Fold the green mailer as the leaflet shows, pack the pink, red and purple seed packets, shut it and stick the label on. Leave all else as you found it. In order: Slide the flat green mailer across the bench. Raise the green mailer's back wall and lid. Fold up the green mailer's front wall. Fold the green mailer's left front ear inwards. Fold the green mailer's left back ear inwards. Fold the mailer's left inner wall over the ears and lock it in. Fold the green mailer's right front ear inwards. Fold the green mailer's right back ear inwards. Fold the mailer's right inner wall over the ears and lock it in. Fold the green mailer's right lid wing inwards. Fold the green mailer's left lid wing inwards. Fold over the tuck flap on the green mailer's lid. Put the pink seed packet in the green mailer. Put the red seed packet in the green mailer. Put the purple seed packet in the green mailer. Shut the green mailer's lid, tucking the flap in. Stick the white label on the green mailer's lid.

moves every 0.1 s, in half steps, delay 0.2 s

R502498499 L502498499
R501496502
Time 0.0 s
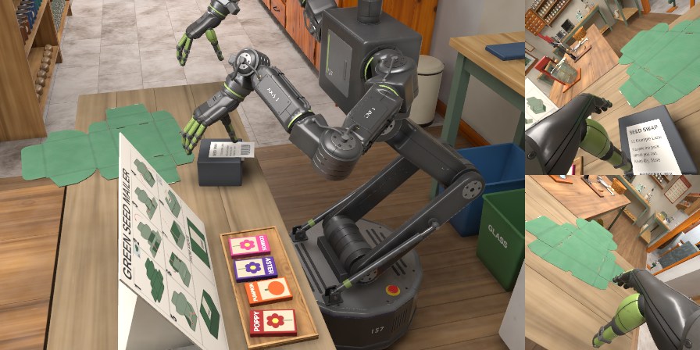C533 R451652646500600501405500470096t515488623i521606624m504606625r487607622l472604602e511582719 L467665547500600500596500529096t515512623i521394624m504394625r487393622l472396602e537645499

R498494507499502503500
R492490518499506503500
R486486531497508503500
R480480544496510506500
R477476555494514506500e527518533
R474476565494518506500e530520536
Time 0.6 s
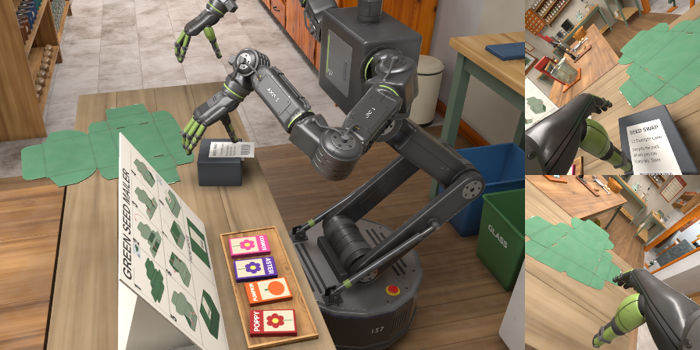C533 R448650650498600499403498474096t515488623i521606624m504606625r487607622l472604602e513585723 L467665547500600500596500529096t515512623i521394624m504394625r487393622l472396602e538645499

R471476574492518507500e529532540
R472480580491518505500e531542546
R474486586489520504500e530550547
R476496587486520503500e526558544
R479506584485518501500e524568542
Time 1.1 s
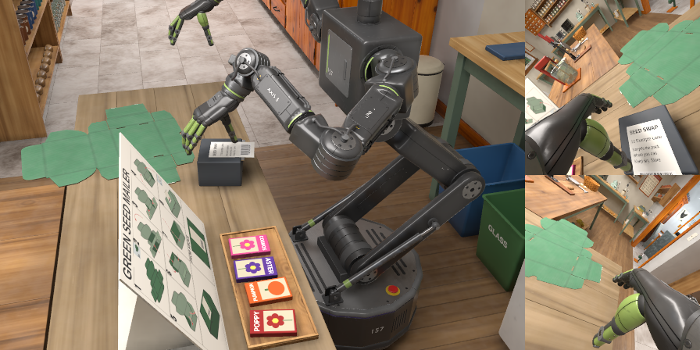C533 R439643673491599491401490493096t515488623i521606624m504606625r487607622l472604602e522595735 L467665547500600500596500529096t515512623i521394624m504394625r487393622l472396602e538645499

R481516577485516499500e516578539
R481528564486514497500e508582533
R482540549485510495500e495586523 L502498499
R481550530487506494500e486590516
R481554511488500491500e477586506
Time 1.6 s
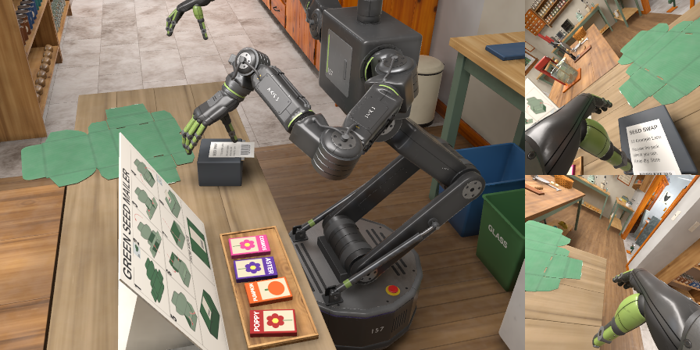C533 R434648692490597479401491509096t515488623i521606624m504606625r487607622l472604602e525616744 L467665547500600500596500529096t515512623i521394624m504394625r487393622l472396602e538645499

R481556490490494491500
R482558468494490489500e454582485 Le499500498
R482552449498486490500e445572477
R479544431503482490500e437560467
R483536423508480493500e432544459
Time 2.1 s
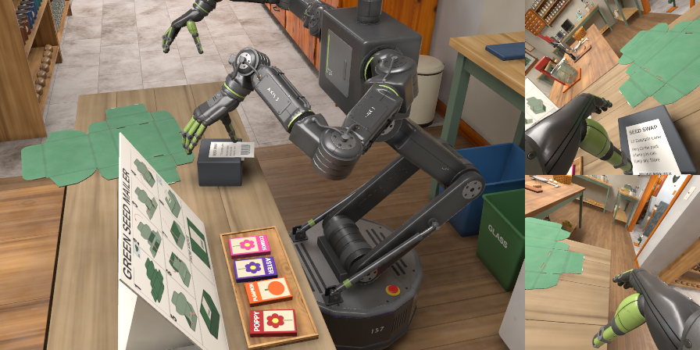C533 R429664692499595470400501507096t515488623i521606624m504606625r487607622l472604602e515638743 L467665547500600500596500529096t515512623i521394624m504394625r487393622l472396602e538645499

R485526418511476494500e432532454
R487514416514476497500e433520450
R491504416515476499500e437506450
R492496420518476502500e441498449
R494490424520478503500e442488446
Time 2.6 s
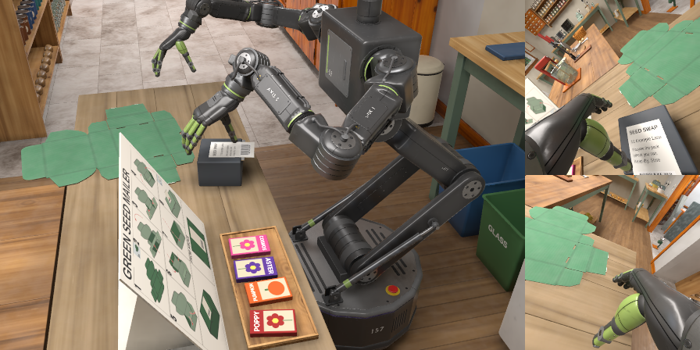C533 R424673671511597478401509487096t515488623i521606624m504606625r487607622l472604602e497645730 L467665547500600500596500529096t515512623i521394624m504394625r487393622l472396602e538645499

R494486430521478505500e446482445
R495482440522480507500e454478449
R499480449520484508500e463476456
R499478456517486507500e469472460
R500478464517488507500e474476465
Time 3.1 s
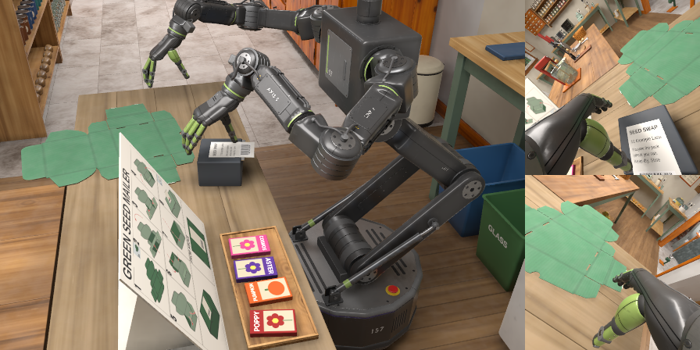C533 R422671653511599499405510469096t515488623i521606624m504606625r487607622l472604602e484640717 L467665547500600500596500529096t515512623i521394624m504394625r487393622l472396602e538645499

R499480473515492505500e482482473
R499486479510494505500e486484478
R502488487508496504500e490486484
R502492493
R503496497501498502500
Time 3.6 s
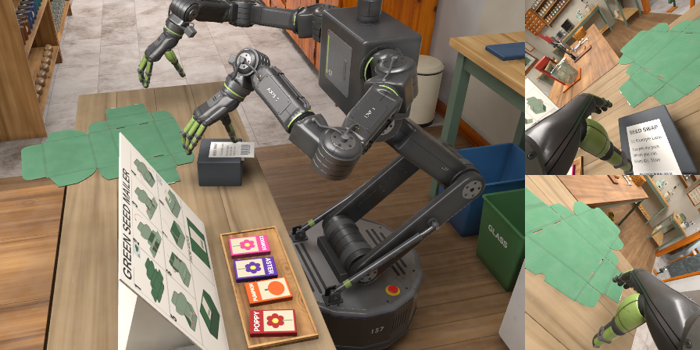C533 R421666646506599513408511462096t515488623i521606624m504606625r487607622l472604602e479635710 L467665547500600500596500529096t515512623i521394624m504394625r487393622l472396602e538645499

hold
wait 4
R503496501
hold
hold
R500498500 L496498501
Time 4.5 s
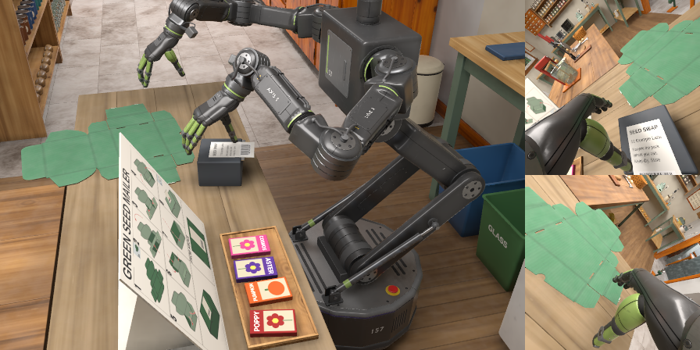C533 R421666645505599514408510462096t515488623i521606624m504606625r487607622l472604602e479635710 L467665547500600500596500529096t515512623i521394624m504394625r487393622l472396602e538645499

R480502499 L473498508499498498500
R458506496 L443496514498496494500
R442510493 L422496520495494491500
R432512495 L411498524495494491500
R426512495 L401498525495494491500
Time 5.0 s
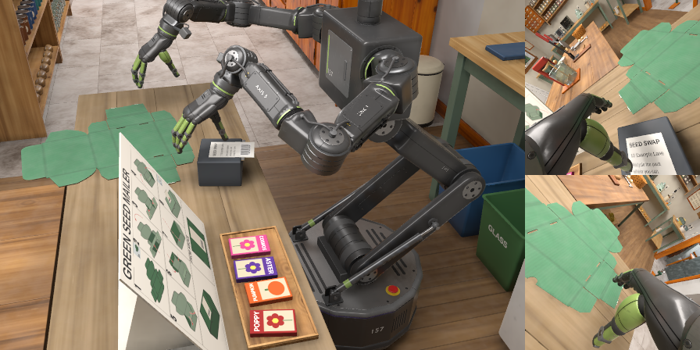C533 R413667645506599513408511462096t515488623i521606624m504606625r487607622l472604602e476635705 L456665549504600498595497531096t515512623i521394624m504394625r487393622l472396602e528643506

R421514492501502502500 L396504525494492489500
R418516491 L401518521495492491500
R423520492 L414534516496494495500
R442530491 L434552505497498499500
R462542490 L453566498
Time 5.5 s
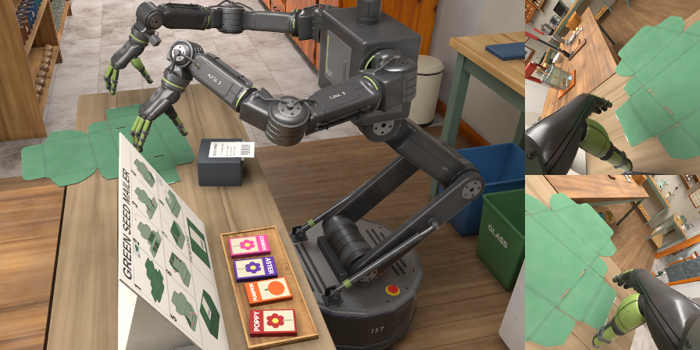C533 R392674644507599514408512462096t515488623i521606624m504606625r487607622l472604602e471636689 L430669556514599495592489537096t515512623i521394624m504394625r487393622l472396602e510639528

R478548491 L468572493e490522525
R485544493 L476564492
R494526496 L487538494
L497512499
R504496499
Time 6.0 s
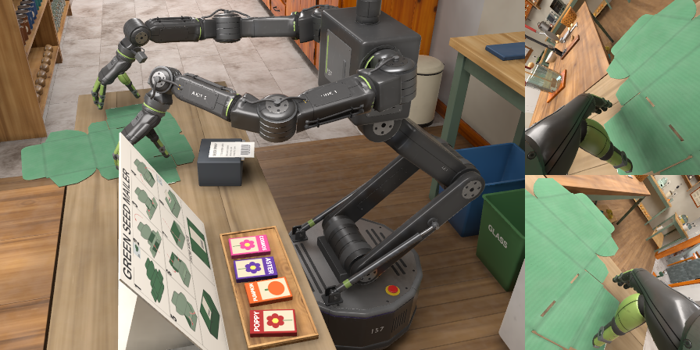C533 R385685642507599514408511462096t515488623i521606624m504606625r487607622l472604602e469640681 L420685555514599494592489537096t515512623i521394624m504394625r487393622l472396602e507643536

hold
hold
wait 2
R503496497 L504496499
hold
hold
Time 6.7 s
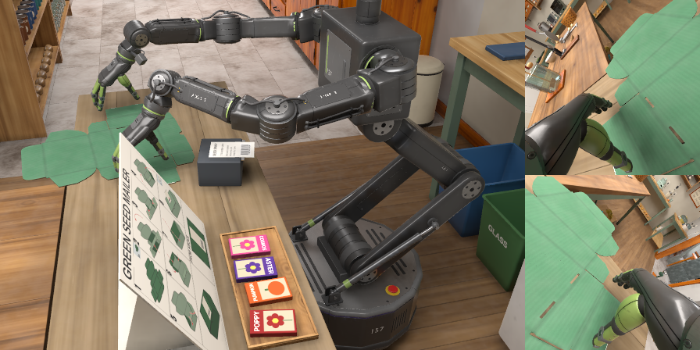C533 R385685642506599514408511462096t515488623i521606624m504606625r487607622l472604602e469640681 L420685555513599494592490537096t515512623i521394624m504394625r487393622l472396602e507644535

hold
R503518503 L503520501
R504538505e503516503 L501538504
R502536506e500510500 L501536504
R503516501 L503518501500500500500
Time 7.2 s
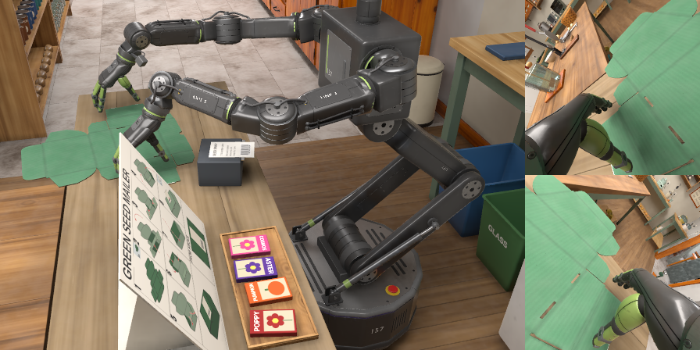C533 R385689643506599514408511462096t515488623i521606624m504606625r487607622l472604602e470642682 L421689555513599494592490537096t515512623i521394624m504394625r487393622l472396602e507646536

R504510499 L504512499
R503510497 L504516499
hold
hold
Lm501499501
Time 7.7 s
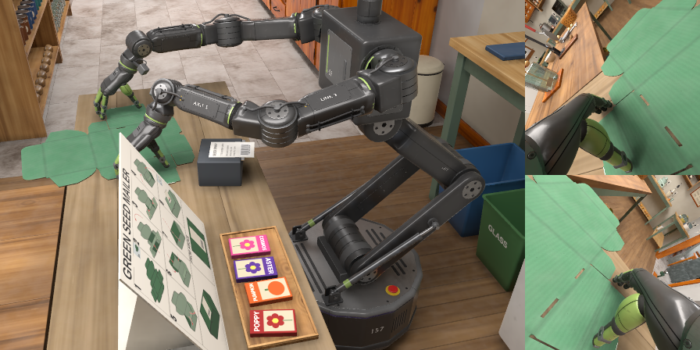C533 R385693643506599514408511462096t515488623i521606624m504606625r487607622l472604602e470643682 L420691556511599493592492537096t515512623i521394624m503394625r487393622l472396602e508647536

hold
R502498499
R502500499 Lm502498501
R502504499
R502504499
R502506499 Lm502497501
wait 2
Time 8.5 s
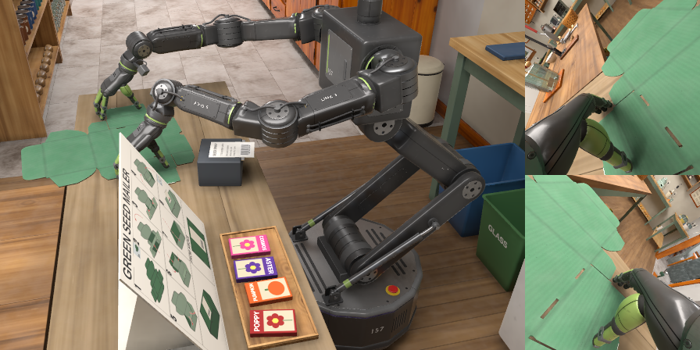C533 R385694643505599514408510462096t515488623i521606624m504606625r487607622l472604602e470643682 L420691555511599493592493538096t515512623i521394624m504395625r487393622l472396602e508647536

R508506505 L507508514m502497501
R515506512 L509504531
R517506517 L508502533
R514506522501502497500 L506504528502504495500
R513506529501504496500m500495502 L506504528m503504501
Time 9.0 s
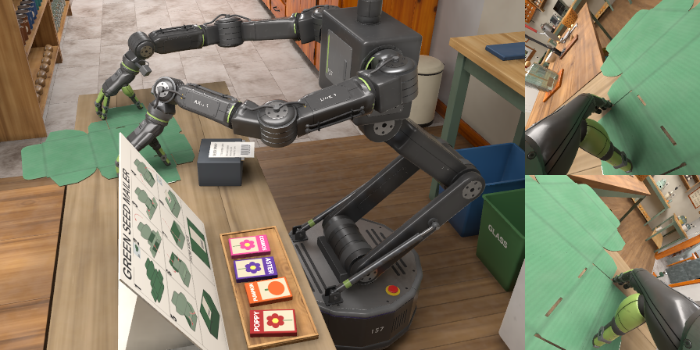C533 R386694644504599513408509462096t515488623i521606624m504610624r487607622l472604602e471644686 L421691559512599493592492538096t515512623i521394624m503389625r487393622l472396602e507647538

R513506536501504496500 L505504532503504497500m503505501
R516506545501504497500m500494502 L504504541503506497500m503506501
R520508556503506497500m500493502 L506504551m502507501
R526508567502506495500m499493502 L512504562501508497500i501500500
R533510575502508495500m499492502 L518504568501508497500m501506501
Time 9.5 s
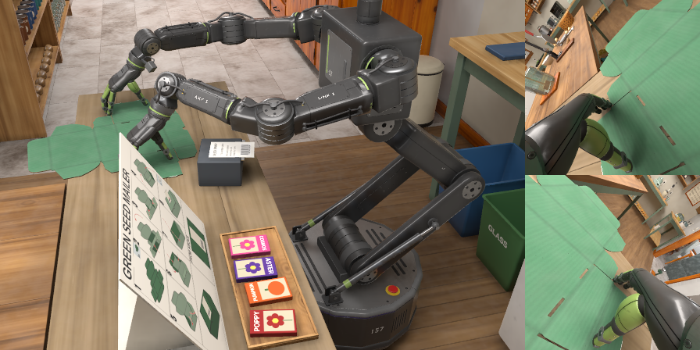C533 R390693655504599513406508466096t515488623i521606624m505609625r487607622l472604602e473645696 L421691570512599493593491535096t515512623i520394624m505392625r487393622l472396602e506648542

R545512584502508495500 L525504574503508497500
R557512588502508493500m499492501 L532504578502508495500i502501500m501505501
R568514588502508493500m498491501 L546504579501508496500e498506518
R577514585502508493500i501499500 L558504577501508497500e500506506
R591516580501508491500m499492502 L570504570501508497500i501501501
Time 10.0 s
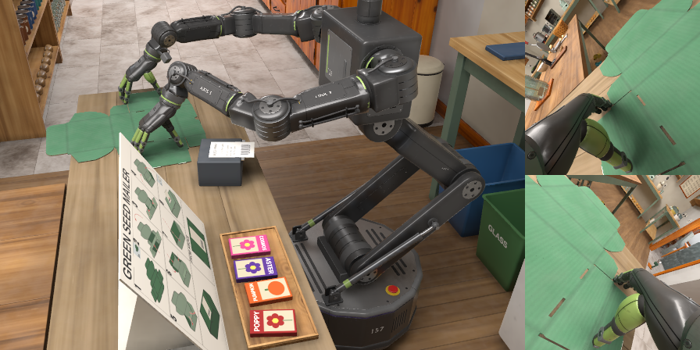C533 R401693674504599512405507471096t515488623i521606624m504608625r487607622l472604602e484645717 L428691587512599492595491530096t515512623i521394624m505394625r487393622l472396602e504649547

R599516573501506491500 L579504565503508497500m500503501
R604516565503506490500m500491502 L585504559
R606516558m500489502 L590504550501504496500
R605518549502504489500 L590504544501504496500m500503501e505514496
R600518542500504489500m501488503 L588504536e499490492
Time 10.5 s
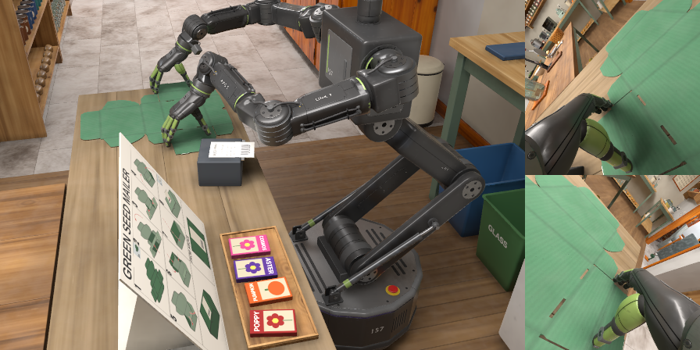C533 R425692691503599512403506475096t515488623i521606624m503609624r487607622l472604602e506640737 L448691603511599492596492525096t515512623i521395624m504394625r487393622l472396602e506654547

R593518533 L580502528501504496500e496472489
R584518527i501498501m501487503 L572502523e494464494
R572518523502502489500m502485503 L562502518e494466496
R562518518i501497501m502484503 L552502515e495470498
R552518513i501496501m502483503 L540504511e496476499
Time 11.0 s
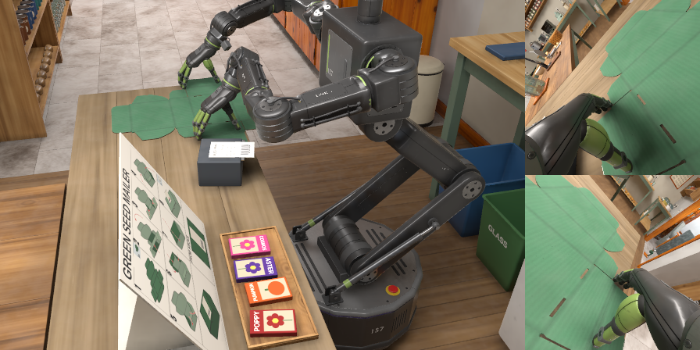C533 R445692698503599512403505477096t515488623i521607624m503610624r487607622l472604602e524631746 L468691610511599492597492523096t515512623i522394624m504394626r487393622l472396602e505647545

R542518510i500495501 L531504508i499500500m500503500e496482501
R532518507i500495501m502482503 L524502506e497484499
R527520505i500495502 L519502506e498488501
R521520505i500495502m501482503 L511502502e499492498
Ri500494502m501482503 L506502500501502497500
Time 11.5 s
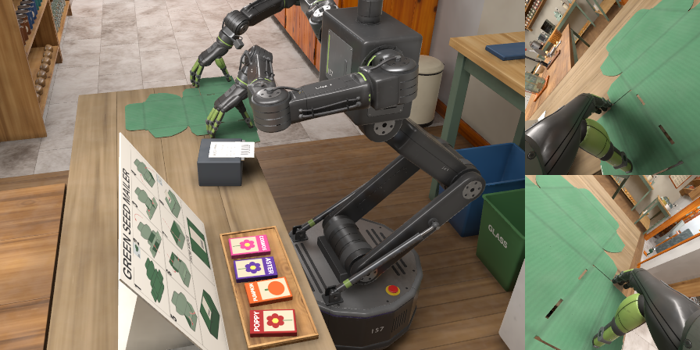C533 R453692700502599512403505477096t515488623i521602625m504609625r487607622l472604602e532627748 L475691612511599492597491523096t515512623i521393624m504394625r487393622l472396602e504642545

Rm501482502
R511520502i500495501m501482502 Li501502500
Lm500502501
R511512502m501485502e491504499 L502496499e500496500
R511500502m501487502e491490499 L502482499e500482500
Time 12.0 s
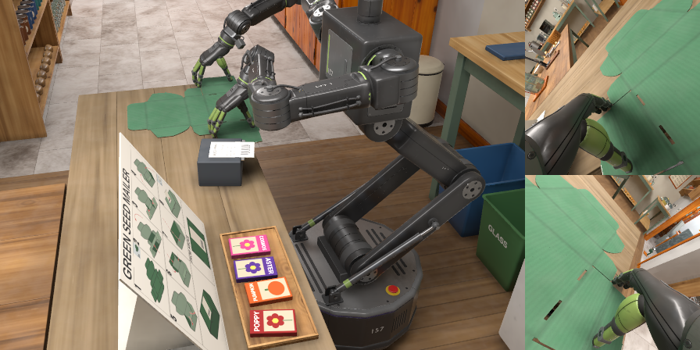C533 R453692700502599512403505477096t515488623i521600626m504603625r487607622l472604602e532627748 L476691612511599492597491522096t515512623i521395624m504394625r487393622l472396602e504641545

R509482501m501490502e491474499 L500466500i500501501m500501500e500468500
R506462500m501497501e493464498 L499452498i500500501m500498500e500456500
R501446497i500506499m500509499e497458499 L501446496i500499500m500498499e500452500
R501448497i500509498m499513498e498458501 L503450497e499454503
R504454499m499512498e500456500 L504454499e499456503
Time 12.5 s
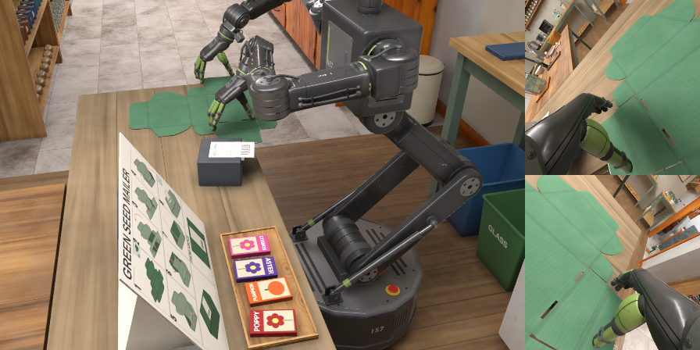C533 R455684701507599513403510477093t515488623i521598626m505594627r487607622l472604602e532620748 L475682612512599492597490522096t515512623i521395625m504394626r487393622l472396602e504633544

R502454499i500504499e500456500 L502456499e499458503
R502458499e500458500 L502458499e499460503
R502462499e500462500 L502462499e499464503
R501462497e500464500 L502464499e499464503
R501464497e500466500 L501466497e499466504
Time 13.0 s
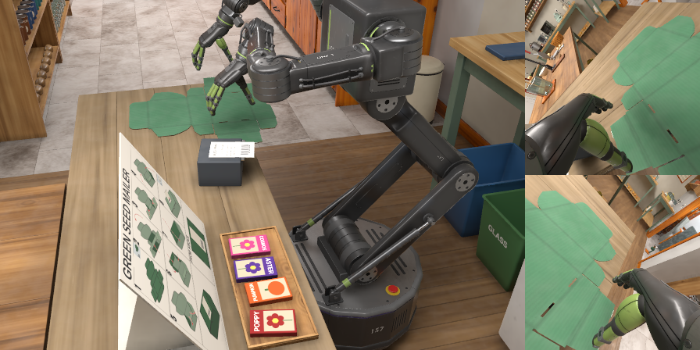C533 R455673701508599513403511477096t515488623i521605625m504606625r487607622l472604602e531609748 L476671612512599492597490522096t515512623i521397625m504394625r487393622l472396602e504621544

R502464499e500466500 L501462497e499466503
R502464499e500468500 L502464499e499468503
R504466499e500468500 L504468499e499468504
R504474499e498462501 L504476499e501470504
R502486499 L502486499
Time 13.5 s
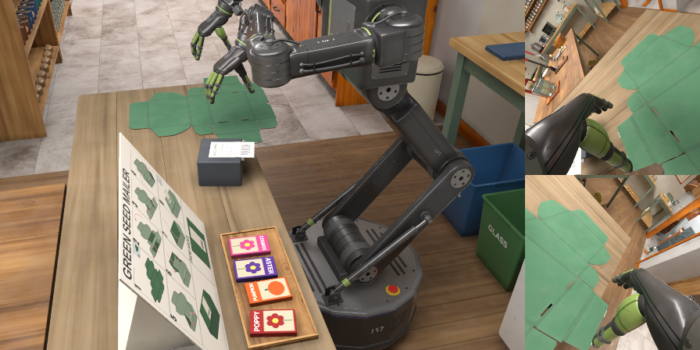C533 R455664701508599513403511477096t515488623i521604625m504606625r487607622l472604602e531600748 L476662612512599492597490522096t515512623i521397625m504394625r487393622l472396602e504612544

hold
L504500499
hold
hold
hold
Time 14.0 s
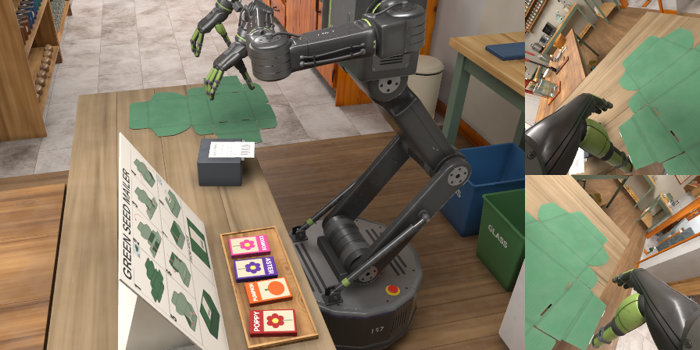C533 R455663701508599513403511477096t515488623i521604625m504606625r487607622l472604602e531597748 L476660612512599492597490522096t515512623i521397625m504394625r487393622l472396602e504610544

B498495499
B494486498
B489476497
Li500497499 B485467496
B481459495
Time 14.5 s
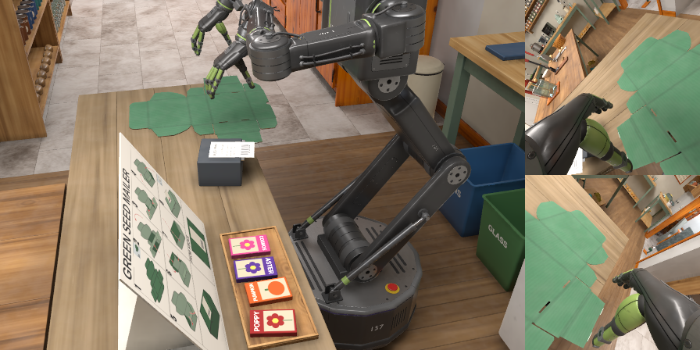C533 R456663706508599513403511478096t515488623i521604625m504606625r487607622l472604602e533597754 L476660617512599492597490522096t515512623i521397625m504394625r487393622l472396602e504610551

B479453495
B477449494
B476446494
B476446494
B477448494
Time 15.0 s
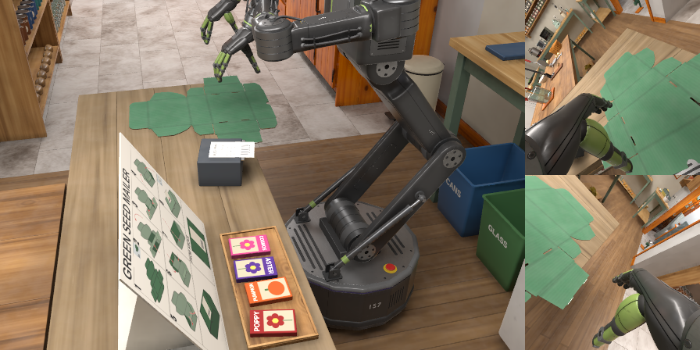C533 R461663737508599513403511480096t515488623i521604625m504606625r487607622l472604602e539597782 L480660648512599492598490520096t515512623i521395624m504394625r487393622l472396602e506610580

B478452494
B480457494
B484464495
B488472497
B492482498
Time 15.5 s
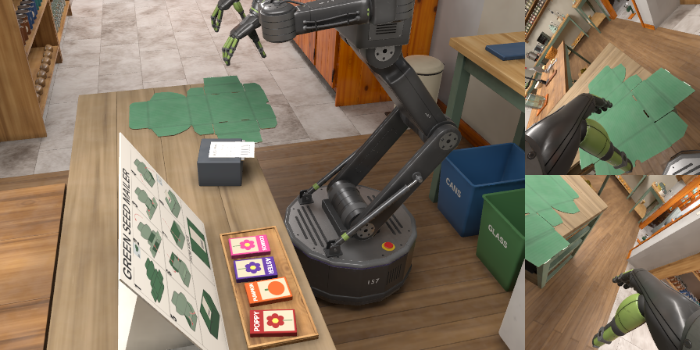C533 R467663767508599512402510482096t515488623i521604625m504606625r487607622l472604602e546597810 L484660677512599491598490518096t515512623i521395624m504394625r487393622l472396602e509610607

B496492499
hold
hold
hold
hold
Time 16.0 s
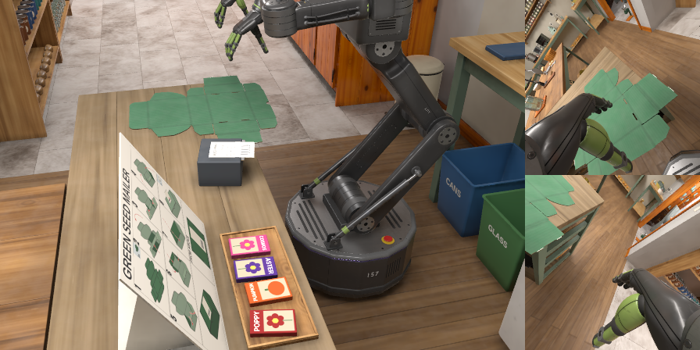C533 R468663771508599513402511482096t515488623i521604625m504606625r487607622l472604602e547597815 L485660681512599492598490517096t515512623i521395624m504394625r487393622l472396602e510610613

hold
hold
hold
hold
hold
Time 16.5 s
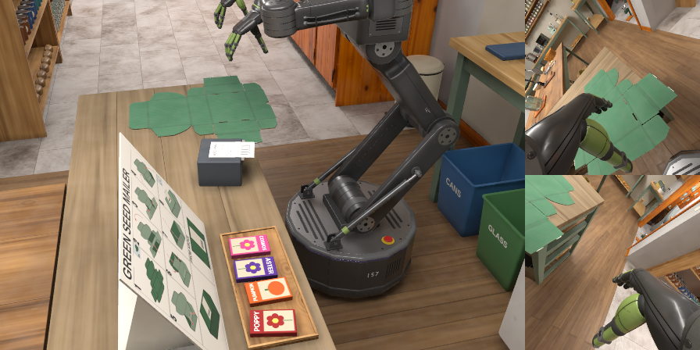C533 R469663772509599512402511482096t515488623i521604625m504606625r487607622l472604602e547597815 L485660682512599491598490517096t515512623i521395624m504394625r487393622l472396602e510610613

R507502466498498501500 L489500476t500497501i500503501m500504500r500504500l500502501
R510508435498494501500 L477502453502502499500t500488501i500512501m500513500r500512500l500509505
R513510412499492503500 L469504437504502499500i500512501m500513500r500512500l500508504
R512510404497492503500 L465504432504502499500t500487500i500510499m500512500r500512500l500507503
R514512397495490504500 L460504425504502499500t500489500i500509499m500512500r500512500l501511503
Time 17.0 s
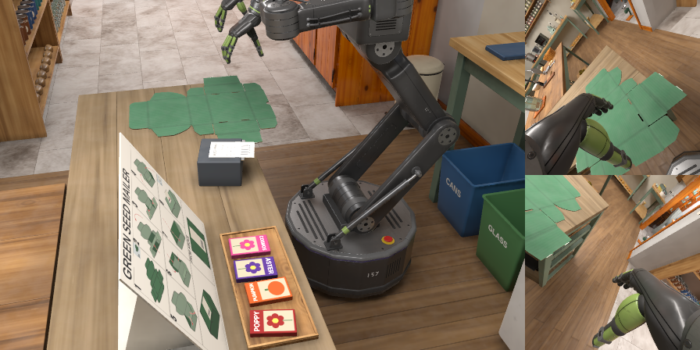C533 R470665761507599512403510479096t515488623i521604625m504606625r487607622l472604602e541600814 L480661674512599492598489516082t515502625i521406626m504405625r488404622l472403606e512611605

R516514392495490504500 L459504421506502498500t500487500i500511500m500512500r500512500l500511502
R518516379497488503500 L456506414506502498500t500493500i500503500m500502500r500507500l500505500
R518518368497488503500 L449506406506502498500t501481499i500509500m500504500r500505500l499503499e535494438
R517520360495486504500e396560425 L446506398506502498500t500497500i500502500m500501500r500502500
R518520355493486505500e400562406 L445506394506504498500t501483497i500512499m500508499l500501500
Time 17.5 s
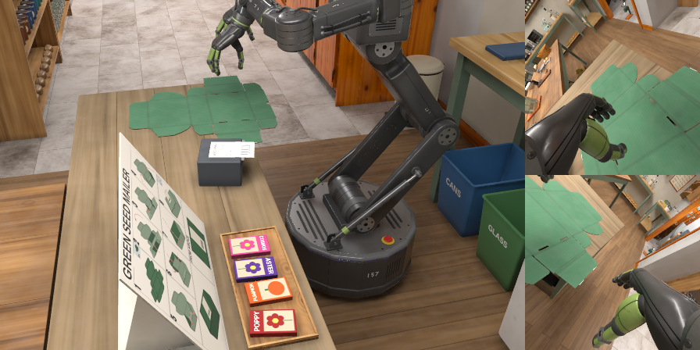C533 R472670730503600508405506469096t515488623i521604625m504606625r487607622l472604602e519612804 L468663653515599497598486514054t515486624i521417625m504416625r488418622l473416609e520611588

R517518353493486505500e407562389 L443508395506504498500t499506500i500499500m500502500
R521520352495486504500e418564379 L442508398506504498500i500498500
R519518357495486504500e432554378 L440506409504504499500
R519518364493486505500e450546380 L434506424504506499500
R517516375493488505500e464536388 L427506445502508495500
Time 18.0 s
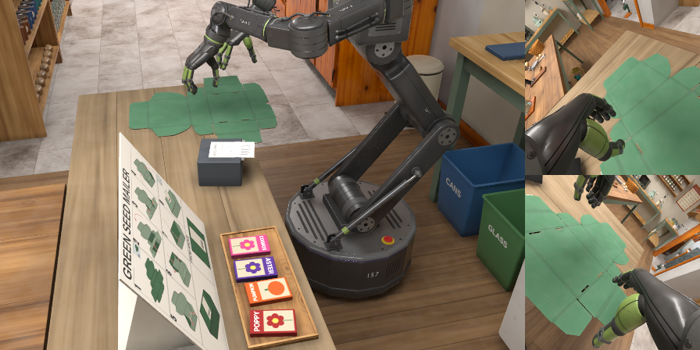C533 R475676690500600503410501457096t515488623i521604625m504606625r487607622l472604602e496628775 L451665626518598501598482509050t515485624i521420625m504420625r488419622l473417609e527611579

R516516386495490504500e475530396 L423506464500512494500
R512518404495490504500e487526411 L424504478500512494500
R512520421495492504500e496522429 L433504484498510494500
R510524450496494501500 L448504491499508496500
R506526475 L462500495499506498500
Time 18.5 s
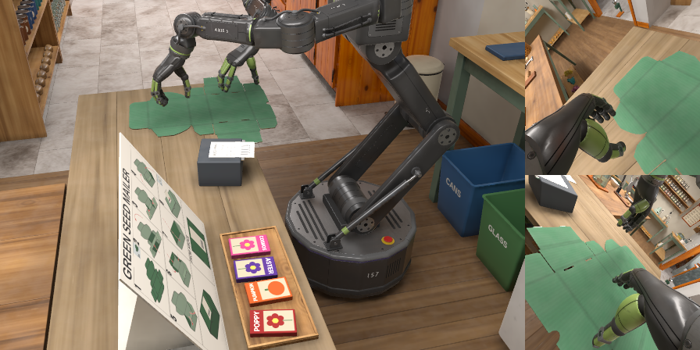C533 R478682661497600499414497449096t515488623i521604625m504606625r487607622l472604602e489636749 L431668616524597500597476500051t515486624i521420625m504420625r488419622l473417609e517611594

R504528488 L471500496499506498500
R503526490 L478500497
R502516493
hold
hold
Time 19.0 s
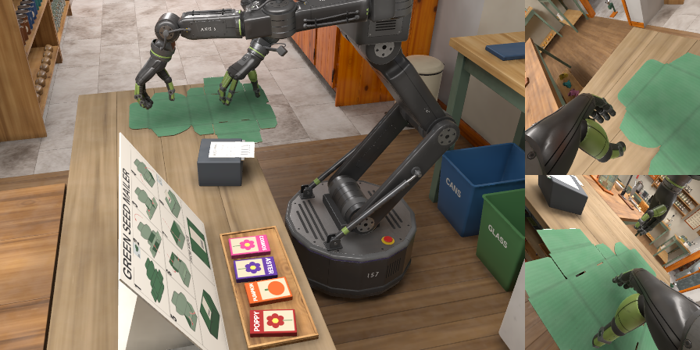C533 R478689656497600498415496448096t515488623i521604625m504606625r487607622l472604602e491640745 L423669615526597500597474496051t515486624i521420625m504420625r488419622l473417609e509609615

hold
hold
hold
R501498504
R499498504
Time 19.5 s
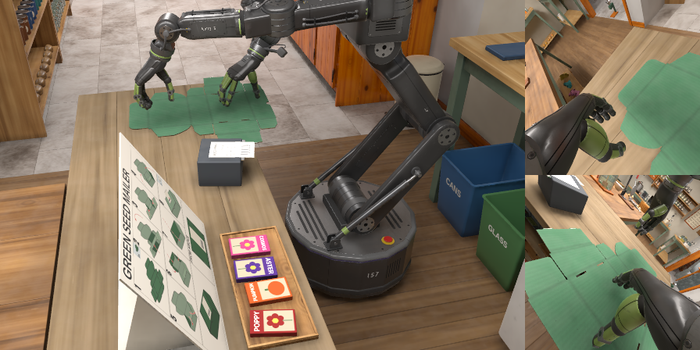C533 R478689656497600498415496448096t515488623i521604625m504606625r487607622l472604602e491640745 L423669614525597499597475496051t515486624i521420625m504420625r488419622l473417609e509609615

hold
hold
hold
R502504499
R502512499 L506496498500502500500
R504518499
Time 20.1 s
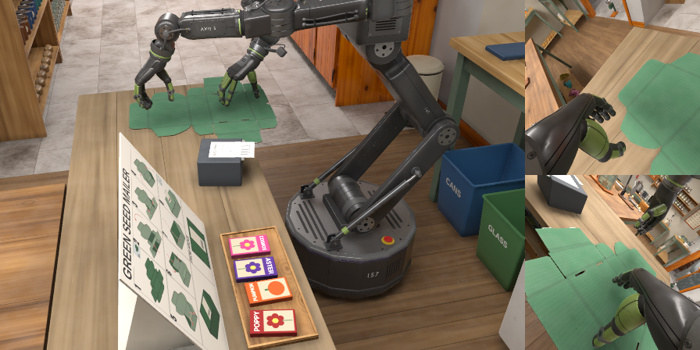C533 R478690657497600498415496448096t515488623i521604625m504606625r487607622l472604602e491640746 L423669614526597499597474496051t515486624i521420625m504420625r488419622l473417609e509609615

R504516499499500503500 L504498501e495498523
R506510498497500510500
R506504500496500518500
R509502501494500525500e509512501
R509502501492500531500e511516502
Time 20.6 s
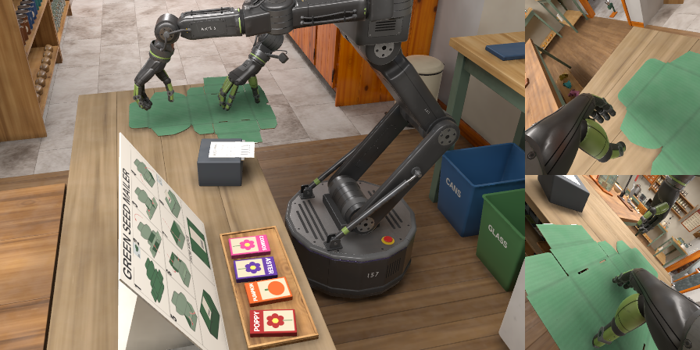C533 R479693656490599497415489448096t515488623i521604625m504606625r487607622l472604602e493643746 L422669614526597499597474496051t515486624i521420625m504420625r488419622l473417609e509609618

R509504501493500532500e515520501 L506496500
R509504501493500532500e516522498
R509504501492500531500e515522499 L506498500
R507504502492500526500e512520498 L507500502e502506489
R504502501495500517500 L514504503499500496500e511510464
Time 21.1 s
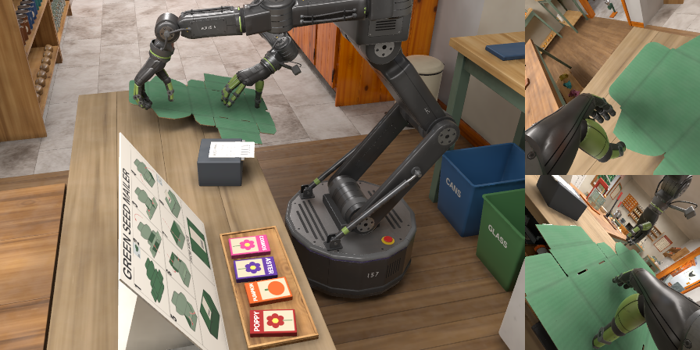C533 R479694656462592491422463449096t515487623i521604625m504606625r487607622l472604602e496648746 L423669614526597499597474495051t515486624i521420625m504420625r488419622l473417609e508608619

R502498499t500501500 L527510505499500492500e516516445
L534516505501500491500e515518448
Rt501502501 L532516506501500491500e514514463
L521508505e507508485
Le504502499
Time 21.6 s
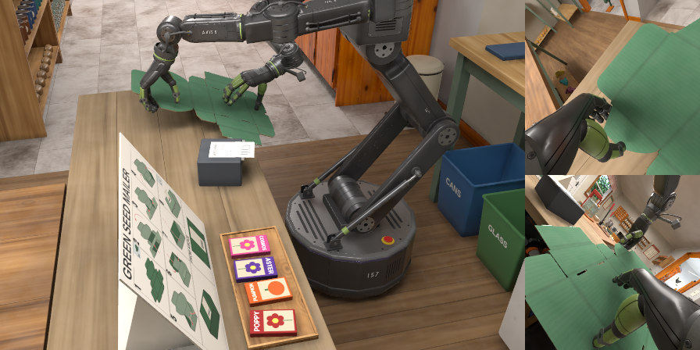C533 R480695656456589490425457450096t515488623i521604625m504606625r487607622l472604602e497650746 L429673615532595498595468496051t515486624i521419625m504420625r488419622l473417609e511612607

hold
Rt500499500
Rt499499500
L504498501
Rt499499500
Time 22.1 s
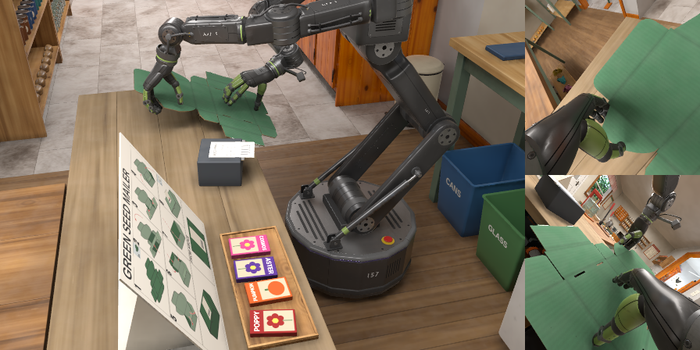C533 R480694656456589490425457450096t516488623i521604625m504606625r487607622l472604602e497650746 L429672615532595499595468495051t515486624i521419625m504420625r488419622l473417609e512612606

R500498500502500495500 L504494501
R498496501505500483500 L505490502
R496494499506500475500 L505488502
R494492500506500470500 L507490502
R496492499508500469500 L509492501
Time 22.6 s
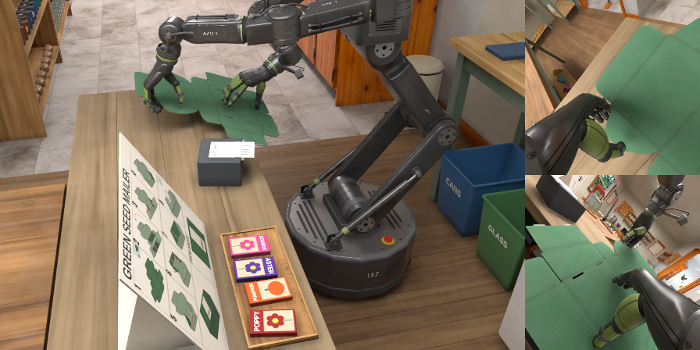C533 R479694656466594492421466449096t515487623i521604625m504606625r487607622l472604602e496648746 L429671615532595499595468495051t515486624i521419625m504420625r488419622l473417609e512612605

R496492499508500469500e482472498 L511492502
R496494499506500470500 L516490503i500501500
R494496500505500473500 L518490504
R496502499508500476500 L519488506i500503500
R496508499513500478500 L519480506
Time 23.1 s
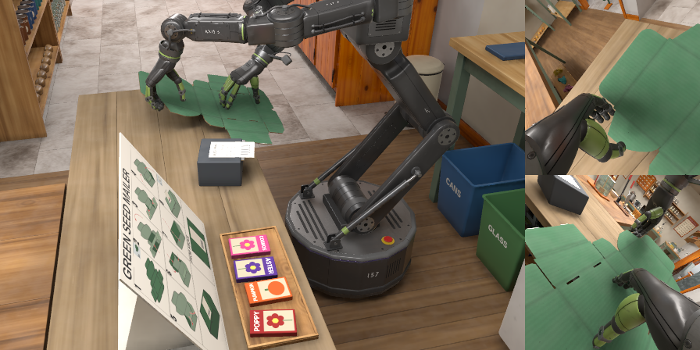C533 R478693656494600497415494448096t515487623i521604625m504605625r487607622l472604602e492642746 L432669615532595499595468496053t515486624i521417625m504420625r488419622l473417609e514611600

R498510501513500483500m500502500 L522476503503508503500t500503500i500502500m500497500r500498500l500497500
L525476499505520509500
Rm500502501 L528476494508530510500t500505500i501499500m500495500r500495500l500496500
L530476494509534512500i501499500l500497500
L536480493512534509500
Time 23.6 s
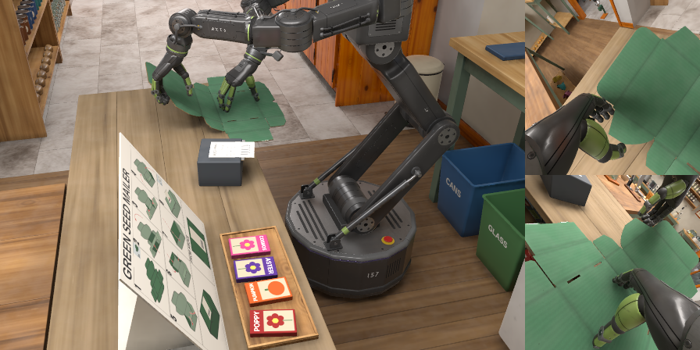C533 R478693656503600502415504448096t515487623i521604625m504606625r487607622l472604602e491640743 L437664615527596498595473483058t514489624i521414625m504417625r488416622l472414609e520611589

L548484498512536504500
L556488501513538502500i501504500
L558488502515538501500
Rm500502501 L555496506511540500500i501504501e527510473
L547508513503546503500i500504501e517506483
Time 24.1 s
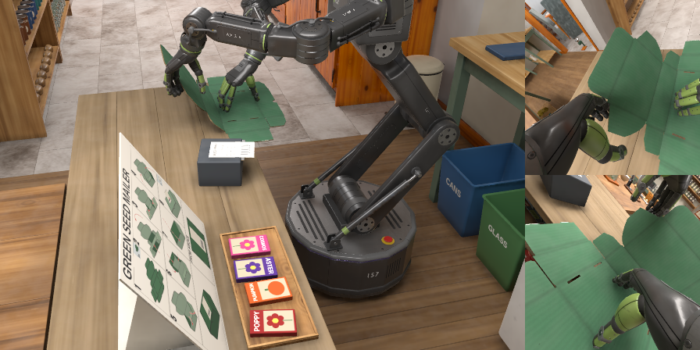C533 R478693656503600502415504448096t514487623i521604625m504606625r487607622l472604602e491640743 L449660614522598501585482450062t514492624i521414625m504415625r488414622l472412609e530614577

L541518519499552504500
Rm500503500 L540522524499554503500
L534520524498548505500i501500500
L526524520496540508500
L521526518497534510500i500498499
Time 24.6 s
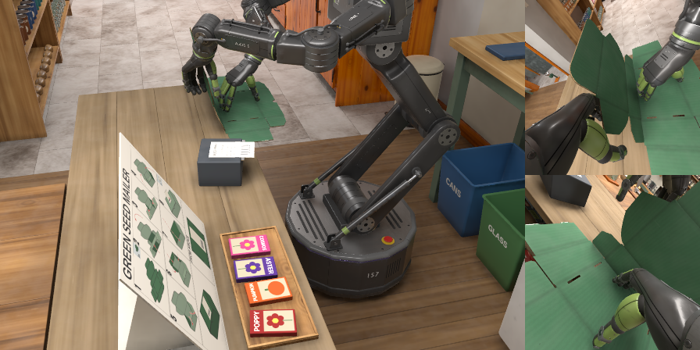C533 R478693656503600502415503448096t514487623i521604625m504606626r487607622l472604602e491640743 L460665618517598493555485418060t514492624i521417626m504415625r488414622l472412609e533617574

L518526519497530510500
L515524518496526508500i499498500
L511520513496520506500
Rm501503500 L509526514497516503500
L506520511498512505500t501499500
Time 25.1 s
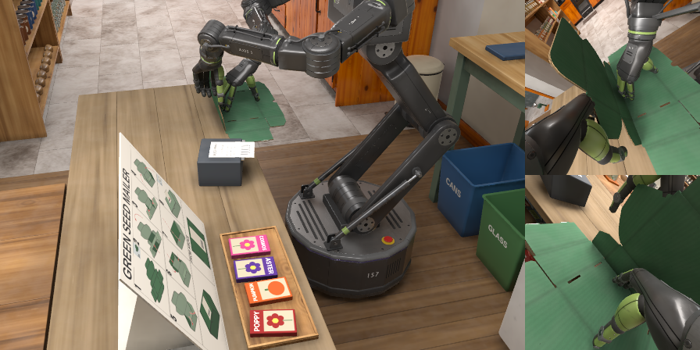C533 R478693656503600502415503448096t514487623i521604625m503606625r487607622l472604602e491640743 L464671622507599487533486407063t515493624i521415626m504415625r488414622l472412609e534621574

L499500496500496500500
L488472472502470493500
L477452455504450488500t500500501
L474446452505442485500e500466489
L465456457502442489500
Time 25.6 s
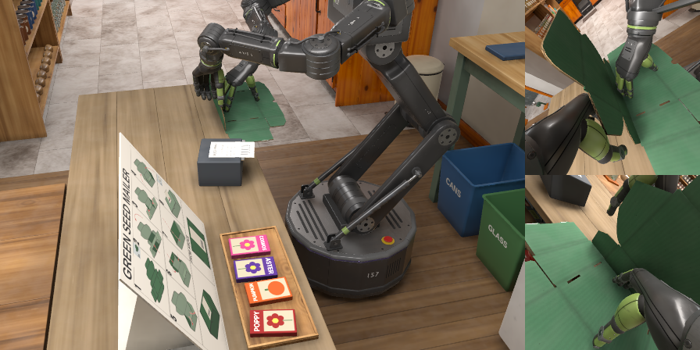C533 R478693656503600502415503448096t514487623i521604625m504606625r487607622l472604602e491640743 L462668618512599490546485412062t515492624i521415626m504415625r488414622l472412609e534620574

L450474461498442494500
L439488467495442498500t500500499
L435492466495442498500
L449494476496456499500
L475496490496478501500
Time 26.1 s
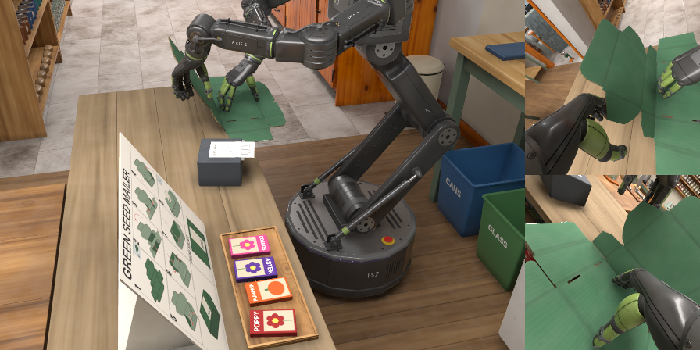C533 R478693656503600502415504448096t514487623i521604625m504606625r487607622l472604602e491640743 L447662607522597500586480452062t515492624i521415626m504415625r488414622l472412609e530614576

hold
Rm500504500
hold
hold
hold
L501500504
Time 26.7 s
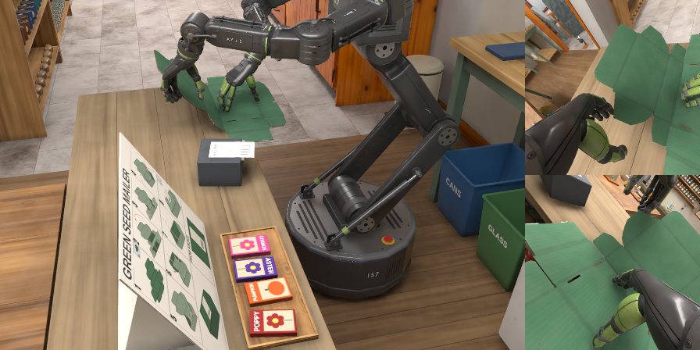C533 R478693656503600502415504448096t515487623i521604625m504606625r487607622l472604602e491640743 L445662607522598500588480457062t515492624i521415626m504415625r488414622l472412609e529613578

hold
Li501500499
L501498502
hold
R501506502 L501498497500504500500t500505500i500495500m500495500r500495500l500497499
R501490504 L512498474501520504500t500517500i500481500m500483500r500484500l500488495
R504472505502500499500 L525502451502538506500t500519499i500479499m500480500r500481500l500487495
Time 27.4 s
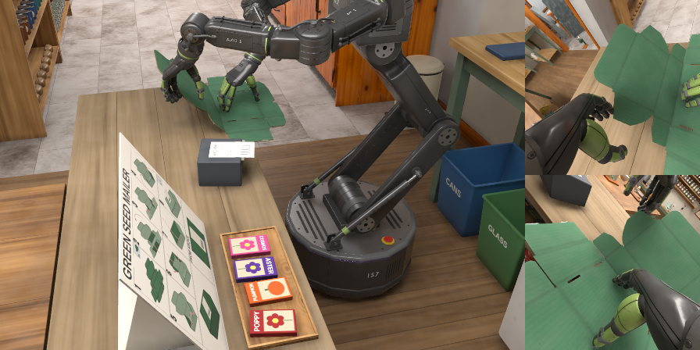C533 R478693656503600502415504448096t515487623i521604625m504606625r487607622l472604602e491640743 L445662607522598500588480456064t515493624i522413625m504414625r488413622l472411609e528613578

R518466515494506513500m500499499e498492513 L539504437503552508500t500514498i500487498l500489495
R537472525485510529500m500497500 L553504447503556509500l500494497
R552474537478514540500 L580506473502544512500r500498500
R557474541473516548500 L601510504501532515500t500501500i500498499e590516436
R562476543470520558500 L606514534501528515500e592512443
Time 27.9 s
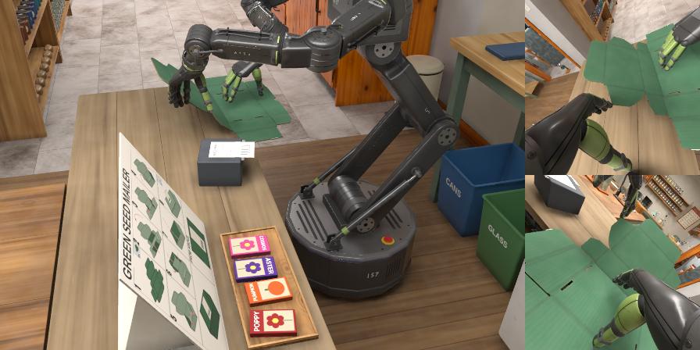C533 R484686660485599495413484454096t515487623i521604625m504607625r487607622l472604602e492642747 L457664594512599495564488424096t515512623i521397625m504394625r488394622l472396603e538617569

R562482542469522560500 L594520560504528511500i500497499
R549502531469518560500e564574500 L554524591506528506500
R538524522474514558500e582582509 L514528616508528504500
R528538518480512550500e587574511 L489530629507528502500
R521538512485510540500e577556508 L483532623505524502500
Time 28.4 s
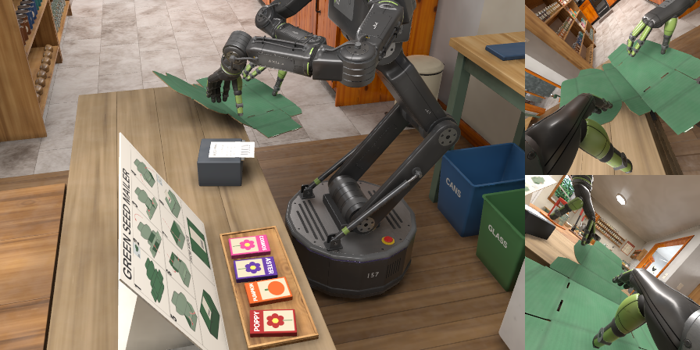C533 R496684668435573480431432478096t515487623i521604625m504607625r487607622l472604602e507660750 L475670612501600497543496410096t515512623i521396625m504394625r487393622l472396602e551622563

R515526505492504524500e547532502 L484538602505518502500
L488546579505512502500
L492560554503506501500
R502498499500500500500 L493562539
L497540520
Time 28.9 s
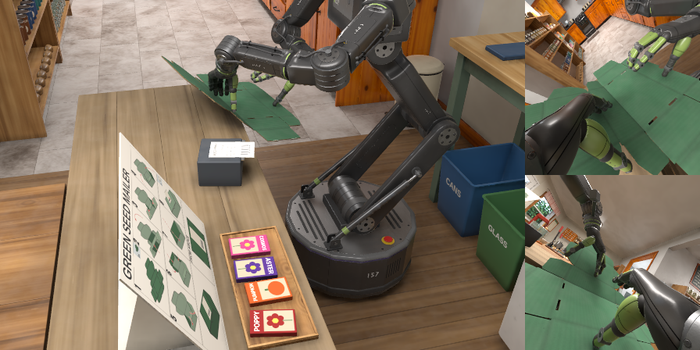C533 R498689670421558478445418485096t515487623i521604625m504607625r487607622l472604602e518667751 L471682637500600501528501404096t515512623i521395625m504394625r488393622l472396602e539630574

Rt501500500 L500514506
R501500502
hold
Lr500501500
Rt501500500
hold
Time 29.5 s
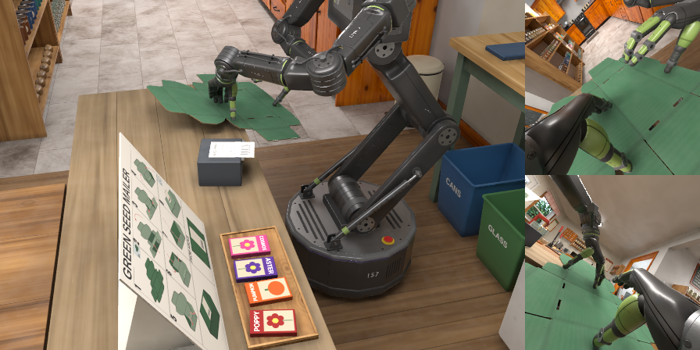C533 R498689670421558478444418485096t515488623i521604625m504607625r487607622l472604602e518667751 L470687639500600501529501404096t515512623i521395625m504394625r488393621l472396602e538633576

Rt501500500
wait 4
Rt501500499 Lr499502500
hold
hold
Rt501501501
Rt500502501
Rt500503501 Lr500501501
Rt500503501
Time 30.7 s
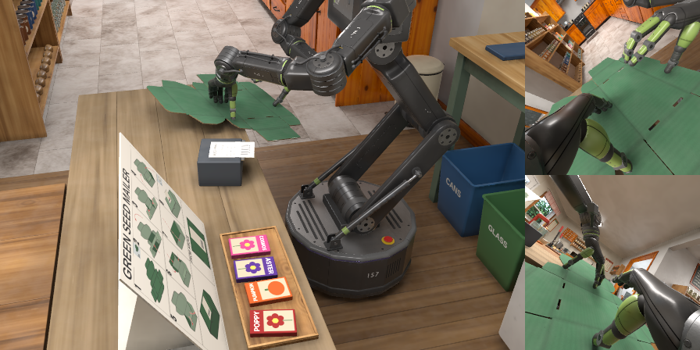C533 R498689670421558478444418485096t516489623i521604625m504607625r487607622l472604602e518667751 L470687639500600501529501404096t515512623i521395625m504394625r487393621l472396602e538633576

Rt499502500
hold
hold
hold
hold
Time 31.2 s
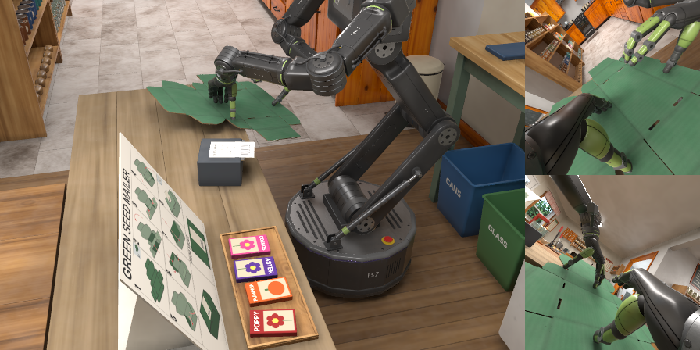C533 R498689670421558478444418485096t516493623i521604625m504607625r487607622l472604602e518667751 L470687639500600501529501404096t515512623i521395625m504394625r487394622l472396602e538633576

Lr501500500
hold
hold
hold
hold
hold
hold
Lr499500500
hold
Lr499499500
hold
hold
hold
hold
hold
Lr500501500
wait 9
Rt501500500
hold
hold
hold
hold
hold
hold
hold
hold
Rt499500500
hold
hold
Lr500501500
hold
hold
hold
R503480501e509504507 L501506502
R503464501e516506514 L501514502
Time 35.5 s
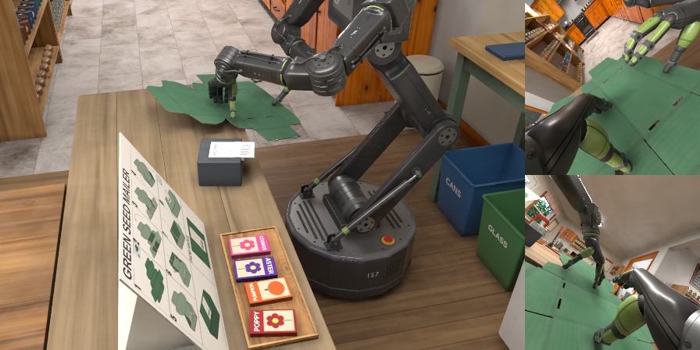C533 R498689670421558478444418485096t516493623i521604625m504607625r487607622l472604602e518667751 L470687639500600501529501404096t515512623i521395625m504394625r487393621l472396602e538633576

R501458502t500498500e519508517 L503520501
R501458502e518508515 L500518500
R501458502e509502507 L500520500r500499500
R501460502 L502520499
R501474502t500499500 L502524499
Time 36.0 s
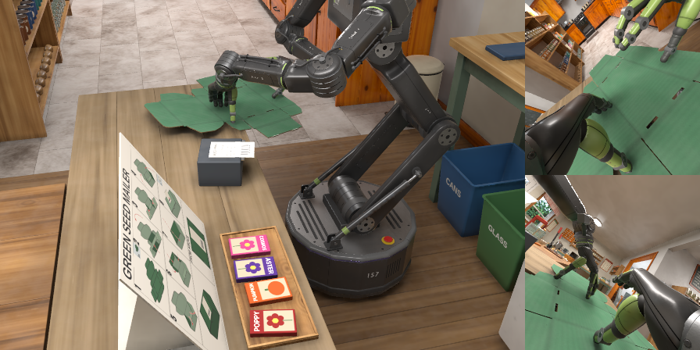C533 R498680670421558478444418484096t515492624i521604625m504607625r487607622l472604602e522669754 L470691639500600501529501404096t515512623i521395625m504394625r487394622l472396602e538635577

Rt500497500 L502530499
Lm499499502
Rt500497500 L504528499
Lt500498501
Lt500497501m498497502
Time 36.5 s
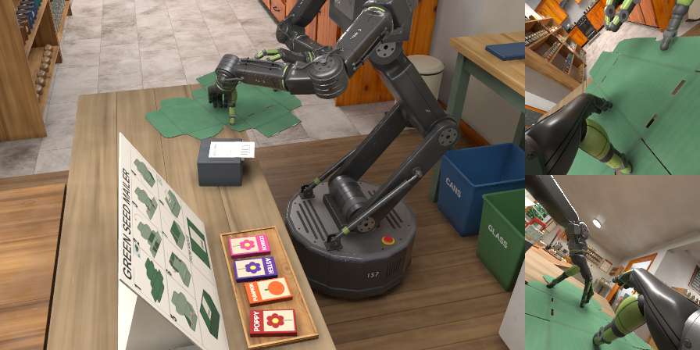C533 R499676670421557478445418484096t515489623i521604625m504607625r487607622l472604602e521669754 L470692639498600503529504404096t515514622i521395625m505395624r487393621l472396602e539636578

hold
Lt500496501
R496500499 Lm497496502
R494502500
R494502500 L504530499m497496502
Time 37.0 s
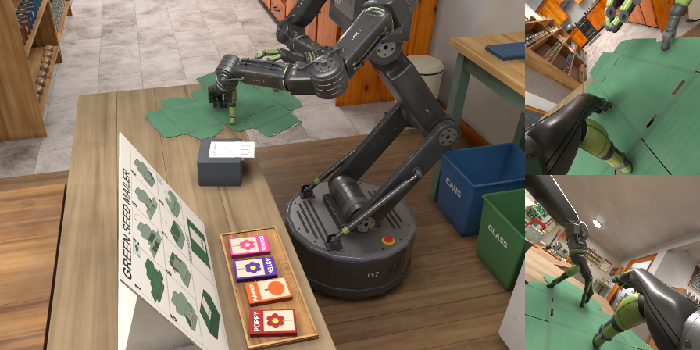C533 R499676670421557478445418484096t515488623i521604625m504607625r487607622l472604602e521669754 L470692639497600503529504404096t515514622i521395625m505395625r487393621l472396602e539636577

Lt500496501m497495501
hold
Lt501495502
Lm497495501
Lt501495501
Rt500501501i500501500m500498500r500499500l500499500 Lm496495500
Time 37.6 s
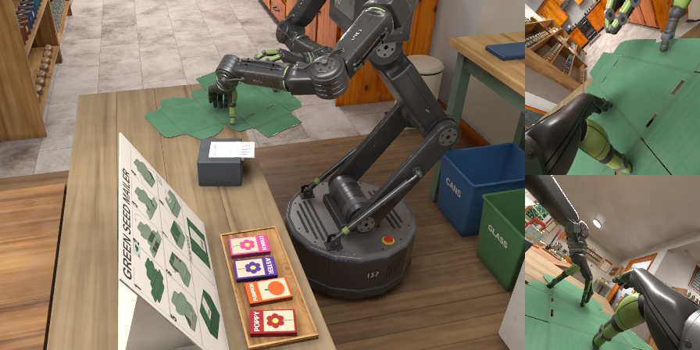C533 R499676670421557478445418484096t515488623i521604625m504607625r487607622l472604602e521668754 L470692639497600504528504404096t515513623i521395625m505395626r487393621l472396602e539636577

R503494509499496503500 Lm496494500
R514486522498488505500t500502501i500499500m500497500r500498500l500499501 Lt501495501
R522482530498482505500l500498502 Lt501494501
R522484532498480505500t500503501i500497501m500498500r500498500l500500501
R522492543496484508500t500504501i500497501m500501500r500497500l500498501 Lt501494501
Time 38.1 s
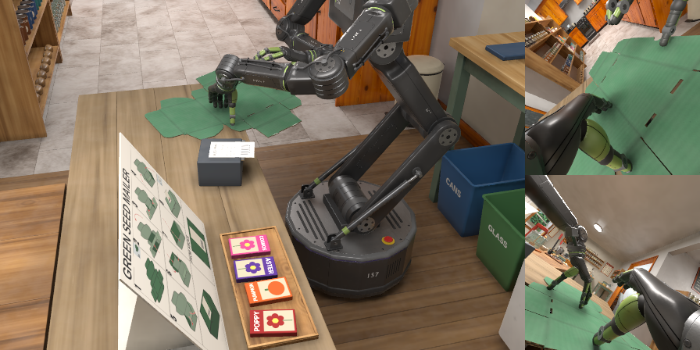C533 R502674673421555472449416481096t515490624i521604625m504604625r488605622l472603603e521666760 L470692639497600503528504404096t515512623i521395625m504393625r487393621l472396602e539636577

R522504556493488511500t500501500i500498501m500499500e503472561 Lt501495501
R525512563493490511500t500504500i500496500m500495500r500495500e507472561 Lt501497501
R524514566493492511500t500504500i500496500m500495500r500495500l500498501e510472558 Lm496497501
R515520554493492509500t499505500i500496500m500495500r500495500l500496502
R503528537495494508500t499502500i500501500m500499500r500495500l500494503 Lt501496501
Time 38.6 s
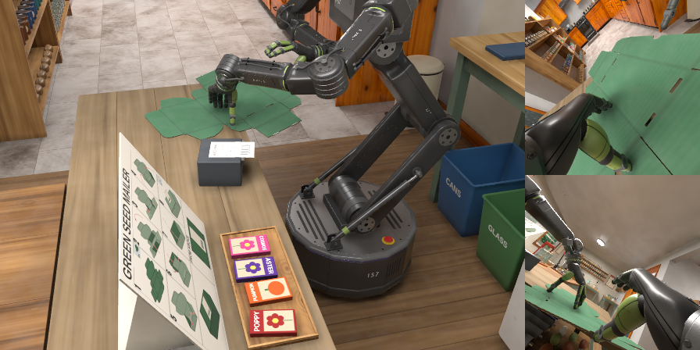C533 R510674686421545460460411479088t516495624i521598626m504600625r488599622l472601604e522659776 L470692639497600503528504404096t515512622i521395625m504394625r487393621l472396602e539636577

R496534525496494508500t500507501i500498500m500498500 Lm496495500
R493536522496494508500t500505500i500496500m500495500r500495500l501500500
R494534524495494508500i500497500l501499501
R494534524495494508500t500502499i500497499m500495500r500495500
R489532517496496506500t500503500i500497500m500495500l500497501
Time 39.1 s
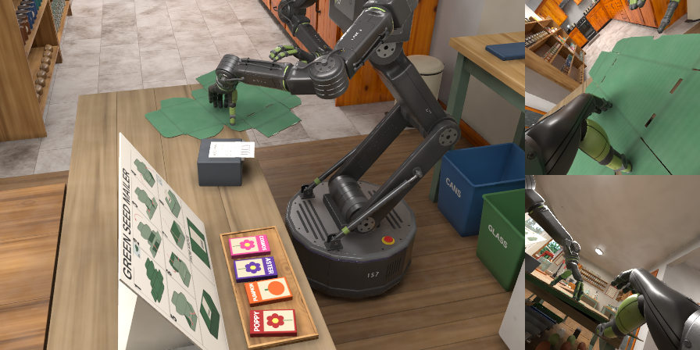C533 R511682695420536452470407482076t515503625i521594626m504594625r488591622l473596607e523656782 L470692639497600503528504404096t515512623i521395625m504394625r487393621l472396602e539636577

R484526508496500506500t500504500i500494500m500495500r500495500l500495502
R482524502494500506500t500505500i500495500m500495500r500496500l499494501
R481524500496500508500i500494500m500495500r500495500l499495501
R480518499498502505500t500504500i500496500m500495500r500495500l500496500 Lm496495500
R480510492t500504500i500495500m500495500r500495500l500496500
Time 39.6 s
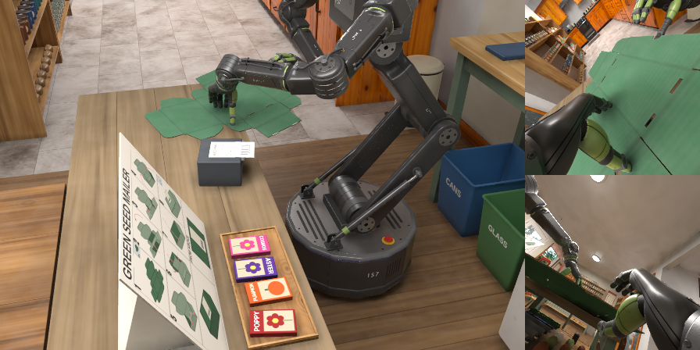C533 R508688697419528449476404485064t515508624i521587625m504587625r488585622l472586609e523657780 L470692639497600503528504404096t515512623i521395625m504394625r487393621l472396602e539636577

R479504488t500504500i500495500m500495500r500495500l500496500e487500488 Lt502496501
R479502488t500504500i500495500m500495500r500495500l500496500
R479502488t500504500i500495500m500495500r500495500l500496500
R481504488t500506500i500495500m500495500r500495500l500496500 Lm498499502
R479504488t500504500i500495500m500495500r500495500l500496500 Lm499500502
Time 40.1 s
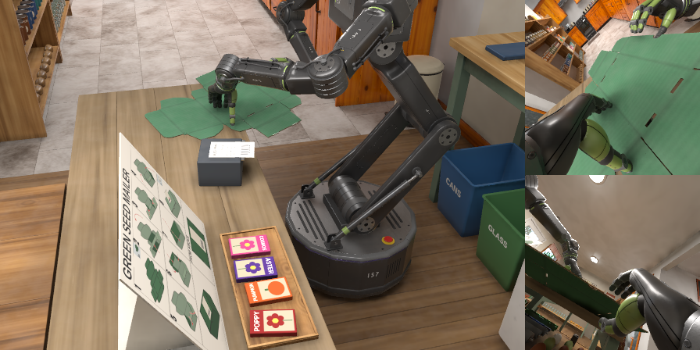C533 R503690694418527450477404486051t515513624i521579626m504579625r488577622l472580609e521658777 L470692639498600502528503404096t516512623i521395625m502390624r487393621l472396602e539636578

R479502488t500504500i500495500m500495500l500496500 Lm499501502
R485502493t500504500i500496500 Lm500502502
Rt500501500i500499500m499500500
Rt500505499i500497499m500498499 Lt500495501m500503502
Rt500501500i500499500m500499500r500498500l500497500 Lm500504502
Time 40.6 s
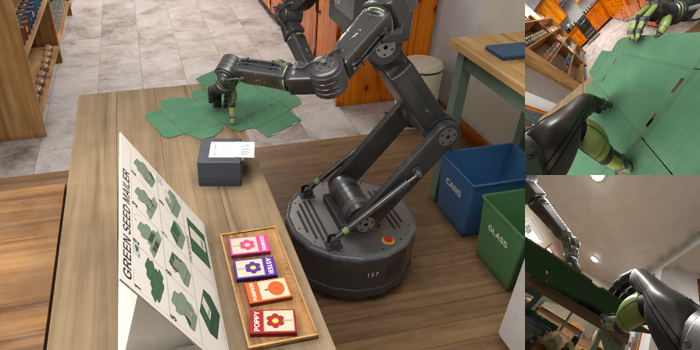C533 R499691692418527450477404486039t515519624i521573626m504573625r488573622l472575609e520658776 L469692639497600503529503404096t516513622i521395625m503390625r487393621l472396602e539636577

Rt500505500i500497500m500498500r500495500l500494500
Ri500496500m500496500l500496500 Lm500505502
Rt500504500i500495500m500495500r500495500l500495500 Lm501506502
Rt500504500i500495500m500495500r500495500l500495500 Lt499495501
Rt500504500i500496500m500496500r500495500l500495500 Lm501507502
Rt500504500i500495500m500495500r500495500l500494500
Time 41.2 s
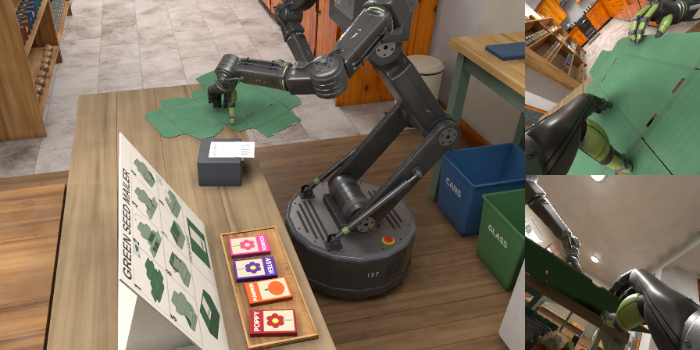C533 R499691692418528450476404486028t515525624i521567625m504568625r488567622l472569610e520658776 L469692639497600503529503404096t516513622i521395625m503390625r487393621l472396602e539636577

Rt500504500i500495500m500495500r500495500l500494500 Lm501508503
Rt500504500i500495500m500495500r500495500l500494500 Lt498495501
Rt500504500i500495500m500495500r500494500l500494500 Lm501509503
Rt500504500i500495500m500495500r500494500l501494500
Rt499504500i500495500m500495500r500494500l501494500 Lm501510503
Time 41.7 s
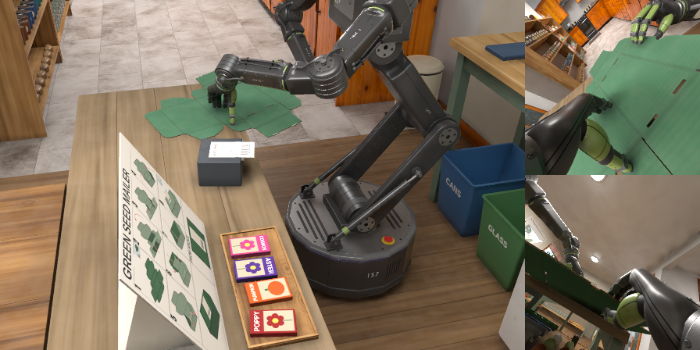C533 R499691692418528450476404486014t515531624i521560625m504561625r488559622l472559610e520658776 L469692639497600503529504404096t516513622i521395625m504391625r487393621l472396602e539636577

Rt499504500i500495500m500495500r500494499
Rt500505500i500495500m500495500 Lt498494501m501511503
Rt500505500i500495500m500495500 Lm501511502
Rt500502500i500498500m500499500r500499500l500499500 Lt497494501
Rt501507497i500496498m500499499l500497500 Lm501512502
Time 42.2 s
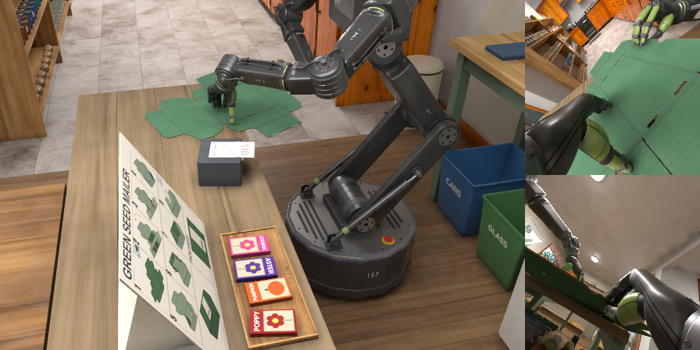C533 R499691692418528450476404486002t515536625i521553626m504553625r488552622l473553610e520658776 L469692639497600503529504404096t516513622i521395625m504391625r487393621l472396602e539636577

Rt502514495i499493497m500498498r500498499
Rt502519492i499493496m500496497r500497499 Lm501512503
R497500499t502518493m500497498
Rt502519493i500492497m500496499l500499500 Lm501513503
hold
Lm502513503
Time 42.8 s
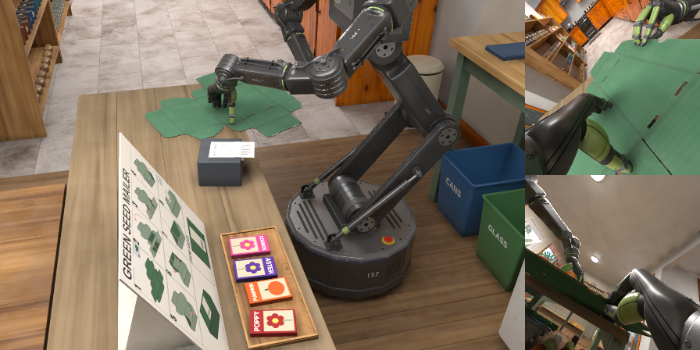C533 R499691692418527450477404486000t515537624i521550625m504551625r487551622l473549610e520658776 L469692640497600503530504405096t515513622i521395625m504392625r487393621l472396602e539636578

Lm502514503
hold
hold
R499500498
Lm502514503
Lm502515503
Lt497495501
hold
Lm501515503
hold
hold
Lt497494501
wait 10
Lm502515503
hold
Lt498495500
hold
Lm502516502
Lt496495501
Lt496494501
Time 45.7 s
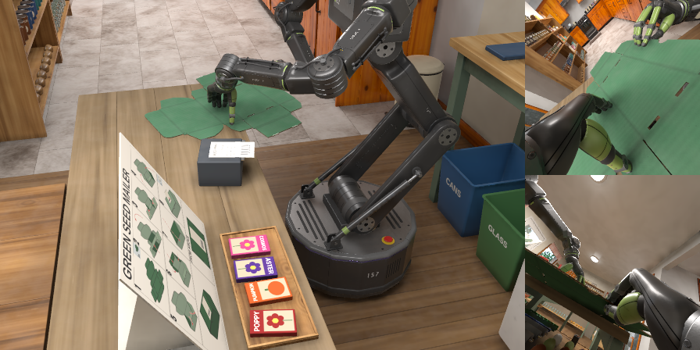C533 R499691692418527450477404486000t515537624i521550625m504551625r487551622l473549610e520658776 L469692640497600503530504405096t515512622i521395625m504393625r487393621l472396602e539636578

Lt498494501
hold
hold
Rt501519493i499493497r501497499 Lm501515502
hold
Lt499494501
hold
hold
Lm502515503
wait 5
Lt500495502
Lm501515503
hold
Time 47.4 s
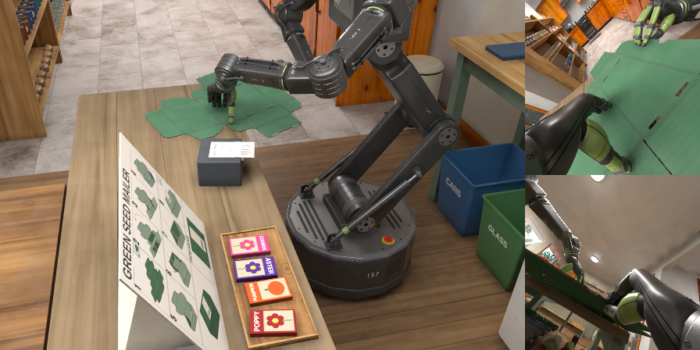C533 R499691692418527450477404486000t515537624i521549625m504551625r488550622l473549610e520658776 L469692640497600503529504404096t515512622i521395625m504394625r487393621l472396602e538636578

Lt500495501
Lt500495500
Lm501513502
hold
Lt500495501
hold
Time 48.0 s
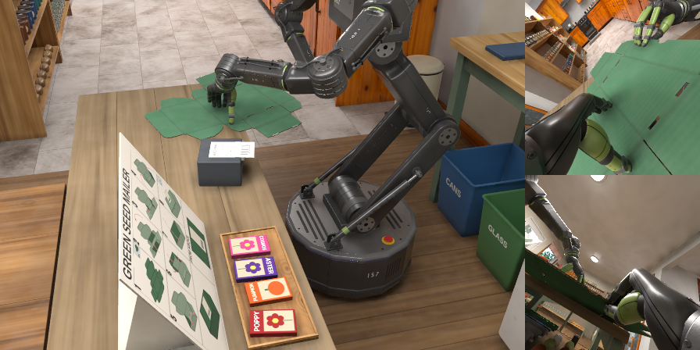C533 R499691692418527450477404486000t515537624i521549625m504551625r488550622l473549610e520658776 L469692640497600503529504404096t515512622i521395625m504394625r487393621l472396602e539636578

hold
hold
hold
hold
Lt501495501
hold
hold
Lm501513502
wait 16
Lm501513503
hold
Lt502495502
hold
Lt502495501
hold
hold
hold
Lm501513502
hold
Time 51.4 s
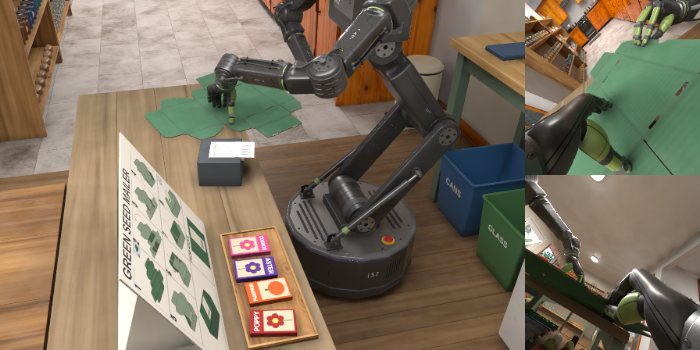C533 R499691692418527450477404486000t515537624i521549625m504551625r488550622l473549610e520658776 L469692640497600503529504404096t515512622i521395625m504394625r487393621l472396602e538636578

hold
L509506495
L509480495
L505456496t500499502e493470488
L499440498t499492503i500506501m500506499r500506500l500504502
R501498497 L493450492497492499500t499483501i500512501m499509498r500512500l500509505
R501498496 L482466485495482498500t499488500m499509498r500512500l500508504
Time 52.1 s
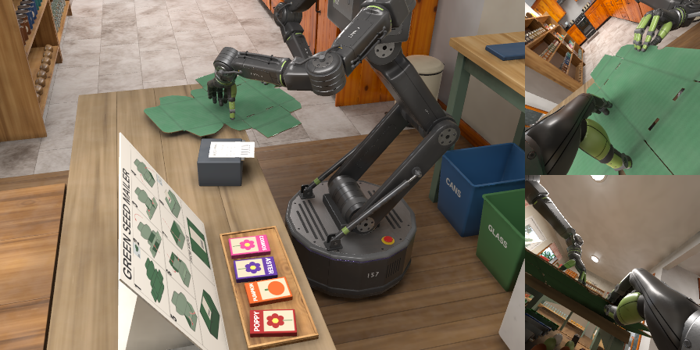C533 R499691692418528450476404486000t515537624i521549625m504551625r488550622l473549610e520658776 L470685639500600501529501404090t516507624i521397625m505407627r487394622l472397603e538631576

R500500494500504500500 L474474480495476498500t499493499i500507499m499510499r500512500l500506503
R497500491500506500500 L469474479495474498500t499492500i500507499m500505500r500512500l500508503
R497498486500508500500 L468472477495470498500t500495500i500510500m500504500r500512500l500509502
R495498481500510500500 L465468474495466498500t500496500i500510500r500505500l500510501
R494500477500512500500 L460466472494464496500t500498500i500504500m500501500r500504500
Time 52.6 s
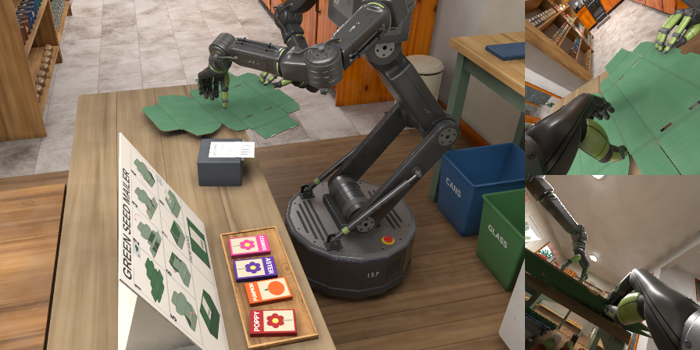C533 R498691690416528453476404487000t515537624i521549625m504551625r488550622l473549610e521660773 L463677634502600497549496413058t515489625i521414626m504419625r488415622l472411609e535626575

R490500474500516500500 L456466471494462496500m500501500l500503500
R490502472498516501500 L451472469494458496500t501486498i500506499m500504499
R489504470499516503500 L446478468494456496500t500496500i500503500m500501500r500501500
R489508470499516503500e526530461 L440488470496456495500t500502500i500501500m500499500
R489510470499516503500 L439496471496456495500i500497500
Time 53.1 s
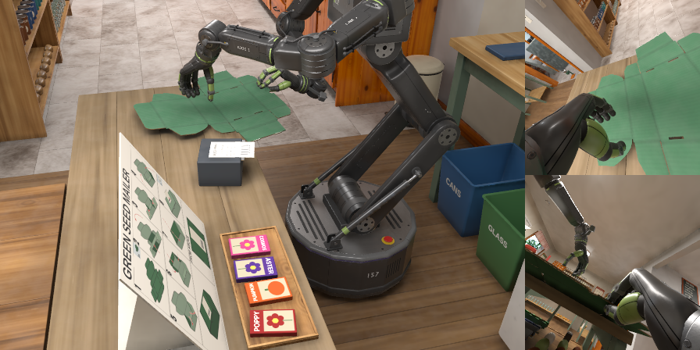C533 R495692683410526465475404490000t515537624i521549625m504551625r488550622l473549610e523666764 L450670626509599494577489437043t515480624i521422625m504422625r488419622l472417609e530620578

R493510475499514503500 L439502471496456495500t500504500i500498500
R494508479499512503500e521520465 L441504472496458495500
R494508483499510503500e525518474 L444502475496462495500
R495508487499506503500e520514480 L450502480497466497500
R497506492499504503500 L455502482497470497500
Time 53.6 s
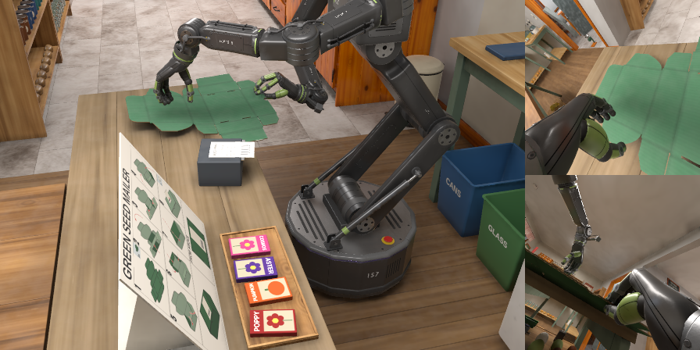C533 R492695677406524476477403494000t515537624i521549625m504551625r488550622l473549610e529672755 L433670618517599496594483472052t515487624i521420625m504420625r488419622l472417609e520617590

R501504496 L460502483497472497500
R501502497500502500500 L462500484497474499500
Rt501520493i499494498 L467500486497478499500
L484500491499488498500
hold
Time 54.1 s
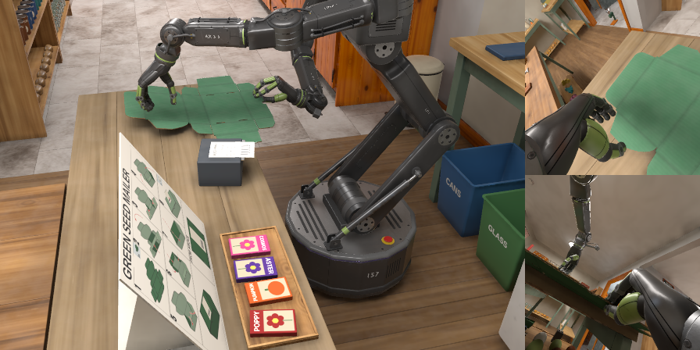C533 R492696676405523479478403495000t515537624i521550625m504551625r488550622l473549610e531674752 L422671614520598500598480496052t515487624i521420625m504420625r488419622l472417609e511613608

hold
hold
hold
hold
R503496501
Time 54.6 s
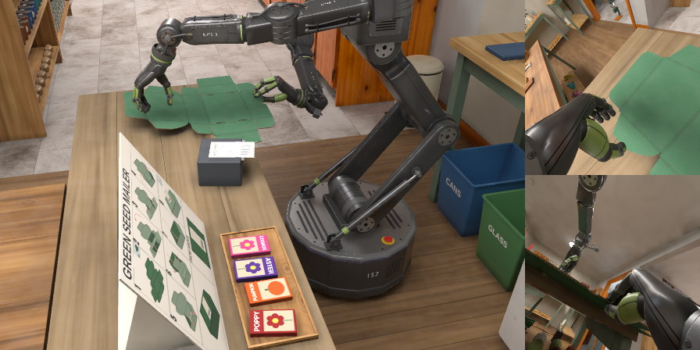C533 R492696676405523478478403495000t515537624i520551626m504551625r488551622l473549610e531674752 L421671613521598500598479498052t515487624i521420625m504420625r488419622l472417609e510612611

R503496503
L504496501
hold
hold
hold
R503498501t501511496i500496498m500498499r500498499 L504498501
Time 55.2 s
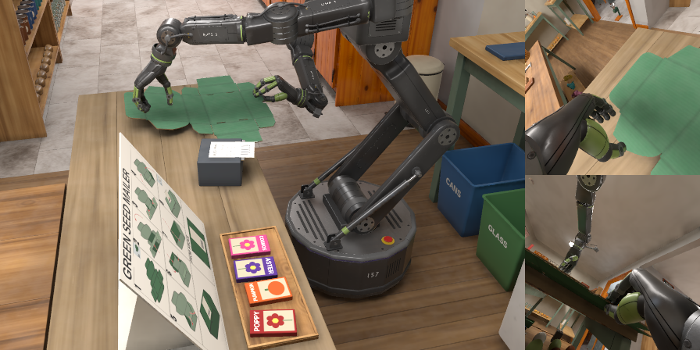C533 R492696676405523478478403495000t515537624i520551626m504551625r488551622l473549610e531674753 L421671613521598500598479498052t515487624i521420625m504420625r488419622l472417609e511612611

R504498501t500501500i500499500m500499500r500499500
R517498505t500498500i500502500m500502500r500502500l500502500 L506498498499498503500
R528498507t500500499i500502501m500501500r500501500l500501500e520506510
R531496508501498496500t500499499i500506501m500503500r500504500l500503500
R525492506503496490500t500501500i500502501m500501500r500501500l500501500 L504496501
R523492505502496489500t500490500i499515500m500512500r501510500l500517501 L504496499
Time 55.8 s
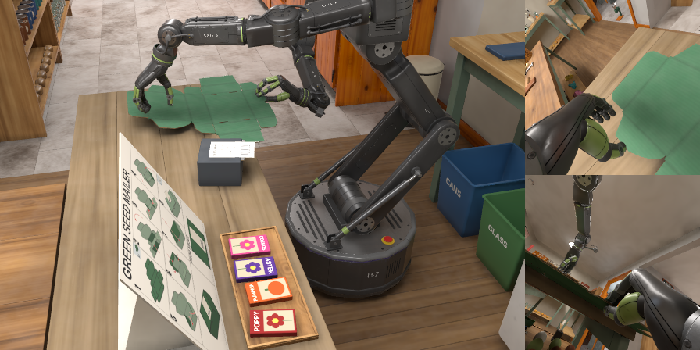C533 R496696677405523478477403495002t515534625i520552626m504552625r488552622l473550610e534674755 L422671613520598499598480499052t515487624i521420625m504420625r488419622l472417609e512613608

R522488503504496488500t500495500i500511500m500508500r500509500l499512500
R513476500508494480500t500486500i500518499m500516500r500516500l500519500
R504460499511492471500t500499500i501503499m500504500r500506500l501505499 L504498499
R499452496511490466500t501490500i501510499m500513500r500510500l501510500 L504498499500498500500
R496454495511490464500t501498500i500502500m500504500r500505500l500505499 L504498499
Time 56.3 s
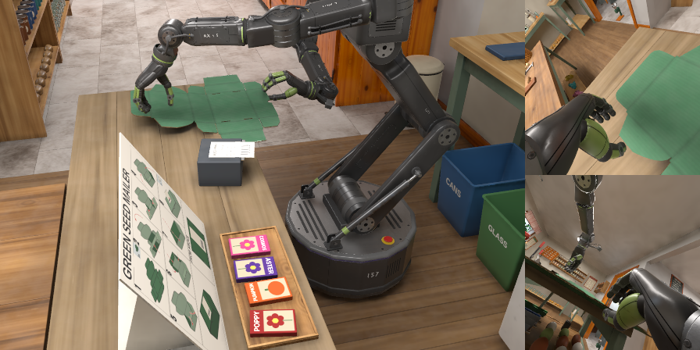C533 R500692677411538476463408489028t514525625i520569626m504566625r488566622l472568610e534672762 L422671612520598500598480499052t515487624i521420625m504420625r488419622l472417609e512613607

R485458488512490464500t500490500i500511500m500511500r500511500l500512499
R476460481514488463500t500497500i500503500m500503500r500505500l500505499e463480505 L503498497
R472462476516486462500t500491500i500509500m500509500r500510499l500510500e453480494
R472468474516486462500t500496500i500503500m501503500r500504499l500504500e452482485 L504498499
R473480472518488466500t500491500i500509500m501509500r500509500l500509500e455486476 L504496501501500502500
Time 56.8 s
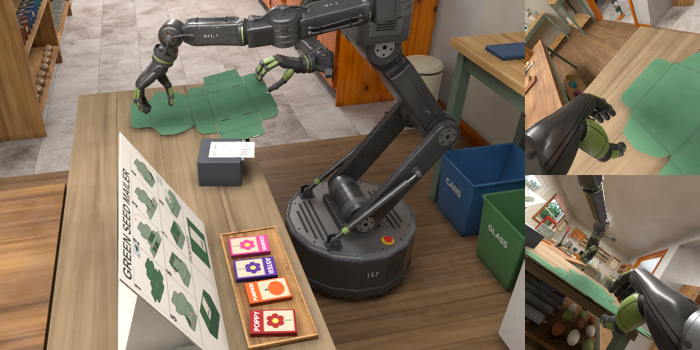C533 R497682674432569475436428475045t515517625i521577626m503577625r488577622l473579609e526667766 L422671612520598500598480500052t515487624i521420625m504420625r488419622l472417609e512613607

R472492470516488469500t500496500i500504500m500504500r500504500l500503500e456484471 L506496498
R471500468517488470500t500492500i500508500m500508500r500508500l500506499e453482470
R469504468517488470500r500505500e452478466 L503498497500498500500
R469504468517488470500t500492500i500508500m500508500r500508500l500507498 L504498499
R472506470515490471500t500494500m500506500r500506500l500505498
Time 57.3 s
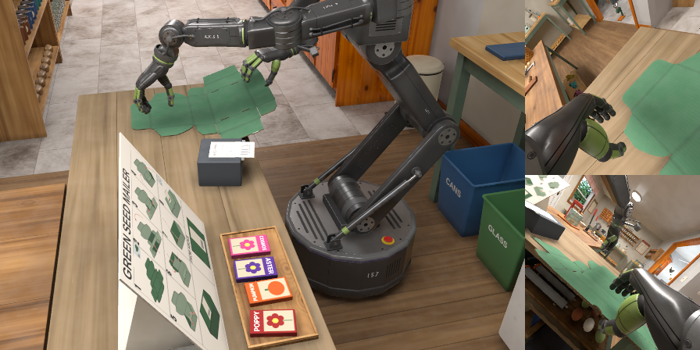C533 R489680666460589480421455459065t515507625i521587626m504587625r488588622l472589609e514663758 L422671611519598500598481500052t515487624i521420625m504420625r488419622l472417609e512614605

R480510473513492478500t500493500i500506500m500507500r500507500l500506498 L506498498
R488516479511494483500t500494500i500506500m500507500r500506500l500505498
R489518481510494486500t500494500i500506500m500506500r500505500l500505498
R489518481509494488500t500494499i500506500m500507500r500506500l500505497 L504496501
R487518481509496488500i500504499r500505500
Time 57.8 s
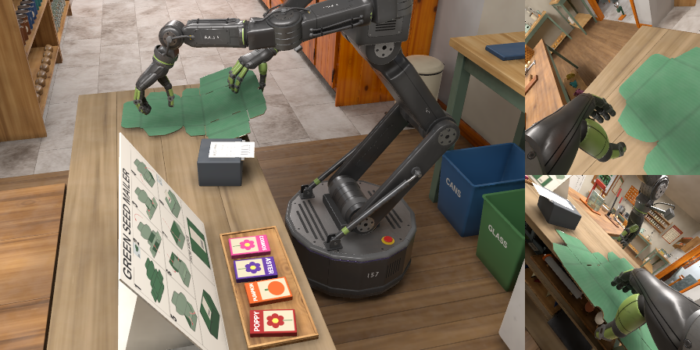C533 R483684659482598489417479449087t515496625i521598626m504598625r488598622l472598606e507659750 L423671611519598500598481500052t515487624i521420625m504420625r488419622l472417609e513614604

R487516481509496488500t500495499i500505499m500506500r500507500l499505497 L504498499
R487516481509496488500l500502499 L504498499501498502500
R488514483507496489500 L506498498
R494508489504498492500
Rl500501500
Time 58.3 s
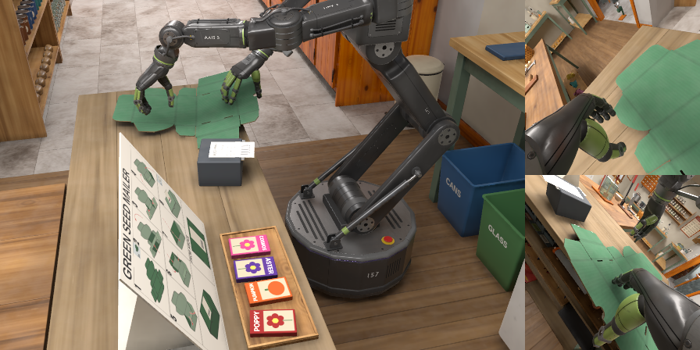C533 R480689654494600496417493444096t515488623i521603625m504606626r487607622l472603602e504657744 L423671610519598501598481501052t515487624i521420625m504420625r488419622l472417609e513614603

hold
hold
R514494503 L513496500498500501500t500512500i500488500m500488500r500489500l500489498
R527486503 L524498496496500501500t500523499i500477499m500476500r500481500l500480494e519498459
R529470502e492492495 L534498494497498503500t500523498i500480499m500477500r500478500l500481493e526500448
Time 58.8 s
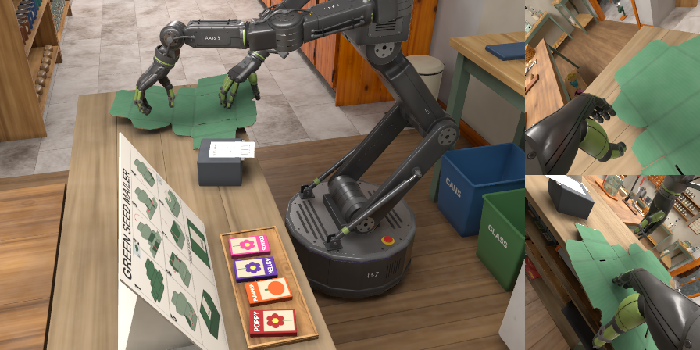C533 R480690654497600497417496444096t515488623i521604625m504606626r487607622l472603603e504657743 L423671610519598501598481501052t515487624i521419626m504420625r488418622l472417609e514614601

R520452503 L536498493497498503500m500485499
R509442512 L538500493497498503500i500495499r500492500
R500446523502500499500 L540502494496498501500m500498500l500499500
R486464537504508499500 L544498493496498501500r500499500
R473484548505516496500 L547498494495498504500
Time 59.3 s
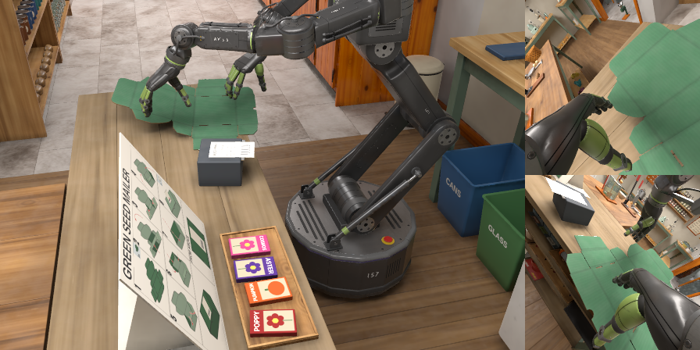C533 R484680655496600497417495444096t515488623i521604625m504606626r487607622l472603603e501654743 L432672608516599497599484503096t515511623i521395624m504394625r487393622l472396602e522615586

R463492558505524496500 L550500491495498504500
R460492566507528495500 L552500492495500504500
R454492572507532495500 L552502492495498504500
R446492579508534493500e494482536 L548504491494498502500
R438496582508534493500e493478539 L542510493496498501500
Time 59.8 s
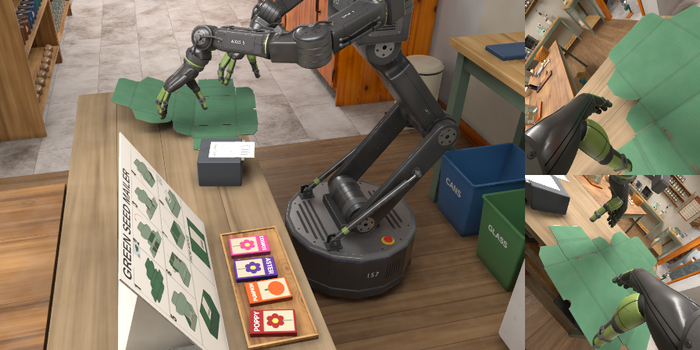C533 R476675670500600502408501460096t515488623i521604625m504606626r487607622l472603603e500652751 L444672605512599493599488505096t515512623i521394624m504393625r487393622l472396602e532616574

R431500580509530495500 L535516498496498501500
R428506573509524495500 L528526501498500501500
R429512564509520495500 L522528503
R442522551507514495500 L518528502e507504495
R455532535504510499500 L516528503e504506499
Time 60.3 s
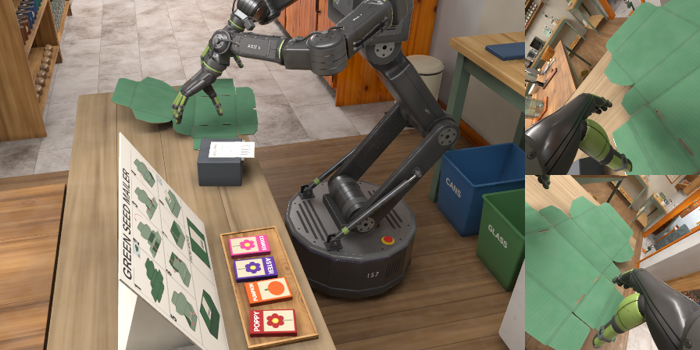C533 R459676691508599509401509487096t515488623i521604625m504606626r487607622l472603603e499647760 L454677604511599490599490507096t515512623i521394624m504393625r487393622l472396602e539618570

R471542521 L513524502
R484544510 L511522502
R494528502 L509512501
R500510500
R502498499500500500500
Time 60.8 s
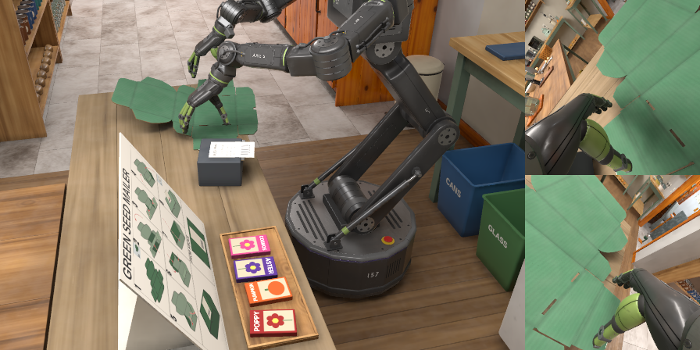C533 R450686699510599511401511493096t515488623i521604625m504606626r487607622l472603603e501648762 L457684604511599490599490507096t515512623i521394624m504393625r487393622l472396602e540620569

L501498502
hold
hold
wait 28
R503514503 L504514501
R504530505 L505528502
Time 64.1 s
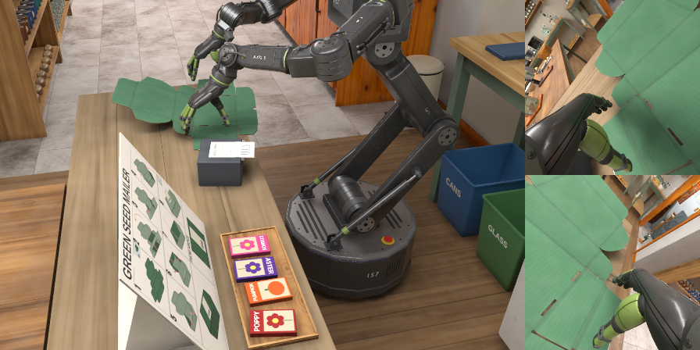C533 R450686698510599511401511493096t515488623i521604625m504606626r487607622l472603603e501648762 L457685604511599490599490507096t515512623i521394624m504393625r487393622l472396602e540621569

R504528505 L506528504
R503516503 L503516503
R503510501 L503510501
R503510501 L504508501
R507506502 L509506501
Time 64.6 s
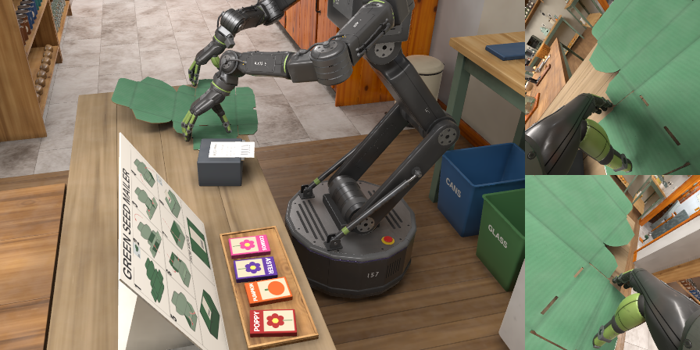C533 R450692699510599511401511493096t515488623i521604625m504606626r487607622l472603603e503650763 L458691605511599491599490507096t515512623i521394624m504393625r487393622l472396602e540623570

R513502502 L513504502
R512502504 L516502503499498498500
R508502505502496499500 L520502503499496498500m500503501
R506502506501494497500m500497500 L528502507499494498500m501504501
R507502508499490498500 L538502512501490497500
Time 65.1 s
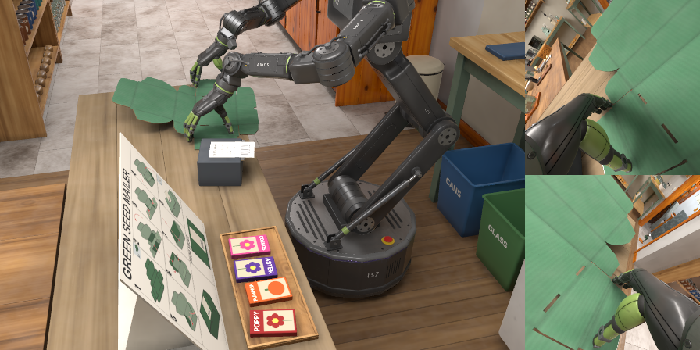C533 R452693700509599511401510492096t515488623i521604625m504609625r487607622l472603603e504651764 L460691605510599490599491508096t515512623i521394624m504391625r487393622l472396602e542624569

R508502510499488498500m500496501 L548502515501488497500m501505501
R509500512499486498500i500502499m500496501 L553502517499486498500
R508502510501488497500 L548502517499488498500e512498491
R507502508501490497500i500503499m500496501 L541502515501490497500m500504501
R506502506499492498500 L531502510501492497500
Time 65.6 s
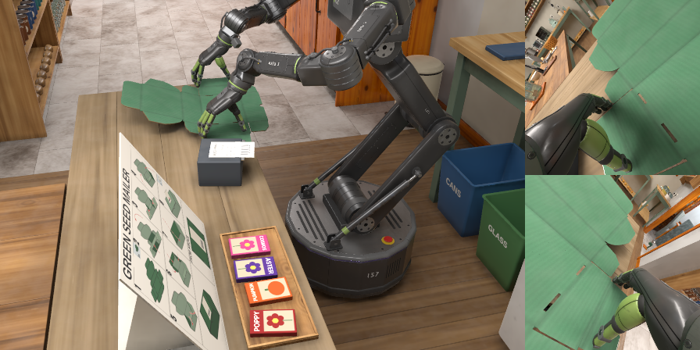C533 R453693702508599512402510482096t515488623i521603625m504608625r487607622l472603603e505650768 L471691609510599491598491518096t515512623i521394624m504393625r487393622l472396602e546625566

L522502507501494497500
R503502503501498497500i500501500m500496501 L512502504
Ri500499500
hold
Rm500496501
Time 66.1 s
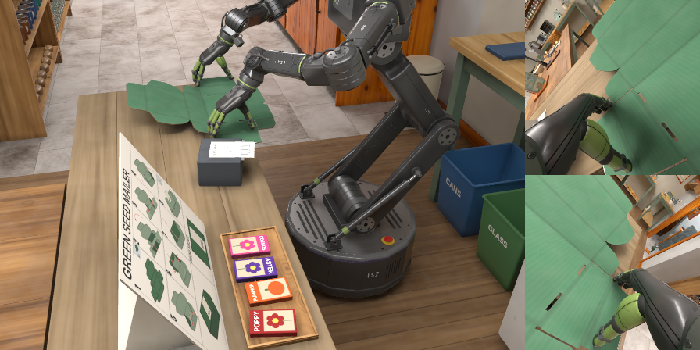C533 R453693702507599512403510478096t515488623i521606624m504607625r487607622l472603603e506649770 L475691610511599492597491522096t515512623i521394624m504394625r487393622l472396602e548625566

Lm500503501
hold
hold
Rm501495502
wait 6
Rm500496500
hold
hold
hold
hold
Lm500503500
Rm500497501
hold
L504502501
hold
Rm500498501
hold
Lm500502501
hold
hold
Rm500498500 Lm500502501
hold
hold
hold
hold
R500486500e489488500 L500486500
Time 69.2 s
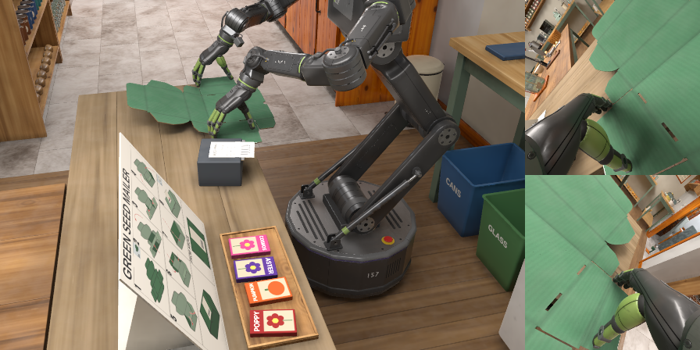C533 R453693702507599512403510478096t515488623i521606624m504606625r487607622l472603603e506649770 L475691610511599492597491522096t515512623i521394624m504394625r487393622l472396602e548625566

R497468499 L493468498t500490502i500508502m500507501r500506500l500504502
R501456491500500500500m500501500 L474456492501502497500t500482502i500516502m500511500r500512500l500508504
R512460481 L455456488503504497500t500483501i500515501m500510499
R526476459497494503500m500502500 L440452488507506495500t500488500i500510499m500510499r500511500l500505502
R540492439495488504500 L432450488507508495500t500490500i500509500m500511500r500511500l500509503
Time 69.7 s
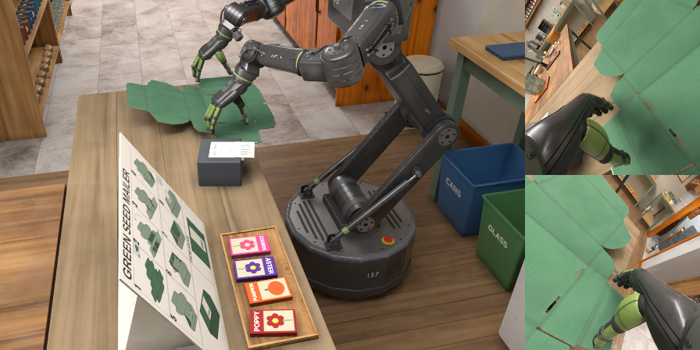C533 R454686700508599512403510478096t515488623i521606624m504605625r487607622l472603603e503647768 L470684609513599493597489521075t515497625i521409626m504405626r487404622l472403606e545622566

R552500420493482505500 L420452491507510495500i500504500m500512500r500511500l500513503
R558500409491478505500 L409456497507510495500i500505500m500505500r500505500
R563500398489474506500 L400466504507512495500i500504500m500505500r500505500e430482559
R566500393488474507500 L398476513506514498500t500496500i500502500m500501500e424482572
R563502398488474507500 L404484516504514499500t501484497i500507499m500505499
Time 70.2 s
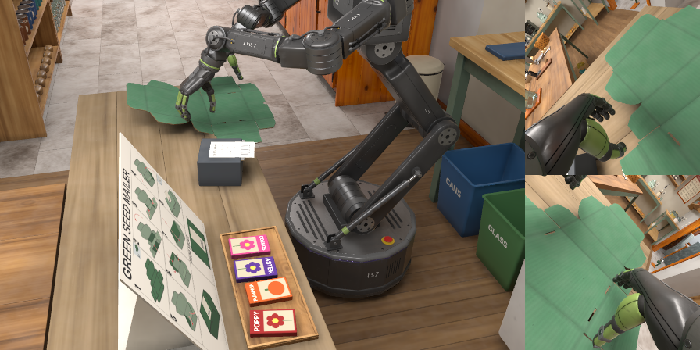C533 R466686678502600507408504461096t515488623i521606624m504606626r487607622l472603603e502652756 L447673607518598498598482511054t515487625i521418626m504417625r488416622l472417609e531616576

R557506411489478506500e504516447 L414488516504512499500t500495499i500504499m500502499
R543512436491484505500e505510462 L430490512502508499500t500505500i501500500m500501500
R529518456494490502500 L445492511500506500500i500497501m500499501
R520518472 L461496510500504500500
R510508488498498501500 L482496504500502500500i500499500
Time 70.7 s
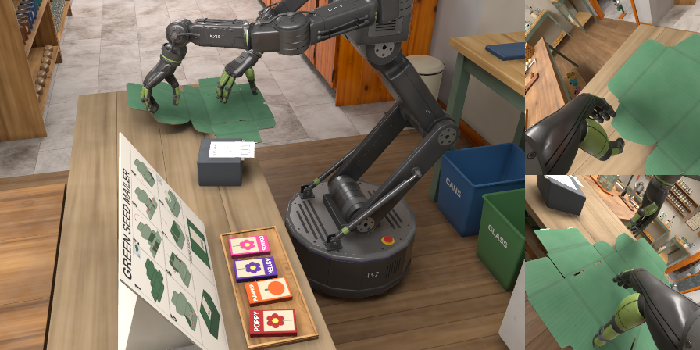C533 R478689656497600499416496446096t515488623i521606624m504606626r487607622l472603603e503657744 L425670611520598500598480500049t515485624i521420625m504420625r488419622l472417609e515613599

hold
L504498499
hold
hold
R500506500
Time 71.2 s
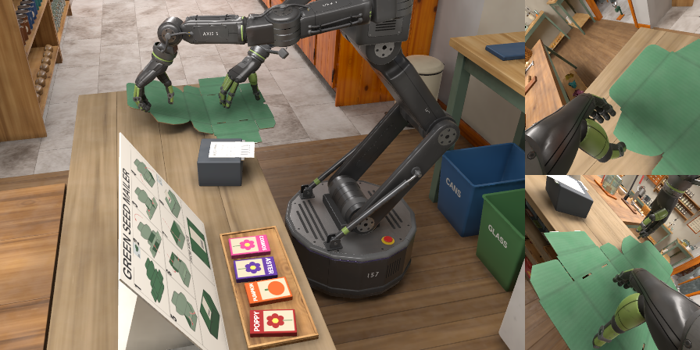C533 R479690654496600498417496445096t515488623i521606624m504606626r487607622l472603603e504658743 L422670612521598500598479499052t515487624i521420625m504420626r488419622l472417609e512612606

R502514499
R503518497
R501516497499502503500
R503510501498502507500
R505504502497500514500
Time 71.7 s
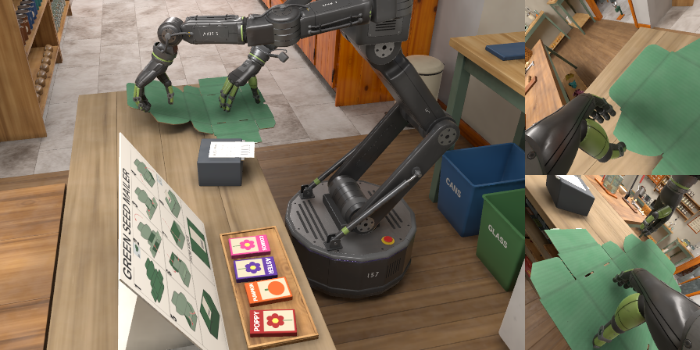C533 R479694653496600498416495445096t515488623i521606624m504606626r487607622l472603603e506659743 L422670612520598500598480499052t515487624i521420625m504420626r488419622l472417609e512612606

R507500502494500519500
R507500502494500519500
R505500502495500517500t501501500
R504502501496500512500 L507498502
R503500501496500508500 L517500505500500494500
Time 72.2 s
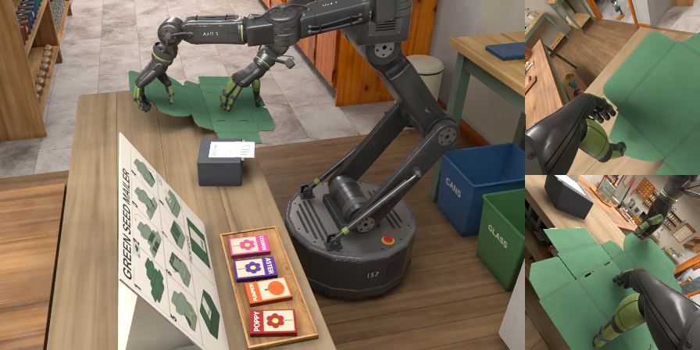C533 R480695654480598494418480446096t515488623i521606624m504606626r487607622l472603603e509662745 L422670612520598500598480500052t515487624i521420625m504420626r488419622l472417609e512612606

L527504505500500487500
L531504508501500485500
L531504508501500485500
L521500505500502489500
R502498499t500499499 L510498503
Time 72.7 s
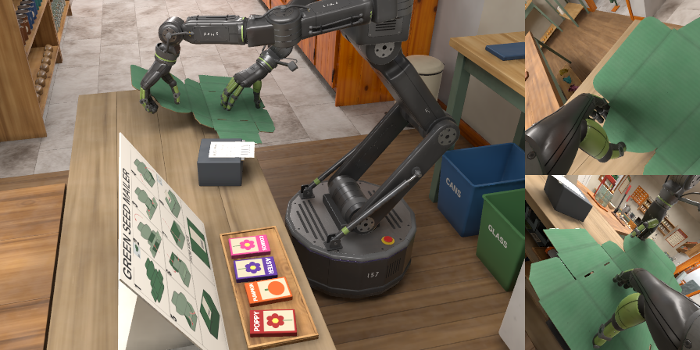C533 R480695654478597493419478446096t515488623i521606624m504606626r487607622l472603603e510662746 L428671613530595500595470499052t515487624i521420625m504420626r488419622l472417609e512612605

Rt500498499
Rt500496498
Rt500497499
Rt500498499
Rt500501500
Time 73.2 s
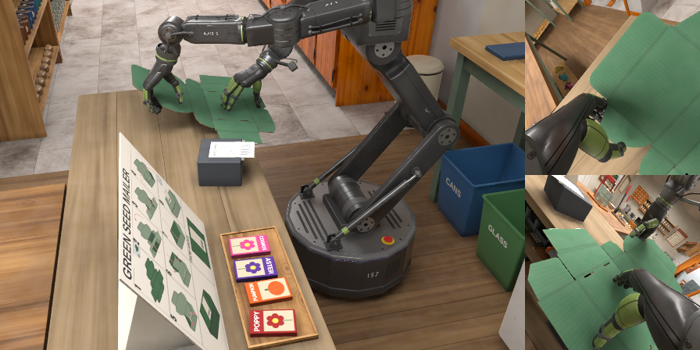C533 R480695654478597493419478446096t515485621i521606624m504606626r487607622l472603603e510662745 L429671613532595500595468499052t515487624i521419625m504420626r488419622l472417609e512612606

Rt500501501
Rt500503502
Rt500503502
hold
R500500500501500497500t500503501 L504500501
R498500501504500488500 L503508501
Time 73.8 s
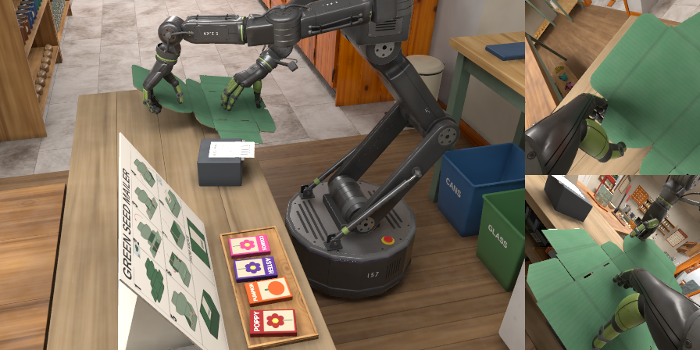C533 R480695654478597493419478446096t515486622i521606624m504606626r487607622l472603603e510662745 L429671613532595500595468499052t515487624i521419625m504420626r488419622l472417609e512612606

R496498499506500481500t500503501 L502514499
R493496498506500476500t500502500e478482487 L503518501
R494500500508500476500 L503514501
R496506499510500480500t500501500 L503506501
R498510501509500484500t500500499 L504500501i500501500
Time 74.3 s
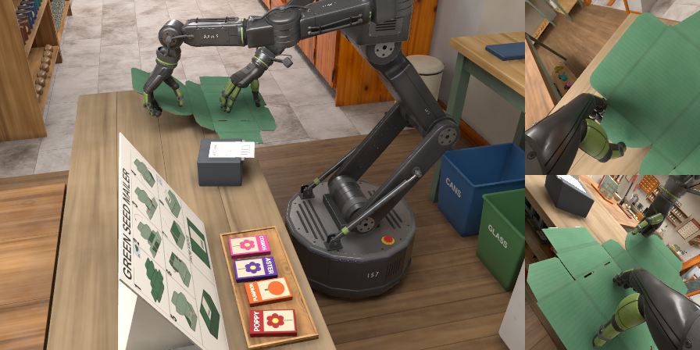C533 R479695653493600497417493445096t515487622i521606624m504606625r487607622l472603603e506659742 L429675613532595500595468499052t515487624i521419625m504420626r488419622l472417609e512614607

R498516501512500485500t500498499
R500522500512500485500t500499500 L506492500
Rt500501501m500502501 L512476504
L519462506
Rt500501501m501504502 L525458506
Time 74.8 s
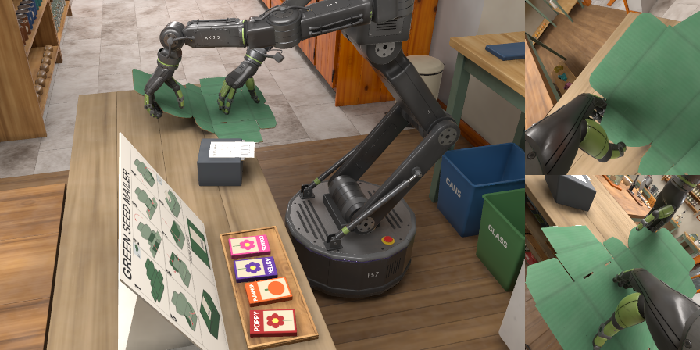C533 R478694653503600502416504445096t515487622i521606624m503604624r487607622l472603603e504657739 L430674614532595500595468499052t515487624i521419625m504420626r488419622l472417609e513614604

Rt500500501m501505502 L527462503501504502500t500503500i500498500m500497500r500498500l500498500
L525470499505516507500i500497500
Rm501506502 L526476495508528510500t500505500i500494500m500495500r500495500l501498500
L526478490509534512500l501498500
Rm502507502 L523480492509528512500i500497500e530498453
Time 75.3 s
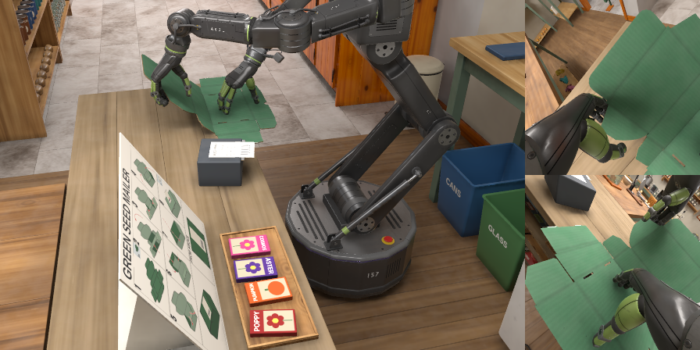C533 R478694653503600502416503446096t515488623i521606624m504604624r487607622l472603603e504657739 L437665614529596499595471491057t515489624i521417625m504417626r488417622l472415609e519613590

L513490495506516506500l500498500e518498474
Rm502508501
Rm502508501
Rm502509500 Li500501500
hold
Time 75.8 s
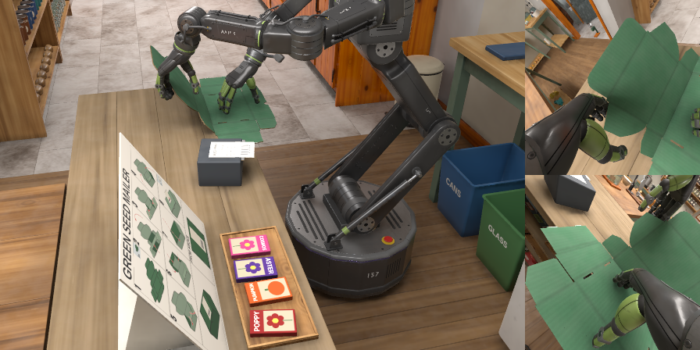C533 R479694653502600502416503446096t515488623i521606624m504604626r487607622l472603603e504657739 L440662613522597499594478474063t515492624i521412625m504415626r487414622l473412609e524613584

Rm502510500 Li500502500
L497502499
Rm502510500 L495502498i500502500
Rm502511499 Li500502500
hold
hold
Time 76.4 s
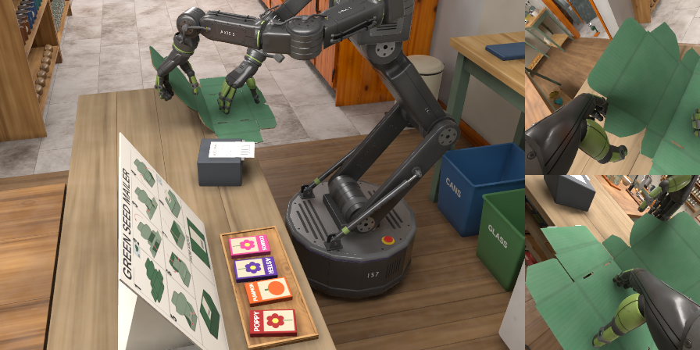C533 R479694653502600502416503446096t515488623i521606624m504605626r487607622l472603603e504657739 L440662613523597499594478474063t515492624i521414625m504414626r487414622l473412609e523613584

R503526501507502489500m502512499 L525496499504516501500
R504526501507506489500 L549492501511530500500
R504528499507508491500 L562490501513536502500
R503528497505508492500 L558490502513538502500
R504526499505508492500m501511499 L550504510507544502500
R504526501505510490500 L542516517503550503500
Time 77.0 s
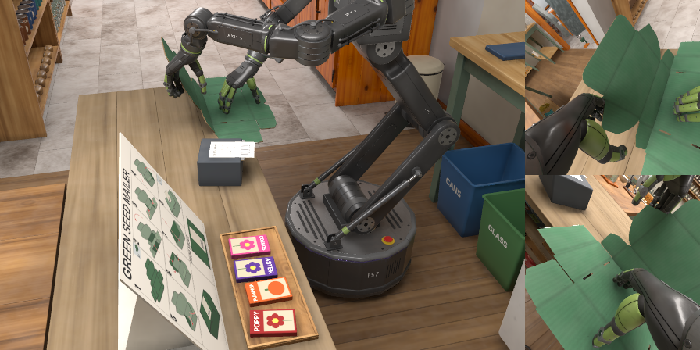C533 R479694652502600502413503450096t515488623i521606624m504607625r487607622l472603603e505658737 L450660614521598501586482453062t515492624i521415625m504414626r488414622l473412609e531616576

R503524501505510490500m501505500 L538522522499552504500
R503522501505508492500m501501501 L536522523498552505500i501500500
R503522501505508492500m500497502 L529524521496544506500e502508499
R503520501505510492500m500494503 L520526520496536508500
R503520503m499493503 L518526519496532508500
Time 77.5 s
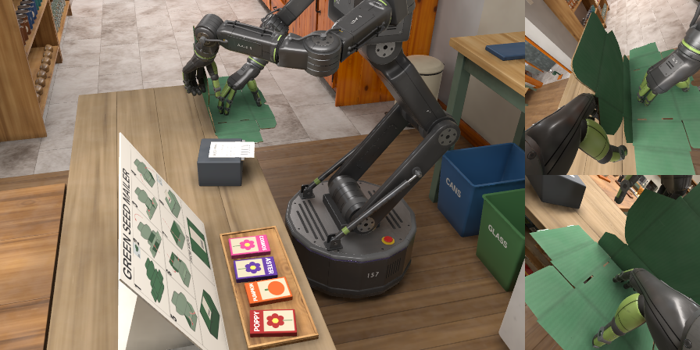C533 R479695651502600501409502458096t515488623i521606624m505617623r487607622l472603603e506660735 L461665618515599492555485418062t515492624i521415625m504414626r488414622l473412609e534620574

Rm499491504 L518526519496530508500
R502520506m498489504 L512522517496524508500i501500501
Rm498487504 L507520512498518505500i501499501
Rm498486504 L506518511499514503500
Rm498484503 L504512505i501499500
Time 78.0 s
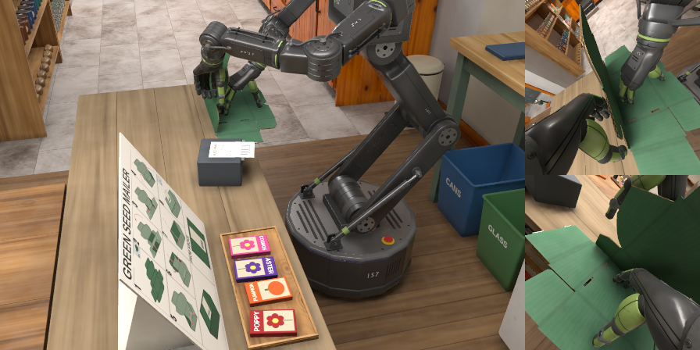C533 R479695650501600501408501460096t515488623i521606624m505615624r487607622l472603603e506660734 L464671622506599487536486408062t515492624i521416626m504414626r488414622l473412609e535623574

Rm498483503 L495488485501484496500
Rm498482503 L483462464502458489500
R508522510505502490500m498481504 L477446453505444485500
R508522510m498480504 L473448454506442487500
Rm498479504 L460464459501442491500i500501499e491470499
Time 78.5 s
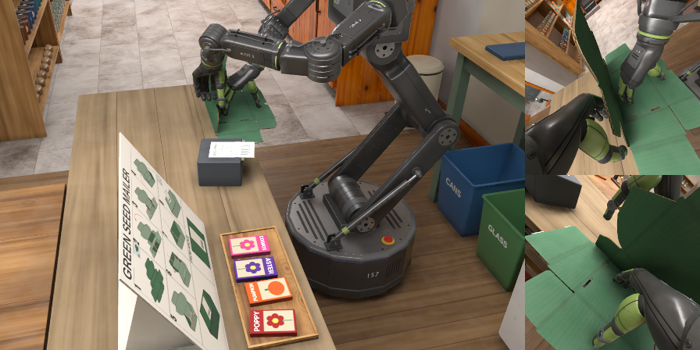C533 R479695650501600501408501460096t515488623i521606624m505613624r487607622l472603603e506660734 L462668617512599490549485414063t515492624i521414626m504414626r488414622l473412609e535621573

Rm499478504 L444482463496442495500
Rm499476504 L437490465495442498500
Rm499475504 L440494469495446498500
Rm498474504 L462496482496466499500
Rm498473503
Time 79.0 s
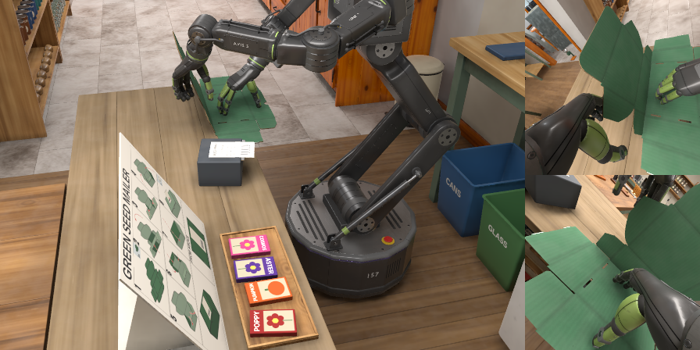C533 R479695650501600500408501460096t515488623i521606624m504612624r487607622l472603603e506660734 L449662607522598500585481451063t515492624i521415625m504414626r488414622l473412609e530615576

Rm498473503
Rm499473503
Rm500475503
Rm500475503
L501498504
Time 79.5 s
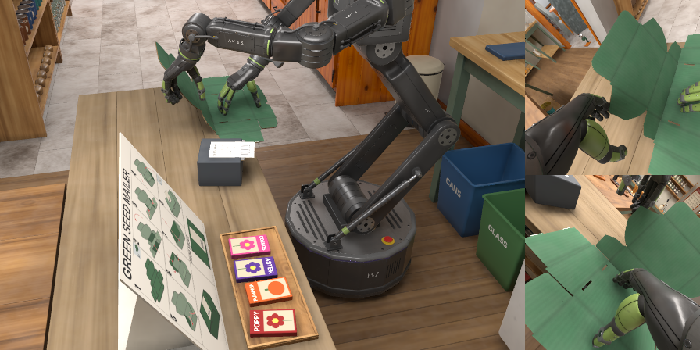C533 R478694650501600500408500460096t515488623i521606624m504607625r487607622l472603603e506660734 L446662605522598501590480460063t515492624i521414625m504414626r488414622l473412609e530615577

Rm500475503 L502496506
hold
Li500500501
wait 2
R512504510 L512500479501518504500t500511500i499488500m500488500r500489500l500492497
R513484512 L524500453502536506500t500520499i499477497m500479500r500479500l500485494
R512472509e487486494 L535502443501548508500i500482498l500488495
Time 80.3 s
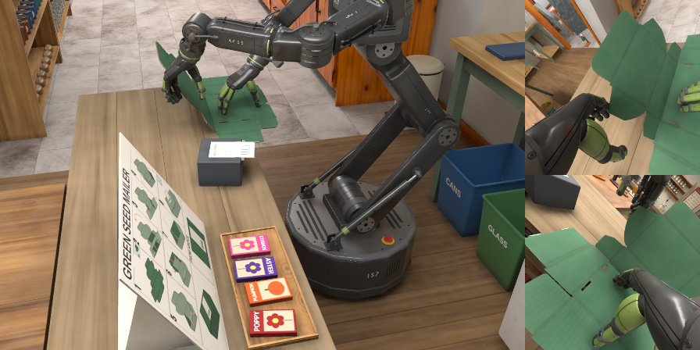C533 R479694650501600501408502460096t515488623i521606624m504600627r487607622l472603603e506660734 L447662604521598500588481456068t515494624i521411626m504412626r487411622l473410609e530615576

R511462507501500497500m500504499 L544502450501550508500l499491496
R522468520494500513500m500518499 L564506471502542510500
R534476536486502526500m500521498 L583508494502534510500i500501501
R547478553482504538500m500515498 L598510518500528511500
R553478559479504548500 L602512540502524512500e587510454
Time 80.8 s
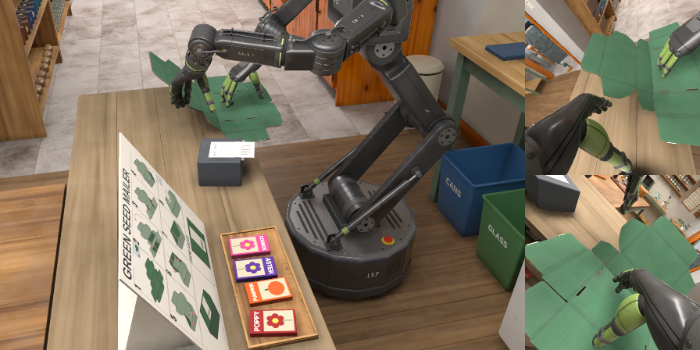C533 R482687653498600499408498461096t515488623i521606624m504595627r487607622l472603603e506660738 L458664593512599495567488427096t515512623i521393624m504394626r487393622l472396602e543618567

R557482563475504556500 L579516565503524509500
R556488561472506559500e548520574 L546522587505524507500
R545510549473508561500e551522558 L512526609506526504500
R534530535475510560500e551524535 L491526616507524502500
R527546522479510552500e545524512 L481526611507522502500
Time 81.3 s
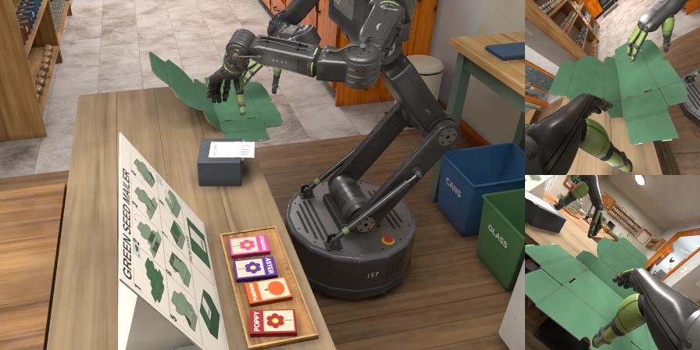C533 R495682667451585482420447470096t515488623i521606624m504606625r487607622l472603603e517665757 L477668608502600495549495413096t515512623i521396625m504394626r487393622l472396602e553623562

R522548513483508542500 L481530600505520502500
R513530506491504527500 L485538582503516503500
L489546564503510501500
R502500499 L492556543
L494558532
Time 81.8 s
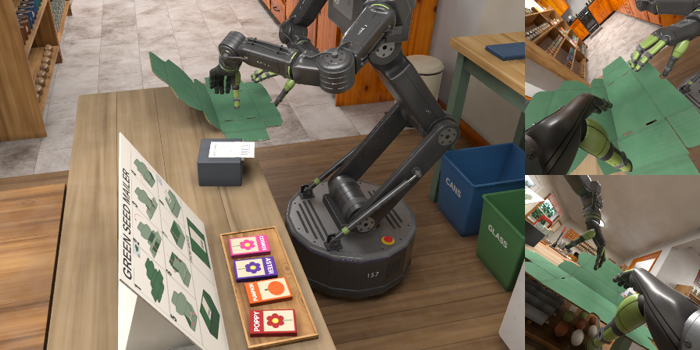C533 R499690671421557476446418483096t515488623i521606624m504606625r487607622l472603603e525670757 L473678634500600500532500405096t515512623i521396625m504394626r487393622l472396602e541631573

L498536518
hold
hold
L502498499
R501498502
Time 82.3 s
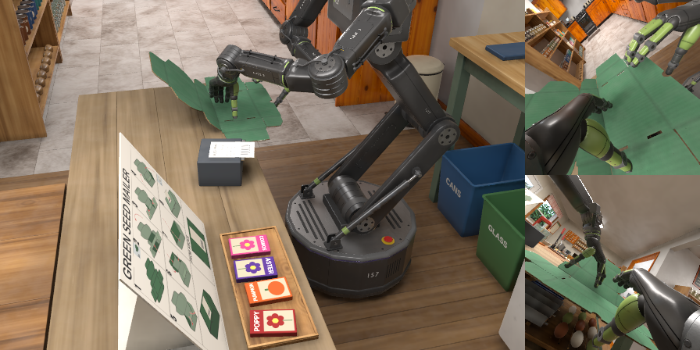C533 R499691671422557476445418483096t515488623i521606624m504606625r487607622l472603603e525670757 L471687640500600500531500405096t515512623i521396625m504394626r487393622l472396602e539635576

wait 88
L500502494500498500500
L499508485500494500500
L498512484500492500500
L498510484500494500500
L493508488
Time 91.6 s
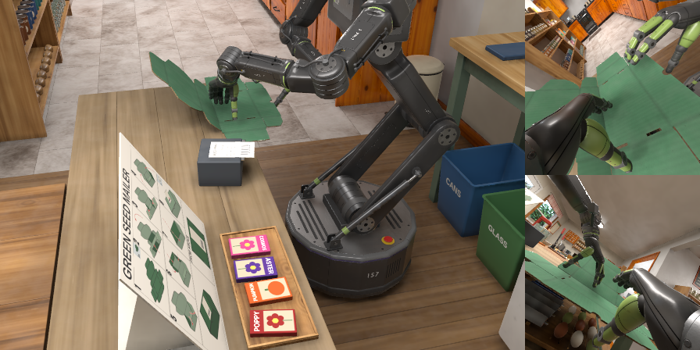C533 R499691671422557476445418483096t515488623i521606624m504606625r487607622l472603603e525670757 L471688638500600500534500406096t515512623i521396625m504394626r487393622l472396602e541635576

L489506493
R499498504 L484502497
R496498506500498500500 L482500496e488494507
R494498506 L480498497
R496498506500496500500 L481498494
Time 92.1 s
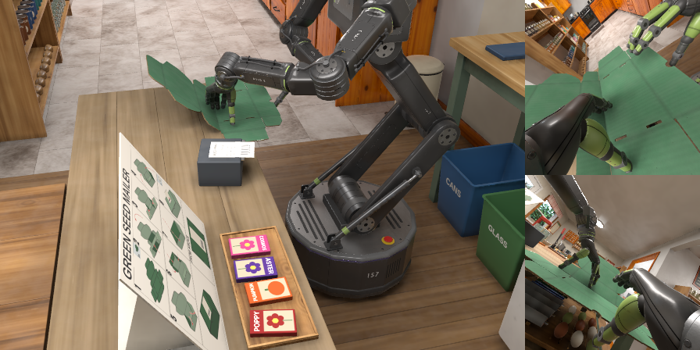C533 R499691672422557476445418483096t515488623i521606624m504606625r487607622l472603603e525669758 L468690635500600501536501407096t515512623i521396625m504394626r488393622l472396602e539636577

R496498506 L481498494
R496500506500498500500 L483498495r499501500
R496498506500498500500 L489498498
R496498506500496500500 L498496501
R496498506 L512492515r500500499
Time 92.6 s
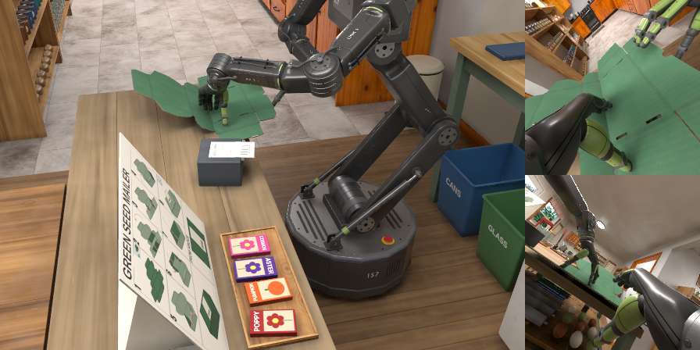C533 R497691673423558474445418481096t515488623i521606624m504606625r487607622l472603603e523668760 L462691634500600501535501407096t515512623i521396625m504394626r487393622l472396602e536635579

R496498506498498501500 L522488526
R497498503 L529488532
L526488531
L516492520r500500501
hold
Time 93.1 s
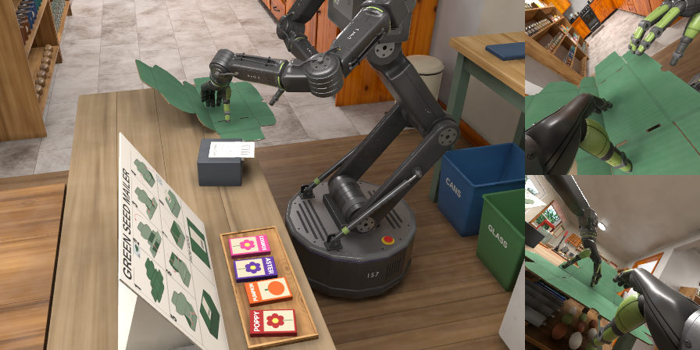C533 R496691674423557472446418481096t515488623i521606624m504606625r487607622l472603603e523667762 L467689639500600500536500407096t515512623i521396625m504394626r487393621l472396602e538635578

L503498501
hold
hold
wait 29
R496498501500498500500 L503508501501498502500
R490498502 L505518502
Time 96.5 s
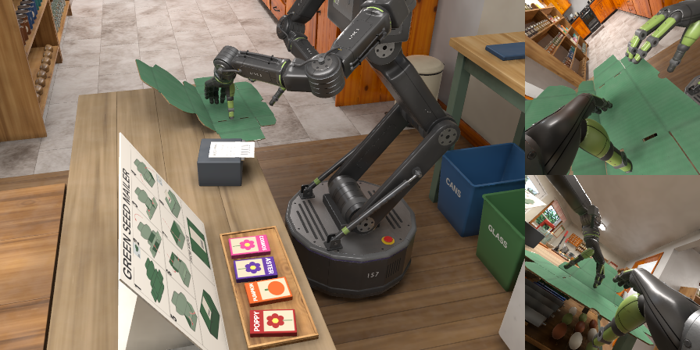C533 R496691674423557472446418481096t515488623i521606624m504606625r487607622l472603603e523667762 L468688640500600500536500407096t515512623i521396625m504394626r487393622l472396602e538635578

R485498501500498500500 L508522504500498500500
R485500501500498500500 L508522504
R480498497 L508522504500498500500
R475496494 L510530503497498499500m500499500
R471498491e483490493 L509530501
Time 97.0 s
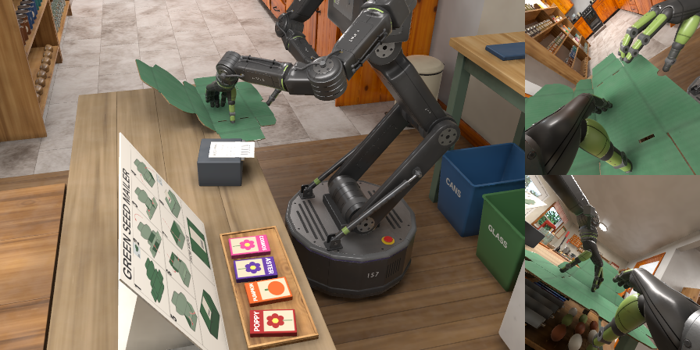C533 R492691673424557471446418480096t515488623i521606624m504606625r487607622l472603603e521665763 L469692641498600502538503407096t515512623i521396625m504394625r487393622l472396602e539637578

R474498492
R483486495502498499500 Lt502498501
R493476498503498497500 Lm501497502
R498468501502500495500
R496466499502502493500 Lt503497501
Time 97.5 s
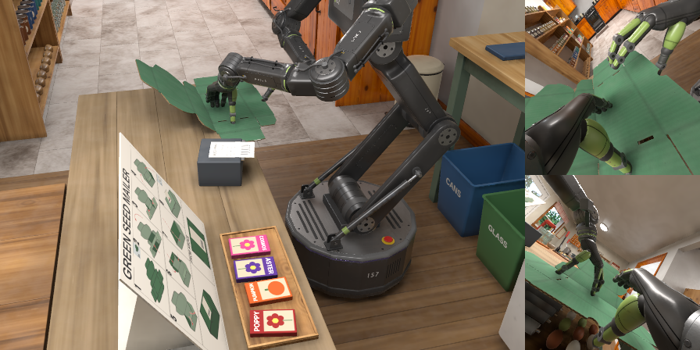C533 R487688672424558471446419478096t515487623i521606624m504606625r487607622l472603603e517663763 L469692641497600503538504408096t514514622i521396625m504395624r487393622l472396602e540638578

R482458496505500490500 Lm501496502
R464450489508500480500t500504501e464476496
R445458484515500465500t499507503e450466486
R432472478522500449500t499510504e442460476 Lm501496501
R430486476524498449500t499513504e442458470
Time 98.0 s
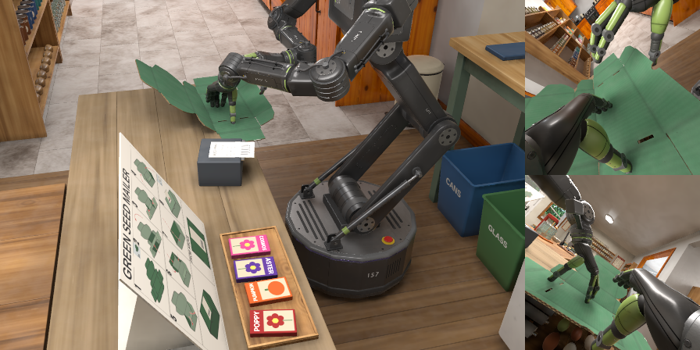C533 R481679670435572476432431474096t515480620i521606624m504606625r487607622l472603603e511658762 L469692641496600503538504408096t514513623i521396625m504394625r487393622l472396602e540638578

R432496476520498455500t500515505e449460470 Lt503498501
R445504482514500467500t500514504e463470475
R457508488510500475500
R464512489508500480500t501510503
R469514492506498481500 Lt503498501
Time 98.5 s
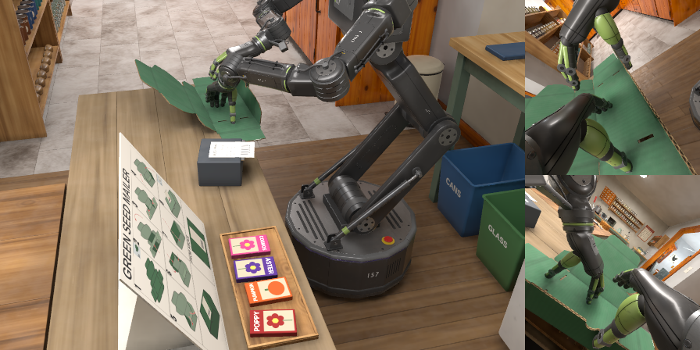C533 R468678665468594488412466466096t514488623i521606624m504606625r487607622l472603603e499650755 L468692641496600503539504408096t515512623i521396625m504394626r487393622l472396602e540638578

R486516507501488480500 Lm501496500
R504520522496476478500
R512522532492470477500 Lm501496500
R514522533492468477500t498504501
R512524534494470472500t498502500
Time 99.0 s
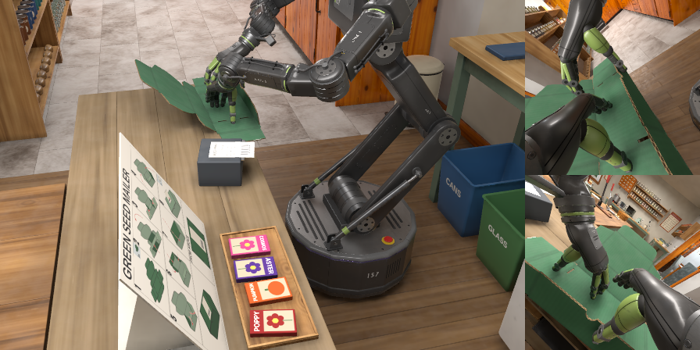C533 R467682668489598484413483453096t517493625i521606624m504606625r487607622l472603603e498645762 L468692641496600503538504408096t515512623i521396625m504394625r487393622l472396602e540638578

R507528531499474468500t498500499 Lm501495501
R505530530500476466500t498498499
R504530528499478468500t498497499
R507528521499486479500t498498499
R513530512t498499499
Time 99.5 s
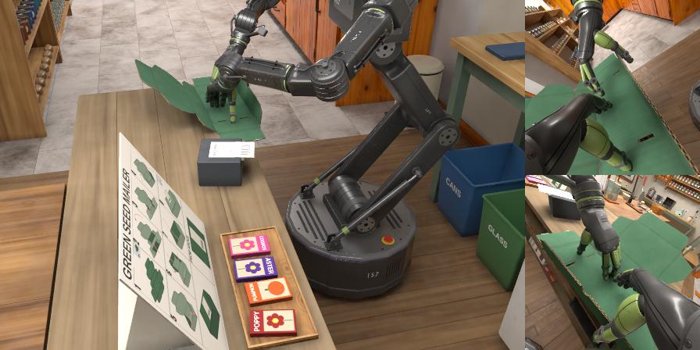C533 R471689675520596482425503434096t516491624i521606624m504606625r487607622l472603603e499638773 L468692641496600503538504408096t515512623i521396625m504394625r487393622l472396602e540638578

R511532507t498500499e506506504
R506532504t499501500
R506532504t499502500r500499500 Lt502498500
Rm500500501
Rr500497500 Lm502495500
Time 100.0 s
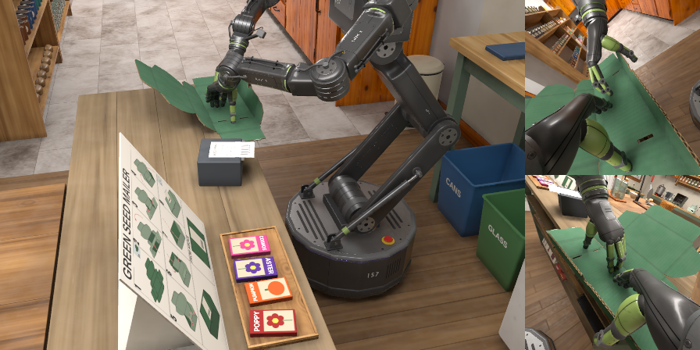C533 R474692676520596480426502432096t516490622i521606624m504608624r488609621l472603603e500638774 L469692641496600502539504408096t514512623i521396625m503394625r487393622l472396602e540638578

Rr500497501
Rm501498501 Lm503495500
hold
Lt504498500
Rm501498502r499497501
Rt497501501m501497502 Lt504497501
Lt505497501
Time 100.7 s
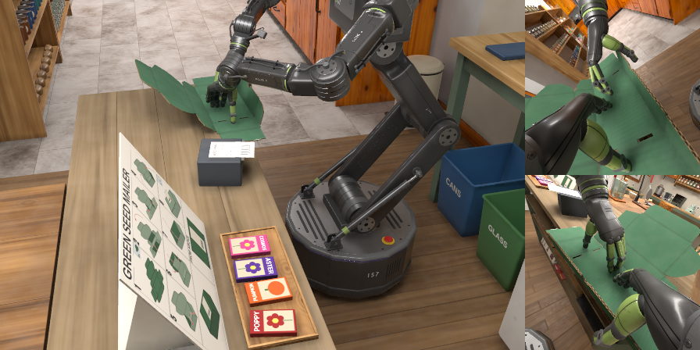C533 R473692676520596481426502433096t516491623i521606624m504607625r488607621l472603603e500638774 L469692641496600502539503408096t515512622i521396625m504393625r487393622l472396602e540638578

R503530503 Lt504496502
Rt497505501 Lt504496501
Lm503496501
hold
Lm502498501
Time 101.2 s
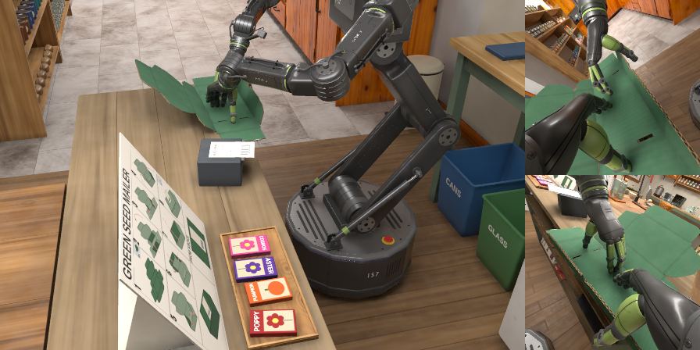C533 R473692676520596480426501433096t515492623i521606624m504607625r488607622l472603603e500638774 L469692641496600502539503408096t515512622i521396625m504391625r487393622l472396602e540638578

Lm502499501
Rt498500500
Rm500497502 Lm502500501
Rr498499500 Lt505497501
Lm502501501
hold
Lm502501501
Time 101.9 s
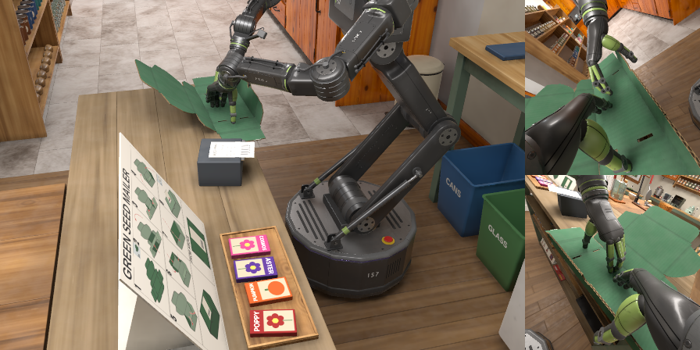C533 R473692676519596480426501433096t515492623i521606624m504606625r487606622l472603603e500638774 L469692641496600502538503408096t515513622i521396625m504392625r487393622l472396602e540638578

Lm502501501
Rm501497501r500500501 Lm501502501
hold
hold
Rt499500500m500497501
Rr499500500 Lm502502502
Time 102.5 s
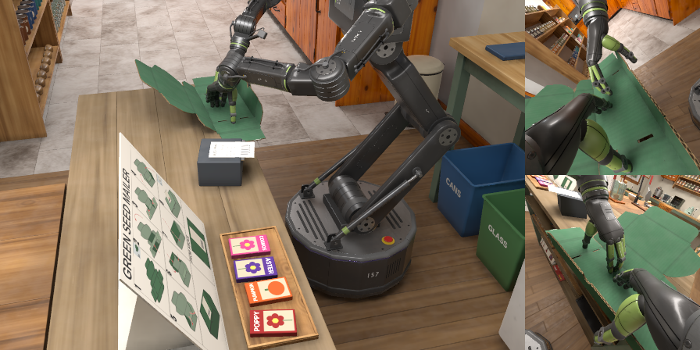C533 R473692676519596480426500433096t515492623i521606624m505606626r488606622l472603603e501638775 L469692641496600502538503408096t515513622i521396625m504392625r487393622l472396602e540638578

Rm499497501 Lm502503502
hold
Rr499501500
hold
Lm502504502
Lt504496500
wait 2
Rt499501499
Rr500502500 Lt503496501m501505502
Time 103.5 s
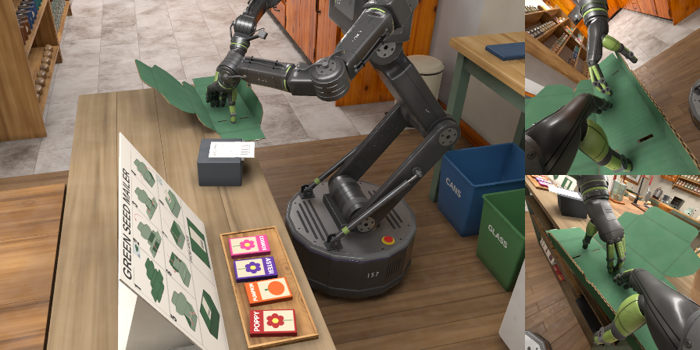C533 R473692676519596480426500433096t515491623i521606624m504606625r487606622l472603603e501639775 L469692641496600502538503408096t516512622i521396625m504392625r487393622l472396602e540638578

Rm499497500
Lt503495502
Lm502505503
Rt499500500m498497501r499500500
Lt503495501
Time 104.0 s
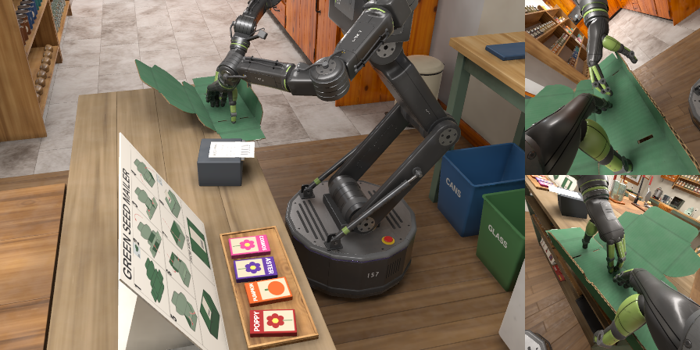C533 R473693676519596480426500433096t516492622i521606624m505607625r488608622l472603603e501639775 L469692641496600502538503408096t516512622i521396625m504393625r487393622l472396602e540638578

R503522503 Lt503496500
R503510503 Lm502505502
R499498503m498496502r499499500
R490494502505496492500m499495502
R479490501r500498500
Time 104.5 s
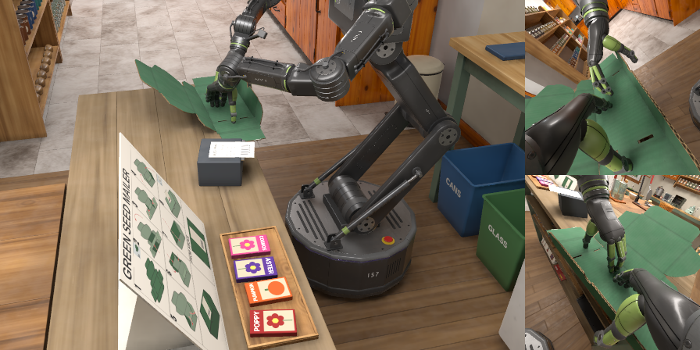C533 R474692676521596481427503432096t515492622i521606624m503608625r487608621l472603603e500638775 L468692641496600503538504408096t517512622i521396625m505393626r487393622l472396602e540638578

R472488499501496497500
R477492500499496498500m501501499r501500500 Lt501497501m501506501
R494508502m501503499
R508522505
R512532504t499500500
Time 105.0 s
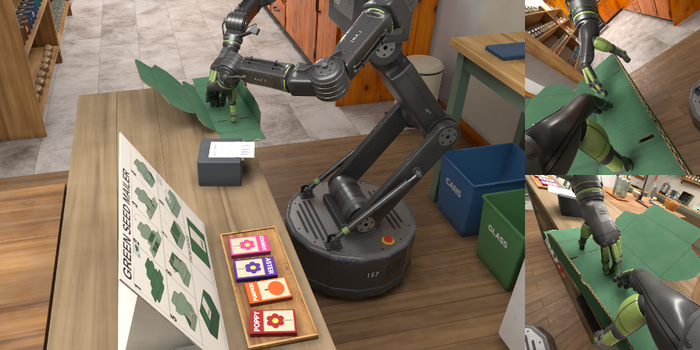C533 R469691677524596482429505430096t516492622i521606624m504604626r487607621l472603603e498636773 L468692642497600503538504408096t517512622i521396625m504394625r487393622l472396602e540638578

R508534504
Lt501496501m501505502
R507530502
hold
Rm499500501r499499501
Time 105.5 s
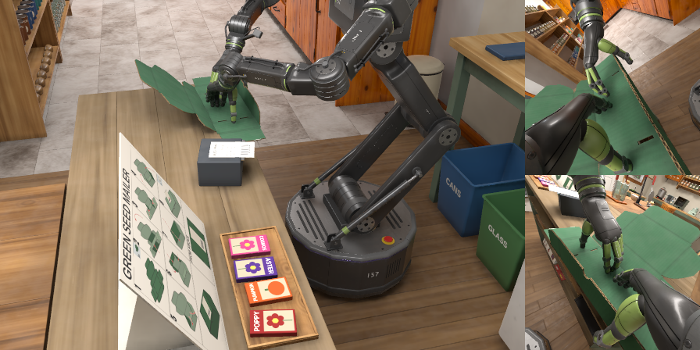C533 R470693677520596480428500430096t516492622i521606624m505606624r488607621l472603603e500638774 L469692642496600502538503408096t516512622i521396625m503394625r487393622l472396602e540638578

Lm502504502
hold
Rr498499501 Lt501496500
Rm499500502
Lt501496501
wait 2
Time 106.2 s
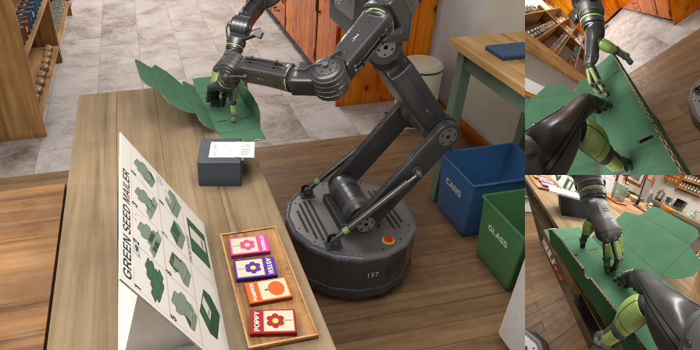C533 R470692677519596480428499430096t516492622i521606624m504606625r488607622l472603603e500638775 L469692642496600502539503408096t516512622i521396625m503394625r487393622l472396602e540638578

Lm503505503
Rt499500500
hold
hold
Rm500501501
hold
Lm503504501
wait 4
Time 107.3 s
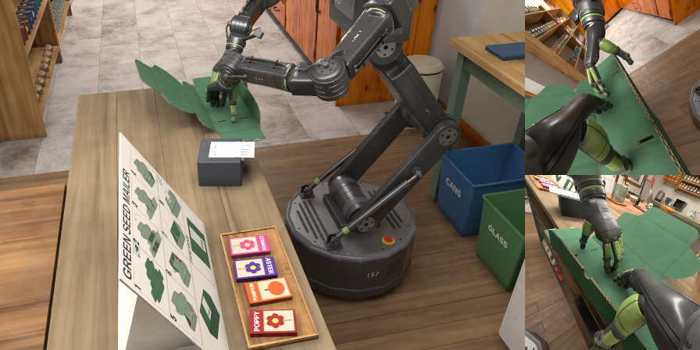C533 R470693677519596479428499430096t515492622i521606624m504606625r488607622l472603603e500638775 L469692642496600502539503408096t516511622i521396625m504394625r487393622l472396602e540638578

Rm500501502
hold
Rr499499500
Rm500502501
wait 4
Lt500497501
Rr500499500
hold
hold
hold
Rm499502501 Lt500496501
hold
Lt500496500
hold
hold
Rm499503501 Lt500496501
Rr501500500
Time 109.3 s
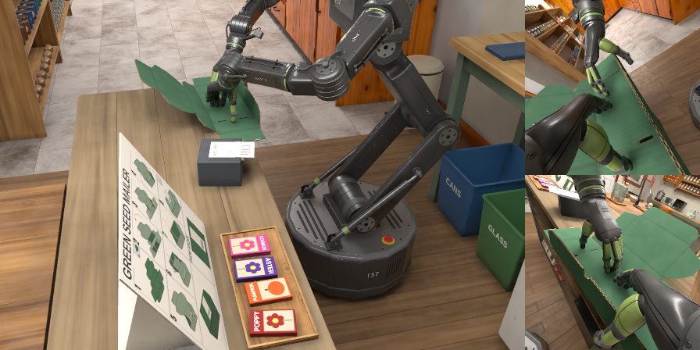C533 R470692677519596479428499431096t515492622i521606624m504606625r487607621l472603603e500638775 L469692642496600502539503408096t516512622i521396625m504393625r487393622l472396602e540638578

hold
hold
R504528501
hold
Rt499501500
hold
hold
Rt499500500
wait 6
Lm504505503
hold
Lt499496501
Lt499496501m503505502
hold
hold
hold
Lm503504501
hold
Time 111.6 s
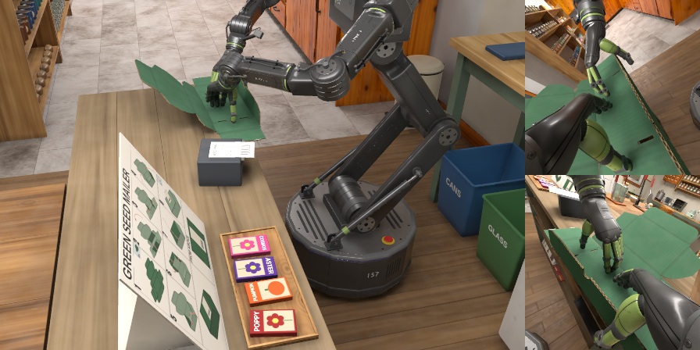C533 R470692677519596479428499430096t515492622i521606624m504606625r488607621l472603603e500638775 L469692642496600502539503408096t516511622i521396625m504394625r487393622l472396602e540638578

hold
Rm498503501
hold
hold
Lt499496501
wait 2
L508506499
L509482497497500492500t498493503i500504501m501507501r500505500l500503502e495480491
L510462486501484491500t500496502m500506500
L511450473505466490500t500499501m498502499
L517450464507454489500t501497501i500496499m499496500r500502500l501502501
L521452463509446488500m499496500
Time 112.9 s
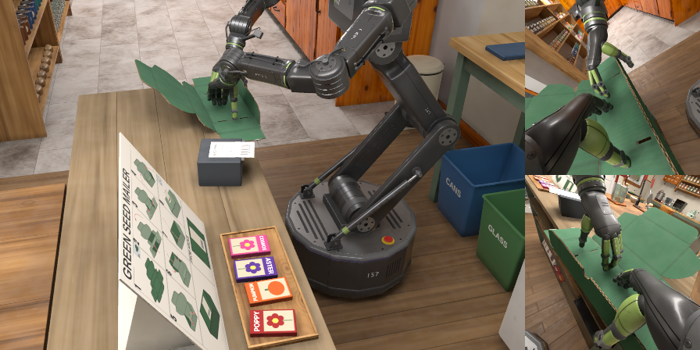C533 R470692677519596479428499430096t515492622i521606624m504606625r488607621l472603603e500638775 L471687640501600502547502412090t514506625i521403627m505400626r487398622l472398604e542634573

L523456464510436488500t500502500m499500500
L526462465511428490500t500501500
Rm498504500 L530476466511420494500m500503500
L534488471509414497500
Rm498505500 L534494475510412498500
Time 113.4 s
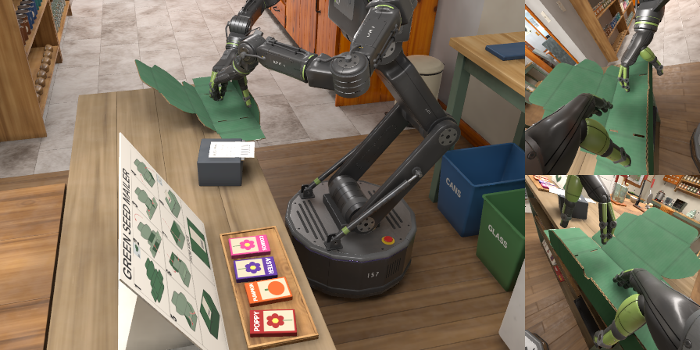C533 R470692677519596479428499430096t515492622i521606624m504606625r488607621l472603603e500638775 L478675631506599513587502451093t515506625i521398625m504398626r487399622l472399604e556629563

Rm498505501 L532496478511412500500
L530500478511416500500
Rr499500501 L527504480508424499500
L521516486506438498500
L514530493506456498500
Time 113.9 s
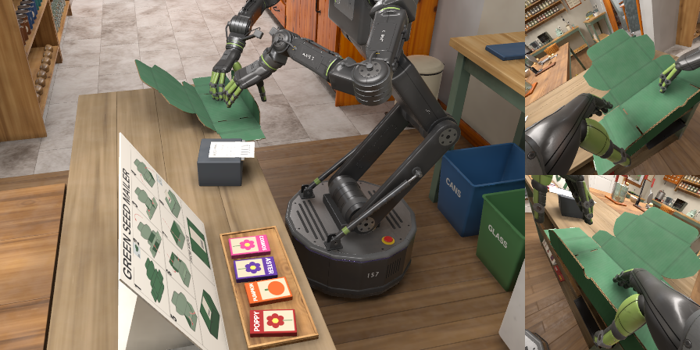C533 R470693677519596479428499430096t515492622i521606624m504606625r488607621l472603603e500638775 L487673625491597522596502527092t515506625i521398625m504399626r487399622l472399604e564635562

L506550498503476497500
L500558500e504520511
Rr500499500 L498540501
L498516501
L497504499500500500500
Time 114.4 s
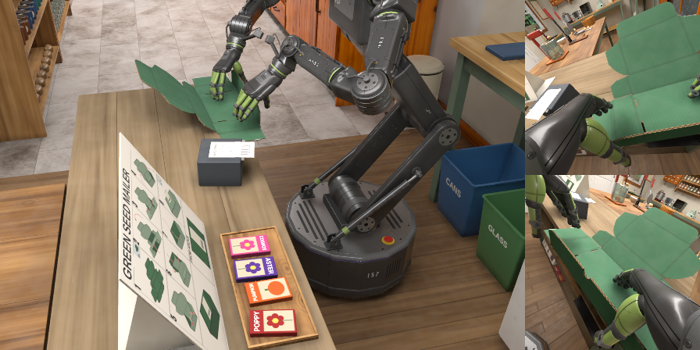C533 R470692677519596479428499430096t515492622i521606624m504606625r488607622l472603603e500638775 L489683624486597522585500553092t515506625i521398625m504399626r487399622l472399604e565642566

hold
Rm499505501r499499500
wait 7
Rr500500499
Rm499506500
Rr501501500
hold
Rr500500501
hold
hold
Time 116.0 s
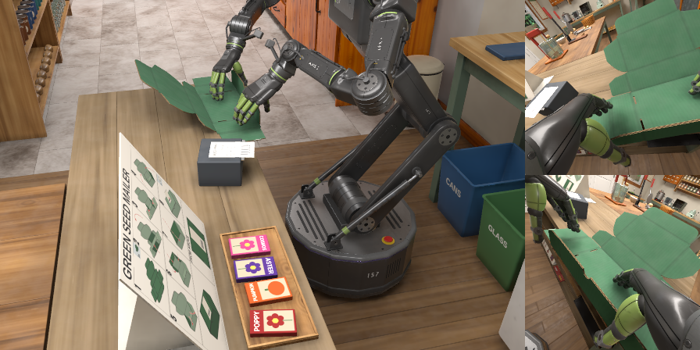C533 R470693677519596479428499430096t515492622i521606624m504606625r488607622l472603603e500638775 L489684624486597522585500553092t515506625i521398625m504399626r487399622l472399604e565642566

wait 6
Rm498505500
hold
hold
Rr499499500 L476502494500490500500
Rm498505501 L454502489501480497500
Rr500498500 L443502489501474497500
L445502488501474497500r500503500l500503501
L456502497502472499500
L469502507502468499500r500499500l500499500
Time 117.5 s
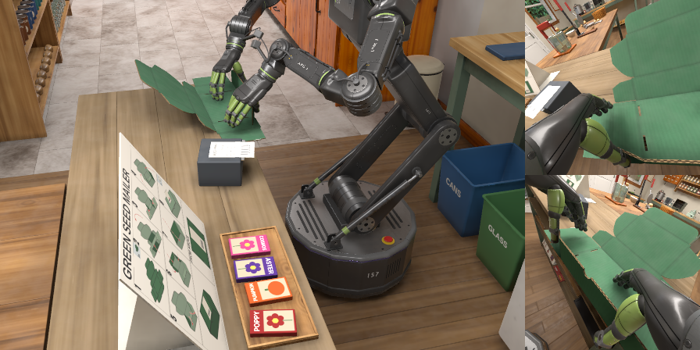C533 R470693677519596479428499430096t515492622i521606624m504607625r487606621l472603603e500638775 L479684622484597520575499566093t514507625i521398625m504399626r487400622l473400605e557645571

L475502513502466499500e457516539
L474502511502470499500
Rm498503501 L468504494501490497500
Rm498502501 L463504475501510497500
L461502463501518497500
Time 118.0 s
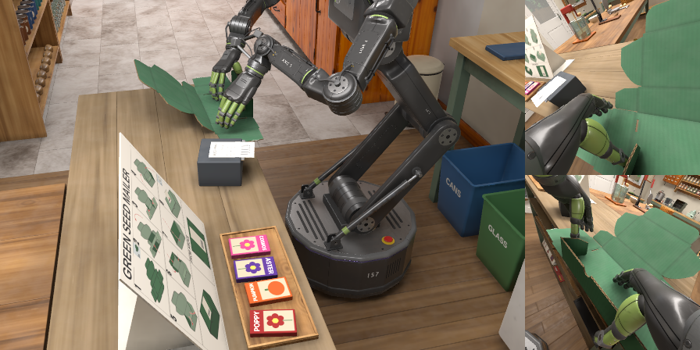C533 R470693677519596479428499430096t515492622i521606624m504608625r488607621l472603603e500638775 L472685623481597518558496581091t513505625i521398625m504399626r487399622l472400604e548649580

Rt500500501r500499501 L461502463501522497500
Rt501500500m498501501 L459502464503522497500t501500500
Rt500501500 L462504465503526497500
Rt500501500m498500501 L474504480501550497500
Rr499499501 L485502495500576500500e516466467
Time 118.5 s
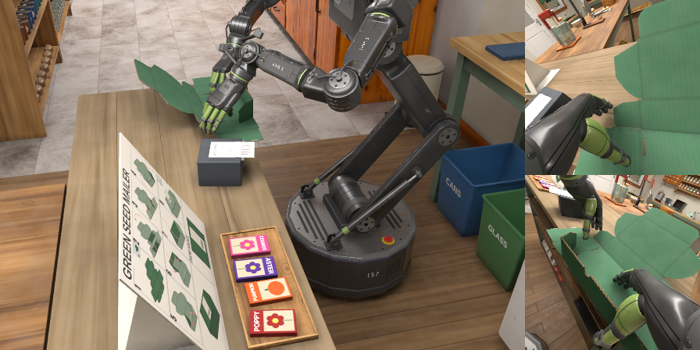C533 R470693677519596479428499430096t516491622i521606624m504608625r488607622l472603603e500638775 L461686614489597523576493564091t515505625i521398625m504399626r487399622l472400604e548644575

Rm498500501 L488502502500588500500e510462469
Rm498499501 L489502504500584500500
L510502509501556502500
L536502517503524501500
Rm498498501 L552502521502508499500r500504500l500503502
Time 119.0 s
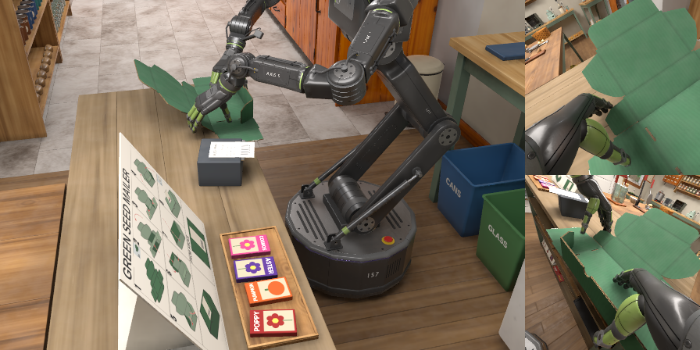C533 R470693677519596479428499430096t516491622i521606624m504608625r488606622l472603603e500638775 L460686615504597525599494508092t515505625i521398625m504399626r487399622l472400604e550636569

Rr499500500 L560506525
L565514528502504495500
Rm498498501 L566522529504502492500
L539508514508484497500
Rm498497501 L518502498511464496500
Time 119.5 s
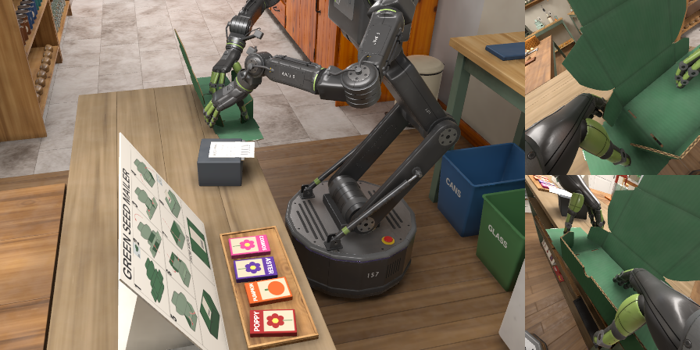C533 R470693677519596479428499430096t516491623i521606624m504608625r488606622l472603603e500638775 L476686621504596527600494506092t515505625i520396625m504399626r488403622l473404607e560637565

Rr499500500 L505500492509470497500
L501500496504488499500
Rm498496501
L498500501
Rr499501501
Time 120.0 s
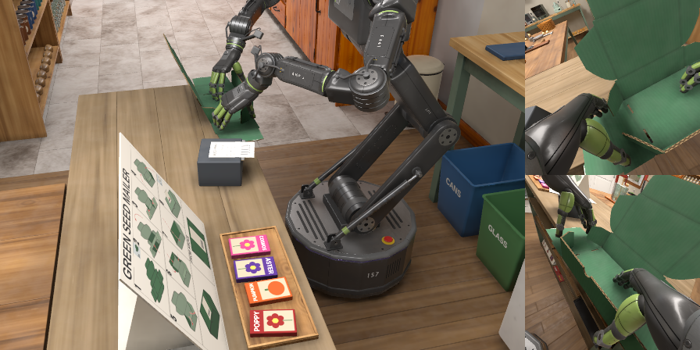C533 R470693677519596479428499430096t516491623i521606624m504608625r488606621l472603603e500638775 L477686620501595532597492522092t515505625i520397625m504399626r487403622l473404607e563638564

Rt499501500m498495501
L497502499
Rm499495501r499501500
Rm499495501 L497502499r500496500l499496498
hold
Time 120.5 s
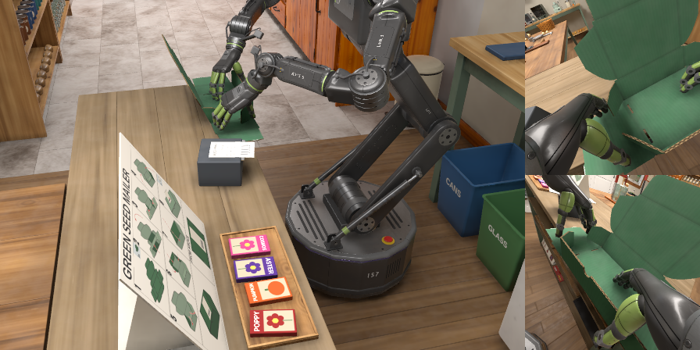C533 R470693677518596479428499430096t515492622i521606624m504607625r488607622l472603603e500638775 L477686620501595532597492522092t515505625i520397625m504399626r487403622l473404607e563638564

hold
Rm499494501
Rm499494502
Rr498501500
hold
hold
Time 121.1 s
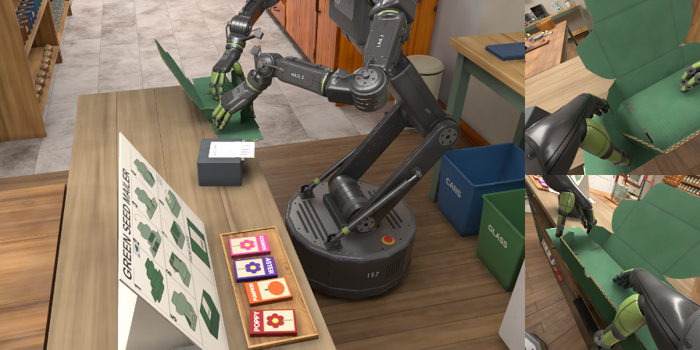C533 R470693677518596479428499430096t515492622i521606624m504607625r488606622l472603603e500638775 L477687620501595532597492522092t515505625i520397625m504399626r487399622l472403606e563638564

Rm499494502
Rm500493502r498502500
hold
hold
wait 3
Rm500493502r498503499
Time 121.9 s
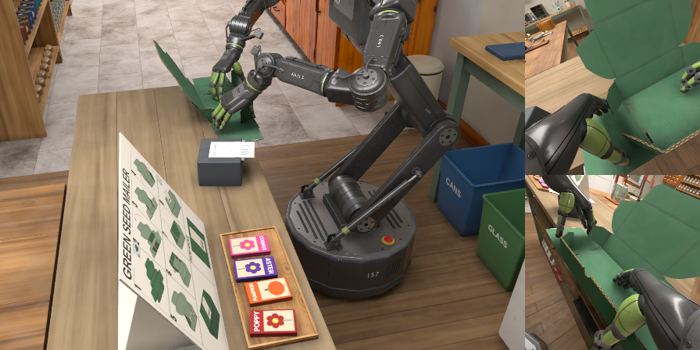C533 R470693677518596479428499430096t515492622i521606624m504607625r488606622l472603603e500638775 L477687620501595532597492522092t515505625i520397625m504399626r487399622l472403606e563638564

hold
hold
hold
hold
Rr500499500
hold
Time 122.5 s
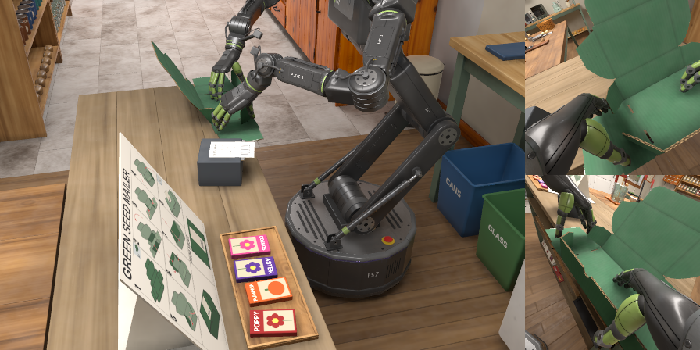C533 R470693677519596479428499430096t515492622i521606624m504606625r487608621l472603603e500638775 L477687620501595532597492522092t515505625i520397625m504399626r487399622l472403606e563638564

Rr500498501
Rr501498501
Rm499494503
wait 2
Rr501498501 L483500519502492499500e479506512
L468500541503486501500
L465500557503490501500
Rr500498500 L474502563504496501500
Rm498495502 L478502563
L484502563
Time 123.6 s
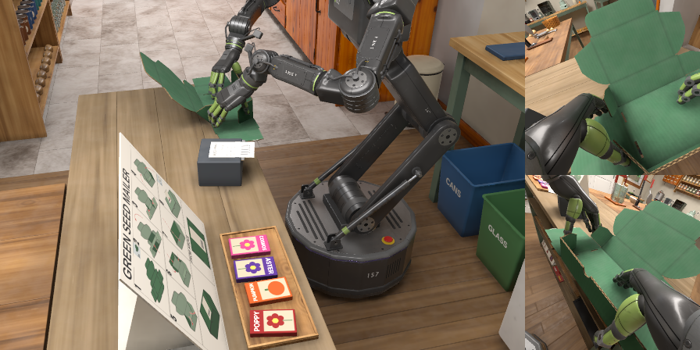C533 R469693677519596479428499430096t515492622i521606624m504606625r488607622l472603603e500638775 L471687630498594534595491529091t513505625i518397625m504399626r487399622l472403606e555643571

L496502554505500502500
L506502540507500502500
L497502516
Rm499496502 L485502493503500501500r500499500l500496498
L491500469505500502500
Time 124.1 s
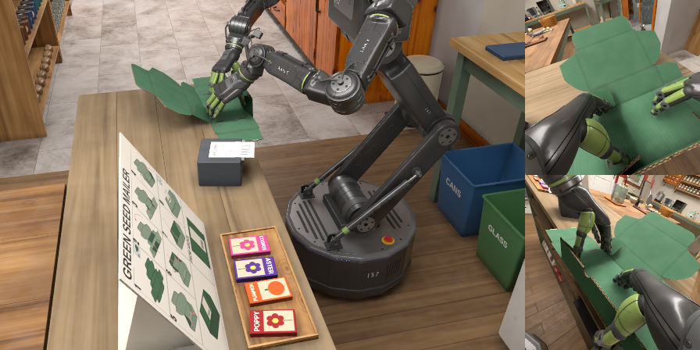C533 R470693677519596479428499430096t515492622i521606624m504606625r488606622l472603603e500638775 L470687642497592538596491528090t514504625i521398625m504399626r487399622l472403606e550647577

L508498452507498502500e532482465
L518496443507498502500t500502500m500499500r500499500
Rr500500501 L520496444510500503500t500504499i500498500m500497500r500498500l500498499
L520496444510500503500t500505498m500496499r500497500l500497498
L521494446506498504500t500497499i500503500m500505499r500505500l500505503
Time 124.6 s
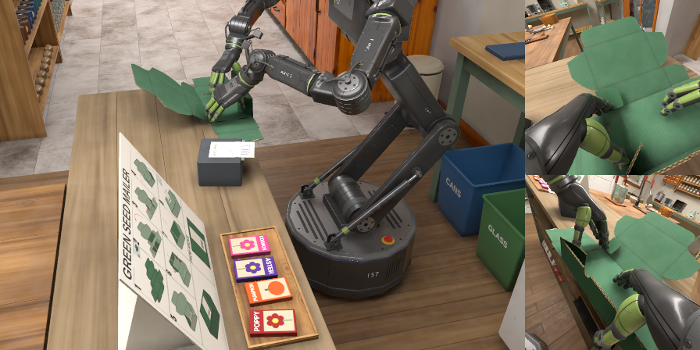C533 R470693677519596479428499430096t515492622i521606624m504606625r488606622l472603603e500638775 L470687632495590542596492528092t515506625i521398625m504399626r487398622l472400604e558643569

Rr499500500 L526480448494498513500t500488500i500510500m500511500r500511499l500510505
L533470450478500523500t500486500m500512500l500510504
L541466455469498532500t500493500i500506498m500511500r500511500l500508503
L550472461465494538500t500494500i500507499m500505500r500506500
L553486477466488542500t500497500i500504500m500504500r500506500
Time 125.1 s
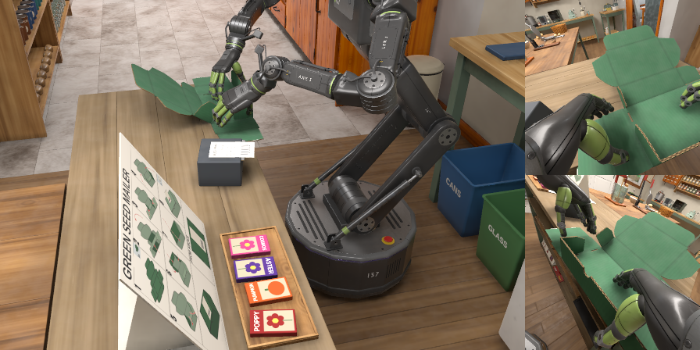C533 R470693677519596479428499430096t515492622i521606624m504606625r488607622l472603603e500638775 L479681617479592533595511529071t515495624i521408626m504410625r487408621l473412610e573638561

L552498490469484543500t500496500i500501500m500501500
Rt501500500r499499499 L551504499471482542500t500496500i501500500m500501500
Rt501500500 L549510501471482542500t500497500i500502500
Rt500500501 L547514502471482542500t500501500m500501500l500498499
Rt499500500 L544520503473482542500i500502500
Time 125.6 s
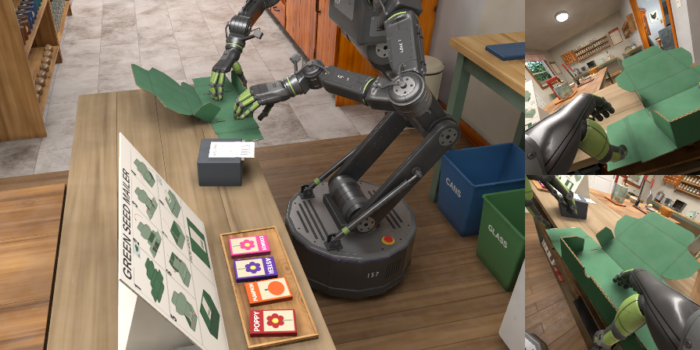C533 R470693677519596479428499430096t516492622i521606624m504607625r487607621l472603603e500638775 L490679612445584505580550532062t515490624i521412625m504413625r487414621l473413610e592645564

Rr500501501 L536536504477486536500
L525552504482490526500l499497499e533546550
Rm499495503r501500501 L510562503490494514500l499497499
L497562503
L492542501
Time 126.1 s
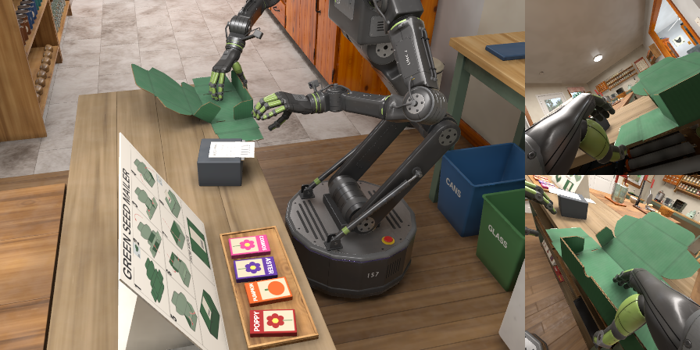C533 R470693677519596479428499430096t516491622i521606624m504607625r487607622l472603603e500638775 L499687612423561482556578527062t515492624i521414625m504414625r487414621l473415610e603657576

Rm499494502
hold
hold
L497502499
hold
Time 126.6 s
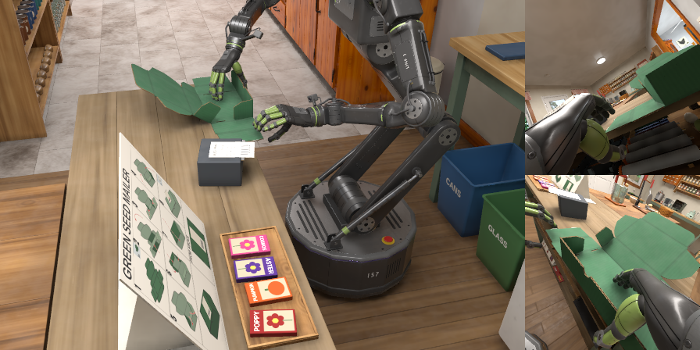C533 R470693677519596479428499430096t516492622i521606624m504607625r488607622l472603603e500638775 L498694612422560481555579527062t515492624i521414625m504414625r487414621l473415610e602659578

hold
Rm499494502r499500499
hold
Rt499501500
hold
Rr500500501
hold
hold
Rm499493502r501500500
Rt499500500
hold
hold
hold
Rm499493503r500499500
hold
hold
hold
Rt499500500
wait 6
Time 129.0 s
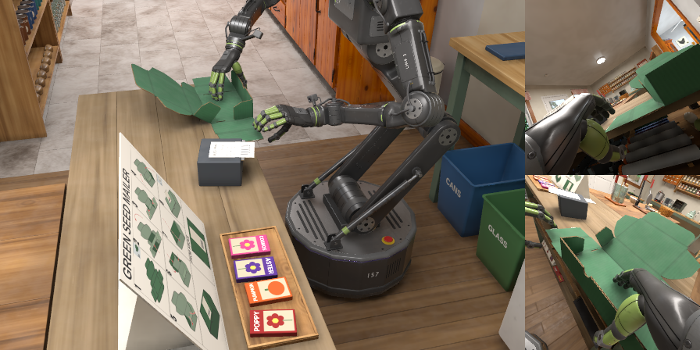C533 R470693677519596479428499430096t515492622i521606624m504606625r488607621l472603603e500638775 L498694612422560481555579527062t515492624i521414625m504414625r487414621l473415610e602659578

hold
hold
hold
hold
hold
hold
hold
hold
hold
hold
hold
hold
hold
hold
Rm500492502
hold
hold
Rm499492503r499501500
hold
hold
hold
hold
hold
hold
hold
hold
hold
hold
hold
hold
hold
hold
hold
hold
Rm499493502
hold
hold
hold
Rm499493503r500499500
hold
hold
hold
hold
hold
hold
hold
hold
hold
hold
hold
hold
Rm499493502
hold
hold
hold
hold
Rr500501500
hold
hold
hold
hold
Rr500499500
hold
Rm499493503
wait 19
Rm499493502
hold
hold
hold
hold
hold
Rr500500501
hold
hold
hold
hold
hold
hold
hold
hold
hold
hold
Rr500499500
hold
hold
hold
hold
hold
hold
hold
hold
Rr501499500
hold
hold
Rm498492503
hold
Rr499500500
hold
hold
Rr500501500
hold
L495500498
Rt500500501m499493502 L481498494
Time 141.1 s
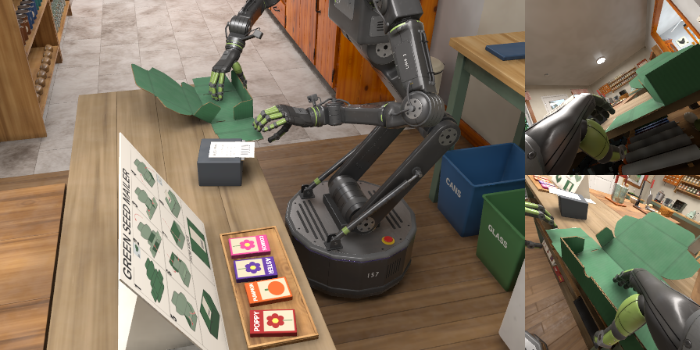C533 R470693677519596479428499430096t515492622i521606624m503606625r488607621l472603603e500638775 L498694612422560481555579527062t515492624i521414625m504414625r487414621l473415610e602659578

Rt500500501 L464498488
Rt500501500 L454500485
Rm500492503 L457496486502500499500t500503500i500497500m500498500r500497500l499494498
L470476487513506500500
L484458486525514499500t500505500i500495500m500495500r500495500l499493498
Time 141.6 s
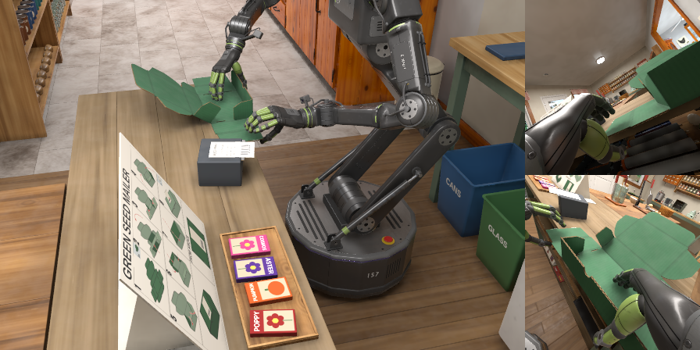C533 R470693677519596479428499430096t515491622i521606624m504606625r488607621l472603603e500638775 L490693609422560481555579528063t515492624i521414625m504414625r487414621l473415610e598661579

L493448486532520499500i500497500l499493498e504444446
L491448486536520500500t500505500i500496500m500495500r500495500l499493497e502440446
L483450489545516496500t500505500i500496500m500496500r500495500l500495498
L475450494555512493500t501506500i500495500m500495500r500495500l500495498
L470452500558510490500t501506500i500494500m500494500r500494500l499493497
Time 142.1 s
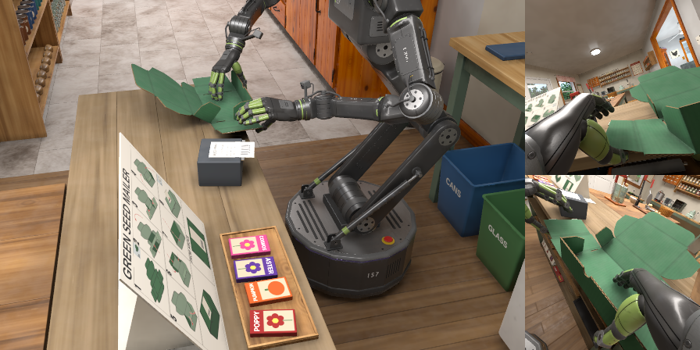C533 R470693677519596479428499430096t516492622i521606624m504606625r488607621l472603603e500638775 L487681608423562512561567542079t514501624i521408625m504407625r487407621l473408608e597648567

L466458500557508488500t502505500i500494500m500494500r500495500l499494497
Rm499493502 L451474501551508482500t502505499m500494500r500494500l500495497
L436492506546510473500t502505499i500495500m500494500r500494500l500495497
R508528504509496488500 L431500510542512468500t502506498i500494499m500494500r500494500l500494497e422468479
L432504512537512467500t503504498r500496500l499494497e419460480
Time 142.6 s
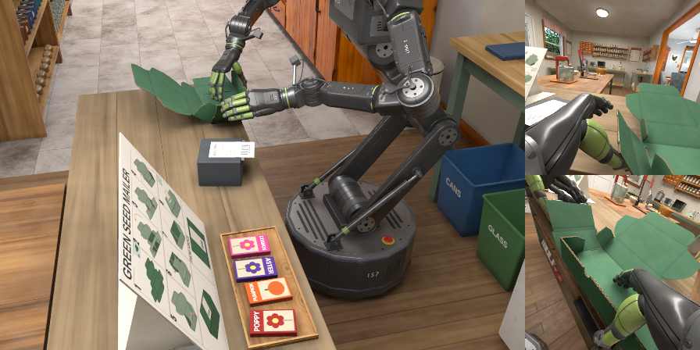C533 R470693677519596479428499431096t516492622i521606624m504606625r488607621l472603603e500638775 L476672610435558549574531560096t514512623i521399625m504398625r487398622l473402605e589641562

L442512510529514468500
L453520511523516470500t503499500m500499500
Rm499494503 L458526509519518470500t503496502
L465520508514516474500t502493502
L472512504510510481500t503493502
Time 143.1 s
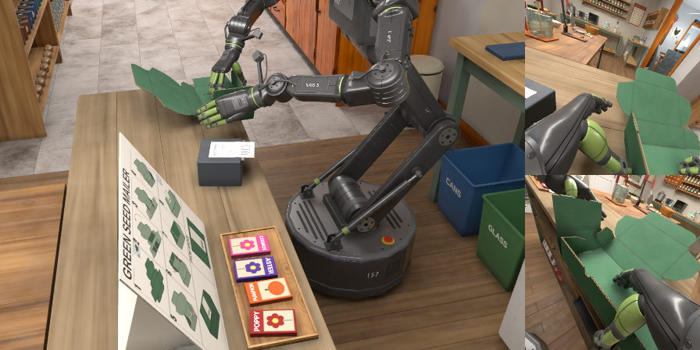C533 R469693677519596479429499430096t516492622i521606624m504606625r488607621l472603603e500638775 L462677614464558573586490550096t516515621i521394624m504394625r487393622l472396602e568629558

R511528507 L481512507508508487500t505494502
L484512508508508487500t504497501
Rm499495502 L481510500506506487500t502498500
Rt499500500 L476510492502502489500t500498500e462474512
R510528505509496488500 L480510497504504488500t499498500e481510511
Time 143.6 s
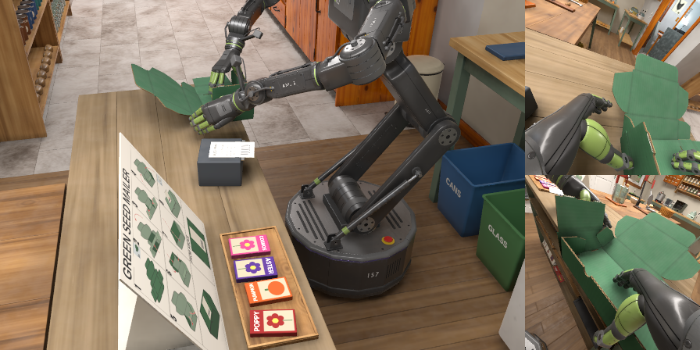C533 R470693677519596479429499430096t516492622i521606624m504606625r488607621l472603603e500638775 L458680615476556579588477542096t519509623i521394624m504394625r487393622l472396602e553615560

L484512504506508487500e490530512
Rm499495503 L482510504507508489500t499498501e488532515
L481508511507520491500e480542522
L480504522508538497500
R508528505 L486494533508548505500t501499500
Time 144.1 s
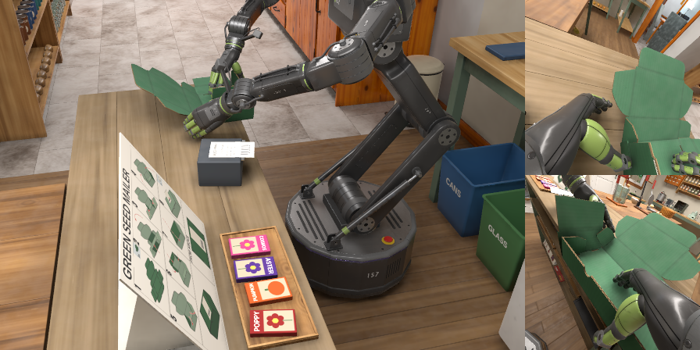C533 R470693677519596479429499429096t516492622i521606624m504606625r488607621l472603603e500637775 L454682616490554583588467533096t515508623i521394624m504394625r487393622l472396602e549622564

L493486534505548513500
L508478533500532519500
L525474527498512518500t502501500
Rm499497502 L535470521495498517500
R511528507510498488500t498501500 L537470521496492518500
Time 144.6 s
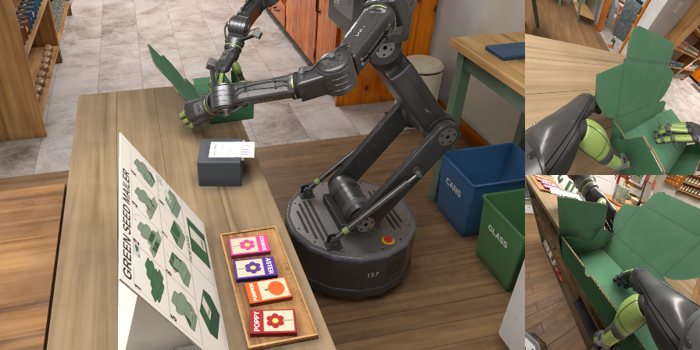C533 R469692677519596479429498429096t516492622i521606624m504605626r488607621l472603603e500638775 L455678624511552585597477502096t515507623i521394624m504394625r487393622l472396602e546630569

L540476522497490516500t503500500
R510528505m499497502 L544484522495488510500e540464469
Rt499500500 L542486523494488506500e526448472
L537490521496488506500e510442480
L531494521495490504500t501500500e495426485
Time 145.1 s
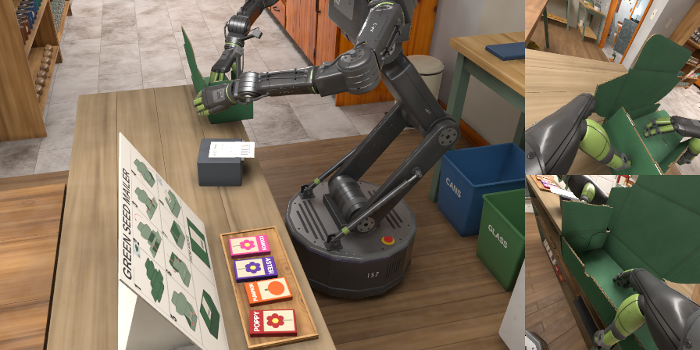C533 R469692677519596480429499429096t515492622i521606624m504606626r488607621l472603603e500637775 L465673629496556583599489512096t516507623i521394624m504394625r487393622l472396602e556622560

L527490527499494504500e473420497
L519490529505494507500e460422508
Rm498500501 L507500514498488505500t501500500e452424515
Re495506485 L498508505491484503500e454438521
Rm498503501 L496508508491484505500i500502501e461454521
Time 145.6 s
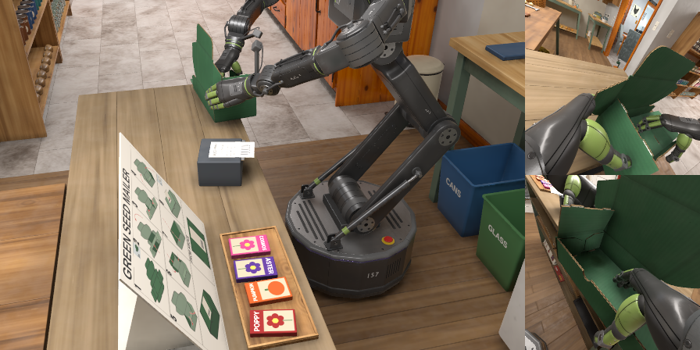C533 R469692677519596480429499429096t514492622i521606624m504602626r488607621l472603603e500637775 L472671633486554583597493522096t516508623i521393624m504394625r487393622l472396602e552604559

L498508513491486512500e466476519
Rm498504501 L499512515489486517500e470498517
Rt501500500m498505501 L498516513485488523500e480516509
Re495506487 L498518511479494525500t499497501e488532507
Rm498506502 L496520508475498524500t496497501i500502501e493534505
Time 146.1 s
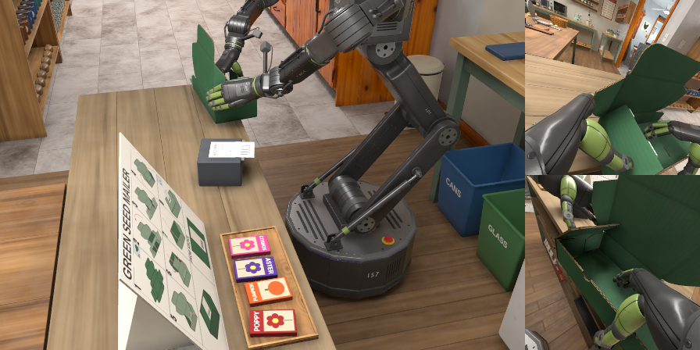C533 R470692677520596480430500429096t515492622i521606624m504603625r488607621l472603603e500637775 L471673634468556576594506535096t520510623i521394624m504394625r487393622l472396602e546601562

Rm498506502 L495520504474502522500t493497501e499536503
L494516502480502516500t491497500
Rm498507501 Lt490497500i501502501
L492510503494502502500t489496500
Rt499500500
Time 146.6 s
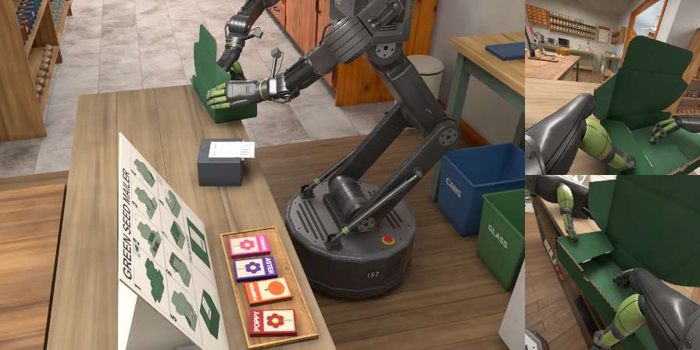C533 R470692677519596480429499429096t516492622i521606624m504604626r488607621l472603603e500638775 L471675634458561567591525534096t522510622i520395624m504394625r487393622l472396602e547607562

Rm499508500 Lt488496501
Lt487496500
Lt486496500i502501501
L494510502t486496500
Lt485495500
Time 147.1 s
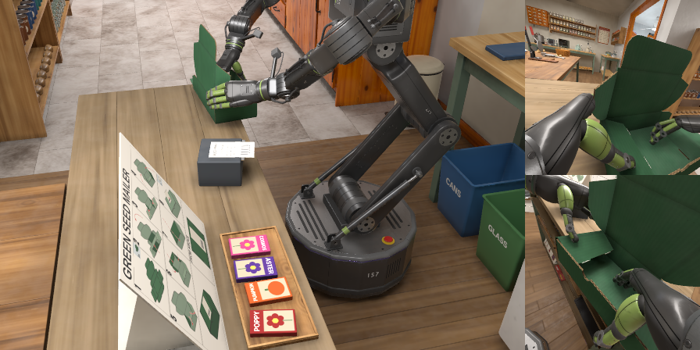C533 R470693677520596480429500429096t516492622i521606624m504609625r488607621l472603603e500638775 L471675634458561568591525534096t521510623i520394624m504394625r487393622l472396602e547607562

Rr500499500 Lt485495500
Rm498503500 Lt484495500
Rm497502500 Lt484495499
Rm497502501 Lt483495499
Rm497501501 Lt483496499
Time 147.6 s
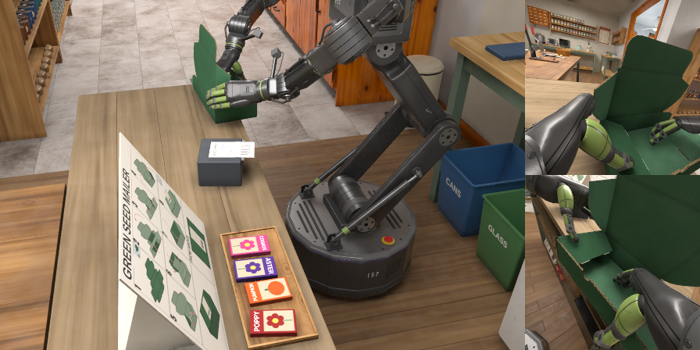C533 R470693677520596480429500429096t516492622i521606624m504609625r488608621l472603603e500638775 L471675634458560568591525534096t519510623i521394624m504394625r487393622l472396602e547607562

Rr500498501 Lt483496499
Rm497500501
Lt483496498
Rm497499501
Rr500498501 Lt483496499
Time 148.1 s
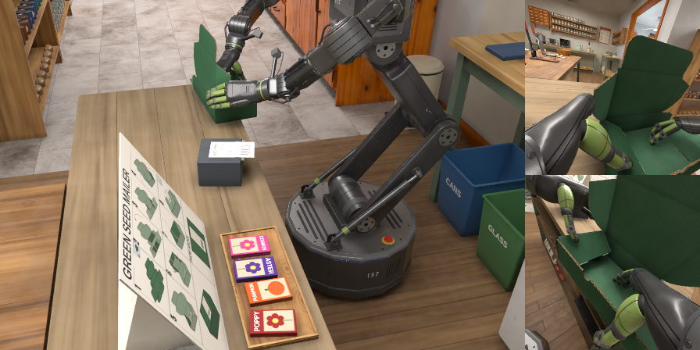C533 R470693677520596480430500429096t516492622i521606624m504609625r488607621l472603603e500638775 L471675634458560568590525535096t517509623i521394624m504394625r487393622l472396602e546607562

Rm497498501 Lt482495499i502501501
Rm497498502
Lt482496498
Rm497497502
Rr500498501
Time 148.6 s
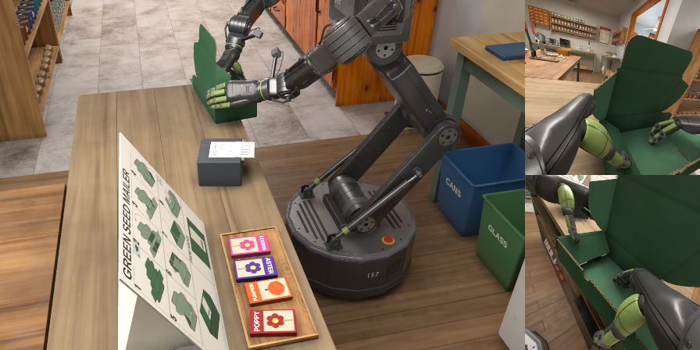C533 R470693677519596480430499429096t516492622i521606624m504609625r487607622l472603603e500638775 L471675634458560568591525535096t515508624i521394624m504394625r487393622l472396602e546607562

Rm497496501
Lt485497498
Lt486498498
Rm498495501 Lt487498498i501503501
Lt489499498
Lt490500498
L495510498t492500498
Rm497494501 Lt494501499
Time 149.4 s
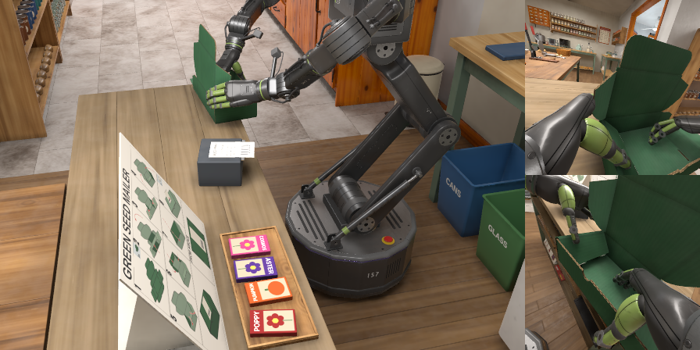C533 R470693677519596480430499429096t516492622i521606624m504608625r488607622l472603603e500638775 L471675634458561567591525534096t515508624i522394624m504394625r487393622l472396602e546607562

Lt493500499
Lt498501499
Rm497494501 Lt494501498i500501500
Lt500502498i500502500
Rm497493502 Lt498502499i499502500
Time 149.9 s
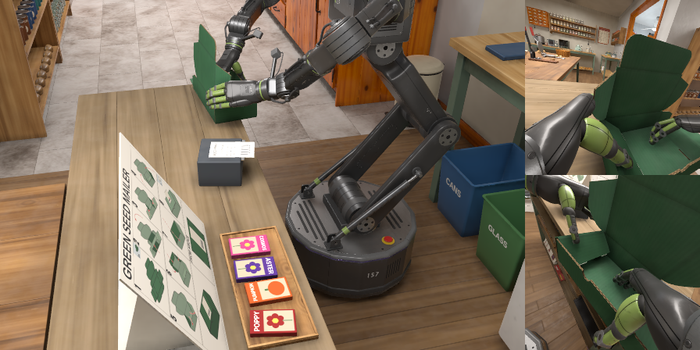C533 R470693677519596480430499429096t516492622i521606624m504608625r488606622l472603603e500638775 L471676634458561567591526534096t519509623i522395624m504394625r487393622l472396602e546607562

Lt493501499i499503501
Li499501501
Rt499501500 Li500499500
Li500499500
Rr499500500
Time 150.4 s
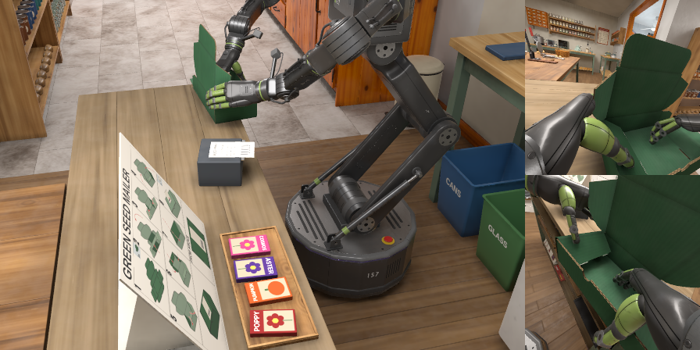C533 R470692677519596480430499429096t515492622i521606624m504607625r488606622l472603603e500638775 L470676634458561567591526533096t520509623i521395624m504394625r487393622l472396602e546607562

Rt499500500m498493501
Li500501500
Lt492502499i500501500
Rm498492502
Li500501500
Lt493502498i500499500
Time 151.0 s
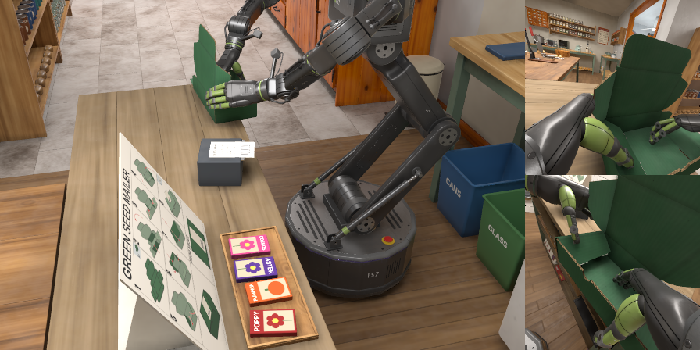C533 R470693677519596480430499429096t515492622i521606624m504607625r487606622l472603603e500638775 L471676634458561567591526533096t519509623i521395624m504394625r487393622l472396602e546607562

Rr500501500
Lt493503498
hold
Rm498491502
hold
Li500501501
hold
Rm499491502 Lt492503498i500502501
Rr499501501
Lt492503498
hold
Rm498491502 Lt493504498
Rr498501500
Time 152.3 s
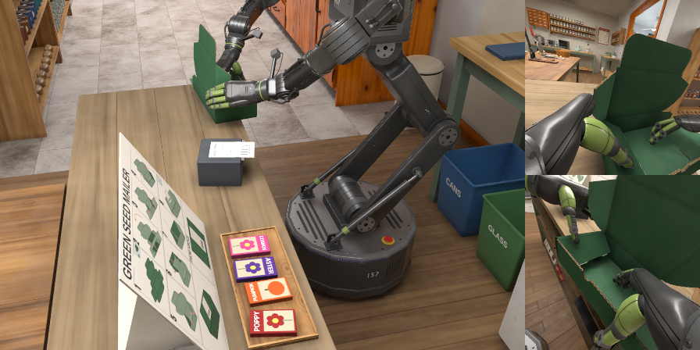C533 R470692677519596480430499429096t515492622i521606624m504607625r488607622l472603603e500638775 L470676634458561567591526534096t519510623i521394624m504394625r487393622l472396602e546607562

Rr498501499
hold
Lt492504498
hold
Rr499500500 Lt492505498
Rm499491503
Rr499499500 Lt492505497
hold
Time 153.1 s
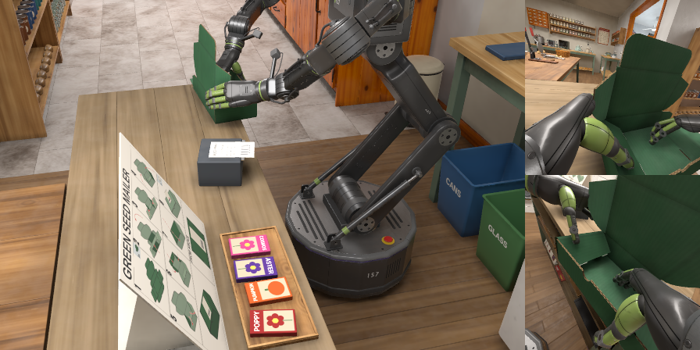C533 R470693677519596480430499429096t515492622i521606624m504606625r487608621l472603603e500638775 L470676634458561567591526534096t519510623i521394624m504394625r487393622l472396602e546607562

Rr500499500
Lt492505497
Lt492506497
hold
Rr501499501
hold
Lt492507497
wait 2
Lt492507496
hold
Rr501499500
Lt492506497
hold
Rm498492502 Lt492506497i501501500
hold
Rr499500500
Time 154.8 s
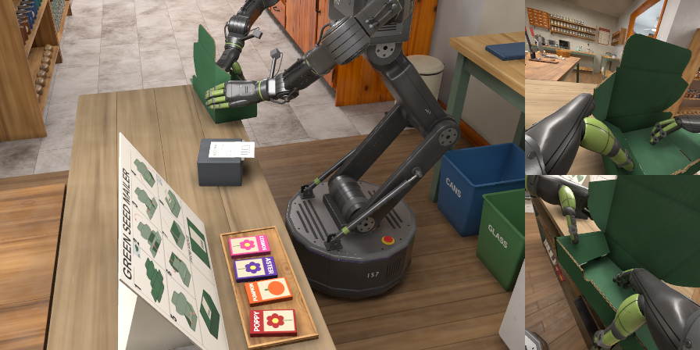C533 R470693677519596480430499429096t515492622i521606624m504606625r488606622l472603603e500638775 L470676634458561567590526534096t519512622i521394624m504394625r487393622l472396602e546607562

Li500499500
hold
Rr499500500
Li499501500
Lt492506497
Rr499501500
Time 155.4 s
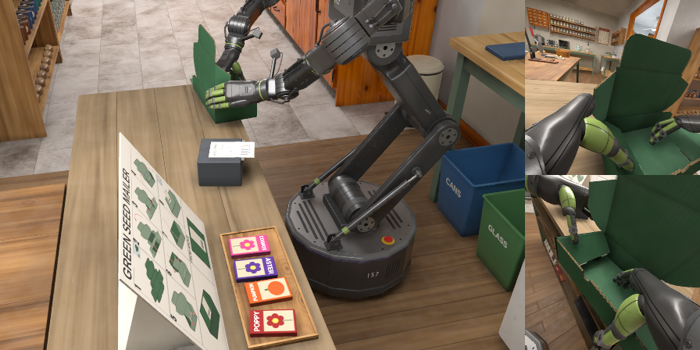C533 R470693677519596480430499429096t515492622i521606624m504606625r488607622l472603603e500638775 L470676634458561567591526534096t519512622i521394624m504394625r487393622l472396602e546607563

hold
hold
hold
hold
hold
Rr500499500
hold
Rm498492503
hold
hold
hold
hold
hold
Lt492505498
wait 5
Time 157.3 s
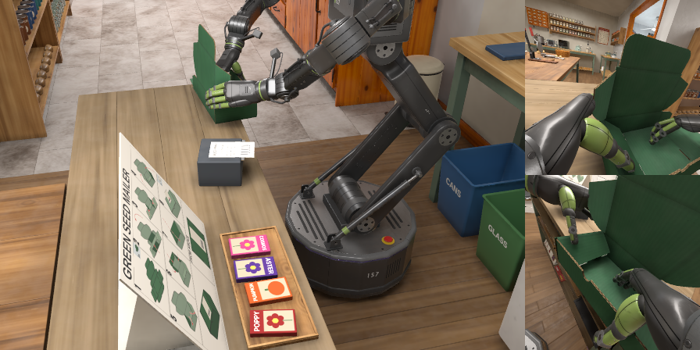C533 R470692677519596479430499429096t515492622i521606624m504606625r487607622l472603603e500638775 L470676634458561567591526533096t519513623i521395624m504394625r487393622l472396602e546607562

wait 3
Rm499493502 Lt493504497
hold
Lt492504498
Rm498493502
hold
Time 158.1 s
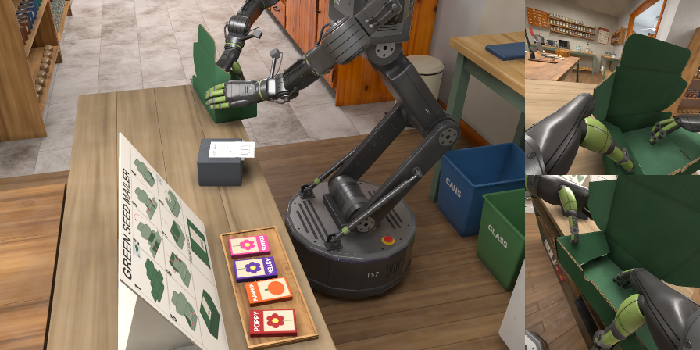C533 R470693677519596480430499429096t515492622i521606624m504606625r488607621l472603603e500638775 L470676634458561567591526534096t519513622i521395624m504394625r487393622l472396602e546607563

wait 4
Lt493503498
hold
Lt492504497
Lt492505497
hold
Rt498500500 Lt492505497
hold
Lt492504497
Rr500500501
Rt499501500
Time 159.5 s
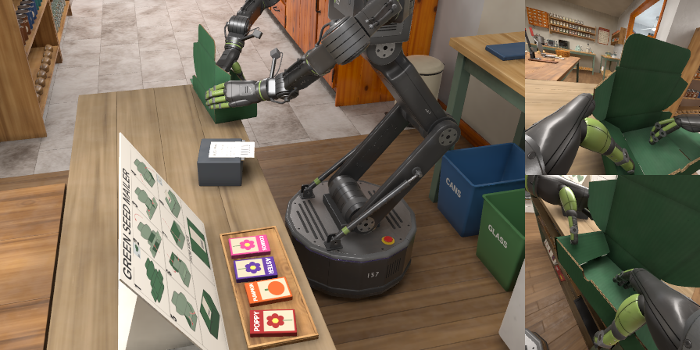C533 R470693677519596480430499429096t515492622i521606624m504606625r488607622l472603603e500638775 L470676634458561567591526534096t519513622i521394624m504394625r487393622l472396602e546607563

Lt492503498
Lt492502498
hold
hold
Rr499500500 Lt492503498
hold
Li501500500
Rr500500499
Rm498492502 Lt492503498
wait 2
Rt500500501 Li500502500
Rt500500501r500500501 Li500503501
Rt500501500 Li500504501
hold
Lt491503498i499504501
Rm497492503 Li499506502
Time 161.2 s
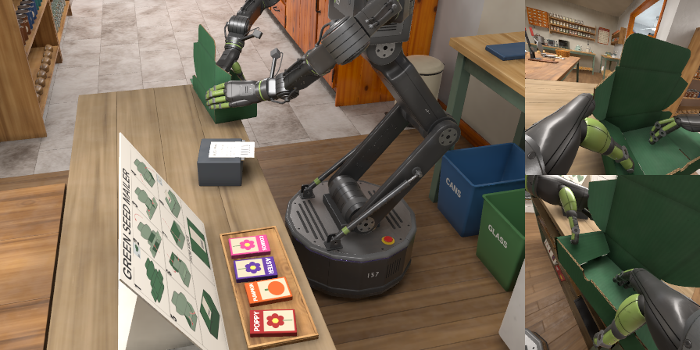C533 R470693677519596480430499429096t515492622i521606624m504607625r488607622l472603603e500638775 L470676634458561567591526534096t519513622i521397624m504394625r487393622l472396602e546607563

Li499507502
Rr500499500 Lt491502498i500507502
hold
Li500506501
hold
Rr500501500 Li500506502
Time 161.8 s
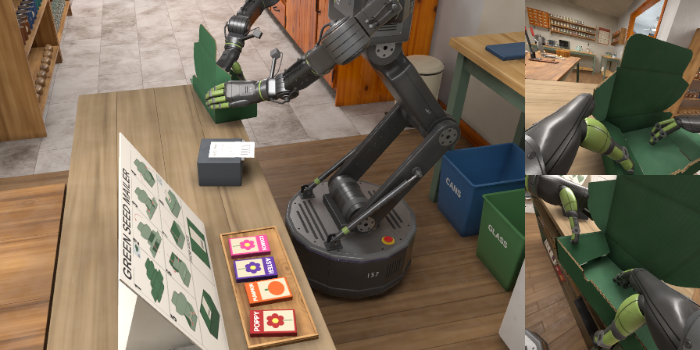C533 R470692677519596479430499429096t515492622i521606624m504606625r488606622l472603603e500638775 L470676634457561567590526534096t519513621i521401626m504394625r487393622l472396602e546607563

Rm498493502 Li500508502
Li500507502
Lt490502499i500507501
hold
Li500505501
Lt490501498
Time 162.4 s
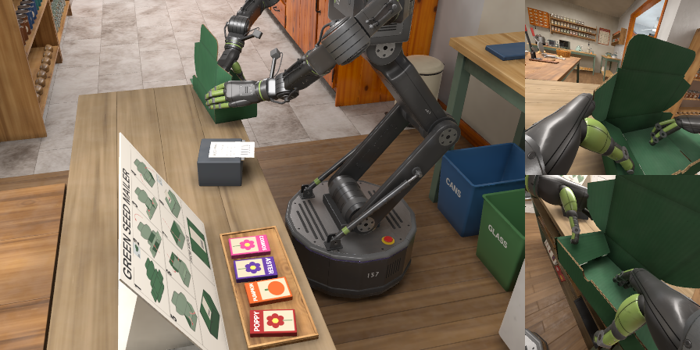C533 R470692677519596480430499429096t515492622i521606624m504606625r488607622l472603603e500638775 L470676634457561567590526534096t519514622i521403626m504394625r487393622l472396602e546607562

Li500504501
Rt499500500 Li500504501
hold
Rr500499500
hold
hold
Li500504501
hold
Rm499493502 Lt489502499
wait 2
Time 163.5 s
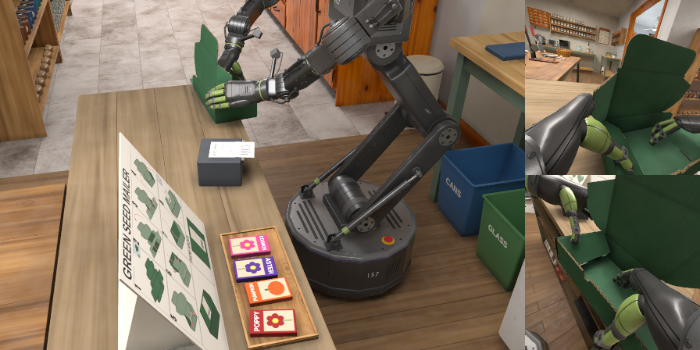C533 R470693677519596480430499429096t515492622i521606624m504606625r488607622l472603603e500638775 L470676634457561567590526534096t519513621i521401626m504394625r487393622l472396602e546607562

Rm499493503 Li500503500
hold
hold
Lt490501498
Li500502501
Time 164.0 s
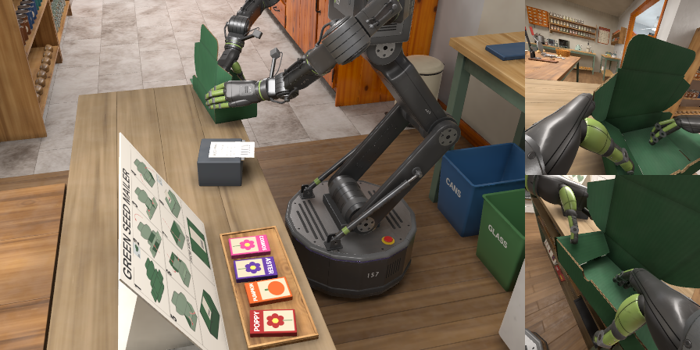C533 R470693677519596480430499429096t515492622i521606624m504606625r488607622l472603603e500638775 L470676634458561567591525534096t518514622i521403626m504394625r487393622l472396602e546607562

Li500503501
Li500504501
Rt498500500m498493502
Li500505501
Lt491501498i500505501
hold
Li500505501
hold
Li500506502
hold
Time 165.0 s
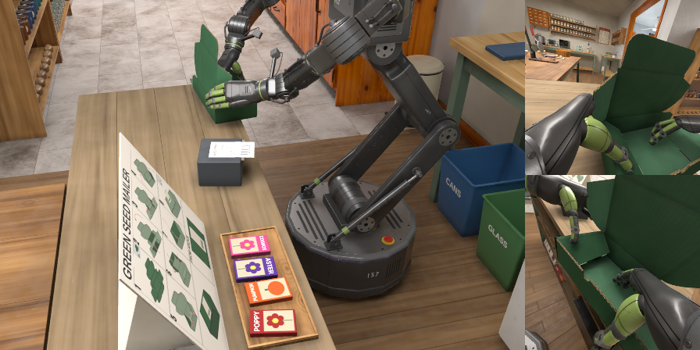C533 R470693677519596480430499429096t515492622i521606624m504606625r488607622l472603603e500638775 L470676634458561567590526534096t518513621i520403626m504394625r487393622l472396602e546607562

Li500505501
Rt499501500m497494502
Li501503500
Rr499500500 Lt491502499i501501500
Li501500500
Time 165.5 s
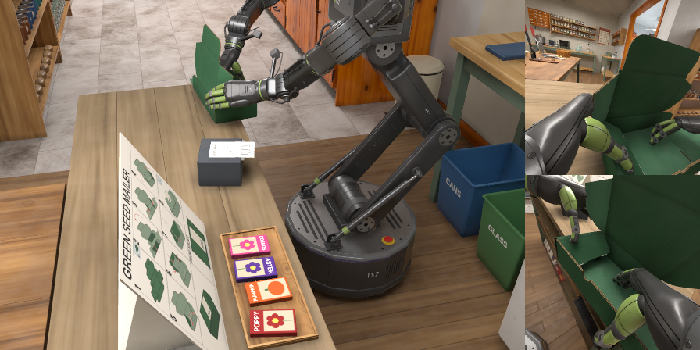C533 R470693677519596480430499429096t515492622i521606624m504606625r488607622l472603603e500638775 L470676634457561567590526534096t518513621i520404627m504394625r487393622l472396602e546607562

Li500501501
Li500501500
hold
Rm498494503 Li500503500
Rt500500501 Li500500499
Rt500500501 Li500498499
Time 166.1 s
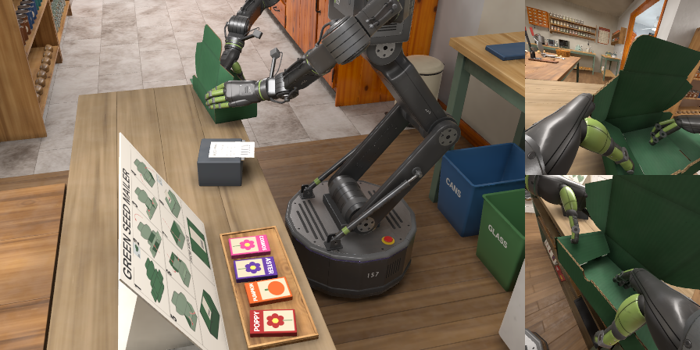C533 R470693677519596480430499429096t515492622i521606624m504606625r487607622l472603603e500638775 L470675634458561567590526534096t518514622i521402627m504394625r487393622l472396602e546607562

Rt500501500r501500500 L503512501506506504500i501496499e517530494
L502514499518508508500i501495498e536554487
Rt500501500m498493502 L501514496523510511500t491501498i501494498e539562490
L500514494523508511500i501495498
L502516493523508511500
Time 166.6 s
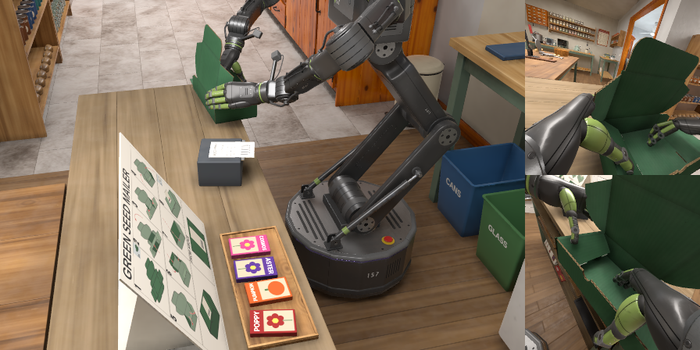C533 R470692677519596479430499429096t515492622i521606624m504606626r488607621l472603603e500637775 L470675634457552574590526534096t518514622i521398625m504394625r487393622l472396602e551615561

L502516493523508511500i500496498
L500516494515506507500i500496498
Li500495498
L501512496
hold
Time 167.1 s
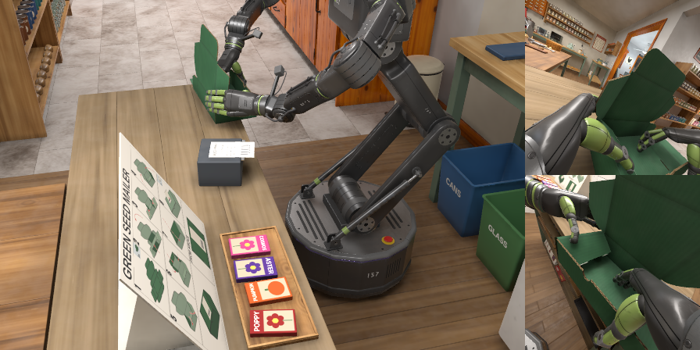C533 R470692677519596480430499429096t515491622i521606624m504607625r488607621l472603603e500637775 L470676634459533585590526534096t519513621i521396625m504394625r487393622l472396602e553622561

hold
Li500497499
hold
hold
hold
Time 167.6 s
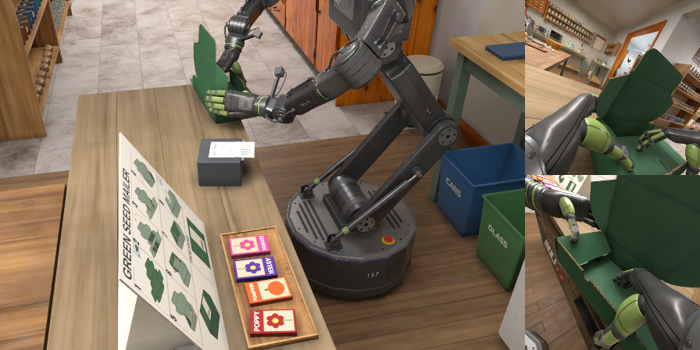C533 R470692677519596480430499429096t515491623i521606624m504606625r488607621l472603603e500637775 L470676634459533585590526534096t519512622i521392623m504394625r487393622l472396602e554622561

Lt489503498i499501500
hold
Li500502501
hold
Lt489503498
Li500502501
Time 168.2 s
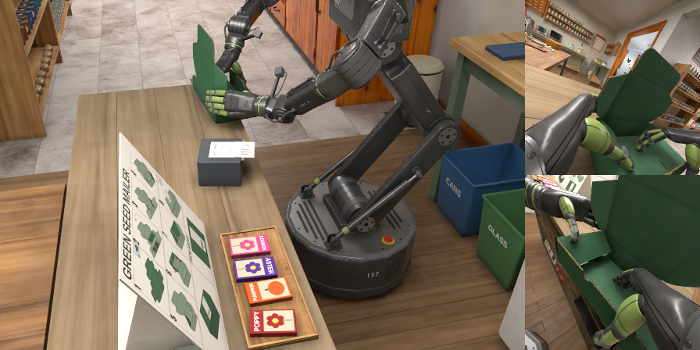C533 R470692677519596480430499429096t515491623i521606624m504606625r488607621l472603603e500637775 L470676634459533585590526534096t519512622i521393624m504394625r487393622l472396602e554622561

hold
hold
hold
Li500501500
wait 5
Li500501500
Li500502501
Li500503501
Rm498493502 Li500504501
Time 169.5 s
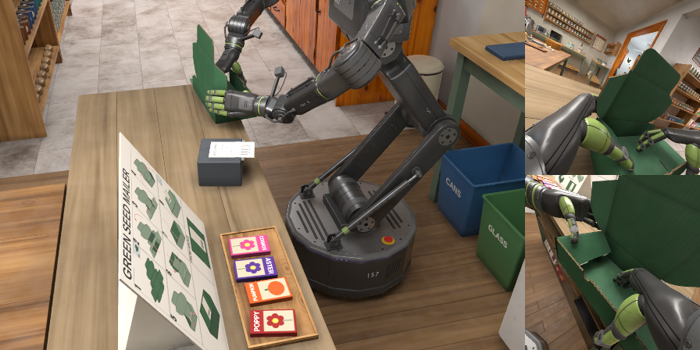C533 R470693677520596480430499429096t515491623i521606624m504607625r488607621l472603603e500637775 L470676634459533585590526534096t519512622i521399625m504394625r487393622l472396602e554622561

Li500505501
hold
Li500504501
Li500505502
Lt489502498e511516500
Rr499500500 Li500505501e529534498
Li500505501e538544499
Rm499493502 Li500503500e539544501
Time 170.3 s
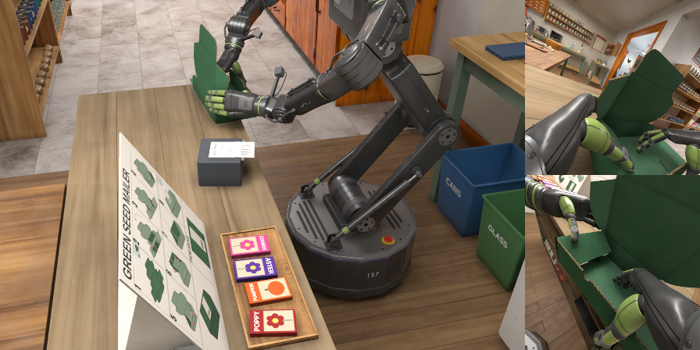C533 R470693677520596480430499429096t515491623i521606624m504606625r488607621l472603603e500637775 L470675634458533585590526534096t519513622i521401626m504394625r487393622l472396602e556625561

Li500501500e538546505
Le537544508
Li500502501e536544511
Le534544513
Le533544514
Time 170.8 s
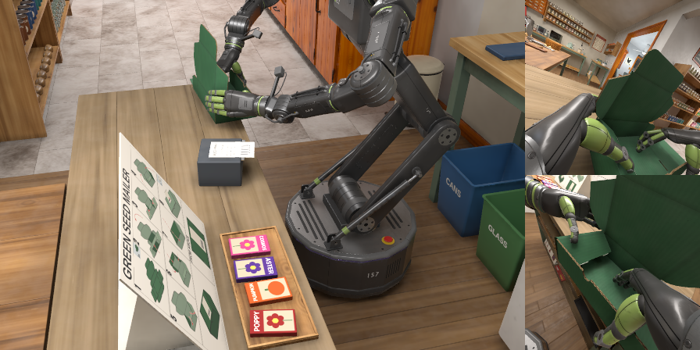C533 R470693677520596480430499429096t515491623i521606624m504607625r488607621l472603603e500637775 L470675634459533585590526534096t518513622i521401626m504394625r487393622l472396602e566636562

Rr499499501 L501514497e530542517
Li500503500e528538518
Le523534517
Li500502500e519530517
Li500502501e516524515
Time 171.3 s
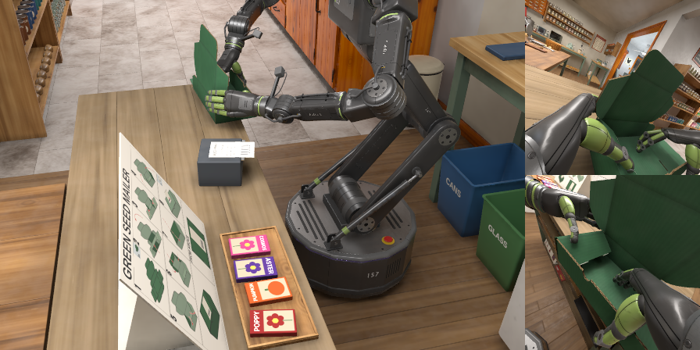C533 R470693677519596480430499429096t515491623i521606624m504607625r488607622l472603603e500638775 L470675634458533585590526534096t519512622i520401626m504394625r487393622l472396602e574646566

Rm498492503 Le514520514
Rt499501500 Li501503501e510516511
Le508514510
Rr499499500 Le508512510
L499516496e507512508
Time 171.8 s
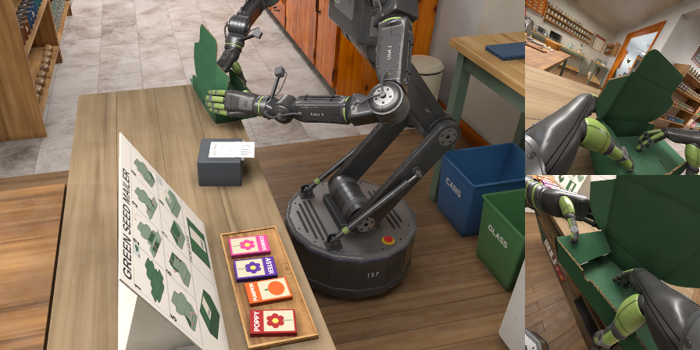C533 R470692677519596480430499429096t515492623i521606624m504606625r488607622l472603603e500637775 L470675634459533585590527534096t518512622i521401626m504394625r487393622l472396602e578651569

Le505508507
hold
L499514496496500499500
Rr500499500
hold
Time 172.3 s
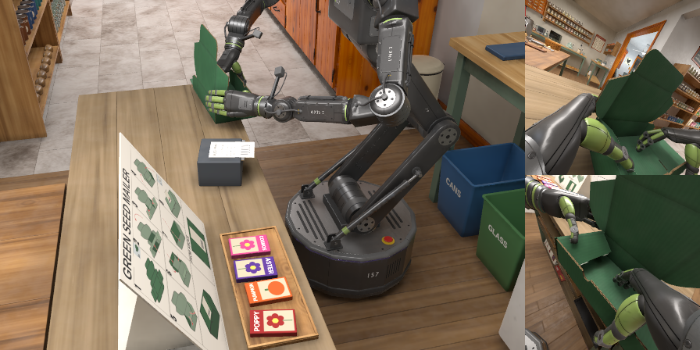C533 R470692677519596480430499429096t515492622i521606624m504606625r487607622l472603603e500637775 L470675634459533585590526534096t518512622i521401626m504394625r487393622l472396602e578652570

hold
Rm498493502
hold
hold
hold
hold
Li500504501
hold
Rr501500500
Rm499493502
hold
hold
hold
Rm498493502r499500500
hold
Li501504501
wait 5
Lt490503498
L501514496496500499500
L499514498488498496500
Rr499501500 L500514500476494492500
L501514502471494489500
L501514504469494490500i500504501
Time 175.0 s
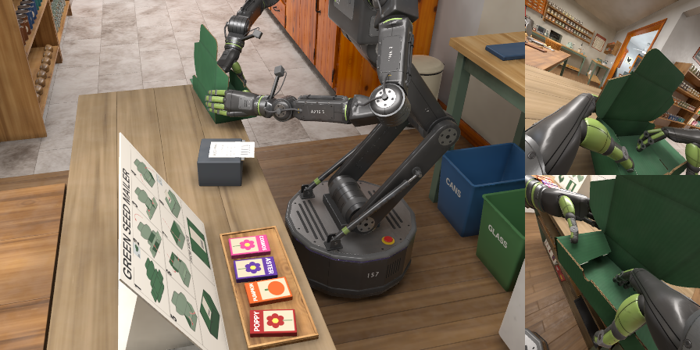C533 R470693677520596480430499429096t515492622i521606624m504607625r488607621l472603603e500637775 L470675634459537583591526534096t519513622i521401626m504394625r487393622l472396602e580653571

Rm498492503r499500501 L502514506469494490500e503518514
Rt500501500 L503514508468494488500
Rt500501500 L501516508473494491500
Rt500500501r499500500 L500516506478496493500
Rt500499500
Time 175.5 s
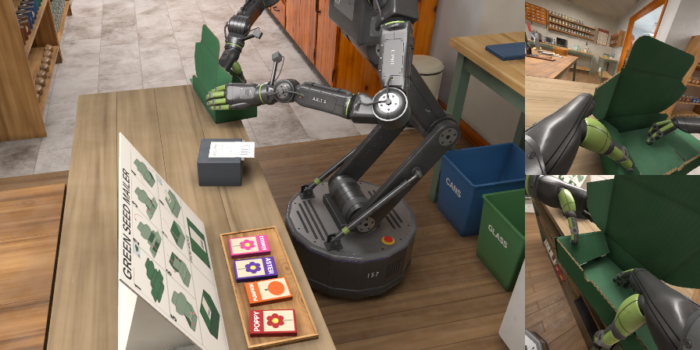C533 R470692677519596480430499429096t515492622i521606624m504606625r487607622l472603603e500638775 L470676634458560568591526533096t519512623i520400626m504394625r487393622l472396602e580657574

Rt500501500
Rt500502500
hold
Rm499493502r500500499 Li501506502
hold
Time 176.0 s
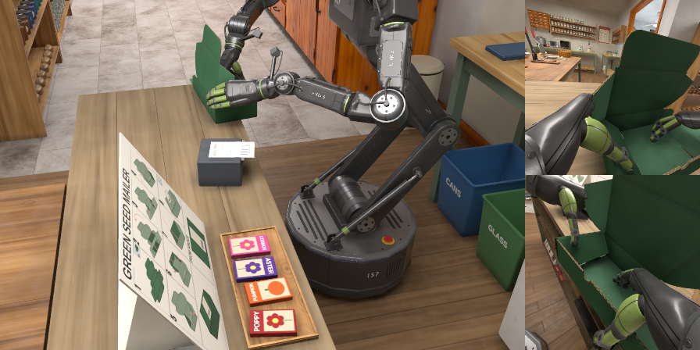C533 R470692677519596480430499429096t516491622i521606624m504606626r487607622l472603603e500638775 L470676635458564564590526534096t518512622i520399626m504394625r487393622l472396602e579658575

Li502507502
L501516504495502498500
Li502506501
hold
Li501503501
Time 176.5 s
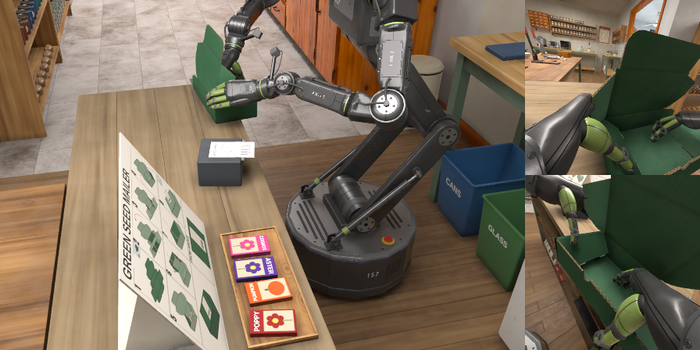C533 R470693677519596480430499429096t516492622i521606624m504606625r487607621l472603603e500638775 L470676635458564564590526534096t518513622i521400626m504394625r487393622l472396602e579658575

L501514502
Li501504501
hold
Rt499500500m498494502 Li501505501
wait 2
Li501504501
Lt491503498
Rr501500501 Li501505501
hold
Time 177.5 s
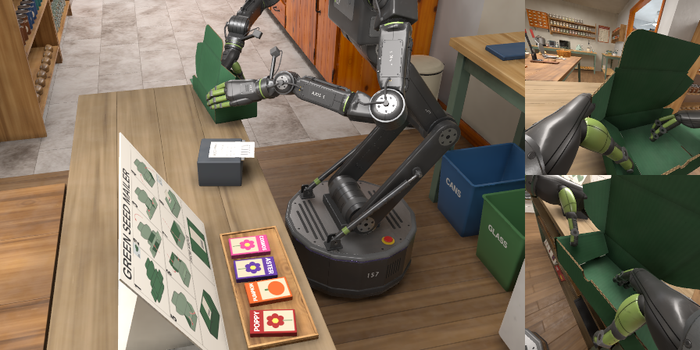C533 R470693677519596480430499429096t516492622i521606624m504606625r488608622l472603603e500638775 L470676635458565564591526533096t518512622i521401626m504394625r487393622l472396602e579658575

Li501505501
Rr500499500 Li501506502
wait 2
Rt498501500r500499500 Lt491502498
Rm497494503 Lt492502498
Rr500499500 Li500507501
Rt499500500 Li500506501
hold
Lt492503498i501505501
hold
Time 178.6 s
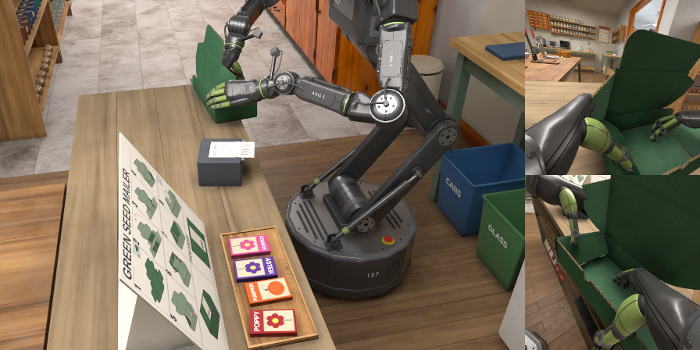C533 R470692677519596480430499429096t515492622i521606624m504606625r488607621l472603603e500638775 L470676635458564564591526533096t519512622i521402626m504394625r487393622l472396602e579658575

Rm498494502r500501500
Li501506502
Li500507502
Li500506502
hold
Li501507501
Rt500501500 Li501507501
Li501505501
Li501501500
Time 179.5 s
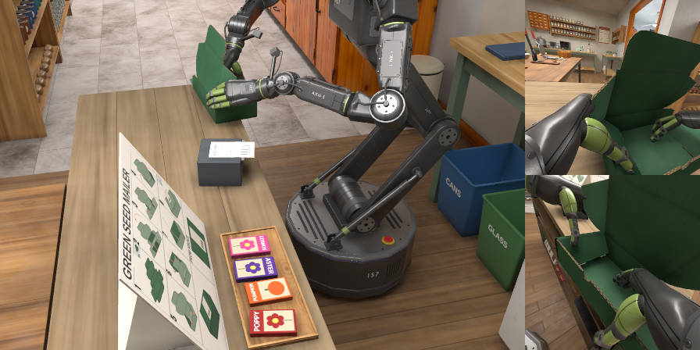C533 R470692677519596480430499429096t515492622i521606624m504606625r488607621l472603603e500638775 L470676635457564564590527534096t519513622i521402627m504394625r487393622l472396602e579658575

Li501499499
Lt491503498i501497499
Li501496499
Lt491503498i501495498
Li501495498
Rm499494502
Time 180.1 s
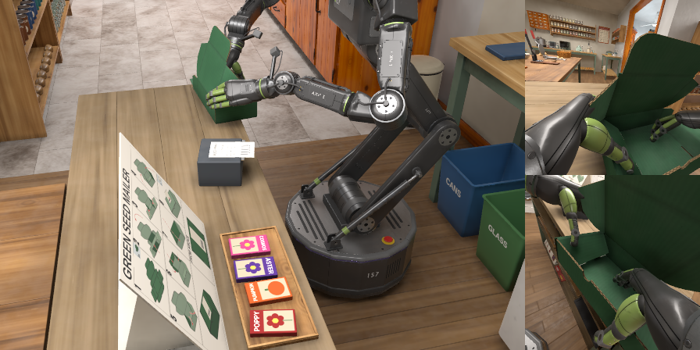C533 R470692677519596480430499429096t515492622i521606624m504606625r488607621l472603603e500638775 L470676635458565564591526533096t518513622i521399626m504394625r487393622l472396602e579658575

Li501496499
Li501495498
Rt500499500
Li500497499
hold
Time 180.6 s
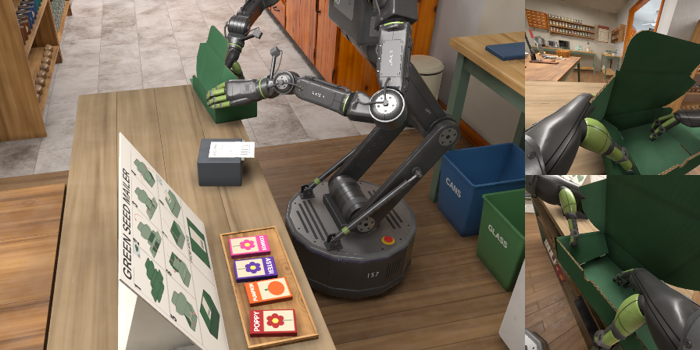C533 R470693677520596480430499429096t515492622i521606624m504607625r488607621l472603603e500638775 L471676635459565564591526533096t518513622i522395624m504394625r487393622l472396602e579658575

Rt500501500r499499500 Li500497499
hold
hold
Rm498494503 Li500501500
hold
Rt499500500 Li500501501
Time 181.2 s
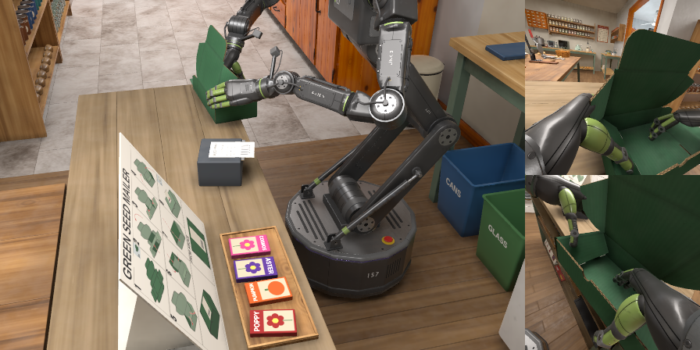C533 R470693677520596480430499429096t516492622i521606624m504607625r487607621l472603603e500638775 L471676636459565564591526532096t518513622i521392623m504394625r487393622l472396602e579658575

hold
Rm497494502 Li500501501
hold
Li499502501
hold
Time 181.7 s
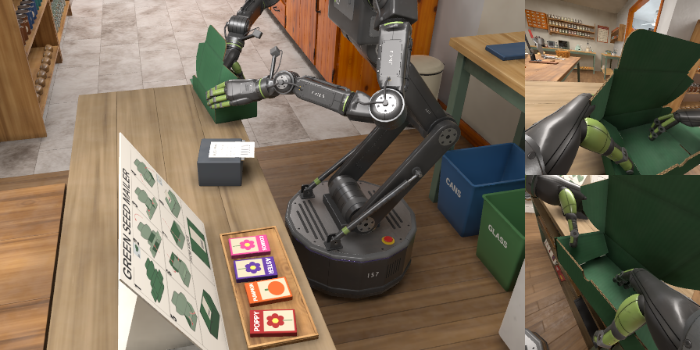C533 R470692677520596480430499429096t516492622i521606624m504607625r487607621l472603603e500638775 L471676636459565564591526532096t518513622i521393624m504394625r487393622l472396602e579658575

Rr501500500
Li500502501
Li500502501
hold
Rt498500500 Li500503501
hold
L501510496
L502500493
L502490493
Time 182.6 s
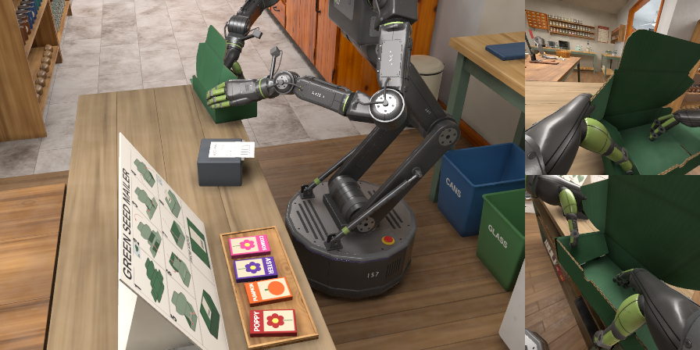C533 R470693677520596480430499429096t515492622i521606624m504606625r488607621l472603603e500638775 L470676636458565564591526533096t517514622i521394624m504394625r487393622l472396602e579658575

L503488490
L502496489i501500500
L500508489i501499500
L499516492
L500522494i501498499
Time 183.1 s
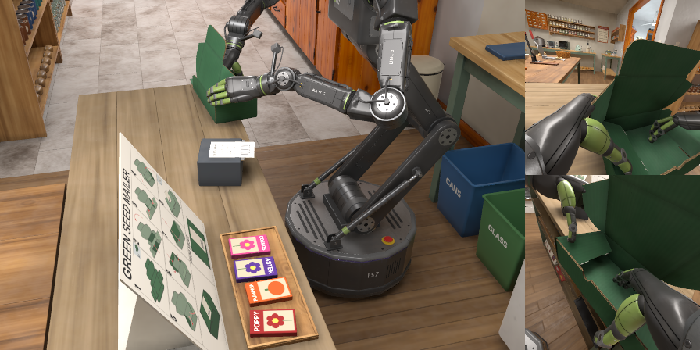C533 R470693677520596480430499429096t515492622i521606624m504607625r488607621l472603603e500638775 L471673635459565564591526532096t515514621i521397625m504394625r487393622l472396602e579656573

L500526494t495502499
Li500498500
L498518494
Rt500501500
Lt491501498
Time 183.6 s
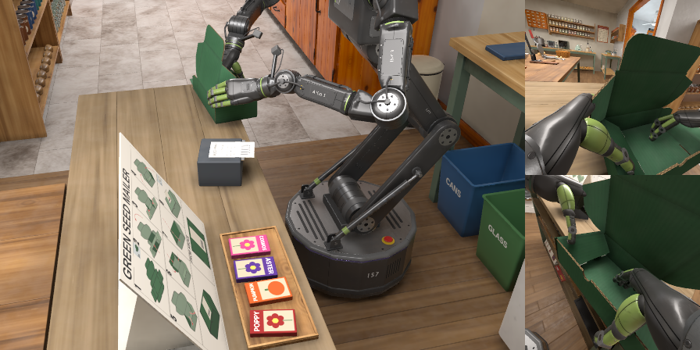C533 R470693677520596480430499429096t515492622i521606624m504607625r488607621l472603603e500638775 L471675635459565564591526532096t519515622i521394624m504394625r487393622l472396602e579657574

hold
Li499501500
Rm498493502
hold
Lt491500499
Rm498493503
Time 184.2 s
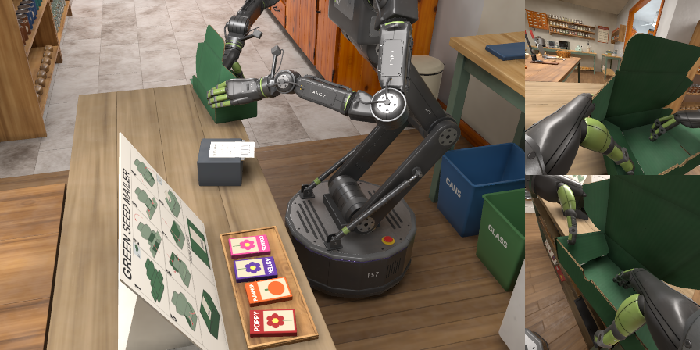C533 R470693677520596480430499429096t515492622i521606624m504607625r488607621l472603603e500638775 L471675635458565564591526533096t519515621i521395624m504394625r487393622l472396602e580657574

Rr499500500
Li500499500
hold
Rt500499500
hold
Li501500500
hold
hold
hold
Lt490501499
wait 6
Li500499500
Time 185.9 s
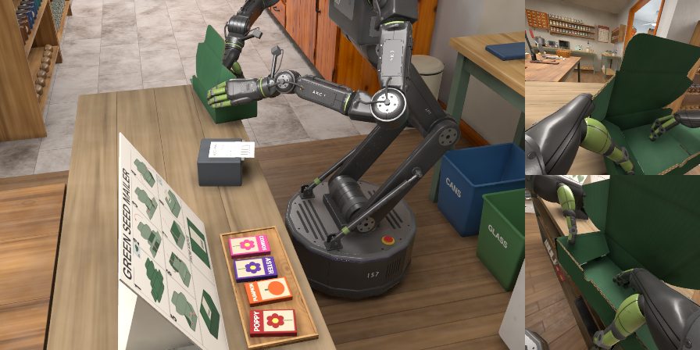C533 R470692677520596480430499429096t516491622i521606624m504607625r487607621l472603603e500638775 L471675635459565564591526533096t519514621i521394624m504394625r487393622l472396602e579657574

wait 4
Rm498492502 Li500501500
hold
hold
L499514492t490501499
Rr501500500 L499518492
Rt499501500 L500520489
L500522489t489501498
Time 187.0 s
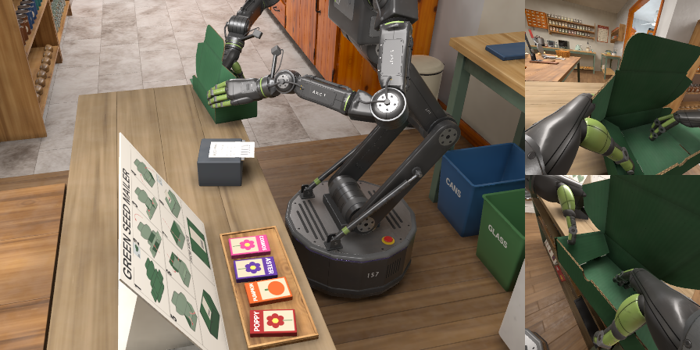C533 R470693677520596480430499429096t516491622i521606624m504607625r487607621l472603603e500638775 L471675635459565564591526532096t519514622i521395624m504394625r487393622l472396602e579657574

L505526483503488490500
L508534476514470474500
L514538474521456463500
L516540475521452458500t487500499i500502501m500503500r500502500l500502501e511536543
L517534481516464467500i500503501r500503500e502522529
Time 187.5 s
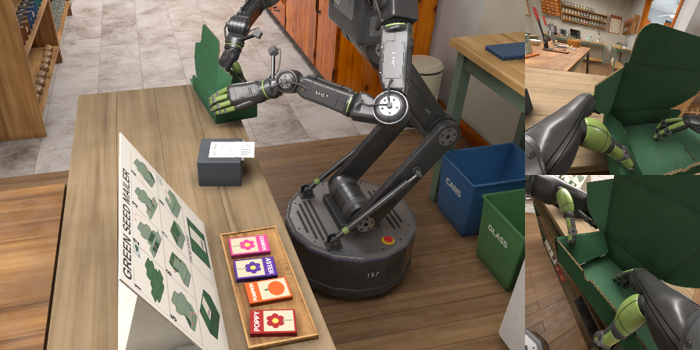C533 R470693677520596480430499429096t516492622i521606624m504607625r488607621l472603603e500638775 L473679631457565563584503555096t520512622i521394624m504394625r487394622l472396602e582662579

L513526489507482478500t488500499m500501500r500501500l500499500e499512515
L509522495501492485500t493496502i500504501r500504500l500502501
L508518497498496488500t494488504i500507502m500502501r500507500l500505503
L508518497498498490500t495477504i499512502m500506500r500506500
L506516498498496490500t495464503i499518503m500510501
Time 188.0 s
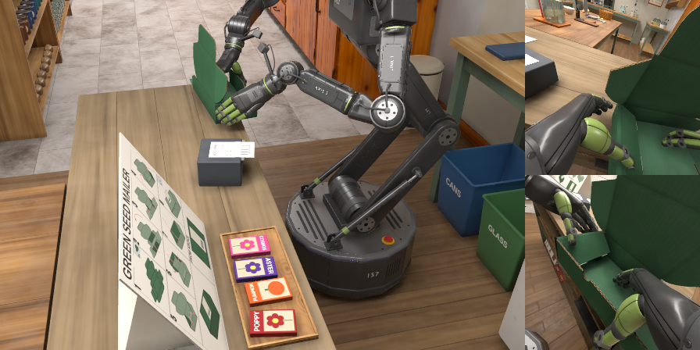C533 R470693677520596480430499429096t516492622i521606624m504607625r488607621l472603603e500638775 L475682630458567562575486565095t522508624i521400626m504396626r487399622l472401605e581665584

L503514497500496487500t494468501i499513501r500501500
L502514493500496487500t494465497i500513500m500508500r500502500l500501501
L501514491498496490500t494470495i500512499m500506500r500503500
Rm497491503r499500500 L502514493497498491500t493473494i500512499m500506499r500504500l501503501
L501512496498500490500t492476493i501513498m500506499r500505500l500504501
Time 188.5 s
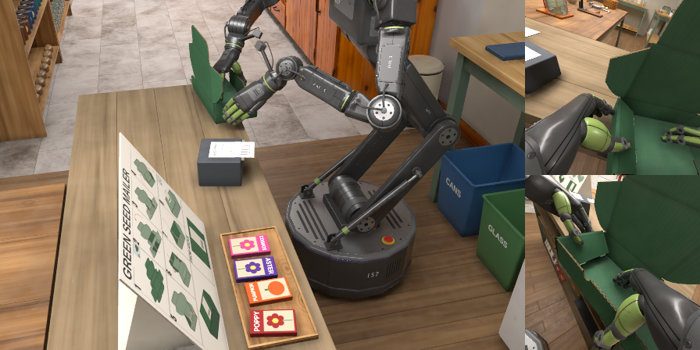C533 R470693677520596480430499429096t515492622i521606624m504607625r488607621l472603603e500638774 L477682632462569561571480567053t527481627i520416628m504409626r487404622l472404607e579666585

L501512496498502488500t495477491i501514497m500513497r500506500l500504502
L501512496498502488500t494484494i501513498m500510499r500505500
L503512497498502490500t493497498i501510498m500506500r500507500l500501500
L504512499500502489500t491513501i502502499m500498501r500506500l500505500
L504510501500504489500i501504499m500500501r500509500l500507500
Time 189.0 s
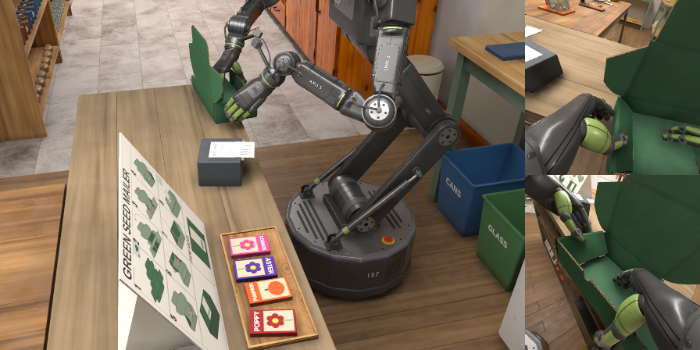C533 R470692677520596480430499429096t515492622i521606624m504607625r487607621l472603603e500638775 L477682632466573560569476568038t528473623i519418626m504422624r487412622l473410609e575666585

L505510502500504489500t489514501i502503500m500499500r500506500
Rm498491502 L504508505498502490500t487509500r500503500l500503500
L504508505499502492500t486506500i502505500
Lt489498500i501503500
Lt494485499i500508500m500503500
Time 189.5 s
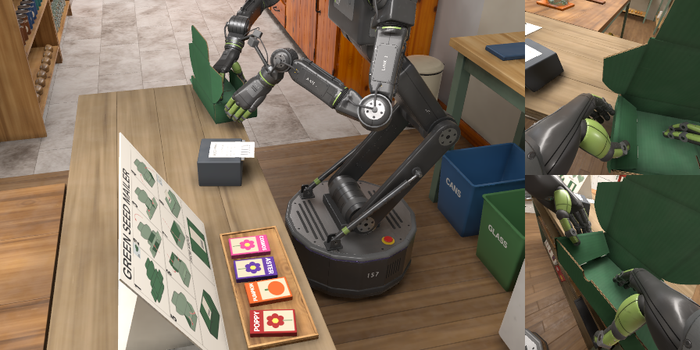C533 R470693677519596480430499429096t515492622i521606624m504606625r487607621l472603603e500638775 L478682633471575560568472568056t521489624i520416625m504420625r487420622l473418609e573665585

Rm498492503 Lt497471495i500515499m500507499
Lt499460489i500523497m500510498
Lt498465490i501522497
Lt495481495i501519498m500501500
Lt493493498i502515499m500497501
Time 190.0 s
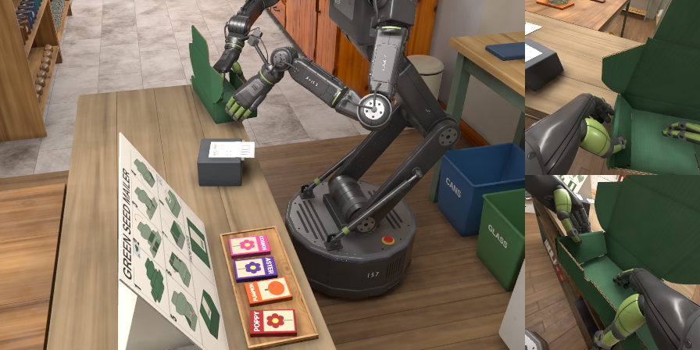C533 R470692677520596480430499429096t515492622i521606624m504607625r487607621l472603603e500638775 L478682633471575560568472568034t524472623i519416625m504430623r487420622l473418609e572665586

L499512498501504496500t492498499i502513499m500495501
Lt492502500i502510499m500495501
Lt492503501i502508500m500496501
Lt492504501i502506500m500497501
Lt492504500
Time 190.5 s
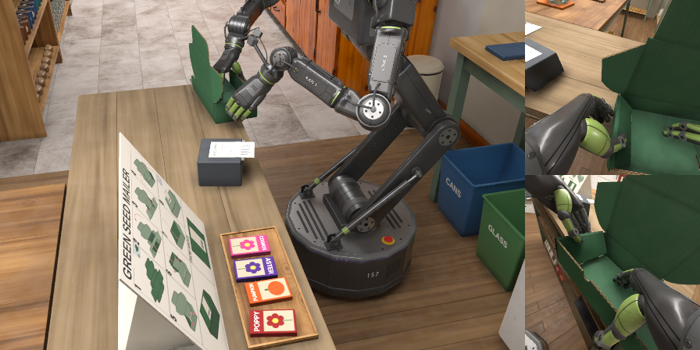C533 R470692677519596480430499429096t515492622i521606624m504606625r487607621l472603603e500638775 L478682633471575560568472568040t524476623i519418625m504424625r487420622l473418609e572665585

Lt492505500i502504500
Lm500499500
Rm498492502 Lt492503500
Lt492503500i502503500m500499500
hold
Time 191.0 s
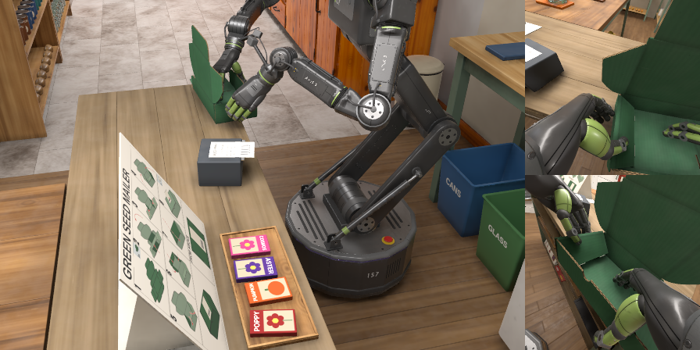C533 R470692677519596480430499429096t515492622i521606624m504606625r487607621l472603603e500638775 L478682633471575560568472568046t523482624i519418625m504422625r487420622l473418609e572665585

hold
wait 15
L502510510485488501500
L500510519470474505500t493502500i501502500m500499500l500499500
L499508522462466507500t494502500i501501500m500498500r500499500
L497506520462466507500t495503500i501500500m500497500r500497500l500497500
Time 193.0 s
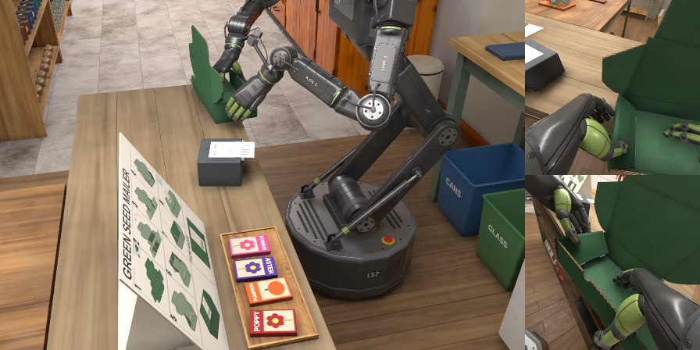C533 R470693677519596480430499429096t515492622i521606624m504606625r487607621l472603603e500638775 L478682634467578552564478574050t521485624i520418625m504421625r487420622l473418609e570668590

L494508519463462503500m500497500l500498500
L493510517463458496500t497503500i502501500l500498500e442512576
L491512516462456495500t497502500r500499500e436502576
L490512514464458494500t498499500i501501500r500504500l500504500
L495514508478470491500t500488500i500505500m500503500r500505500l500505500
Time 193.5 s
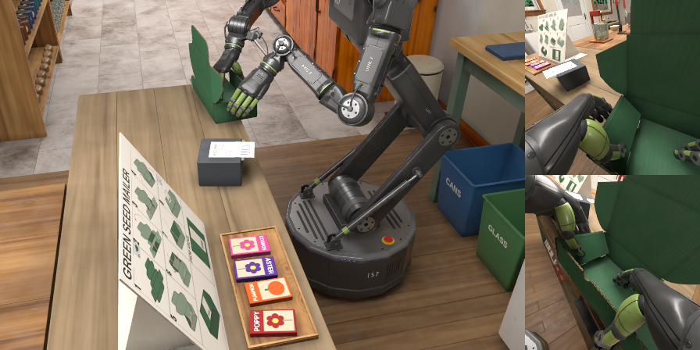C533 R470693677520596480430499429096t515492622i521606624m504606625r487607621l472603603e500637774 L477684637453588510534508594058t516490624i521416625m504418625r487417622l472415609e558672609

L498516501494482489500t501476497i500512499m500506499
Rm498492503 L500516494505488490500t503464492i499520498m500509498
L500516494507490491500t502466489i499521497m500509498
L501518496505494492500t500480493i500522496m500508499r500502500l500502500
L501520497505498492500t499495499i500513498r500506500l500506500
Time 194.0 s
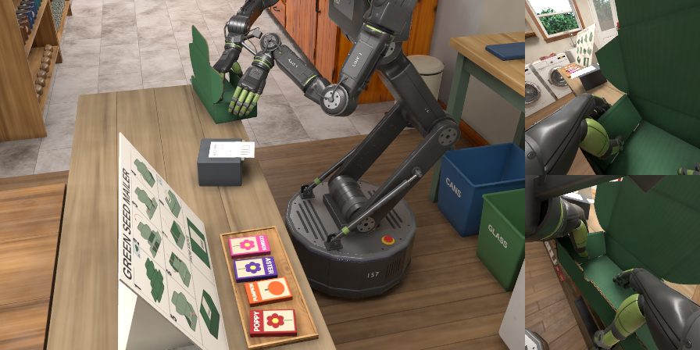C533 R470692677520596480430499429096t515492622i521606624m504606625r487607621l472603603e500637774 L476687637459591490513516598022t518461620i520423625m504427623r487422622l472420609e552672618

L502524493507500491500t499501501i500504500m500499501r500501500l500502500
L502528493507500491500t498503501i500499500m500496500l500499500
Lr500499500l500499500
L501514496t494512504m500502502r500505500l500505500
L502510495499500496500t494512504i501500501m500502502l500505500
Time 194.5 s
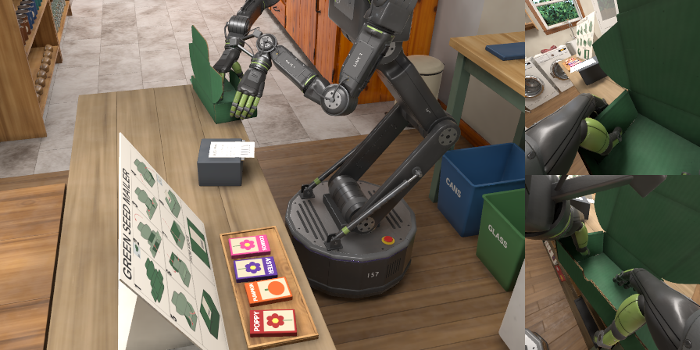C533 R470693677520596479430499429096t515492622i521606624m504607625r487607621l472603603e500637775 L476690637463593494513511599024t521464621i520422625m504428624r487424622l472422609e553672618

L502508495497500497500m500507502r500510500l500510500
Rm498491502 L501506496496500499500t498498500i500502500m500501500r500502500l500502500
L501508496496500499500t499486497i500508499m500502499
L502510495496500499500t501474491i500514497m500504497
Rm497491502 L502510493t502465485i500520496m501508497
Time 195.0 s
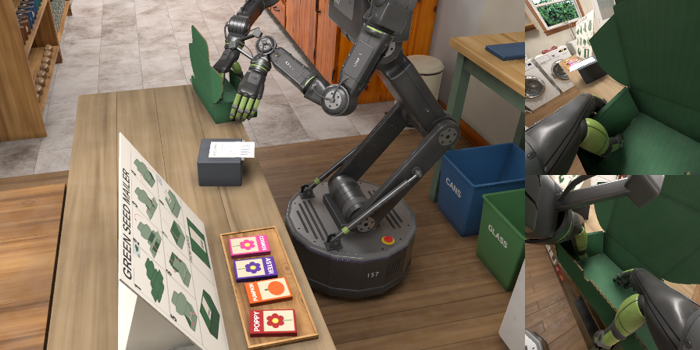C533 R470693677520596479430499429096t516492622i521606624m504607625r487607621l472603603e500638775 L476691637463593493513513598031t517473624i521423625m504431626r487432622l472430609e553672618

L501508491506500498500t501469485i499520495l500499500
L500504489516500496500t501470486i499522494m500508497r500502500l500502500
Rr501500501 L500500489521500494500t500477489i499522494m500509497r500504500l500503500
L501498491524500496500t500483493i500520495m500509498r500505500l500504500
L502496493525500497500i500519495r500505500l500504500
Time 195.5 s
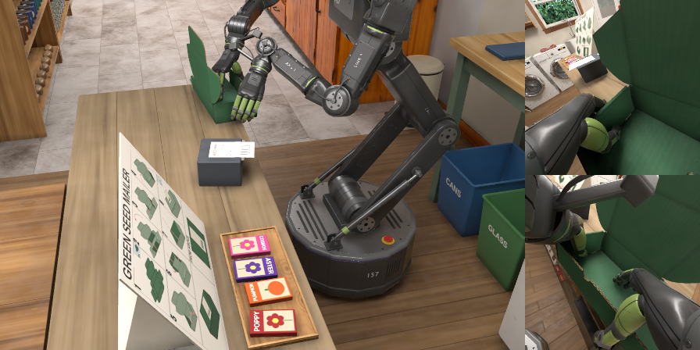C533 R470693677520596480430499429096t516492622i521606624m504607625r487607621l472603603e500637774 L476691635464593498513507599004t519453618i520430624m504437623r488431621l472429609e555673618

L502496493523500498500t500482492i500519495m500508498r500504500l500504500
Rr500499500 L501498496514502497500t500480490i500519494m500509497l500504500e503500490
L501498497506502498500t500478489i500519494m501509496r500502500
Lr500502500l500502500
Rm497491503
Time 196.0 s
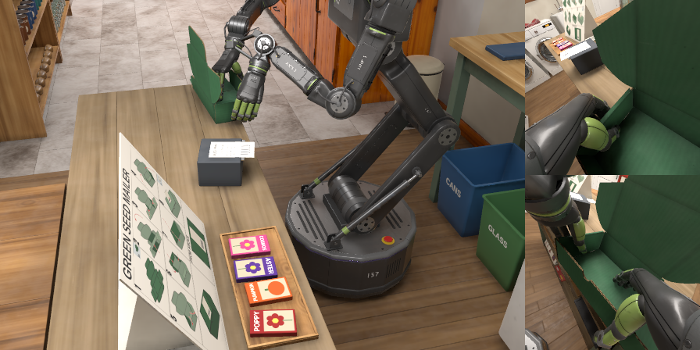C533 R470693677520596480430499429096t516492622i521606624m504606625r488608622l472603603e500638775 L477690635467593514513490599005t518456621i521433624m504440624r488437621l472435609e556673616

Rr499499500 Lt499477488i499519494m500510496
L500500500
hold
Lt499476488i500520493m501510496r500501500l500501500
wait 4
Lt498476487m500511495l501501500
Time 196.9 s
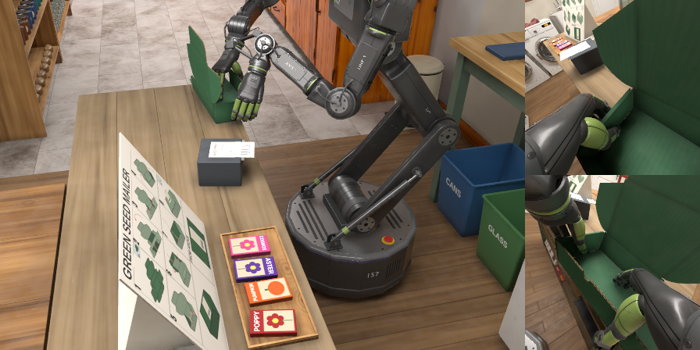C533 R470693677520596479430499429096t516492622i521606624m504606625r488607621l472603603e500637775 L477690635467593514513490599004t519457622i521434625m504441624r488440621l473439609e556673616

hold
hold
hold
Rr501500500
hold
Rm497492502
hold
Rr499500500
Lt497476488m501511495
hold
hold
hold
Rm498492503
hold
hold
hold
hold
hold
hold
Lt496477488m501512494
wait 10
Rm497492502
Lt495478489
hold
hold
hold
hold
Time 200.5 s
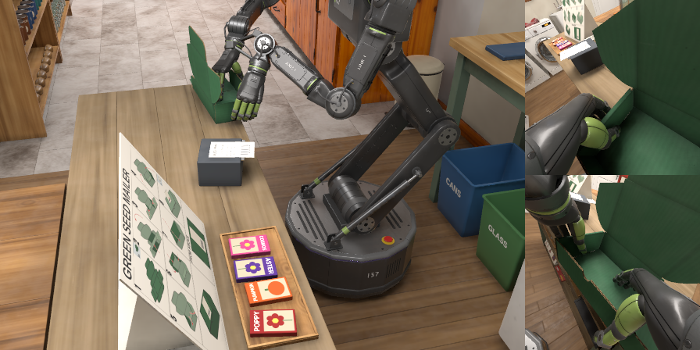C533 R470693677520596480430499429096t515492622i521606624m504606625r487607621l472603603e500637775 L477690634467593514512490599005t518457622i521434625m504441624r488440621l473439609e556673616

Rr501500500
hold
hold
hold
Rr499500500
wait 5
Lt494478489m501513493
hold
hold
Rm498492503
Rr500500501
hold
hold
hold
Rr500500499
hold
R508522505
R508508505
R508498505
R508500504507502491500 L498500501500504500500
R509502501504506494500t500500501m498492501 L496500499500506500500
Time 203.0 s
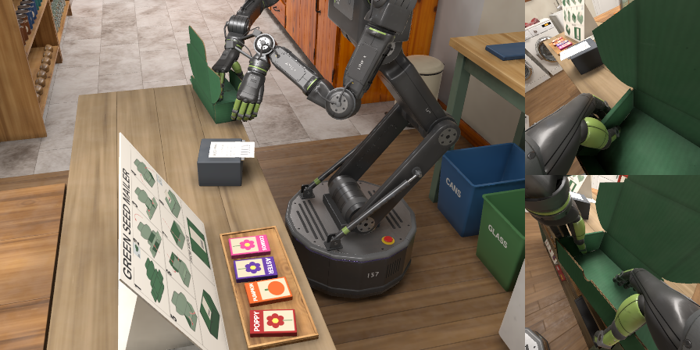C533 R470692677521596481430501429096t515492622i521606624m504607626r487607621l472603603e499637775 L477690634467593514512490599004t518457622i521435625m505441624r488440621l473439609e556673616

R511504500504510494500m499494500 L490500497501510502500
R510506498502512495500t500501501 L487500494503514501500
R510506498503514497500t500501500e501504497 L485500493502516499500
R512504498503512497500m500497500 L485500493500514500500
R509504497503510497500m501498500 L490500495501510502500
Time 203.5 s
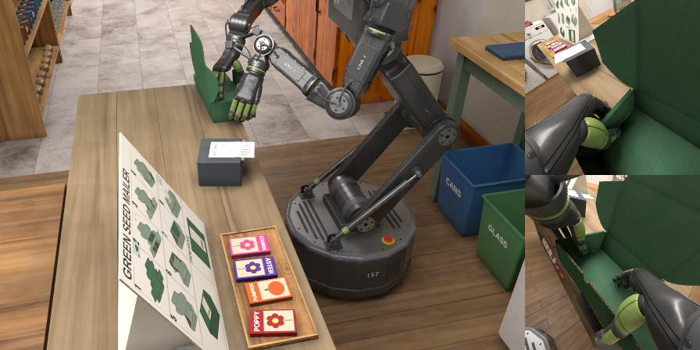C533 R471691677522596480425504434096t515492623i521606624m502603626r487607621l472603603e500638774 L474690634468593517520489597005t518458623i521435625m505441624r488441621l473439609e555672614

R508504497501506497500t501500500 L497500497501506502500
R506504500m501499500
R506506500 L502502499496502501500
R506514500m501500500 L503502501485504505500
R506520498 L505504502473504508500
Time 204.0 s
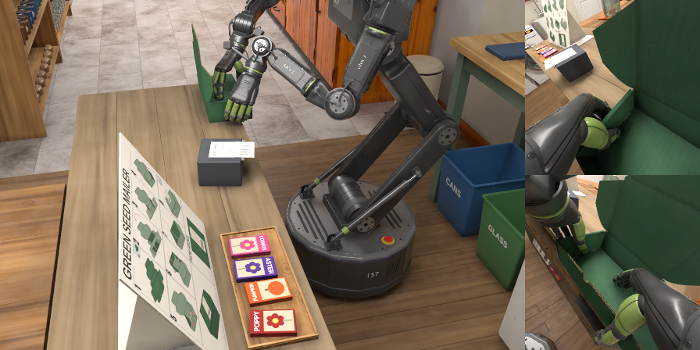C533 R472692677521596479421504439096t516492623i521606624m503604626r487607621l472603603e500638774 L472690633469593518526490596005t518458623i521435625m505441624r488441621l473439609e555672612

R506528500m501501500 L507506502467504510500
R506530500m501502500 L506504500473506508500t496486493i499512496m500507496
R506530500t499501500m500503501 L503502497486506503500t499498499i500503499m500501499
Rt498501500m500504501r499500501 L501498496498506501500t499503501i500499500m500498501r500498500l500498500
L500496494502508499500t499505501i501497500m500495501r500496500l500496500
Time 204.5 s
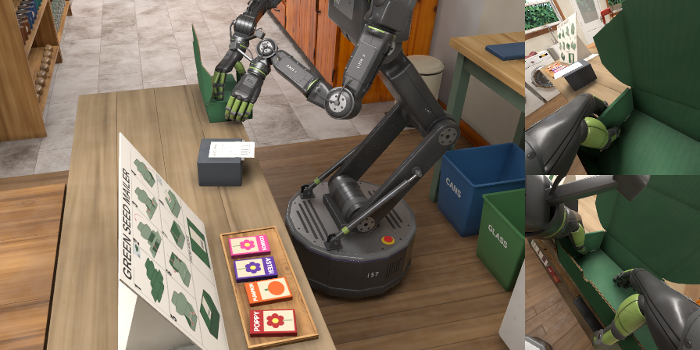C533 R472692677518596478421501439096t517491623i521606624m505603624r489607621l472603603e501640774 L473691634463593499530513595004t519457622i521434625m505442623r488440621l473439609e555672612

Rm499505501r498500501 L498488494502510499500t498502500i501500499m500497500r500498500l500498500
Rt498501500m499506501 L501474496502512499500t499502500i500498500m500497500r500497500l500497500e496492478
L501464496502516499500t498511500i500493500m500494500r500493500l500492500
Rm499507501 L500460494502518499500t497515500i500491500m500493501r500493500
Rt499500500m499508501r498499500 L502458493502518499500t497514500i500494500m499493501r500494500l500493500
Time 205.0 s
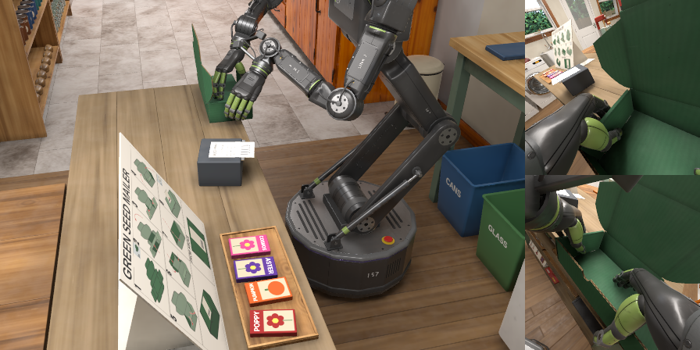C533 R472693677517596477420500439096t516492623i521606624m504603625r488607622l472603603e501640774 L474687633463593503538512592013t518463623i521431625m505438624r488437621l473435609e556670607

Rm499509501 L502460495501516497500t498507501i500501501r500497500
Rm499510501 L502464499504520494500t499502501i500505501
L502472510507530485500m500499501r500499500
Rm499511500 L500476519509538478500e478480480
Rm499512500 L499480522509542473500m500499500
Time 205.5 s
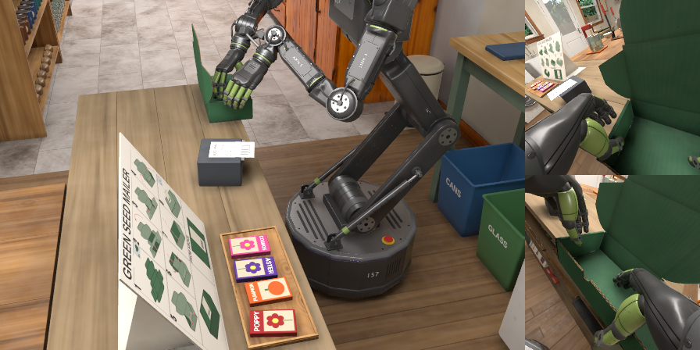C533 R472692677517596477421500439096t515492622i521606624m504603626r487607622l472603603e501640775 L475676634468594511554509583034t515478624i521427626m504430625r488429621l473426609e554668602

Rr501500500 L500486517509536478500
Rm499511499r501500500 L499502509
L498514501501506496500
Rm498500500 L499518498
Rm498498501r499496502 L499520498
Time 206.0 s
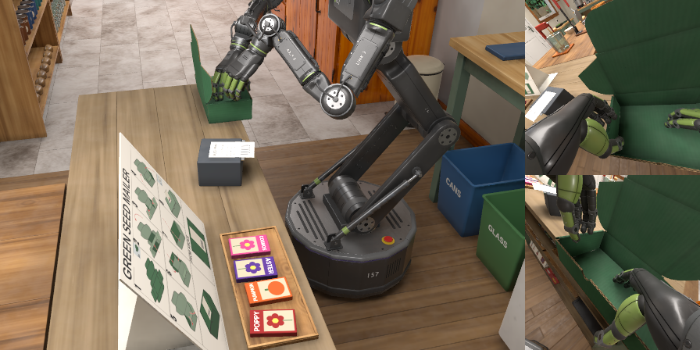C533 R471693676517596477421500439096t515492622i521606624m505615625r488610620l472603603e501640774 L477674639489597523575494566033t515477624i521429626m504429625r487429621l473426609e550665600

Rm497495501r499495502 L501524497502498499500
Rt500500501m497493501r499494502 L501526497m500497503
Rm497491502r499493503 L501526497
Rt500501500m497490502r499493503 Lm499494504r500499501
Rm498489502r499492503 Lm499493505
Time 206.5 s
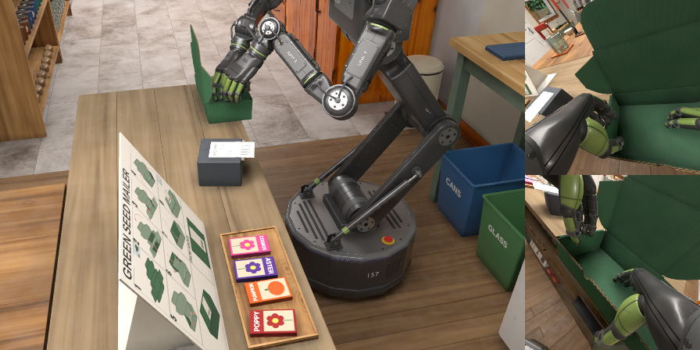C533 R471693676517596478421500439096t515491623i521606624m504615624r488610620l472603603e501640774 L476675639487597522576496565031t515477624i521429626m505433623r488430621l473426609e551665599

Rm498488502 Lm498491505
Rm498488502r498492503 Lm498490505r499498502
Rt501500500m499487502r498492503 Lr499497502
Rm499487502r498492503 Lm498489505
Rm499487502r498491502 L504526499m498488504
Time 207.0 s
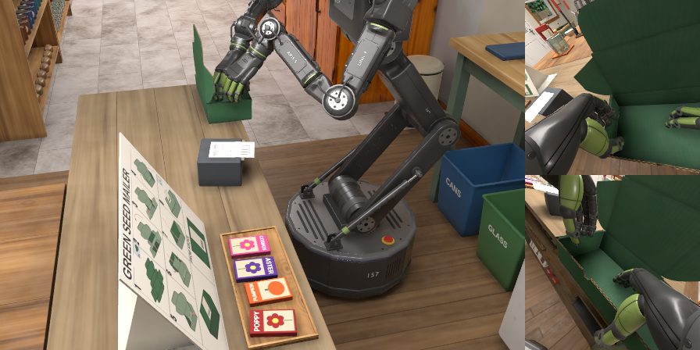C533 R471693676517596477421499439096t515492623i521606624m503611624r488609621l472603603e501640774 L476675639487597522576496565031t515477624i521429626m505433624r487430621l473426609e551665599

Lm498487504r500497501
Rm499488502 Lm498487504
Rr498491502 Lm498486504
Rt499500500
Rm500488503 Lm497485504
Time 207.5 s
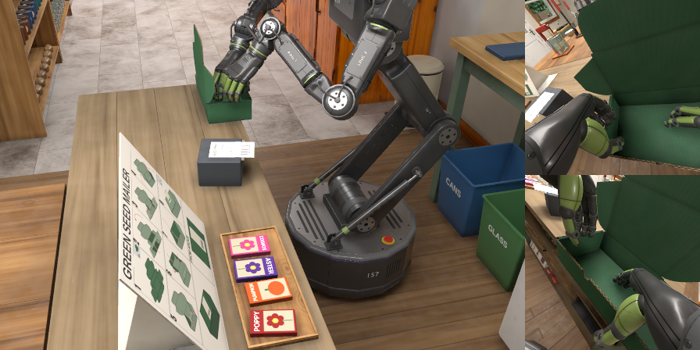C533 R471693676517596477421499438096t516492623i521606624m503608624r488608621l472603603e501640774 L476675639486597521576496565032t515477624i521429626m504432625r487428621l473426609e551665600

hold
Lm497484504
Rm500487503 Lm497484503r501499501
Lm497484503
Rt499500500 Lm497483503
hold
Rr498492502
Rm501486502 Lm497483504
Rr498493502 Lm497482504r501501502
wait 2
Lm496482503r501501501
Rm499489502
hold
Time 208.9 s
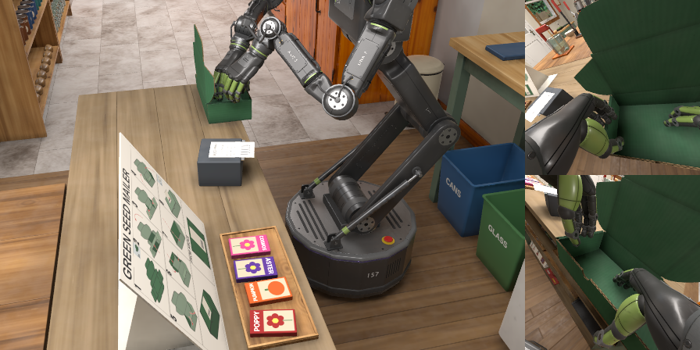C533 R471693676517596477421499439096t516492623i521606624m505604625r487606622l472603603e501640774 L476675639486597521576496565033t515477624i521429626m504429625r487428622l473426609e551665600

Rm499493502 Lr502502500
Rm498494502r499494502
Rm498496502
Rm498497502
Rm498498502r500494502 Lm495483503
Rt500497501 Lr501503500
Rt500496501m497499502
Rt500497500m497500501
Rm497501501
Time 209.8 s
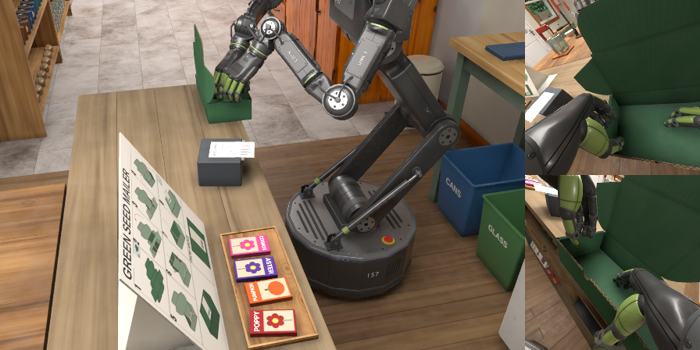C533 R471692676517596477421499438096t515489623i521606624m505602626r487606622l472603603e501640774 L476675639486597521576496565033t515477624i521429626m504429625r487427622l473426609e551665600

Rm497501501
Rr500494501 Lm496483504r501504500
Rm496502501 L501522496
Rt500503501 L501506496
Rm496503501r500495501 L500490494
Rm496504501 L497476492r502506499
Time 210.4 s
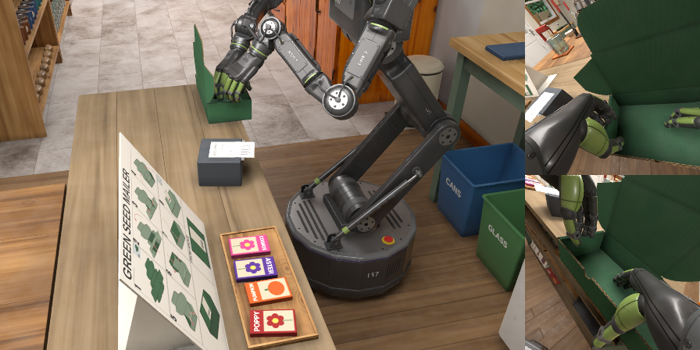C533 R472692676517596477421499438096t515486622i521606624m505603626r487606622l472603603e501640774 L477674639487597521576496565034t515477624i521429626m504428626r487427622l473426609e551665600

R506520504r500496501 L494470494498506494500t500509500i500491500m497480499r500491500l500492500
R510502505m496505500 L485476505491524486500t500512500i500488500m502496497r499488500l500489500
R511478507t500502500m496505500r500497501 L479486514488546483500m504505497r499488500
R508456510t499500500r500499500 L483490519488566491500m504509498r499493500l500495500e479468471
R507436512t500499500m501500500r500503499 L490492519490580502500m502506499e499472456
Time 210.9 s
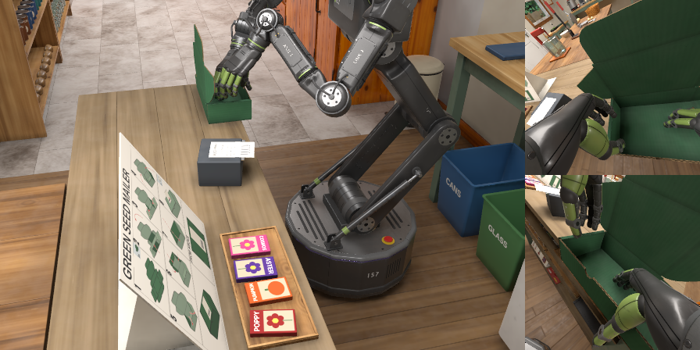C533 R473692677519596479421502438096t515489623i521606624m502608626r487603623l472603603e501639775 L475669640497598519583492556057t515486625i521419626m501409627r488421622l473417609e543660600

R509432514m503498499r500504499 L495492521492592507500
R505442519502508499500t500507501i500490501m503488499r500497499l500496502 L495492523492602507500
R493468541503526501500t500506501m502488499r500496500 L493492522490606508500m500501500
R484488561501544504500t500507501i500493501m501495500r500496500l500496502 L492496520493602509500
R480496575499560504500i500497500m501500500r500495500l499499501e533496543 L492502520494592506500
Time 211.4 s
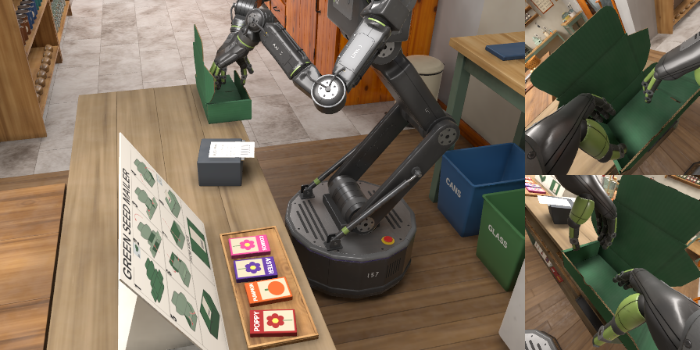C533 R473677681520596479418505443093t515492624i521600625m503601625r487602622l473600605e501632780 L472667645506600505597495478057t515489624i521417626m504416625r487417622l473414610e542652589

R481502577499568504500t500504501i500498501m500500501l499500500e529498534 L492514513495580508500
R482512568501566504500t500501500i500499500m500499500 L489536504498566511500
R485526552501552504500t500502500i500499500 L488556496502546510500
R492548526501528504500m500499500 L495566493502524506500
R498552507t500500499i500501500m500498500 L502568495
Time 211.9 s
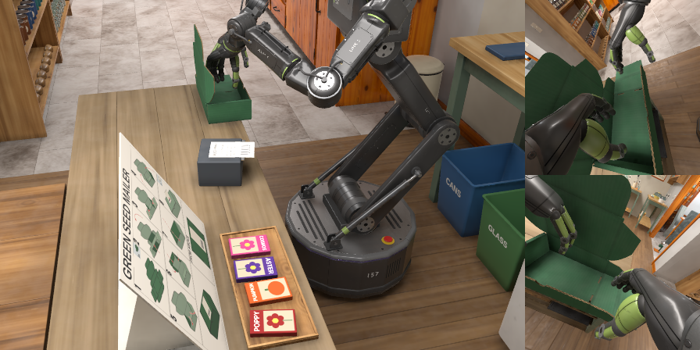C533 R468678700502596473400501494083t515498625i521595625m504598626r487596622l472597606e508633789 L469673648499600497557499418057t515489624i521417626m504417625r487416622l473414610e540649587

R502530499i500502500 L505570496
Rt500499500m500499500 L504562499
L504544499
L502528499
L502524499
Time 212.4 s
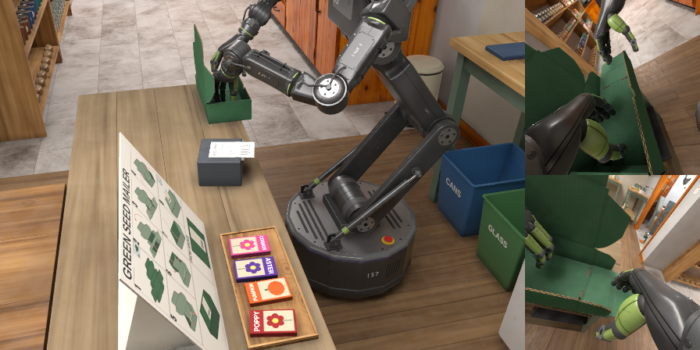C533 R467686703499597474400500501083t515498624i521596625m504596625r487596622l472597606e510636788 L468690647497600498552500415057t515489624i521417626m504417625r487416622l473414610e544654589

R502500499 L503528497
Lt500499500i499498500
Li499497500
L504528494t500498500
Li499496500
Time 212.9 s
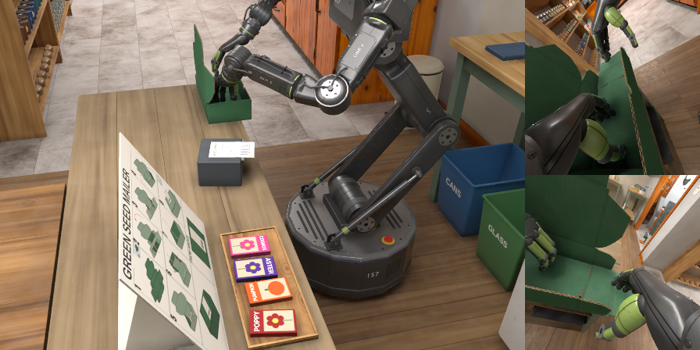C533 R467686703499597474400499501083t515498625i521596625m504596625r487596622l472597606e510636788 L468691648496600499552501415058t515491624i521419625m504417625r487416622l473414610e544655590

hold
L504528494t500497500
R496500495 Lt500497501i499495501
Lt500496501
hold
R497500499 Li499494500
hold
R496500499 Li500494500
R479500495499510498500 Lt501496500
R458500490499524498500 Li500493500
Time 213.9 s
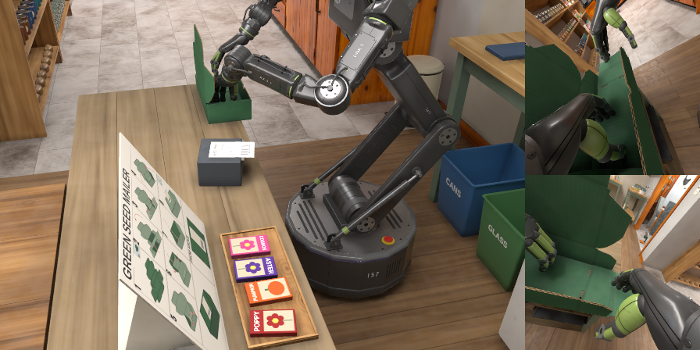C533 R467686702499597474400500501083t515498625i521596625m504596625r487596622l472597606e510636788 L468691648496600499552501414057t515490624i521418625m504417625r487416622l473414610e544654590

R448500487500532500500
R448500487502532499500
R460500483500534500500e473516448 Li499493501
R474500475501534502500
R483500472501534502500 Lt500496501
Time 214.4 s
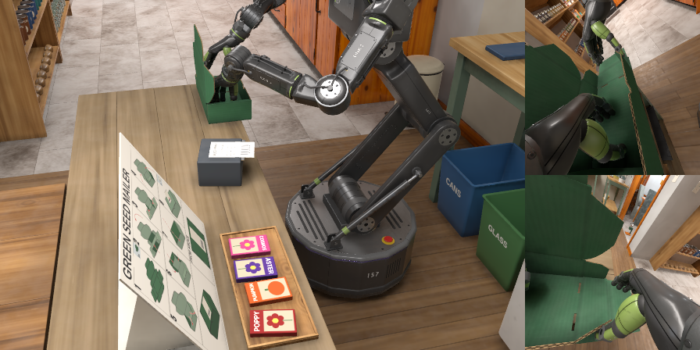C533 R455686699492596475405500531085t514496624i521596625m504596625r487596622l472597606e504641777 L468691648496600499552501414057t515490624i521418625m504417625r487416622l473414610e544654590

R485500471500534500500t502503500
R477500485500518500500
R467502501500496500500
R458502513502484499500t502500500 Li499493500
R456502514500482500500t502499500 Lt500497500
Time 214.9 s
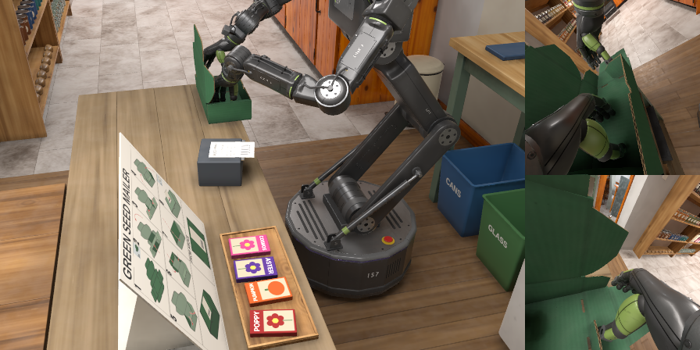C533 R450686696488596477411500545082t514499624i521596625m504596625r487596622l472597606e500644767 L468691648496600499552501414056t515489625i521418626m504417625r487416622l473414610e544654590

R469500509498482501500
R488500507496480501500 Li500492499
R499500503496462501500t499499500
R503502503497440499500e513466555
R502502506497428499500 Lt500497499i500496500
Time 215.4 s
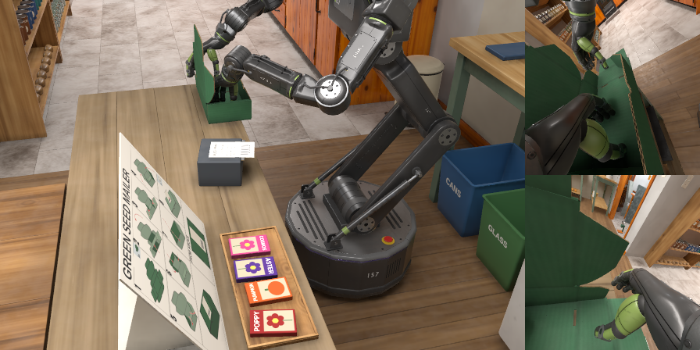C533 R444687698493596473403500524083t516498624i521596625m504596625r487596622l472597606e502641774 L468691648497600498552500415058t516489625i521414625m504417625r487416622l473414610e544654590

R499502504497426499500 Li500497500
R496502499496428499500 Lt499497500i500497501
R491500499496430501500e485456512 Li500498501
R502498499499446503500e486462507
R525498504501472502500 Lt499496500i500498500
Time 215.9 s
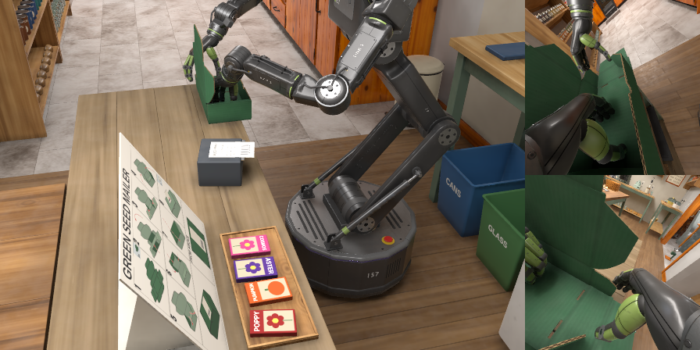C533 R444687698514595473411500454083t515498624i521596625m504596625r487596622l472597606e502630783 L468691648496600499552501415059t515490624i521415625m504417625r487416622l473414610e544655590

R546500505503488501500 L505528496497500499500i500498500
R553500506503492501500 Lt499495500i500499500
R544500503503494501500
Ri501497501
Li500500501
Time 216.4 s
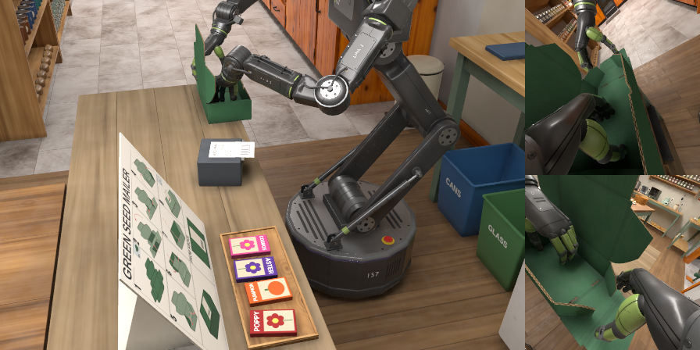C533 R455687700515596477416499445084t515498624i520598625m504596625r487596622l472597606e504627788 L468691648496600499552501415059t515491624i521415625m504417625r487416622l473414610e544655590

Ri501497501 Lt499494501
R499500498i501497501 Li500501501
hold
R503500486500506500500i500497500 Lt499495500m500501500
R509500465498514501500i500498500 Lt500496500
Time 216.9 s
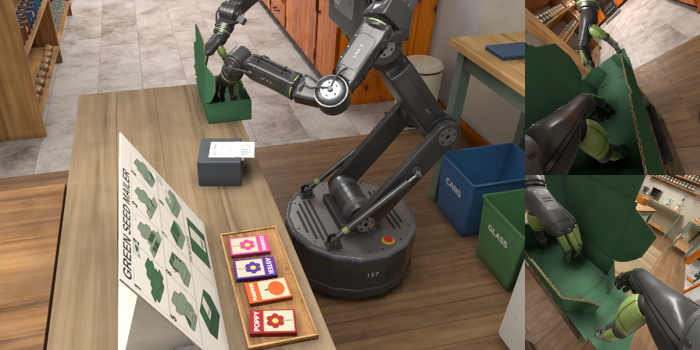C533 R455687700515596477416500445084t515498624i521596626m504596625r487596622l472597606e505627788 L468691648496600499552501415059t515491625i521416626m504417625r487416622l473414610e544655590

R513500448494520502500i500499500 Li500500499
R514500444492522503500
R513498442492522503500
R513498442494522502500i501502499e490534461
R515496441494522502500i501503499e491534457
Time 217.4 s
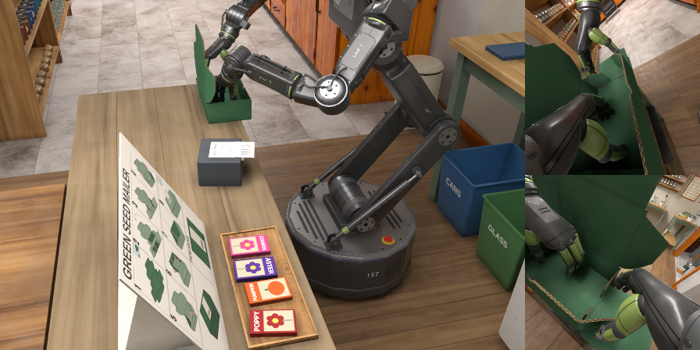C533 R458687688509595471408496461082t515497624i520593626m504596625r487596622l472597606e503635782 L468691648496600498552500415059t516491625i521416625m504418625r487416622l473414610e544655590

R516496439492522503500i502504499e493538451
R510498462492518503500t507499501i502506500m500502500r500502500l500501499
R498500507t508497501i500503500m501504500
R487500545t505495500i499502500m501506499r500503500l500502499
R481500560m500506499l501500500
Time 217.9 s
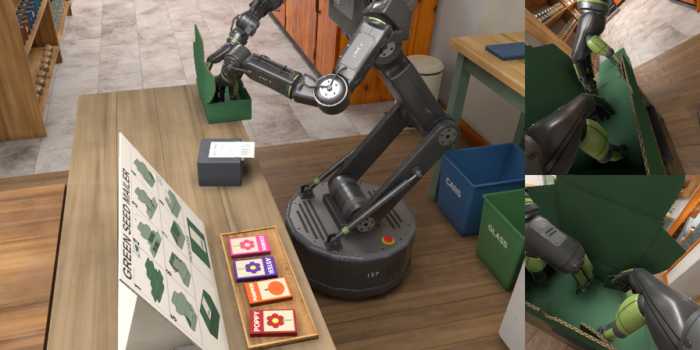C533 R459687680501594465403492476084t515498625i522598625m504596626r487598622l472597606e503641775 L468691648496600498552500415059t516491624i521415625m504418625r487416622l473414610e544654590

R484502561499500498500t501494499i499503500m500503500r500502500l501500500
R483502559t499497499
R485492559499500503500t498512500i500487500m500487500r500489500l500490504 L506528494
R487478558498500507500i500488500m500488500
R494472560497502516500t498512500i500490500m500488500r500489500
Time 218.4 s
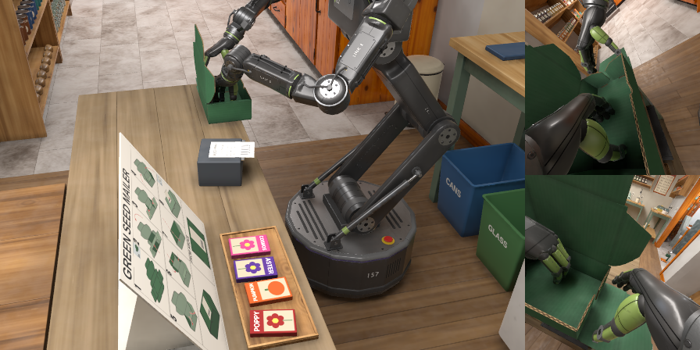C533 R455686696501594465403492476087t517495624i521597626m504598625r487598622l473596606e509635788 L468691648496600498552500415059t516491625i521415625m504418625r487416622l473414610e544654590

R505474560497506527500t499503500i500501500m500499500r500495500
R518484551498510535500t499502500i500499500m500498500
R531494538500514540500
R535502528501518544500t500503500
R537506525501520549500
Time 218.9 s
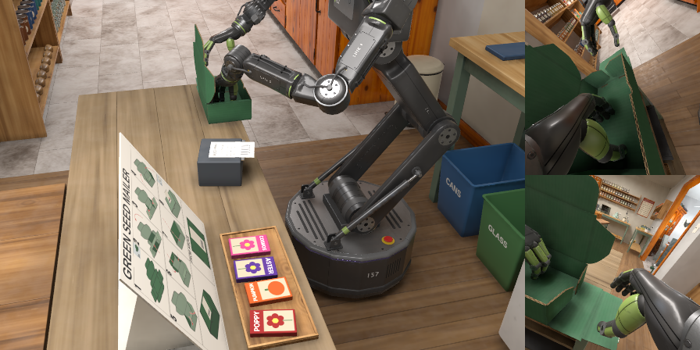C533 R458680711474590465407467482066t515507625i521588625m504588625r487586622l473588609e522631800 L468691648496600498552500415059t516491625i521415625m504418625r487416622l473414610e544654590

R538512522499520551500t501500500
R542516521500520553500t500502500i500498500m500499500
R537524519501520549500i500499500
R527540511501516538500i500499500
R515556501501510525500t500499500i500499500m500499500
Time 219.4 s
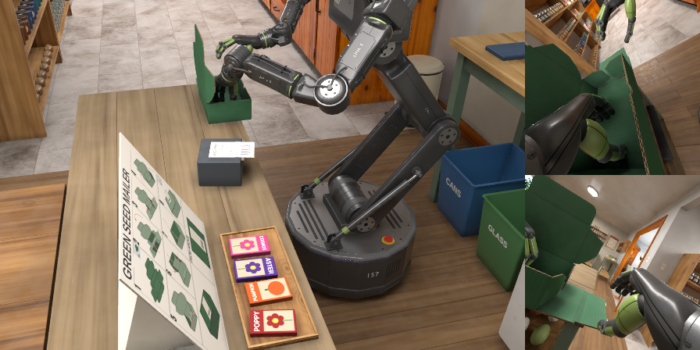C533 R467683718432569475430429494062t515509625i521586625m504586625r487586622l473588609e538644800 L468691648496600498552500415059t515491624i521415625m504418625r487416622l473414610e544654590

R502564493
R495552491
R495526493
hold
R497500499
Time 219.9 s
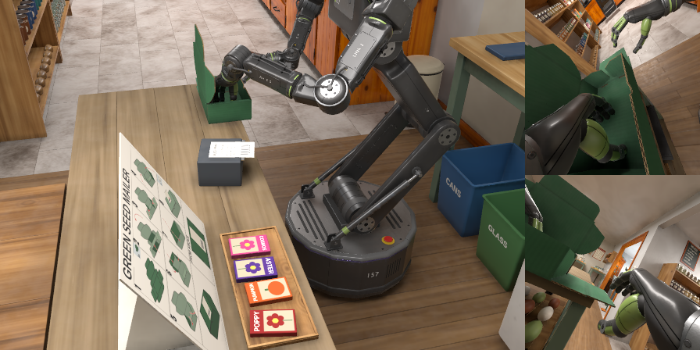C533 R469695718423560478439421496062t515509625i521585625m504586625r487586622l473588609e542654793 L468691648496600498552500415059t515491624i521415625m504418625r487416622l473414610e544654590

hold
R488498496
R473498491
R461498486
R457498486500498500500e476506485
R464488489494494496500e475490501
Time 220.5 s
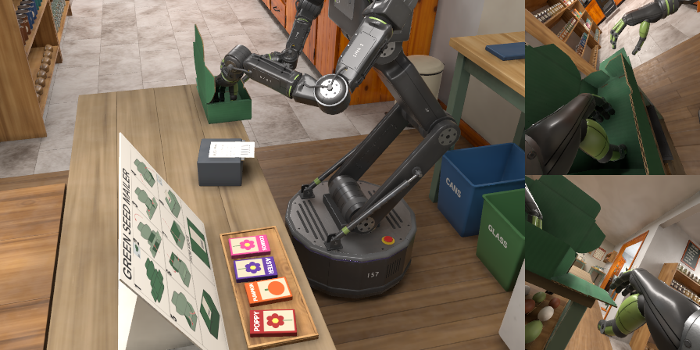C533 R465695717424561478439421497062t515509625i521585625m504586625r487586622l473588609e540655792 L468691648496600498552500415059t515491624i521415625m504418625r487416622l473414610e544654590

R478470499483486489500
R489456506477482485500
R495452508475480484500
R491452503468482477500
R487454492461486467500
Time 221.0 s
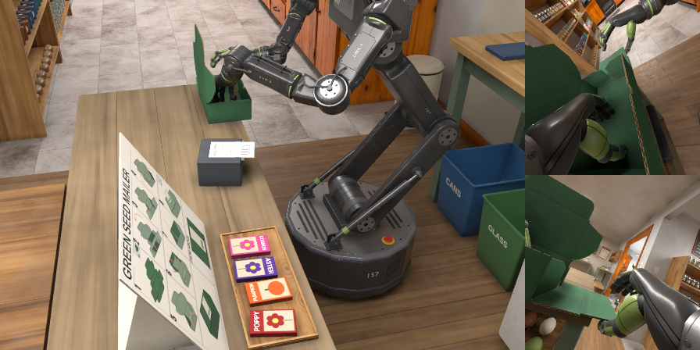C533 R459687716433563460432427500063t515508625i521585625m504586625r487586622l473588609e536646798 L468691648496600498552500415059t515491624i521415625m504418625r487416622l473414610e544654590

R484454485457490462500
R484456480456490461500
R485466476462490459500
R484482467473488454500
R484492461481486454500
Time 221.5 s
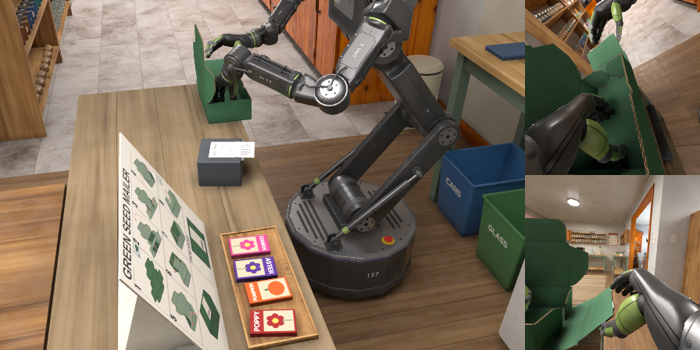C533 R456676713456559432413453515064t514507624i521585625m504586625r487586622l473588609e532637802 L468691648496600498552500415059t515491624i521415625m504418625r487416622l473414610e544654590

R485496459485486452500t502502500
R493496458489492457500t502502500i500499500m500499500r500498500l500498500
R505494462497502467500t501503500i500498500
R516496462504506475500r500496500l500497500
R519498463507508478500t501502500i500498500m500498500e467494480
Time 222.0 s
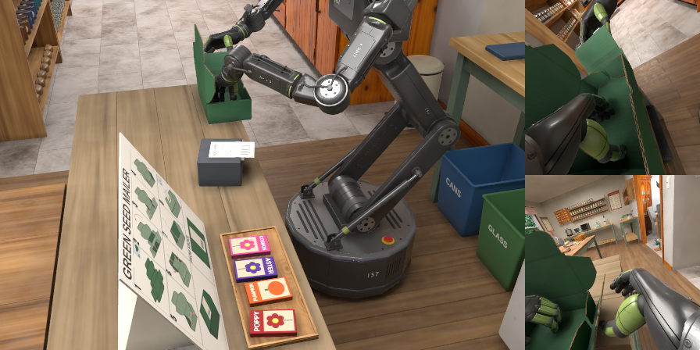C533 R454674703486558419401493512061t514509624i521585625m504585625r487585622l473586609e521630800 L468691648496600498552500415059t516491625i521415625m504418625r487416622l473414610e544654590

R516498469505508479500t501501500i500498500m500498500r500497500l500498500e470494481
R510498475505504483500t501501500i500498500m500497500
R506498481504502488500t501501500i500498500r500498500l500498500
R505496483504502488500t501501500i500498500m500498500
R506500481503502486500t501501500i500497500m500498500
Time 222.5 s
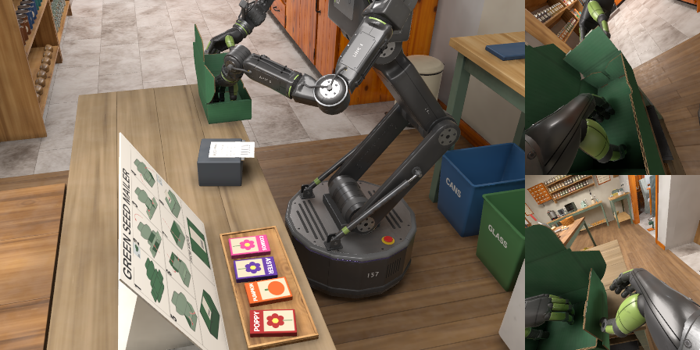C533 R458674695492562422402510518054t514513624i521582625m504582625r487581622l473583609e514629795 L468691648496600498552500415059t516491625i521415625m504418625r487416622l473414610e544654590

R507506472505502485500t501501500m500498500
R506516470508502487500t501501500i500498500m500498500
R504522475509502488500t500499500i501500500
R502528482509502490500
R500534487512500491500
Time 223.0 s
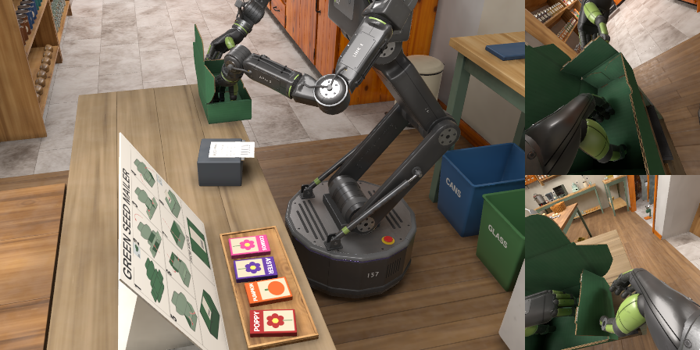C533 R460675690499566425405522521049t516515624i521579625m504580625r487580622l473582609e508630790 L468691648496600498552500415059t516491625i521415625m504418625r487416622l473414610e544654590

R499536492515496495500
R497536497516492498500t496500501
R494526500515490499500t495500501
R494516500512490491500t493502500
R498510501509494490500
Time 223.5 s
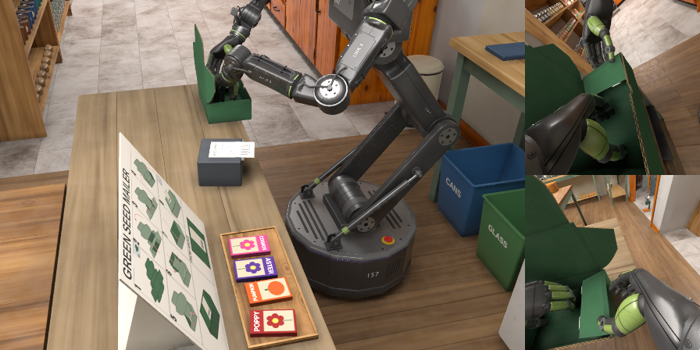C533 R460682688506573432405525519053t521511625i522579625m504579625r487580622l473582609e505631786 L468691648496600498552500415059t515491624i521415625m504418625r487416622l473414610e544654590

Rt491504500
Rt492502500i500498500
Rt493503500m500499500
hold
R501510497507506508500t493507499i499497500r500501500l500501500
R503508490518520519500t493509499
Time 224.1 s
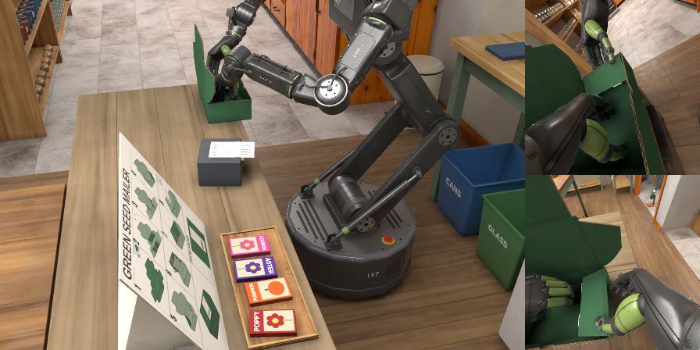C533 R460682688512575435406530517053t522511625i521579625m504579625r487580622l473582609e503629785 L468691648496600498552500415059t516491624i521415625m504418625r487416622l473414610e544654590

R505508485523532528500t493508499e482538449
R502506482524536532500t493505500i500501500m500501500
R500506481528538530500t494500500i501504500m500503500r500501500l500502500
R500508481530542525500t495498500i501505500m500504500r500502500
R498510482532544523500t495497500i501505500l500502500
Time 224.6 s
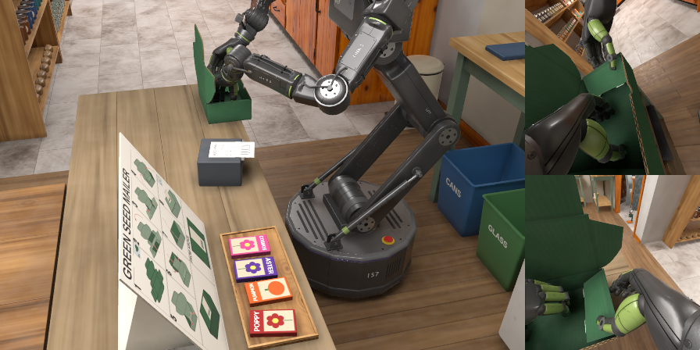C533 R461683685480585452411504545051t519513625i520578625m504579625r487581622l473583609e498638771 L468691648496600498552500415059t515491624i521415625m504418625r487416622l473414610e544655590

R498512482533546522500m500502500
R497512486526538514500t496503500i500499500m500499500r500499500l500498500e492522401
R495512493514524503500t496504500r500498500
R494512502504514494500t499506500i500495500m500496500r500496500l500496500
R495514504501512491500
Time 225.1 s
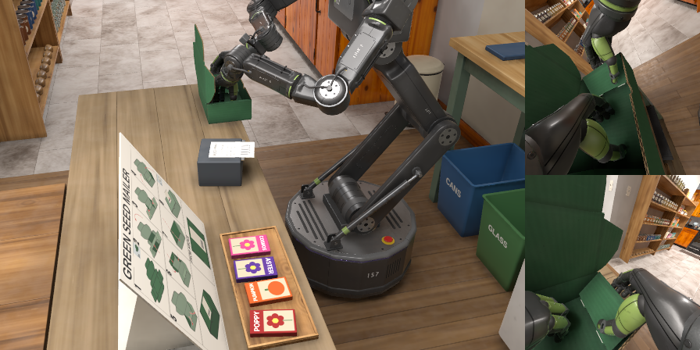C533 R460685682459589482430481569057t515509625i521582625m504582625r487582622l473584609e495646747 L468691648496600498552500415059t516490624i521415625m504418625r487416622l473414610e544654590

R495516504501510491500t501504500i500499500m500499500r500495500l500495500
R495516504499504492500t501507500i500498500m500500499
R495516504499500492500t500508499i500497499m500498499r500495500l500495500
R498516505499500492500i500496499
R497512503498502494500t500506499i500496500m500497500r500496500l500497500
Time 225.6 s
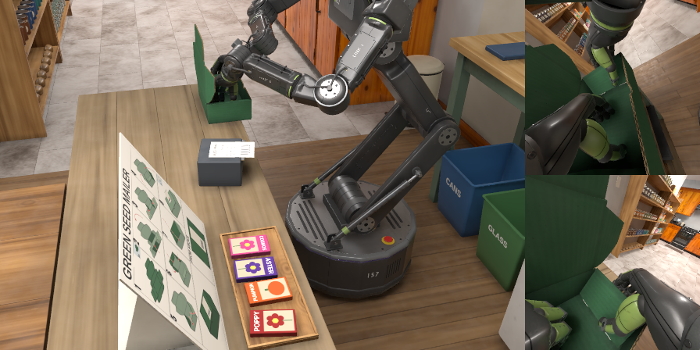C533 R460689683465592485434487574049t516515625i521578625m504579625r487576622l473578609e496648745 L468691648496600498552500415059t516490624i521415625m504418625r487416622l473414610e544654590

Rt500507499i500496500m500496500r500497500l500497500
R498502501502500499500t500508499i500496500m500496500r500497500l500497500
R498502501503500501500t500509499i500496499m500496500r500497500l500497500
R498504501503500503500t500510499i500495500m500496500r500497500l500497500
R499504503503500503500t500511499i500495500m500496500r500497500l500497500
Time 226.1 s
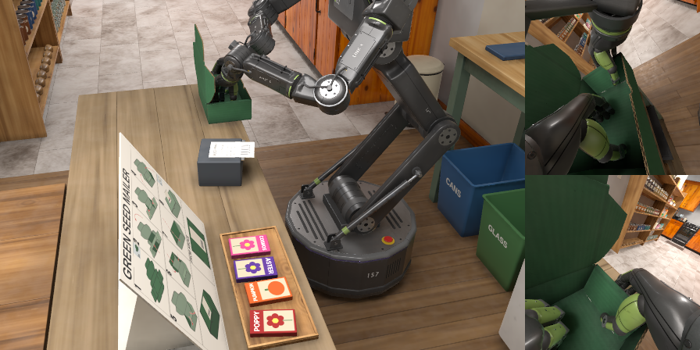C533 R460691684468593485434489574036t516521624i521572625m504573625r487571622l473573609e496648746 L468691648496600498552500415059t516490624i521415625m504418625r487416622l473414610e544654590

R497504503503500503500t500512498i499494499m500497500
R497506503504500505500t499514497i499492498m500496499r500497500l500497500
R496506506500500500500t499515496i500491498r500497500l500497500
R494504506493500492500t499516496m500497499
R493500509486500486500t499517496i500490498m500498500
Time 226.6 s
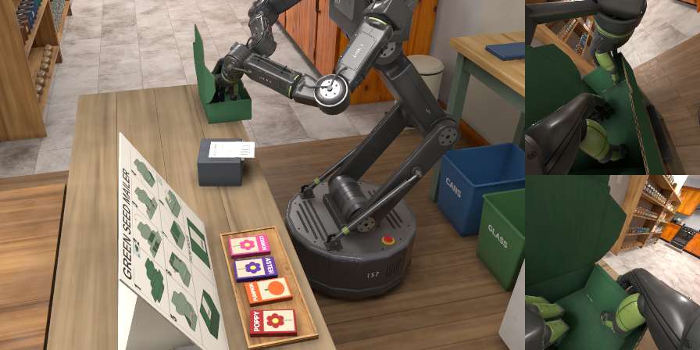C533 R460692684465593486434486574029t517524624i521570625m504567624r488566622l473568609e496648745 L468691648496600498552500415059t516490624i521415625m504418625r487416622l473414610e544654590

R493498509483500483500t499518496m500498500
R493496509483500483500t499520495i499489498m500498500r500499500l500499500e498490530
R495494508484500485500t499521494i500489498m500497500r500498500l500498500
R495494508487500488500t499522493i500488497m500497499l500497500
Rt499524493i500487497m500496500r500497500
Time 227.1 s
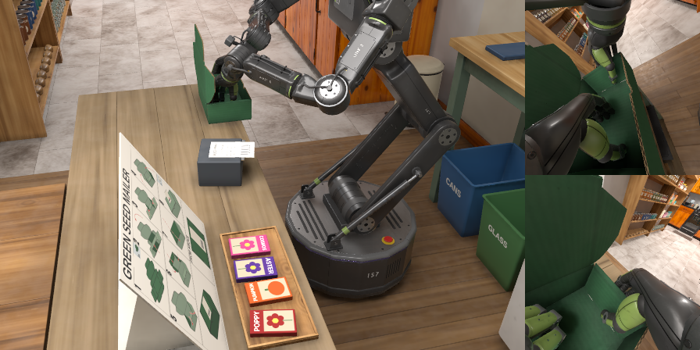C533 R459691684477594474434504575025t517526624i521567625m505564624r488564622l472567609e497647752 L468691648496600498552500415059t516490624i521415625m504418625r487416622l473414610e544654590

Rt498525492i499486496m500497499l500498500
Rt498526491
Rt498526491i500485496m500498500
Rt499527490i500484495m500498500
Rt499528490
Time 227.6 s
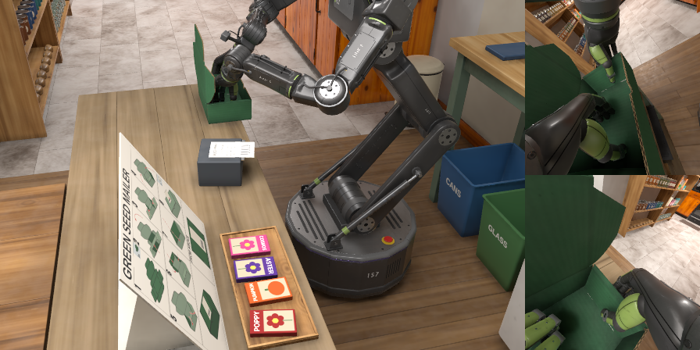C533 R459691685481593470434510575021t518527624i520567625m505560623r488561622l472563609e497647753 L468691648496600498552500415059t516490624i521415625m504418625r487416622l473414610e544654590

R497498503503498501500t499529489i499483495m500498499
R499496503506498506500t499530488
R500494500510500509500t499516496i500491498m500499500
R499492498510500511500t500499500i501500500m501500500
R499492498510500511500t501495501i501502500m500502500r500502500l500502500
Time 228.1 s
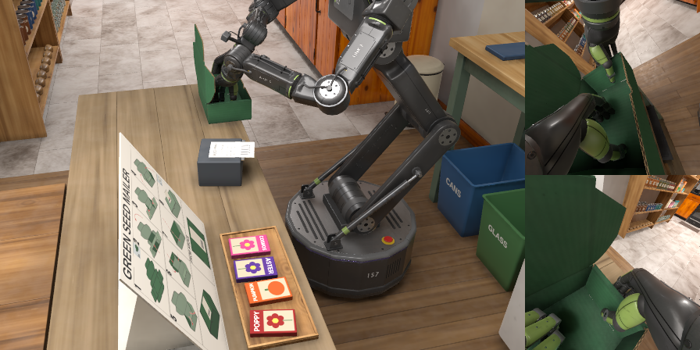C533 R460691685478594473434507575019t517530624i520567626m504560623r488561622l472563609e497647751 L468691648496600498552500415059t516490624i521415625m504418625r487416622l473414610e544654590

R501492496510498509500t500494500i500504500m500504500r500505500l500505500
R502500493510498509500t499491500i500508500m499511501r500510500l500513500
R501506496509500507500t497493499i500508499m500510501r500510500l500510500
R501510497506500506500t496495500i500504500m500508501r500508500l500507500
R500510500506500506500t496498500i500499500m500504501
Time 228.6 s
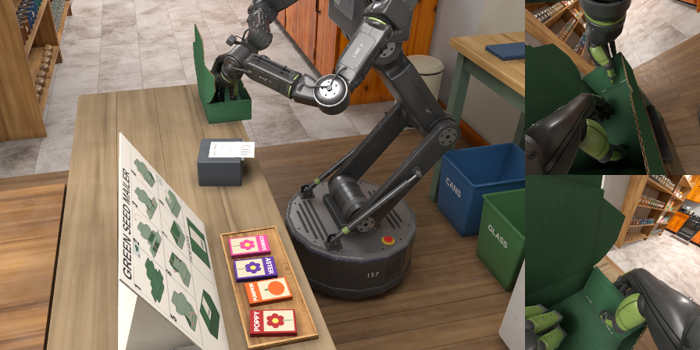C533 R460690684470594482434494574035t518521624i521573626m504567624r488568622l472572610e496648747 L468691648496600498552500415059t516490625i521415625m504418625r487416622l473414610e544654590

R500508500506500504500t496500500
hold
R500502500503500501500t499501500i500495500m500495500r500494500l500497500
R500502500503500503500t500501500i500495500
R498502501i500490500m500492500r500491500l500493500
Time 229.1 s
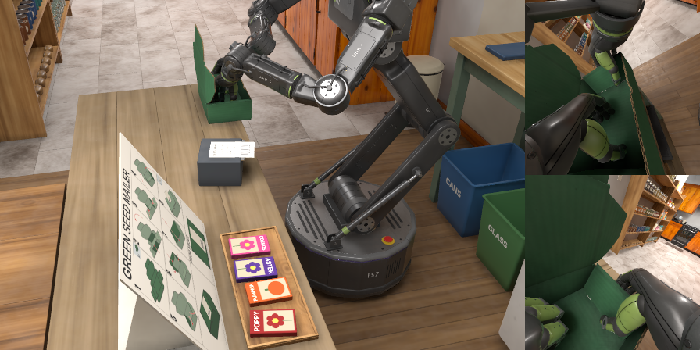C533 R460692684467593486434488574041t514517624i521574625m504573625r487574622l472576610e496648746 L468691648496600498552500415059t516490625i521415625m504418625r487416622l473414610e544654590

R498502501503500503500t501511499i500497499m500500499r500497500
R497504499503500503500t502521496i500493498m500499499
R499504498503500503500i500495498m500501499
R498500501497500499500t500516496i500492497
R495498504490500489500t500516496i499489497m500498499
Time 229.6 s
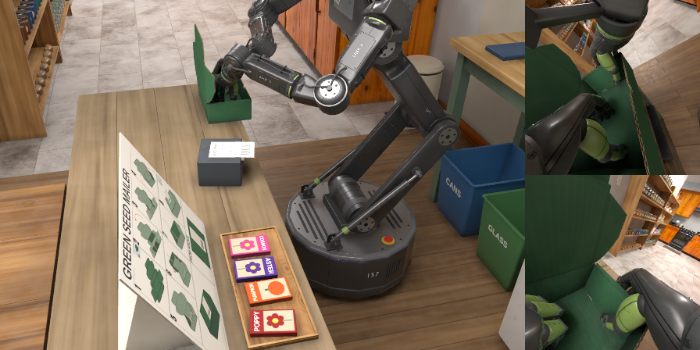C533 R460692684464593489434484574028t516525623i521569625m504567624r487567622l472569610e496649744 L468691648496600498552500415059t516490624i521415625m504418625r487416622l473414610e544654590

R495496508483500483500t499518495i499486496
R495492508481500481500t500522493i500485496m500497499e500492536
R495492508480498480500t500525491i500485495m500497499e500490536
R495492508480498480500t500527490i500484495m500496499e503492537
R496492508484500485500t499524490i500484494e502494529
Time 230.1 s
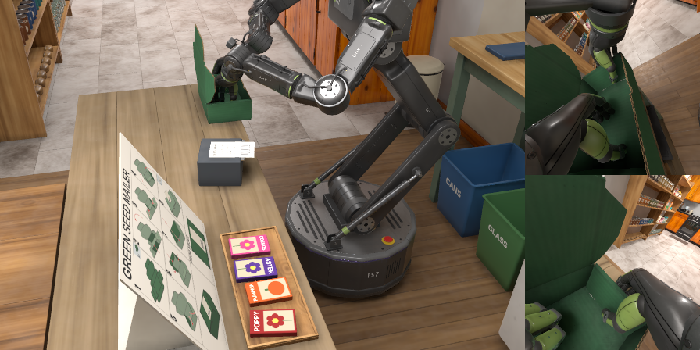C533 R459692685475594477434501575021t517529623i521566624m504565623r487567622l472569610e497648751 L468691648496600498552500415059t516490624i521415625m504418625r487416622l473414610e544654590

R498492505491500493500t500527489i499478493m500493499r500494500l500494500
Ri499478493m500493499r500493500l500493500
Ri499478492m500493499r500493500l500493499
Rt501523490i500477491m500495499r500495499l500495499
Rt501525488i500476490m500494498r500496500l500496500
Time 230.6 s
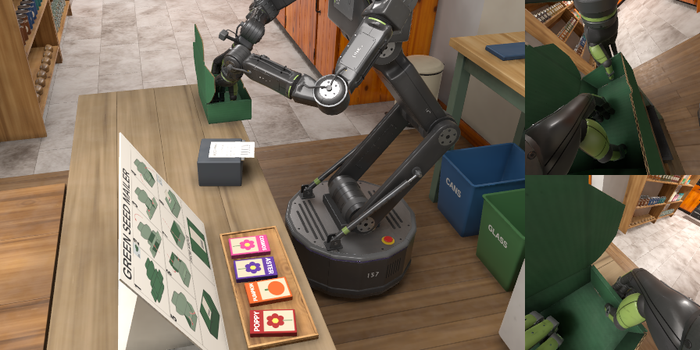C533 R459691685483593468435514574007t516538621i520562624m504557622r487561622l472563610e497647755 L468691648496600498552500415059t516490625i521415625m504418625r487416622l473414610e544654590

Rt501526488i499475490r500496500l500497500
Rt500528487m500495498l500497500 L502522495496500506500
L495514491487498522500
Rt500529487i499474489m501493498r500498500l500498500 L488504490480498533500
L483496487477498536500
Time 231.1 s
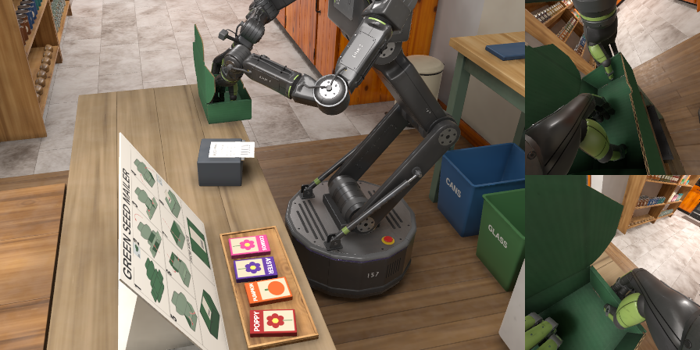C533 R459691686483593468435514575006t517537622i521561625m504555622r487555622l472557609e497647755 L467691648493600496552500415059t517491625i522415625m504418625r487416622l473414610e545655589

R501496497 L485492488480500528500i499502501
R500498494 L491492488491500516500t499502500i500502501m500499500l499499500
R498498488 L492494484
R498498488t499529485m500493496 L493498488
Ll498500499
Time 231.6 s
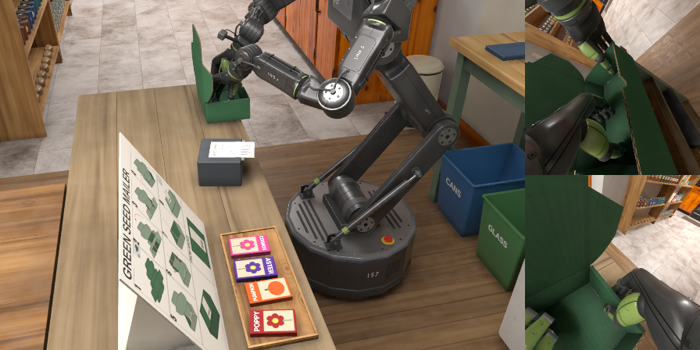C533 R458691684483593468435514574005t517537623i520560625m505554623r487553622l472556609e497647753 L463690645471594483552501415056t515488625i521416626m504418625r487416622l474414609e548656587

L500498500
R503498501500500500500t498529486 Li500501500l497500499
R501498496 L500496494
R497496486 L494496483
R487496471 L486496467500500500500l497499500
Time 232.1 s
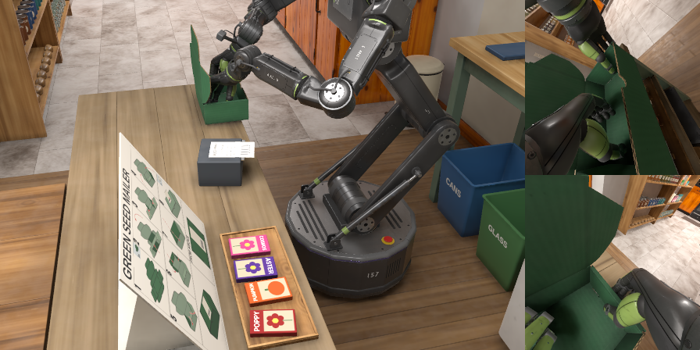C533 R457691683482593469435513575005t517537623i519560625m504554623r487553622l472556609e496647751 L462690643470594483552501415057t515489625i521417626m504417625r487416622l473415608e548655587

R479496454t497529486m501492496 L476498451500502500500l497498500
R474496446 L471498444t500500499
R473496444498500501500 L469498443i500500499l497499501
R476496451 L474498452
R481494460 L479498461i500499500l498501501
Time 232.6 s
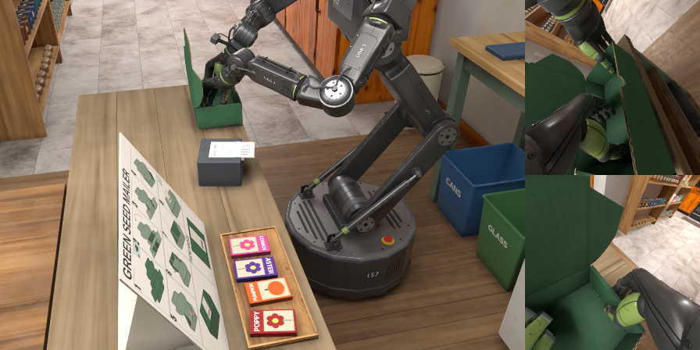C533 R452691673483593469435513575005t517537623i519560625m505554623r487553622l472556609e494646739 L456689632470594483551501414057t515489624i521418626m504417625r487416622l473413608e547651584

R488496472t495529486m500492495 L486498473l498502501
R494496483 L492498484
R497496492 L499504492502500493500l498501500
Re496492499 L506512498509500484500l498501500
R503500501507498508500 L510516503513500478500
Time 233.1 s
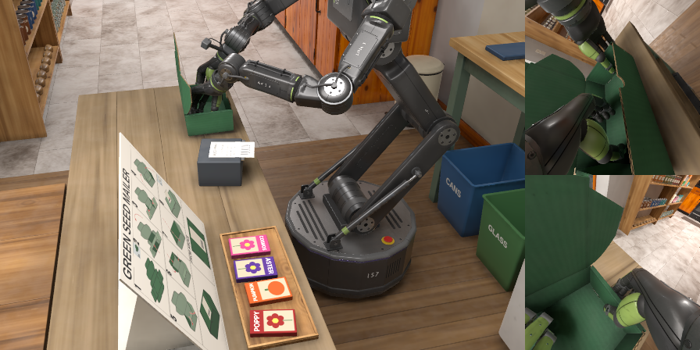C533 R448691664483593469436514576005t517537623i519560625m505554623r487553622l472556609e494645732 L452690624471594483551501414057t515489624i521417625m504417625r487416622l472414610e545649583

R502504499518496519500 L512522504513500476500
R504506499524494525500 L517522505511500477500i501501500
R504508499525494527500t498525489i501477490 L521522505510500480500
R502508499518494519500t497512496i501489497m500497499 L523522505508502480500t502501501i502502500l500499499
R501504502506492506500t500499500i501501500m500501500 L525524506506502481500t504501501i503503500l501499499
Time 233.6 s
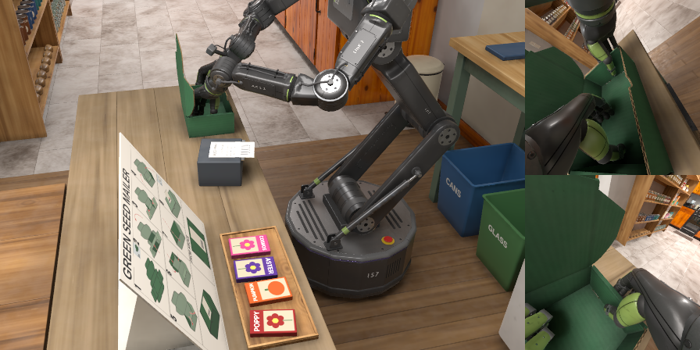C533 R448692664469593483433491574004t516537623i517559625m505553622r487553622l472556609e494644726 L454691625487599495552502414057t511488623i519415625m504417625r487416622l471415610e542648584

R497502503502492499500t500496500i502503500m500503500r500503500l500503500 L521524505503500484500t506502501
R497498503499492498500t499499500i501499499m500501500r500501500l500501500 Lt508503501l501500500
R499484504499490498500t498499500i501501500m500502501r500502500l500502500 Lt509503501i502503501
R502468506499486498500t499497500i501503500m500504501r500504500l500504500 L514524503501502496500t509502501
R504458505499482498500t498490500i501511500m500512502r500512499l499513500e481476530 Lt508502501
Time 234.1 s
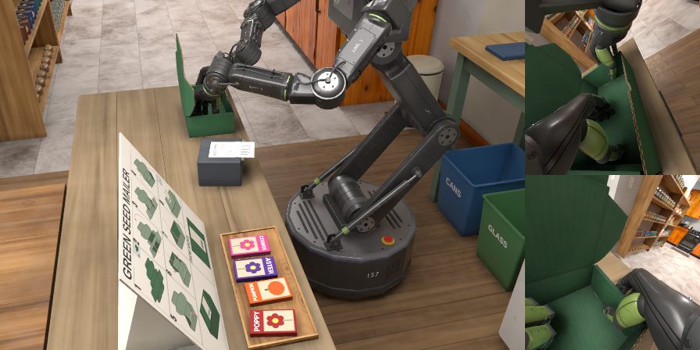C533 R448691664468593484429487569010t517534623i518562625m505555622r487555622l472557609e493644728 L456691625495600498552501414056t512489624i521417625m504417625r487416622l472414609e541647585

R505458507499482498500t498494501i502505500m500506502r500509500l500508500 Lt507501501
R505458507499482498500t498489500i502506500m500510501r500512500l501510500
R504458505499482498500t499495500i501502500m500506501l501507500
R508464497501476491500t500498500m500506501 Li500501500
R513474489501466480500
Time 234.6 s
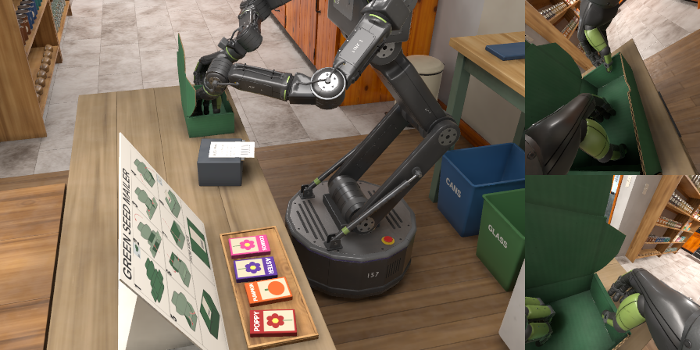C533 R448680665472594478418489556033t515522624i521571625m505568625r487570622l472571609e489638736 L457691625496600499551501414057t517490625i522418625m504417625r487416622l472415609e541647585

R517478481504460475500 Lt503500500i499500500
R517478481505460473500 Lt502500500
R512490485503470480500e490476508 Lt502499500
R504504494e497492503 Lt502499500
R502516499e503506501
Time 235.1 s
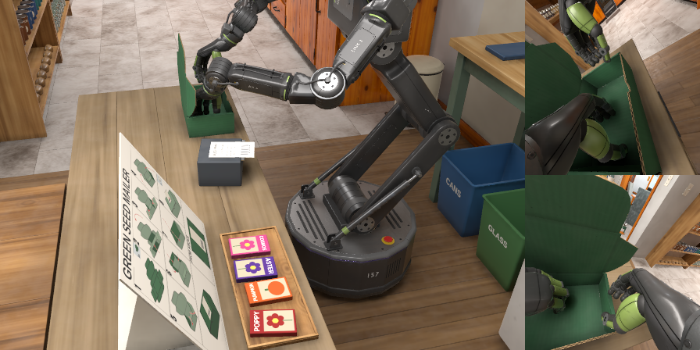C533 R453674661498597475404505529034t515522624i521571625m504571626r487572622l472574609e487632741 L457691625496600499551501414058t517490625i521418625m504417625r487416622l472415609e541647585

R502518499 Lt501499500i500500501
R500518500
R503522501m499502501 Li500499501
R504522501
Rm499504503 Lt501499501i500499500
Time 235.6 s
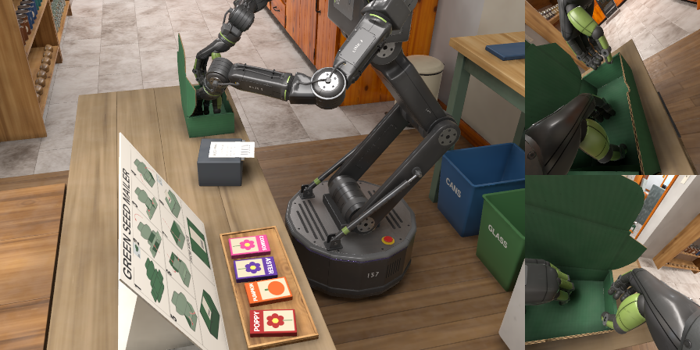C533 R452677661499597475404506526032t515522624i521571625m505568623r487572622l472574609e487633741 L457691625496600499551502414057t516490624i521418626m504417625r487416622l472415609e541647585

Rm499505503
Rm499505504 Lt501498501
Rm499506504
R504504501m499507505
R505484502t500497500i500503500m499510505r500503500l500503500 Lt500499500i501499500
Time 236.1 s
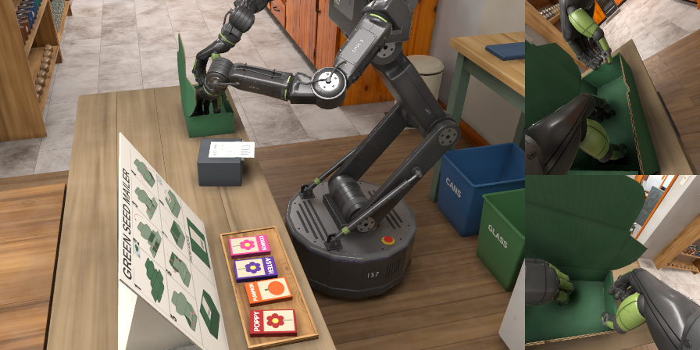C533 R452677661498597475404505526032t515522624i521571625m504568623r487572622l472574609e487633741 L457691625496600499551501414057t516489625i521417626m504417625r487416622l472415609e541647585

R492476526490494495500t500491500i500509500m498518503r500509500l500509500
R477476561475484494500m500512500
R462482588462476495500m501503498r500506500e530494649
R451484594453470494500m501496498e547488655
R430484572447470494500e547488617 Lt499499500
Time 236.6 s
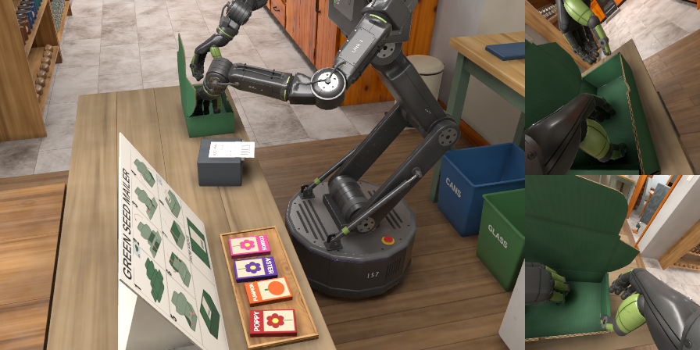C533 R450672668504593464402511517052t515515624i521579625m503585627r487580622l472582609e490632759 L457691625496600499551501414057t516489625i521417625m504417625r487416622l472415609e541647585

R405482543444474493500e529498557
R391484516447480494500e511522500
R389486500452488496500e493534456
R398490488460490495500 Lt499498499i501498500
R410490486467492497500
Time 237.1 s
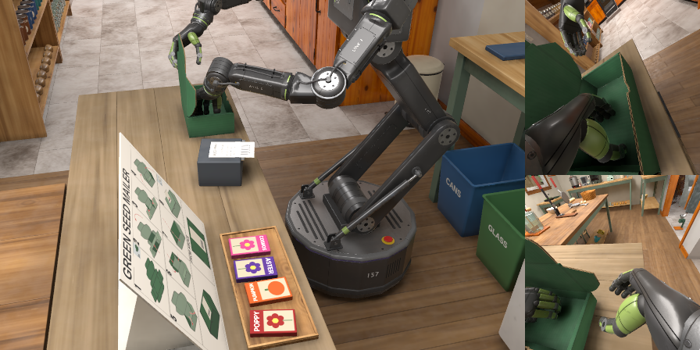C533 R428668681520567428402516488052t515514624i521580625m504581625r487581622l472582609e496635770 L457691625496600499551501414057t516490625i521418625m504417625r487416622l472415609e541647585

R426492482473492497500
R459496468482494498500 Lt498497500i500498500
R495496451
R521500446 Lt498497501
R533500445 Li500498501
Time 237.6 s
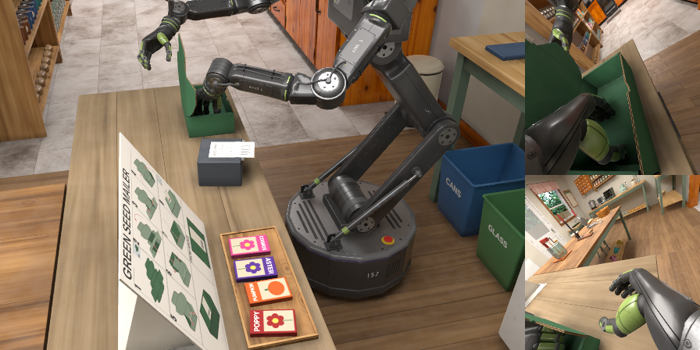C533 R410666676527546415404514477052t515514624i521580625m504581625r487581622l472582609e490637750 L457691625496600499551501414058t516490624i521417625m504417625r487416622l472415609e541647585

R550504469 Lt498497501
R570508498e526516565 Li501498501
R571510513499500498500
R559512504 Lt497497500
R545510490t500497500
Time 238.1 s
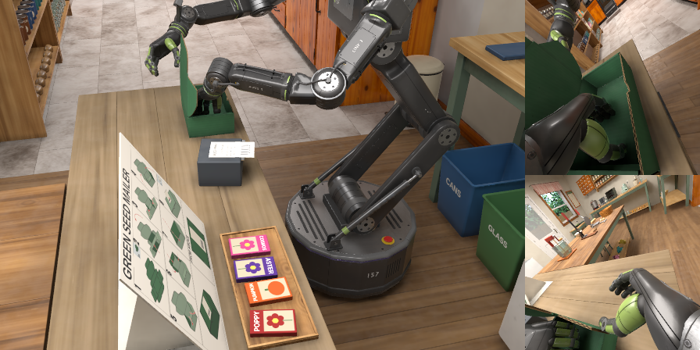C533 R422667669526547416403514478051t515515624i521580625m504581625r487581622l472582609e495641760 L457691625496600499551501414057t516489625i521417625m504417625r487416622l472415609e541647585

R537508480t500495500
R528502471t500494501
R523498464t501494501i500499500m500498500r500499500l500499500
R515492459 Li501497500
R510490456t501499500i500497500m500497500r500496500l500497500
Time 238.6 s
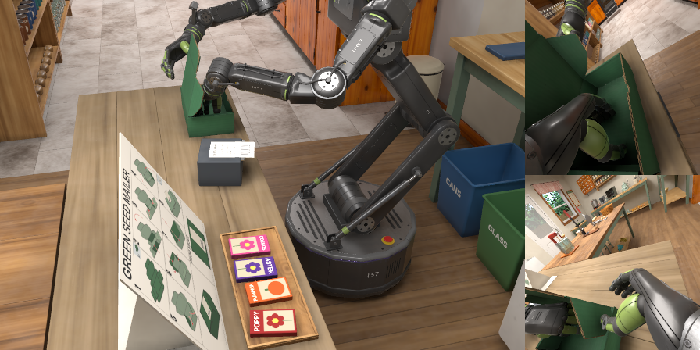C533 R432668665526547416404514478049t514517624i521580625m504581625r487581622l472582609e497642762 L457691625496600499552501414057t515490625i521418626m504417625r487416622l472415609e541647585

R501490455t501506500m500499500l500497500
R496490455t502518497i500492499m500497499r500495500l500495500
R495492468t503527494i500488498m500494498
R496494482t503519496i500491499m500495499r500497500l500497500
R497496492t501508499m500495500r500494500l500495500
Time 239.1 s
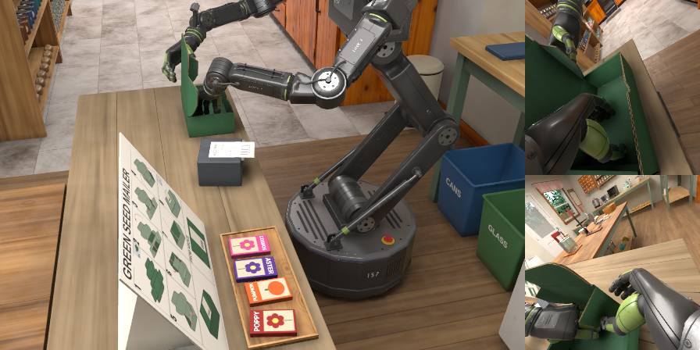C533 R433666655527546416404514477036t514524623i521574625m504577625r487576622l472578609e494642755 L457691625496600499552501414057t515489624i521417625m504417625r487416622l472415609e541647585

R498496494t500499501r500493500l500493500 Lt496497500
R498496494t500501501i500497500m500496500r500494500l500494500 Li500498501
R500496494t501503500i500497500m500496500r500496500l500495500
Ri500497500r500497500 Lt496497500
R501498496t502505499i500496500m500497500r500497500l500497500
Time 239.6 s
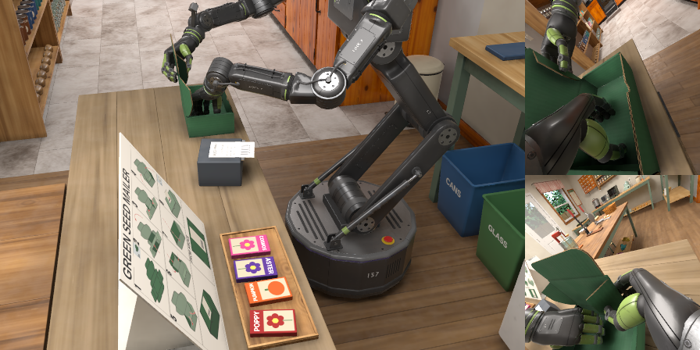C533 R432665653527546416404514478019t514534622i521566624m504569624r487568622l472570609e493641754 L457691625496600499552501414057t515489624i521417626m504417625r487416622l472415609e541647585

Rt502507498i500495499m500497500r500496500l500497500 Li501497500
R499498498t502508498i500495499m500497500
Rt502509498i500495499m500496500r500497499l500497500
Rt501510497i500495499r500496499
Rt501510497i500494498m500496499l500498500
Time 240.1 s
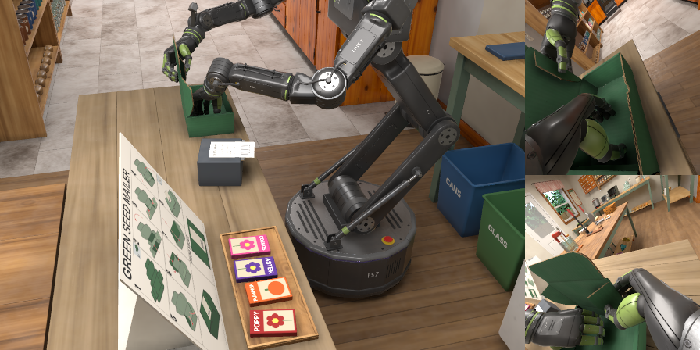C533 R432665652526547416404514478011t515538622i521562624m504565624r487564622l472565609e493641753 L457691625496600499552501414057t515489625i521417626m504417625r487416622l472415609e541647585

Rt501510497i500493498m500496499l500497500
Rt501510496i500493498m500496499r501496499
Rt501511496i500493498
Rt501513495i499492498m500496499r501496499l501498500 Lt496498500
R501498502t501514494i499491497
R503498503t501513495i499492498m500496499
R504500505t501506498i500497499m500498499r500499499l500499500
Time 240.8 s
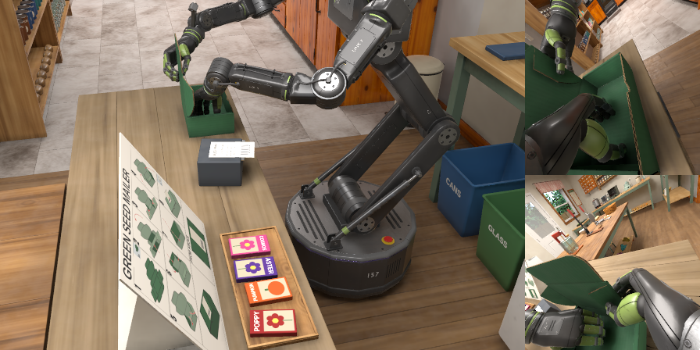C533 R432665652526547416404514478003t515541622i521559624m504561624r488562622l472561609e493641754 L457691625496600499552501414057t515489625i521417626m504417625r487416622l472415609e541647585

R503500508t501500500i501500500m500501500r500501500l500501500 Lt496498499
R503500509t500498500i501503500m500503500r500502500l500503500 Li501498499
R502500512t500501499i500500499m500500499r500499500l500500499
R496502536t500500499i500501499m500501499r500501500l500501500e504494528 L507524502
R488506566t500494500i500506500m500506500r500506500l500508500
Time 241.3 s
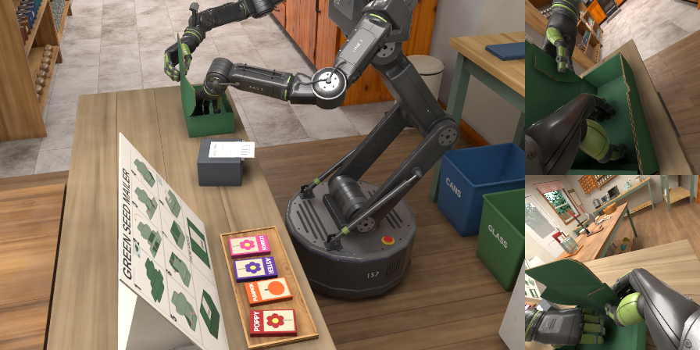C533 R433665653526547416404514477009t515538623i521561624m504563625r488564622l472563610e494641755 L457691625496600499552501414057t515489624i521417625m504417625r487416622l472415609e541647585

R483504572t500486501i500513501m500510501r500509499l500510500 Lt497498501i500499501
R486502556t500485502i500510501m500508501r500507500l500509500 Li500500501
R492500531i500504501m500503501r500503500l500505500
R497500510500500500500i500500501 Li501498501
hold
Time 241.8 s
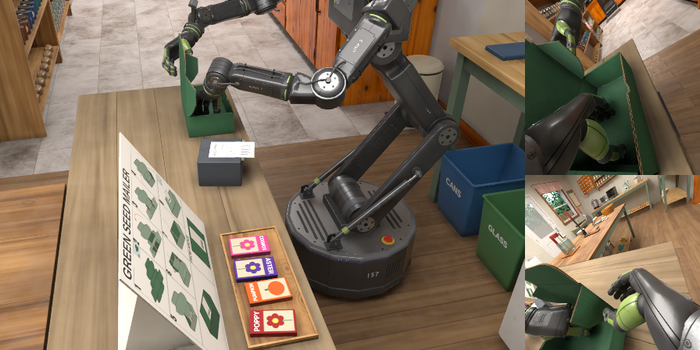C533 R430666668526547416404514478032t515525624i521572625m504572625r488572622l472573609e496641764 L457691625496600499552501414057t514490624i521418625m504417625r487416622l472415609e541647585

hold
hold
hold
R529498515511496507500t500490501i500510500m500509500r500509500l500509500 L511486502t498501500i500494500m500497500r500497500l501499501
R558496532520492514500t500488501i500512500m500512500r500511500l500511500 L516448503t498505500i500491500m500494500r500494500l500494500
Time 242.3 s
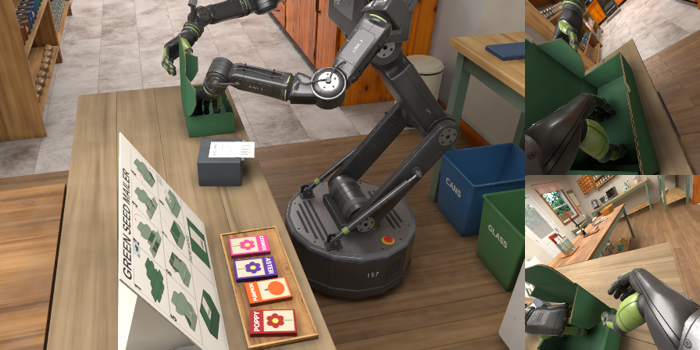C533 R430666668526547415404514478034t515522624i521571626m504571625r488572622l472574609e496641764 L457691625496600499552501414057t515489625i521417626m504417625r487416622l472415609e541647585

R580490544526490518500t500490500 L515412505t501506500i500494500
R591490546529488521500 L517406505500496500500t502497500i500503500m500505500r500505500l500504500
R598492543534486524500 L524426506499480498500t502496500i500510500m500505500r500504500l500504500
R602494529541482526500 L530452506498462494500m500505500r500504500l500502500
R598494488553474530500 L534466505497450492500t501497500i500504500m500503500r500503500l499498499
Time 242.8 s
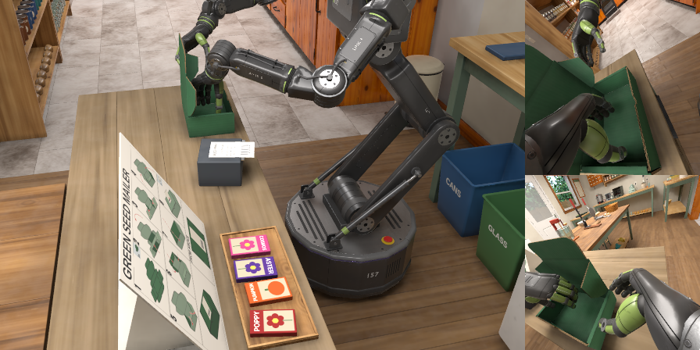C533 R447665678524567430404505472057t515511624i521583626m504583626r488583622l472585610e503634781 L460675626497600498554500416062t514491625i521412626m504415625r487415622l473415610e542643579

R587496445566466536500e440480428 L533468497501444491500i500499500m500501500l499500498
R569498407576458539500 L527474473512438491500t501489499i500503500m500503500
R547500388576456539500 L522482449524434491500t500497500m500501500
R509502388551452530500 L517490424536428489500t500501500i500501500
R471506406526448518500 L514494410543426489500
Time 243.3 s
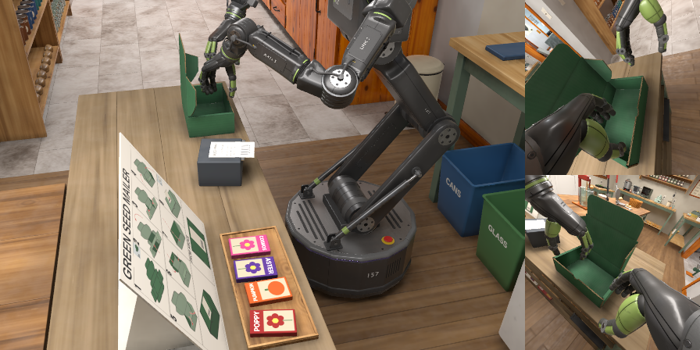C533 R468666668512598484415502447057t515511624i521583626m504583626r488583622l472585610e488628758 L468666624505600503588497452048t515483624i521420626m504420625r487419622l473418609e551643573

R445512430507450508500 L510496405548422491500t500503500
R439518450498454505500 L508498406550420491500
R447534470494460506500 L499500409548424491500t500501500
R460552485495466508500 L483498417546436492500
R480564497496480506500e508524497 L451496435544468499500
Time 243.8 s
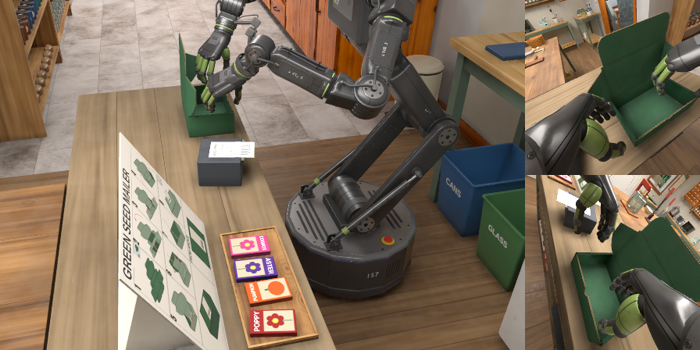C533 R457671647500600504449503414057t515511624i521583626m504583626r488583622l472585610e484625740 L470665598494586550596492525051t515486624i521420626m504420625r487419622l473417609e569646567

R492568503 L422494454541498507500
R498566505 L408492469534512511500
R499562504497500499500 L409492478530512513500
R501546504 L422492485525510510500
R503528503 L436492489520510510500
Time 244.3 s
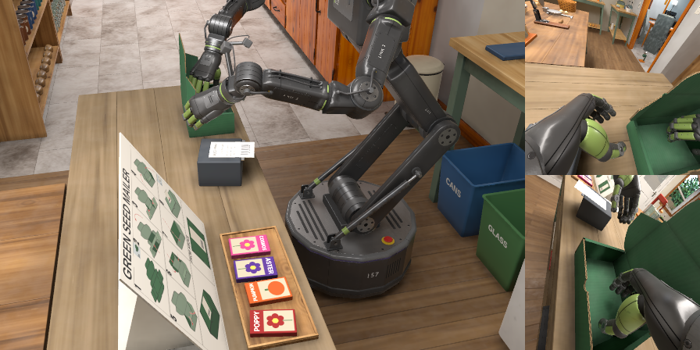C533 R454688647497600502457501410057t515511624i521583626m504583626r488583622l472585610e486632739 L452664586487565575594484530051t515486624i521420626m504420625r487419622l473417609e552645574

R503516503 L451494499518506508500
R503518501 L470504522517502507500
R501522504 L487512541512498504500
L500512547
R502522506 L504508541
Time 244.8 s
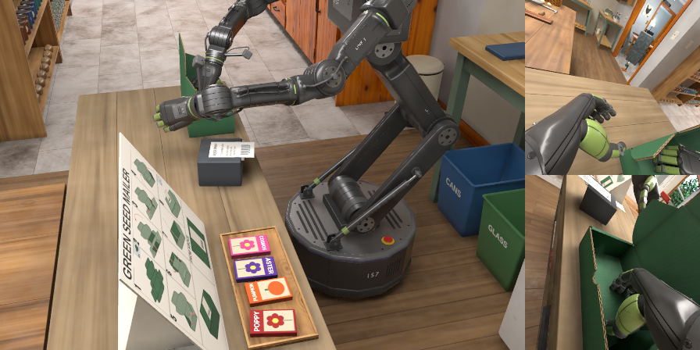C533 R454693646497600501457499410058t515510624i521581625m504583626r488583622l472585610e488635738 L439663588488548587597486521051t515486624i521420626m504420625r487419622l473417609e537641582

Ri500503500 L504504522500500500500
Rt501502501 L501500508
hold
Rt501503501i501504500
Ri501505501
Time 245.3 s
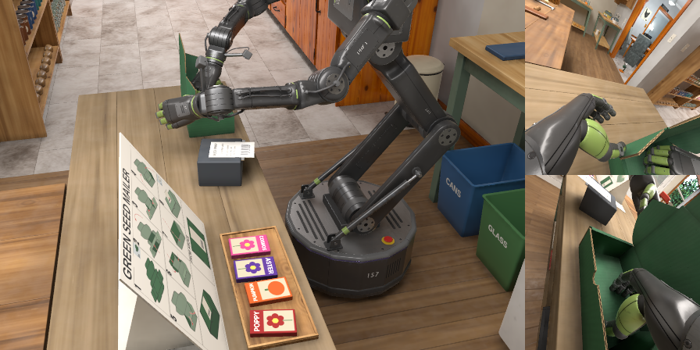C533 R454693646497600501457500410058t514509624i521581625m504583625r488583622l472585610e488635738 L439664594487547587597486522051t515486624i521420626m504420625r487419622l473417609e540645583

Rt501504500i501505500
Ri501506500 L503498501
Rt501504500 L503496501
hold
hold
Rt501504500i500505501m500499500 L519504517
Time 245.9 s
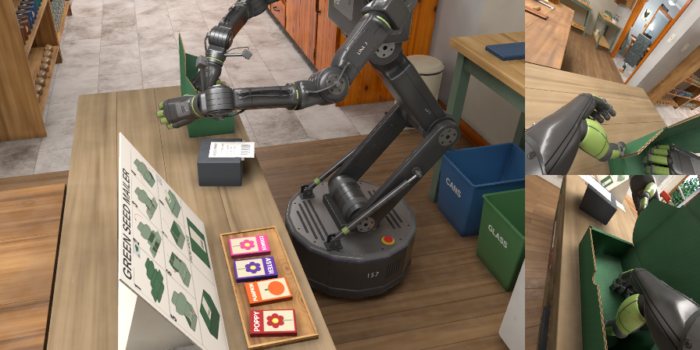C533 R454693646497600502457500410058t515510624i521582625m504584625r488583622l472585610e487635738 L439664594487547587597487522051t515486624i521420626m504420625r487419622l473417609e540645583

L534508530500502500500
Rt501505500m501499500 L533510526
L518506515
Ri500506500 L513506519t500503500
L515506529t500504500e522514496
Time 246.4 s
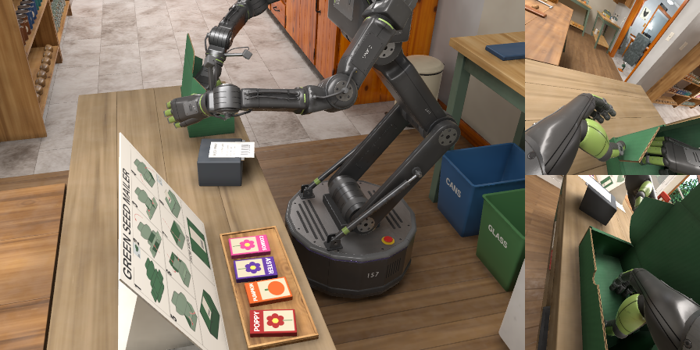C533 R454693646497600501457500410058t515510624i521582626m504583625r488583622l472585610e488635738 L445666598488547587597487521049t515484624i521420626m504420625r487419622l473417609e547650582

Rt502506500m499500500 L509502537
L502496540t500501500i500501500r500502500l500501500
L492492541t500503500m500501500
L488492543t501499501i500504500m500504500r500504500l500504500
L481490541t501492500i500504500m500502500
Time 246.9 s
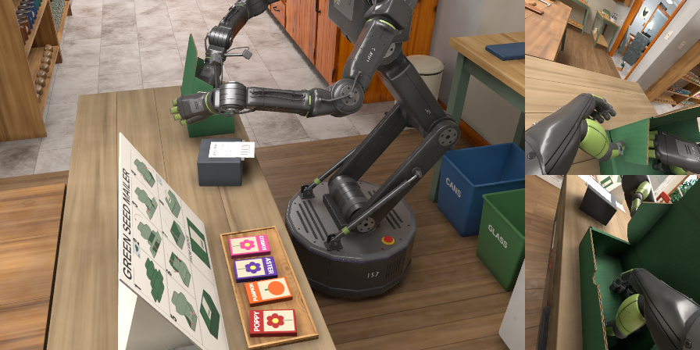C533 R454693646497600501457500410058t515510624i521583625m504583625r488583622l472585610e488635738 L447666606488547588597486521049t514484624i521420626m504420625r487420622l473418609e550653583

L477490536t502481497i500509498m500504499r500505500l500505500
Rt502506501i501506500 L481494524t503477495i499511498m500505499r500505500l500505500
L490496512t502489498i500505499m500503500
L495496504i500503500m500504500r500506500l500505500
Rt502506500 L497494503t500498500i500502500m500504500r500506500l500506500
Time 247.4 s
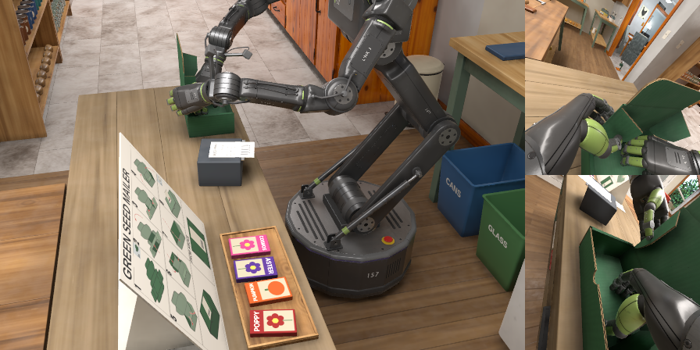C533 R454693646497600501457500410059t515510625i521586626m504583625r488583622l472585610e487635738 L443664614488547588597486520022t515467621i521432624m504426624r487427622l473425609e546653586

Rt501506500i499500500m500499500 L496494506t501497500i500503500
Rt501512499i499495500m500497500 L496496506t501496500i500503500m500503500r500503499l500504500
Rt501519498i499491500m500496499 Lt502495499i500503500m500503500r500503500l500503500
L499498503t502494499i500504500m500504500r500503500
Rt502514499i500492500m500499500 Lt502492498i500504499m500504499r500503500l500503500
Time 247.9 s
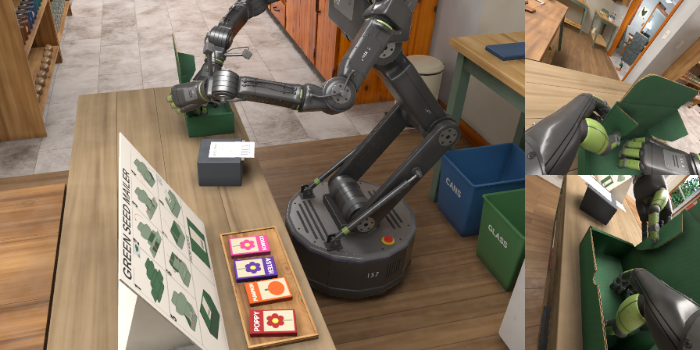C533 R454693646497600502457500410058t514510625i521585625m504581625r488583622l472585610e487635737 L442663615488547588597486521018t515466622i521435624m504431624r487433622l473431609e546653586

Rt502505499m500501500 Lt502491498i500505499m500504499r500503499
Rt501500500i500495500m500502500 Lt502491498i500506499m500503500r500504499l500503500
Rt501498500i500497500m500502500 Lt501491497i500506499m500503500
Rt501497501 Lt501491497i500506499m500503500l499503500
Rt501496501i500499500m500502501 Lt501490496i500506498m500504499r501503499l499503500
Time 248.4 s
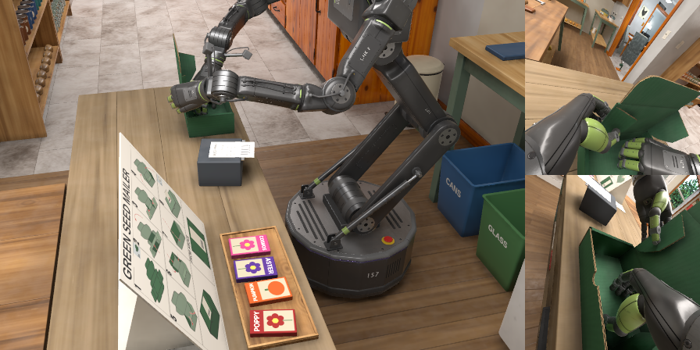C533 R453693646497600501457499410048t514518624i521582625m504580625r488583622l472585610e488635738 L442663615488547588597486521007t516460621i521440624m504437624r487436621l473435609e546653586

Lt501489496i499507498m500504499r501504499l500503500
Rt501495501 Lt501487495i499508498m500504499l501501500
Lt501486494l501501500
Rt501494501 Lt502484493i500509497m500504499
Lt502482493i500510497m500505499
L502498499t502481492i500511496m500506498
L504498499t502480492r500504499
L506498498t501490496i500506498m500503499r500502499
L507498495t500500499i499500500m500500499r500501500l500501500
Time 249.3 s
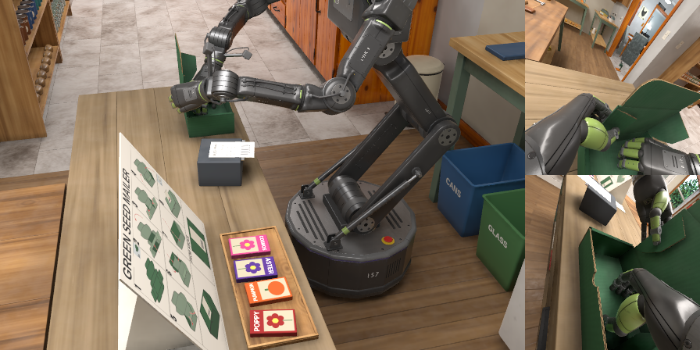C533 R453693646497600501457500410049t514518624i521582625m504582626r488583622l472585610e488635737 L442663615488546588597487520003t515459622i521442624m504439625r488438621l473437609e546653586

L507498495t500501500i500499500m500499500r500499500l500499500
Ri501500500 L506498494t500503500i500496500m500497500r500497500l500496500
L511500477t500500499i500499500m500499500r500499500l500499500
L519504446t500501499i500498500m500498500r500498500l500497500
L520506431t500511500i500491500m500491500r500493499l500492500
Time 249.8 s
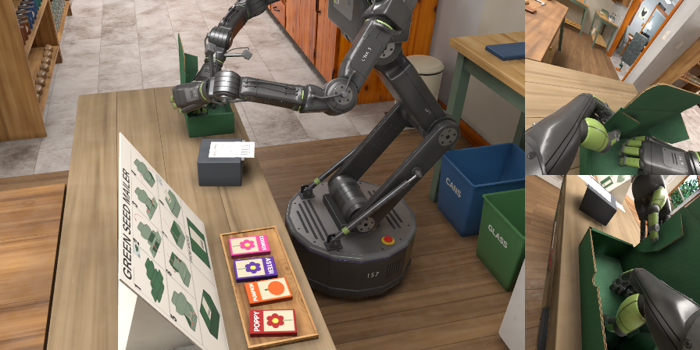C533 R453693646497600501457500410049t514518624i521582625m504582626r488583622l472585610e488635737 L444663613488547588597487521011t515464623i521439625m504436625r488435622l473434609e548653584

L514502440t500515502i500490501m500489500
L508498463t500512502m500494500r500495500
R504522511500500500500
L500498500i500499500
Lt500501500
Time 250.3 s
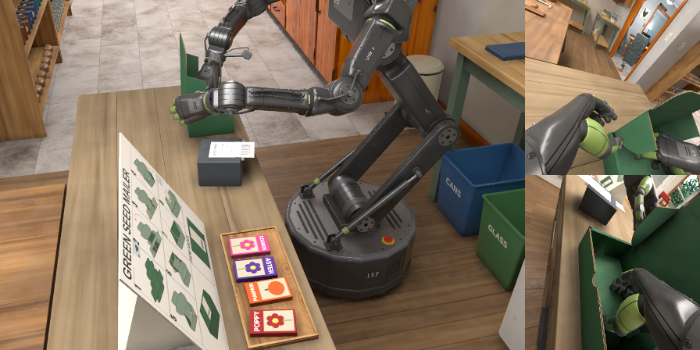C533 R453693646497600501457500410049t514518624i521582625m504582626r488583622l472585610e488635738 L447664599488547588597486521033t515477624i521429626m504428625r487428621l473427609e549651581

Ri499500500
hold
hold
L499498504
hold
hold
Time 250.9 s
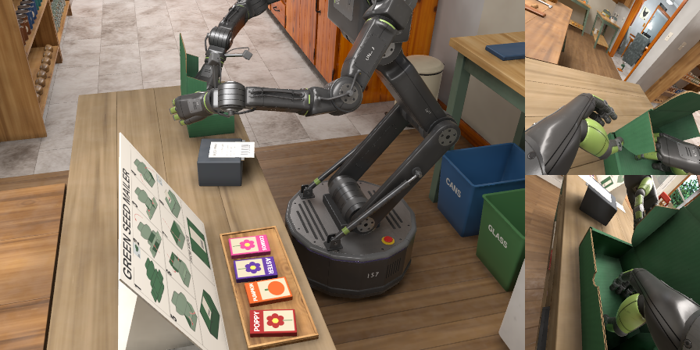C533 R454693646497600501457500410049t514518624i521583625m504582626r488583622l472585610e488635738 L447664600488547588597486521034t515478624i521429626m504428625r487428622l473427609e549651581

hold
L501472502481498507500
L501446502460498514500
L503428503444496522500
L501424508435496526500
L499422522425494527500
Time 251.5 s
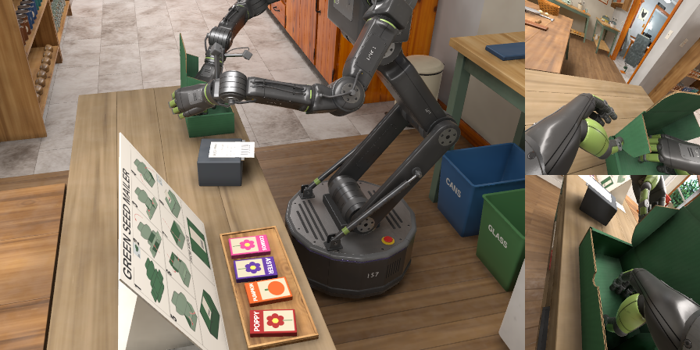C533 R454693646497600501457500410049t514518624i521582625m504582626r488583622l472585610e488635738 L447658599483561577597498524034t515478624i521429626m504428625r487428622l473427609e552648577

L495430538420492525500
L489450557429488515500
L483470572442486504500
L480484575460488500500
L481496566474492499500t500497501i500503500m500504501r500504500l499503500
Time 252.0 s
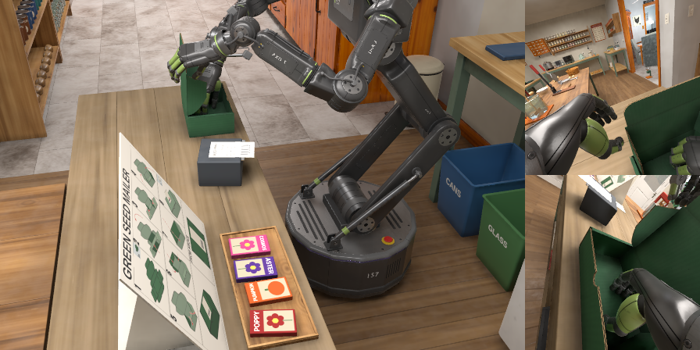C533 R454693646497600501457500410049t514518624i521583625m504582626r488583622l472585610e488635738 L445643607464590523593532521034t515478624i521429626m504428625r487428622l473427609e546643576

L490508542489496498500t501493499i500505499m500501500
L497514520t500496500i500505500m500504500r500504500l500504500
L499516509i500501500m500501500r500504500l500504500
L501516508500500500500t501493498i500503499m500503499r500505500l500505500
L499514509t500497500i500505500m500504500l500504500
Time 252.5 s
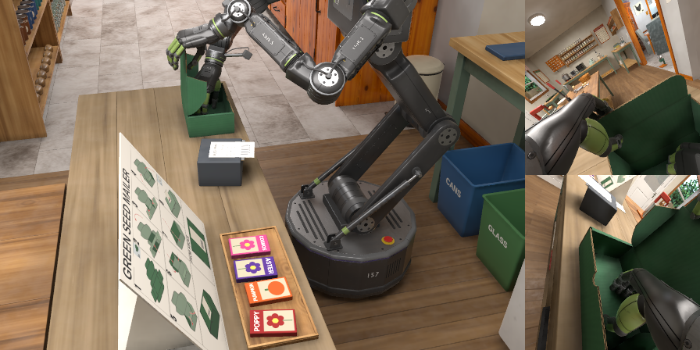C533 R454693646497600501457500410049t514518624i521583625m504582626r488583622l472585610e487635737 L442643618464593506592534520025t515473624i521433625m504431625r488432622l473430609e539643583

L499514509499500504500i500504500m500504500r500504500l500504500
L504508505499502522500t499500502i500503501m500504501
L510502503498504541500t500498501i500502500m500504500r500502500l500502500
L513500502497506552500t500498500m500501500
L513500502498508554500t501489497i500507498m500503499r500506500l500504500
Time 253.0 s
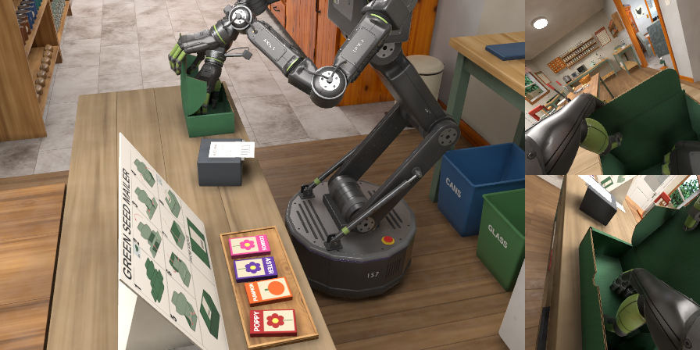C533 R454693646497600501457500410049t514518624i521583625m504582626r488583622l472585610e488635737 L442647620454589506588544519017t515470625i521438626m504436625r488438622l472436609e545650583

L511502502498510554500t502483494i500509497m500504498l500505500
L510502503499512556500t502481494
L509502501498512558500t502482494
L509504501496514559500t502484495m500502500l500501500
L507506502493512558500t501486495i499504499m500501500
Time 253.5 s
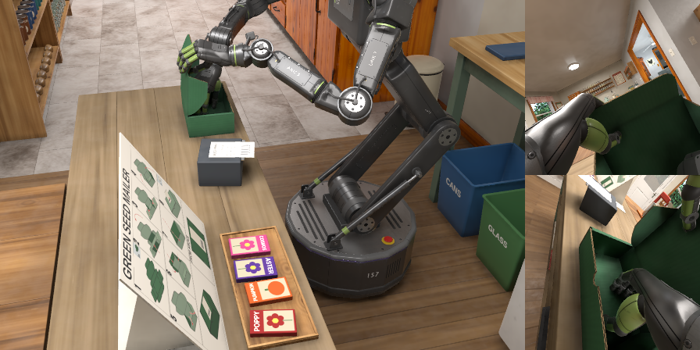C533 R454693646497600501457500410049t514518624i521583625m504582626r488583622l472585610e488635737 L444646620419557511558580513007t515465623i521444623m504441623r488444622l473441609e564666589

L507512502491510557500t501492497i499504499m500499500
L505518502489508557500t500496499i499503500m500498501
L505518502489506553500t499500500i500503499
L503512503493502534500t499502501i500503499m500499501
L498506501499500515500t499504501i500503499m500499500
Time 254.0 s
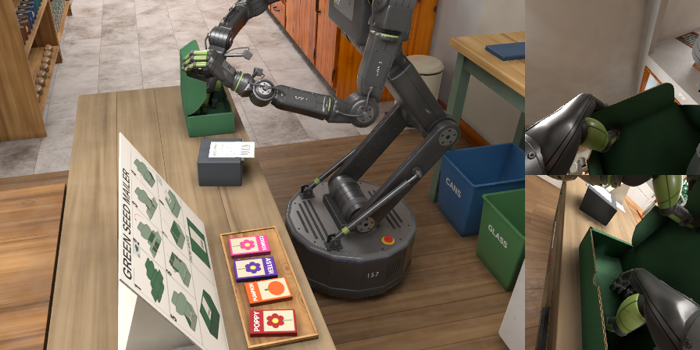C533 R454693646497600501457500410049t514519624i521583625m504582626r488583622l472585610e488635737 L445646620402512518512599502003t516458621i520441625m504441624r487444622l473442609e566678623

Lt499506502i500502500
Lt499506502
Lt499504501i500503499
hold
L498502501
L510490503502500493500t500501501i500504499r500502499
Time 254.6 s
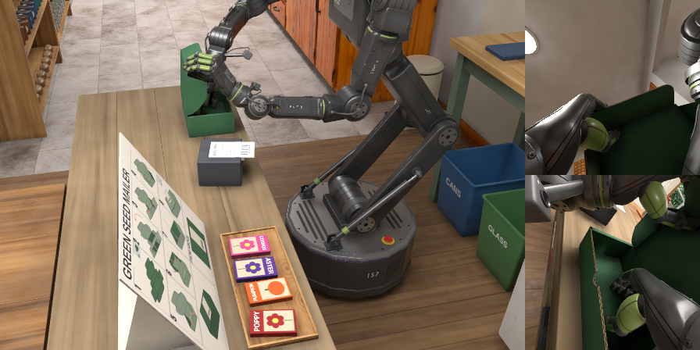C533 R454693646497600501457500410049t514519624i521583625m504582626r488583622l472585610e488635737 L446647620402501518501600500005t516460622i521440625m504440624r487443622l473442609e565678625

L524476506503500486500t500496499i500506498m500501500
L531466510503500484500t501493498i500507498m500502500
L534460511503498484500l500501500
L545446513506498481500t500495498i500501500
L555430516506500481500t500497499i500499500l500501500
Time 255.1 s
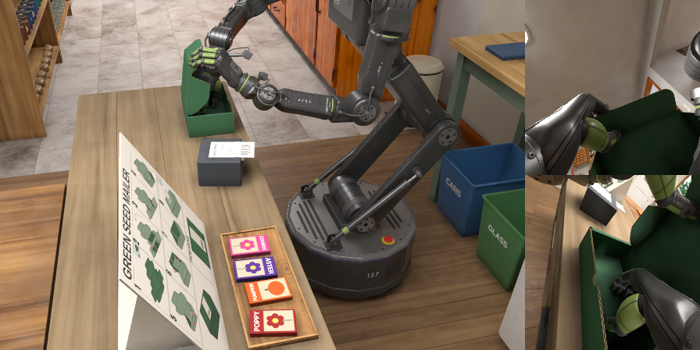C533 R454693646497600501457500410049t514518624i521582625m504582626r488583622l472585610e488635737 L453640622403515518516599503005t516463623i521444624m504441624r487445621l473442609e573679618

L540424511504500488500t500499500i500499500m500499500
L509428501t500502501i500498500r500494500l500496500
L469456496500504500500t499507502i500496501m500498501r500494501l500494500
L444484497499506504500
L457498499
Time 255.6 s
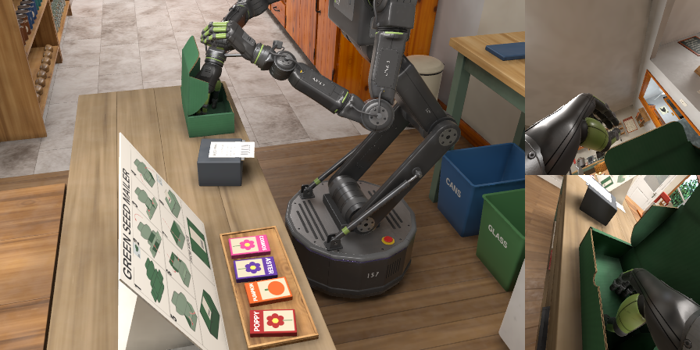C533 R454693646497600501457500410049t514518624i520583625m504582626r488583622l472585610e488635737 L455625623404522520523597505009t515464623i521441625m504440625r487440621l473438609e573672596

Lr500499500
L501498502500500500500
hold
hold
R501498502500500500500
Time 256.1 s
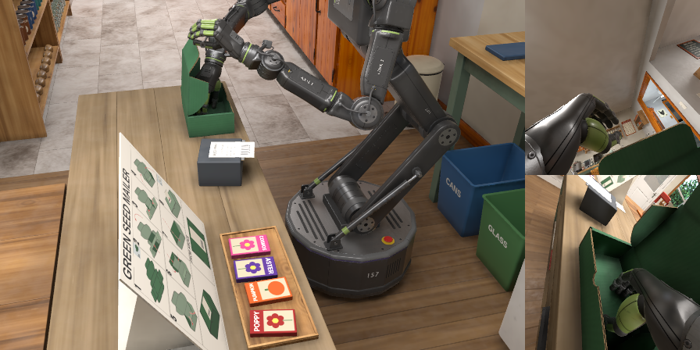C533 R454693646497600501457500410049t514518624i521582625m504582626r488583622l472585610e488635737 L452625623404520521522598505012t515467624i521440625m504440625r487439622l473437609e569671597

hold
hold
hold
hold
R503512508t500497500 L474498499501502502500
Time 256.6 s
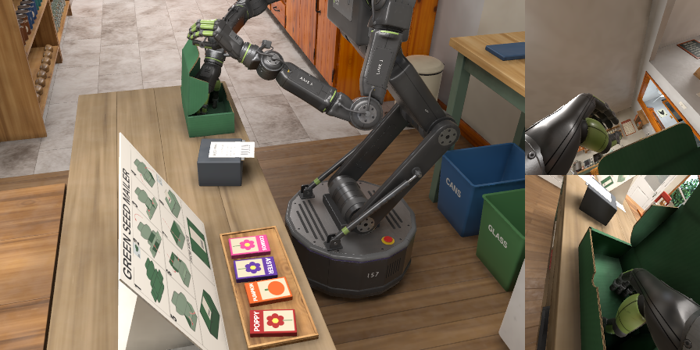C533 R453693646497600502457500410055t515513625i521583625m504582626r488583622l472585610e487635737 L451625623404520521522597505012t515467624i521440625m504440625r487439622l473437609e569671597

R504522511 L450500497499506504500
R502524512 L457506499499504504500
Rt501496500 L481514500498502507500
Rt501495500 L494516500498500507500
L496518501498500507500
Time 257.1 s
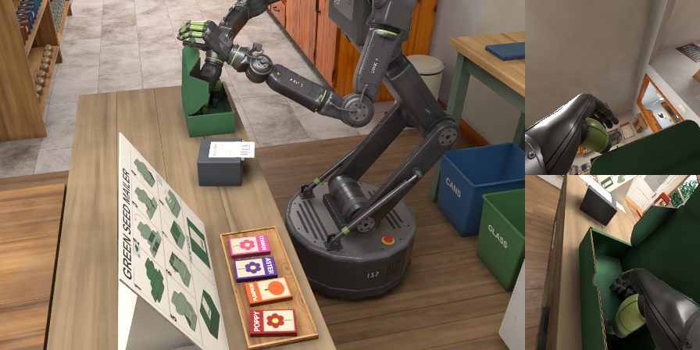C533 R454693646497600501458500409054t515513624i521583625m504582626r488583622l472585610e488635738 L444626623404516524518598504012t515467624i521440625m504440625r487439622l473437609e562672602

Rt501494500i501500500 L508522504496500512500
Rt501494501m501501499 L522526507496500518500
Rt501494501i501501500 L528534507495500521500t500503501
Rt501493501 L528540507494500519500t500504501
L523548511495500517500
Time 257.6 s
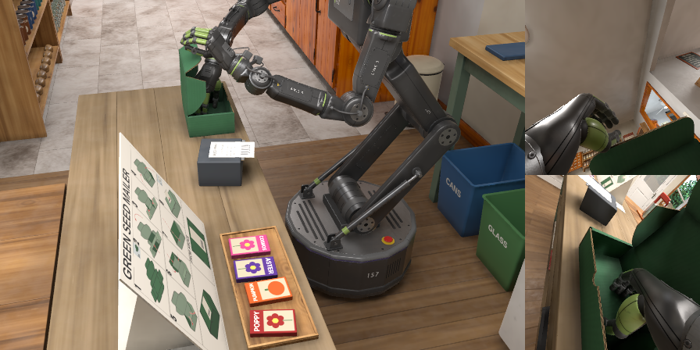C533 R454693646497600501457499410055t515513624i521583625m504583625r488583622l472585610e488635738 L448631624403504524505600501009t515464624i521440625m504440625r487439622l473437609e565676615

Rt501492501 L519554512498500513500t500505501
Rt501491501 L511558507499500509500t500505501
Rt501491501m499500501 L502556499500498500500t500505501e508502510
Rt501490501 L495548498504498482500e521504486
L490540497508496463500
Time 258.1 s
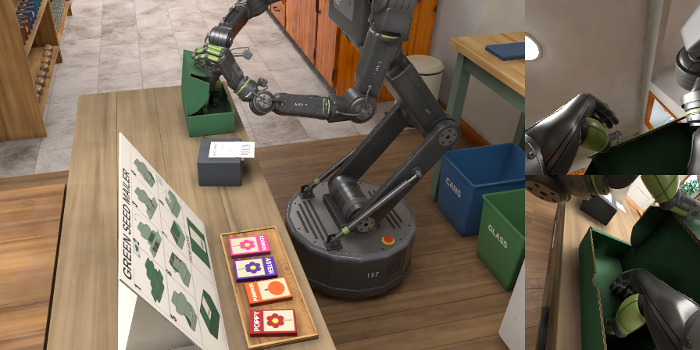C533 R454693646497600501458500409055t515513624i522583625m504584625r488583622l472585610e488635737 L452644625403496523496600499010t515465624i521440625m504440625r487439622l473437609e569679624

Rt501489501 L479534495508496459500t498511503
Rt502489500 L465526491506496464500t498515503
Rt502488500 L456518490506496468500t497516503
L459516492505496473500t497514503
Rt502488499 L475510494504498482500t498511502
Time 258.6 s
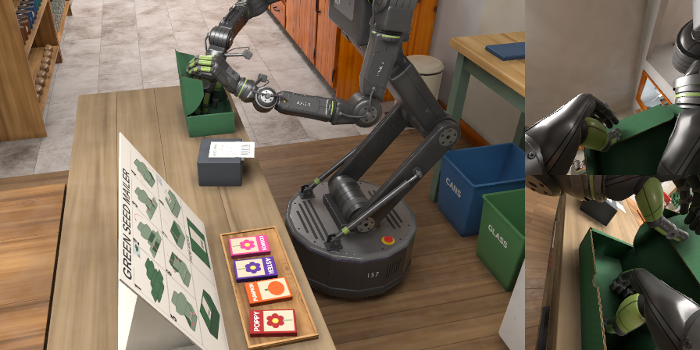C533 R454693646497600501458500409056t515512625i522583625m504583626r488583622l472585610e488635737 L444652623406526521528596506013t516468624i521440625m504440625r487439622l473437609e570678614

L496502499
Rt502488499 L521486505t499500500
Rt502488500i499500500 L544474510t501493499r500503499
Rt502488500 L555466512t501492499
L555464512t501494499r500503499
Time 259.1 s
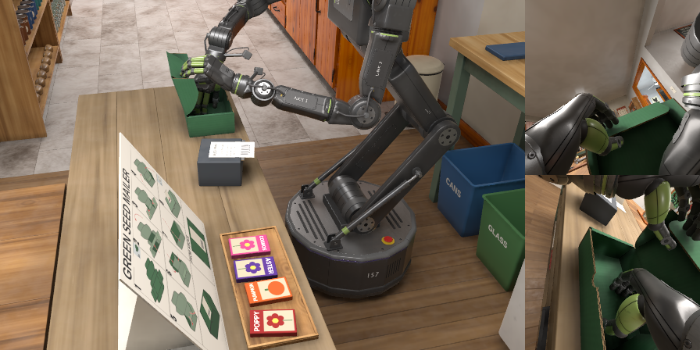C533 R453693646497600501458500409057t515512624i521583625m504583626r488583622l472585610e488635737 L447651623407531521534594507019t514474626i521440625m504440625r487437622l473437609e572676607

L552472509500496494500
Rt502487500 L550480508499494485500
L550486510500492481500r501500500
L545488507500492483500t500499500r500499500
L528492507500496489500
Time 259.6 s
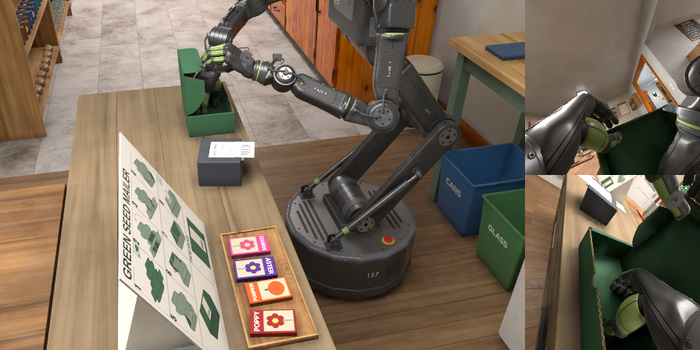C533 R453693646497600501458500409057t515511624i521583625m504583626r488583622l472585610e488635737 L461645625410540517542590509013t515468625i521440625m504440625r488440621l473437609e583674597

L510496505
hold
Rt502494500
Rt502495500i501499500
Rt501496500
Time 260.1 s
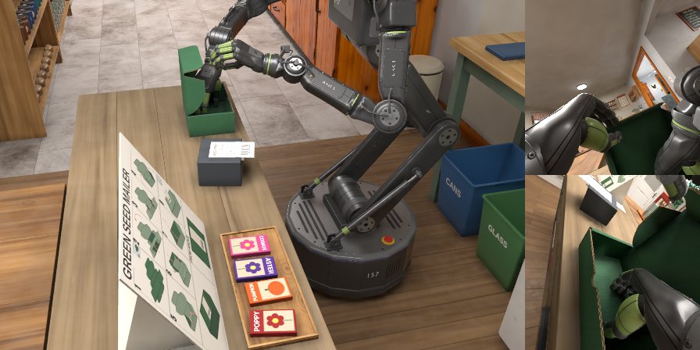C533 R454693646497600501458500409063t515505624i521583625m504583626r488583622l472585610e488635737 L465645625412544516546588510012t515467625i521440625m504440625r487439621l473437609e585672594

R502512512t501498500m501499499 L507502489500502494500t500512500i500488500m500488500r500489500l500488500
R502492512t501499501 L521508463498504484500t500524499i500476500m500478500r500479500l498478500e520450419
R502462512496500506500t501501501i500498501 L533512439499508473500t500533500i500468501m500473501r500471501l499471498
R502426506488498515500t500505500 L539516424499512467500t500529500i500470500m500471501r501476501l500476495
R510412509480500520500t499506499i499500500 L532518418496512459500t500520500m500477500r500478500l501485495
R523418517472502523500m499501501 L517516413493506451500t500511499r500486499l501492496e502344393
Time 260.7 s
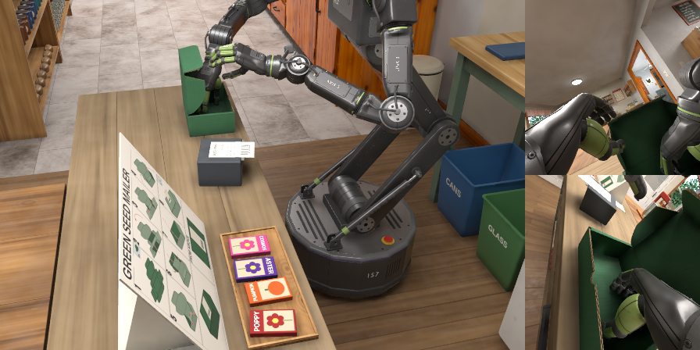C533 R453688647494600500458497409063t516504625i521583626m505582625r488583622l472585610e487633742 L469648616420557519559581507065t515494625i521412626m504415626r487414622l471410609e590656572

R531434527471506519500t499504500i500496500m499496501r500495500l500496500 L505516409489500446500i500496499m500494499l500493496e484350421
R532456535481508511500t499505500i500495500 L499516413487496447500
R532478542490508502500t499505500i500495500m500495500r500495500 L494514417486494450500
R530486553497510497500t500505500i500496500m500496500r500496500l500497500 L490514421486494450500i500499500
R525488574503518490500t500504500l500497500 L487514417486496450500
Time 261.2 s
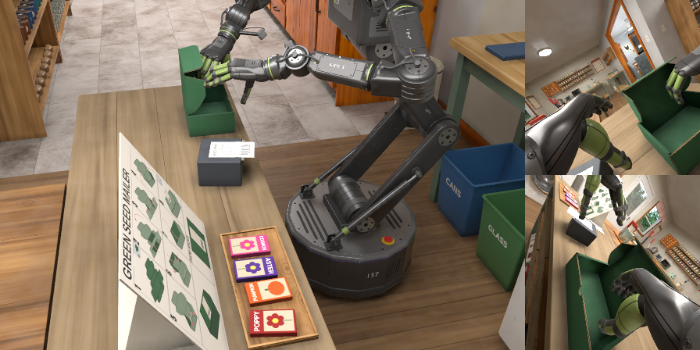C533 R459671653477596482456473414051t515512624i521578626m504579626r488579622l473581610e491636758 L473655592453587514588547500096t515509624i521397625m504396626r487396622l473400605e586622554

R512492593507524485500t500501500i500499500m500499500e517480566 L486516420488498449500
R492496601508530480500t500508499i500495499m500497499e517472566 L488514430487498453500
R476502598508532480500t500502500i500498500m500499500 L491510446490498465500
R470504587506528481500i500501500 L496504472494498483500
R473504567503520486500i500502500
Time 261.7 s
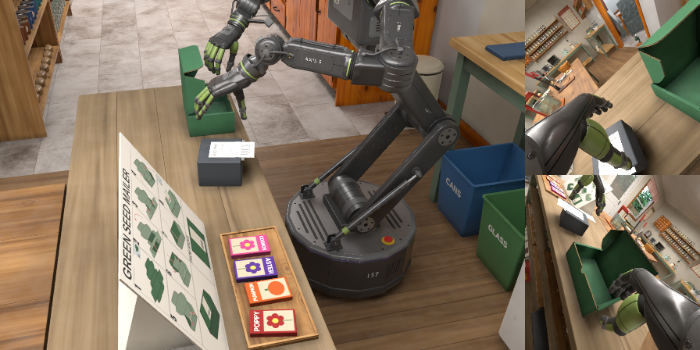C533 R462669674485598489437482425040t515519624i521573625m504575625r488576622l473578610e496631774 L471660571495600502600505500096t515510624i521396625m504396626r487396622l473400605e571620555

R485500535502510493500
hold
L501498502500500500500
hold
hold
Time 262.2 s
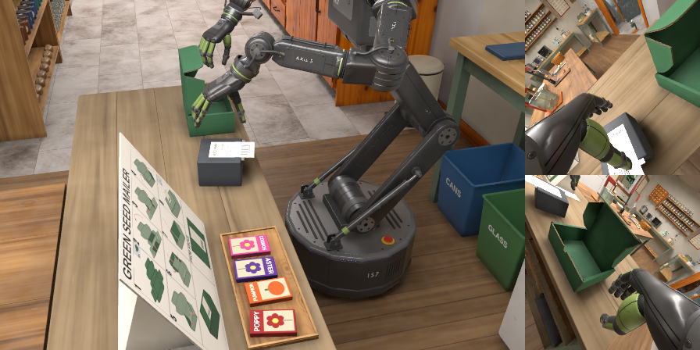C533 R458670686492599492427489433041t515519624i521575625m504575625r488576622l473578610e499629779 L471660568500600500600500500096t515510624i521396625m504396626r487396622l473400605e570621555

hold
hold
R504498505 L504496501
R504498505
hold
R503498501
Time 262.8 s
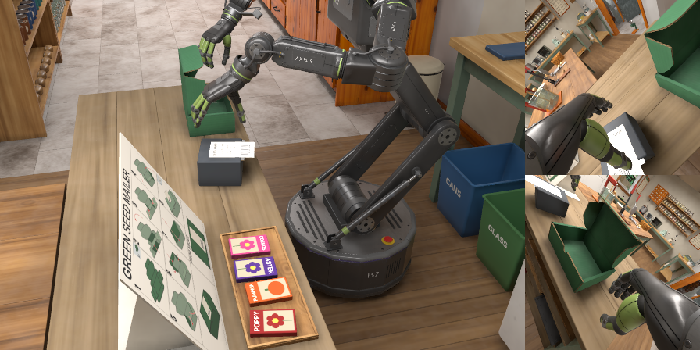C533 R458670686492599492427489433041t515519624i521575625m504575625r488576622l473578610e499629779 L471660568500600500600500500096t515510624i521396625m504396626r487396622l473400605e570620555

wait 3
R501498504 L503498503 B500501500
L504498505 B500502499
R499498504 B500503499
R499498504 L502498506 B500503498
R500498506 L502498506500498500500 B500504498
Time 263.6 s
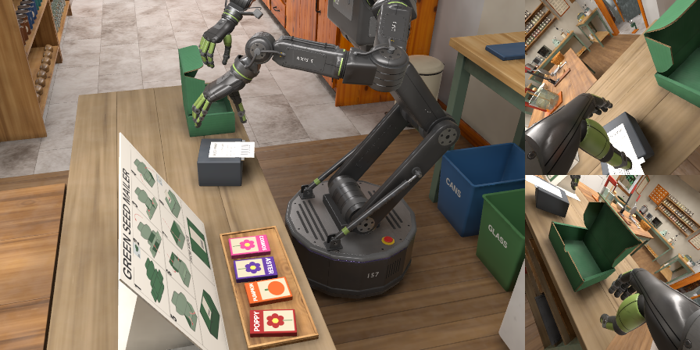C533 R458670686492599492427489433041t515519624i521575625m504575625r488576622l473578610e499629779 L471660568500600500600500500096t515510624i521396625m504396626r487396622l473400604e570620555

R501498508 L503498509 B501505497
R499498509500498500500 L505496509 B501506497
R498498507 L505498509 B500507497
R497498510 L505498509500498500500 B500508497
R500498511 L506498511 B501508496
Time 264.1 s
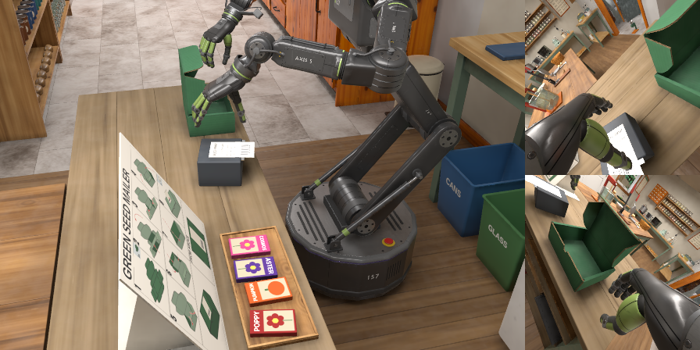C533 R458670686492599492427489433041t515519624i521575625m504575625r488576622l473578610e501628779 L471660568500600500600500500096t515510624i521396625m504396626r487396622l473400604e569620552

R500498511500498500500 L506498511500498500500 B501509496
R498500511 L503498514500498500500 B501509495
R496498512500498500500 L505498515 B501510495
R497498514 L505498515500498500500 B501511495
R497498514500498500500 L507496514 B500512495
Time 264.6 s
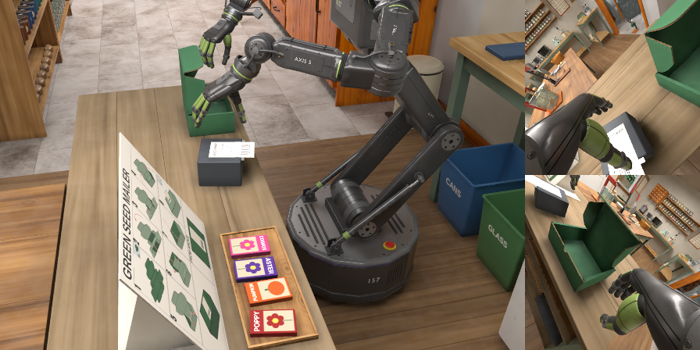C533 R458670686492599492426489433041t515519624i521575625m504575625r488576622l473578610e505627777 L471660568500600500600500500096t515510624i521396625m504396626r487396622l473400604e568621547

R498498513500496500500 L508496516500498500500 B500512494
R497498516 L508498516500496500500 B501513494
R495498517500498500500 L507498519l499498499 B501514493
R495500515500498500500 L504498518500498500500 B501514493
R495498517500498500500 L506498517500498500500 B501514493
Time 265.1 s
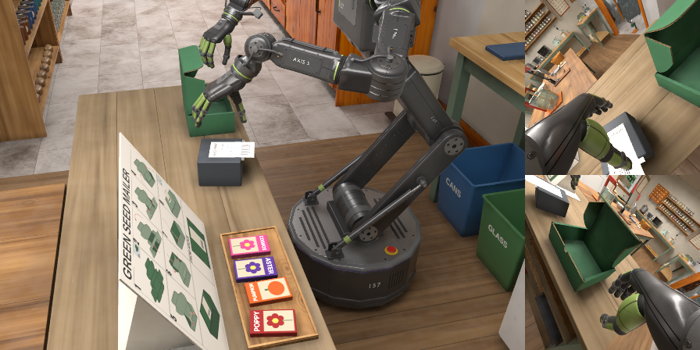C533 R458670686492599492426489433041t515519624i521575625m504575625r488576622l473578610e510626775 L471660568500600500600500501096t515510624i521396625m504396626r487396622l473399604e567621541

R496498518500498500500 L509496518 B502515493
R496498518500496500500 L507498521500496500500 B501516493
R495498517 L507498521 B501516492
R496498518500498500500 L509498520500496500500 B501516492
R496498518501496502500 L509496520 B501516492
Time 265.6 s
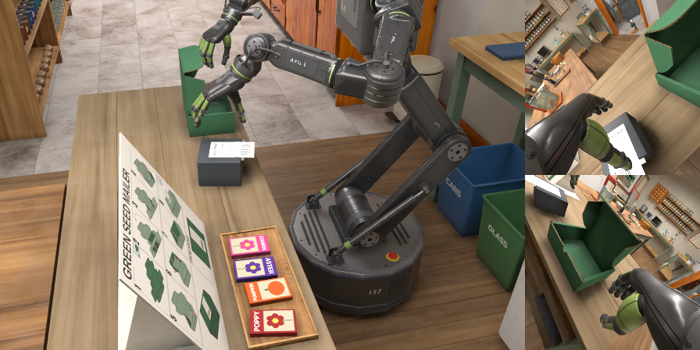C533 R458670686493599492427489433041t515519624i521575625m504575625r488576622l473578610e516624772 L471660568500600500600500501096t515510624i521396625m504396626r487396622l472398604e563622534

R494500519 L507498521500498500500 B501517492
R495498521500498500500 L507498521500496500500 B502517492
R496498518500496500500 L509498520 B502517492
R493498517500496500500 L507500521500498500500 B501517492
R495498521500496500500 L508498523500496500500 B501518491
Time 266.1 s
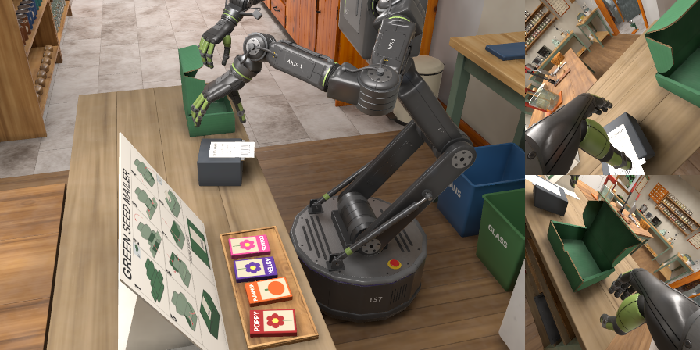C533 R458670686492599493426489433041t515519624i521575625m504575625r488576622l473578610e522623767 L471660568500600500600500501096t515510624i521396625m504396626r487396622l472398604e559623526

R497496520 L511498524 B501518491
R496498518500498500500 L510498522498498501500 B501518492
R494500519500496500500 L509498520500496500500 B501517492
R492498520 L507498521500496500500 B502517491
R494498519500498500500 L508498523 B502517491
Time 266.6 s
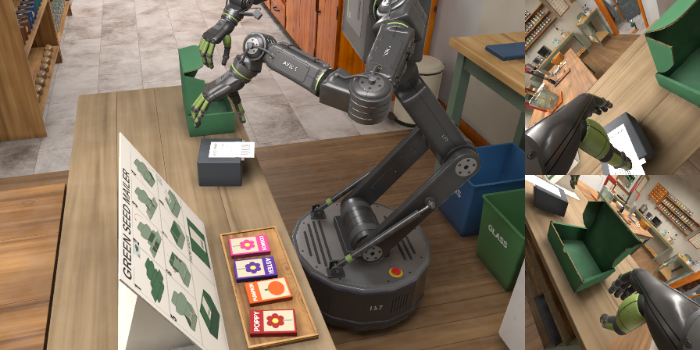C533 R458670686492599493426489433041t515519624i521575625m504575625r488576622l473578610e529621762 L471660568500600500600500500096t515510624i521396625m504396626r487396622l472398604e554624519

R494498519500496500500 L508498523500498500500 B501518492
R494498519 L509498520500496500500 B501518492
R496496518500498500500 L509498520500496500500 B501517492
R496498518500498500500 L509498520 B502516492
R494498519500496500500 L507498521500496500500 B501516492
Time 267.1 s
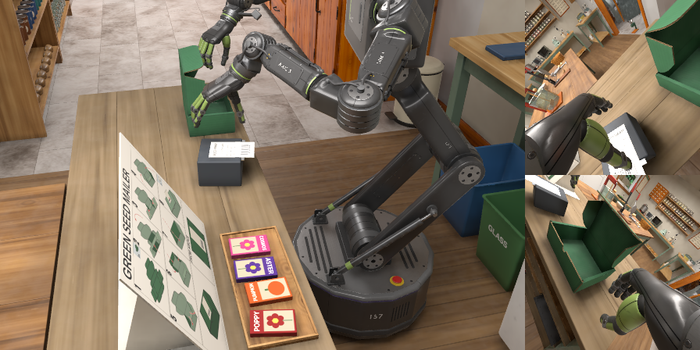C533 R458670686492599493426489433041t515519624i521575625m504575625r488576622l473578610e534620755 L471660568500600500600500500096t515510624i521396625m504396626r487396622l472398604e548626512

R496498518 L507498521 B501516492
R495498517500496500500 L507496519500498500500 B501516492
R497498516 L508496516500498500500 B502516493
R495498515500498500500 L508498516500496500500 B501515493
R495498515500498500500 L508500516 B501515493
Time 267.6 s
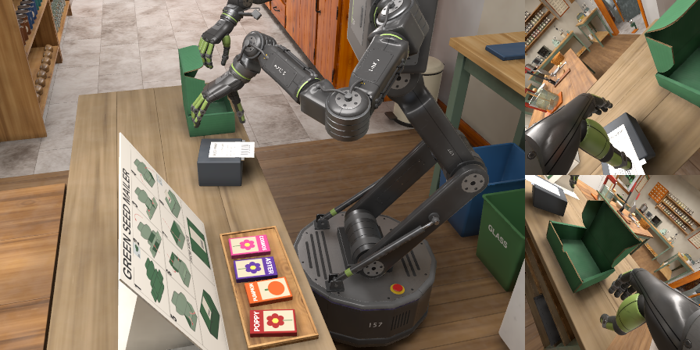C533 R458670686492599493426489433041t515519624i521575625m504575625r488576622l473578610e539619749 L471660568500600500600500500096t515510624i521396625m504396626r487396622l472398604e541627507

R497498516 L509498518500498500500 B501514493
R497498516500498500500 L508498516500498500500 B501513494
R497498514500496500500e501490504 L506498517500498500500 B501513494
R497498514e499490503 L505498515500498500500 B501513494
R496498512e501498502 L507498512501498502500e491496505 B501512494
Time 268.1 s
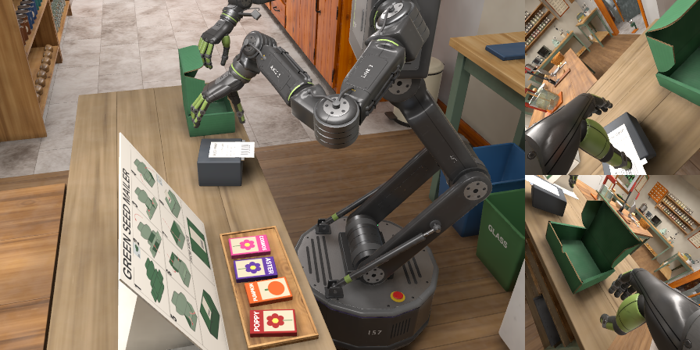C533 R458670686492599493426489433041t515519624i521575625m504575625r488576622l473578610e542618743 L471660567500600500600500500096t515510624i521396625m504396626r487396622l472398604e535629504

R499498509500498500500 L507498512501498502500e491498505 B501511495
R500498511 L507498512500498500500 B501510495
R498498511500498500500 L507498512 B500510495
R497498510 L506496511500498500500 B500509496
R500498506500498500500 L505498509 B501508496
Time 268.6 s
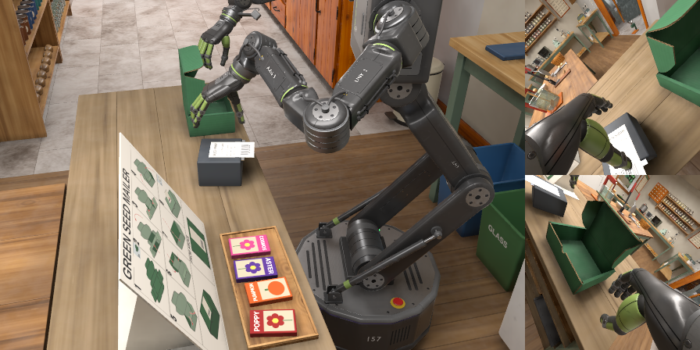C533 R458670686492599493426489434041t515519624i521575625m504575625r488576622l473578610e544618738 L470660567500600500600500500096t515510624i521396625m504396626r487396622l472398604e530630501

R498496507 L505498507500498500500 B501507496
R496498508 L503498508 B500507497
R500498506501498502500 L505498507 B500506497
R501496504 L506498504 B501505498
R501496504 L503498503500498500500 B501504498
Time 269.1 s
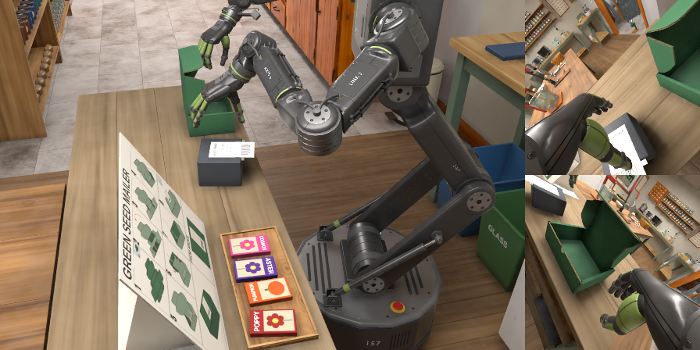C533 R458670685493599492426489434041t515519624i521575625m504575625r488576622l473578610e546618735 L470660567500600500600500500096t515510624i521396625m504396626r487396622l472398604e527630499

R499498503 L501500504 B500504498
L503498503
R503498501 B500502499
hold
hold
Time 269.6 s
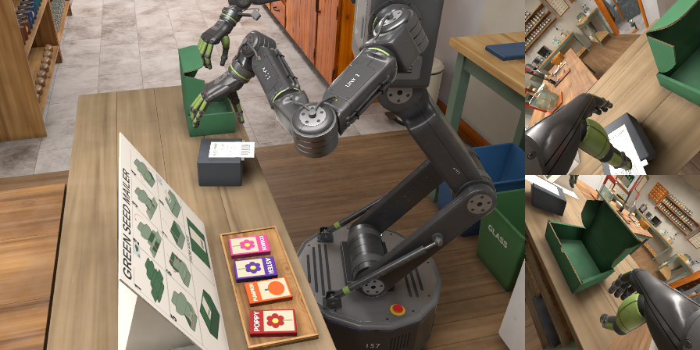C533 R458670685492599493426489434041t515519624i521575625m504575625r488576622l473578610e547618734 L471660567500600500600500500096t515510624i521396625m504396626r487396622l472398604e526631498

hold
L511500464499500498500
L520502427
L528502401499498496500
L531504391498498494500
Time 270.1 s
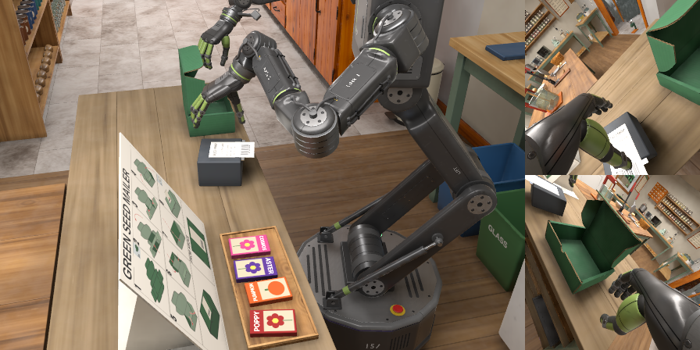C533 R458670686492599493426489434041t515519624i521575625m504575625r488576622l473578610e547618734 L472660560501600499600499500096t515510624i521396625m504396626r487396622l472398604e531629493

L533506380498500494500
L535508368498500494500
L538510359499494496500
L537514355498488501500
L533518356500482506500
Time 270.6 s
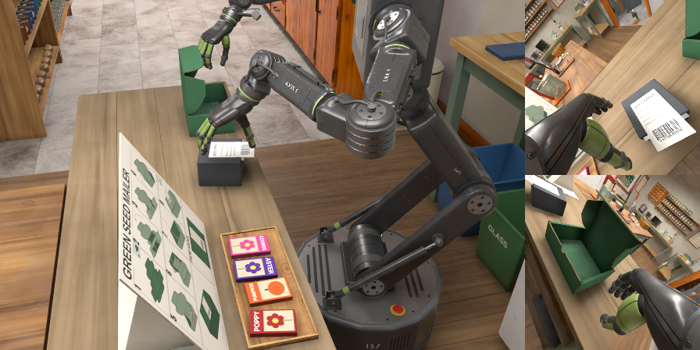C533 R458670685492599493426489434041t515519624i521575625m504575625r488576622l473578610e547618734 L480662531505600498600495501096t515510624i521396625m504396626r487396622l472398604e559613476

L531524363503478508500
L529530379503480508500
L524536396502488506500e537464504
L517542413e518486502
L515540429499498503500
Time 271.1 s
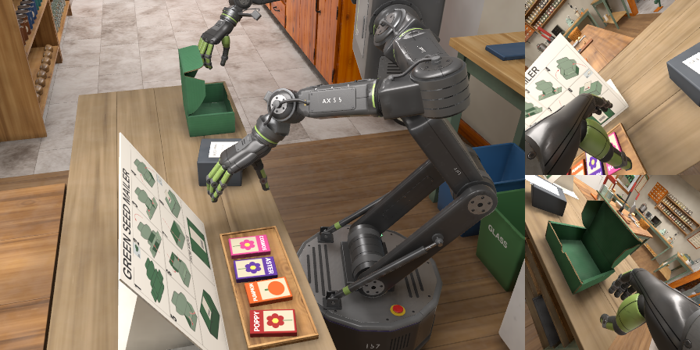C533 R458670685492599493426489434041t515519624i521575625m504575625r488576622l473578610e546618733 L487670495501600500599499517096t515510624i521396625m504396626r487396622l472398604e579593474

L510526458
hold
L501498502
hold
hold
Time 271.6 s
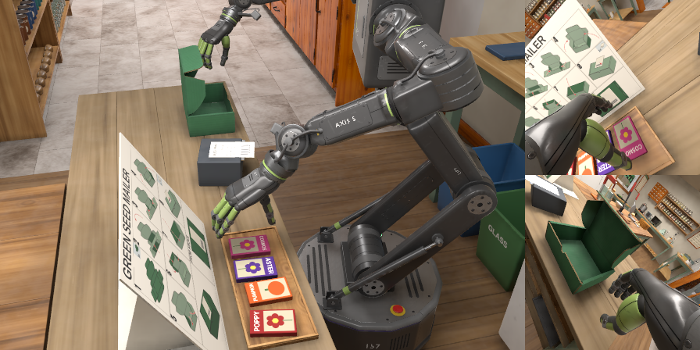C533 R458670685492599493426489434041t515519624i521575625m504575625r488576622l473578610e546618733 L489677483500600500598500519096t515510624i521396625m504396626r487396622l472398604e579592474

hold
hold
L500498500
hold
L501498502
hold
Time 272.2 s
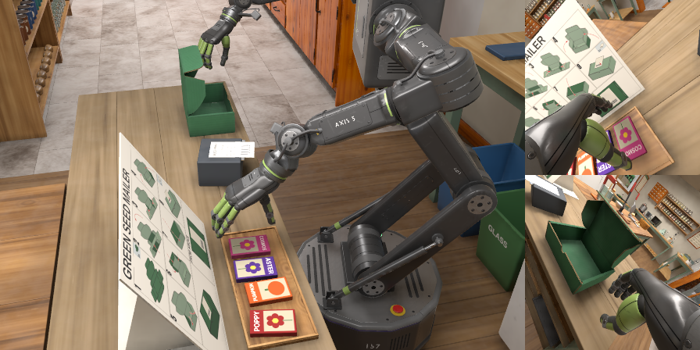C533 R458670685492599493426489434041t515519624i521575625m504575625r488576622l473578610e546618733 L489677483500600500598500519096t515510624i521396625m504396626r487396622l472398604e579592474

hold
L506516500i500501500r500501500
L513536500t500499501m500501500l499500500
L517546500l499500500
L517542500l500499500
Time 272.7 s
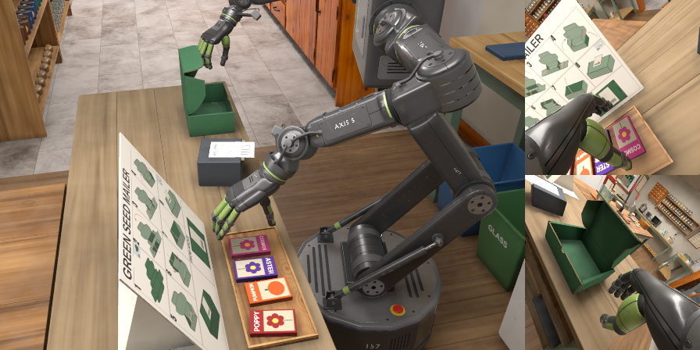C533 R458670685492599493426489434041t515519624i521575625m504575625r488576622l473578610e546618733 L491682483500600500598500519096t515510624i521398625m504397626r487397622l472399604e579593474

L511532500
L504522501
L502516499
L503514501
L501508502
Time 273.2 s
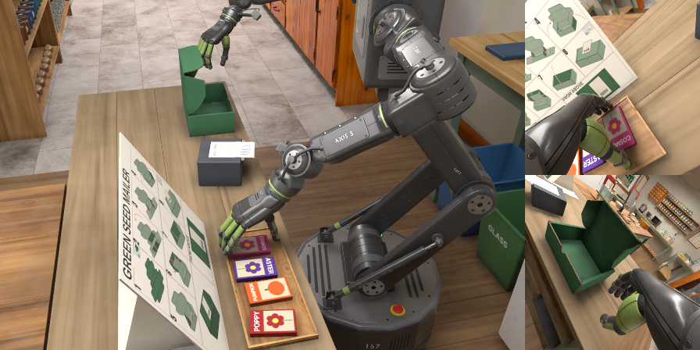C533 R458670685492599493426489434041t515519624i521575625m504575625r488576622l473578610e546618733 L492689483500600500598500519096t515509624i521397625m504397626r487397622l472398603e577596473

L503506501
hold
Lt500494500i500507500m500506500r500506500l500502501
Lt500488500i500513500m500512500r500512500l500506503
Lt500492501i500506501m500502501r500507500
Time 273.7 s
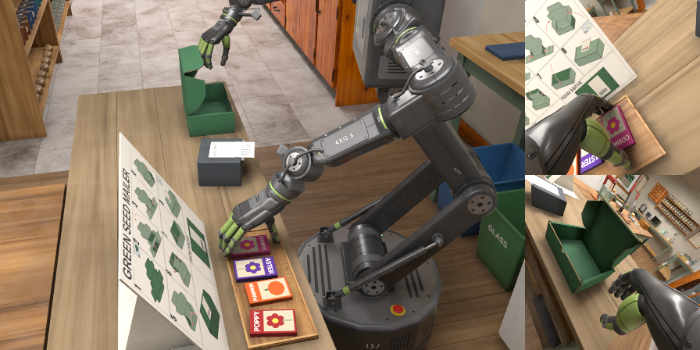C533 R458670685492599493426489434041t515519624i521575625m504575625r488576622l473578610e546618733 L492690483499600500598501519093t515507624i521399625m504398625r488398622l472398604e577597473

Lm500504501r500505500l500506503
Lt500492502i500503501m500503501r500501500
Lt500489501i500506500m500504500
Li500506501
Lm500505501r500502500
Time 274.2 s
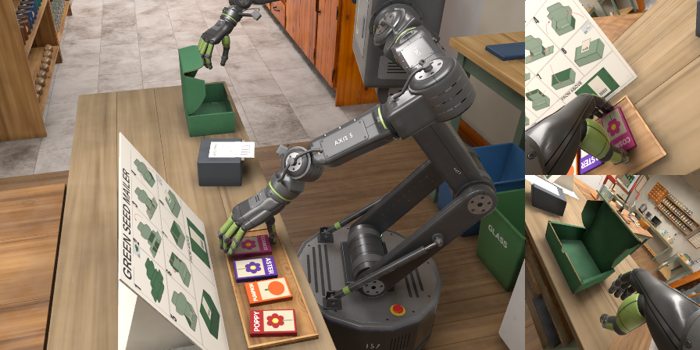C533 R458670685492599493426489434041t515519624i521575625m504575625r488576622l473578610e546618733 L492690483499600500598501518082t516500625i521405625m504400625r487405621l472406607e576597473

Li500507501m500506501l500501500
hold
Lt499491501
L503500501
L504478501501500497500
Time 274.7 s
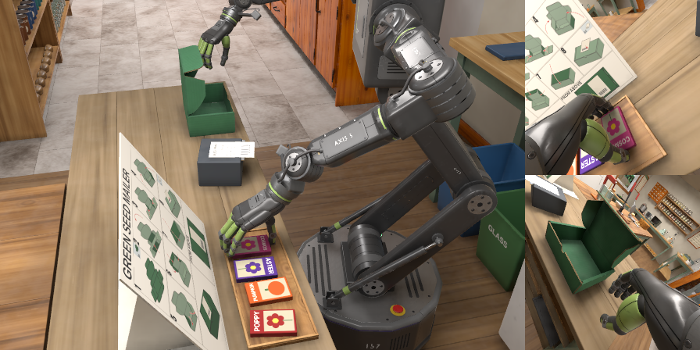C533 R458670685492599493426489434041t515519624i521575625m504575625r488576622l473578610e546618733 L492690483499600500598501518080t515500625i521405626m504404625r487405621l472407607e576597473

L504456505
L499442528
L496442554
L494444570
L491446576
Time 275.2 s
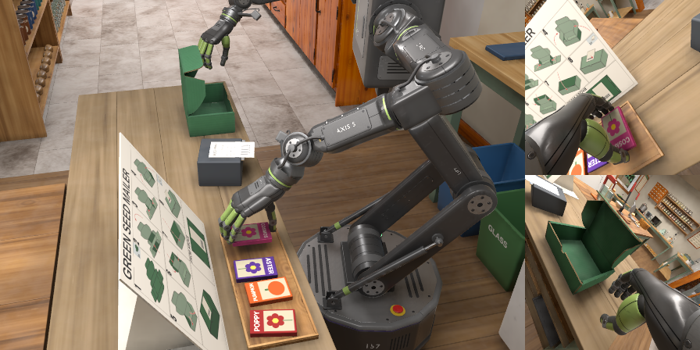C533 R458670685492599493426489434041t515519624i521575625m504575625r488576622l473578610e546618733 L492678490500600500598500518080t515500625i521405626m504404625r487405621l472407607e579593474

L483448583499506498500
L475452590498512494500
L466458601499518492500
L462464614498524490500t501490501m500501500r500503501l500501501
L466472625495526493500
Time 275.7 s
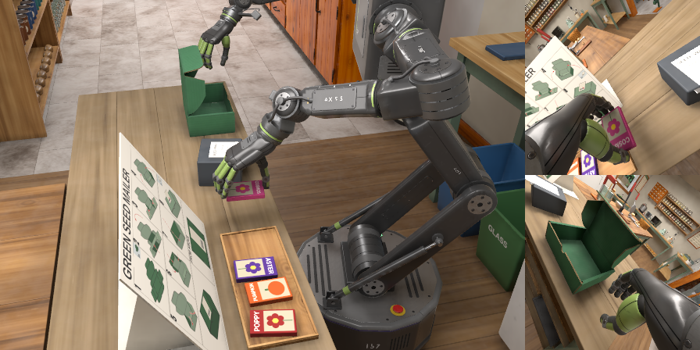C533 R458670685492599493426489434041t515519624i521575625m504575625r488576622l473578610e546618733 L487667511503600499599497511080t515500625i521405626m504404625r487405621l472407607e572600473

L472480635492528496500
L479490648491530499500e377584549
L482496657490530502500m500502500r500500499e366576572
L489498663490532502500e367568591
L495502668490532502500e373558608
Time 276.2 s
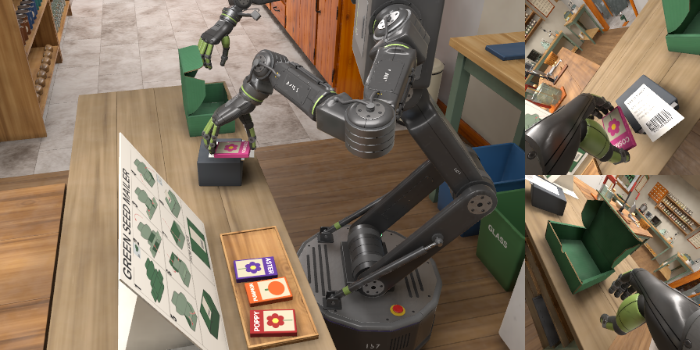C533 R458670685492599493426489434041t515519624i521575625m504575625r488576622l473578610e547618733 L480663548505599490599494485080t515500625i521405626m504404625r487407622l472408608e542623484

L507512667492530507500i499507501r500502500e390550618
L519518663494530513500e412544621
L520522656493536515500e430536619
L511520649493544515500r500502500e443522614
L491518639490560514500e454504597
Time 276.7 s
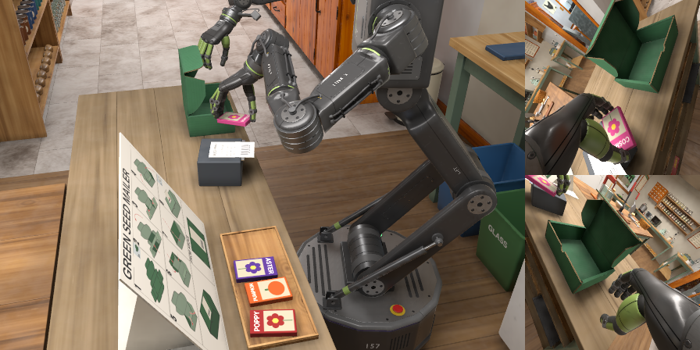C533 R458670686492599493426489434041t515519624i521575625m504575625r488576622l473578610e547618734 L481666592493598481590498457080t515500625i521405626m504404625r487409621l472408608e515636515

L470514628488570513500e461486580
L452510613490566512500
L443510601495556508500r500499500
L439514586499546504500
L440520570504534499500
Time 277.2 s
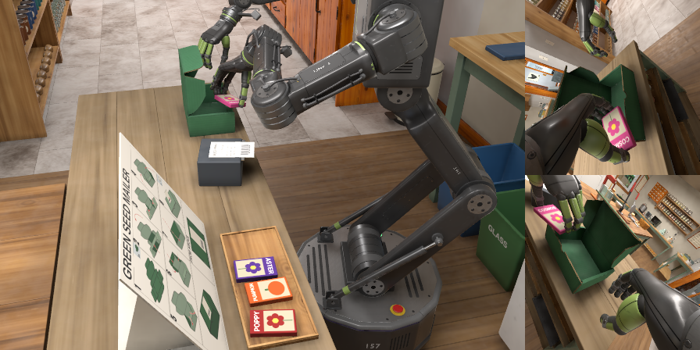C533 R458670686492599493426489434041t515519624i521575625m504575625r488576622l473578610e547618734 L472670626472594481554499416080t515500625i521405626m504404625r487410621l472408608e505633538

L447536547510516488500
L456554526515502476500r500501500
L469570509516496469500
L480574499517494470500
L490556495513496483500
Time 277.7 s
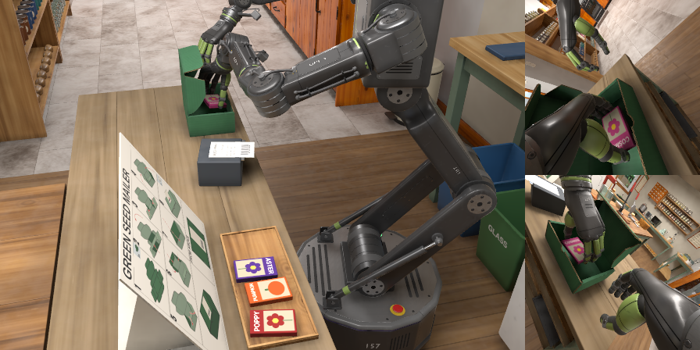C533 R458670686492599493426489434041t515519624i521575625m504575625r488576622l473578610e547618734 L460683639484598491541499409080t515500625i521405626m504404625r487409621l472408608e504636549

L499532496
L502512499
Lt499490501r500499501
hold
hold
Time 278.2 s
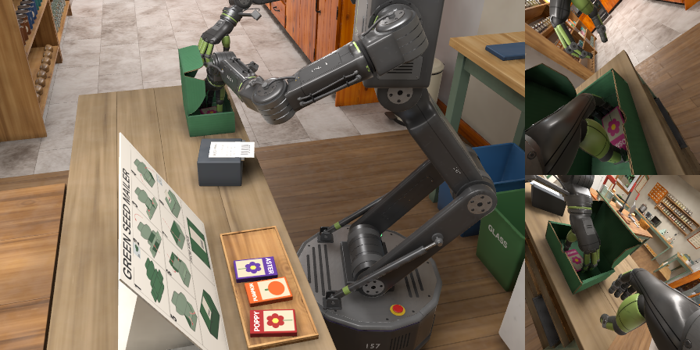C533 R458670686492599493426489434041t515519624i521575625m504575625r488576622l473578610e547618734 L459690639491600497543501410081t516500625i520405626m504404625r487410621l472408608e506640550

L499498498500500500500
hold
L501500497
hold
hold
L501498497500500500500
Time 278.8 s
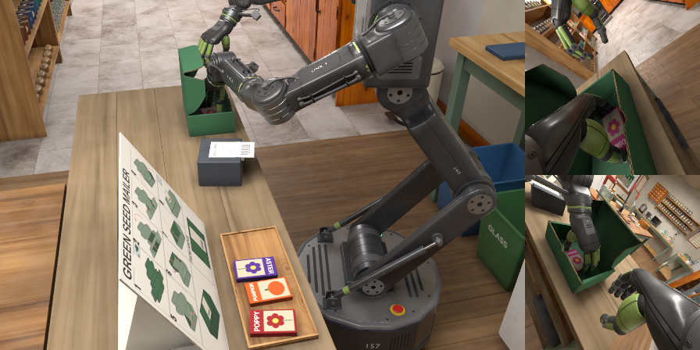C533 R458670686492599493426489434041t515519624i521575625m504575625r488576622l473578610e547618734 L458690639490599498543502410080t515500625i520405626m504404625r487410622l472408608e506640550

hold
hold
Lt500490500i501506500r500501500
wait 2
L502498499
hold
Lt501491501m500501500r501500500
Lt500496500i500502500r501500500
Lt500501500i500499500m500499500r500499500l500499500
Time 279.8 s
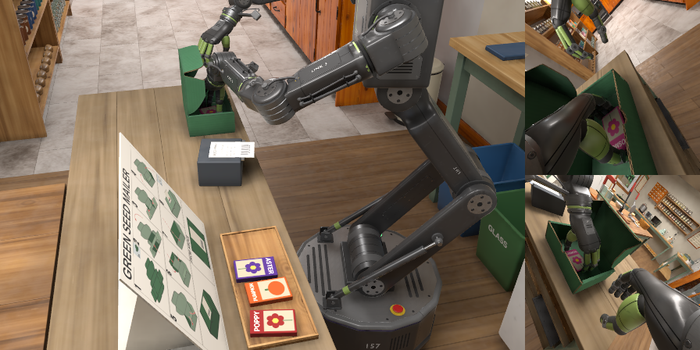C533 R458670686492599493426489434041t515519624i521575625m504575625r488576622l473578610e547618734 L458690639490599498543502410081t515500625i521405625m504404625r488410622l472408608e506640550

Lt500503500i500497500m500497500r499497500l500497499
Lt500505500i500495500m500495500r500495500l500496498
Lt500509499i500492499m500492500r500485500l500489495
Lt500507499i500494500m500495500l500492496
Lm500497500
Lr500498500l499496498
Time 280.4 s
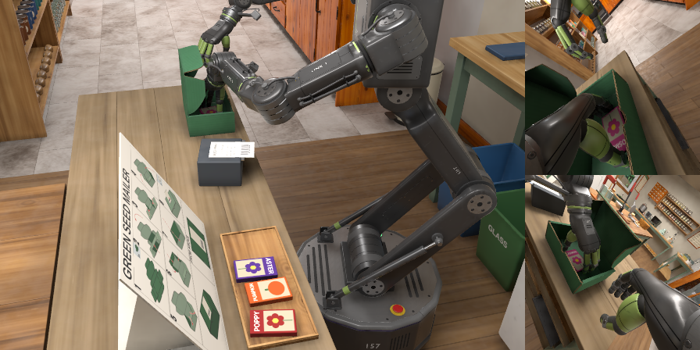C533 R458670686492599493426489434041t515519624i521575625m504575625r488576622l473578610e547618734 L458690639491600498543502410096t515510624i521396624m504396626r487397622l473401605e506640550

hold
hold
hold
L501496497
L502488495499500498500
L504478494497500497500i500501500m500501500r500501500
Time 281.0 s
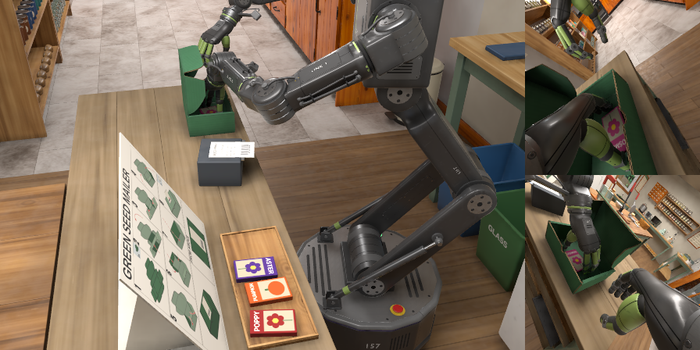C533 R458670686492599493426489434041t515519624i521575625m504575625r488576622l473578610e547618734 L458690639491600498543502410096t515511623i521396625m504396626r487395622l472397603e506640550

L511456494493500509500
L518434496487504524500
L526428490486506531500
L536434483487504530500
L546452462490492520500
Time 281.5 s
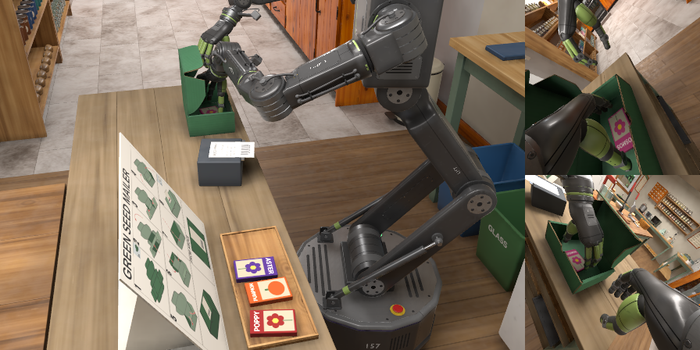C533 R458670686492599493426489434041t515519624i521575625m504575625r488576622l473578610e547618734 L461678638477597490541500409096t515511623i521397625m504396626r487395622l472397603e504635547

L557468445495480508500
L562482431500472500500
L563488422502466495500
L557490409505452492500e521514448
L548488398510440488500e525514444
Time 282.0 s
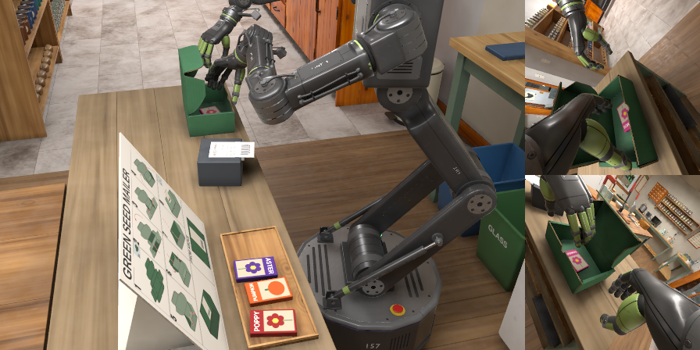C533 R458670686492599493426489434041t515519624i521575625m504575625r488576622l473578610e547618734 L475670622472594482557501418096t515511623i521397625m504396626r487396622l472397603e506636535

L533486386512436485500e530512436
L519486376512438485500e537506425
L501482366510450486500
L486480356505464485500
L481480347505470485500
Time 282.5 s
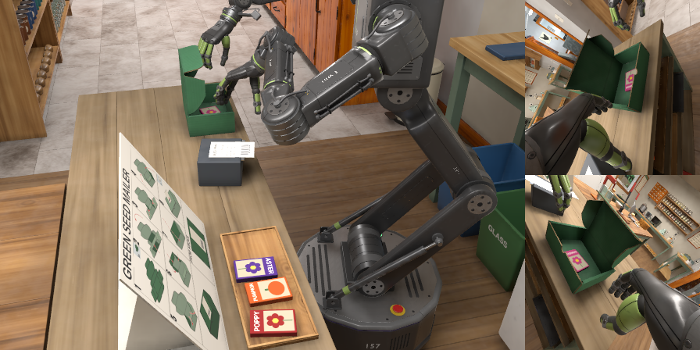C533 R458670686492599493426489434041t515519624i521575625m504575625r488576622l473578610e547618734 L482666592493598483590499457096t515511623i521397625m504396626r487396622l472397603e516637515

L486482343507472489500
L497486339508470493500e604448388
L507492336509468497500e621434395
L514496333510468498500
L520500331510468498500
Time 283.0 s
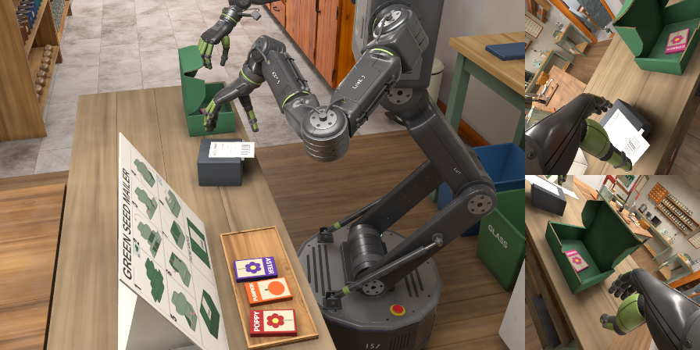C533 R458670685492599493426489434041t515519624i521575625m504575625r488576622l473578610e547618734 L480663555505599489598493481096t515511623i521397625m504396626r487396622l472397603e541625485

L525502334507476502500
L532504340503484503500
L535506345503490503500
L537508350502494506500
L538508357500496506500e567428510
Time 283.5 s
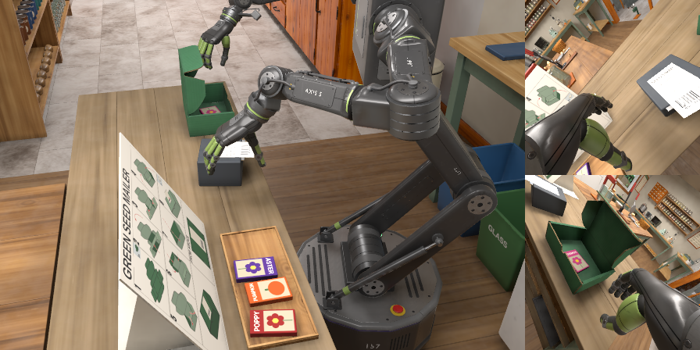C533 R458670685492599493426489434041t515519624i521575625m504575625r488576622l473578610e547618733 L486664511506600497600494502096t515511623i521397625m504396626r487396622l472397603e574598473

L538508365502496506500
L535508373501496504500
L534508377501496504500
L531510387501496504500
L530510394
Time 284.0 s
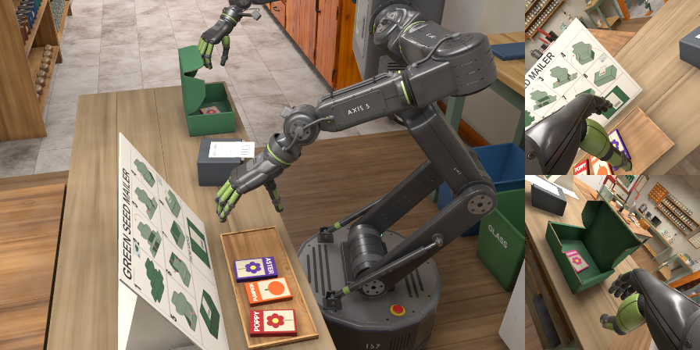C533 R458670685492599493426489434041t515519624i521575625m504575625r488576622l473578610e546618733 L494667475502600500600498506096t515511623i521397625m504396626r487396622l472397603e586585476

L529516403
L527520410498500501500
L523522417
L523522422500500500500
L522522424
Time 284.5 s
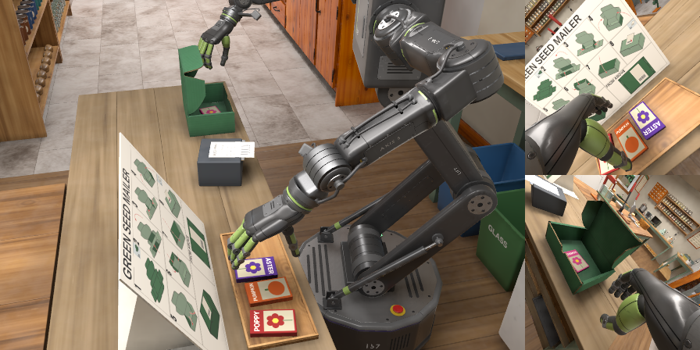C533 R458670685492599493426489434041t515519624i521575625m504575625r488576622l473578610e546618733 L502672445500600500600500508096t515511623i521397625m504396626r487396622l472397603e587592475

L520522427
L514514450
hold
L502496499498500501500
L503496503
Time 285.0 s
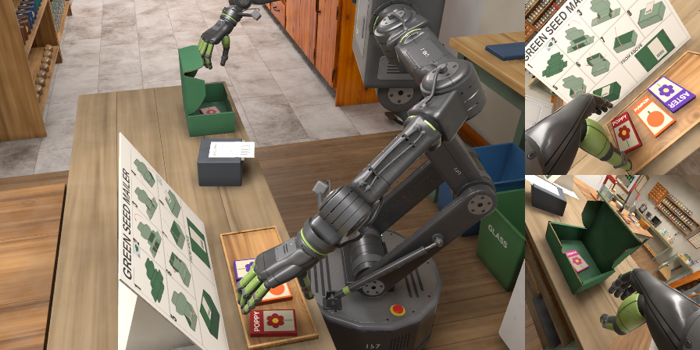C533 R458670685492599493426489434041t515519624i521575625m504575625r488576622l473578610e546618733 L505677429500600501600500508096t515511623i521397625m504396626r487396622l472397603e581598473

hold
L501500502t500499500l500501500
L501512502
L501530504500502500500r500501500
L501540504
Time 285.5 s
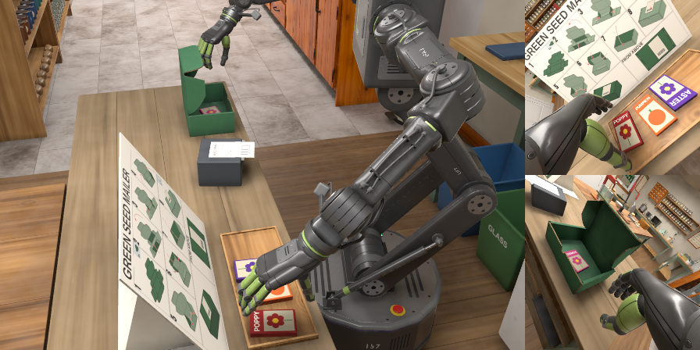C533 R458670685492599493426489434041t515519624i521575625m504575625r488576622l473578610e547618733 L506677429500600500600500508096t515510624i521397625m504396626r487396622l472398603e581598473

L503542501500502500500
L501534502
L501522502
L503516503
L503514501498500501500
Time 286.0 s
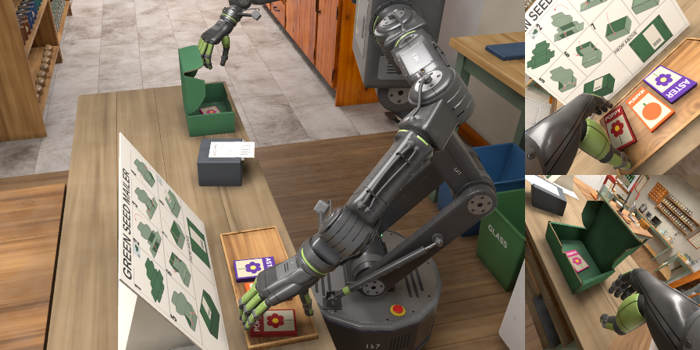C533 R458670685492599493426489434041t515519624i521575625m504575625r488576622l473578610e546618733 L505688430500600501600500507096t515510624i521397625m504396626r487396622l472398603e576602473

L503510501
hold
hold
L501504502t500496501i500503501m500504500r500503500l501509505
Lt500492501i500508501m500513500r500511500
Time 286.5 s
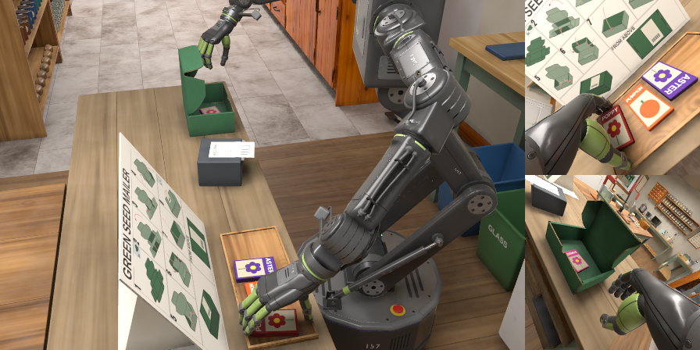C533 R458670685492599493426489434041t515519624i521575625m504575625r488576622l473578610e546618733 L506690430499600500600501507096t515510624i521397625m504396625r487396622l472398603e575602473

Li500511501r500511500l500505503
Lt500495500i500504500m500506501r500504500l500503501
Lt500501500i500503499r500503500l500502501
Lt500496501i500499500m500501500r500499500l500503501
Lt500491502i500502501m500503500r500501500
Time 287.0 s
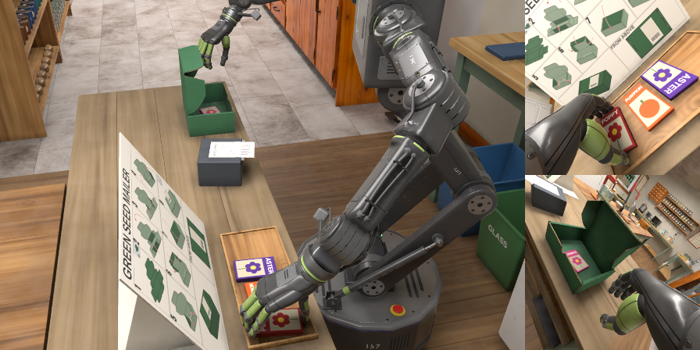C533 R458670685492599493426489434041t515519624i521575625m504575625r488576622l473578610e546618733 L506691430500600500600500507083t515504624i521405626m504406625r487406622l473406607e575603473

Lt500486502i500504501m500504500r500501500
Lm500505500
Lt499490501r500502500
hold
Lr500503500
hold
L501496502
L501478502
L501456504
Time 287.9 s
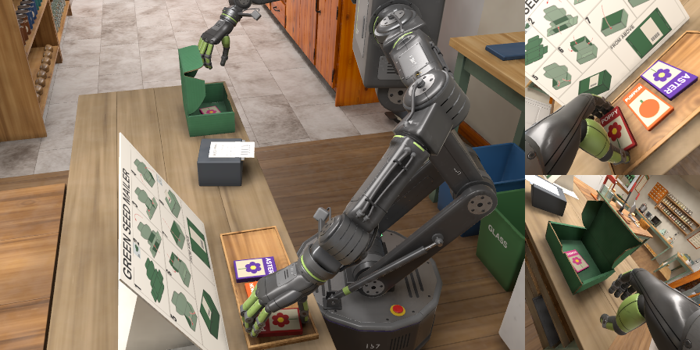C533 R458670685492599493426489434041t515519624i521575625m504575625r488576622l473578610e546618733 L506691430500600500600500507080t515501625i521406626m504406625r487406622l473408608e575603473

L499448526500500500500
L494452553
L492454571
L491454576
L489456581
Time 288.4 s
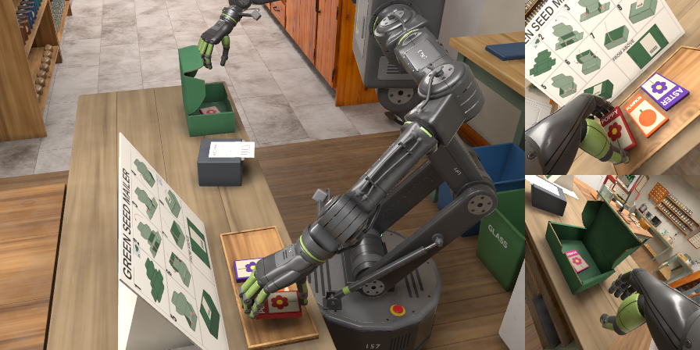C533 R458670685492599493426489434041t515519624i521575625m504575625r488576622l473578610e546618733 L505681437500600500600500507080t515501625i521406626m504406625r487406622l473408608e584595474

L486458586
L480466592e507462508
L474474599499502498500e496468506
L469480609499502496500
L465482615501502496500
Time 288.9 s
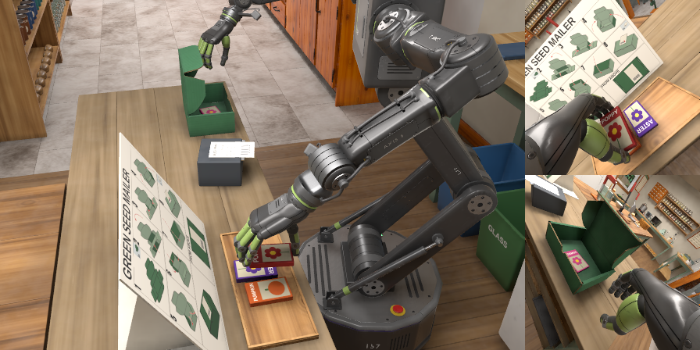C533 R458670685492599493426489434041t515519624i521575625m504575625r488576622l473578610e546618733 L501671460500600500600500506080t515501625i521406626m504406625r487406622l473408608e588584476

L462484624501502496500
L460484629501502497500
L457482635499502498500
L455482640499502496500
L457482645499504496500
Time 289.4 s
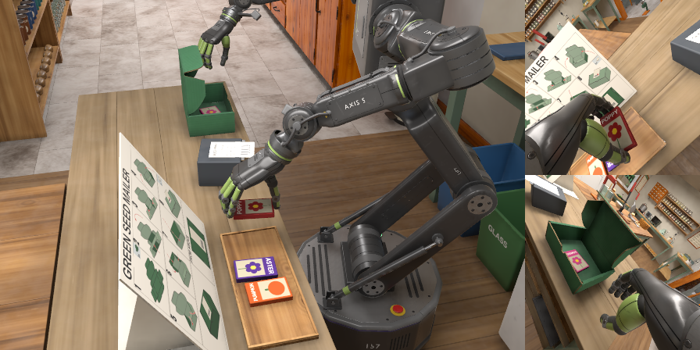C533 R458670685492599493426489434041t515519624i521575625m504575625r488576622l473578610e546618733 L492666493504600499600496503080t515501625i521406626m504406625r487406622l473408608e580588474

L461486652499506496500
L468490658495514498500e380634528
L475494662491524499500
L483496666490532502500
L488500668490534502500
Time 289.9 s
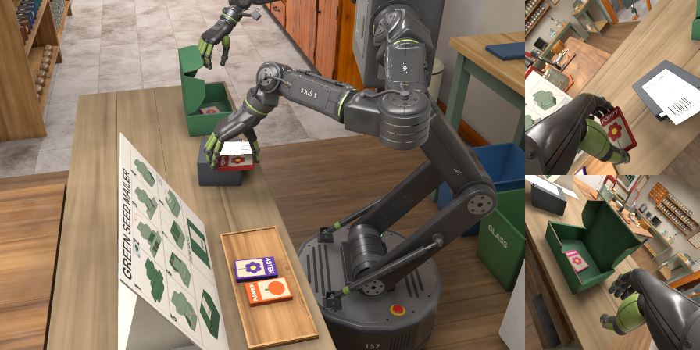C533 R458670685492599493426489434041t515519624i521575625m504575625r488576622l473578610e546618733 L481663533506600495600493495080t515501625i521406626m504406625r487406622l473408608e552621479

L497504667491532503500
L505508662491530505500
L513514655492528507500e412538615
L519520648493528511500e428530613
L514520639492536513500e444522605
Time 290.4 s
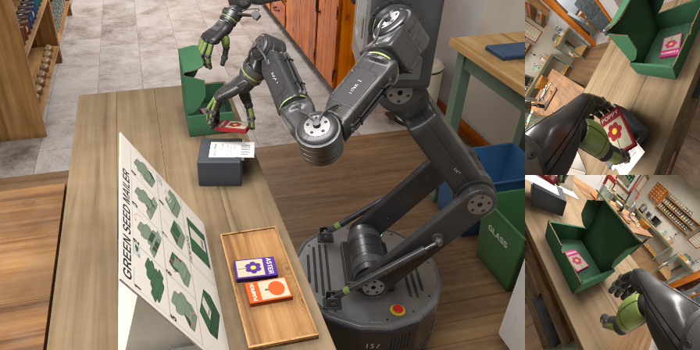C533 R458670686492599493426489434041t515519624i521575625m504575625r488576622l473578610e547618734 L480664576500599484594495468080t515501625i521406626m504406625r487406622l473408608e521639508

L504518630492546513500e457512592
L486512620490558514500t498490500r501503500e464496577
L472512610490564512500e467484563
L459510598491560512500
L450508586496550508500
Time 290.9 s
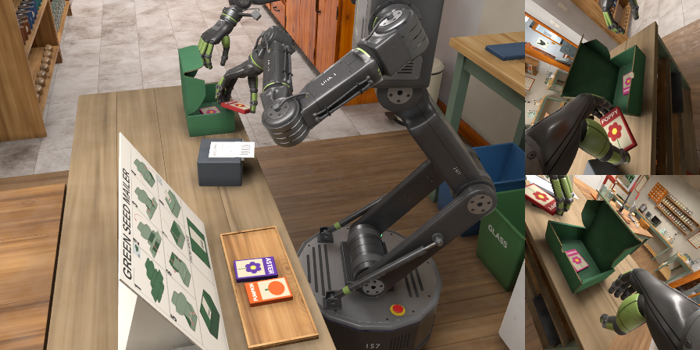C533 R458670686492599493426489434041t515519624i521575625m504575625r488576622l473578610e547618734 L479669612480596479573500432080t515501625i521406626m504406625r488407622l473408608e509640532

L444510575499540503500
L443514565502532499500
L448528551506520494500
L457542533513506483500
L466556517518498472500
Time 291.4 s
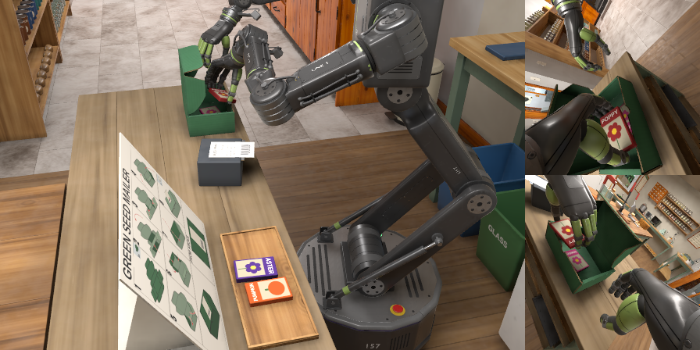C533 R458670686492599493426489434041t515519624i521575625m504575625r488576622l473578610e547618734 L465673634470594485542499409080t514502624i521406626m504406625r488407621l473408608e505636546

L474562503519494465500t500490501r500503501
L484552497514494474500
L494534496
L501514497
Lt500490501r500501500
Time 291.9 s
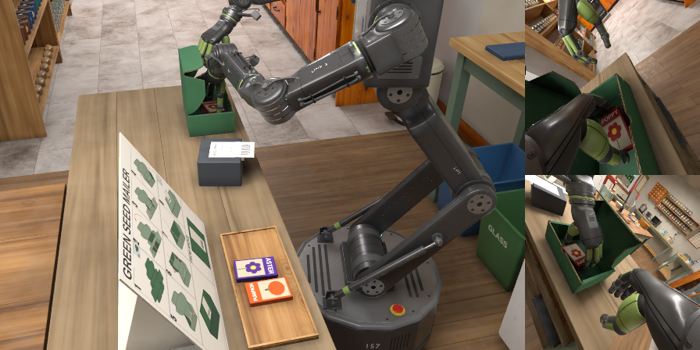C533 R458670686492599493426489434041t515519624i521575625m504575625r488576622l473578610e547618734 L459687639492600496543499410080t515502624i521406626m504406625r488407622l473408608e507641551

hold
hold
hold
hold
L502500495
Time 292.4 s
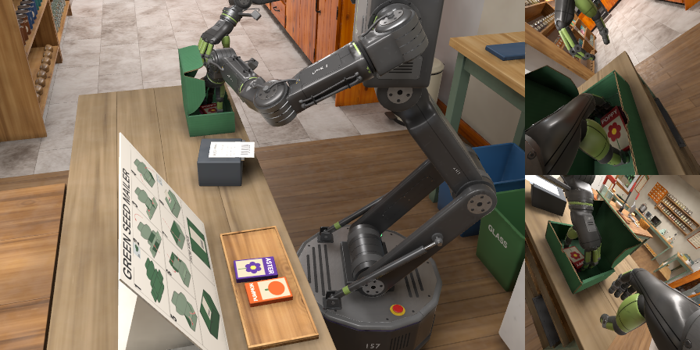C533 R458670686492599493426489434041t515519624i521575625m504575625r488576622l473578610e547618734 L459688639492600496543500410080t515501624i521406626m504406625r488406622l473408608e507641551

hold
Lt501489501i499505500m500505500l500501501
hold
hold
Lt500491501
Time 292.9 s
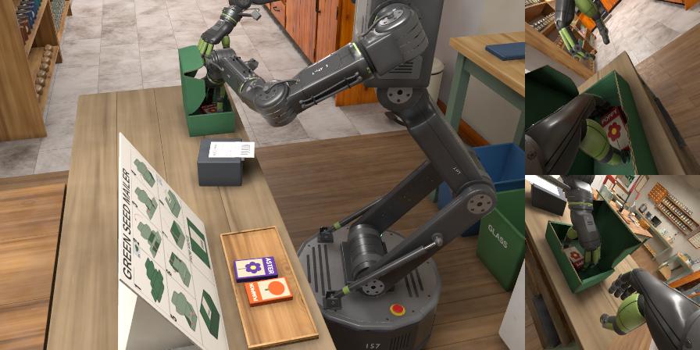C533 R458670686492599493426489434041t515519624i521575625m504575625r488576622l473578610e547618734 L459688638492600496543500410080t515501624i521406625m504406625r488406622l473409609e507641550

Lt500496500i500502500m500502500r500501500
Lt500501500i500499500m500499500r500499500l500497499
Lt500503500i500497500m500497500r500497500l499495498
Lt500504500i500495500m500495500r500495500l499494498
Lt500506500i500496501m500493500r500493500l499489495
Lt500504500i500497501
Li500498500
hold
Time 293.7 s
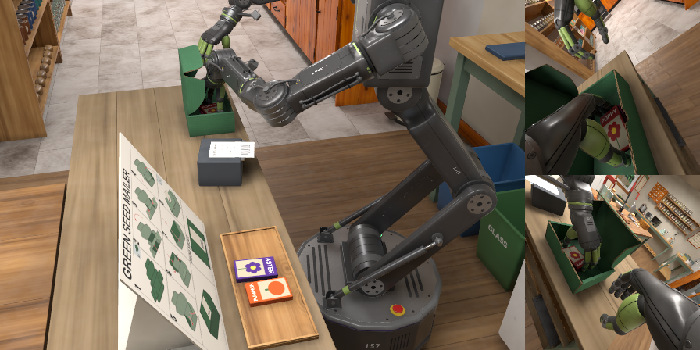C533 R458670686492599493426489434041t515519624i521575625m504575625r488576622l473578610e547618734 L459689638492600496543500410095t515509624i521399626m504399625r487399622l472401605e507641550

L502484499
L504470499t500501500i500496499m500498500r500498499l500498499
L509452497494502513500
L519442493487506528500r500498500l500498499
L531440485484504533500
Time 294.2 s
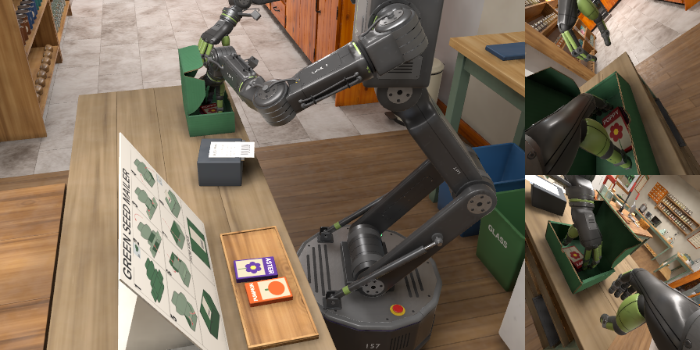C533 R458670686492599493426489434041t515519624i521575625m504575625r488576622l473578610e547618734 L459685638491600496543500410096t515509624i521399626m504397625r487397622l472399604e506639549

L542446474487500528500e492480471
L552458456491490516500t500501500
L560470438496478506500
L563482422501464497500
L563488409504454494500
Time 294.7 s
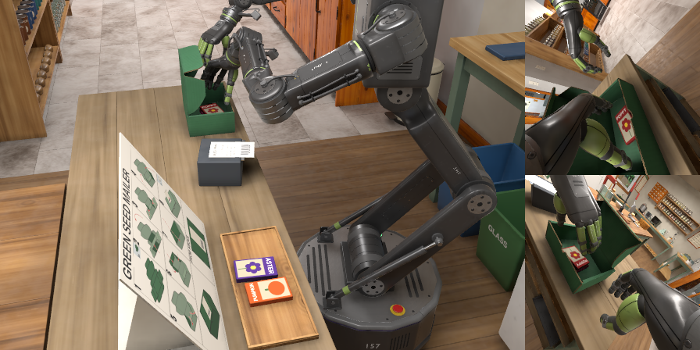C533 R458670686492599493426489434041t515519624i521575625m504575625r488576622l473578610e547618734 L468671630469594485546500411096t515510624i521396625m504396625r487396622l472397603e506636540

L554488396509442490500
L543486383514430486500
L523484368513434483500
L502480357509448484500e543486406
L486478348507460485500e552468390
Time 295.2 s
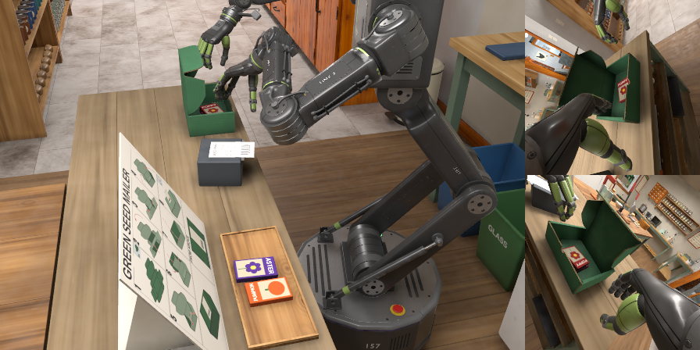C533 R458670686492599493426489434041t515519624i521575625m504575625r488576622l473578610e547618734 L482668603486597482583502444096t515510624i521396625m504396625r487396622l472397603e515642522

L476476341505468483500e564458388
L485482335506470487500e583454387
L499488332509468495500e607448385
L512494332510468498500e625438393
L516496333510468498500e632420408
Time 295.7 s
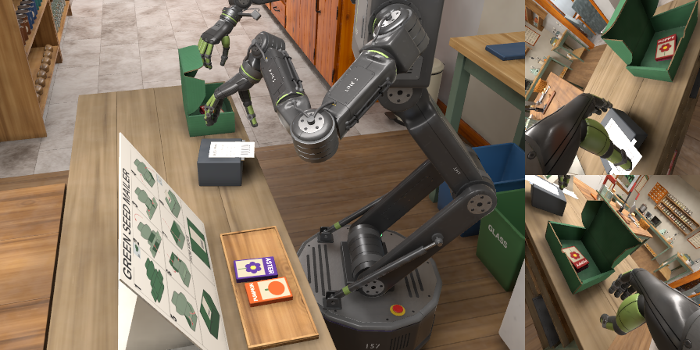C533 R458670685492599493426489434041t515519624i521575625m504575625r488576622l473578610e547618734 L479663558504599488597493478096t515510624i521396625m504396625r487396622l472397603e535631491

L521502335508470499500
L523504341507472502500
L527506350506478504500
L530510359504486505500
L534512371502490506500
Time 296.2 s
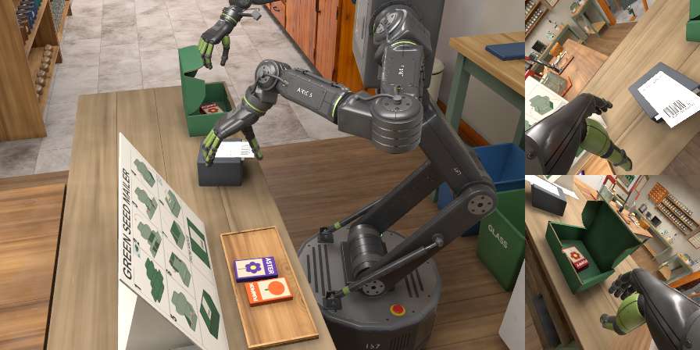C533 R458670685492599493426489434041t515519624i521575625m504575625r488576622l473578610e547618734 L483664519506600497600494502096t515510624i521396625m504396625r487396622l472397603e568605474

L533512380501490508500
L530514389501490508500
L528518396502492506500
L526524406e510482505
L523528415e504496501
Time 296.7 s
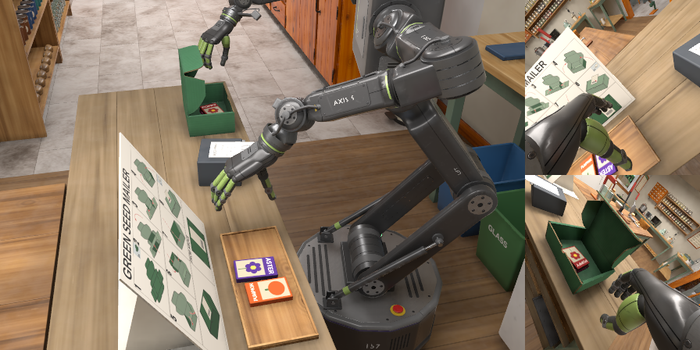C533 R458670685492599493426489434041t515519624i521575625m504575625r488576622l473578610e547618733 L491668486501600500599499512096t515510624i521396625m504396625r487396622l472397603e582584475

L521532422498498501500
L521534429
L515522452
hold
L502498499
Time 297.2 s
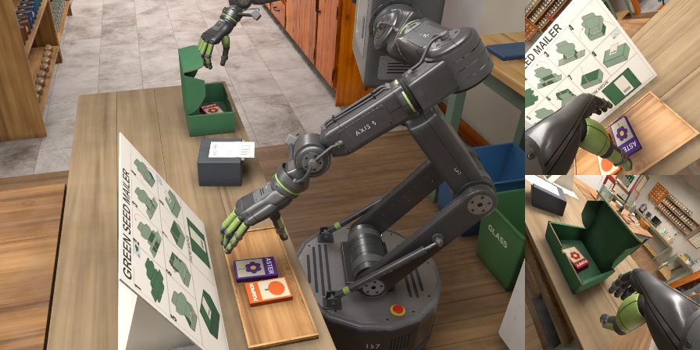C533 R458670685492599493426489434041t515519624i521575625m504575625r488576622l473578610e546618733 L496677465500600500599500514096t515510624i521396625m504396625r487396622l472397603e582585475

hold
L501498502t500499500m500501500
L501514502
L501532504i500501500r500501500l500501500
L501542504500498500500
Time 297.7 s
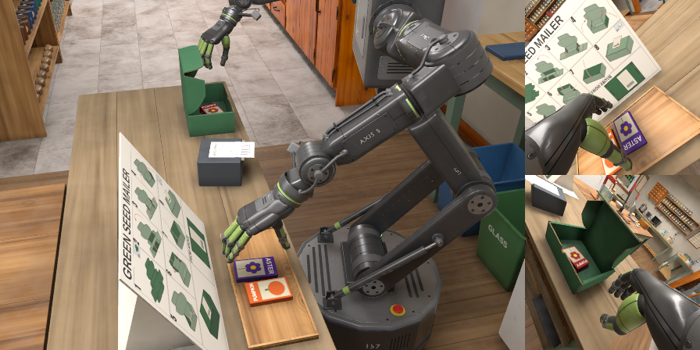C533 R458670685492599493426489434041t515519624i521575625m504575625r488576622l473578610e546618733 L496677464500600500599500513096t515510624i521396625m504396625r487396622l472397603e581586475

L499542503
L501534502500498500500l500501501
L501524502
L501516502
L503516501i500495498l500499500
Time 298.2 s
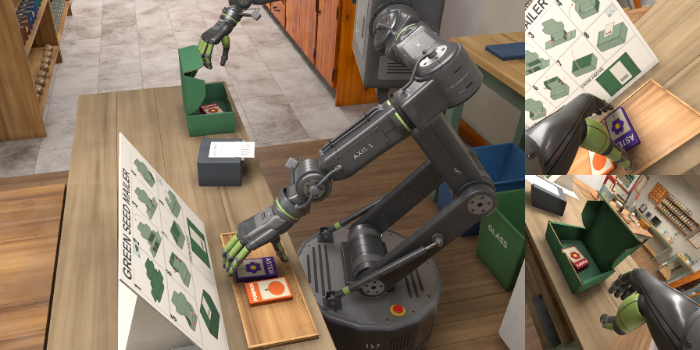C533 R458670685492599493426489434041t515519624i521575625m504575625r488576622l473578610e546618733 L496688464500600500599500515095t515509624i521402626m504397625r487397622l472399604e577591474

L502510499
hold
Li501493498
Lt500497500i501496498m500504500r500503500l500503502
Lt500493500i500507499m500513500r500511500l500505502
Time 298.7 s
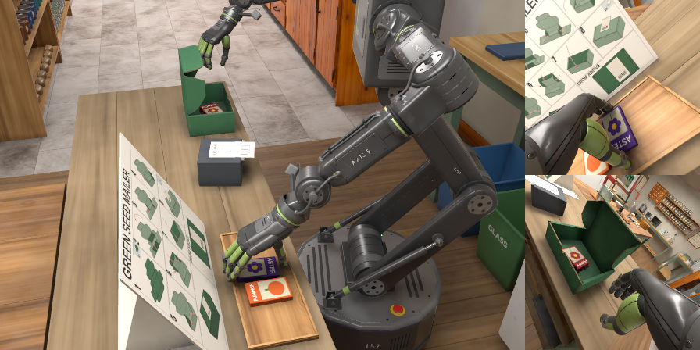C533 R458670685492599493426489434041t515519624i521575625m504575625r488576622l473578610e546618733 L496690464499600500599501515095t515509624i521401626m504397625r487397622l473399604e577593474

Lt500493500i500512500r500511500
Lt500493500i500506500m500501500r500504500l500501501
Lt499497501m500501501r500505500l500504502
Lt500492501i500502501m500501501r500500499
Lt500489501i500506501m500504501r500501500
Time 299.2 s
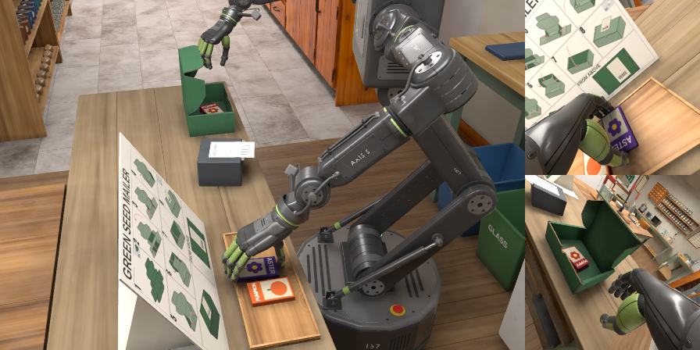C533 R458670685492599493426489434041t515519624i521575625m504575625r488576622l473578610e546618733 L495690464499600500599501515083t516502624i521405625m504403624r487405622l473404606e577593474

Lt500486501i500508501m500505500r500502500
Lt500488501
Li500509501m500505500l500501500
hold
hold
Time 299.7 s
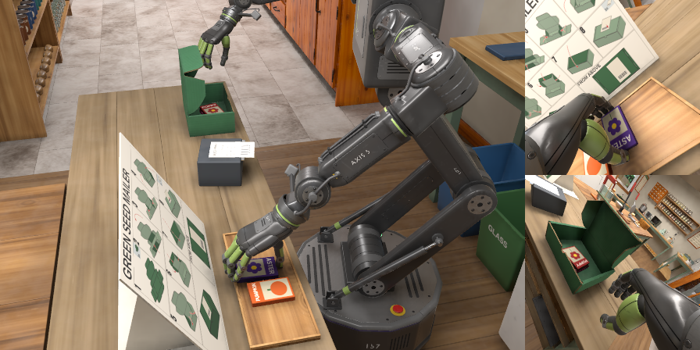C533 R458670685492599493426489434041t515519624i521575625m504575625r488576622l473578610e546618733 L495690464499600500599501515080t516500624i521405625m504404625r487405621l473409608e577593474

L505478502
L505454507
L498442529
L496446559
L493448575
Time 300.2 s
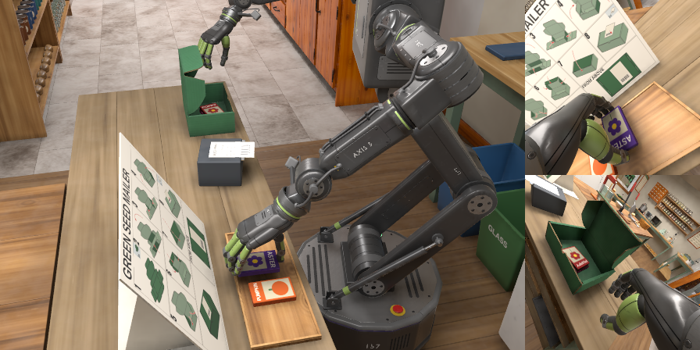C533 R458670685492599493426489434041t515519624i521575625m504575625r488576622l473578610e546618733 L496682468500600500599500515080t516500624i521406625m504405625r487406621l473409608e579588474

L491448580
L486452584500502500500
L482458592499504498500
L473466603501508496500
L466470612500512494500r501503500
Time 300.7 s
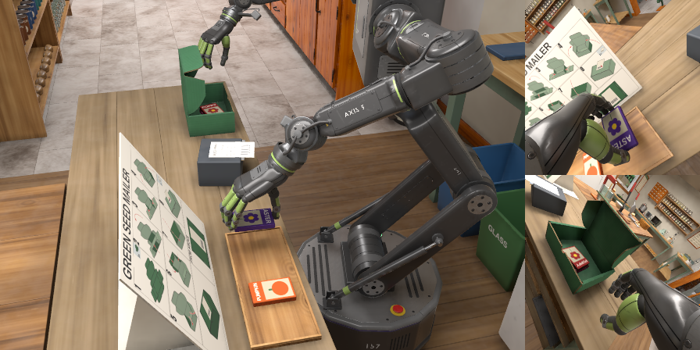C533 R458670685492599493426489434041t515519624i521575625m504575625r488576622l473578610e546618733 L493671488501600499599499513080t516500624i521406625m504405625r487406621l473409608e582586475

L461474622497512492500
L462476631497514492500
L465480640496518495500
L471484649494522496500
L476490657493526498500e372612552
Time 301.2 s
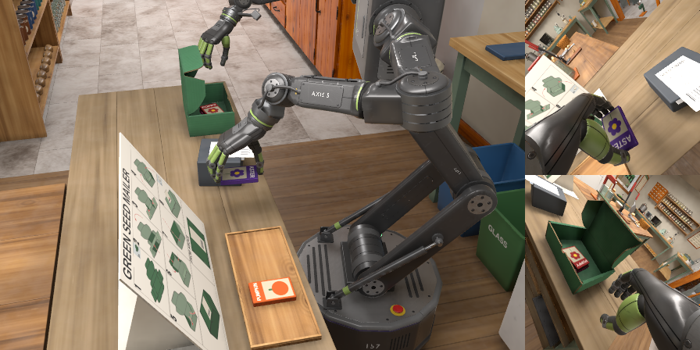C533 R458670685492599493426489434041t515519624i521575625m504575625r488576622l473578610e546618733 L483664521506600496600494501080t516500624i521406625m504405625r488407621l473409608e565609474

L481496664490532502500e364594577
L489500670490534502500e364578596
L496502672490534502500e372564612
L507510667491532505500e392552620
L519518663493530511500e416544620
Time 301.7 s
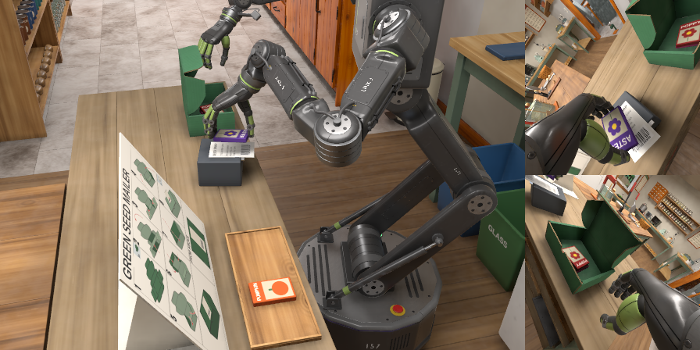C533 R458670685492599493426489434041t515519624i521575625m504575625r488576622l473578610e547618734 L479663565503599486596493474080t516500624i521406625m504405625r488407621l473409608e530634496

L520522656493532515500
L515520648493540515500
L496518635490556514500
L475514624488568515500
L457512611490566512500e465476562
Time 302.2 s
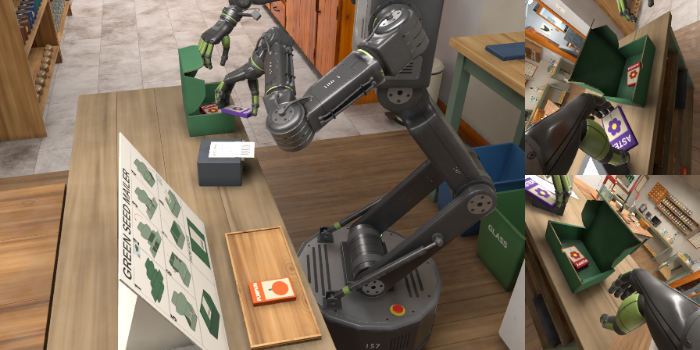C533 R458670686492599493426489434041t515519624i521575625m504575625r488576622l473578610e547618734 L481668606485597480581500441080t516500624i521406625m504405625r488407621l473409608e512641527

L446510598495558508500i499507501r500503501
L441510585498546505500
L441516572502534499500
L447528553507520491500
L455540533514508480500
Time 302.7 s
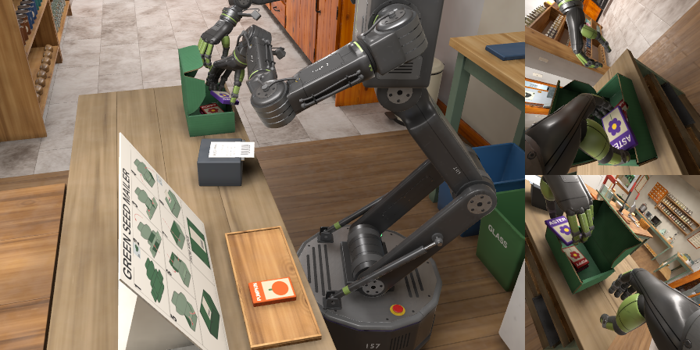C533 R458670686492599493426489434041t515519624i521575625m504575625r488576622l473578610e547618734 L467672632470594484544499410080t516500624i521406626m504405625r488407622l473409608e505636543

L463546515519500470500r500500499
L474544503519494465500i500509501r500500499
L487534498513494478500
L497526497r500502500
L501516496
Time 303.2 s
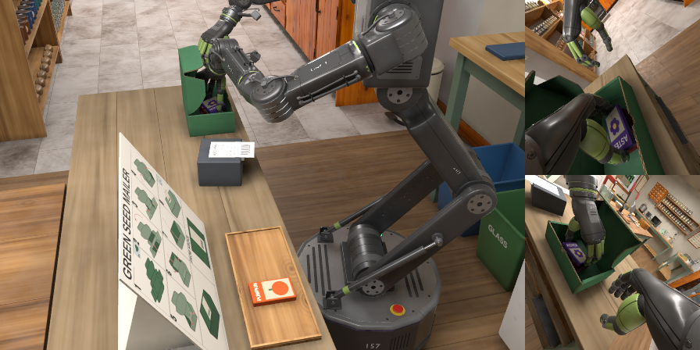C533 R458670686492599493426489434041t515519624i521575625m504575625r488576622l473578610e547618734 L459683639492600496543500410078t515500625i521405626m504407624r488409621l473409608e506639550

hold
Lm500504501r500502500
hold
L500506494
L498506494497502499500
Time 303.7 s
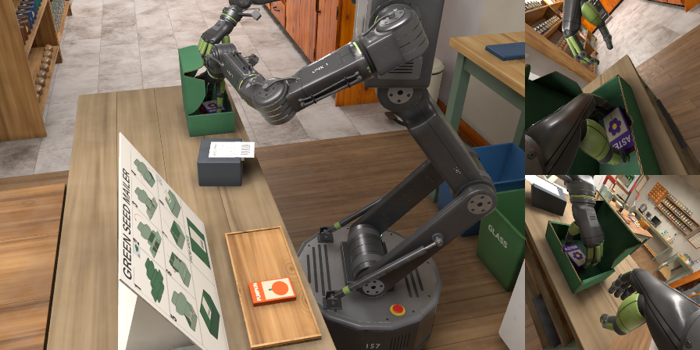C533 R458670686492599493426489434041t515519624i521575625m504575625r488576622l473578610e547618734 L459685639491600497543501410080t515501624i521406626m504406625r488411621l473409608e506640550

L495504493496504501500
L495504491496506501500
L493504492496506501500t500490501i500505500m500502500r500500501
Lt500497500i500502500m500501500r500500501
L502504495498500501500t500501500i500499500m500499500r500499500l500499500
L502504495t500503500i500497500m500497500r500497500
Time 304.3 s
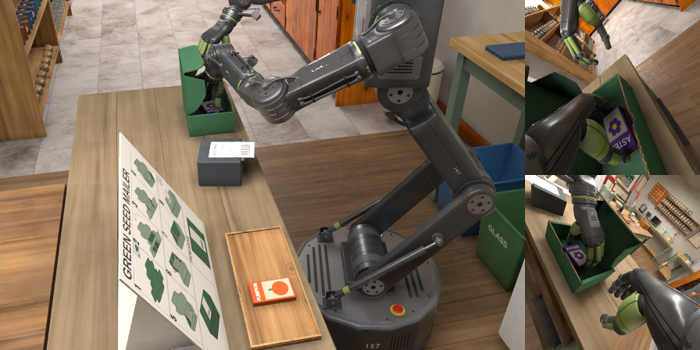C533 R458670686492599493426489434041t515519624i521575625m504575625r488576622l473578610e547618734 L457685638489599496538501408080t516501624i521406625m504406625r488411621l473409608e506639550

Lt500505500i500495500m500495500r500494500l500496499
Lt500506500i500494500m500493500r500489500l500490495
Lr500485500l500492496
Lr500487499l499493497
R504498494497500503500t500501500m500499500r500499500l500498500 L503494497r500496500
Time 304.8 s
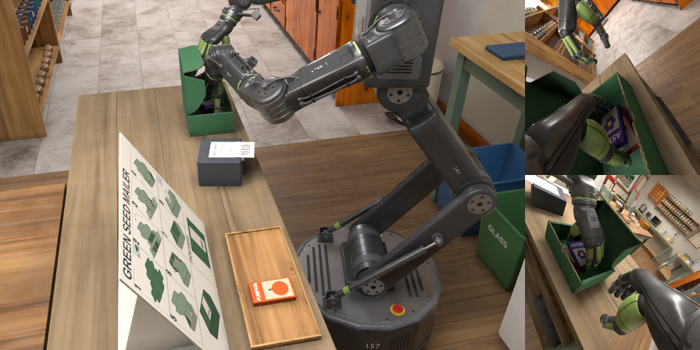C533 R458670686492599493426489434041t515519624i521575625m504575625r488576622l473578610e547618734 L457686638489599496539500408096t516509624i521398625m504398625r488399621l473403606e506639550

R509506484485500516500i500499500 L501480497t499499500r500503500
R515514471472498527500 L503468497t499493500i500506500m500506500r500508501l500504502
R517516470467500533500 L510468498496500508500t499495501i500504501m501500500r500508501l500503502
R514514474467500533500 L517474500493498515500t500494501m500502500r500507500l500503502
R511514477469500532500 L520476501492496518500t500496500i500503500m500505500r500505500l500504502
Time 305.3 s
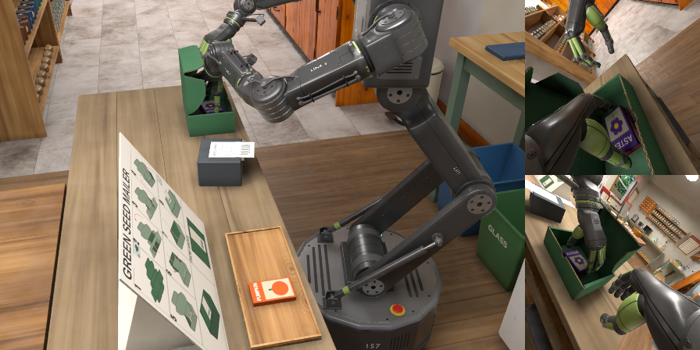C533 R459672681478595480430470436040t515519624i521574625m504574625r488575622l473576610e554621735 L458681638488599495539500408088t515505624i521402626m504400625r488399621l473402605e505638549

R510516475469500532500 L522470503492496518500t500498499i500502499m500505500r500504500l500503501e493486498
R509516473469500532500e545600467 L530464502493496517500t500499499i500501499m500505500r500504500
R510516475470500530500e544610452 L539458501495490515500t500498500i500502500m500504500
R508516482481502519500e531584457 L552456503499470503500i500501500m500501500
R504520488e513548472 L560454506505450492500t500493501i500503501m500501500
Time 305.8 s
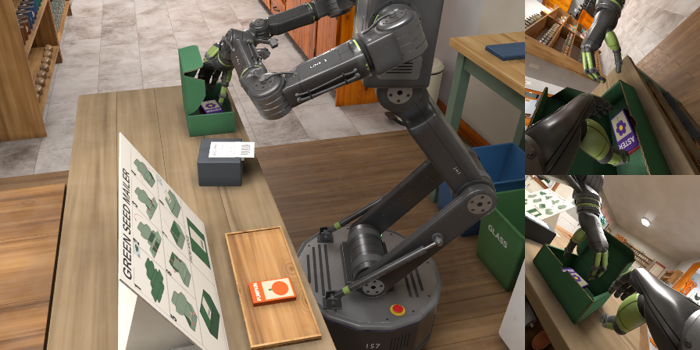C533 R461676674452576456444435448039t515519624i521574625m504574625r488575622l473576610e565643729 L463674638473595488542501409080t515500624i521404625m504405625r488407622l473407607e504635548

R500516489e501524480 L551438505512434485500t500499500i500499500
R501518491e500520483 L535422498517424481500t500496500i500501500m500502500
R500518494e500520483 L518406491520418480500t500493500i500503500m500503500e485462548
R501520496e500522483 L502396489522416479500t500490500i500505500m500504500e474424539
R501520496e502522482 L478392493522422477500t500504500i500501500m500500499e469394532
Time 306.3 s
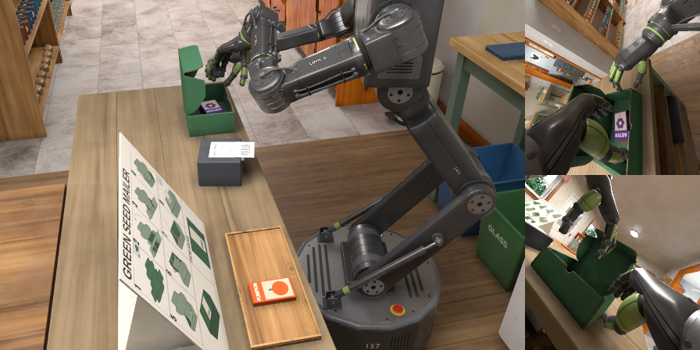C533 R461681672448571452448429452039t515519624i521574625m504574625r488575622l473576610e567651723 L476658639490599487583501444073t515495625i521407626m504407625r488408621l473406607e503632559

R503522497 L457396499519434476500m500499500e476388528
R501520497 L434412500516446475500i500498499e485392524
Ri500493500m501500500 L416430498515458476500e492396520
Ri499490500e497502499 L405460490512472479500e499412515
Ri498489499 L403484484508482482500e506434521
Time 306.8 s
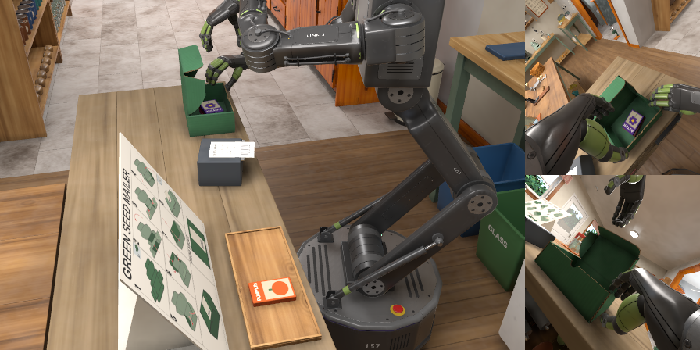C533 R461685671447570452448429453043t515519624i522581626m503574625r488575622l473576610e568655720 L466633639515599505599484502074t515497625i521409625m504408625r488408621l473406607e498604565

Ri497487499 L410504481507488485500e508452529
Ri497486499m502502501 L426520482506492487500e509470537
Ri497485499 L450540486504496488500e508490535
Ri497484498m502503501 L476558492502500489500e506508528
Ri497483497m502504501 L490566495502500489500e506524521
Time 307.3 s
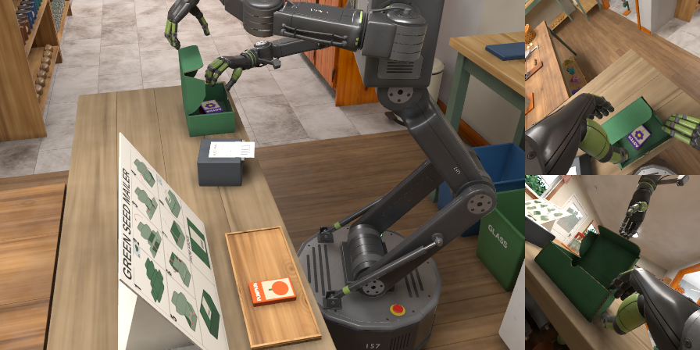C533 R461685671447570452448429453042t515519624i523580626m503572625r488575622l473576610e568655720 L444632636530594515593468514074t515498625i521408625m504408625r488408621l473406607e500593573

Ri497482497 L497564497503500490500
Ri497481497m503505501 L501540497
Ri497480496 L504512499499500498500
Ri496479496 L504500499500500500500
Rm503506502 Lt500500499
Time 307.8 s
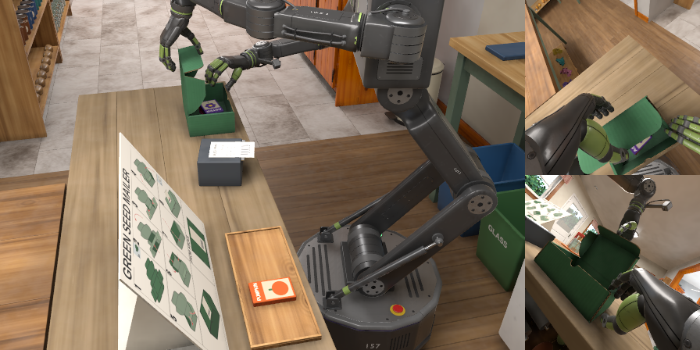C533 R461685671447570452448429453041t515519624i523579626m503572624r488575622l473576610e568655720 L441646635538591517590459514075t515498625i521408625m504408625r488408621l473406607e500598576

Ri496478495m503507502 L501498497
R504506499i496477495m504508502
R503494501i496476494
R504480505i497475494m504509502
R503468508i497476494m504511502
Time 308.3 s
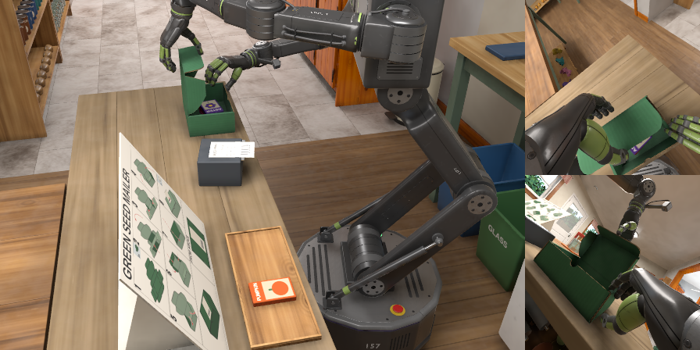C533 R461685671447570452448429453040t515519624i522579626m503571624r488575622l473576610e568655721 L442646635538591517590459514075t515498624i521408625m504408625r488408621l473406607e500598576

R504464505i498480495m504512503
R504470501i499489497m500503501
R507478495t502502500i500503501m497496499
R505496492i501516505m497494499
R503510490t502501500i502518505m498495499
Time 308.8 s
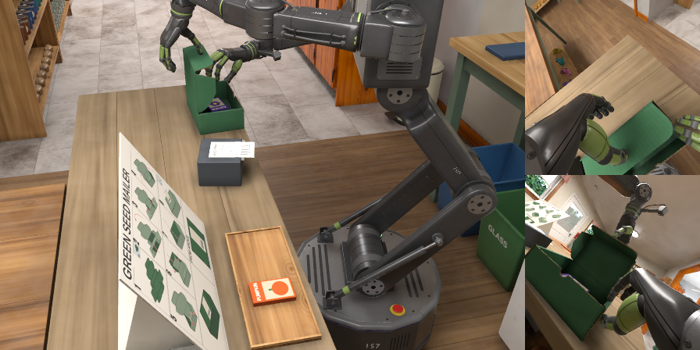C533 R461678672448571452448429452033t514519624i519554620m507580627r488575622l473576610e568650725 L441646636538591517590459514075t515498624i521408625m504408625r488408621l473406607e500598576

R501516491i502513503
R501516491
R502518493
R501520496
R501520497
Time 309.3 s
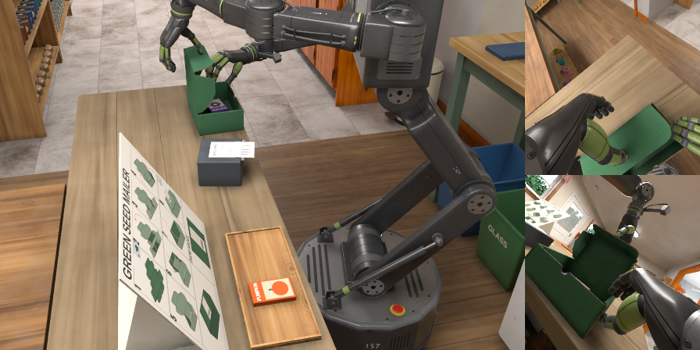C533 R461681671448571452448429452039t515520624i521573626m504574626r488575622l473576610e568653722 L441646636538591517590459514075t515498624i521408625m504408625r488408621l473406607e500598576

R503524497
R501522497t499500500m500496500
R501520496t499500500m500493500
Rm501491500
Rm501489499
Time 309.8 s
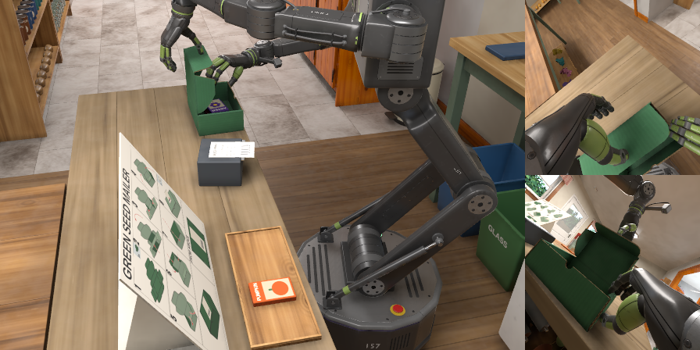C533 R462684671447569451449428453044t515520624i521575626m504581626r488575622l473576610e568656720 L442646636538591517590459513075t515498624i521408625m504408625r488408621l473406607e500598576

Ri500498499m501487499
Rm500486498
Rm500485498
Ri499497500m501483498 L512498498500498500500
Rm501482498 L538498499500492500500
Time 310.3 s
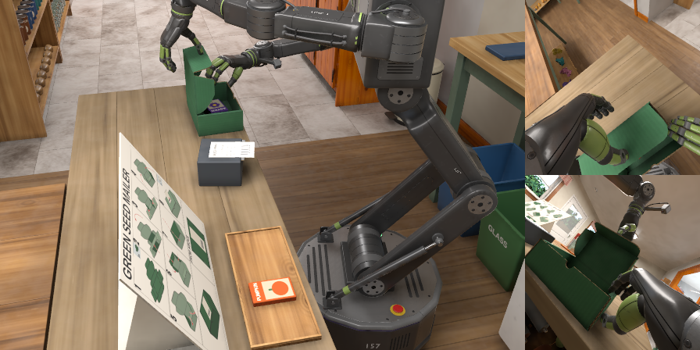C533 R461684671446569451449428453044t515520624i521575625m504581626r488575622l473576610e568656719 L442646635538591517590459514075t515498624i521408625m504408625r488408621l473406607e500598576

Rm501481497 L553502500500490500500
Rm501480496 L547508500501494497500
Rm501479495 L534514505501498496500t500500501
Ri500498499m501478495 L528516507500500494500
L529522509499500498500
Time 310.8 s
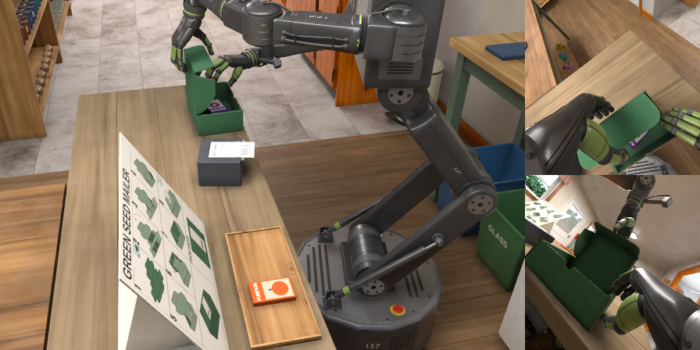C533 R461684670446569451449428453042t515520624i521574625m504580626r488575622l473576610e568656719 L451647636538591519589459518075t515498624i521408625m504408625r488408621l473406607e498600567

R504518499m501477494 L531540508499500509500e498514482
Rm501477494 L530552506497500520500
Ri500499500m501476493 L525550504494500525500t500501500i500503501r500501500l500501501
Rm501476493 L520540503494502524500t500494500i500506501m500503500r500506500l500505502
Ri500500501m501476493 L511522502497502514500t499492500i500507501
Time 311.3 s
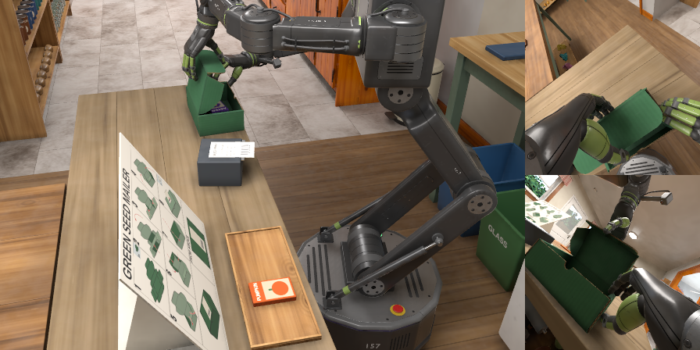C533 R461683670446569451450427453041t515520624i521573625m504578626r488575622l473576610e568656719 L458656638530594517592467519078t515500625i521406625m504406625r488408621l473406607e497603563

Rm500475492 Lr500501500
Lr500501500
Rm500474492
Ri500501500m501474492
R503512501m502474491e498488511 L504504501502500495500t499496500
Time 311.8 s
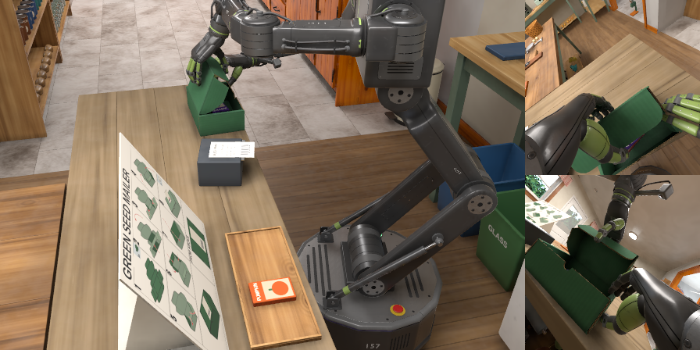C533 R461683670446569451450427453040t515519624i521573626m503577626r488575622l473576610e568656719 L459660638520597515595478519074t516497625i521408625m504408625r488411621l473411609e497604562

R505490502e498474524 L505504502503500490500t498498500i500504500m500501500
R507472508m501475491e503466531 L506502504503498486500t498500500
R513472523 L504500505503498486500t498501500i500502500
R515472535m499505503 L508502504500498494500t500501500
R513482542m499519507e519494506 L513516502496500512500t501500500m500499500
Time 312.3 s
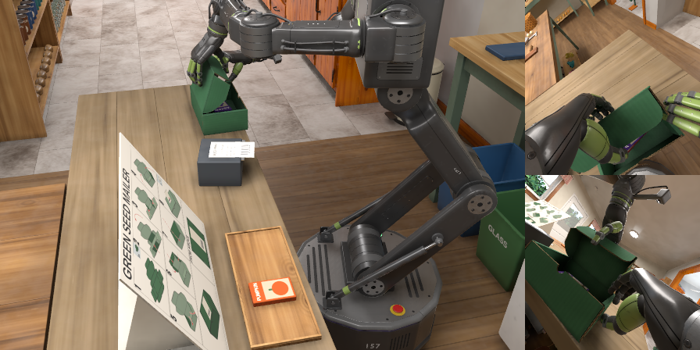C533 R462678674448571452448429452028t515519624i521574626m505551617r488575622l473576610e569651724 L460660639527595517593470520074t514498624i521410625m504408625r488411621l473411609e497605563

R509488542m499520507e515500501 L518528502493500528500t502500500i500501500e502520499
R507494542m500513504e510498503 L518532502493500534500e503540501
R505494537m500506501e506494506 L518530502493500534500i500501500e506552506
R504496518e503496503 L513526502493500532500e508550510
Re500498500 L509520501494500525500t499500500e508540510
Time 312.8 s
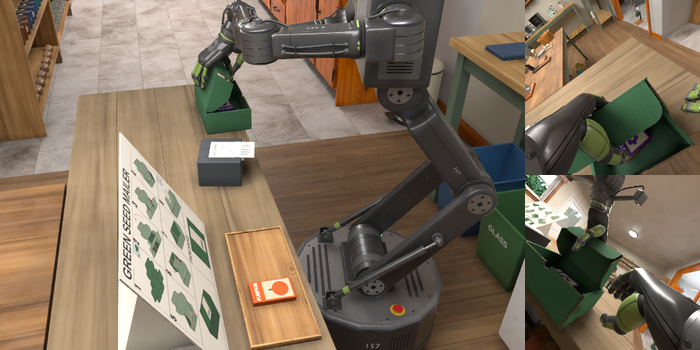C533 R464676684448571452448429452039t515520624i521574626m504573625r488575622l473576610e573649726 L462667640504599512598494521076t516499624i521409625m504407625r488411621l473411609e498611563

hold
L501508497
hold
hold
hold
hold
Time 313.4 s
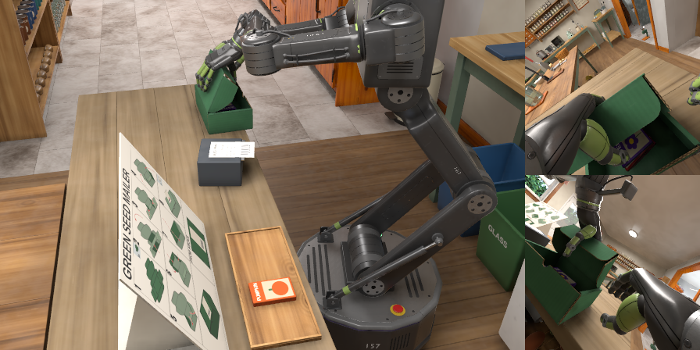C533 R465676684448571452448429452039t515520624i521574626m504574625r488575622l473576610e573649726 L463669640493599509598505521076t515500624i521409625m504407625r488411621l473411609e499616564

hold
R501498496
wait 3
R525500499496504506500t500506500i500494500m500495500r500495500l500496500e533522486
R551504499493508509500e566538472
R569510496490512512500i500494500r500495500l500496500e586540462
R571510491488514515500t500504500i500494500m500495500r500495500l500496500e590546444
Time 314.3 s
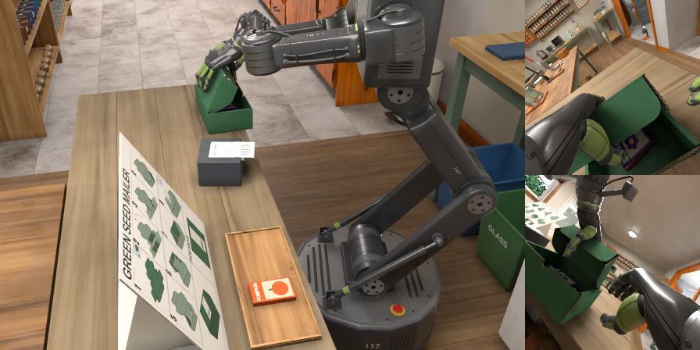C533 R469676684445568452449426455031t515524624i521569626m504570625r488571622l473573610e579653723 L463669640493599509598505521076t515500624i521409625m504407625r488411621l473411609e499616564

R569514479487516517500t500504500i500494500r500495500l500496500e593560415
R566518464485520518500t500504500i500494500m500495500r500495500l500495500
R557524441486526520500t500504500i500494500m500495500r500495500l500495500
R546526422487530522500t500504500i500494500m500495500r500495500l500495500
R534528411488530521500t500504500i500494500m500495500r500495500l500494500e550542337
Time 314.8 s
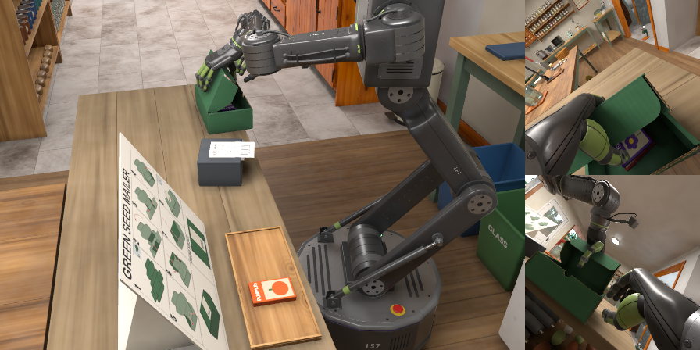C533 R485680678429554455455416471019t515529624i521562626m504565625r488564622l473568610e603667699 L463669640493599509598505521076t515500624i521409625m504407625r488411621l473411609e499616564

R525526410488528521500t500505500i500493500m500495500r500495500l500494500e533526344
R511522417493522515500t500505500i500493499m500495500r500495500l500494500
R499516426495516510500t500505500i500495499m500495500r500494500l500494500e500506404
R491512433498510505500t500505500m500495500r500494500l500494500e495502444
R488510443498508505500t500505500m500495500r500495500l500495500e493502469
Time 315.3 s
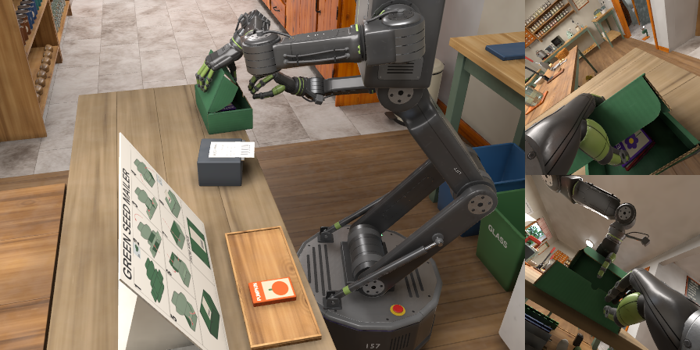C533 R492688657412537470465407488004t515536625i521552626m504557625r488557622l473559610e611674661 L463669640493599509598505521076t515500624i521409625m504407625r488411621l473411609e499616565

R485506463t500505500m500496500e488504491
R482500481t500504499i500498500m500499500e485506505
R480500490t501508497i499495499m500498499e483508512
R480500492t501510497i499494498m500498499e483508512
R485500495t500505499i500497499m500499500e488506513 L497500497503500497500r500501500
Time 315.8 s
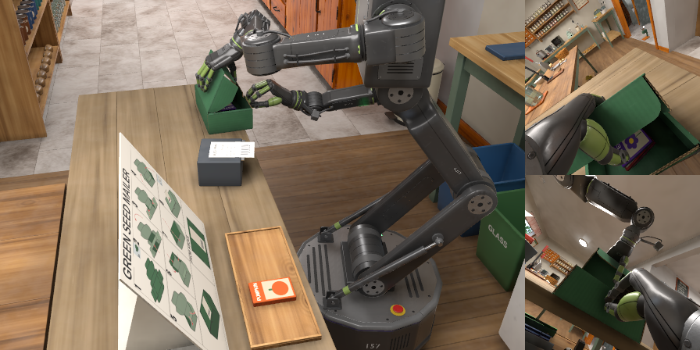C533 R488690646409534474468406491000t515541625i521551626m504551625r488551622l473553610e607675658 L463669640493599509598505521077t515500624i521409625m504407625r488411621l473411609e499616565

R488500496t501504499e491504512 L495496498504500492500r500501500
R485500495i500498499e489504506 L490488495505500485500r500501500
R481500494t501503499i500499500e484506502 L483478495506500476500t500497501i500505501m500502501
R476500492e478508499 L476470494507502468500t500495501i500507501m500504500r500503501
R471500489t501504498 L472466493510502462500t500493501i500509501m500505500e495472504
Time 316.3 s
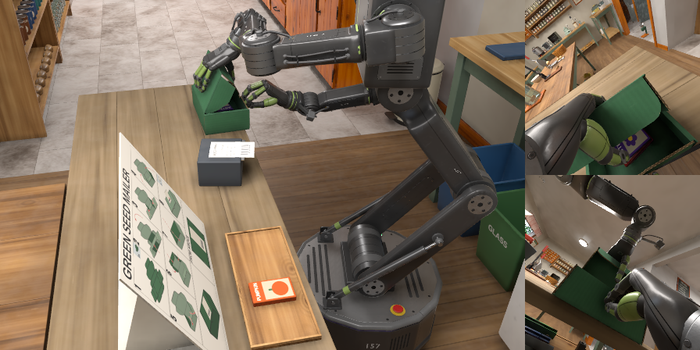C533 R484690645409533474468406491000t514541625i521550625m504550625r488551622l473553610e604677660 L461667639502599511598496522080t515500624i521405625m504405625r487407621l473411609e498615563

R468500488 L473462495511502460500t500492501i500510501m500506500r500503501e496462508
R468500488 L475462496509500461500e499462522
R473498491i500499499 L482468496508500463500t500496500m500504500e501464527
R480498492 L489472498508502469500i500507501
R485498495m500499500 L493480498506502481500m500504500
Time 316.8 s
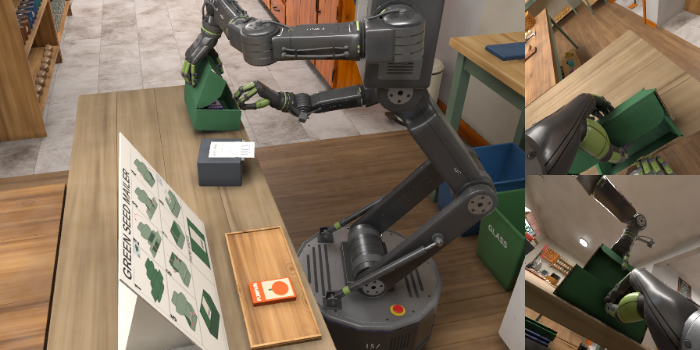C533 R478690644409534474468406491000t514540624i521549625m504550625r488551622l473553610e598678659 L455658638531593517592466520073t515496625i521408625m504406625r488408622l473411609e498606567

L499488498504500488500i500505500m500504500r500499500
R495498498 Lt500498500
Ri500499500 Li499504500m500504500
Ri500500501 Lt500499500m500504500r500499500
Lt500501500i500503500m500503500
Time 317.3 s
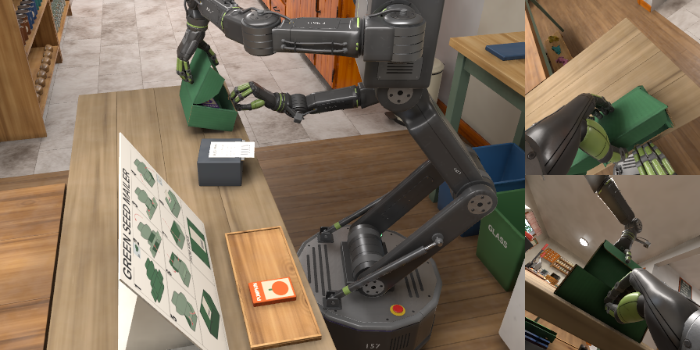C533 R475690643409534474468406491000t514540624i521549625m504549625r488551622l473553610e596679659 L453655638542588520587454518074t515496625i521409625m504405625r487408622l473411609e498605569

Rt500504499 L504498501
Li500502500
Lt500496501i500505501m500506501
Lt500494501i499506501
L504502501
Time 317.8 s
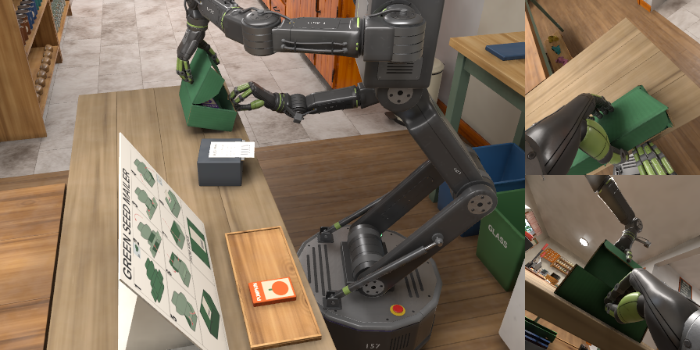C533 R475690643409534474467406491000t514540624i521549625m504549625r488551622l473553610e596679659 L453655638542588520587454518078t515499624i521408625m504405625r487407622l473411609e498605569

L502514499500500500500m500507500
L502526499499502503500
L502534499498502505500
L504536501499500509500
L506536500498500511500t501496500
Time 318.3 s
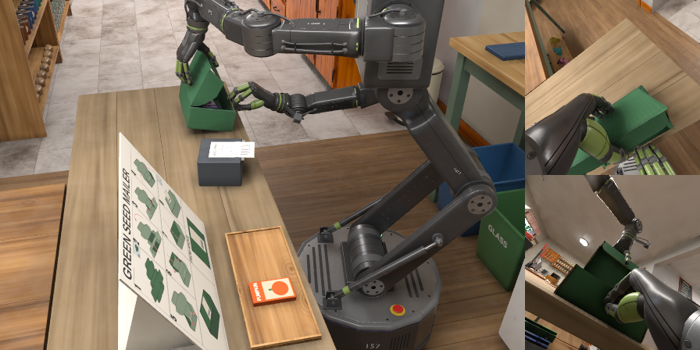C533 R475690643409534474468406491000t514540624i521550625m504549625r488551622l473553610e596679659 L452659638539590518589458518076t514498625i521408625m504404625r487407622l473411609e498607569

L511534500496500512500
L516526503495500517500
L519518506496500518500
L521516505496500518500i500505500
L518518504496500518500
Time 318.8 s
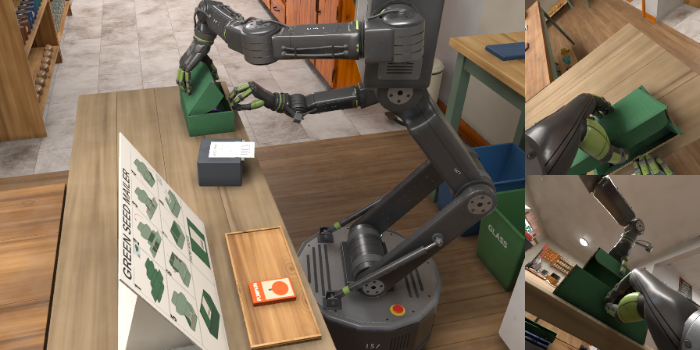C533 R475690643409534474468406491000t514541624i521550626m504549625r488551622l473553610e596679659 L452666638525596515594472520076t515497625i521409625m504405625r487407622l473411609e498610565

L518518504495500517500
L516516503496500512500t500496500
L511512502498500505500
Lm500505500
hold
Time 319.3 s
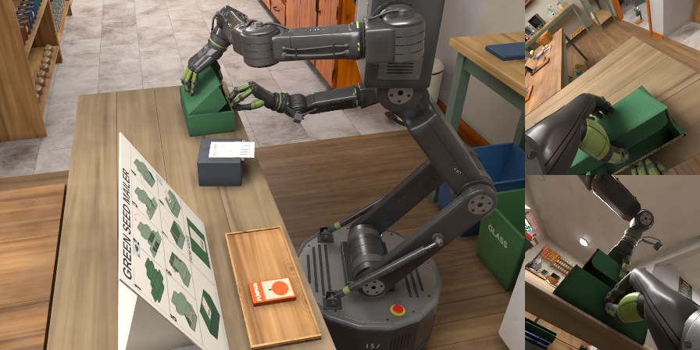C533 R475690643409534474468406491000t514541624i521550626m504549625r488551622l473553610e596679659 L454669638508599511597490521076t515497625i521408625m504404625r487407622l473411609e498611564

hold
L510512503499500504500e503518501
L514518503497500514500t500498501i500505501m500505501r500499500e505536502
Ri500499499 L516522503496502518500t500499500i500504501e506542504
L514522503495502517500i500504501e509542501
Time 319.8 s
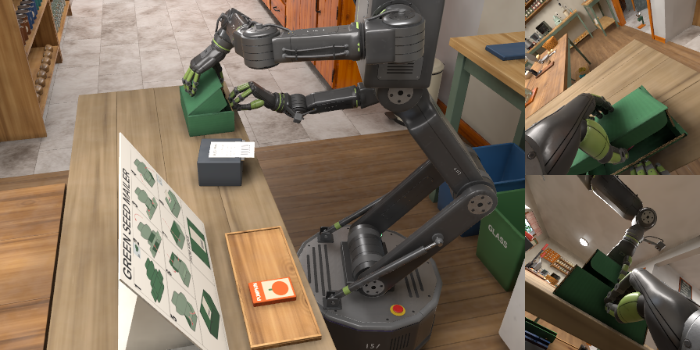C533 R475690643409534474468406491000t514541624i521550626m504549625r488551622l473553610e596679659 L455671639501600510598497521076t515497625i521408625m504404625r487407622l473411609e498614565

L511522502497500514500t500496500i500506500m501508500e508536505
Rt501504499 L511520502498500511500e508532504
L519512506499506509500t501494500m500506500e508532497
L527506509501510504500t501494501e504522494
L525504510504508492500t500496501
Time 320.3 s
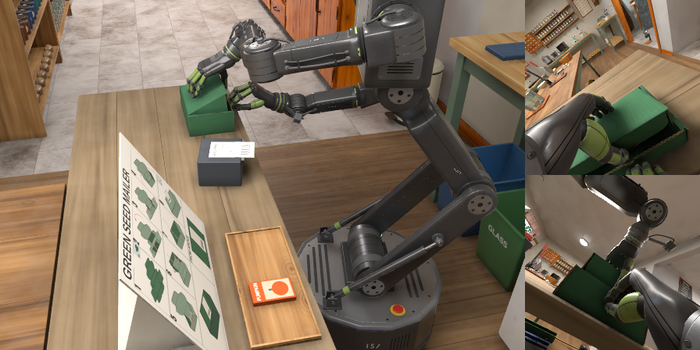C533 R475690643409534474468406491000t514541624i522551625m504550625r488551622l473553610e596679659 L457674639485599507597514519076t515497625i521408625m504404625r487406622l473411609e500622565

L517506507506502481500t500495501i500507501m500508501l500502500
L510508503505500479500t500494500
L506508500502500482500
L506510500503500484500
L507512502503500484500t500499500i500501500
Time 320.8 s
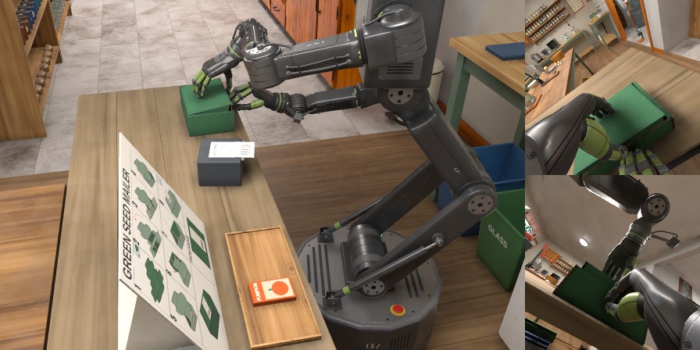C533 R475690643409534474468406491000t514541624i522551625m504550625r488551622l473553610e596679659 L461674641494599510599504517068t515492625i521414626m503403625r487406622l473413609e500623564

L506514500502500482500t500501500i500499500e500498500
L506516500504502482500t500503500i500495500m501508501r500499500l500494499e497494499
L504516501504500482500t500507499i500493499r500502500l500495499
L504516499503500484500m501507501
Lm500507501l500498499
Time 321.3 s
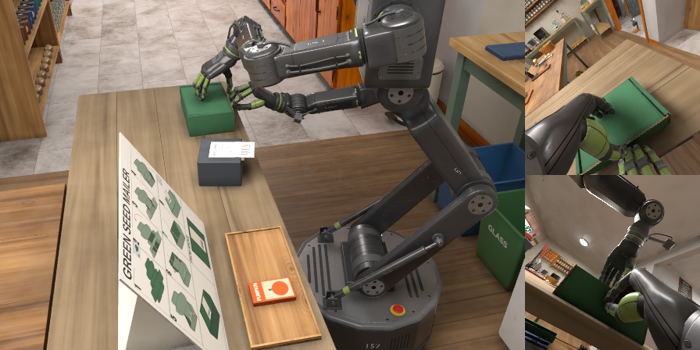C533 R475690643409534474468406491000t514541624i522550625m504550625r488551622l473553610e596679659 L462675641505599512598493517071t515494625i521411626m504404624r487406622l472409608e500622564

Lm500509502
R500500500 L500500500500500500500
Lm500510502l500500501
Li500500501m500507501
Lm500503500l500499500
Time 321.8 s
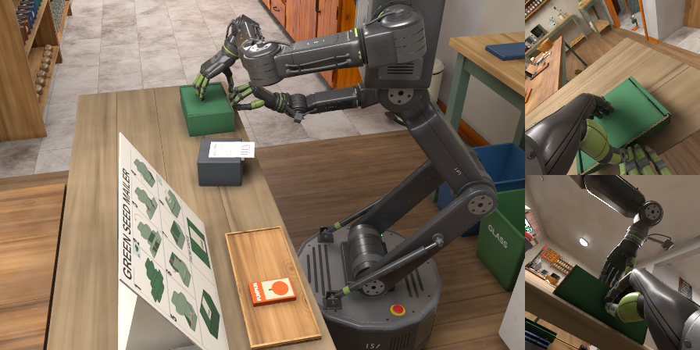C533 R475690643409534474468406491000t514541624i522551625m504550625r488551622l473553610e596679659 L461675641505599511598494516073t515498624i521408625m504411626r487408622l472406608e500622564

R499498498 L501500497m500502500l500499500
Lm500501500
L502508499502500493500m499500500
R498496501 L506516500502500489500m500499500
L509520501502500489500m500498501
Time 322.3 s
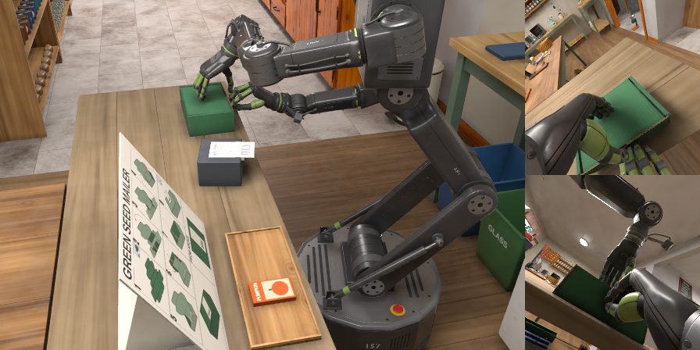C533 R475690643409534474467406491000t514541624i522550625m504550625r488551622l473553610e596679659 L461675641507599512598492516073t515498624i521408626m504412625r487408622l473407608e500622564

Lm500498502
L506520500r500501500
Lm500498502r500502500
Lm500498503
R508496505 L506504500r500502500
R524490515 L508482499t500497500m500502503r500503500l500503501
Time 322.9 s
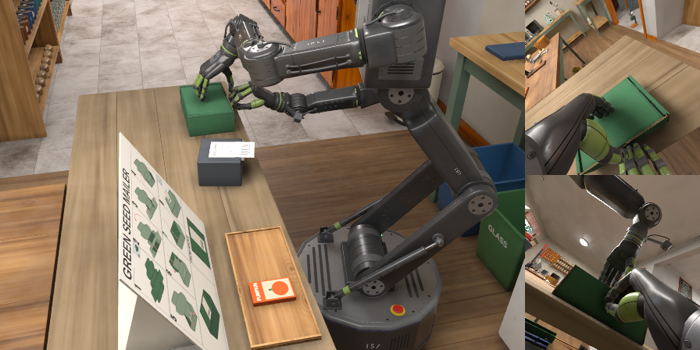C533 R475690643409534474468406491000t514541624i522550625m504550625r488551622l473553610e596679659 L462675641508599512598490516074t515498624i521408626m504410624r488407622l473408608e500622564

R526488531502496495500t501500499i500501500m500503500r500503500l499503500 L513472483501502502500t500487500i500510500m500512501r500512500l500512501
R516488543505490490500t500491500i501510501m500511500r499511500l499509500 L521468458498506518500m500511499r500512500l500513501
R507486549506486487500t500483500i500517501m500516501r500516500l499517500 L531470438496510529500t500488500i500509500m500512499r500512500l500510499e492484431
R506484553506484487500t500483501i499518501m500516500r500511500l500515500e498484601 L536472430493512534500t500490500i500511499m500513499r500512500l500509499
R504482558507480485500i499511500m500511500r500510500e493478605 L542474421493512539500t500491500i500511500m500513500r500511500l500504500
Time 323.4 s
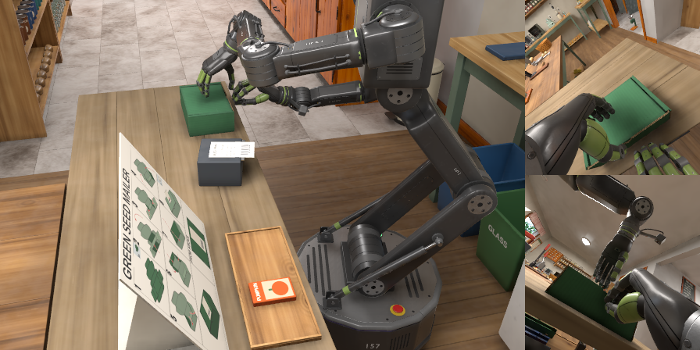C533 R479687651413539471463408487004t514537624i522556626m504556625r487557622l472559610e601677673 L465670636501599511599497513054t515486624i521417626m504419626r488419622l473421610e499620555

R500480564508478482500i499504499l501505499e484468614 L546478415492514543500t500491500i500512500m500506500r500505500l500505500
R489472559515474476500t501499500e465448640 L552484409492518550500t500498500i500505500m500503500r500504500l500504500
R480464552521470471500e439420662 L559494404494520555500t500497500i500505500
R471458542527466469500e412392663 L562502401498522558500t500498499i500503499m500503499
R462454535531464468500e393376641 L562506401500522558500t501490498i500506499m500504499
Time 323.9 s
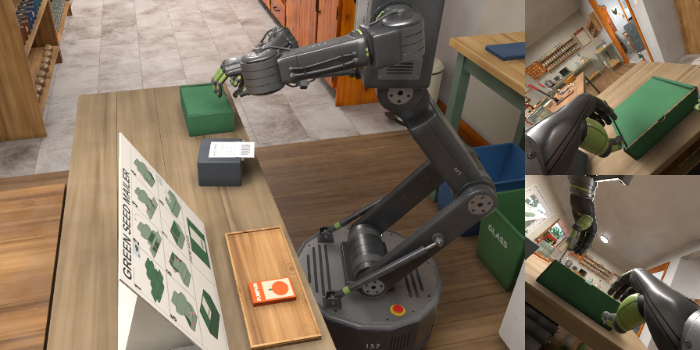C533 R478682666429557459452418470032t515523624i521570625m504570626r487570622l473573609e593665708 L475664613462592507592538499030t515476624i521431626m504431626r488431622l473429609e500617533

R457452533533464467500e385384601 L561508404501522555500t500497500i500502500m500501500
R455452529532464465500e387418553 L558510407504518547500t500493498i500504499m500502499
R453454523532464465500e387458511 L555510410505514538500t499504501i500497500m500498500e563534409
R450458509537462472500e377490476 L553510411507512536500e590542391
R443464491541460479500e363502450 L553512406507512536500m500498501e608532387
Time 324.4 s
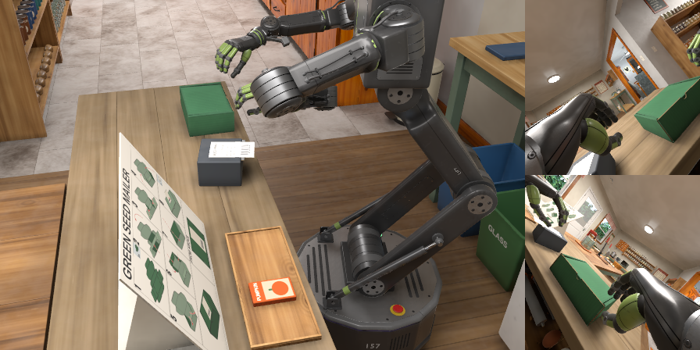C533 R468671675464585461446447434032t515523624i521570625m504570626r487570622l473573609e564641730 L489665589426564520563577487018t516468623i521436625m504435625r488432622l473430609e511622511

R442472476543460484500e359490438 L546512409505510526500e611508396
R444478469542462487500 L535508413502508512500e612484409
R449482470539464490500 L523504422500506506500e604470424
R454484472535468492500 L517502428e597466439
R460486476531472493500 L511502449e571474460
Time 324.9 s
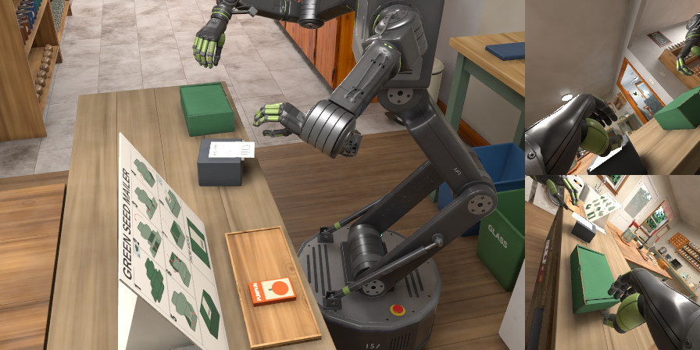C533 R454665673493599487467485407032t515523624i521570625m504570626r487570622l473573609e529636715 L500666566416546529544589486025t515473624i521432625m504433625r488432622l473430609e540623485

R464488477529476492500 L506500476500502500500
R473490484519482495500
R489494493508492499500
R501498502
hold
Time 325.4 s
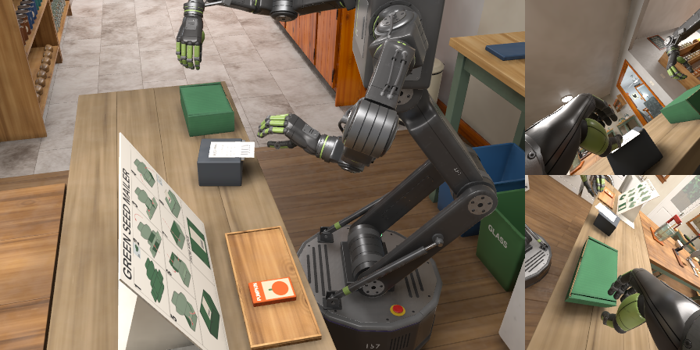C533 R445663668501600509489509401032t515523624i521570625m504570626r487570622l473573609e513627702 L501667557416545531543589485026t515473624i521432625m504433625r488432622l473430609e549619480

R503498501500500500500
hold
hold
L499498503
hold
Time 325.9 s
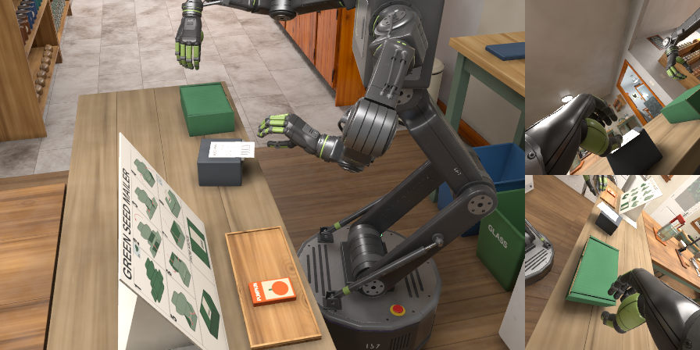C533 R445663668501600509489509401032t515523624i521570625m504570626r487570622l473573609e513627702 L502667557416545531543589485026t515473624i521432625m504433625r488432622l473430609e549619480

hold
L501500502
L494516502e494514506
L488532502e491524510
L486538503e495530510
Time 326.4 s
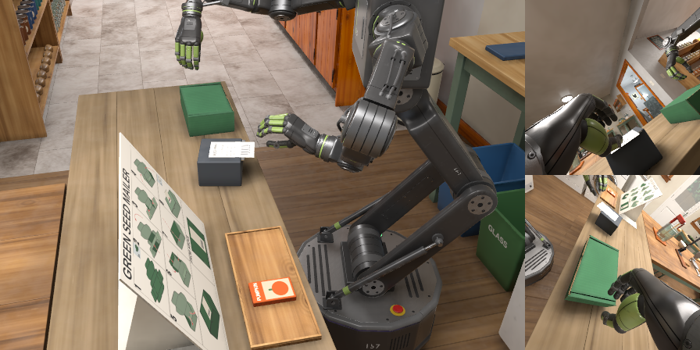C533 R445663668501600509489509401032t515523624i521570625m504570626r487570622l473573609e513627702 L501667557416545531543589485026t515473624i521432625m504433625r488432622l473430609e548620481

L484536504e498532511
L477524502e499522509
L468510501e499510504
L466504500e504506501
L468504501e506508500
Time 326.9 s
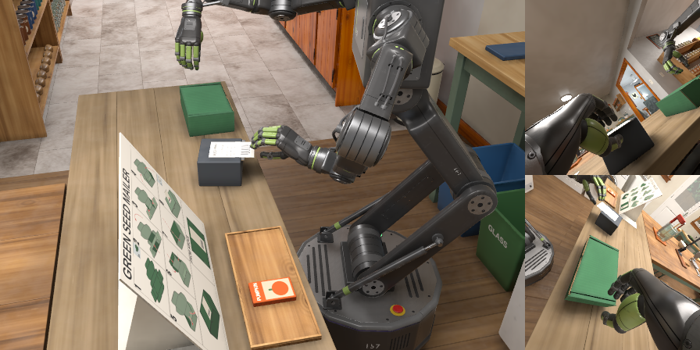C533 R445663668501600509489509401032t515523624i521570625m504570626r487570622l473573609e513627702 L494676558416545531543589486026t515473624i521432625m504433625r488432622l473430609e547627483

L480500499e504506501
L494498500
hold
Lt500495500i500503500m500505500r500505500l500505500
hold
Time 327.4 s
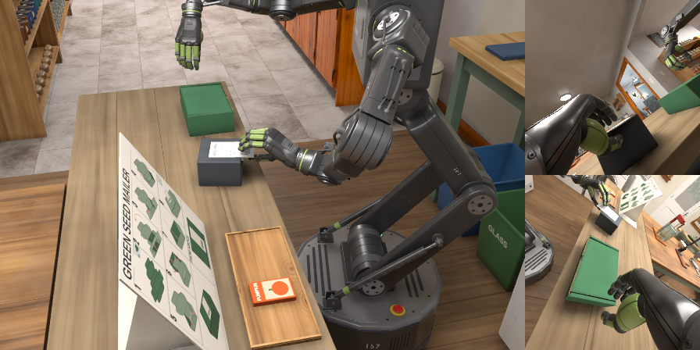C533 R445663668501600509489509401032t515523624i521570625m504570626r487570622l473573609e513627702 L489677558416545531543589485026t515473624i521432625m504433625r488432622l473430609e548628483

Lt500495500i500503500m500505500r500505500l500505500
Lt500496500i500503500m500505500r500505500l500505500
Lt500496500i500503500m500505500r500505500l500505500
Lt500496500i500503500m500505500r500505500l500505500
Lt500496500i500504500m500506500r500506500l500505500
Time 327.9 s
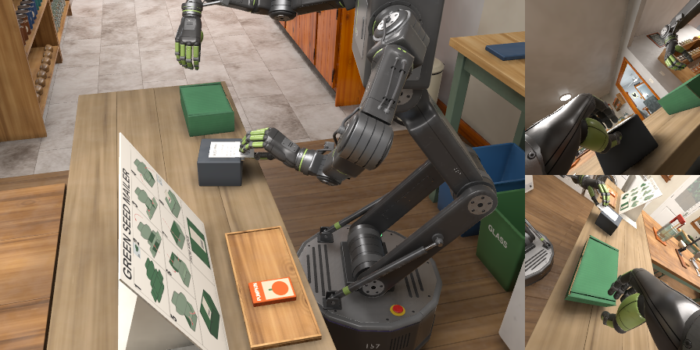C533 R445663668501600509489509401032t515523624i521570625m504570626r487570622l473573609e513627702 L489677558416545531543589485012t515466624i521437625m504441626r488440622l472438609e548628483

Lt500496500m500506500r500505500l500505500
Lt500496500i500504500m500500499r500506500l500505500
Lt500496500i500504500l500504500
Li500504500r500501499
Lt500501500i500504500
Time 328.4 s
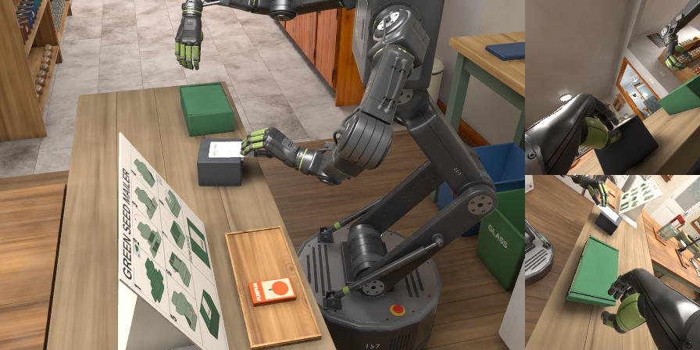C533 R445663668501600509489509401032t515523624i521570625m504570626r487570622l473573609e513627702 L489677558416545531543589485003t515461624i521443625m504443625r487447623l472446609e548628483

hold
Lt500495498i500501499m500501500
Lt501489497i500502499m500502500
Lt501486496i500504498m500503499
Lt501490497i500506498r501502499
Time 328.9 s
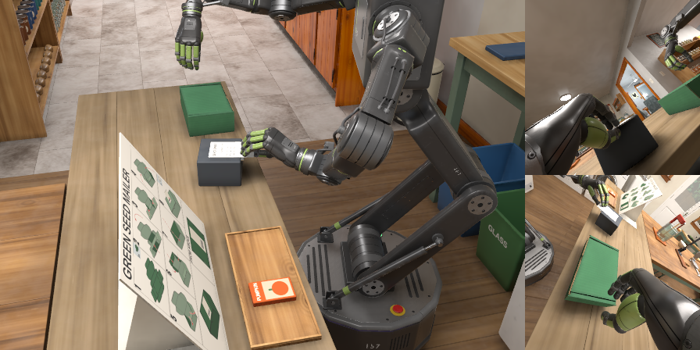C533 R445663668501600509489509401032t515523624i521570625m504570626r487570622l473573609e513627702 L489677558416545531543589485000t515459624i521444625m504443625r487446622l472447609e548628483

Li500507497m500504498r501503499
hold
hold
L500494500501500504500
L500486500503500508500
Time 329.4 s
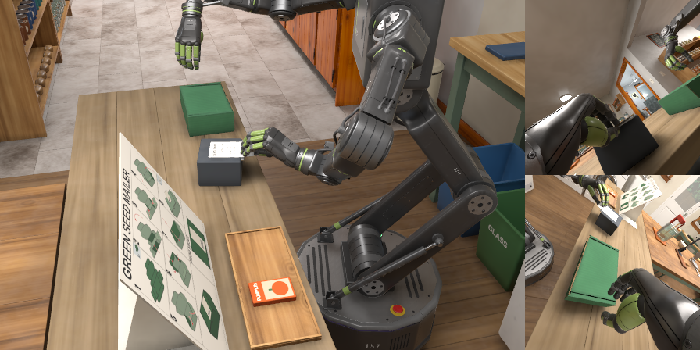C533 R445663669501600509489509401032t515523624i521570625m504570626r487570622l473573609e513627702 L489677558416545531542589485000t515457624i521444625m504444625r488446622l472447609e548628483

L500482500503500509500r500502499
L498480501503500509500
L496472501503500509500
L494468500503500509500
L494466500503500509500
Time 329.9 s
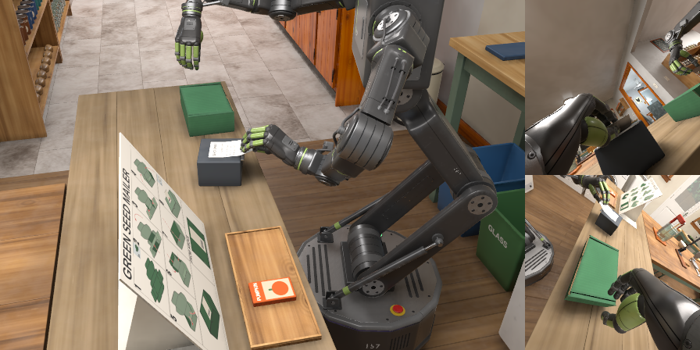C533 R445663668501600509489509401032t515523624i521570625m504570626r487570622l473573609e513627702 L489672558413538532536593488000t516456623i521444625m504445624r488448621l472447609e548628483

L496464501503500509500
L508454504503500508500
L517446507502500506500
L519448519500498506500
L513458536500498506500
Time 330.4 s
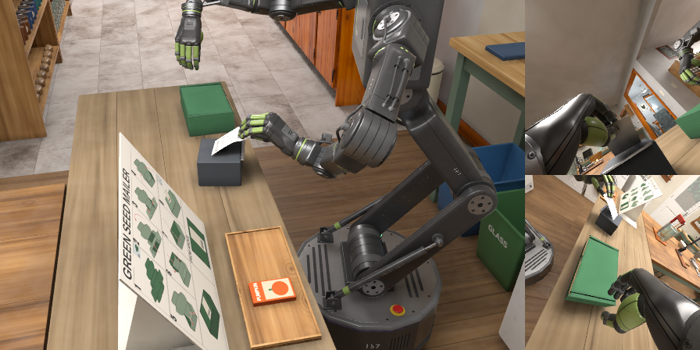C533 R445663668501600509489509401032t515523624i521570625m504570626r487570622l473573609e513627702 L489661558411531533529595491000t516456623i521444625m504445624r488448621l472447609e551624481

L500472559503494508500e454532527
R501498502 L489484583503492508500e430558553
L482492602503490508500e419576576
L477498614503490508500e421582594
L473500620501490508500e426580612
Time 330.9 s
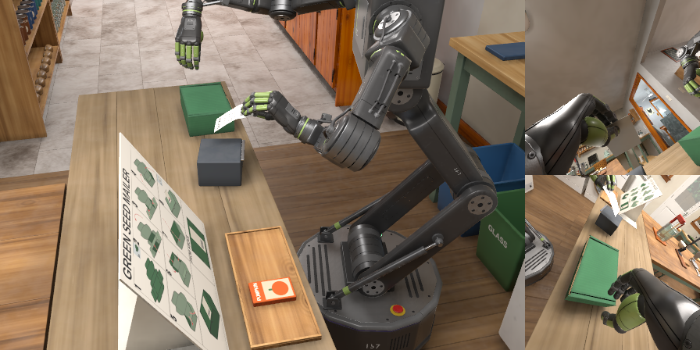C533 R445663669501600509489509401032t515523624i521570625m504570626r487570622l473573609e513627702 L488654575407524528524597494000t516456623i521444625m504445624r488448621l472447609e538635491

L468502622501490508500e435572621
L459506621502490506500e445560624
L451510618502492506500e456544624
L448514610500494506500t500494498i499507498m501502499e466532619
L450514603499494504500e475524613
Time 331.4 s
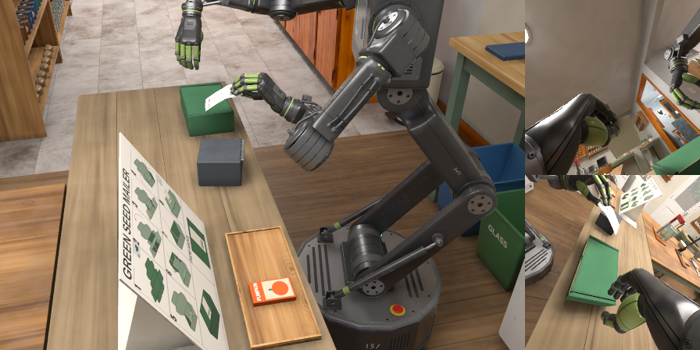C533 R445663669501600509489509401032t515523624i521570625m504570626r487570622l473573609e513627702 L476656611403517518517599497000t516456623i521445625m504445624r488448621l472447609e522653523

L454514595501494504500e484518608
L457512588501496504500e490510601
L460512578501496504500e495504593
L464512570501496502500
L468510565501498502500
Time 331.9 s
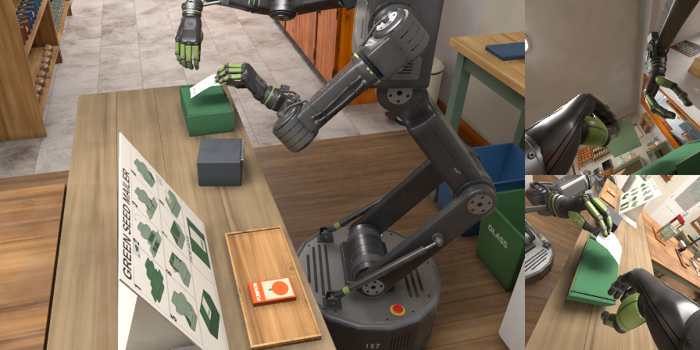C533 R445663669501600509489509401032t515523624i521570625m504570626r487570622l473573609e513627702 L465659633402513513513599499000t515457624i521445625m505445624r488448621l472447609e519657552

L471508555501498502500e521510571
L484518531e530520547
L499530509e530524523
L504534499e524518513
L505532496
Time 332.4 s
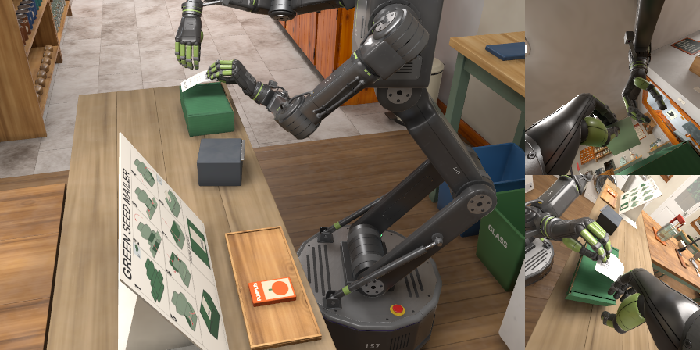C533 R445663669501600509489509401032t515523624i521570625m504570626r487570622l473573609e513627702 L459664645401512511512599499000t515457624i521446625m505445624r488448621l472447609e524661567

L506526498499500498500
L509520501498500494500
L511516500498500490500
L511514500498500490500
L508508499
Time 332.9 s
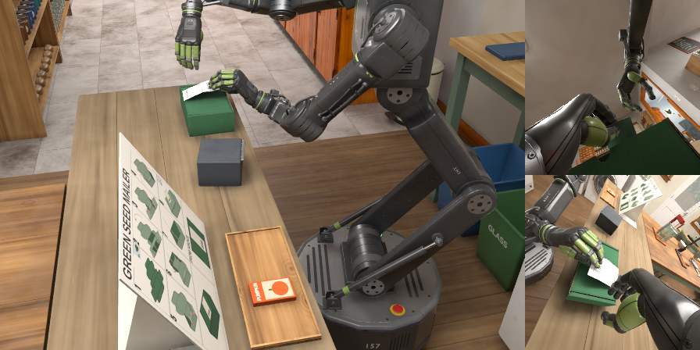C533 R445663669501600509489509401032t515523624i521570625m504570626r487570622l473573609e513627702 L460672645402517511517599498000t515457624i521446625m505445624r488448621l472447609e528663568

L504502499
hold
hold
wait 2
L503496497
hold
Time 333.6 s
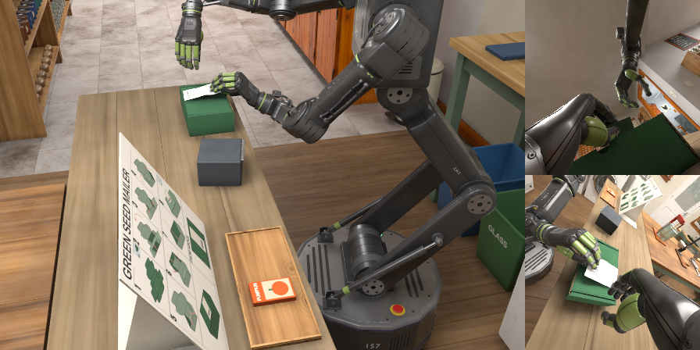C533 R445663669501600509489509401032t515523624i521570625m504570626r487570622l473573609e513627702 L461673645402519511518598498000t515457624i521446625m505445624r488448621l472447609e528663568

hold
hold
R492506473500482500500 L501498496502498499500
R485514446500462500500 L500498494502496499500
R483524430503452501500 L499498492500494500500
R488530430503456501500 L499496492
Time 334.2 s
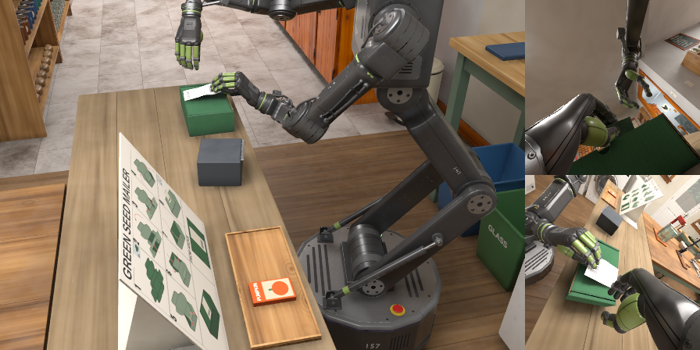C533 R443664666500600508498508400032t515523624i521570625m504570626r487570622l473573609e509625695 L461673645402519510519598499000t515457624i521446625m505445624r488448621l472447609e528664568

R498534437500472500500 L501496496500498500500
R507536449
R506530470
R504520488
R503512497
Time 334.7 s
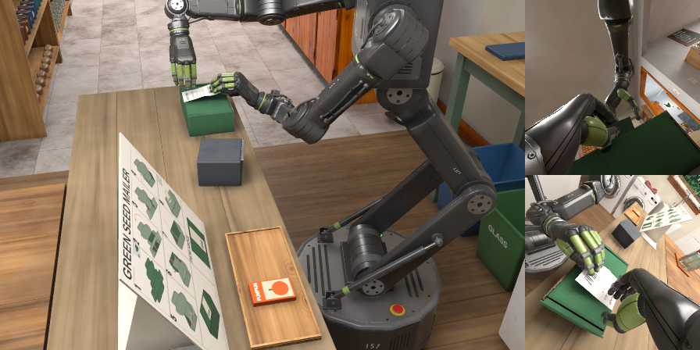C533 R441674650498600508523508403032t515523624i521570625m504570626r487570622l473573609e504626682 L460673644402519508519598499000t515457624i521446625m505445624r488448621l472447609e529664569

R502512499
R502512499
R501512497
R502512499
hold
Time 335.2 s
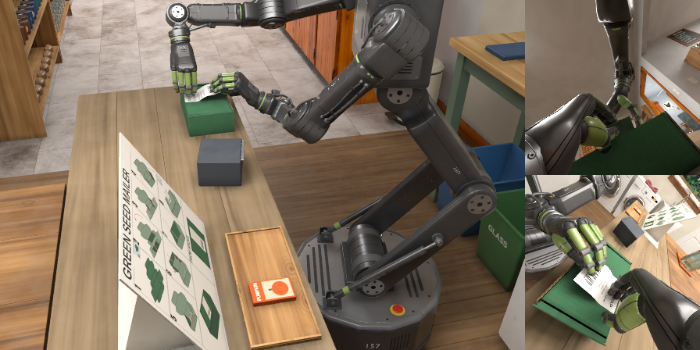C533 R441677649498600508523508403031t515523624i521569625m504569625r487570622l473573609e504627681 L460673644402519508519598499000t515457624i521445625m505445624r488448621l472447609e529664569

L502498499
Ri500503501m500503501
Lt501494498i500505498
L501494497t500498500i500502500m500501500
Ri500504502m500504501 L501492497t500501500i500499500m500499500r500499500l500499500
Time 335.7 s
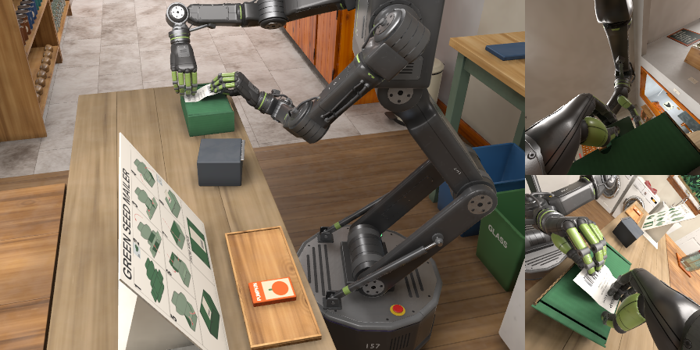C533 R441677649498600507523507403030t515523624i521568625m504568625r487570622l473573609e504626680 L460673644402519508519598499000t515457624i521445625m505445624r488448621l472447609e529664569

L499490498t500503500i500497500m500496500r500496500l500496500
L499492498t500500499i500500499m500499500r500499500l500499500
Ri499505501 L499492498t500501500i500498500m500498500r500498500l500498500
Rm500502501 L500490500t500507500i500494500m500495500r500493500l500493500
Ri499506501 L500490500t500515500i500490501m500491501r500488501l500488500
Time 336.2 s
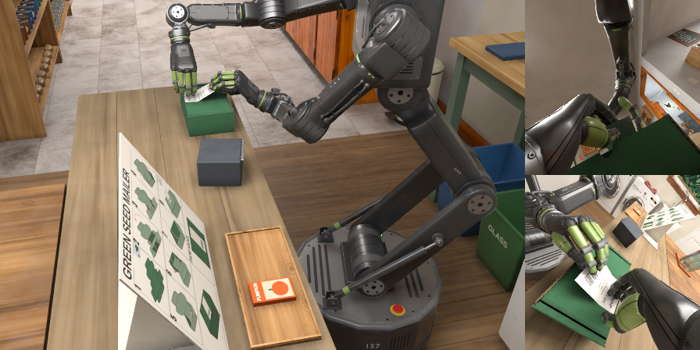C533 R441677649498600507523507403031t515523624i521568625m504571625r487570622l473573609e504626680 L460672644402519508519598499001t515460624i521444625m505443624r488446621l472444609e528663568

L501492497t500512500i500496501m500496501r500493501l500492500
Ri499507501 L499492498t500516499i500492500m500492500r500490501l500490500
L499492498t500513499i500494500m500494500
Rm500501501 L499494498
L502498499t500507500
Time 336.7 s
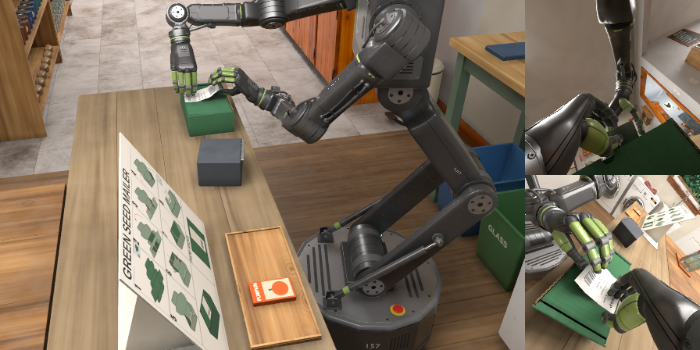C533 R441677649498600507523507403031t515523624i521568625m504571625r487570622l473573609e504626680 L460669644402519508519598499027t515476624i521434625m504434625r488433622l472431609e527663568

Ri500507501 L513500502t500505500
L527502505t500504501
Rm500500501 L537502508t500501500
L542502510t501500500
L545500512t502499500
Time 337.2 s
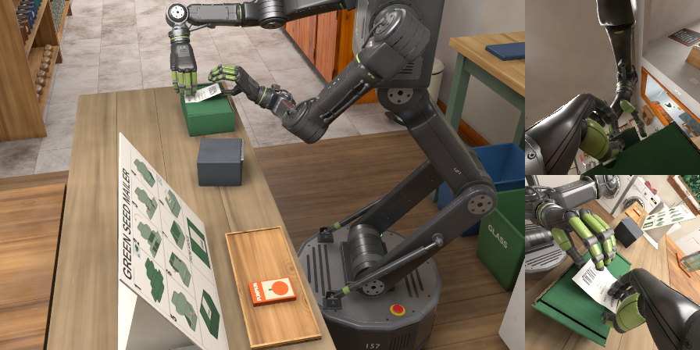C533 R441677649499600507524507403032t515523624i521570625m504570625r487570622l473573609e504626680 L462669644402519507519598499036t513482624i521430625m504430625r488430622l472428609e528664568

L543500512t503498500
Ri499503501 L533498509t503497500
Lt503496500
Ri499502501 L512498504502500499500t503496500
Rm500499499
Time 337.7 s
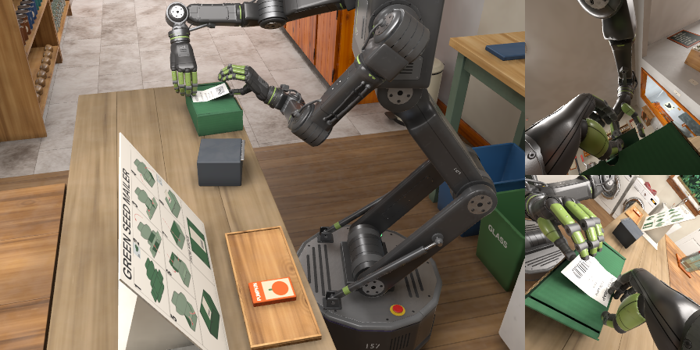C533 R441677649499600507524507403033t515523624i521572626m504571626r487570622l473573609e504626680 L468669646402518507518598498035t514480625i521430625m504430625r488430622l472428609e531665568

Ri499501500 Lt500498500
Lt499499500
hold
Ri500500501 L499498498
L497500499
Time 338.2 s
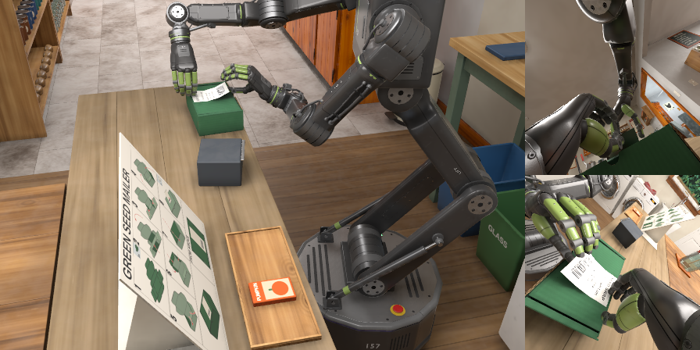C533 R442677649499600507524507403032t515523624i521572625m504570625r487570622l473573609e504626680 L470669646402519507519598499031t515476624i521430625m504430625r488430622l472428609e531666568

Ri500500501
Ri500500501
Ri500499500
hold
R501504504i499499500
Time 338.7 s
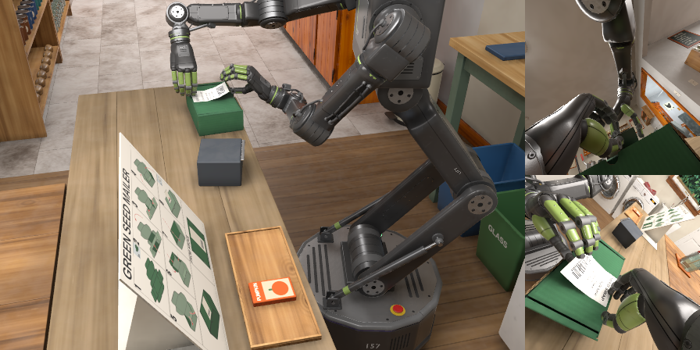C533 R441677648499600506523507403032t515523624i521571626m504570625r487570622l473573609e504626680 L469669646402519507519598499031t515476624i521430625m504430625r488430622l472428609e531665569

R502484506
R515476507
R541480507503496501500i500499500
R560494508503492501500
R563500509500492500500e533528556
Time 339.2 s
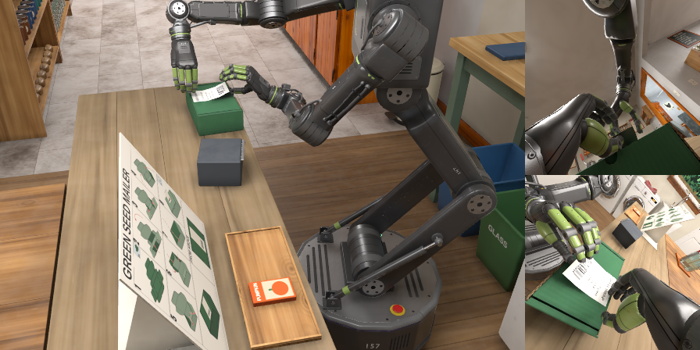C533 R446674650498600509525509404031t515523624i520570626m504570625r487570622l473573609e506629686 L469669646402519507519598499031t515476624i521430625m504430625r488430622l472428609e531665569

R549506506
R526514501499498498500
R508520499500498500500
R504524499
R504520499
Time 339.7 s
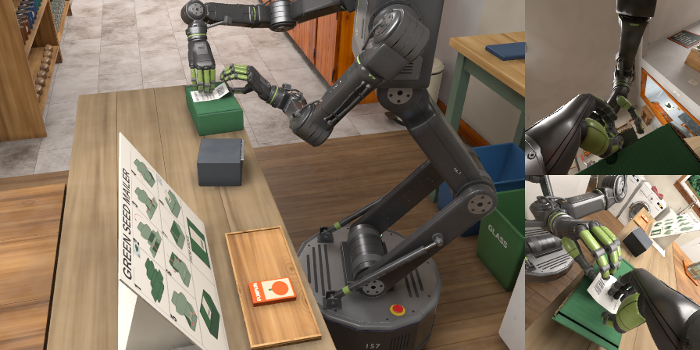C533 R454677652497600509528509405031t515523624i521570626m504570625r487570622l473573609e512634694 L469669646402519507519598499031t515476624i521430625m504430625r488430622l472428609e531666568

R503518503i501502500
hold
Ri501504501m500502501
Ri501504501
Ri501505501
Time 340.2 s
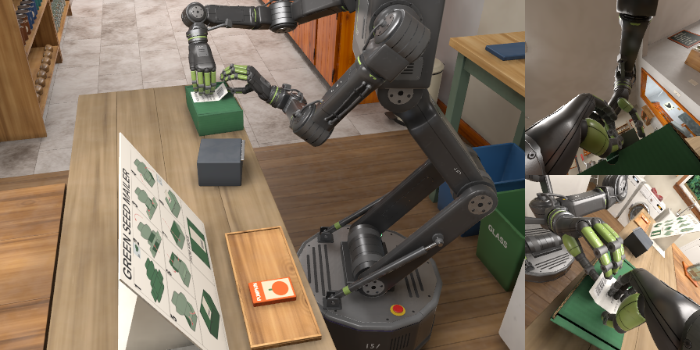C533 R455677651497600507528508404030t515523624i521567624m504569625r487570622l473573609e513635694 L469669646402519507519598499031t515476624i521430625m504430625r488430622l472428609e531666569

hold
Ri501506502 L506498500
Rm499502502 L516496503
R503516503 L524496506
R503516503504500499500i501506502 L526496508e518512504
Ri501507502 L527496492499500498500t500506500i500495500m500494500r500495500l501494500e521516486
L528492466499500496500
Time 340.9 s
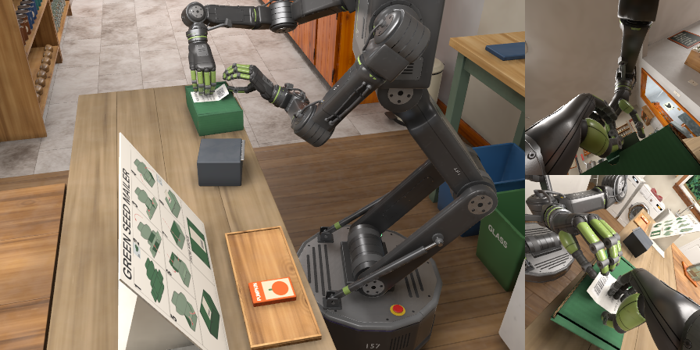C533 R454677651497600507528508404031t515523624i521568625m504569625r487570622l473573609e513635694 L473669647402519507519598499031t515476624i521430625m504430625r488430622l472428609e533667569

R504506501m499502501 L533490444500500494500
R504488501i501507501 L536490430499502492500
R514478503m500502501 L540490422499502492500
R528480507i500501500m501500500 L544488416500500489500e513504412
R542492510i499496499m501499499 L547486417500500489500e514500416
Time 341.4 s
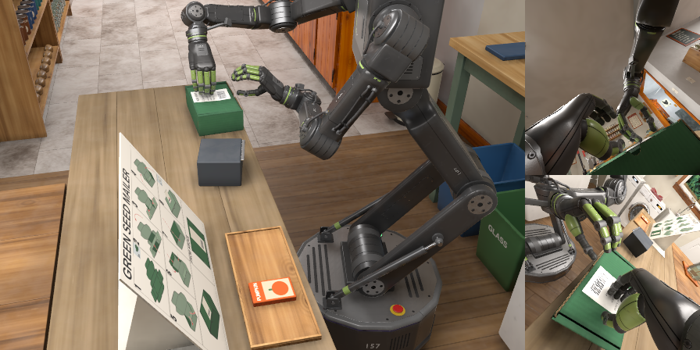C533 R455676652498600508528508404035t515523624i522574627m503571626r487570622l473573609e513634695 L481667635403525508525597498042t515482624i521425625m504425625r488425622l473422609e537671552

R545496512i499495499 L544488422500502489500e518496419
R533504509m500499499 L538490429499500492500e518494427
R516514503 L532490435500500494500
R504524499 L524494453501500496500
R499524498 L512496479
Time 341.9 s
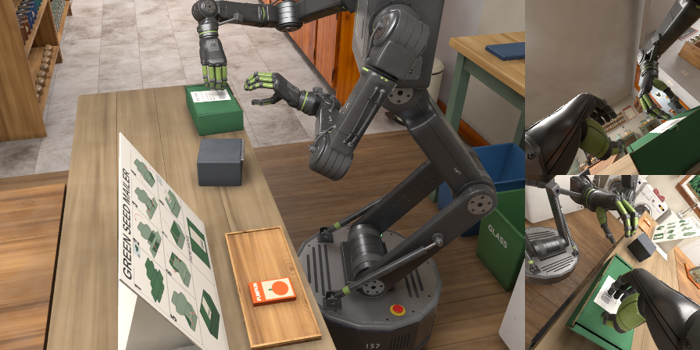C533 R464675654497600509528509405032t515523624i521571626m504570625r487570622l473573609e519637702 L492665615406534509534594497042t515482624i521425625m504424625r488425622l473422609e541670531

R502520499
R501518502
Rm500501501
Ri500503501
hold
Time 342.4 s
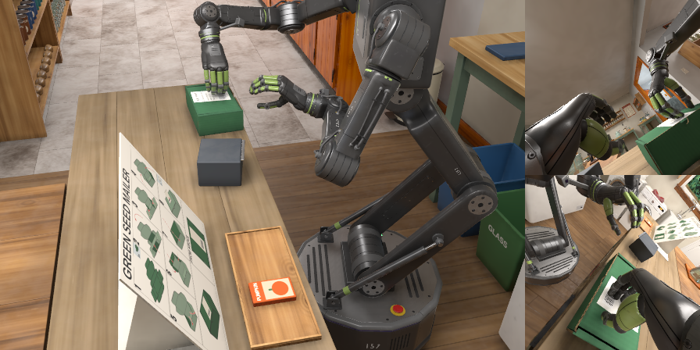C533 R464678654497600508529508404030t515523624i521568625m504569624r487570622l473573609e519638702 L494664610407535509535594497042t515482624i521425625m504424625r488425622l473422609e542670528

Ri500504501m500502501
Ri500504502m500502502
Ri500505502m500503502
hold
Ri500506501
hold
Ri500507501m500503501
Rm500503502
Rm500503502
Ri500507502m500503502
hold
R501514502i500508502m500504502
R501494502
R500472506502502499500t500495500i499514501m499509501r500506500l500505500
R487460524502514499500t500485500i499521498m500518499r501513500l500513501 L500500500
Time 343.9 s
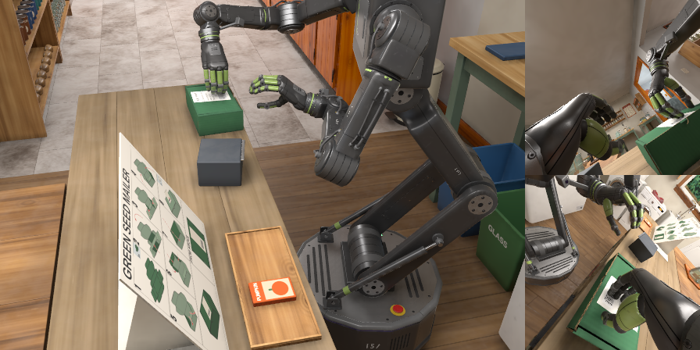C533 R464677654497600508528508404032t515523624i521570626m504570626r487570622l473573609e519638702 L494664611407535509535594497042t515482624i521425625m504424625r488425622l473422609e542670529

R476458545503528501500i500511499m500513499r500513500
R469458560501540502500i501503499m500506499r500510500
R464458566498546501500l500503499 L504498499
R465460563500542500500i500497500
R470464553500534500500
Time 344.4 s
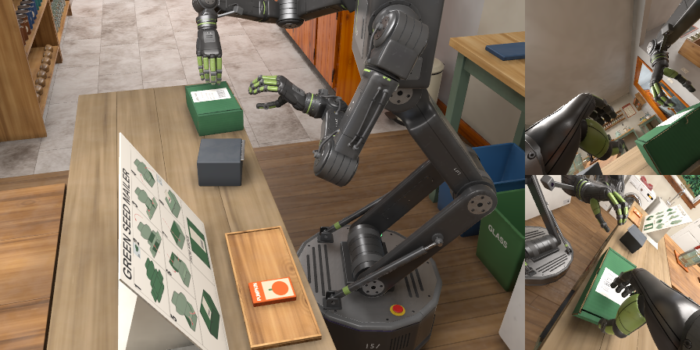C533 R458668665500600509506509401063t515509624i521587626m504586626r487585622l473586610e520633708 L494665611407535509535594497042t515482624i521425625m504424625r488425622l473422609e542670529

R481478530501520502500l500501500
R495492508
hold
hold
R504496499500500500500
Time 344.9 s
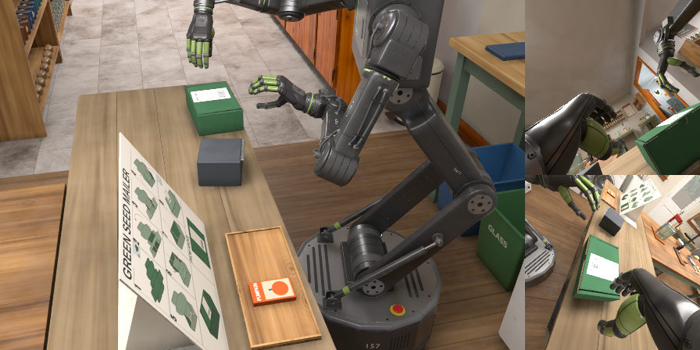C533 R453662674501600509485509401062t515508624i521585626m504586626r487586622l472588609e521630710 L494665611407535509535594497042t515482624i521425625m504424625r488425622l473422609e542670529

hold
hold
R501498497
hold
hold
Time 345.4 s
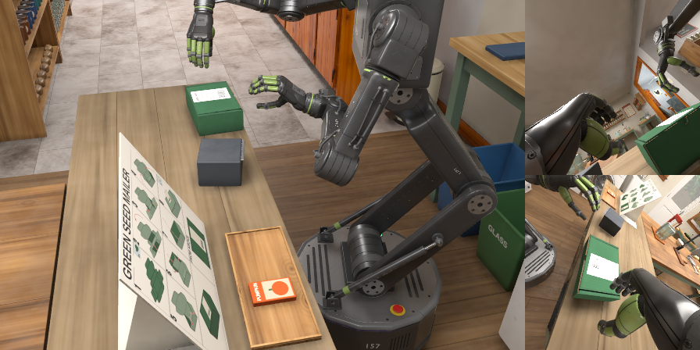C533 R453662674501600508485508401062t515508624i521585626m504586626r487586622l472588609e521630710 L494665611407535509535594497042t515482624i521425625m504424625r488425622l473422609e542670529

hold
hold
hold
hold
hold
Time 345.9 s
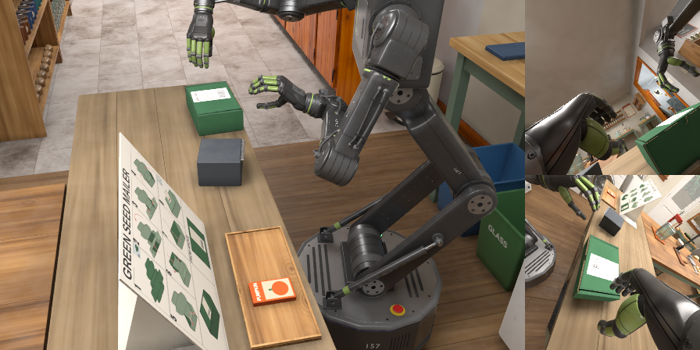C533 R453662674501600508485509401062t515508624i521585626m504586626r487586622l472588609e521630710 L494665611407535509535594497042t515482624i521425625m504424625r488425622l473422609e542670529

done
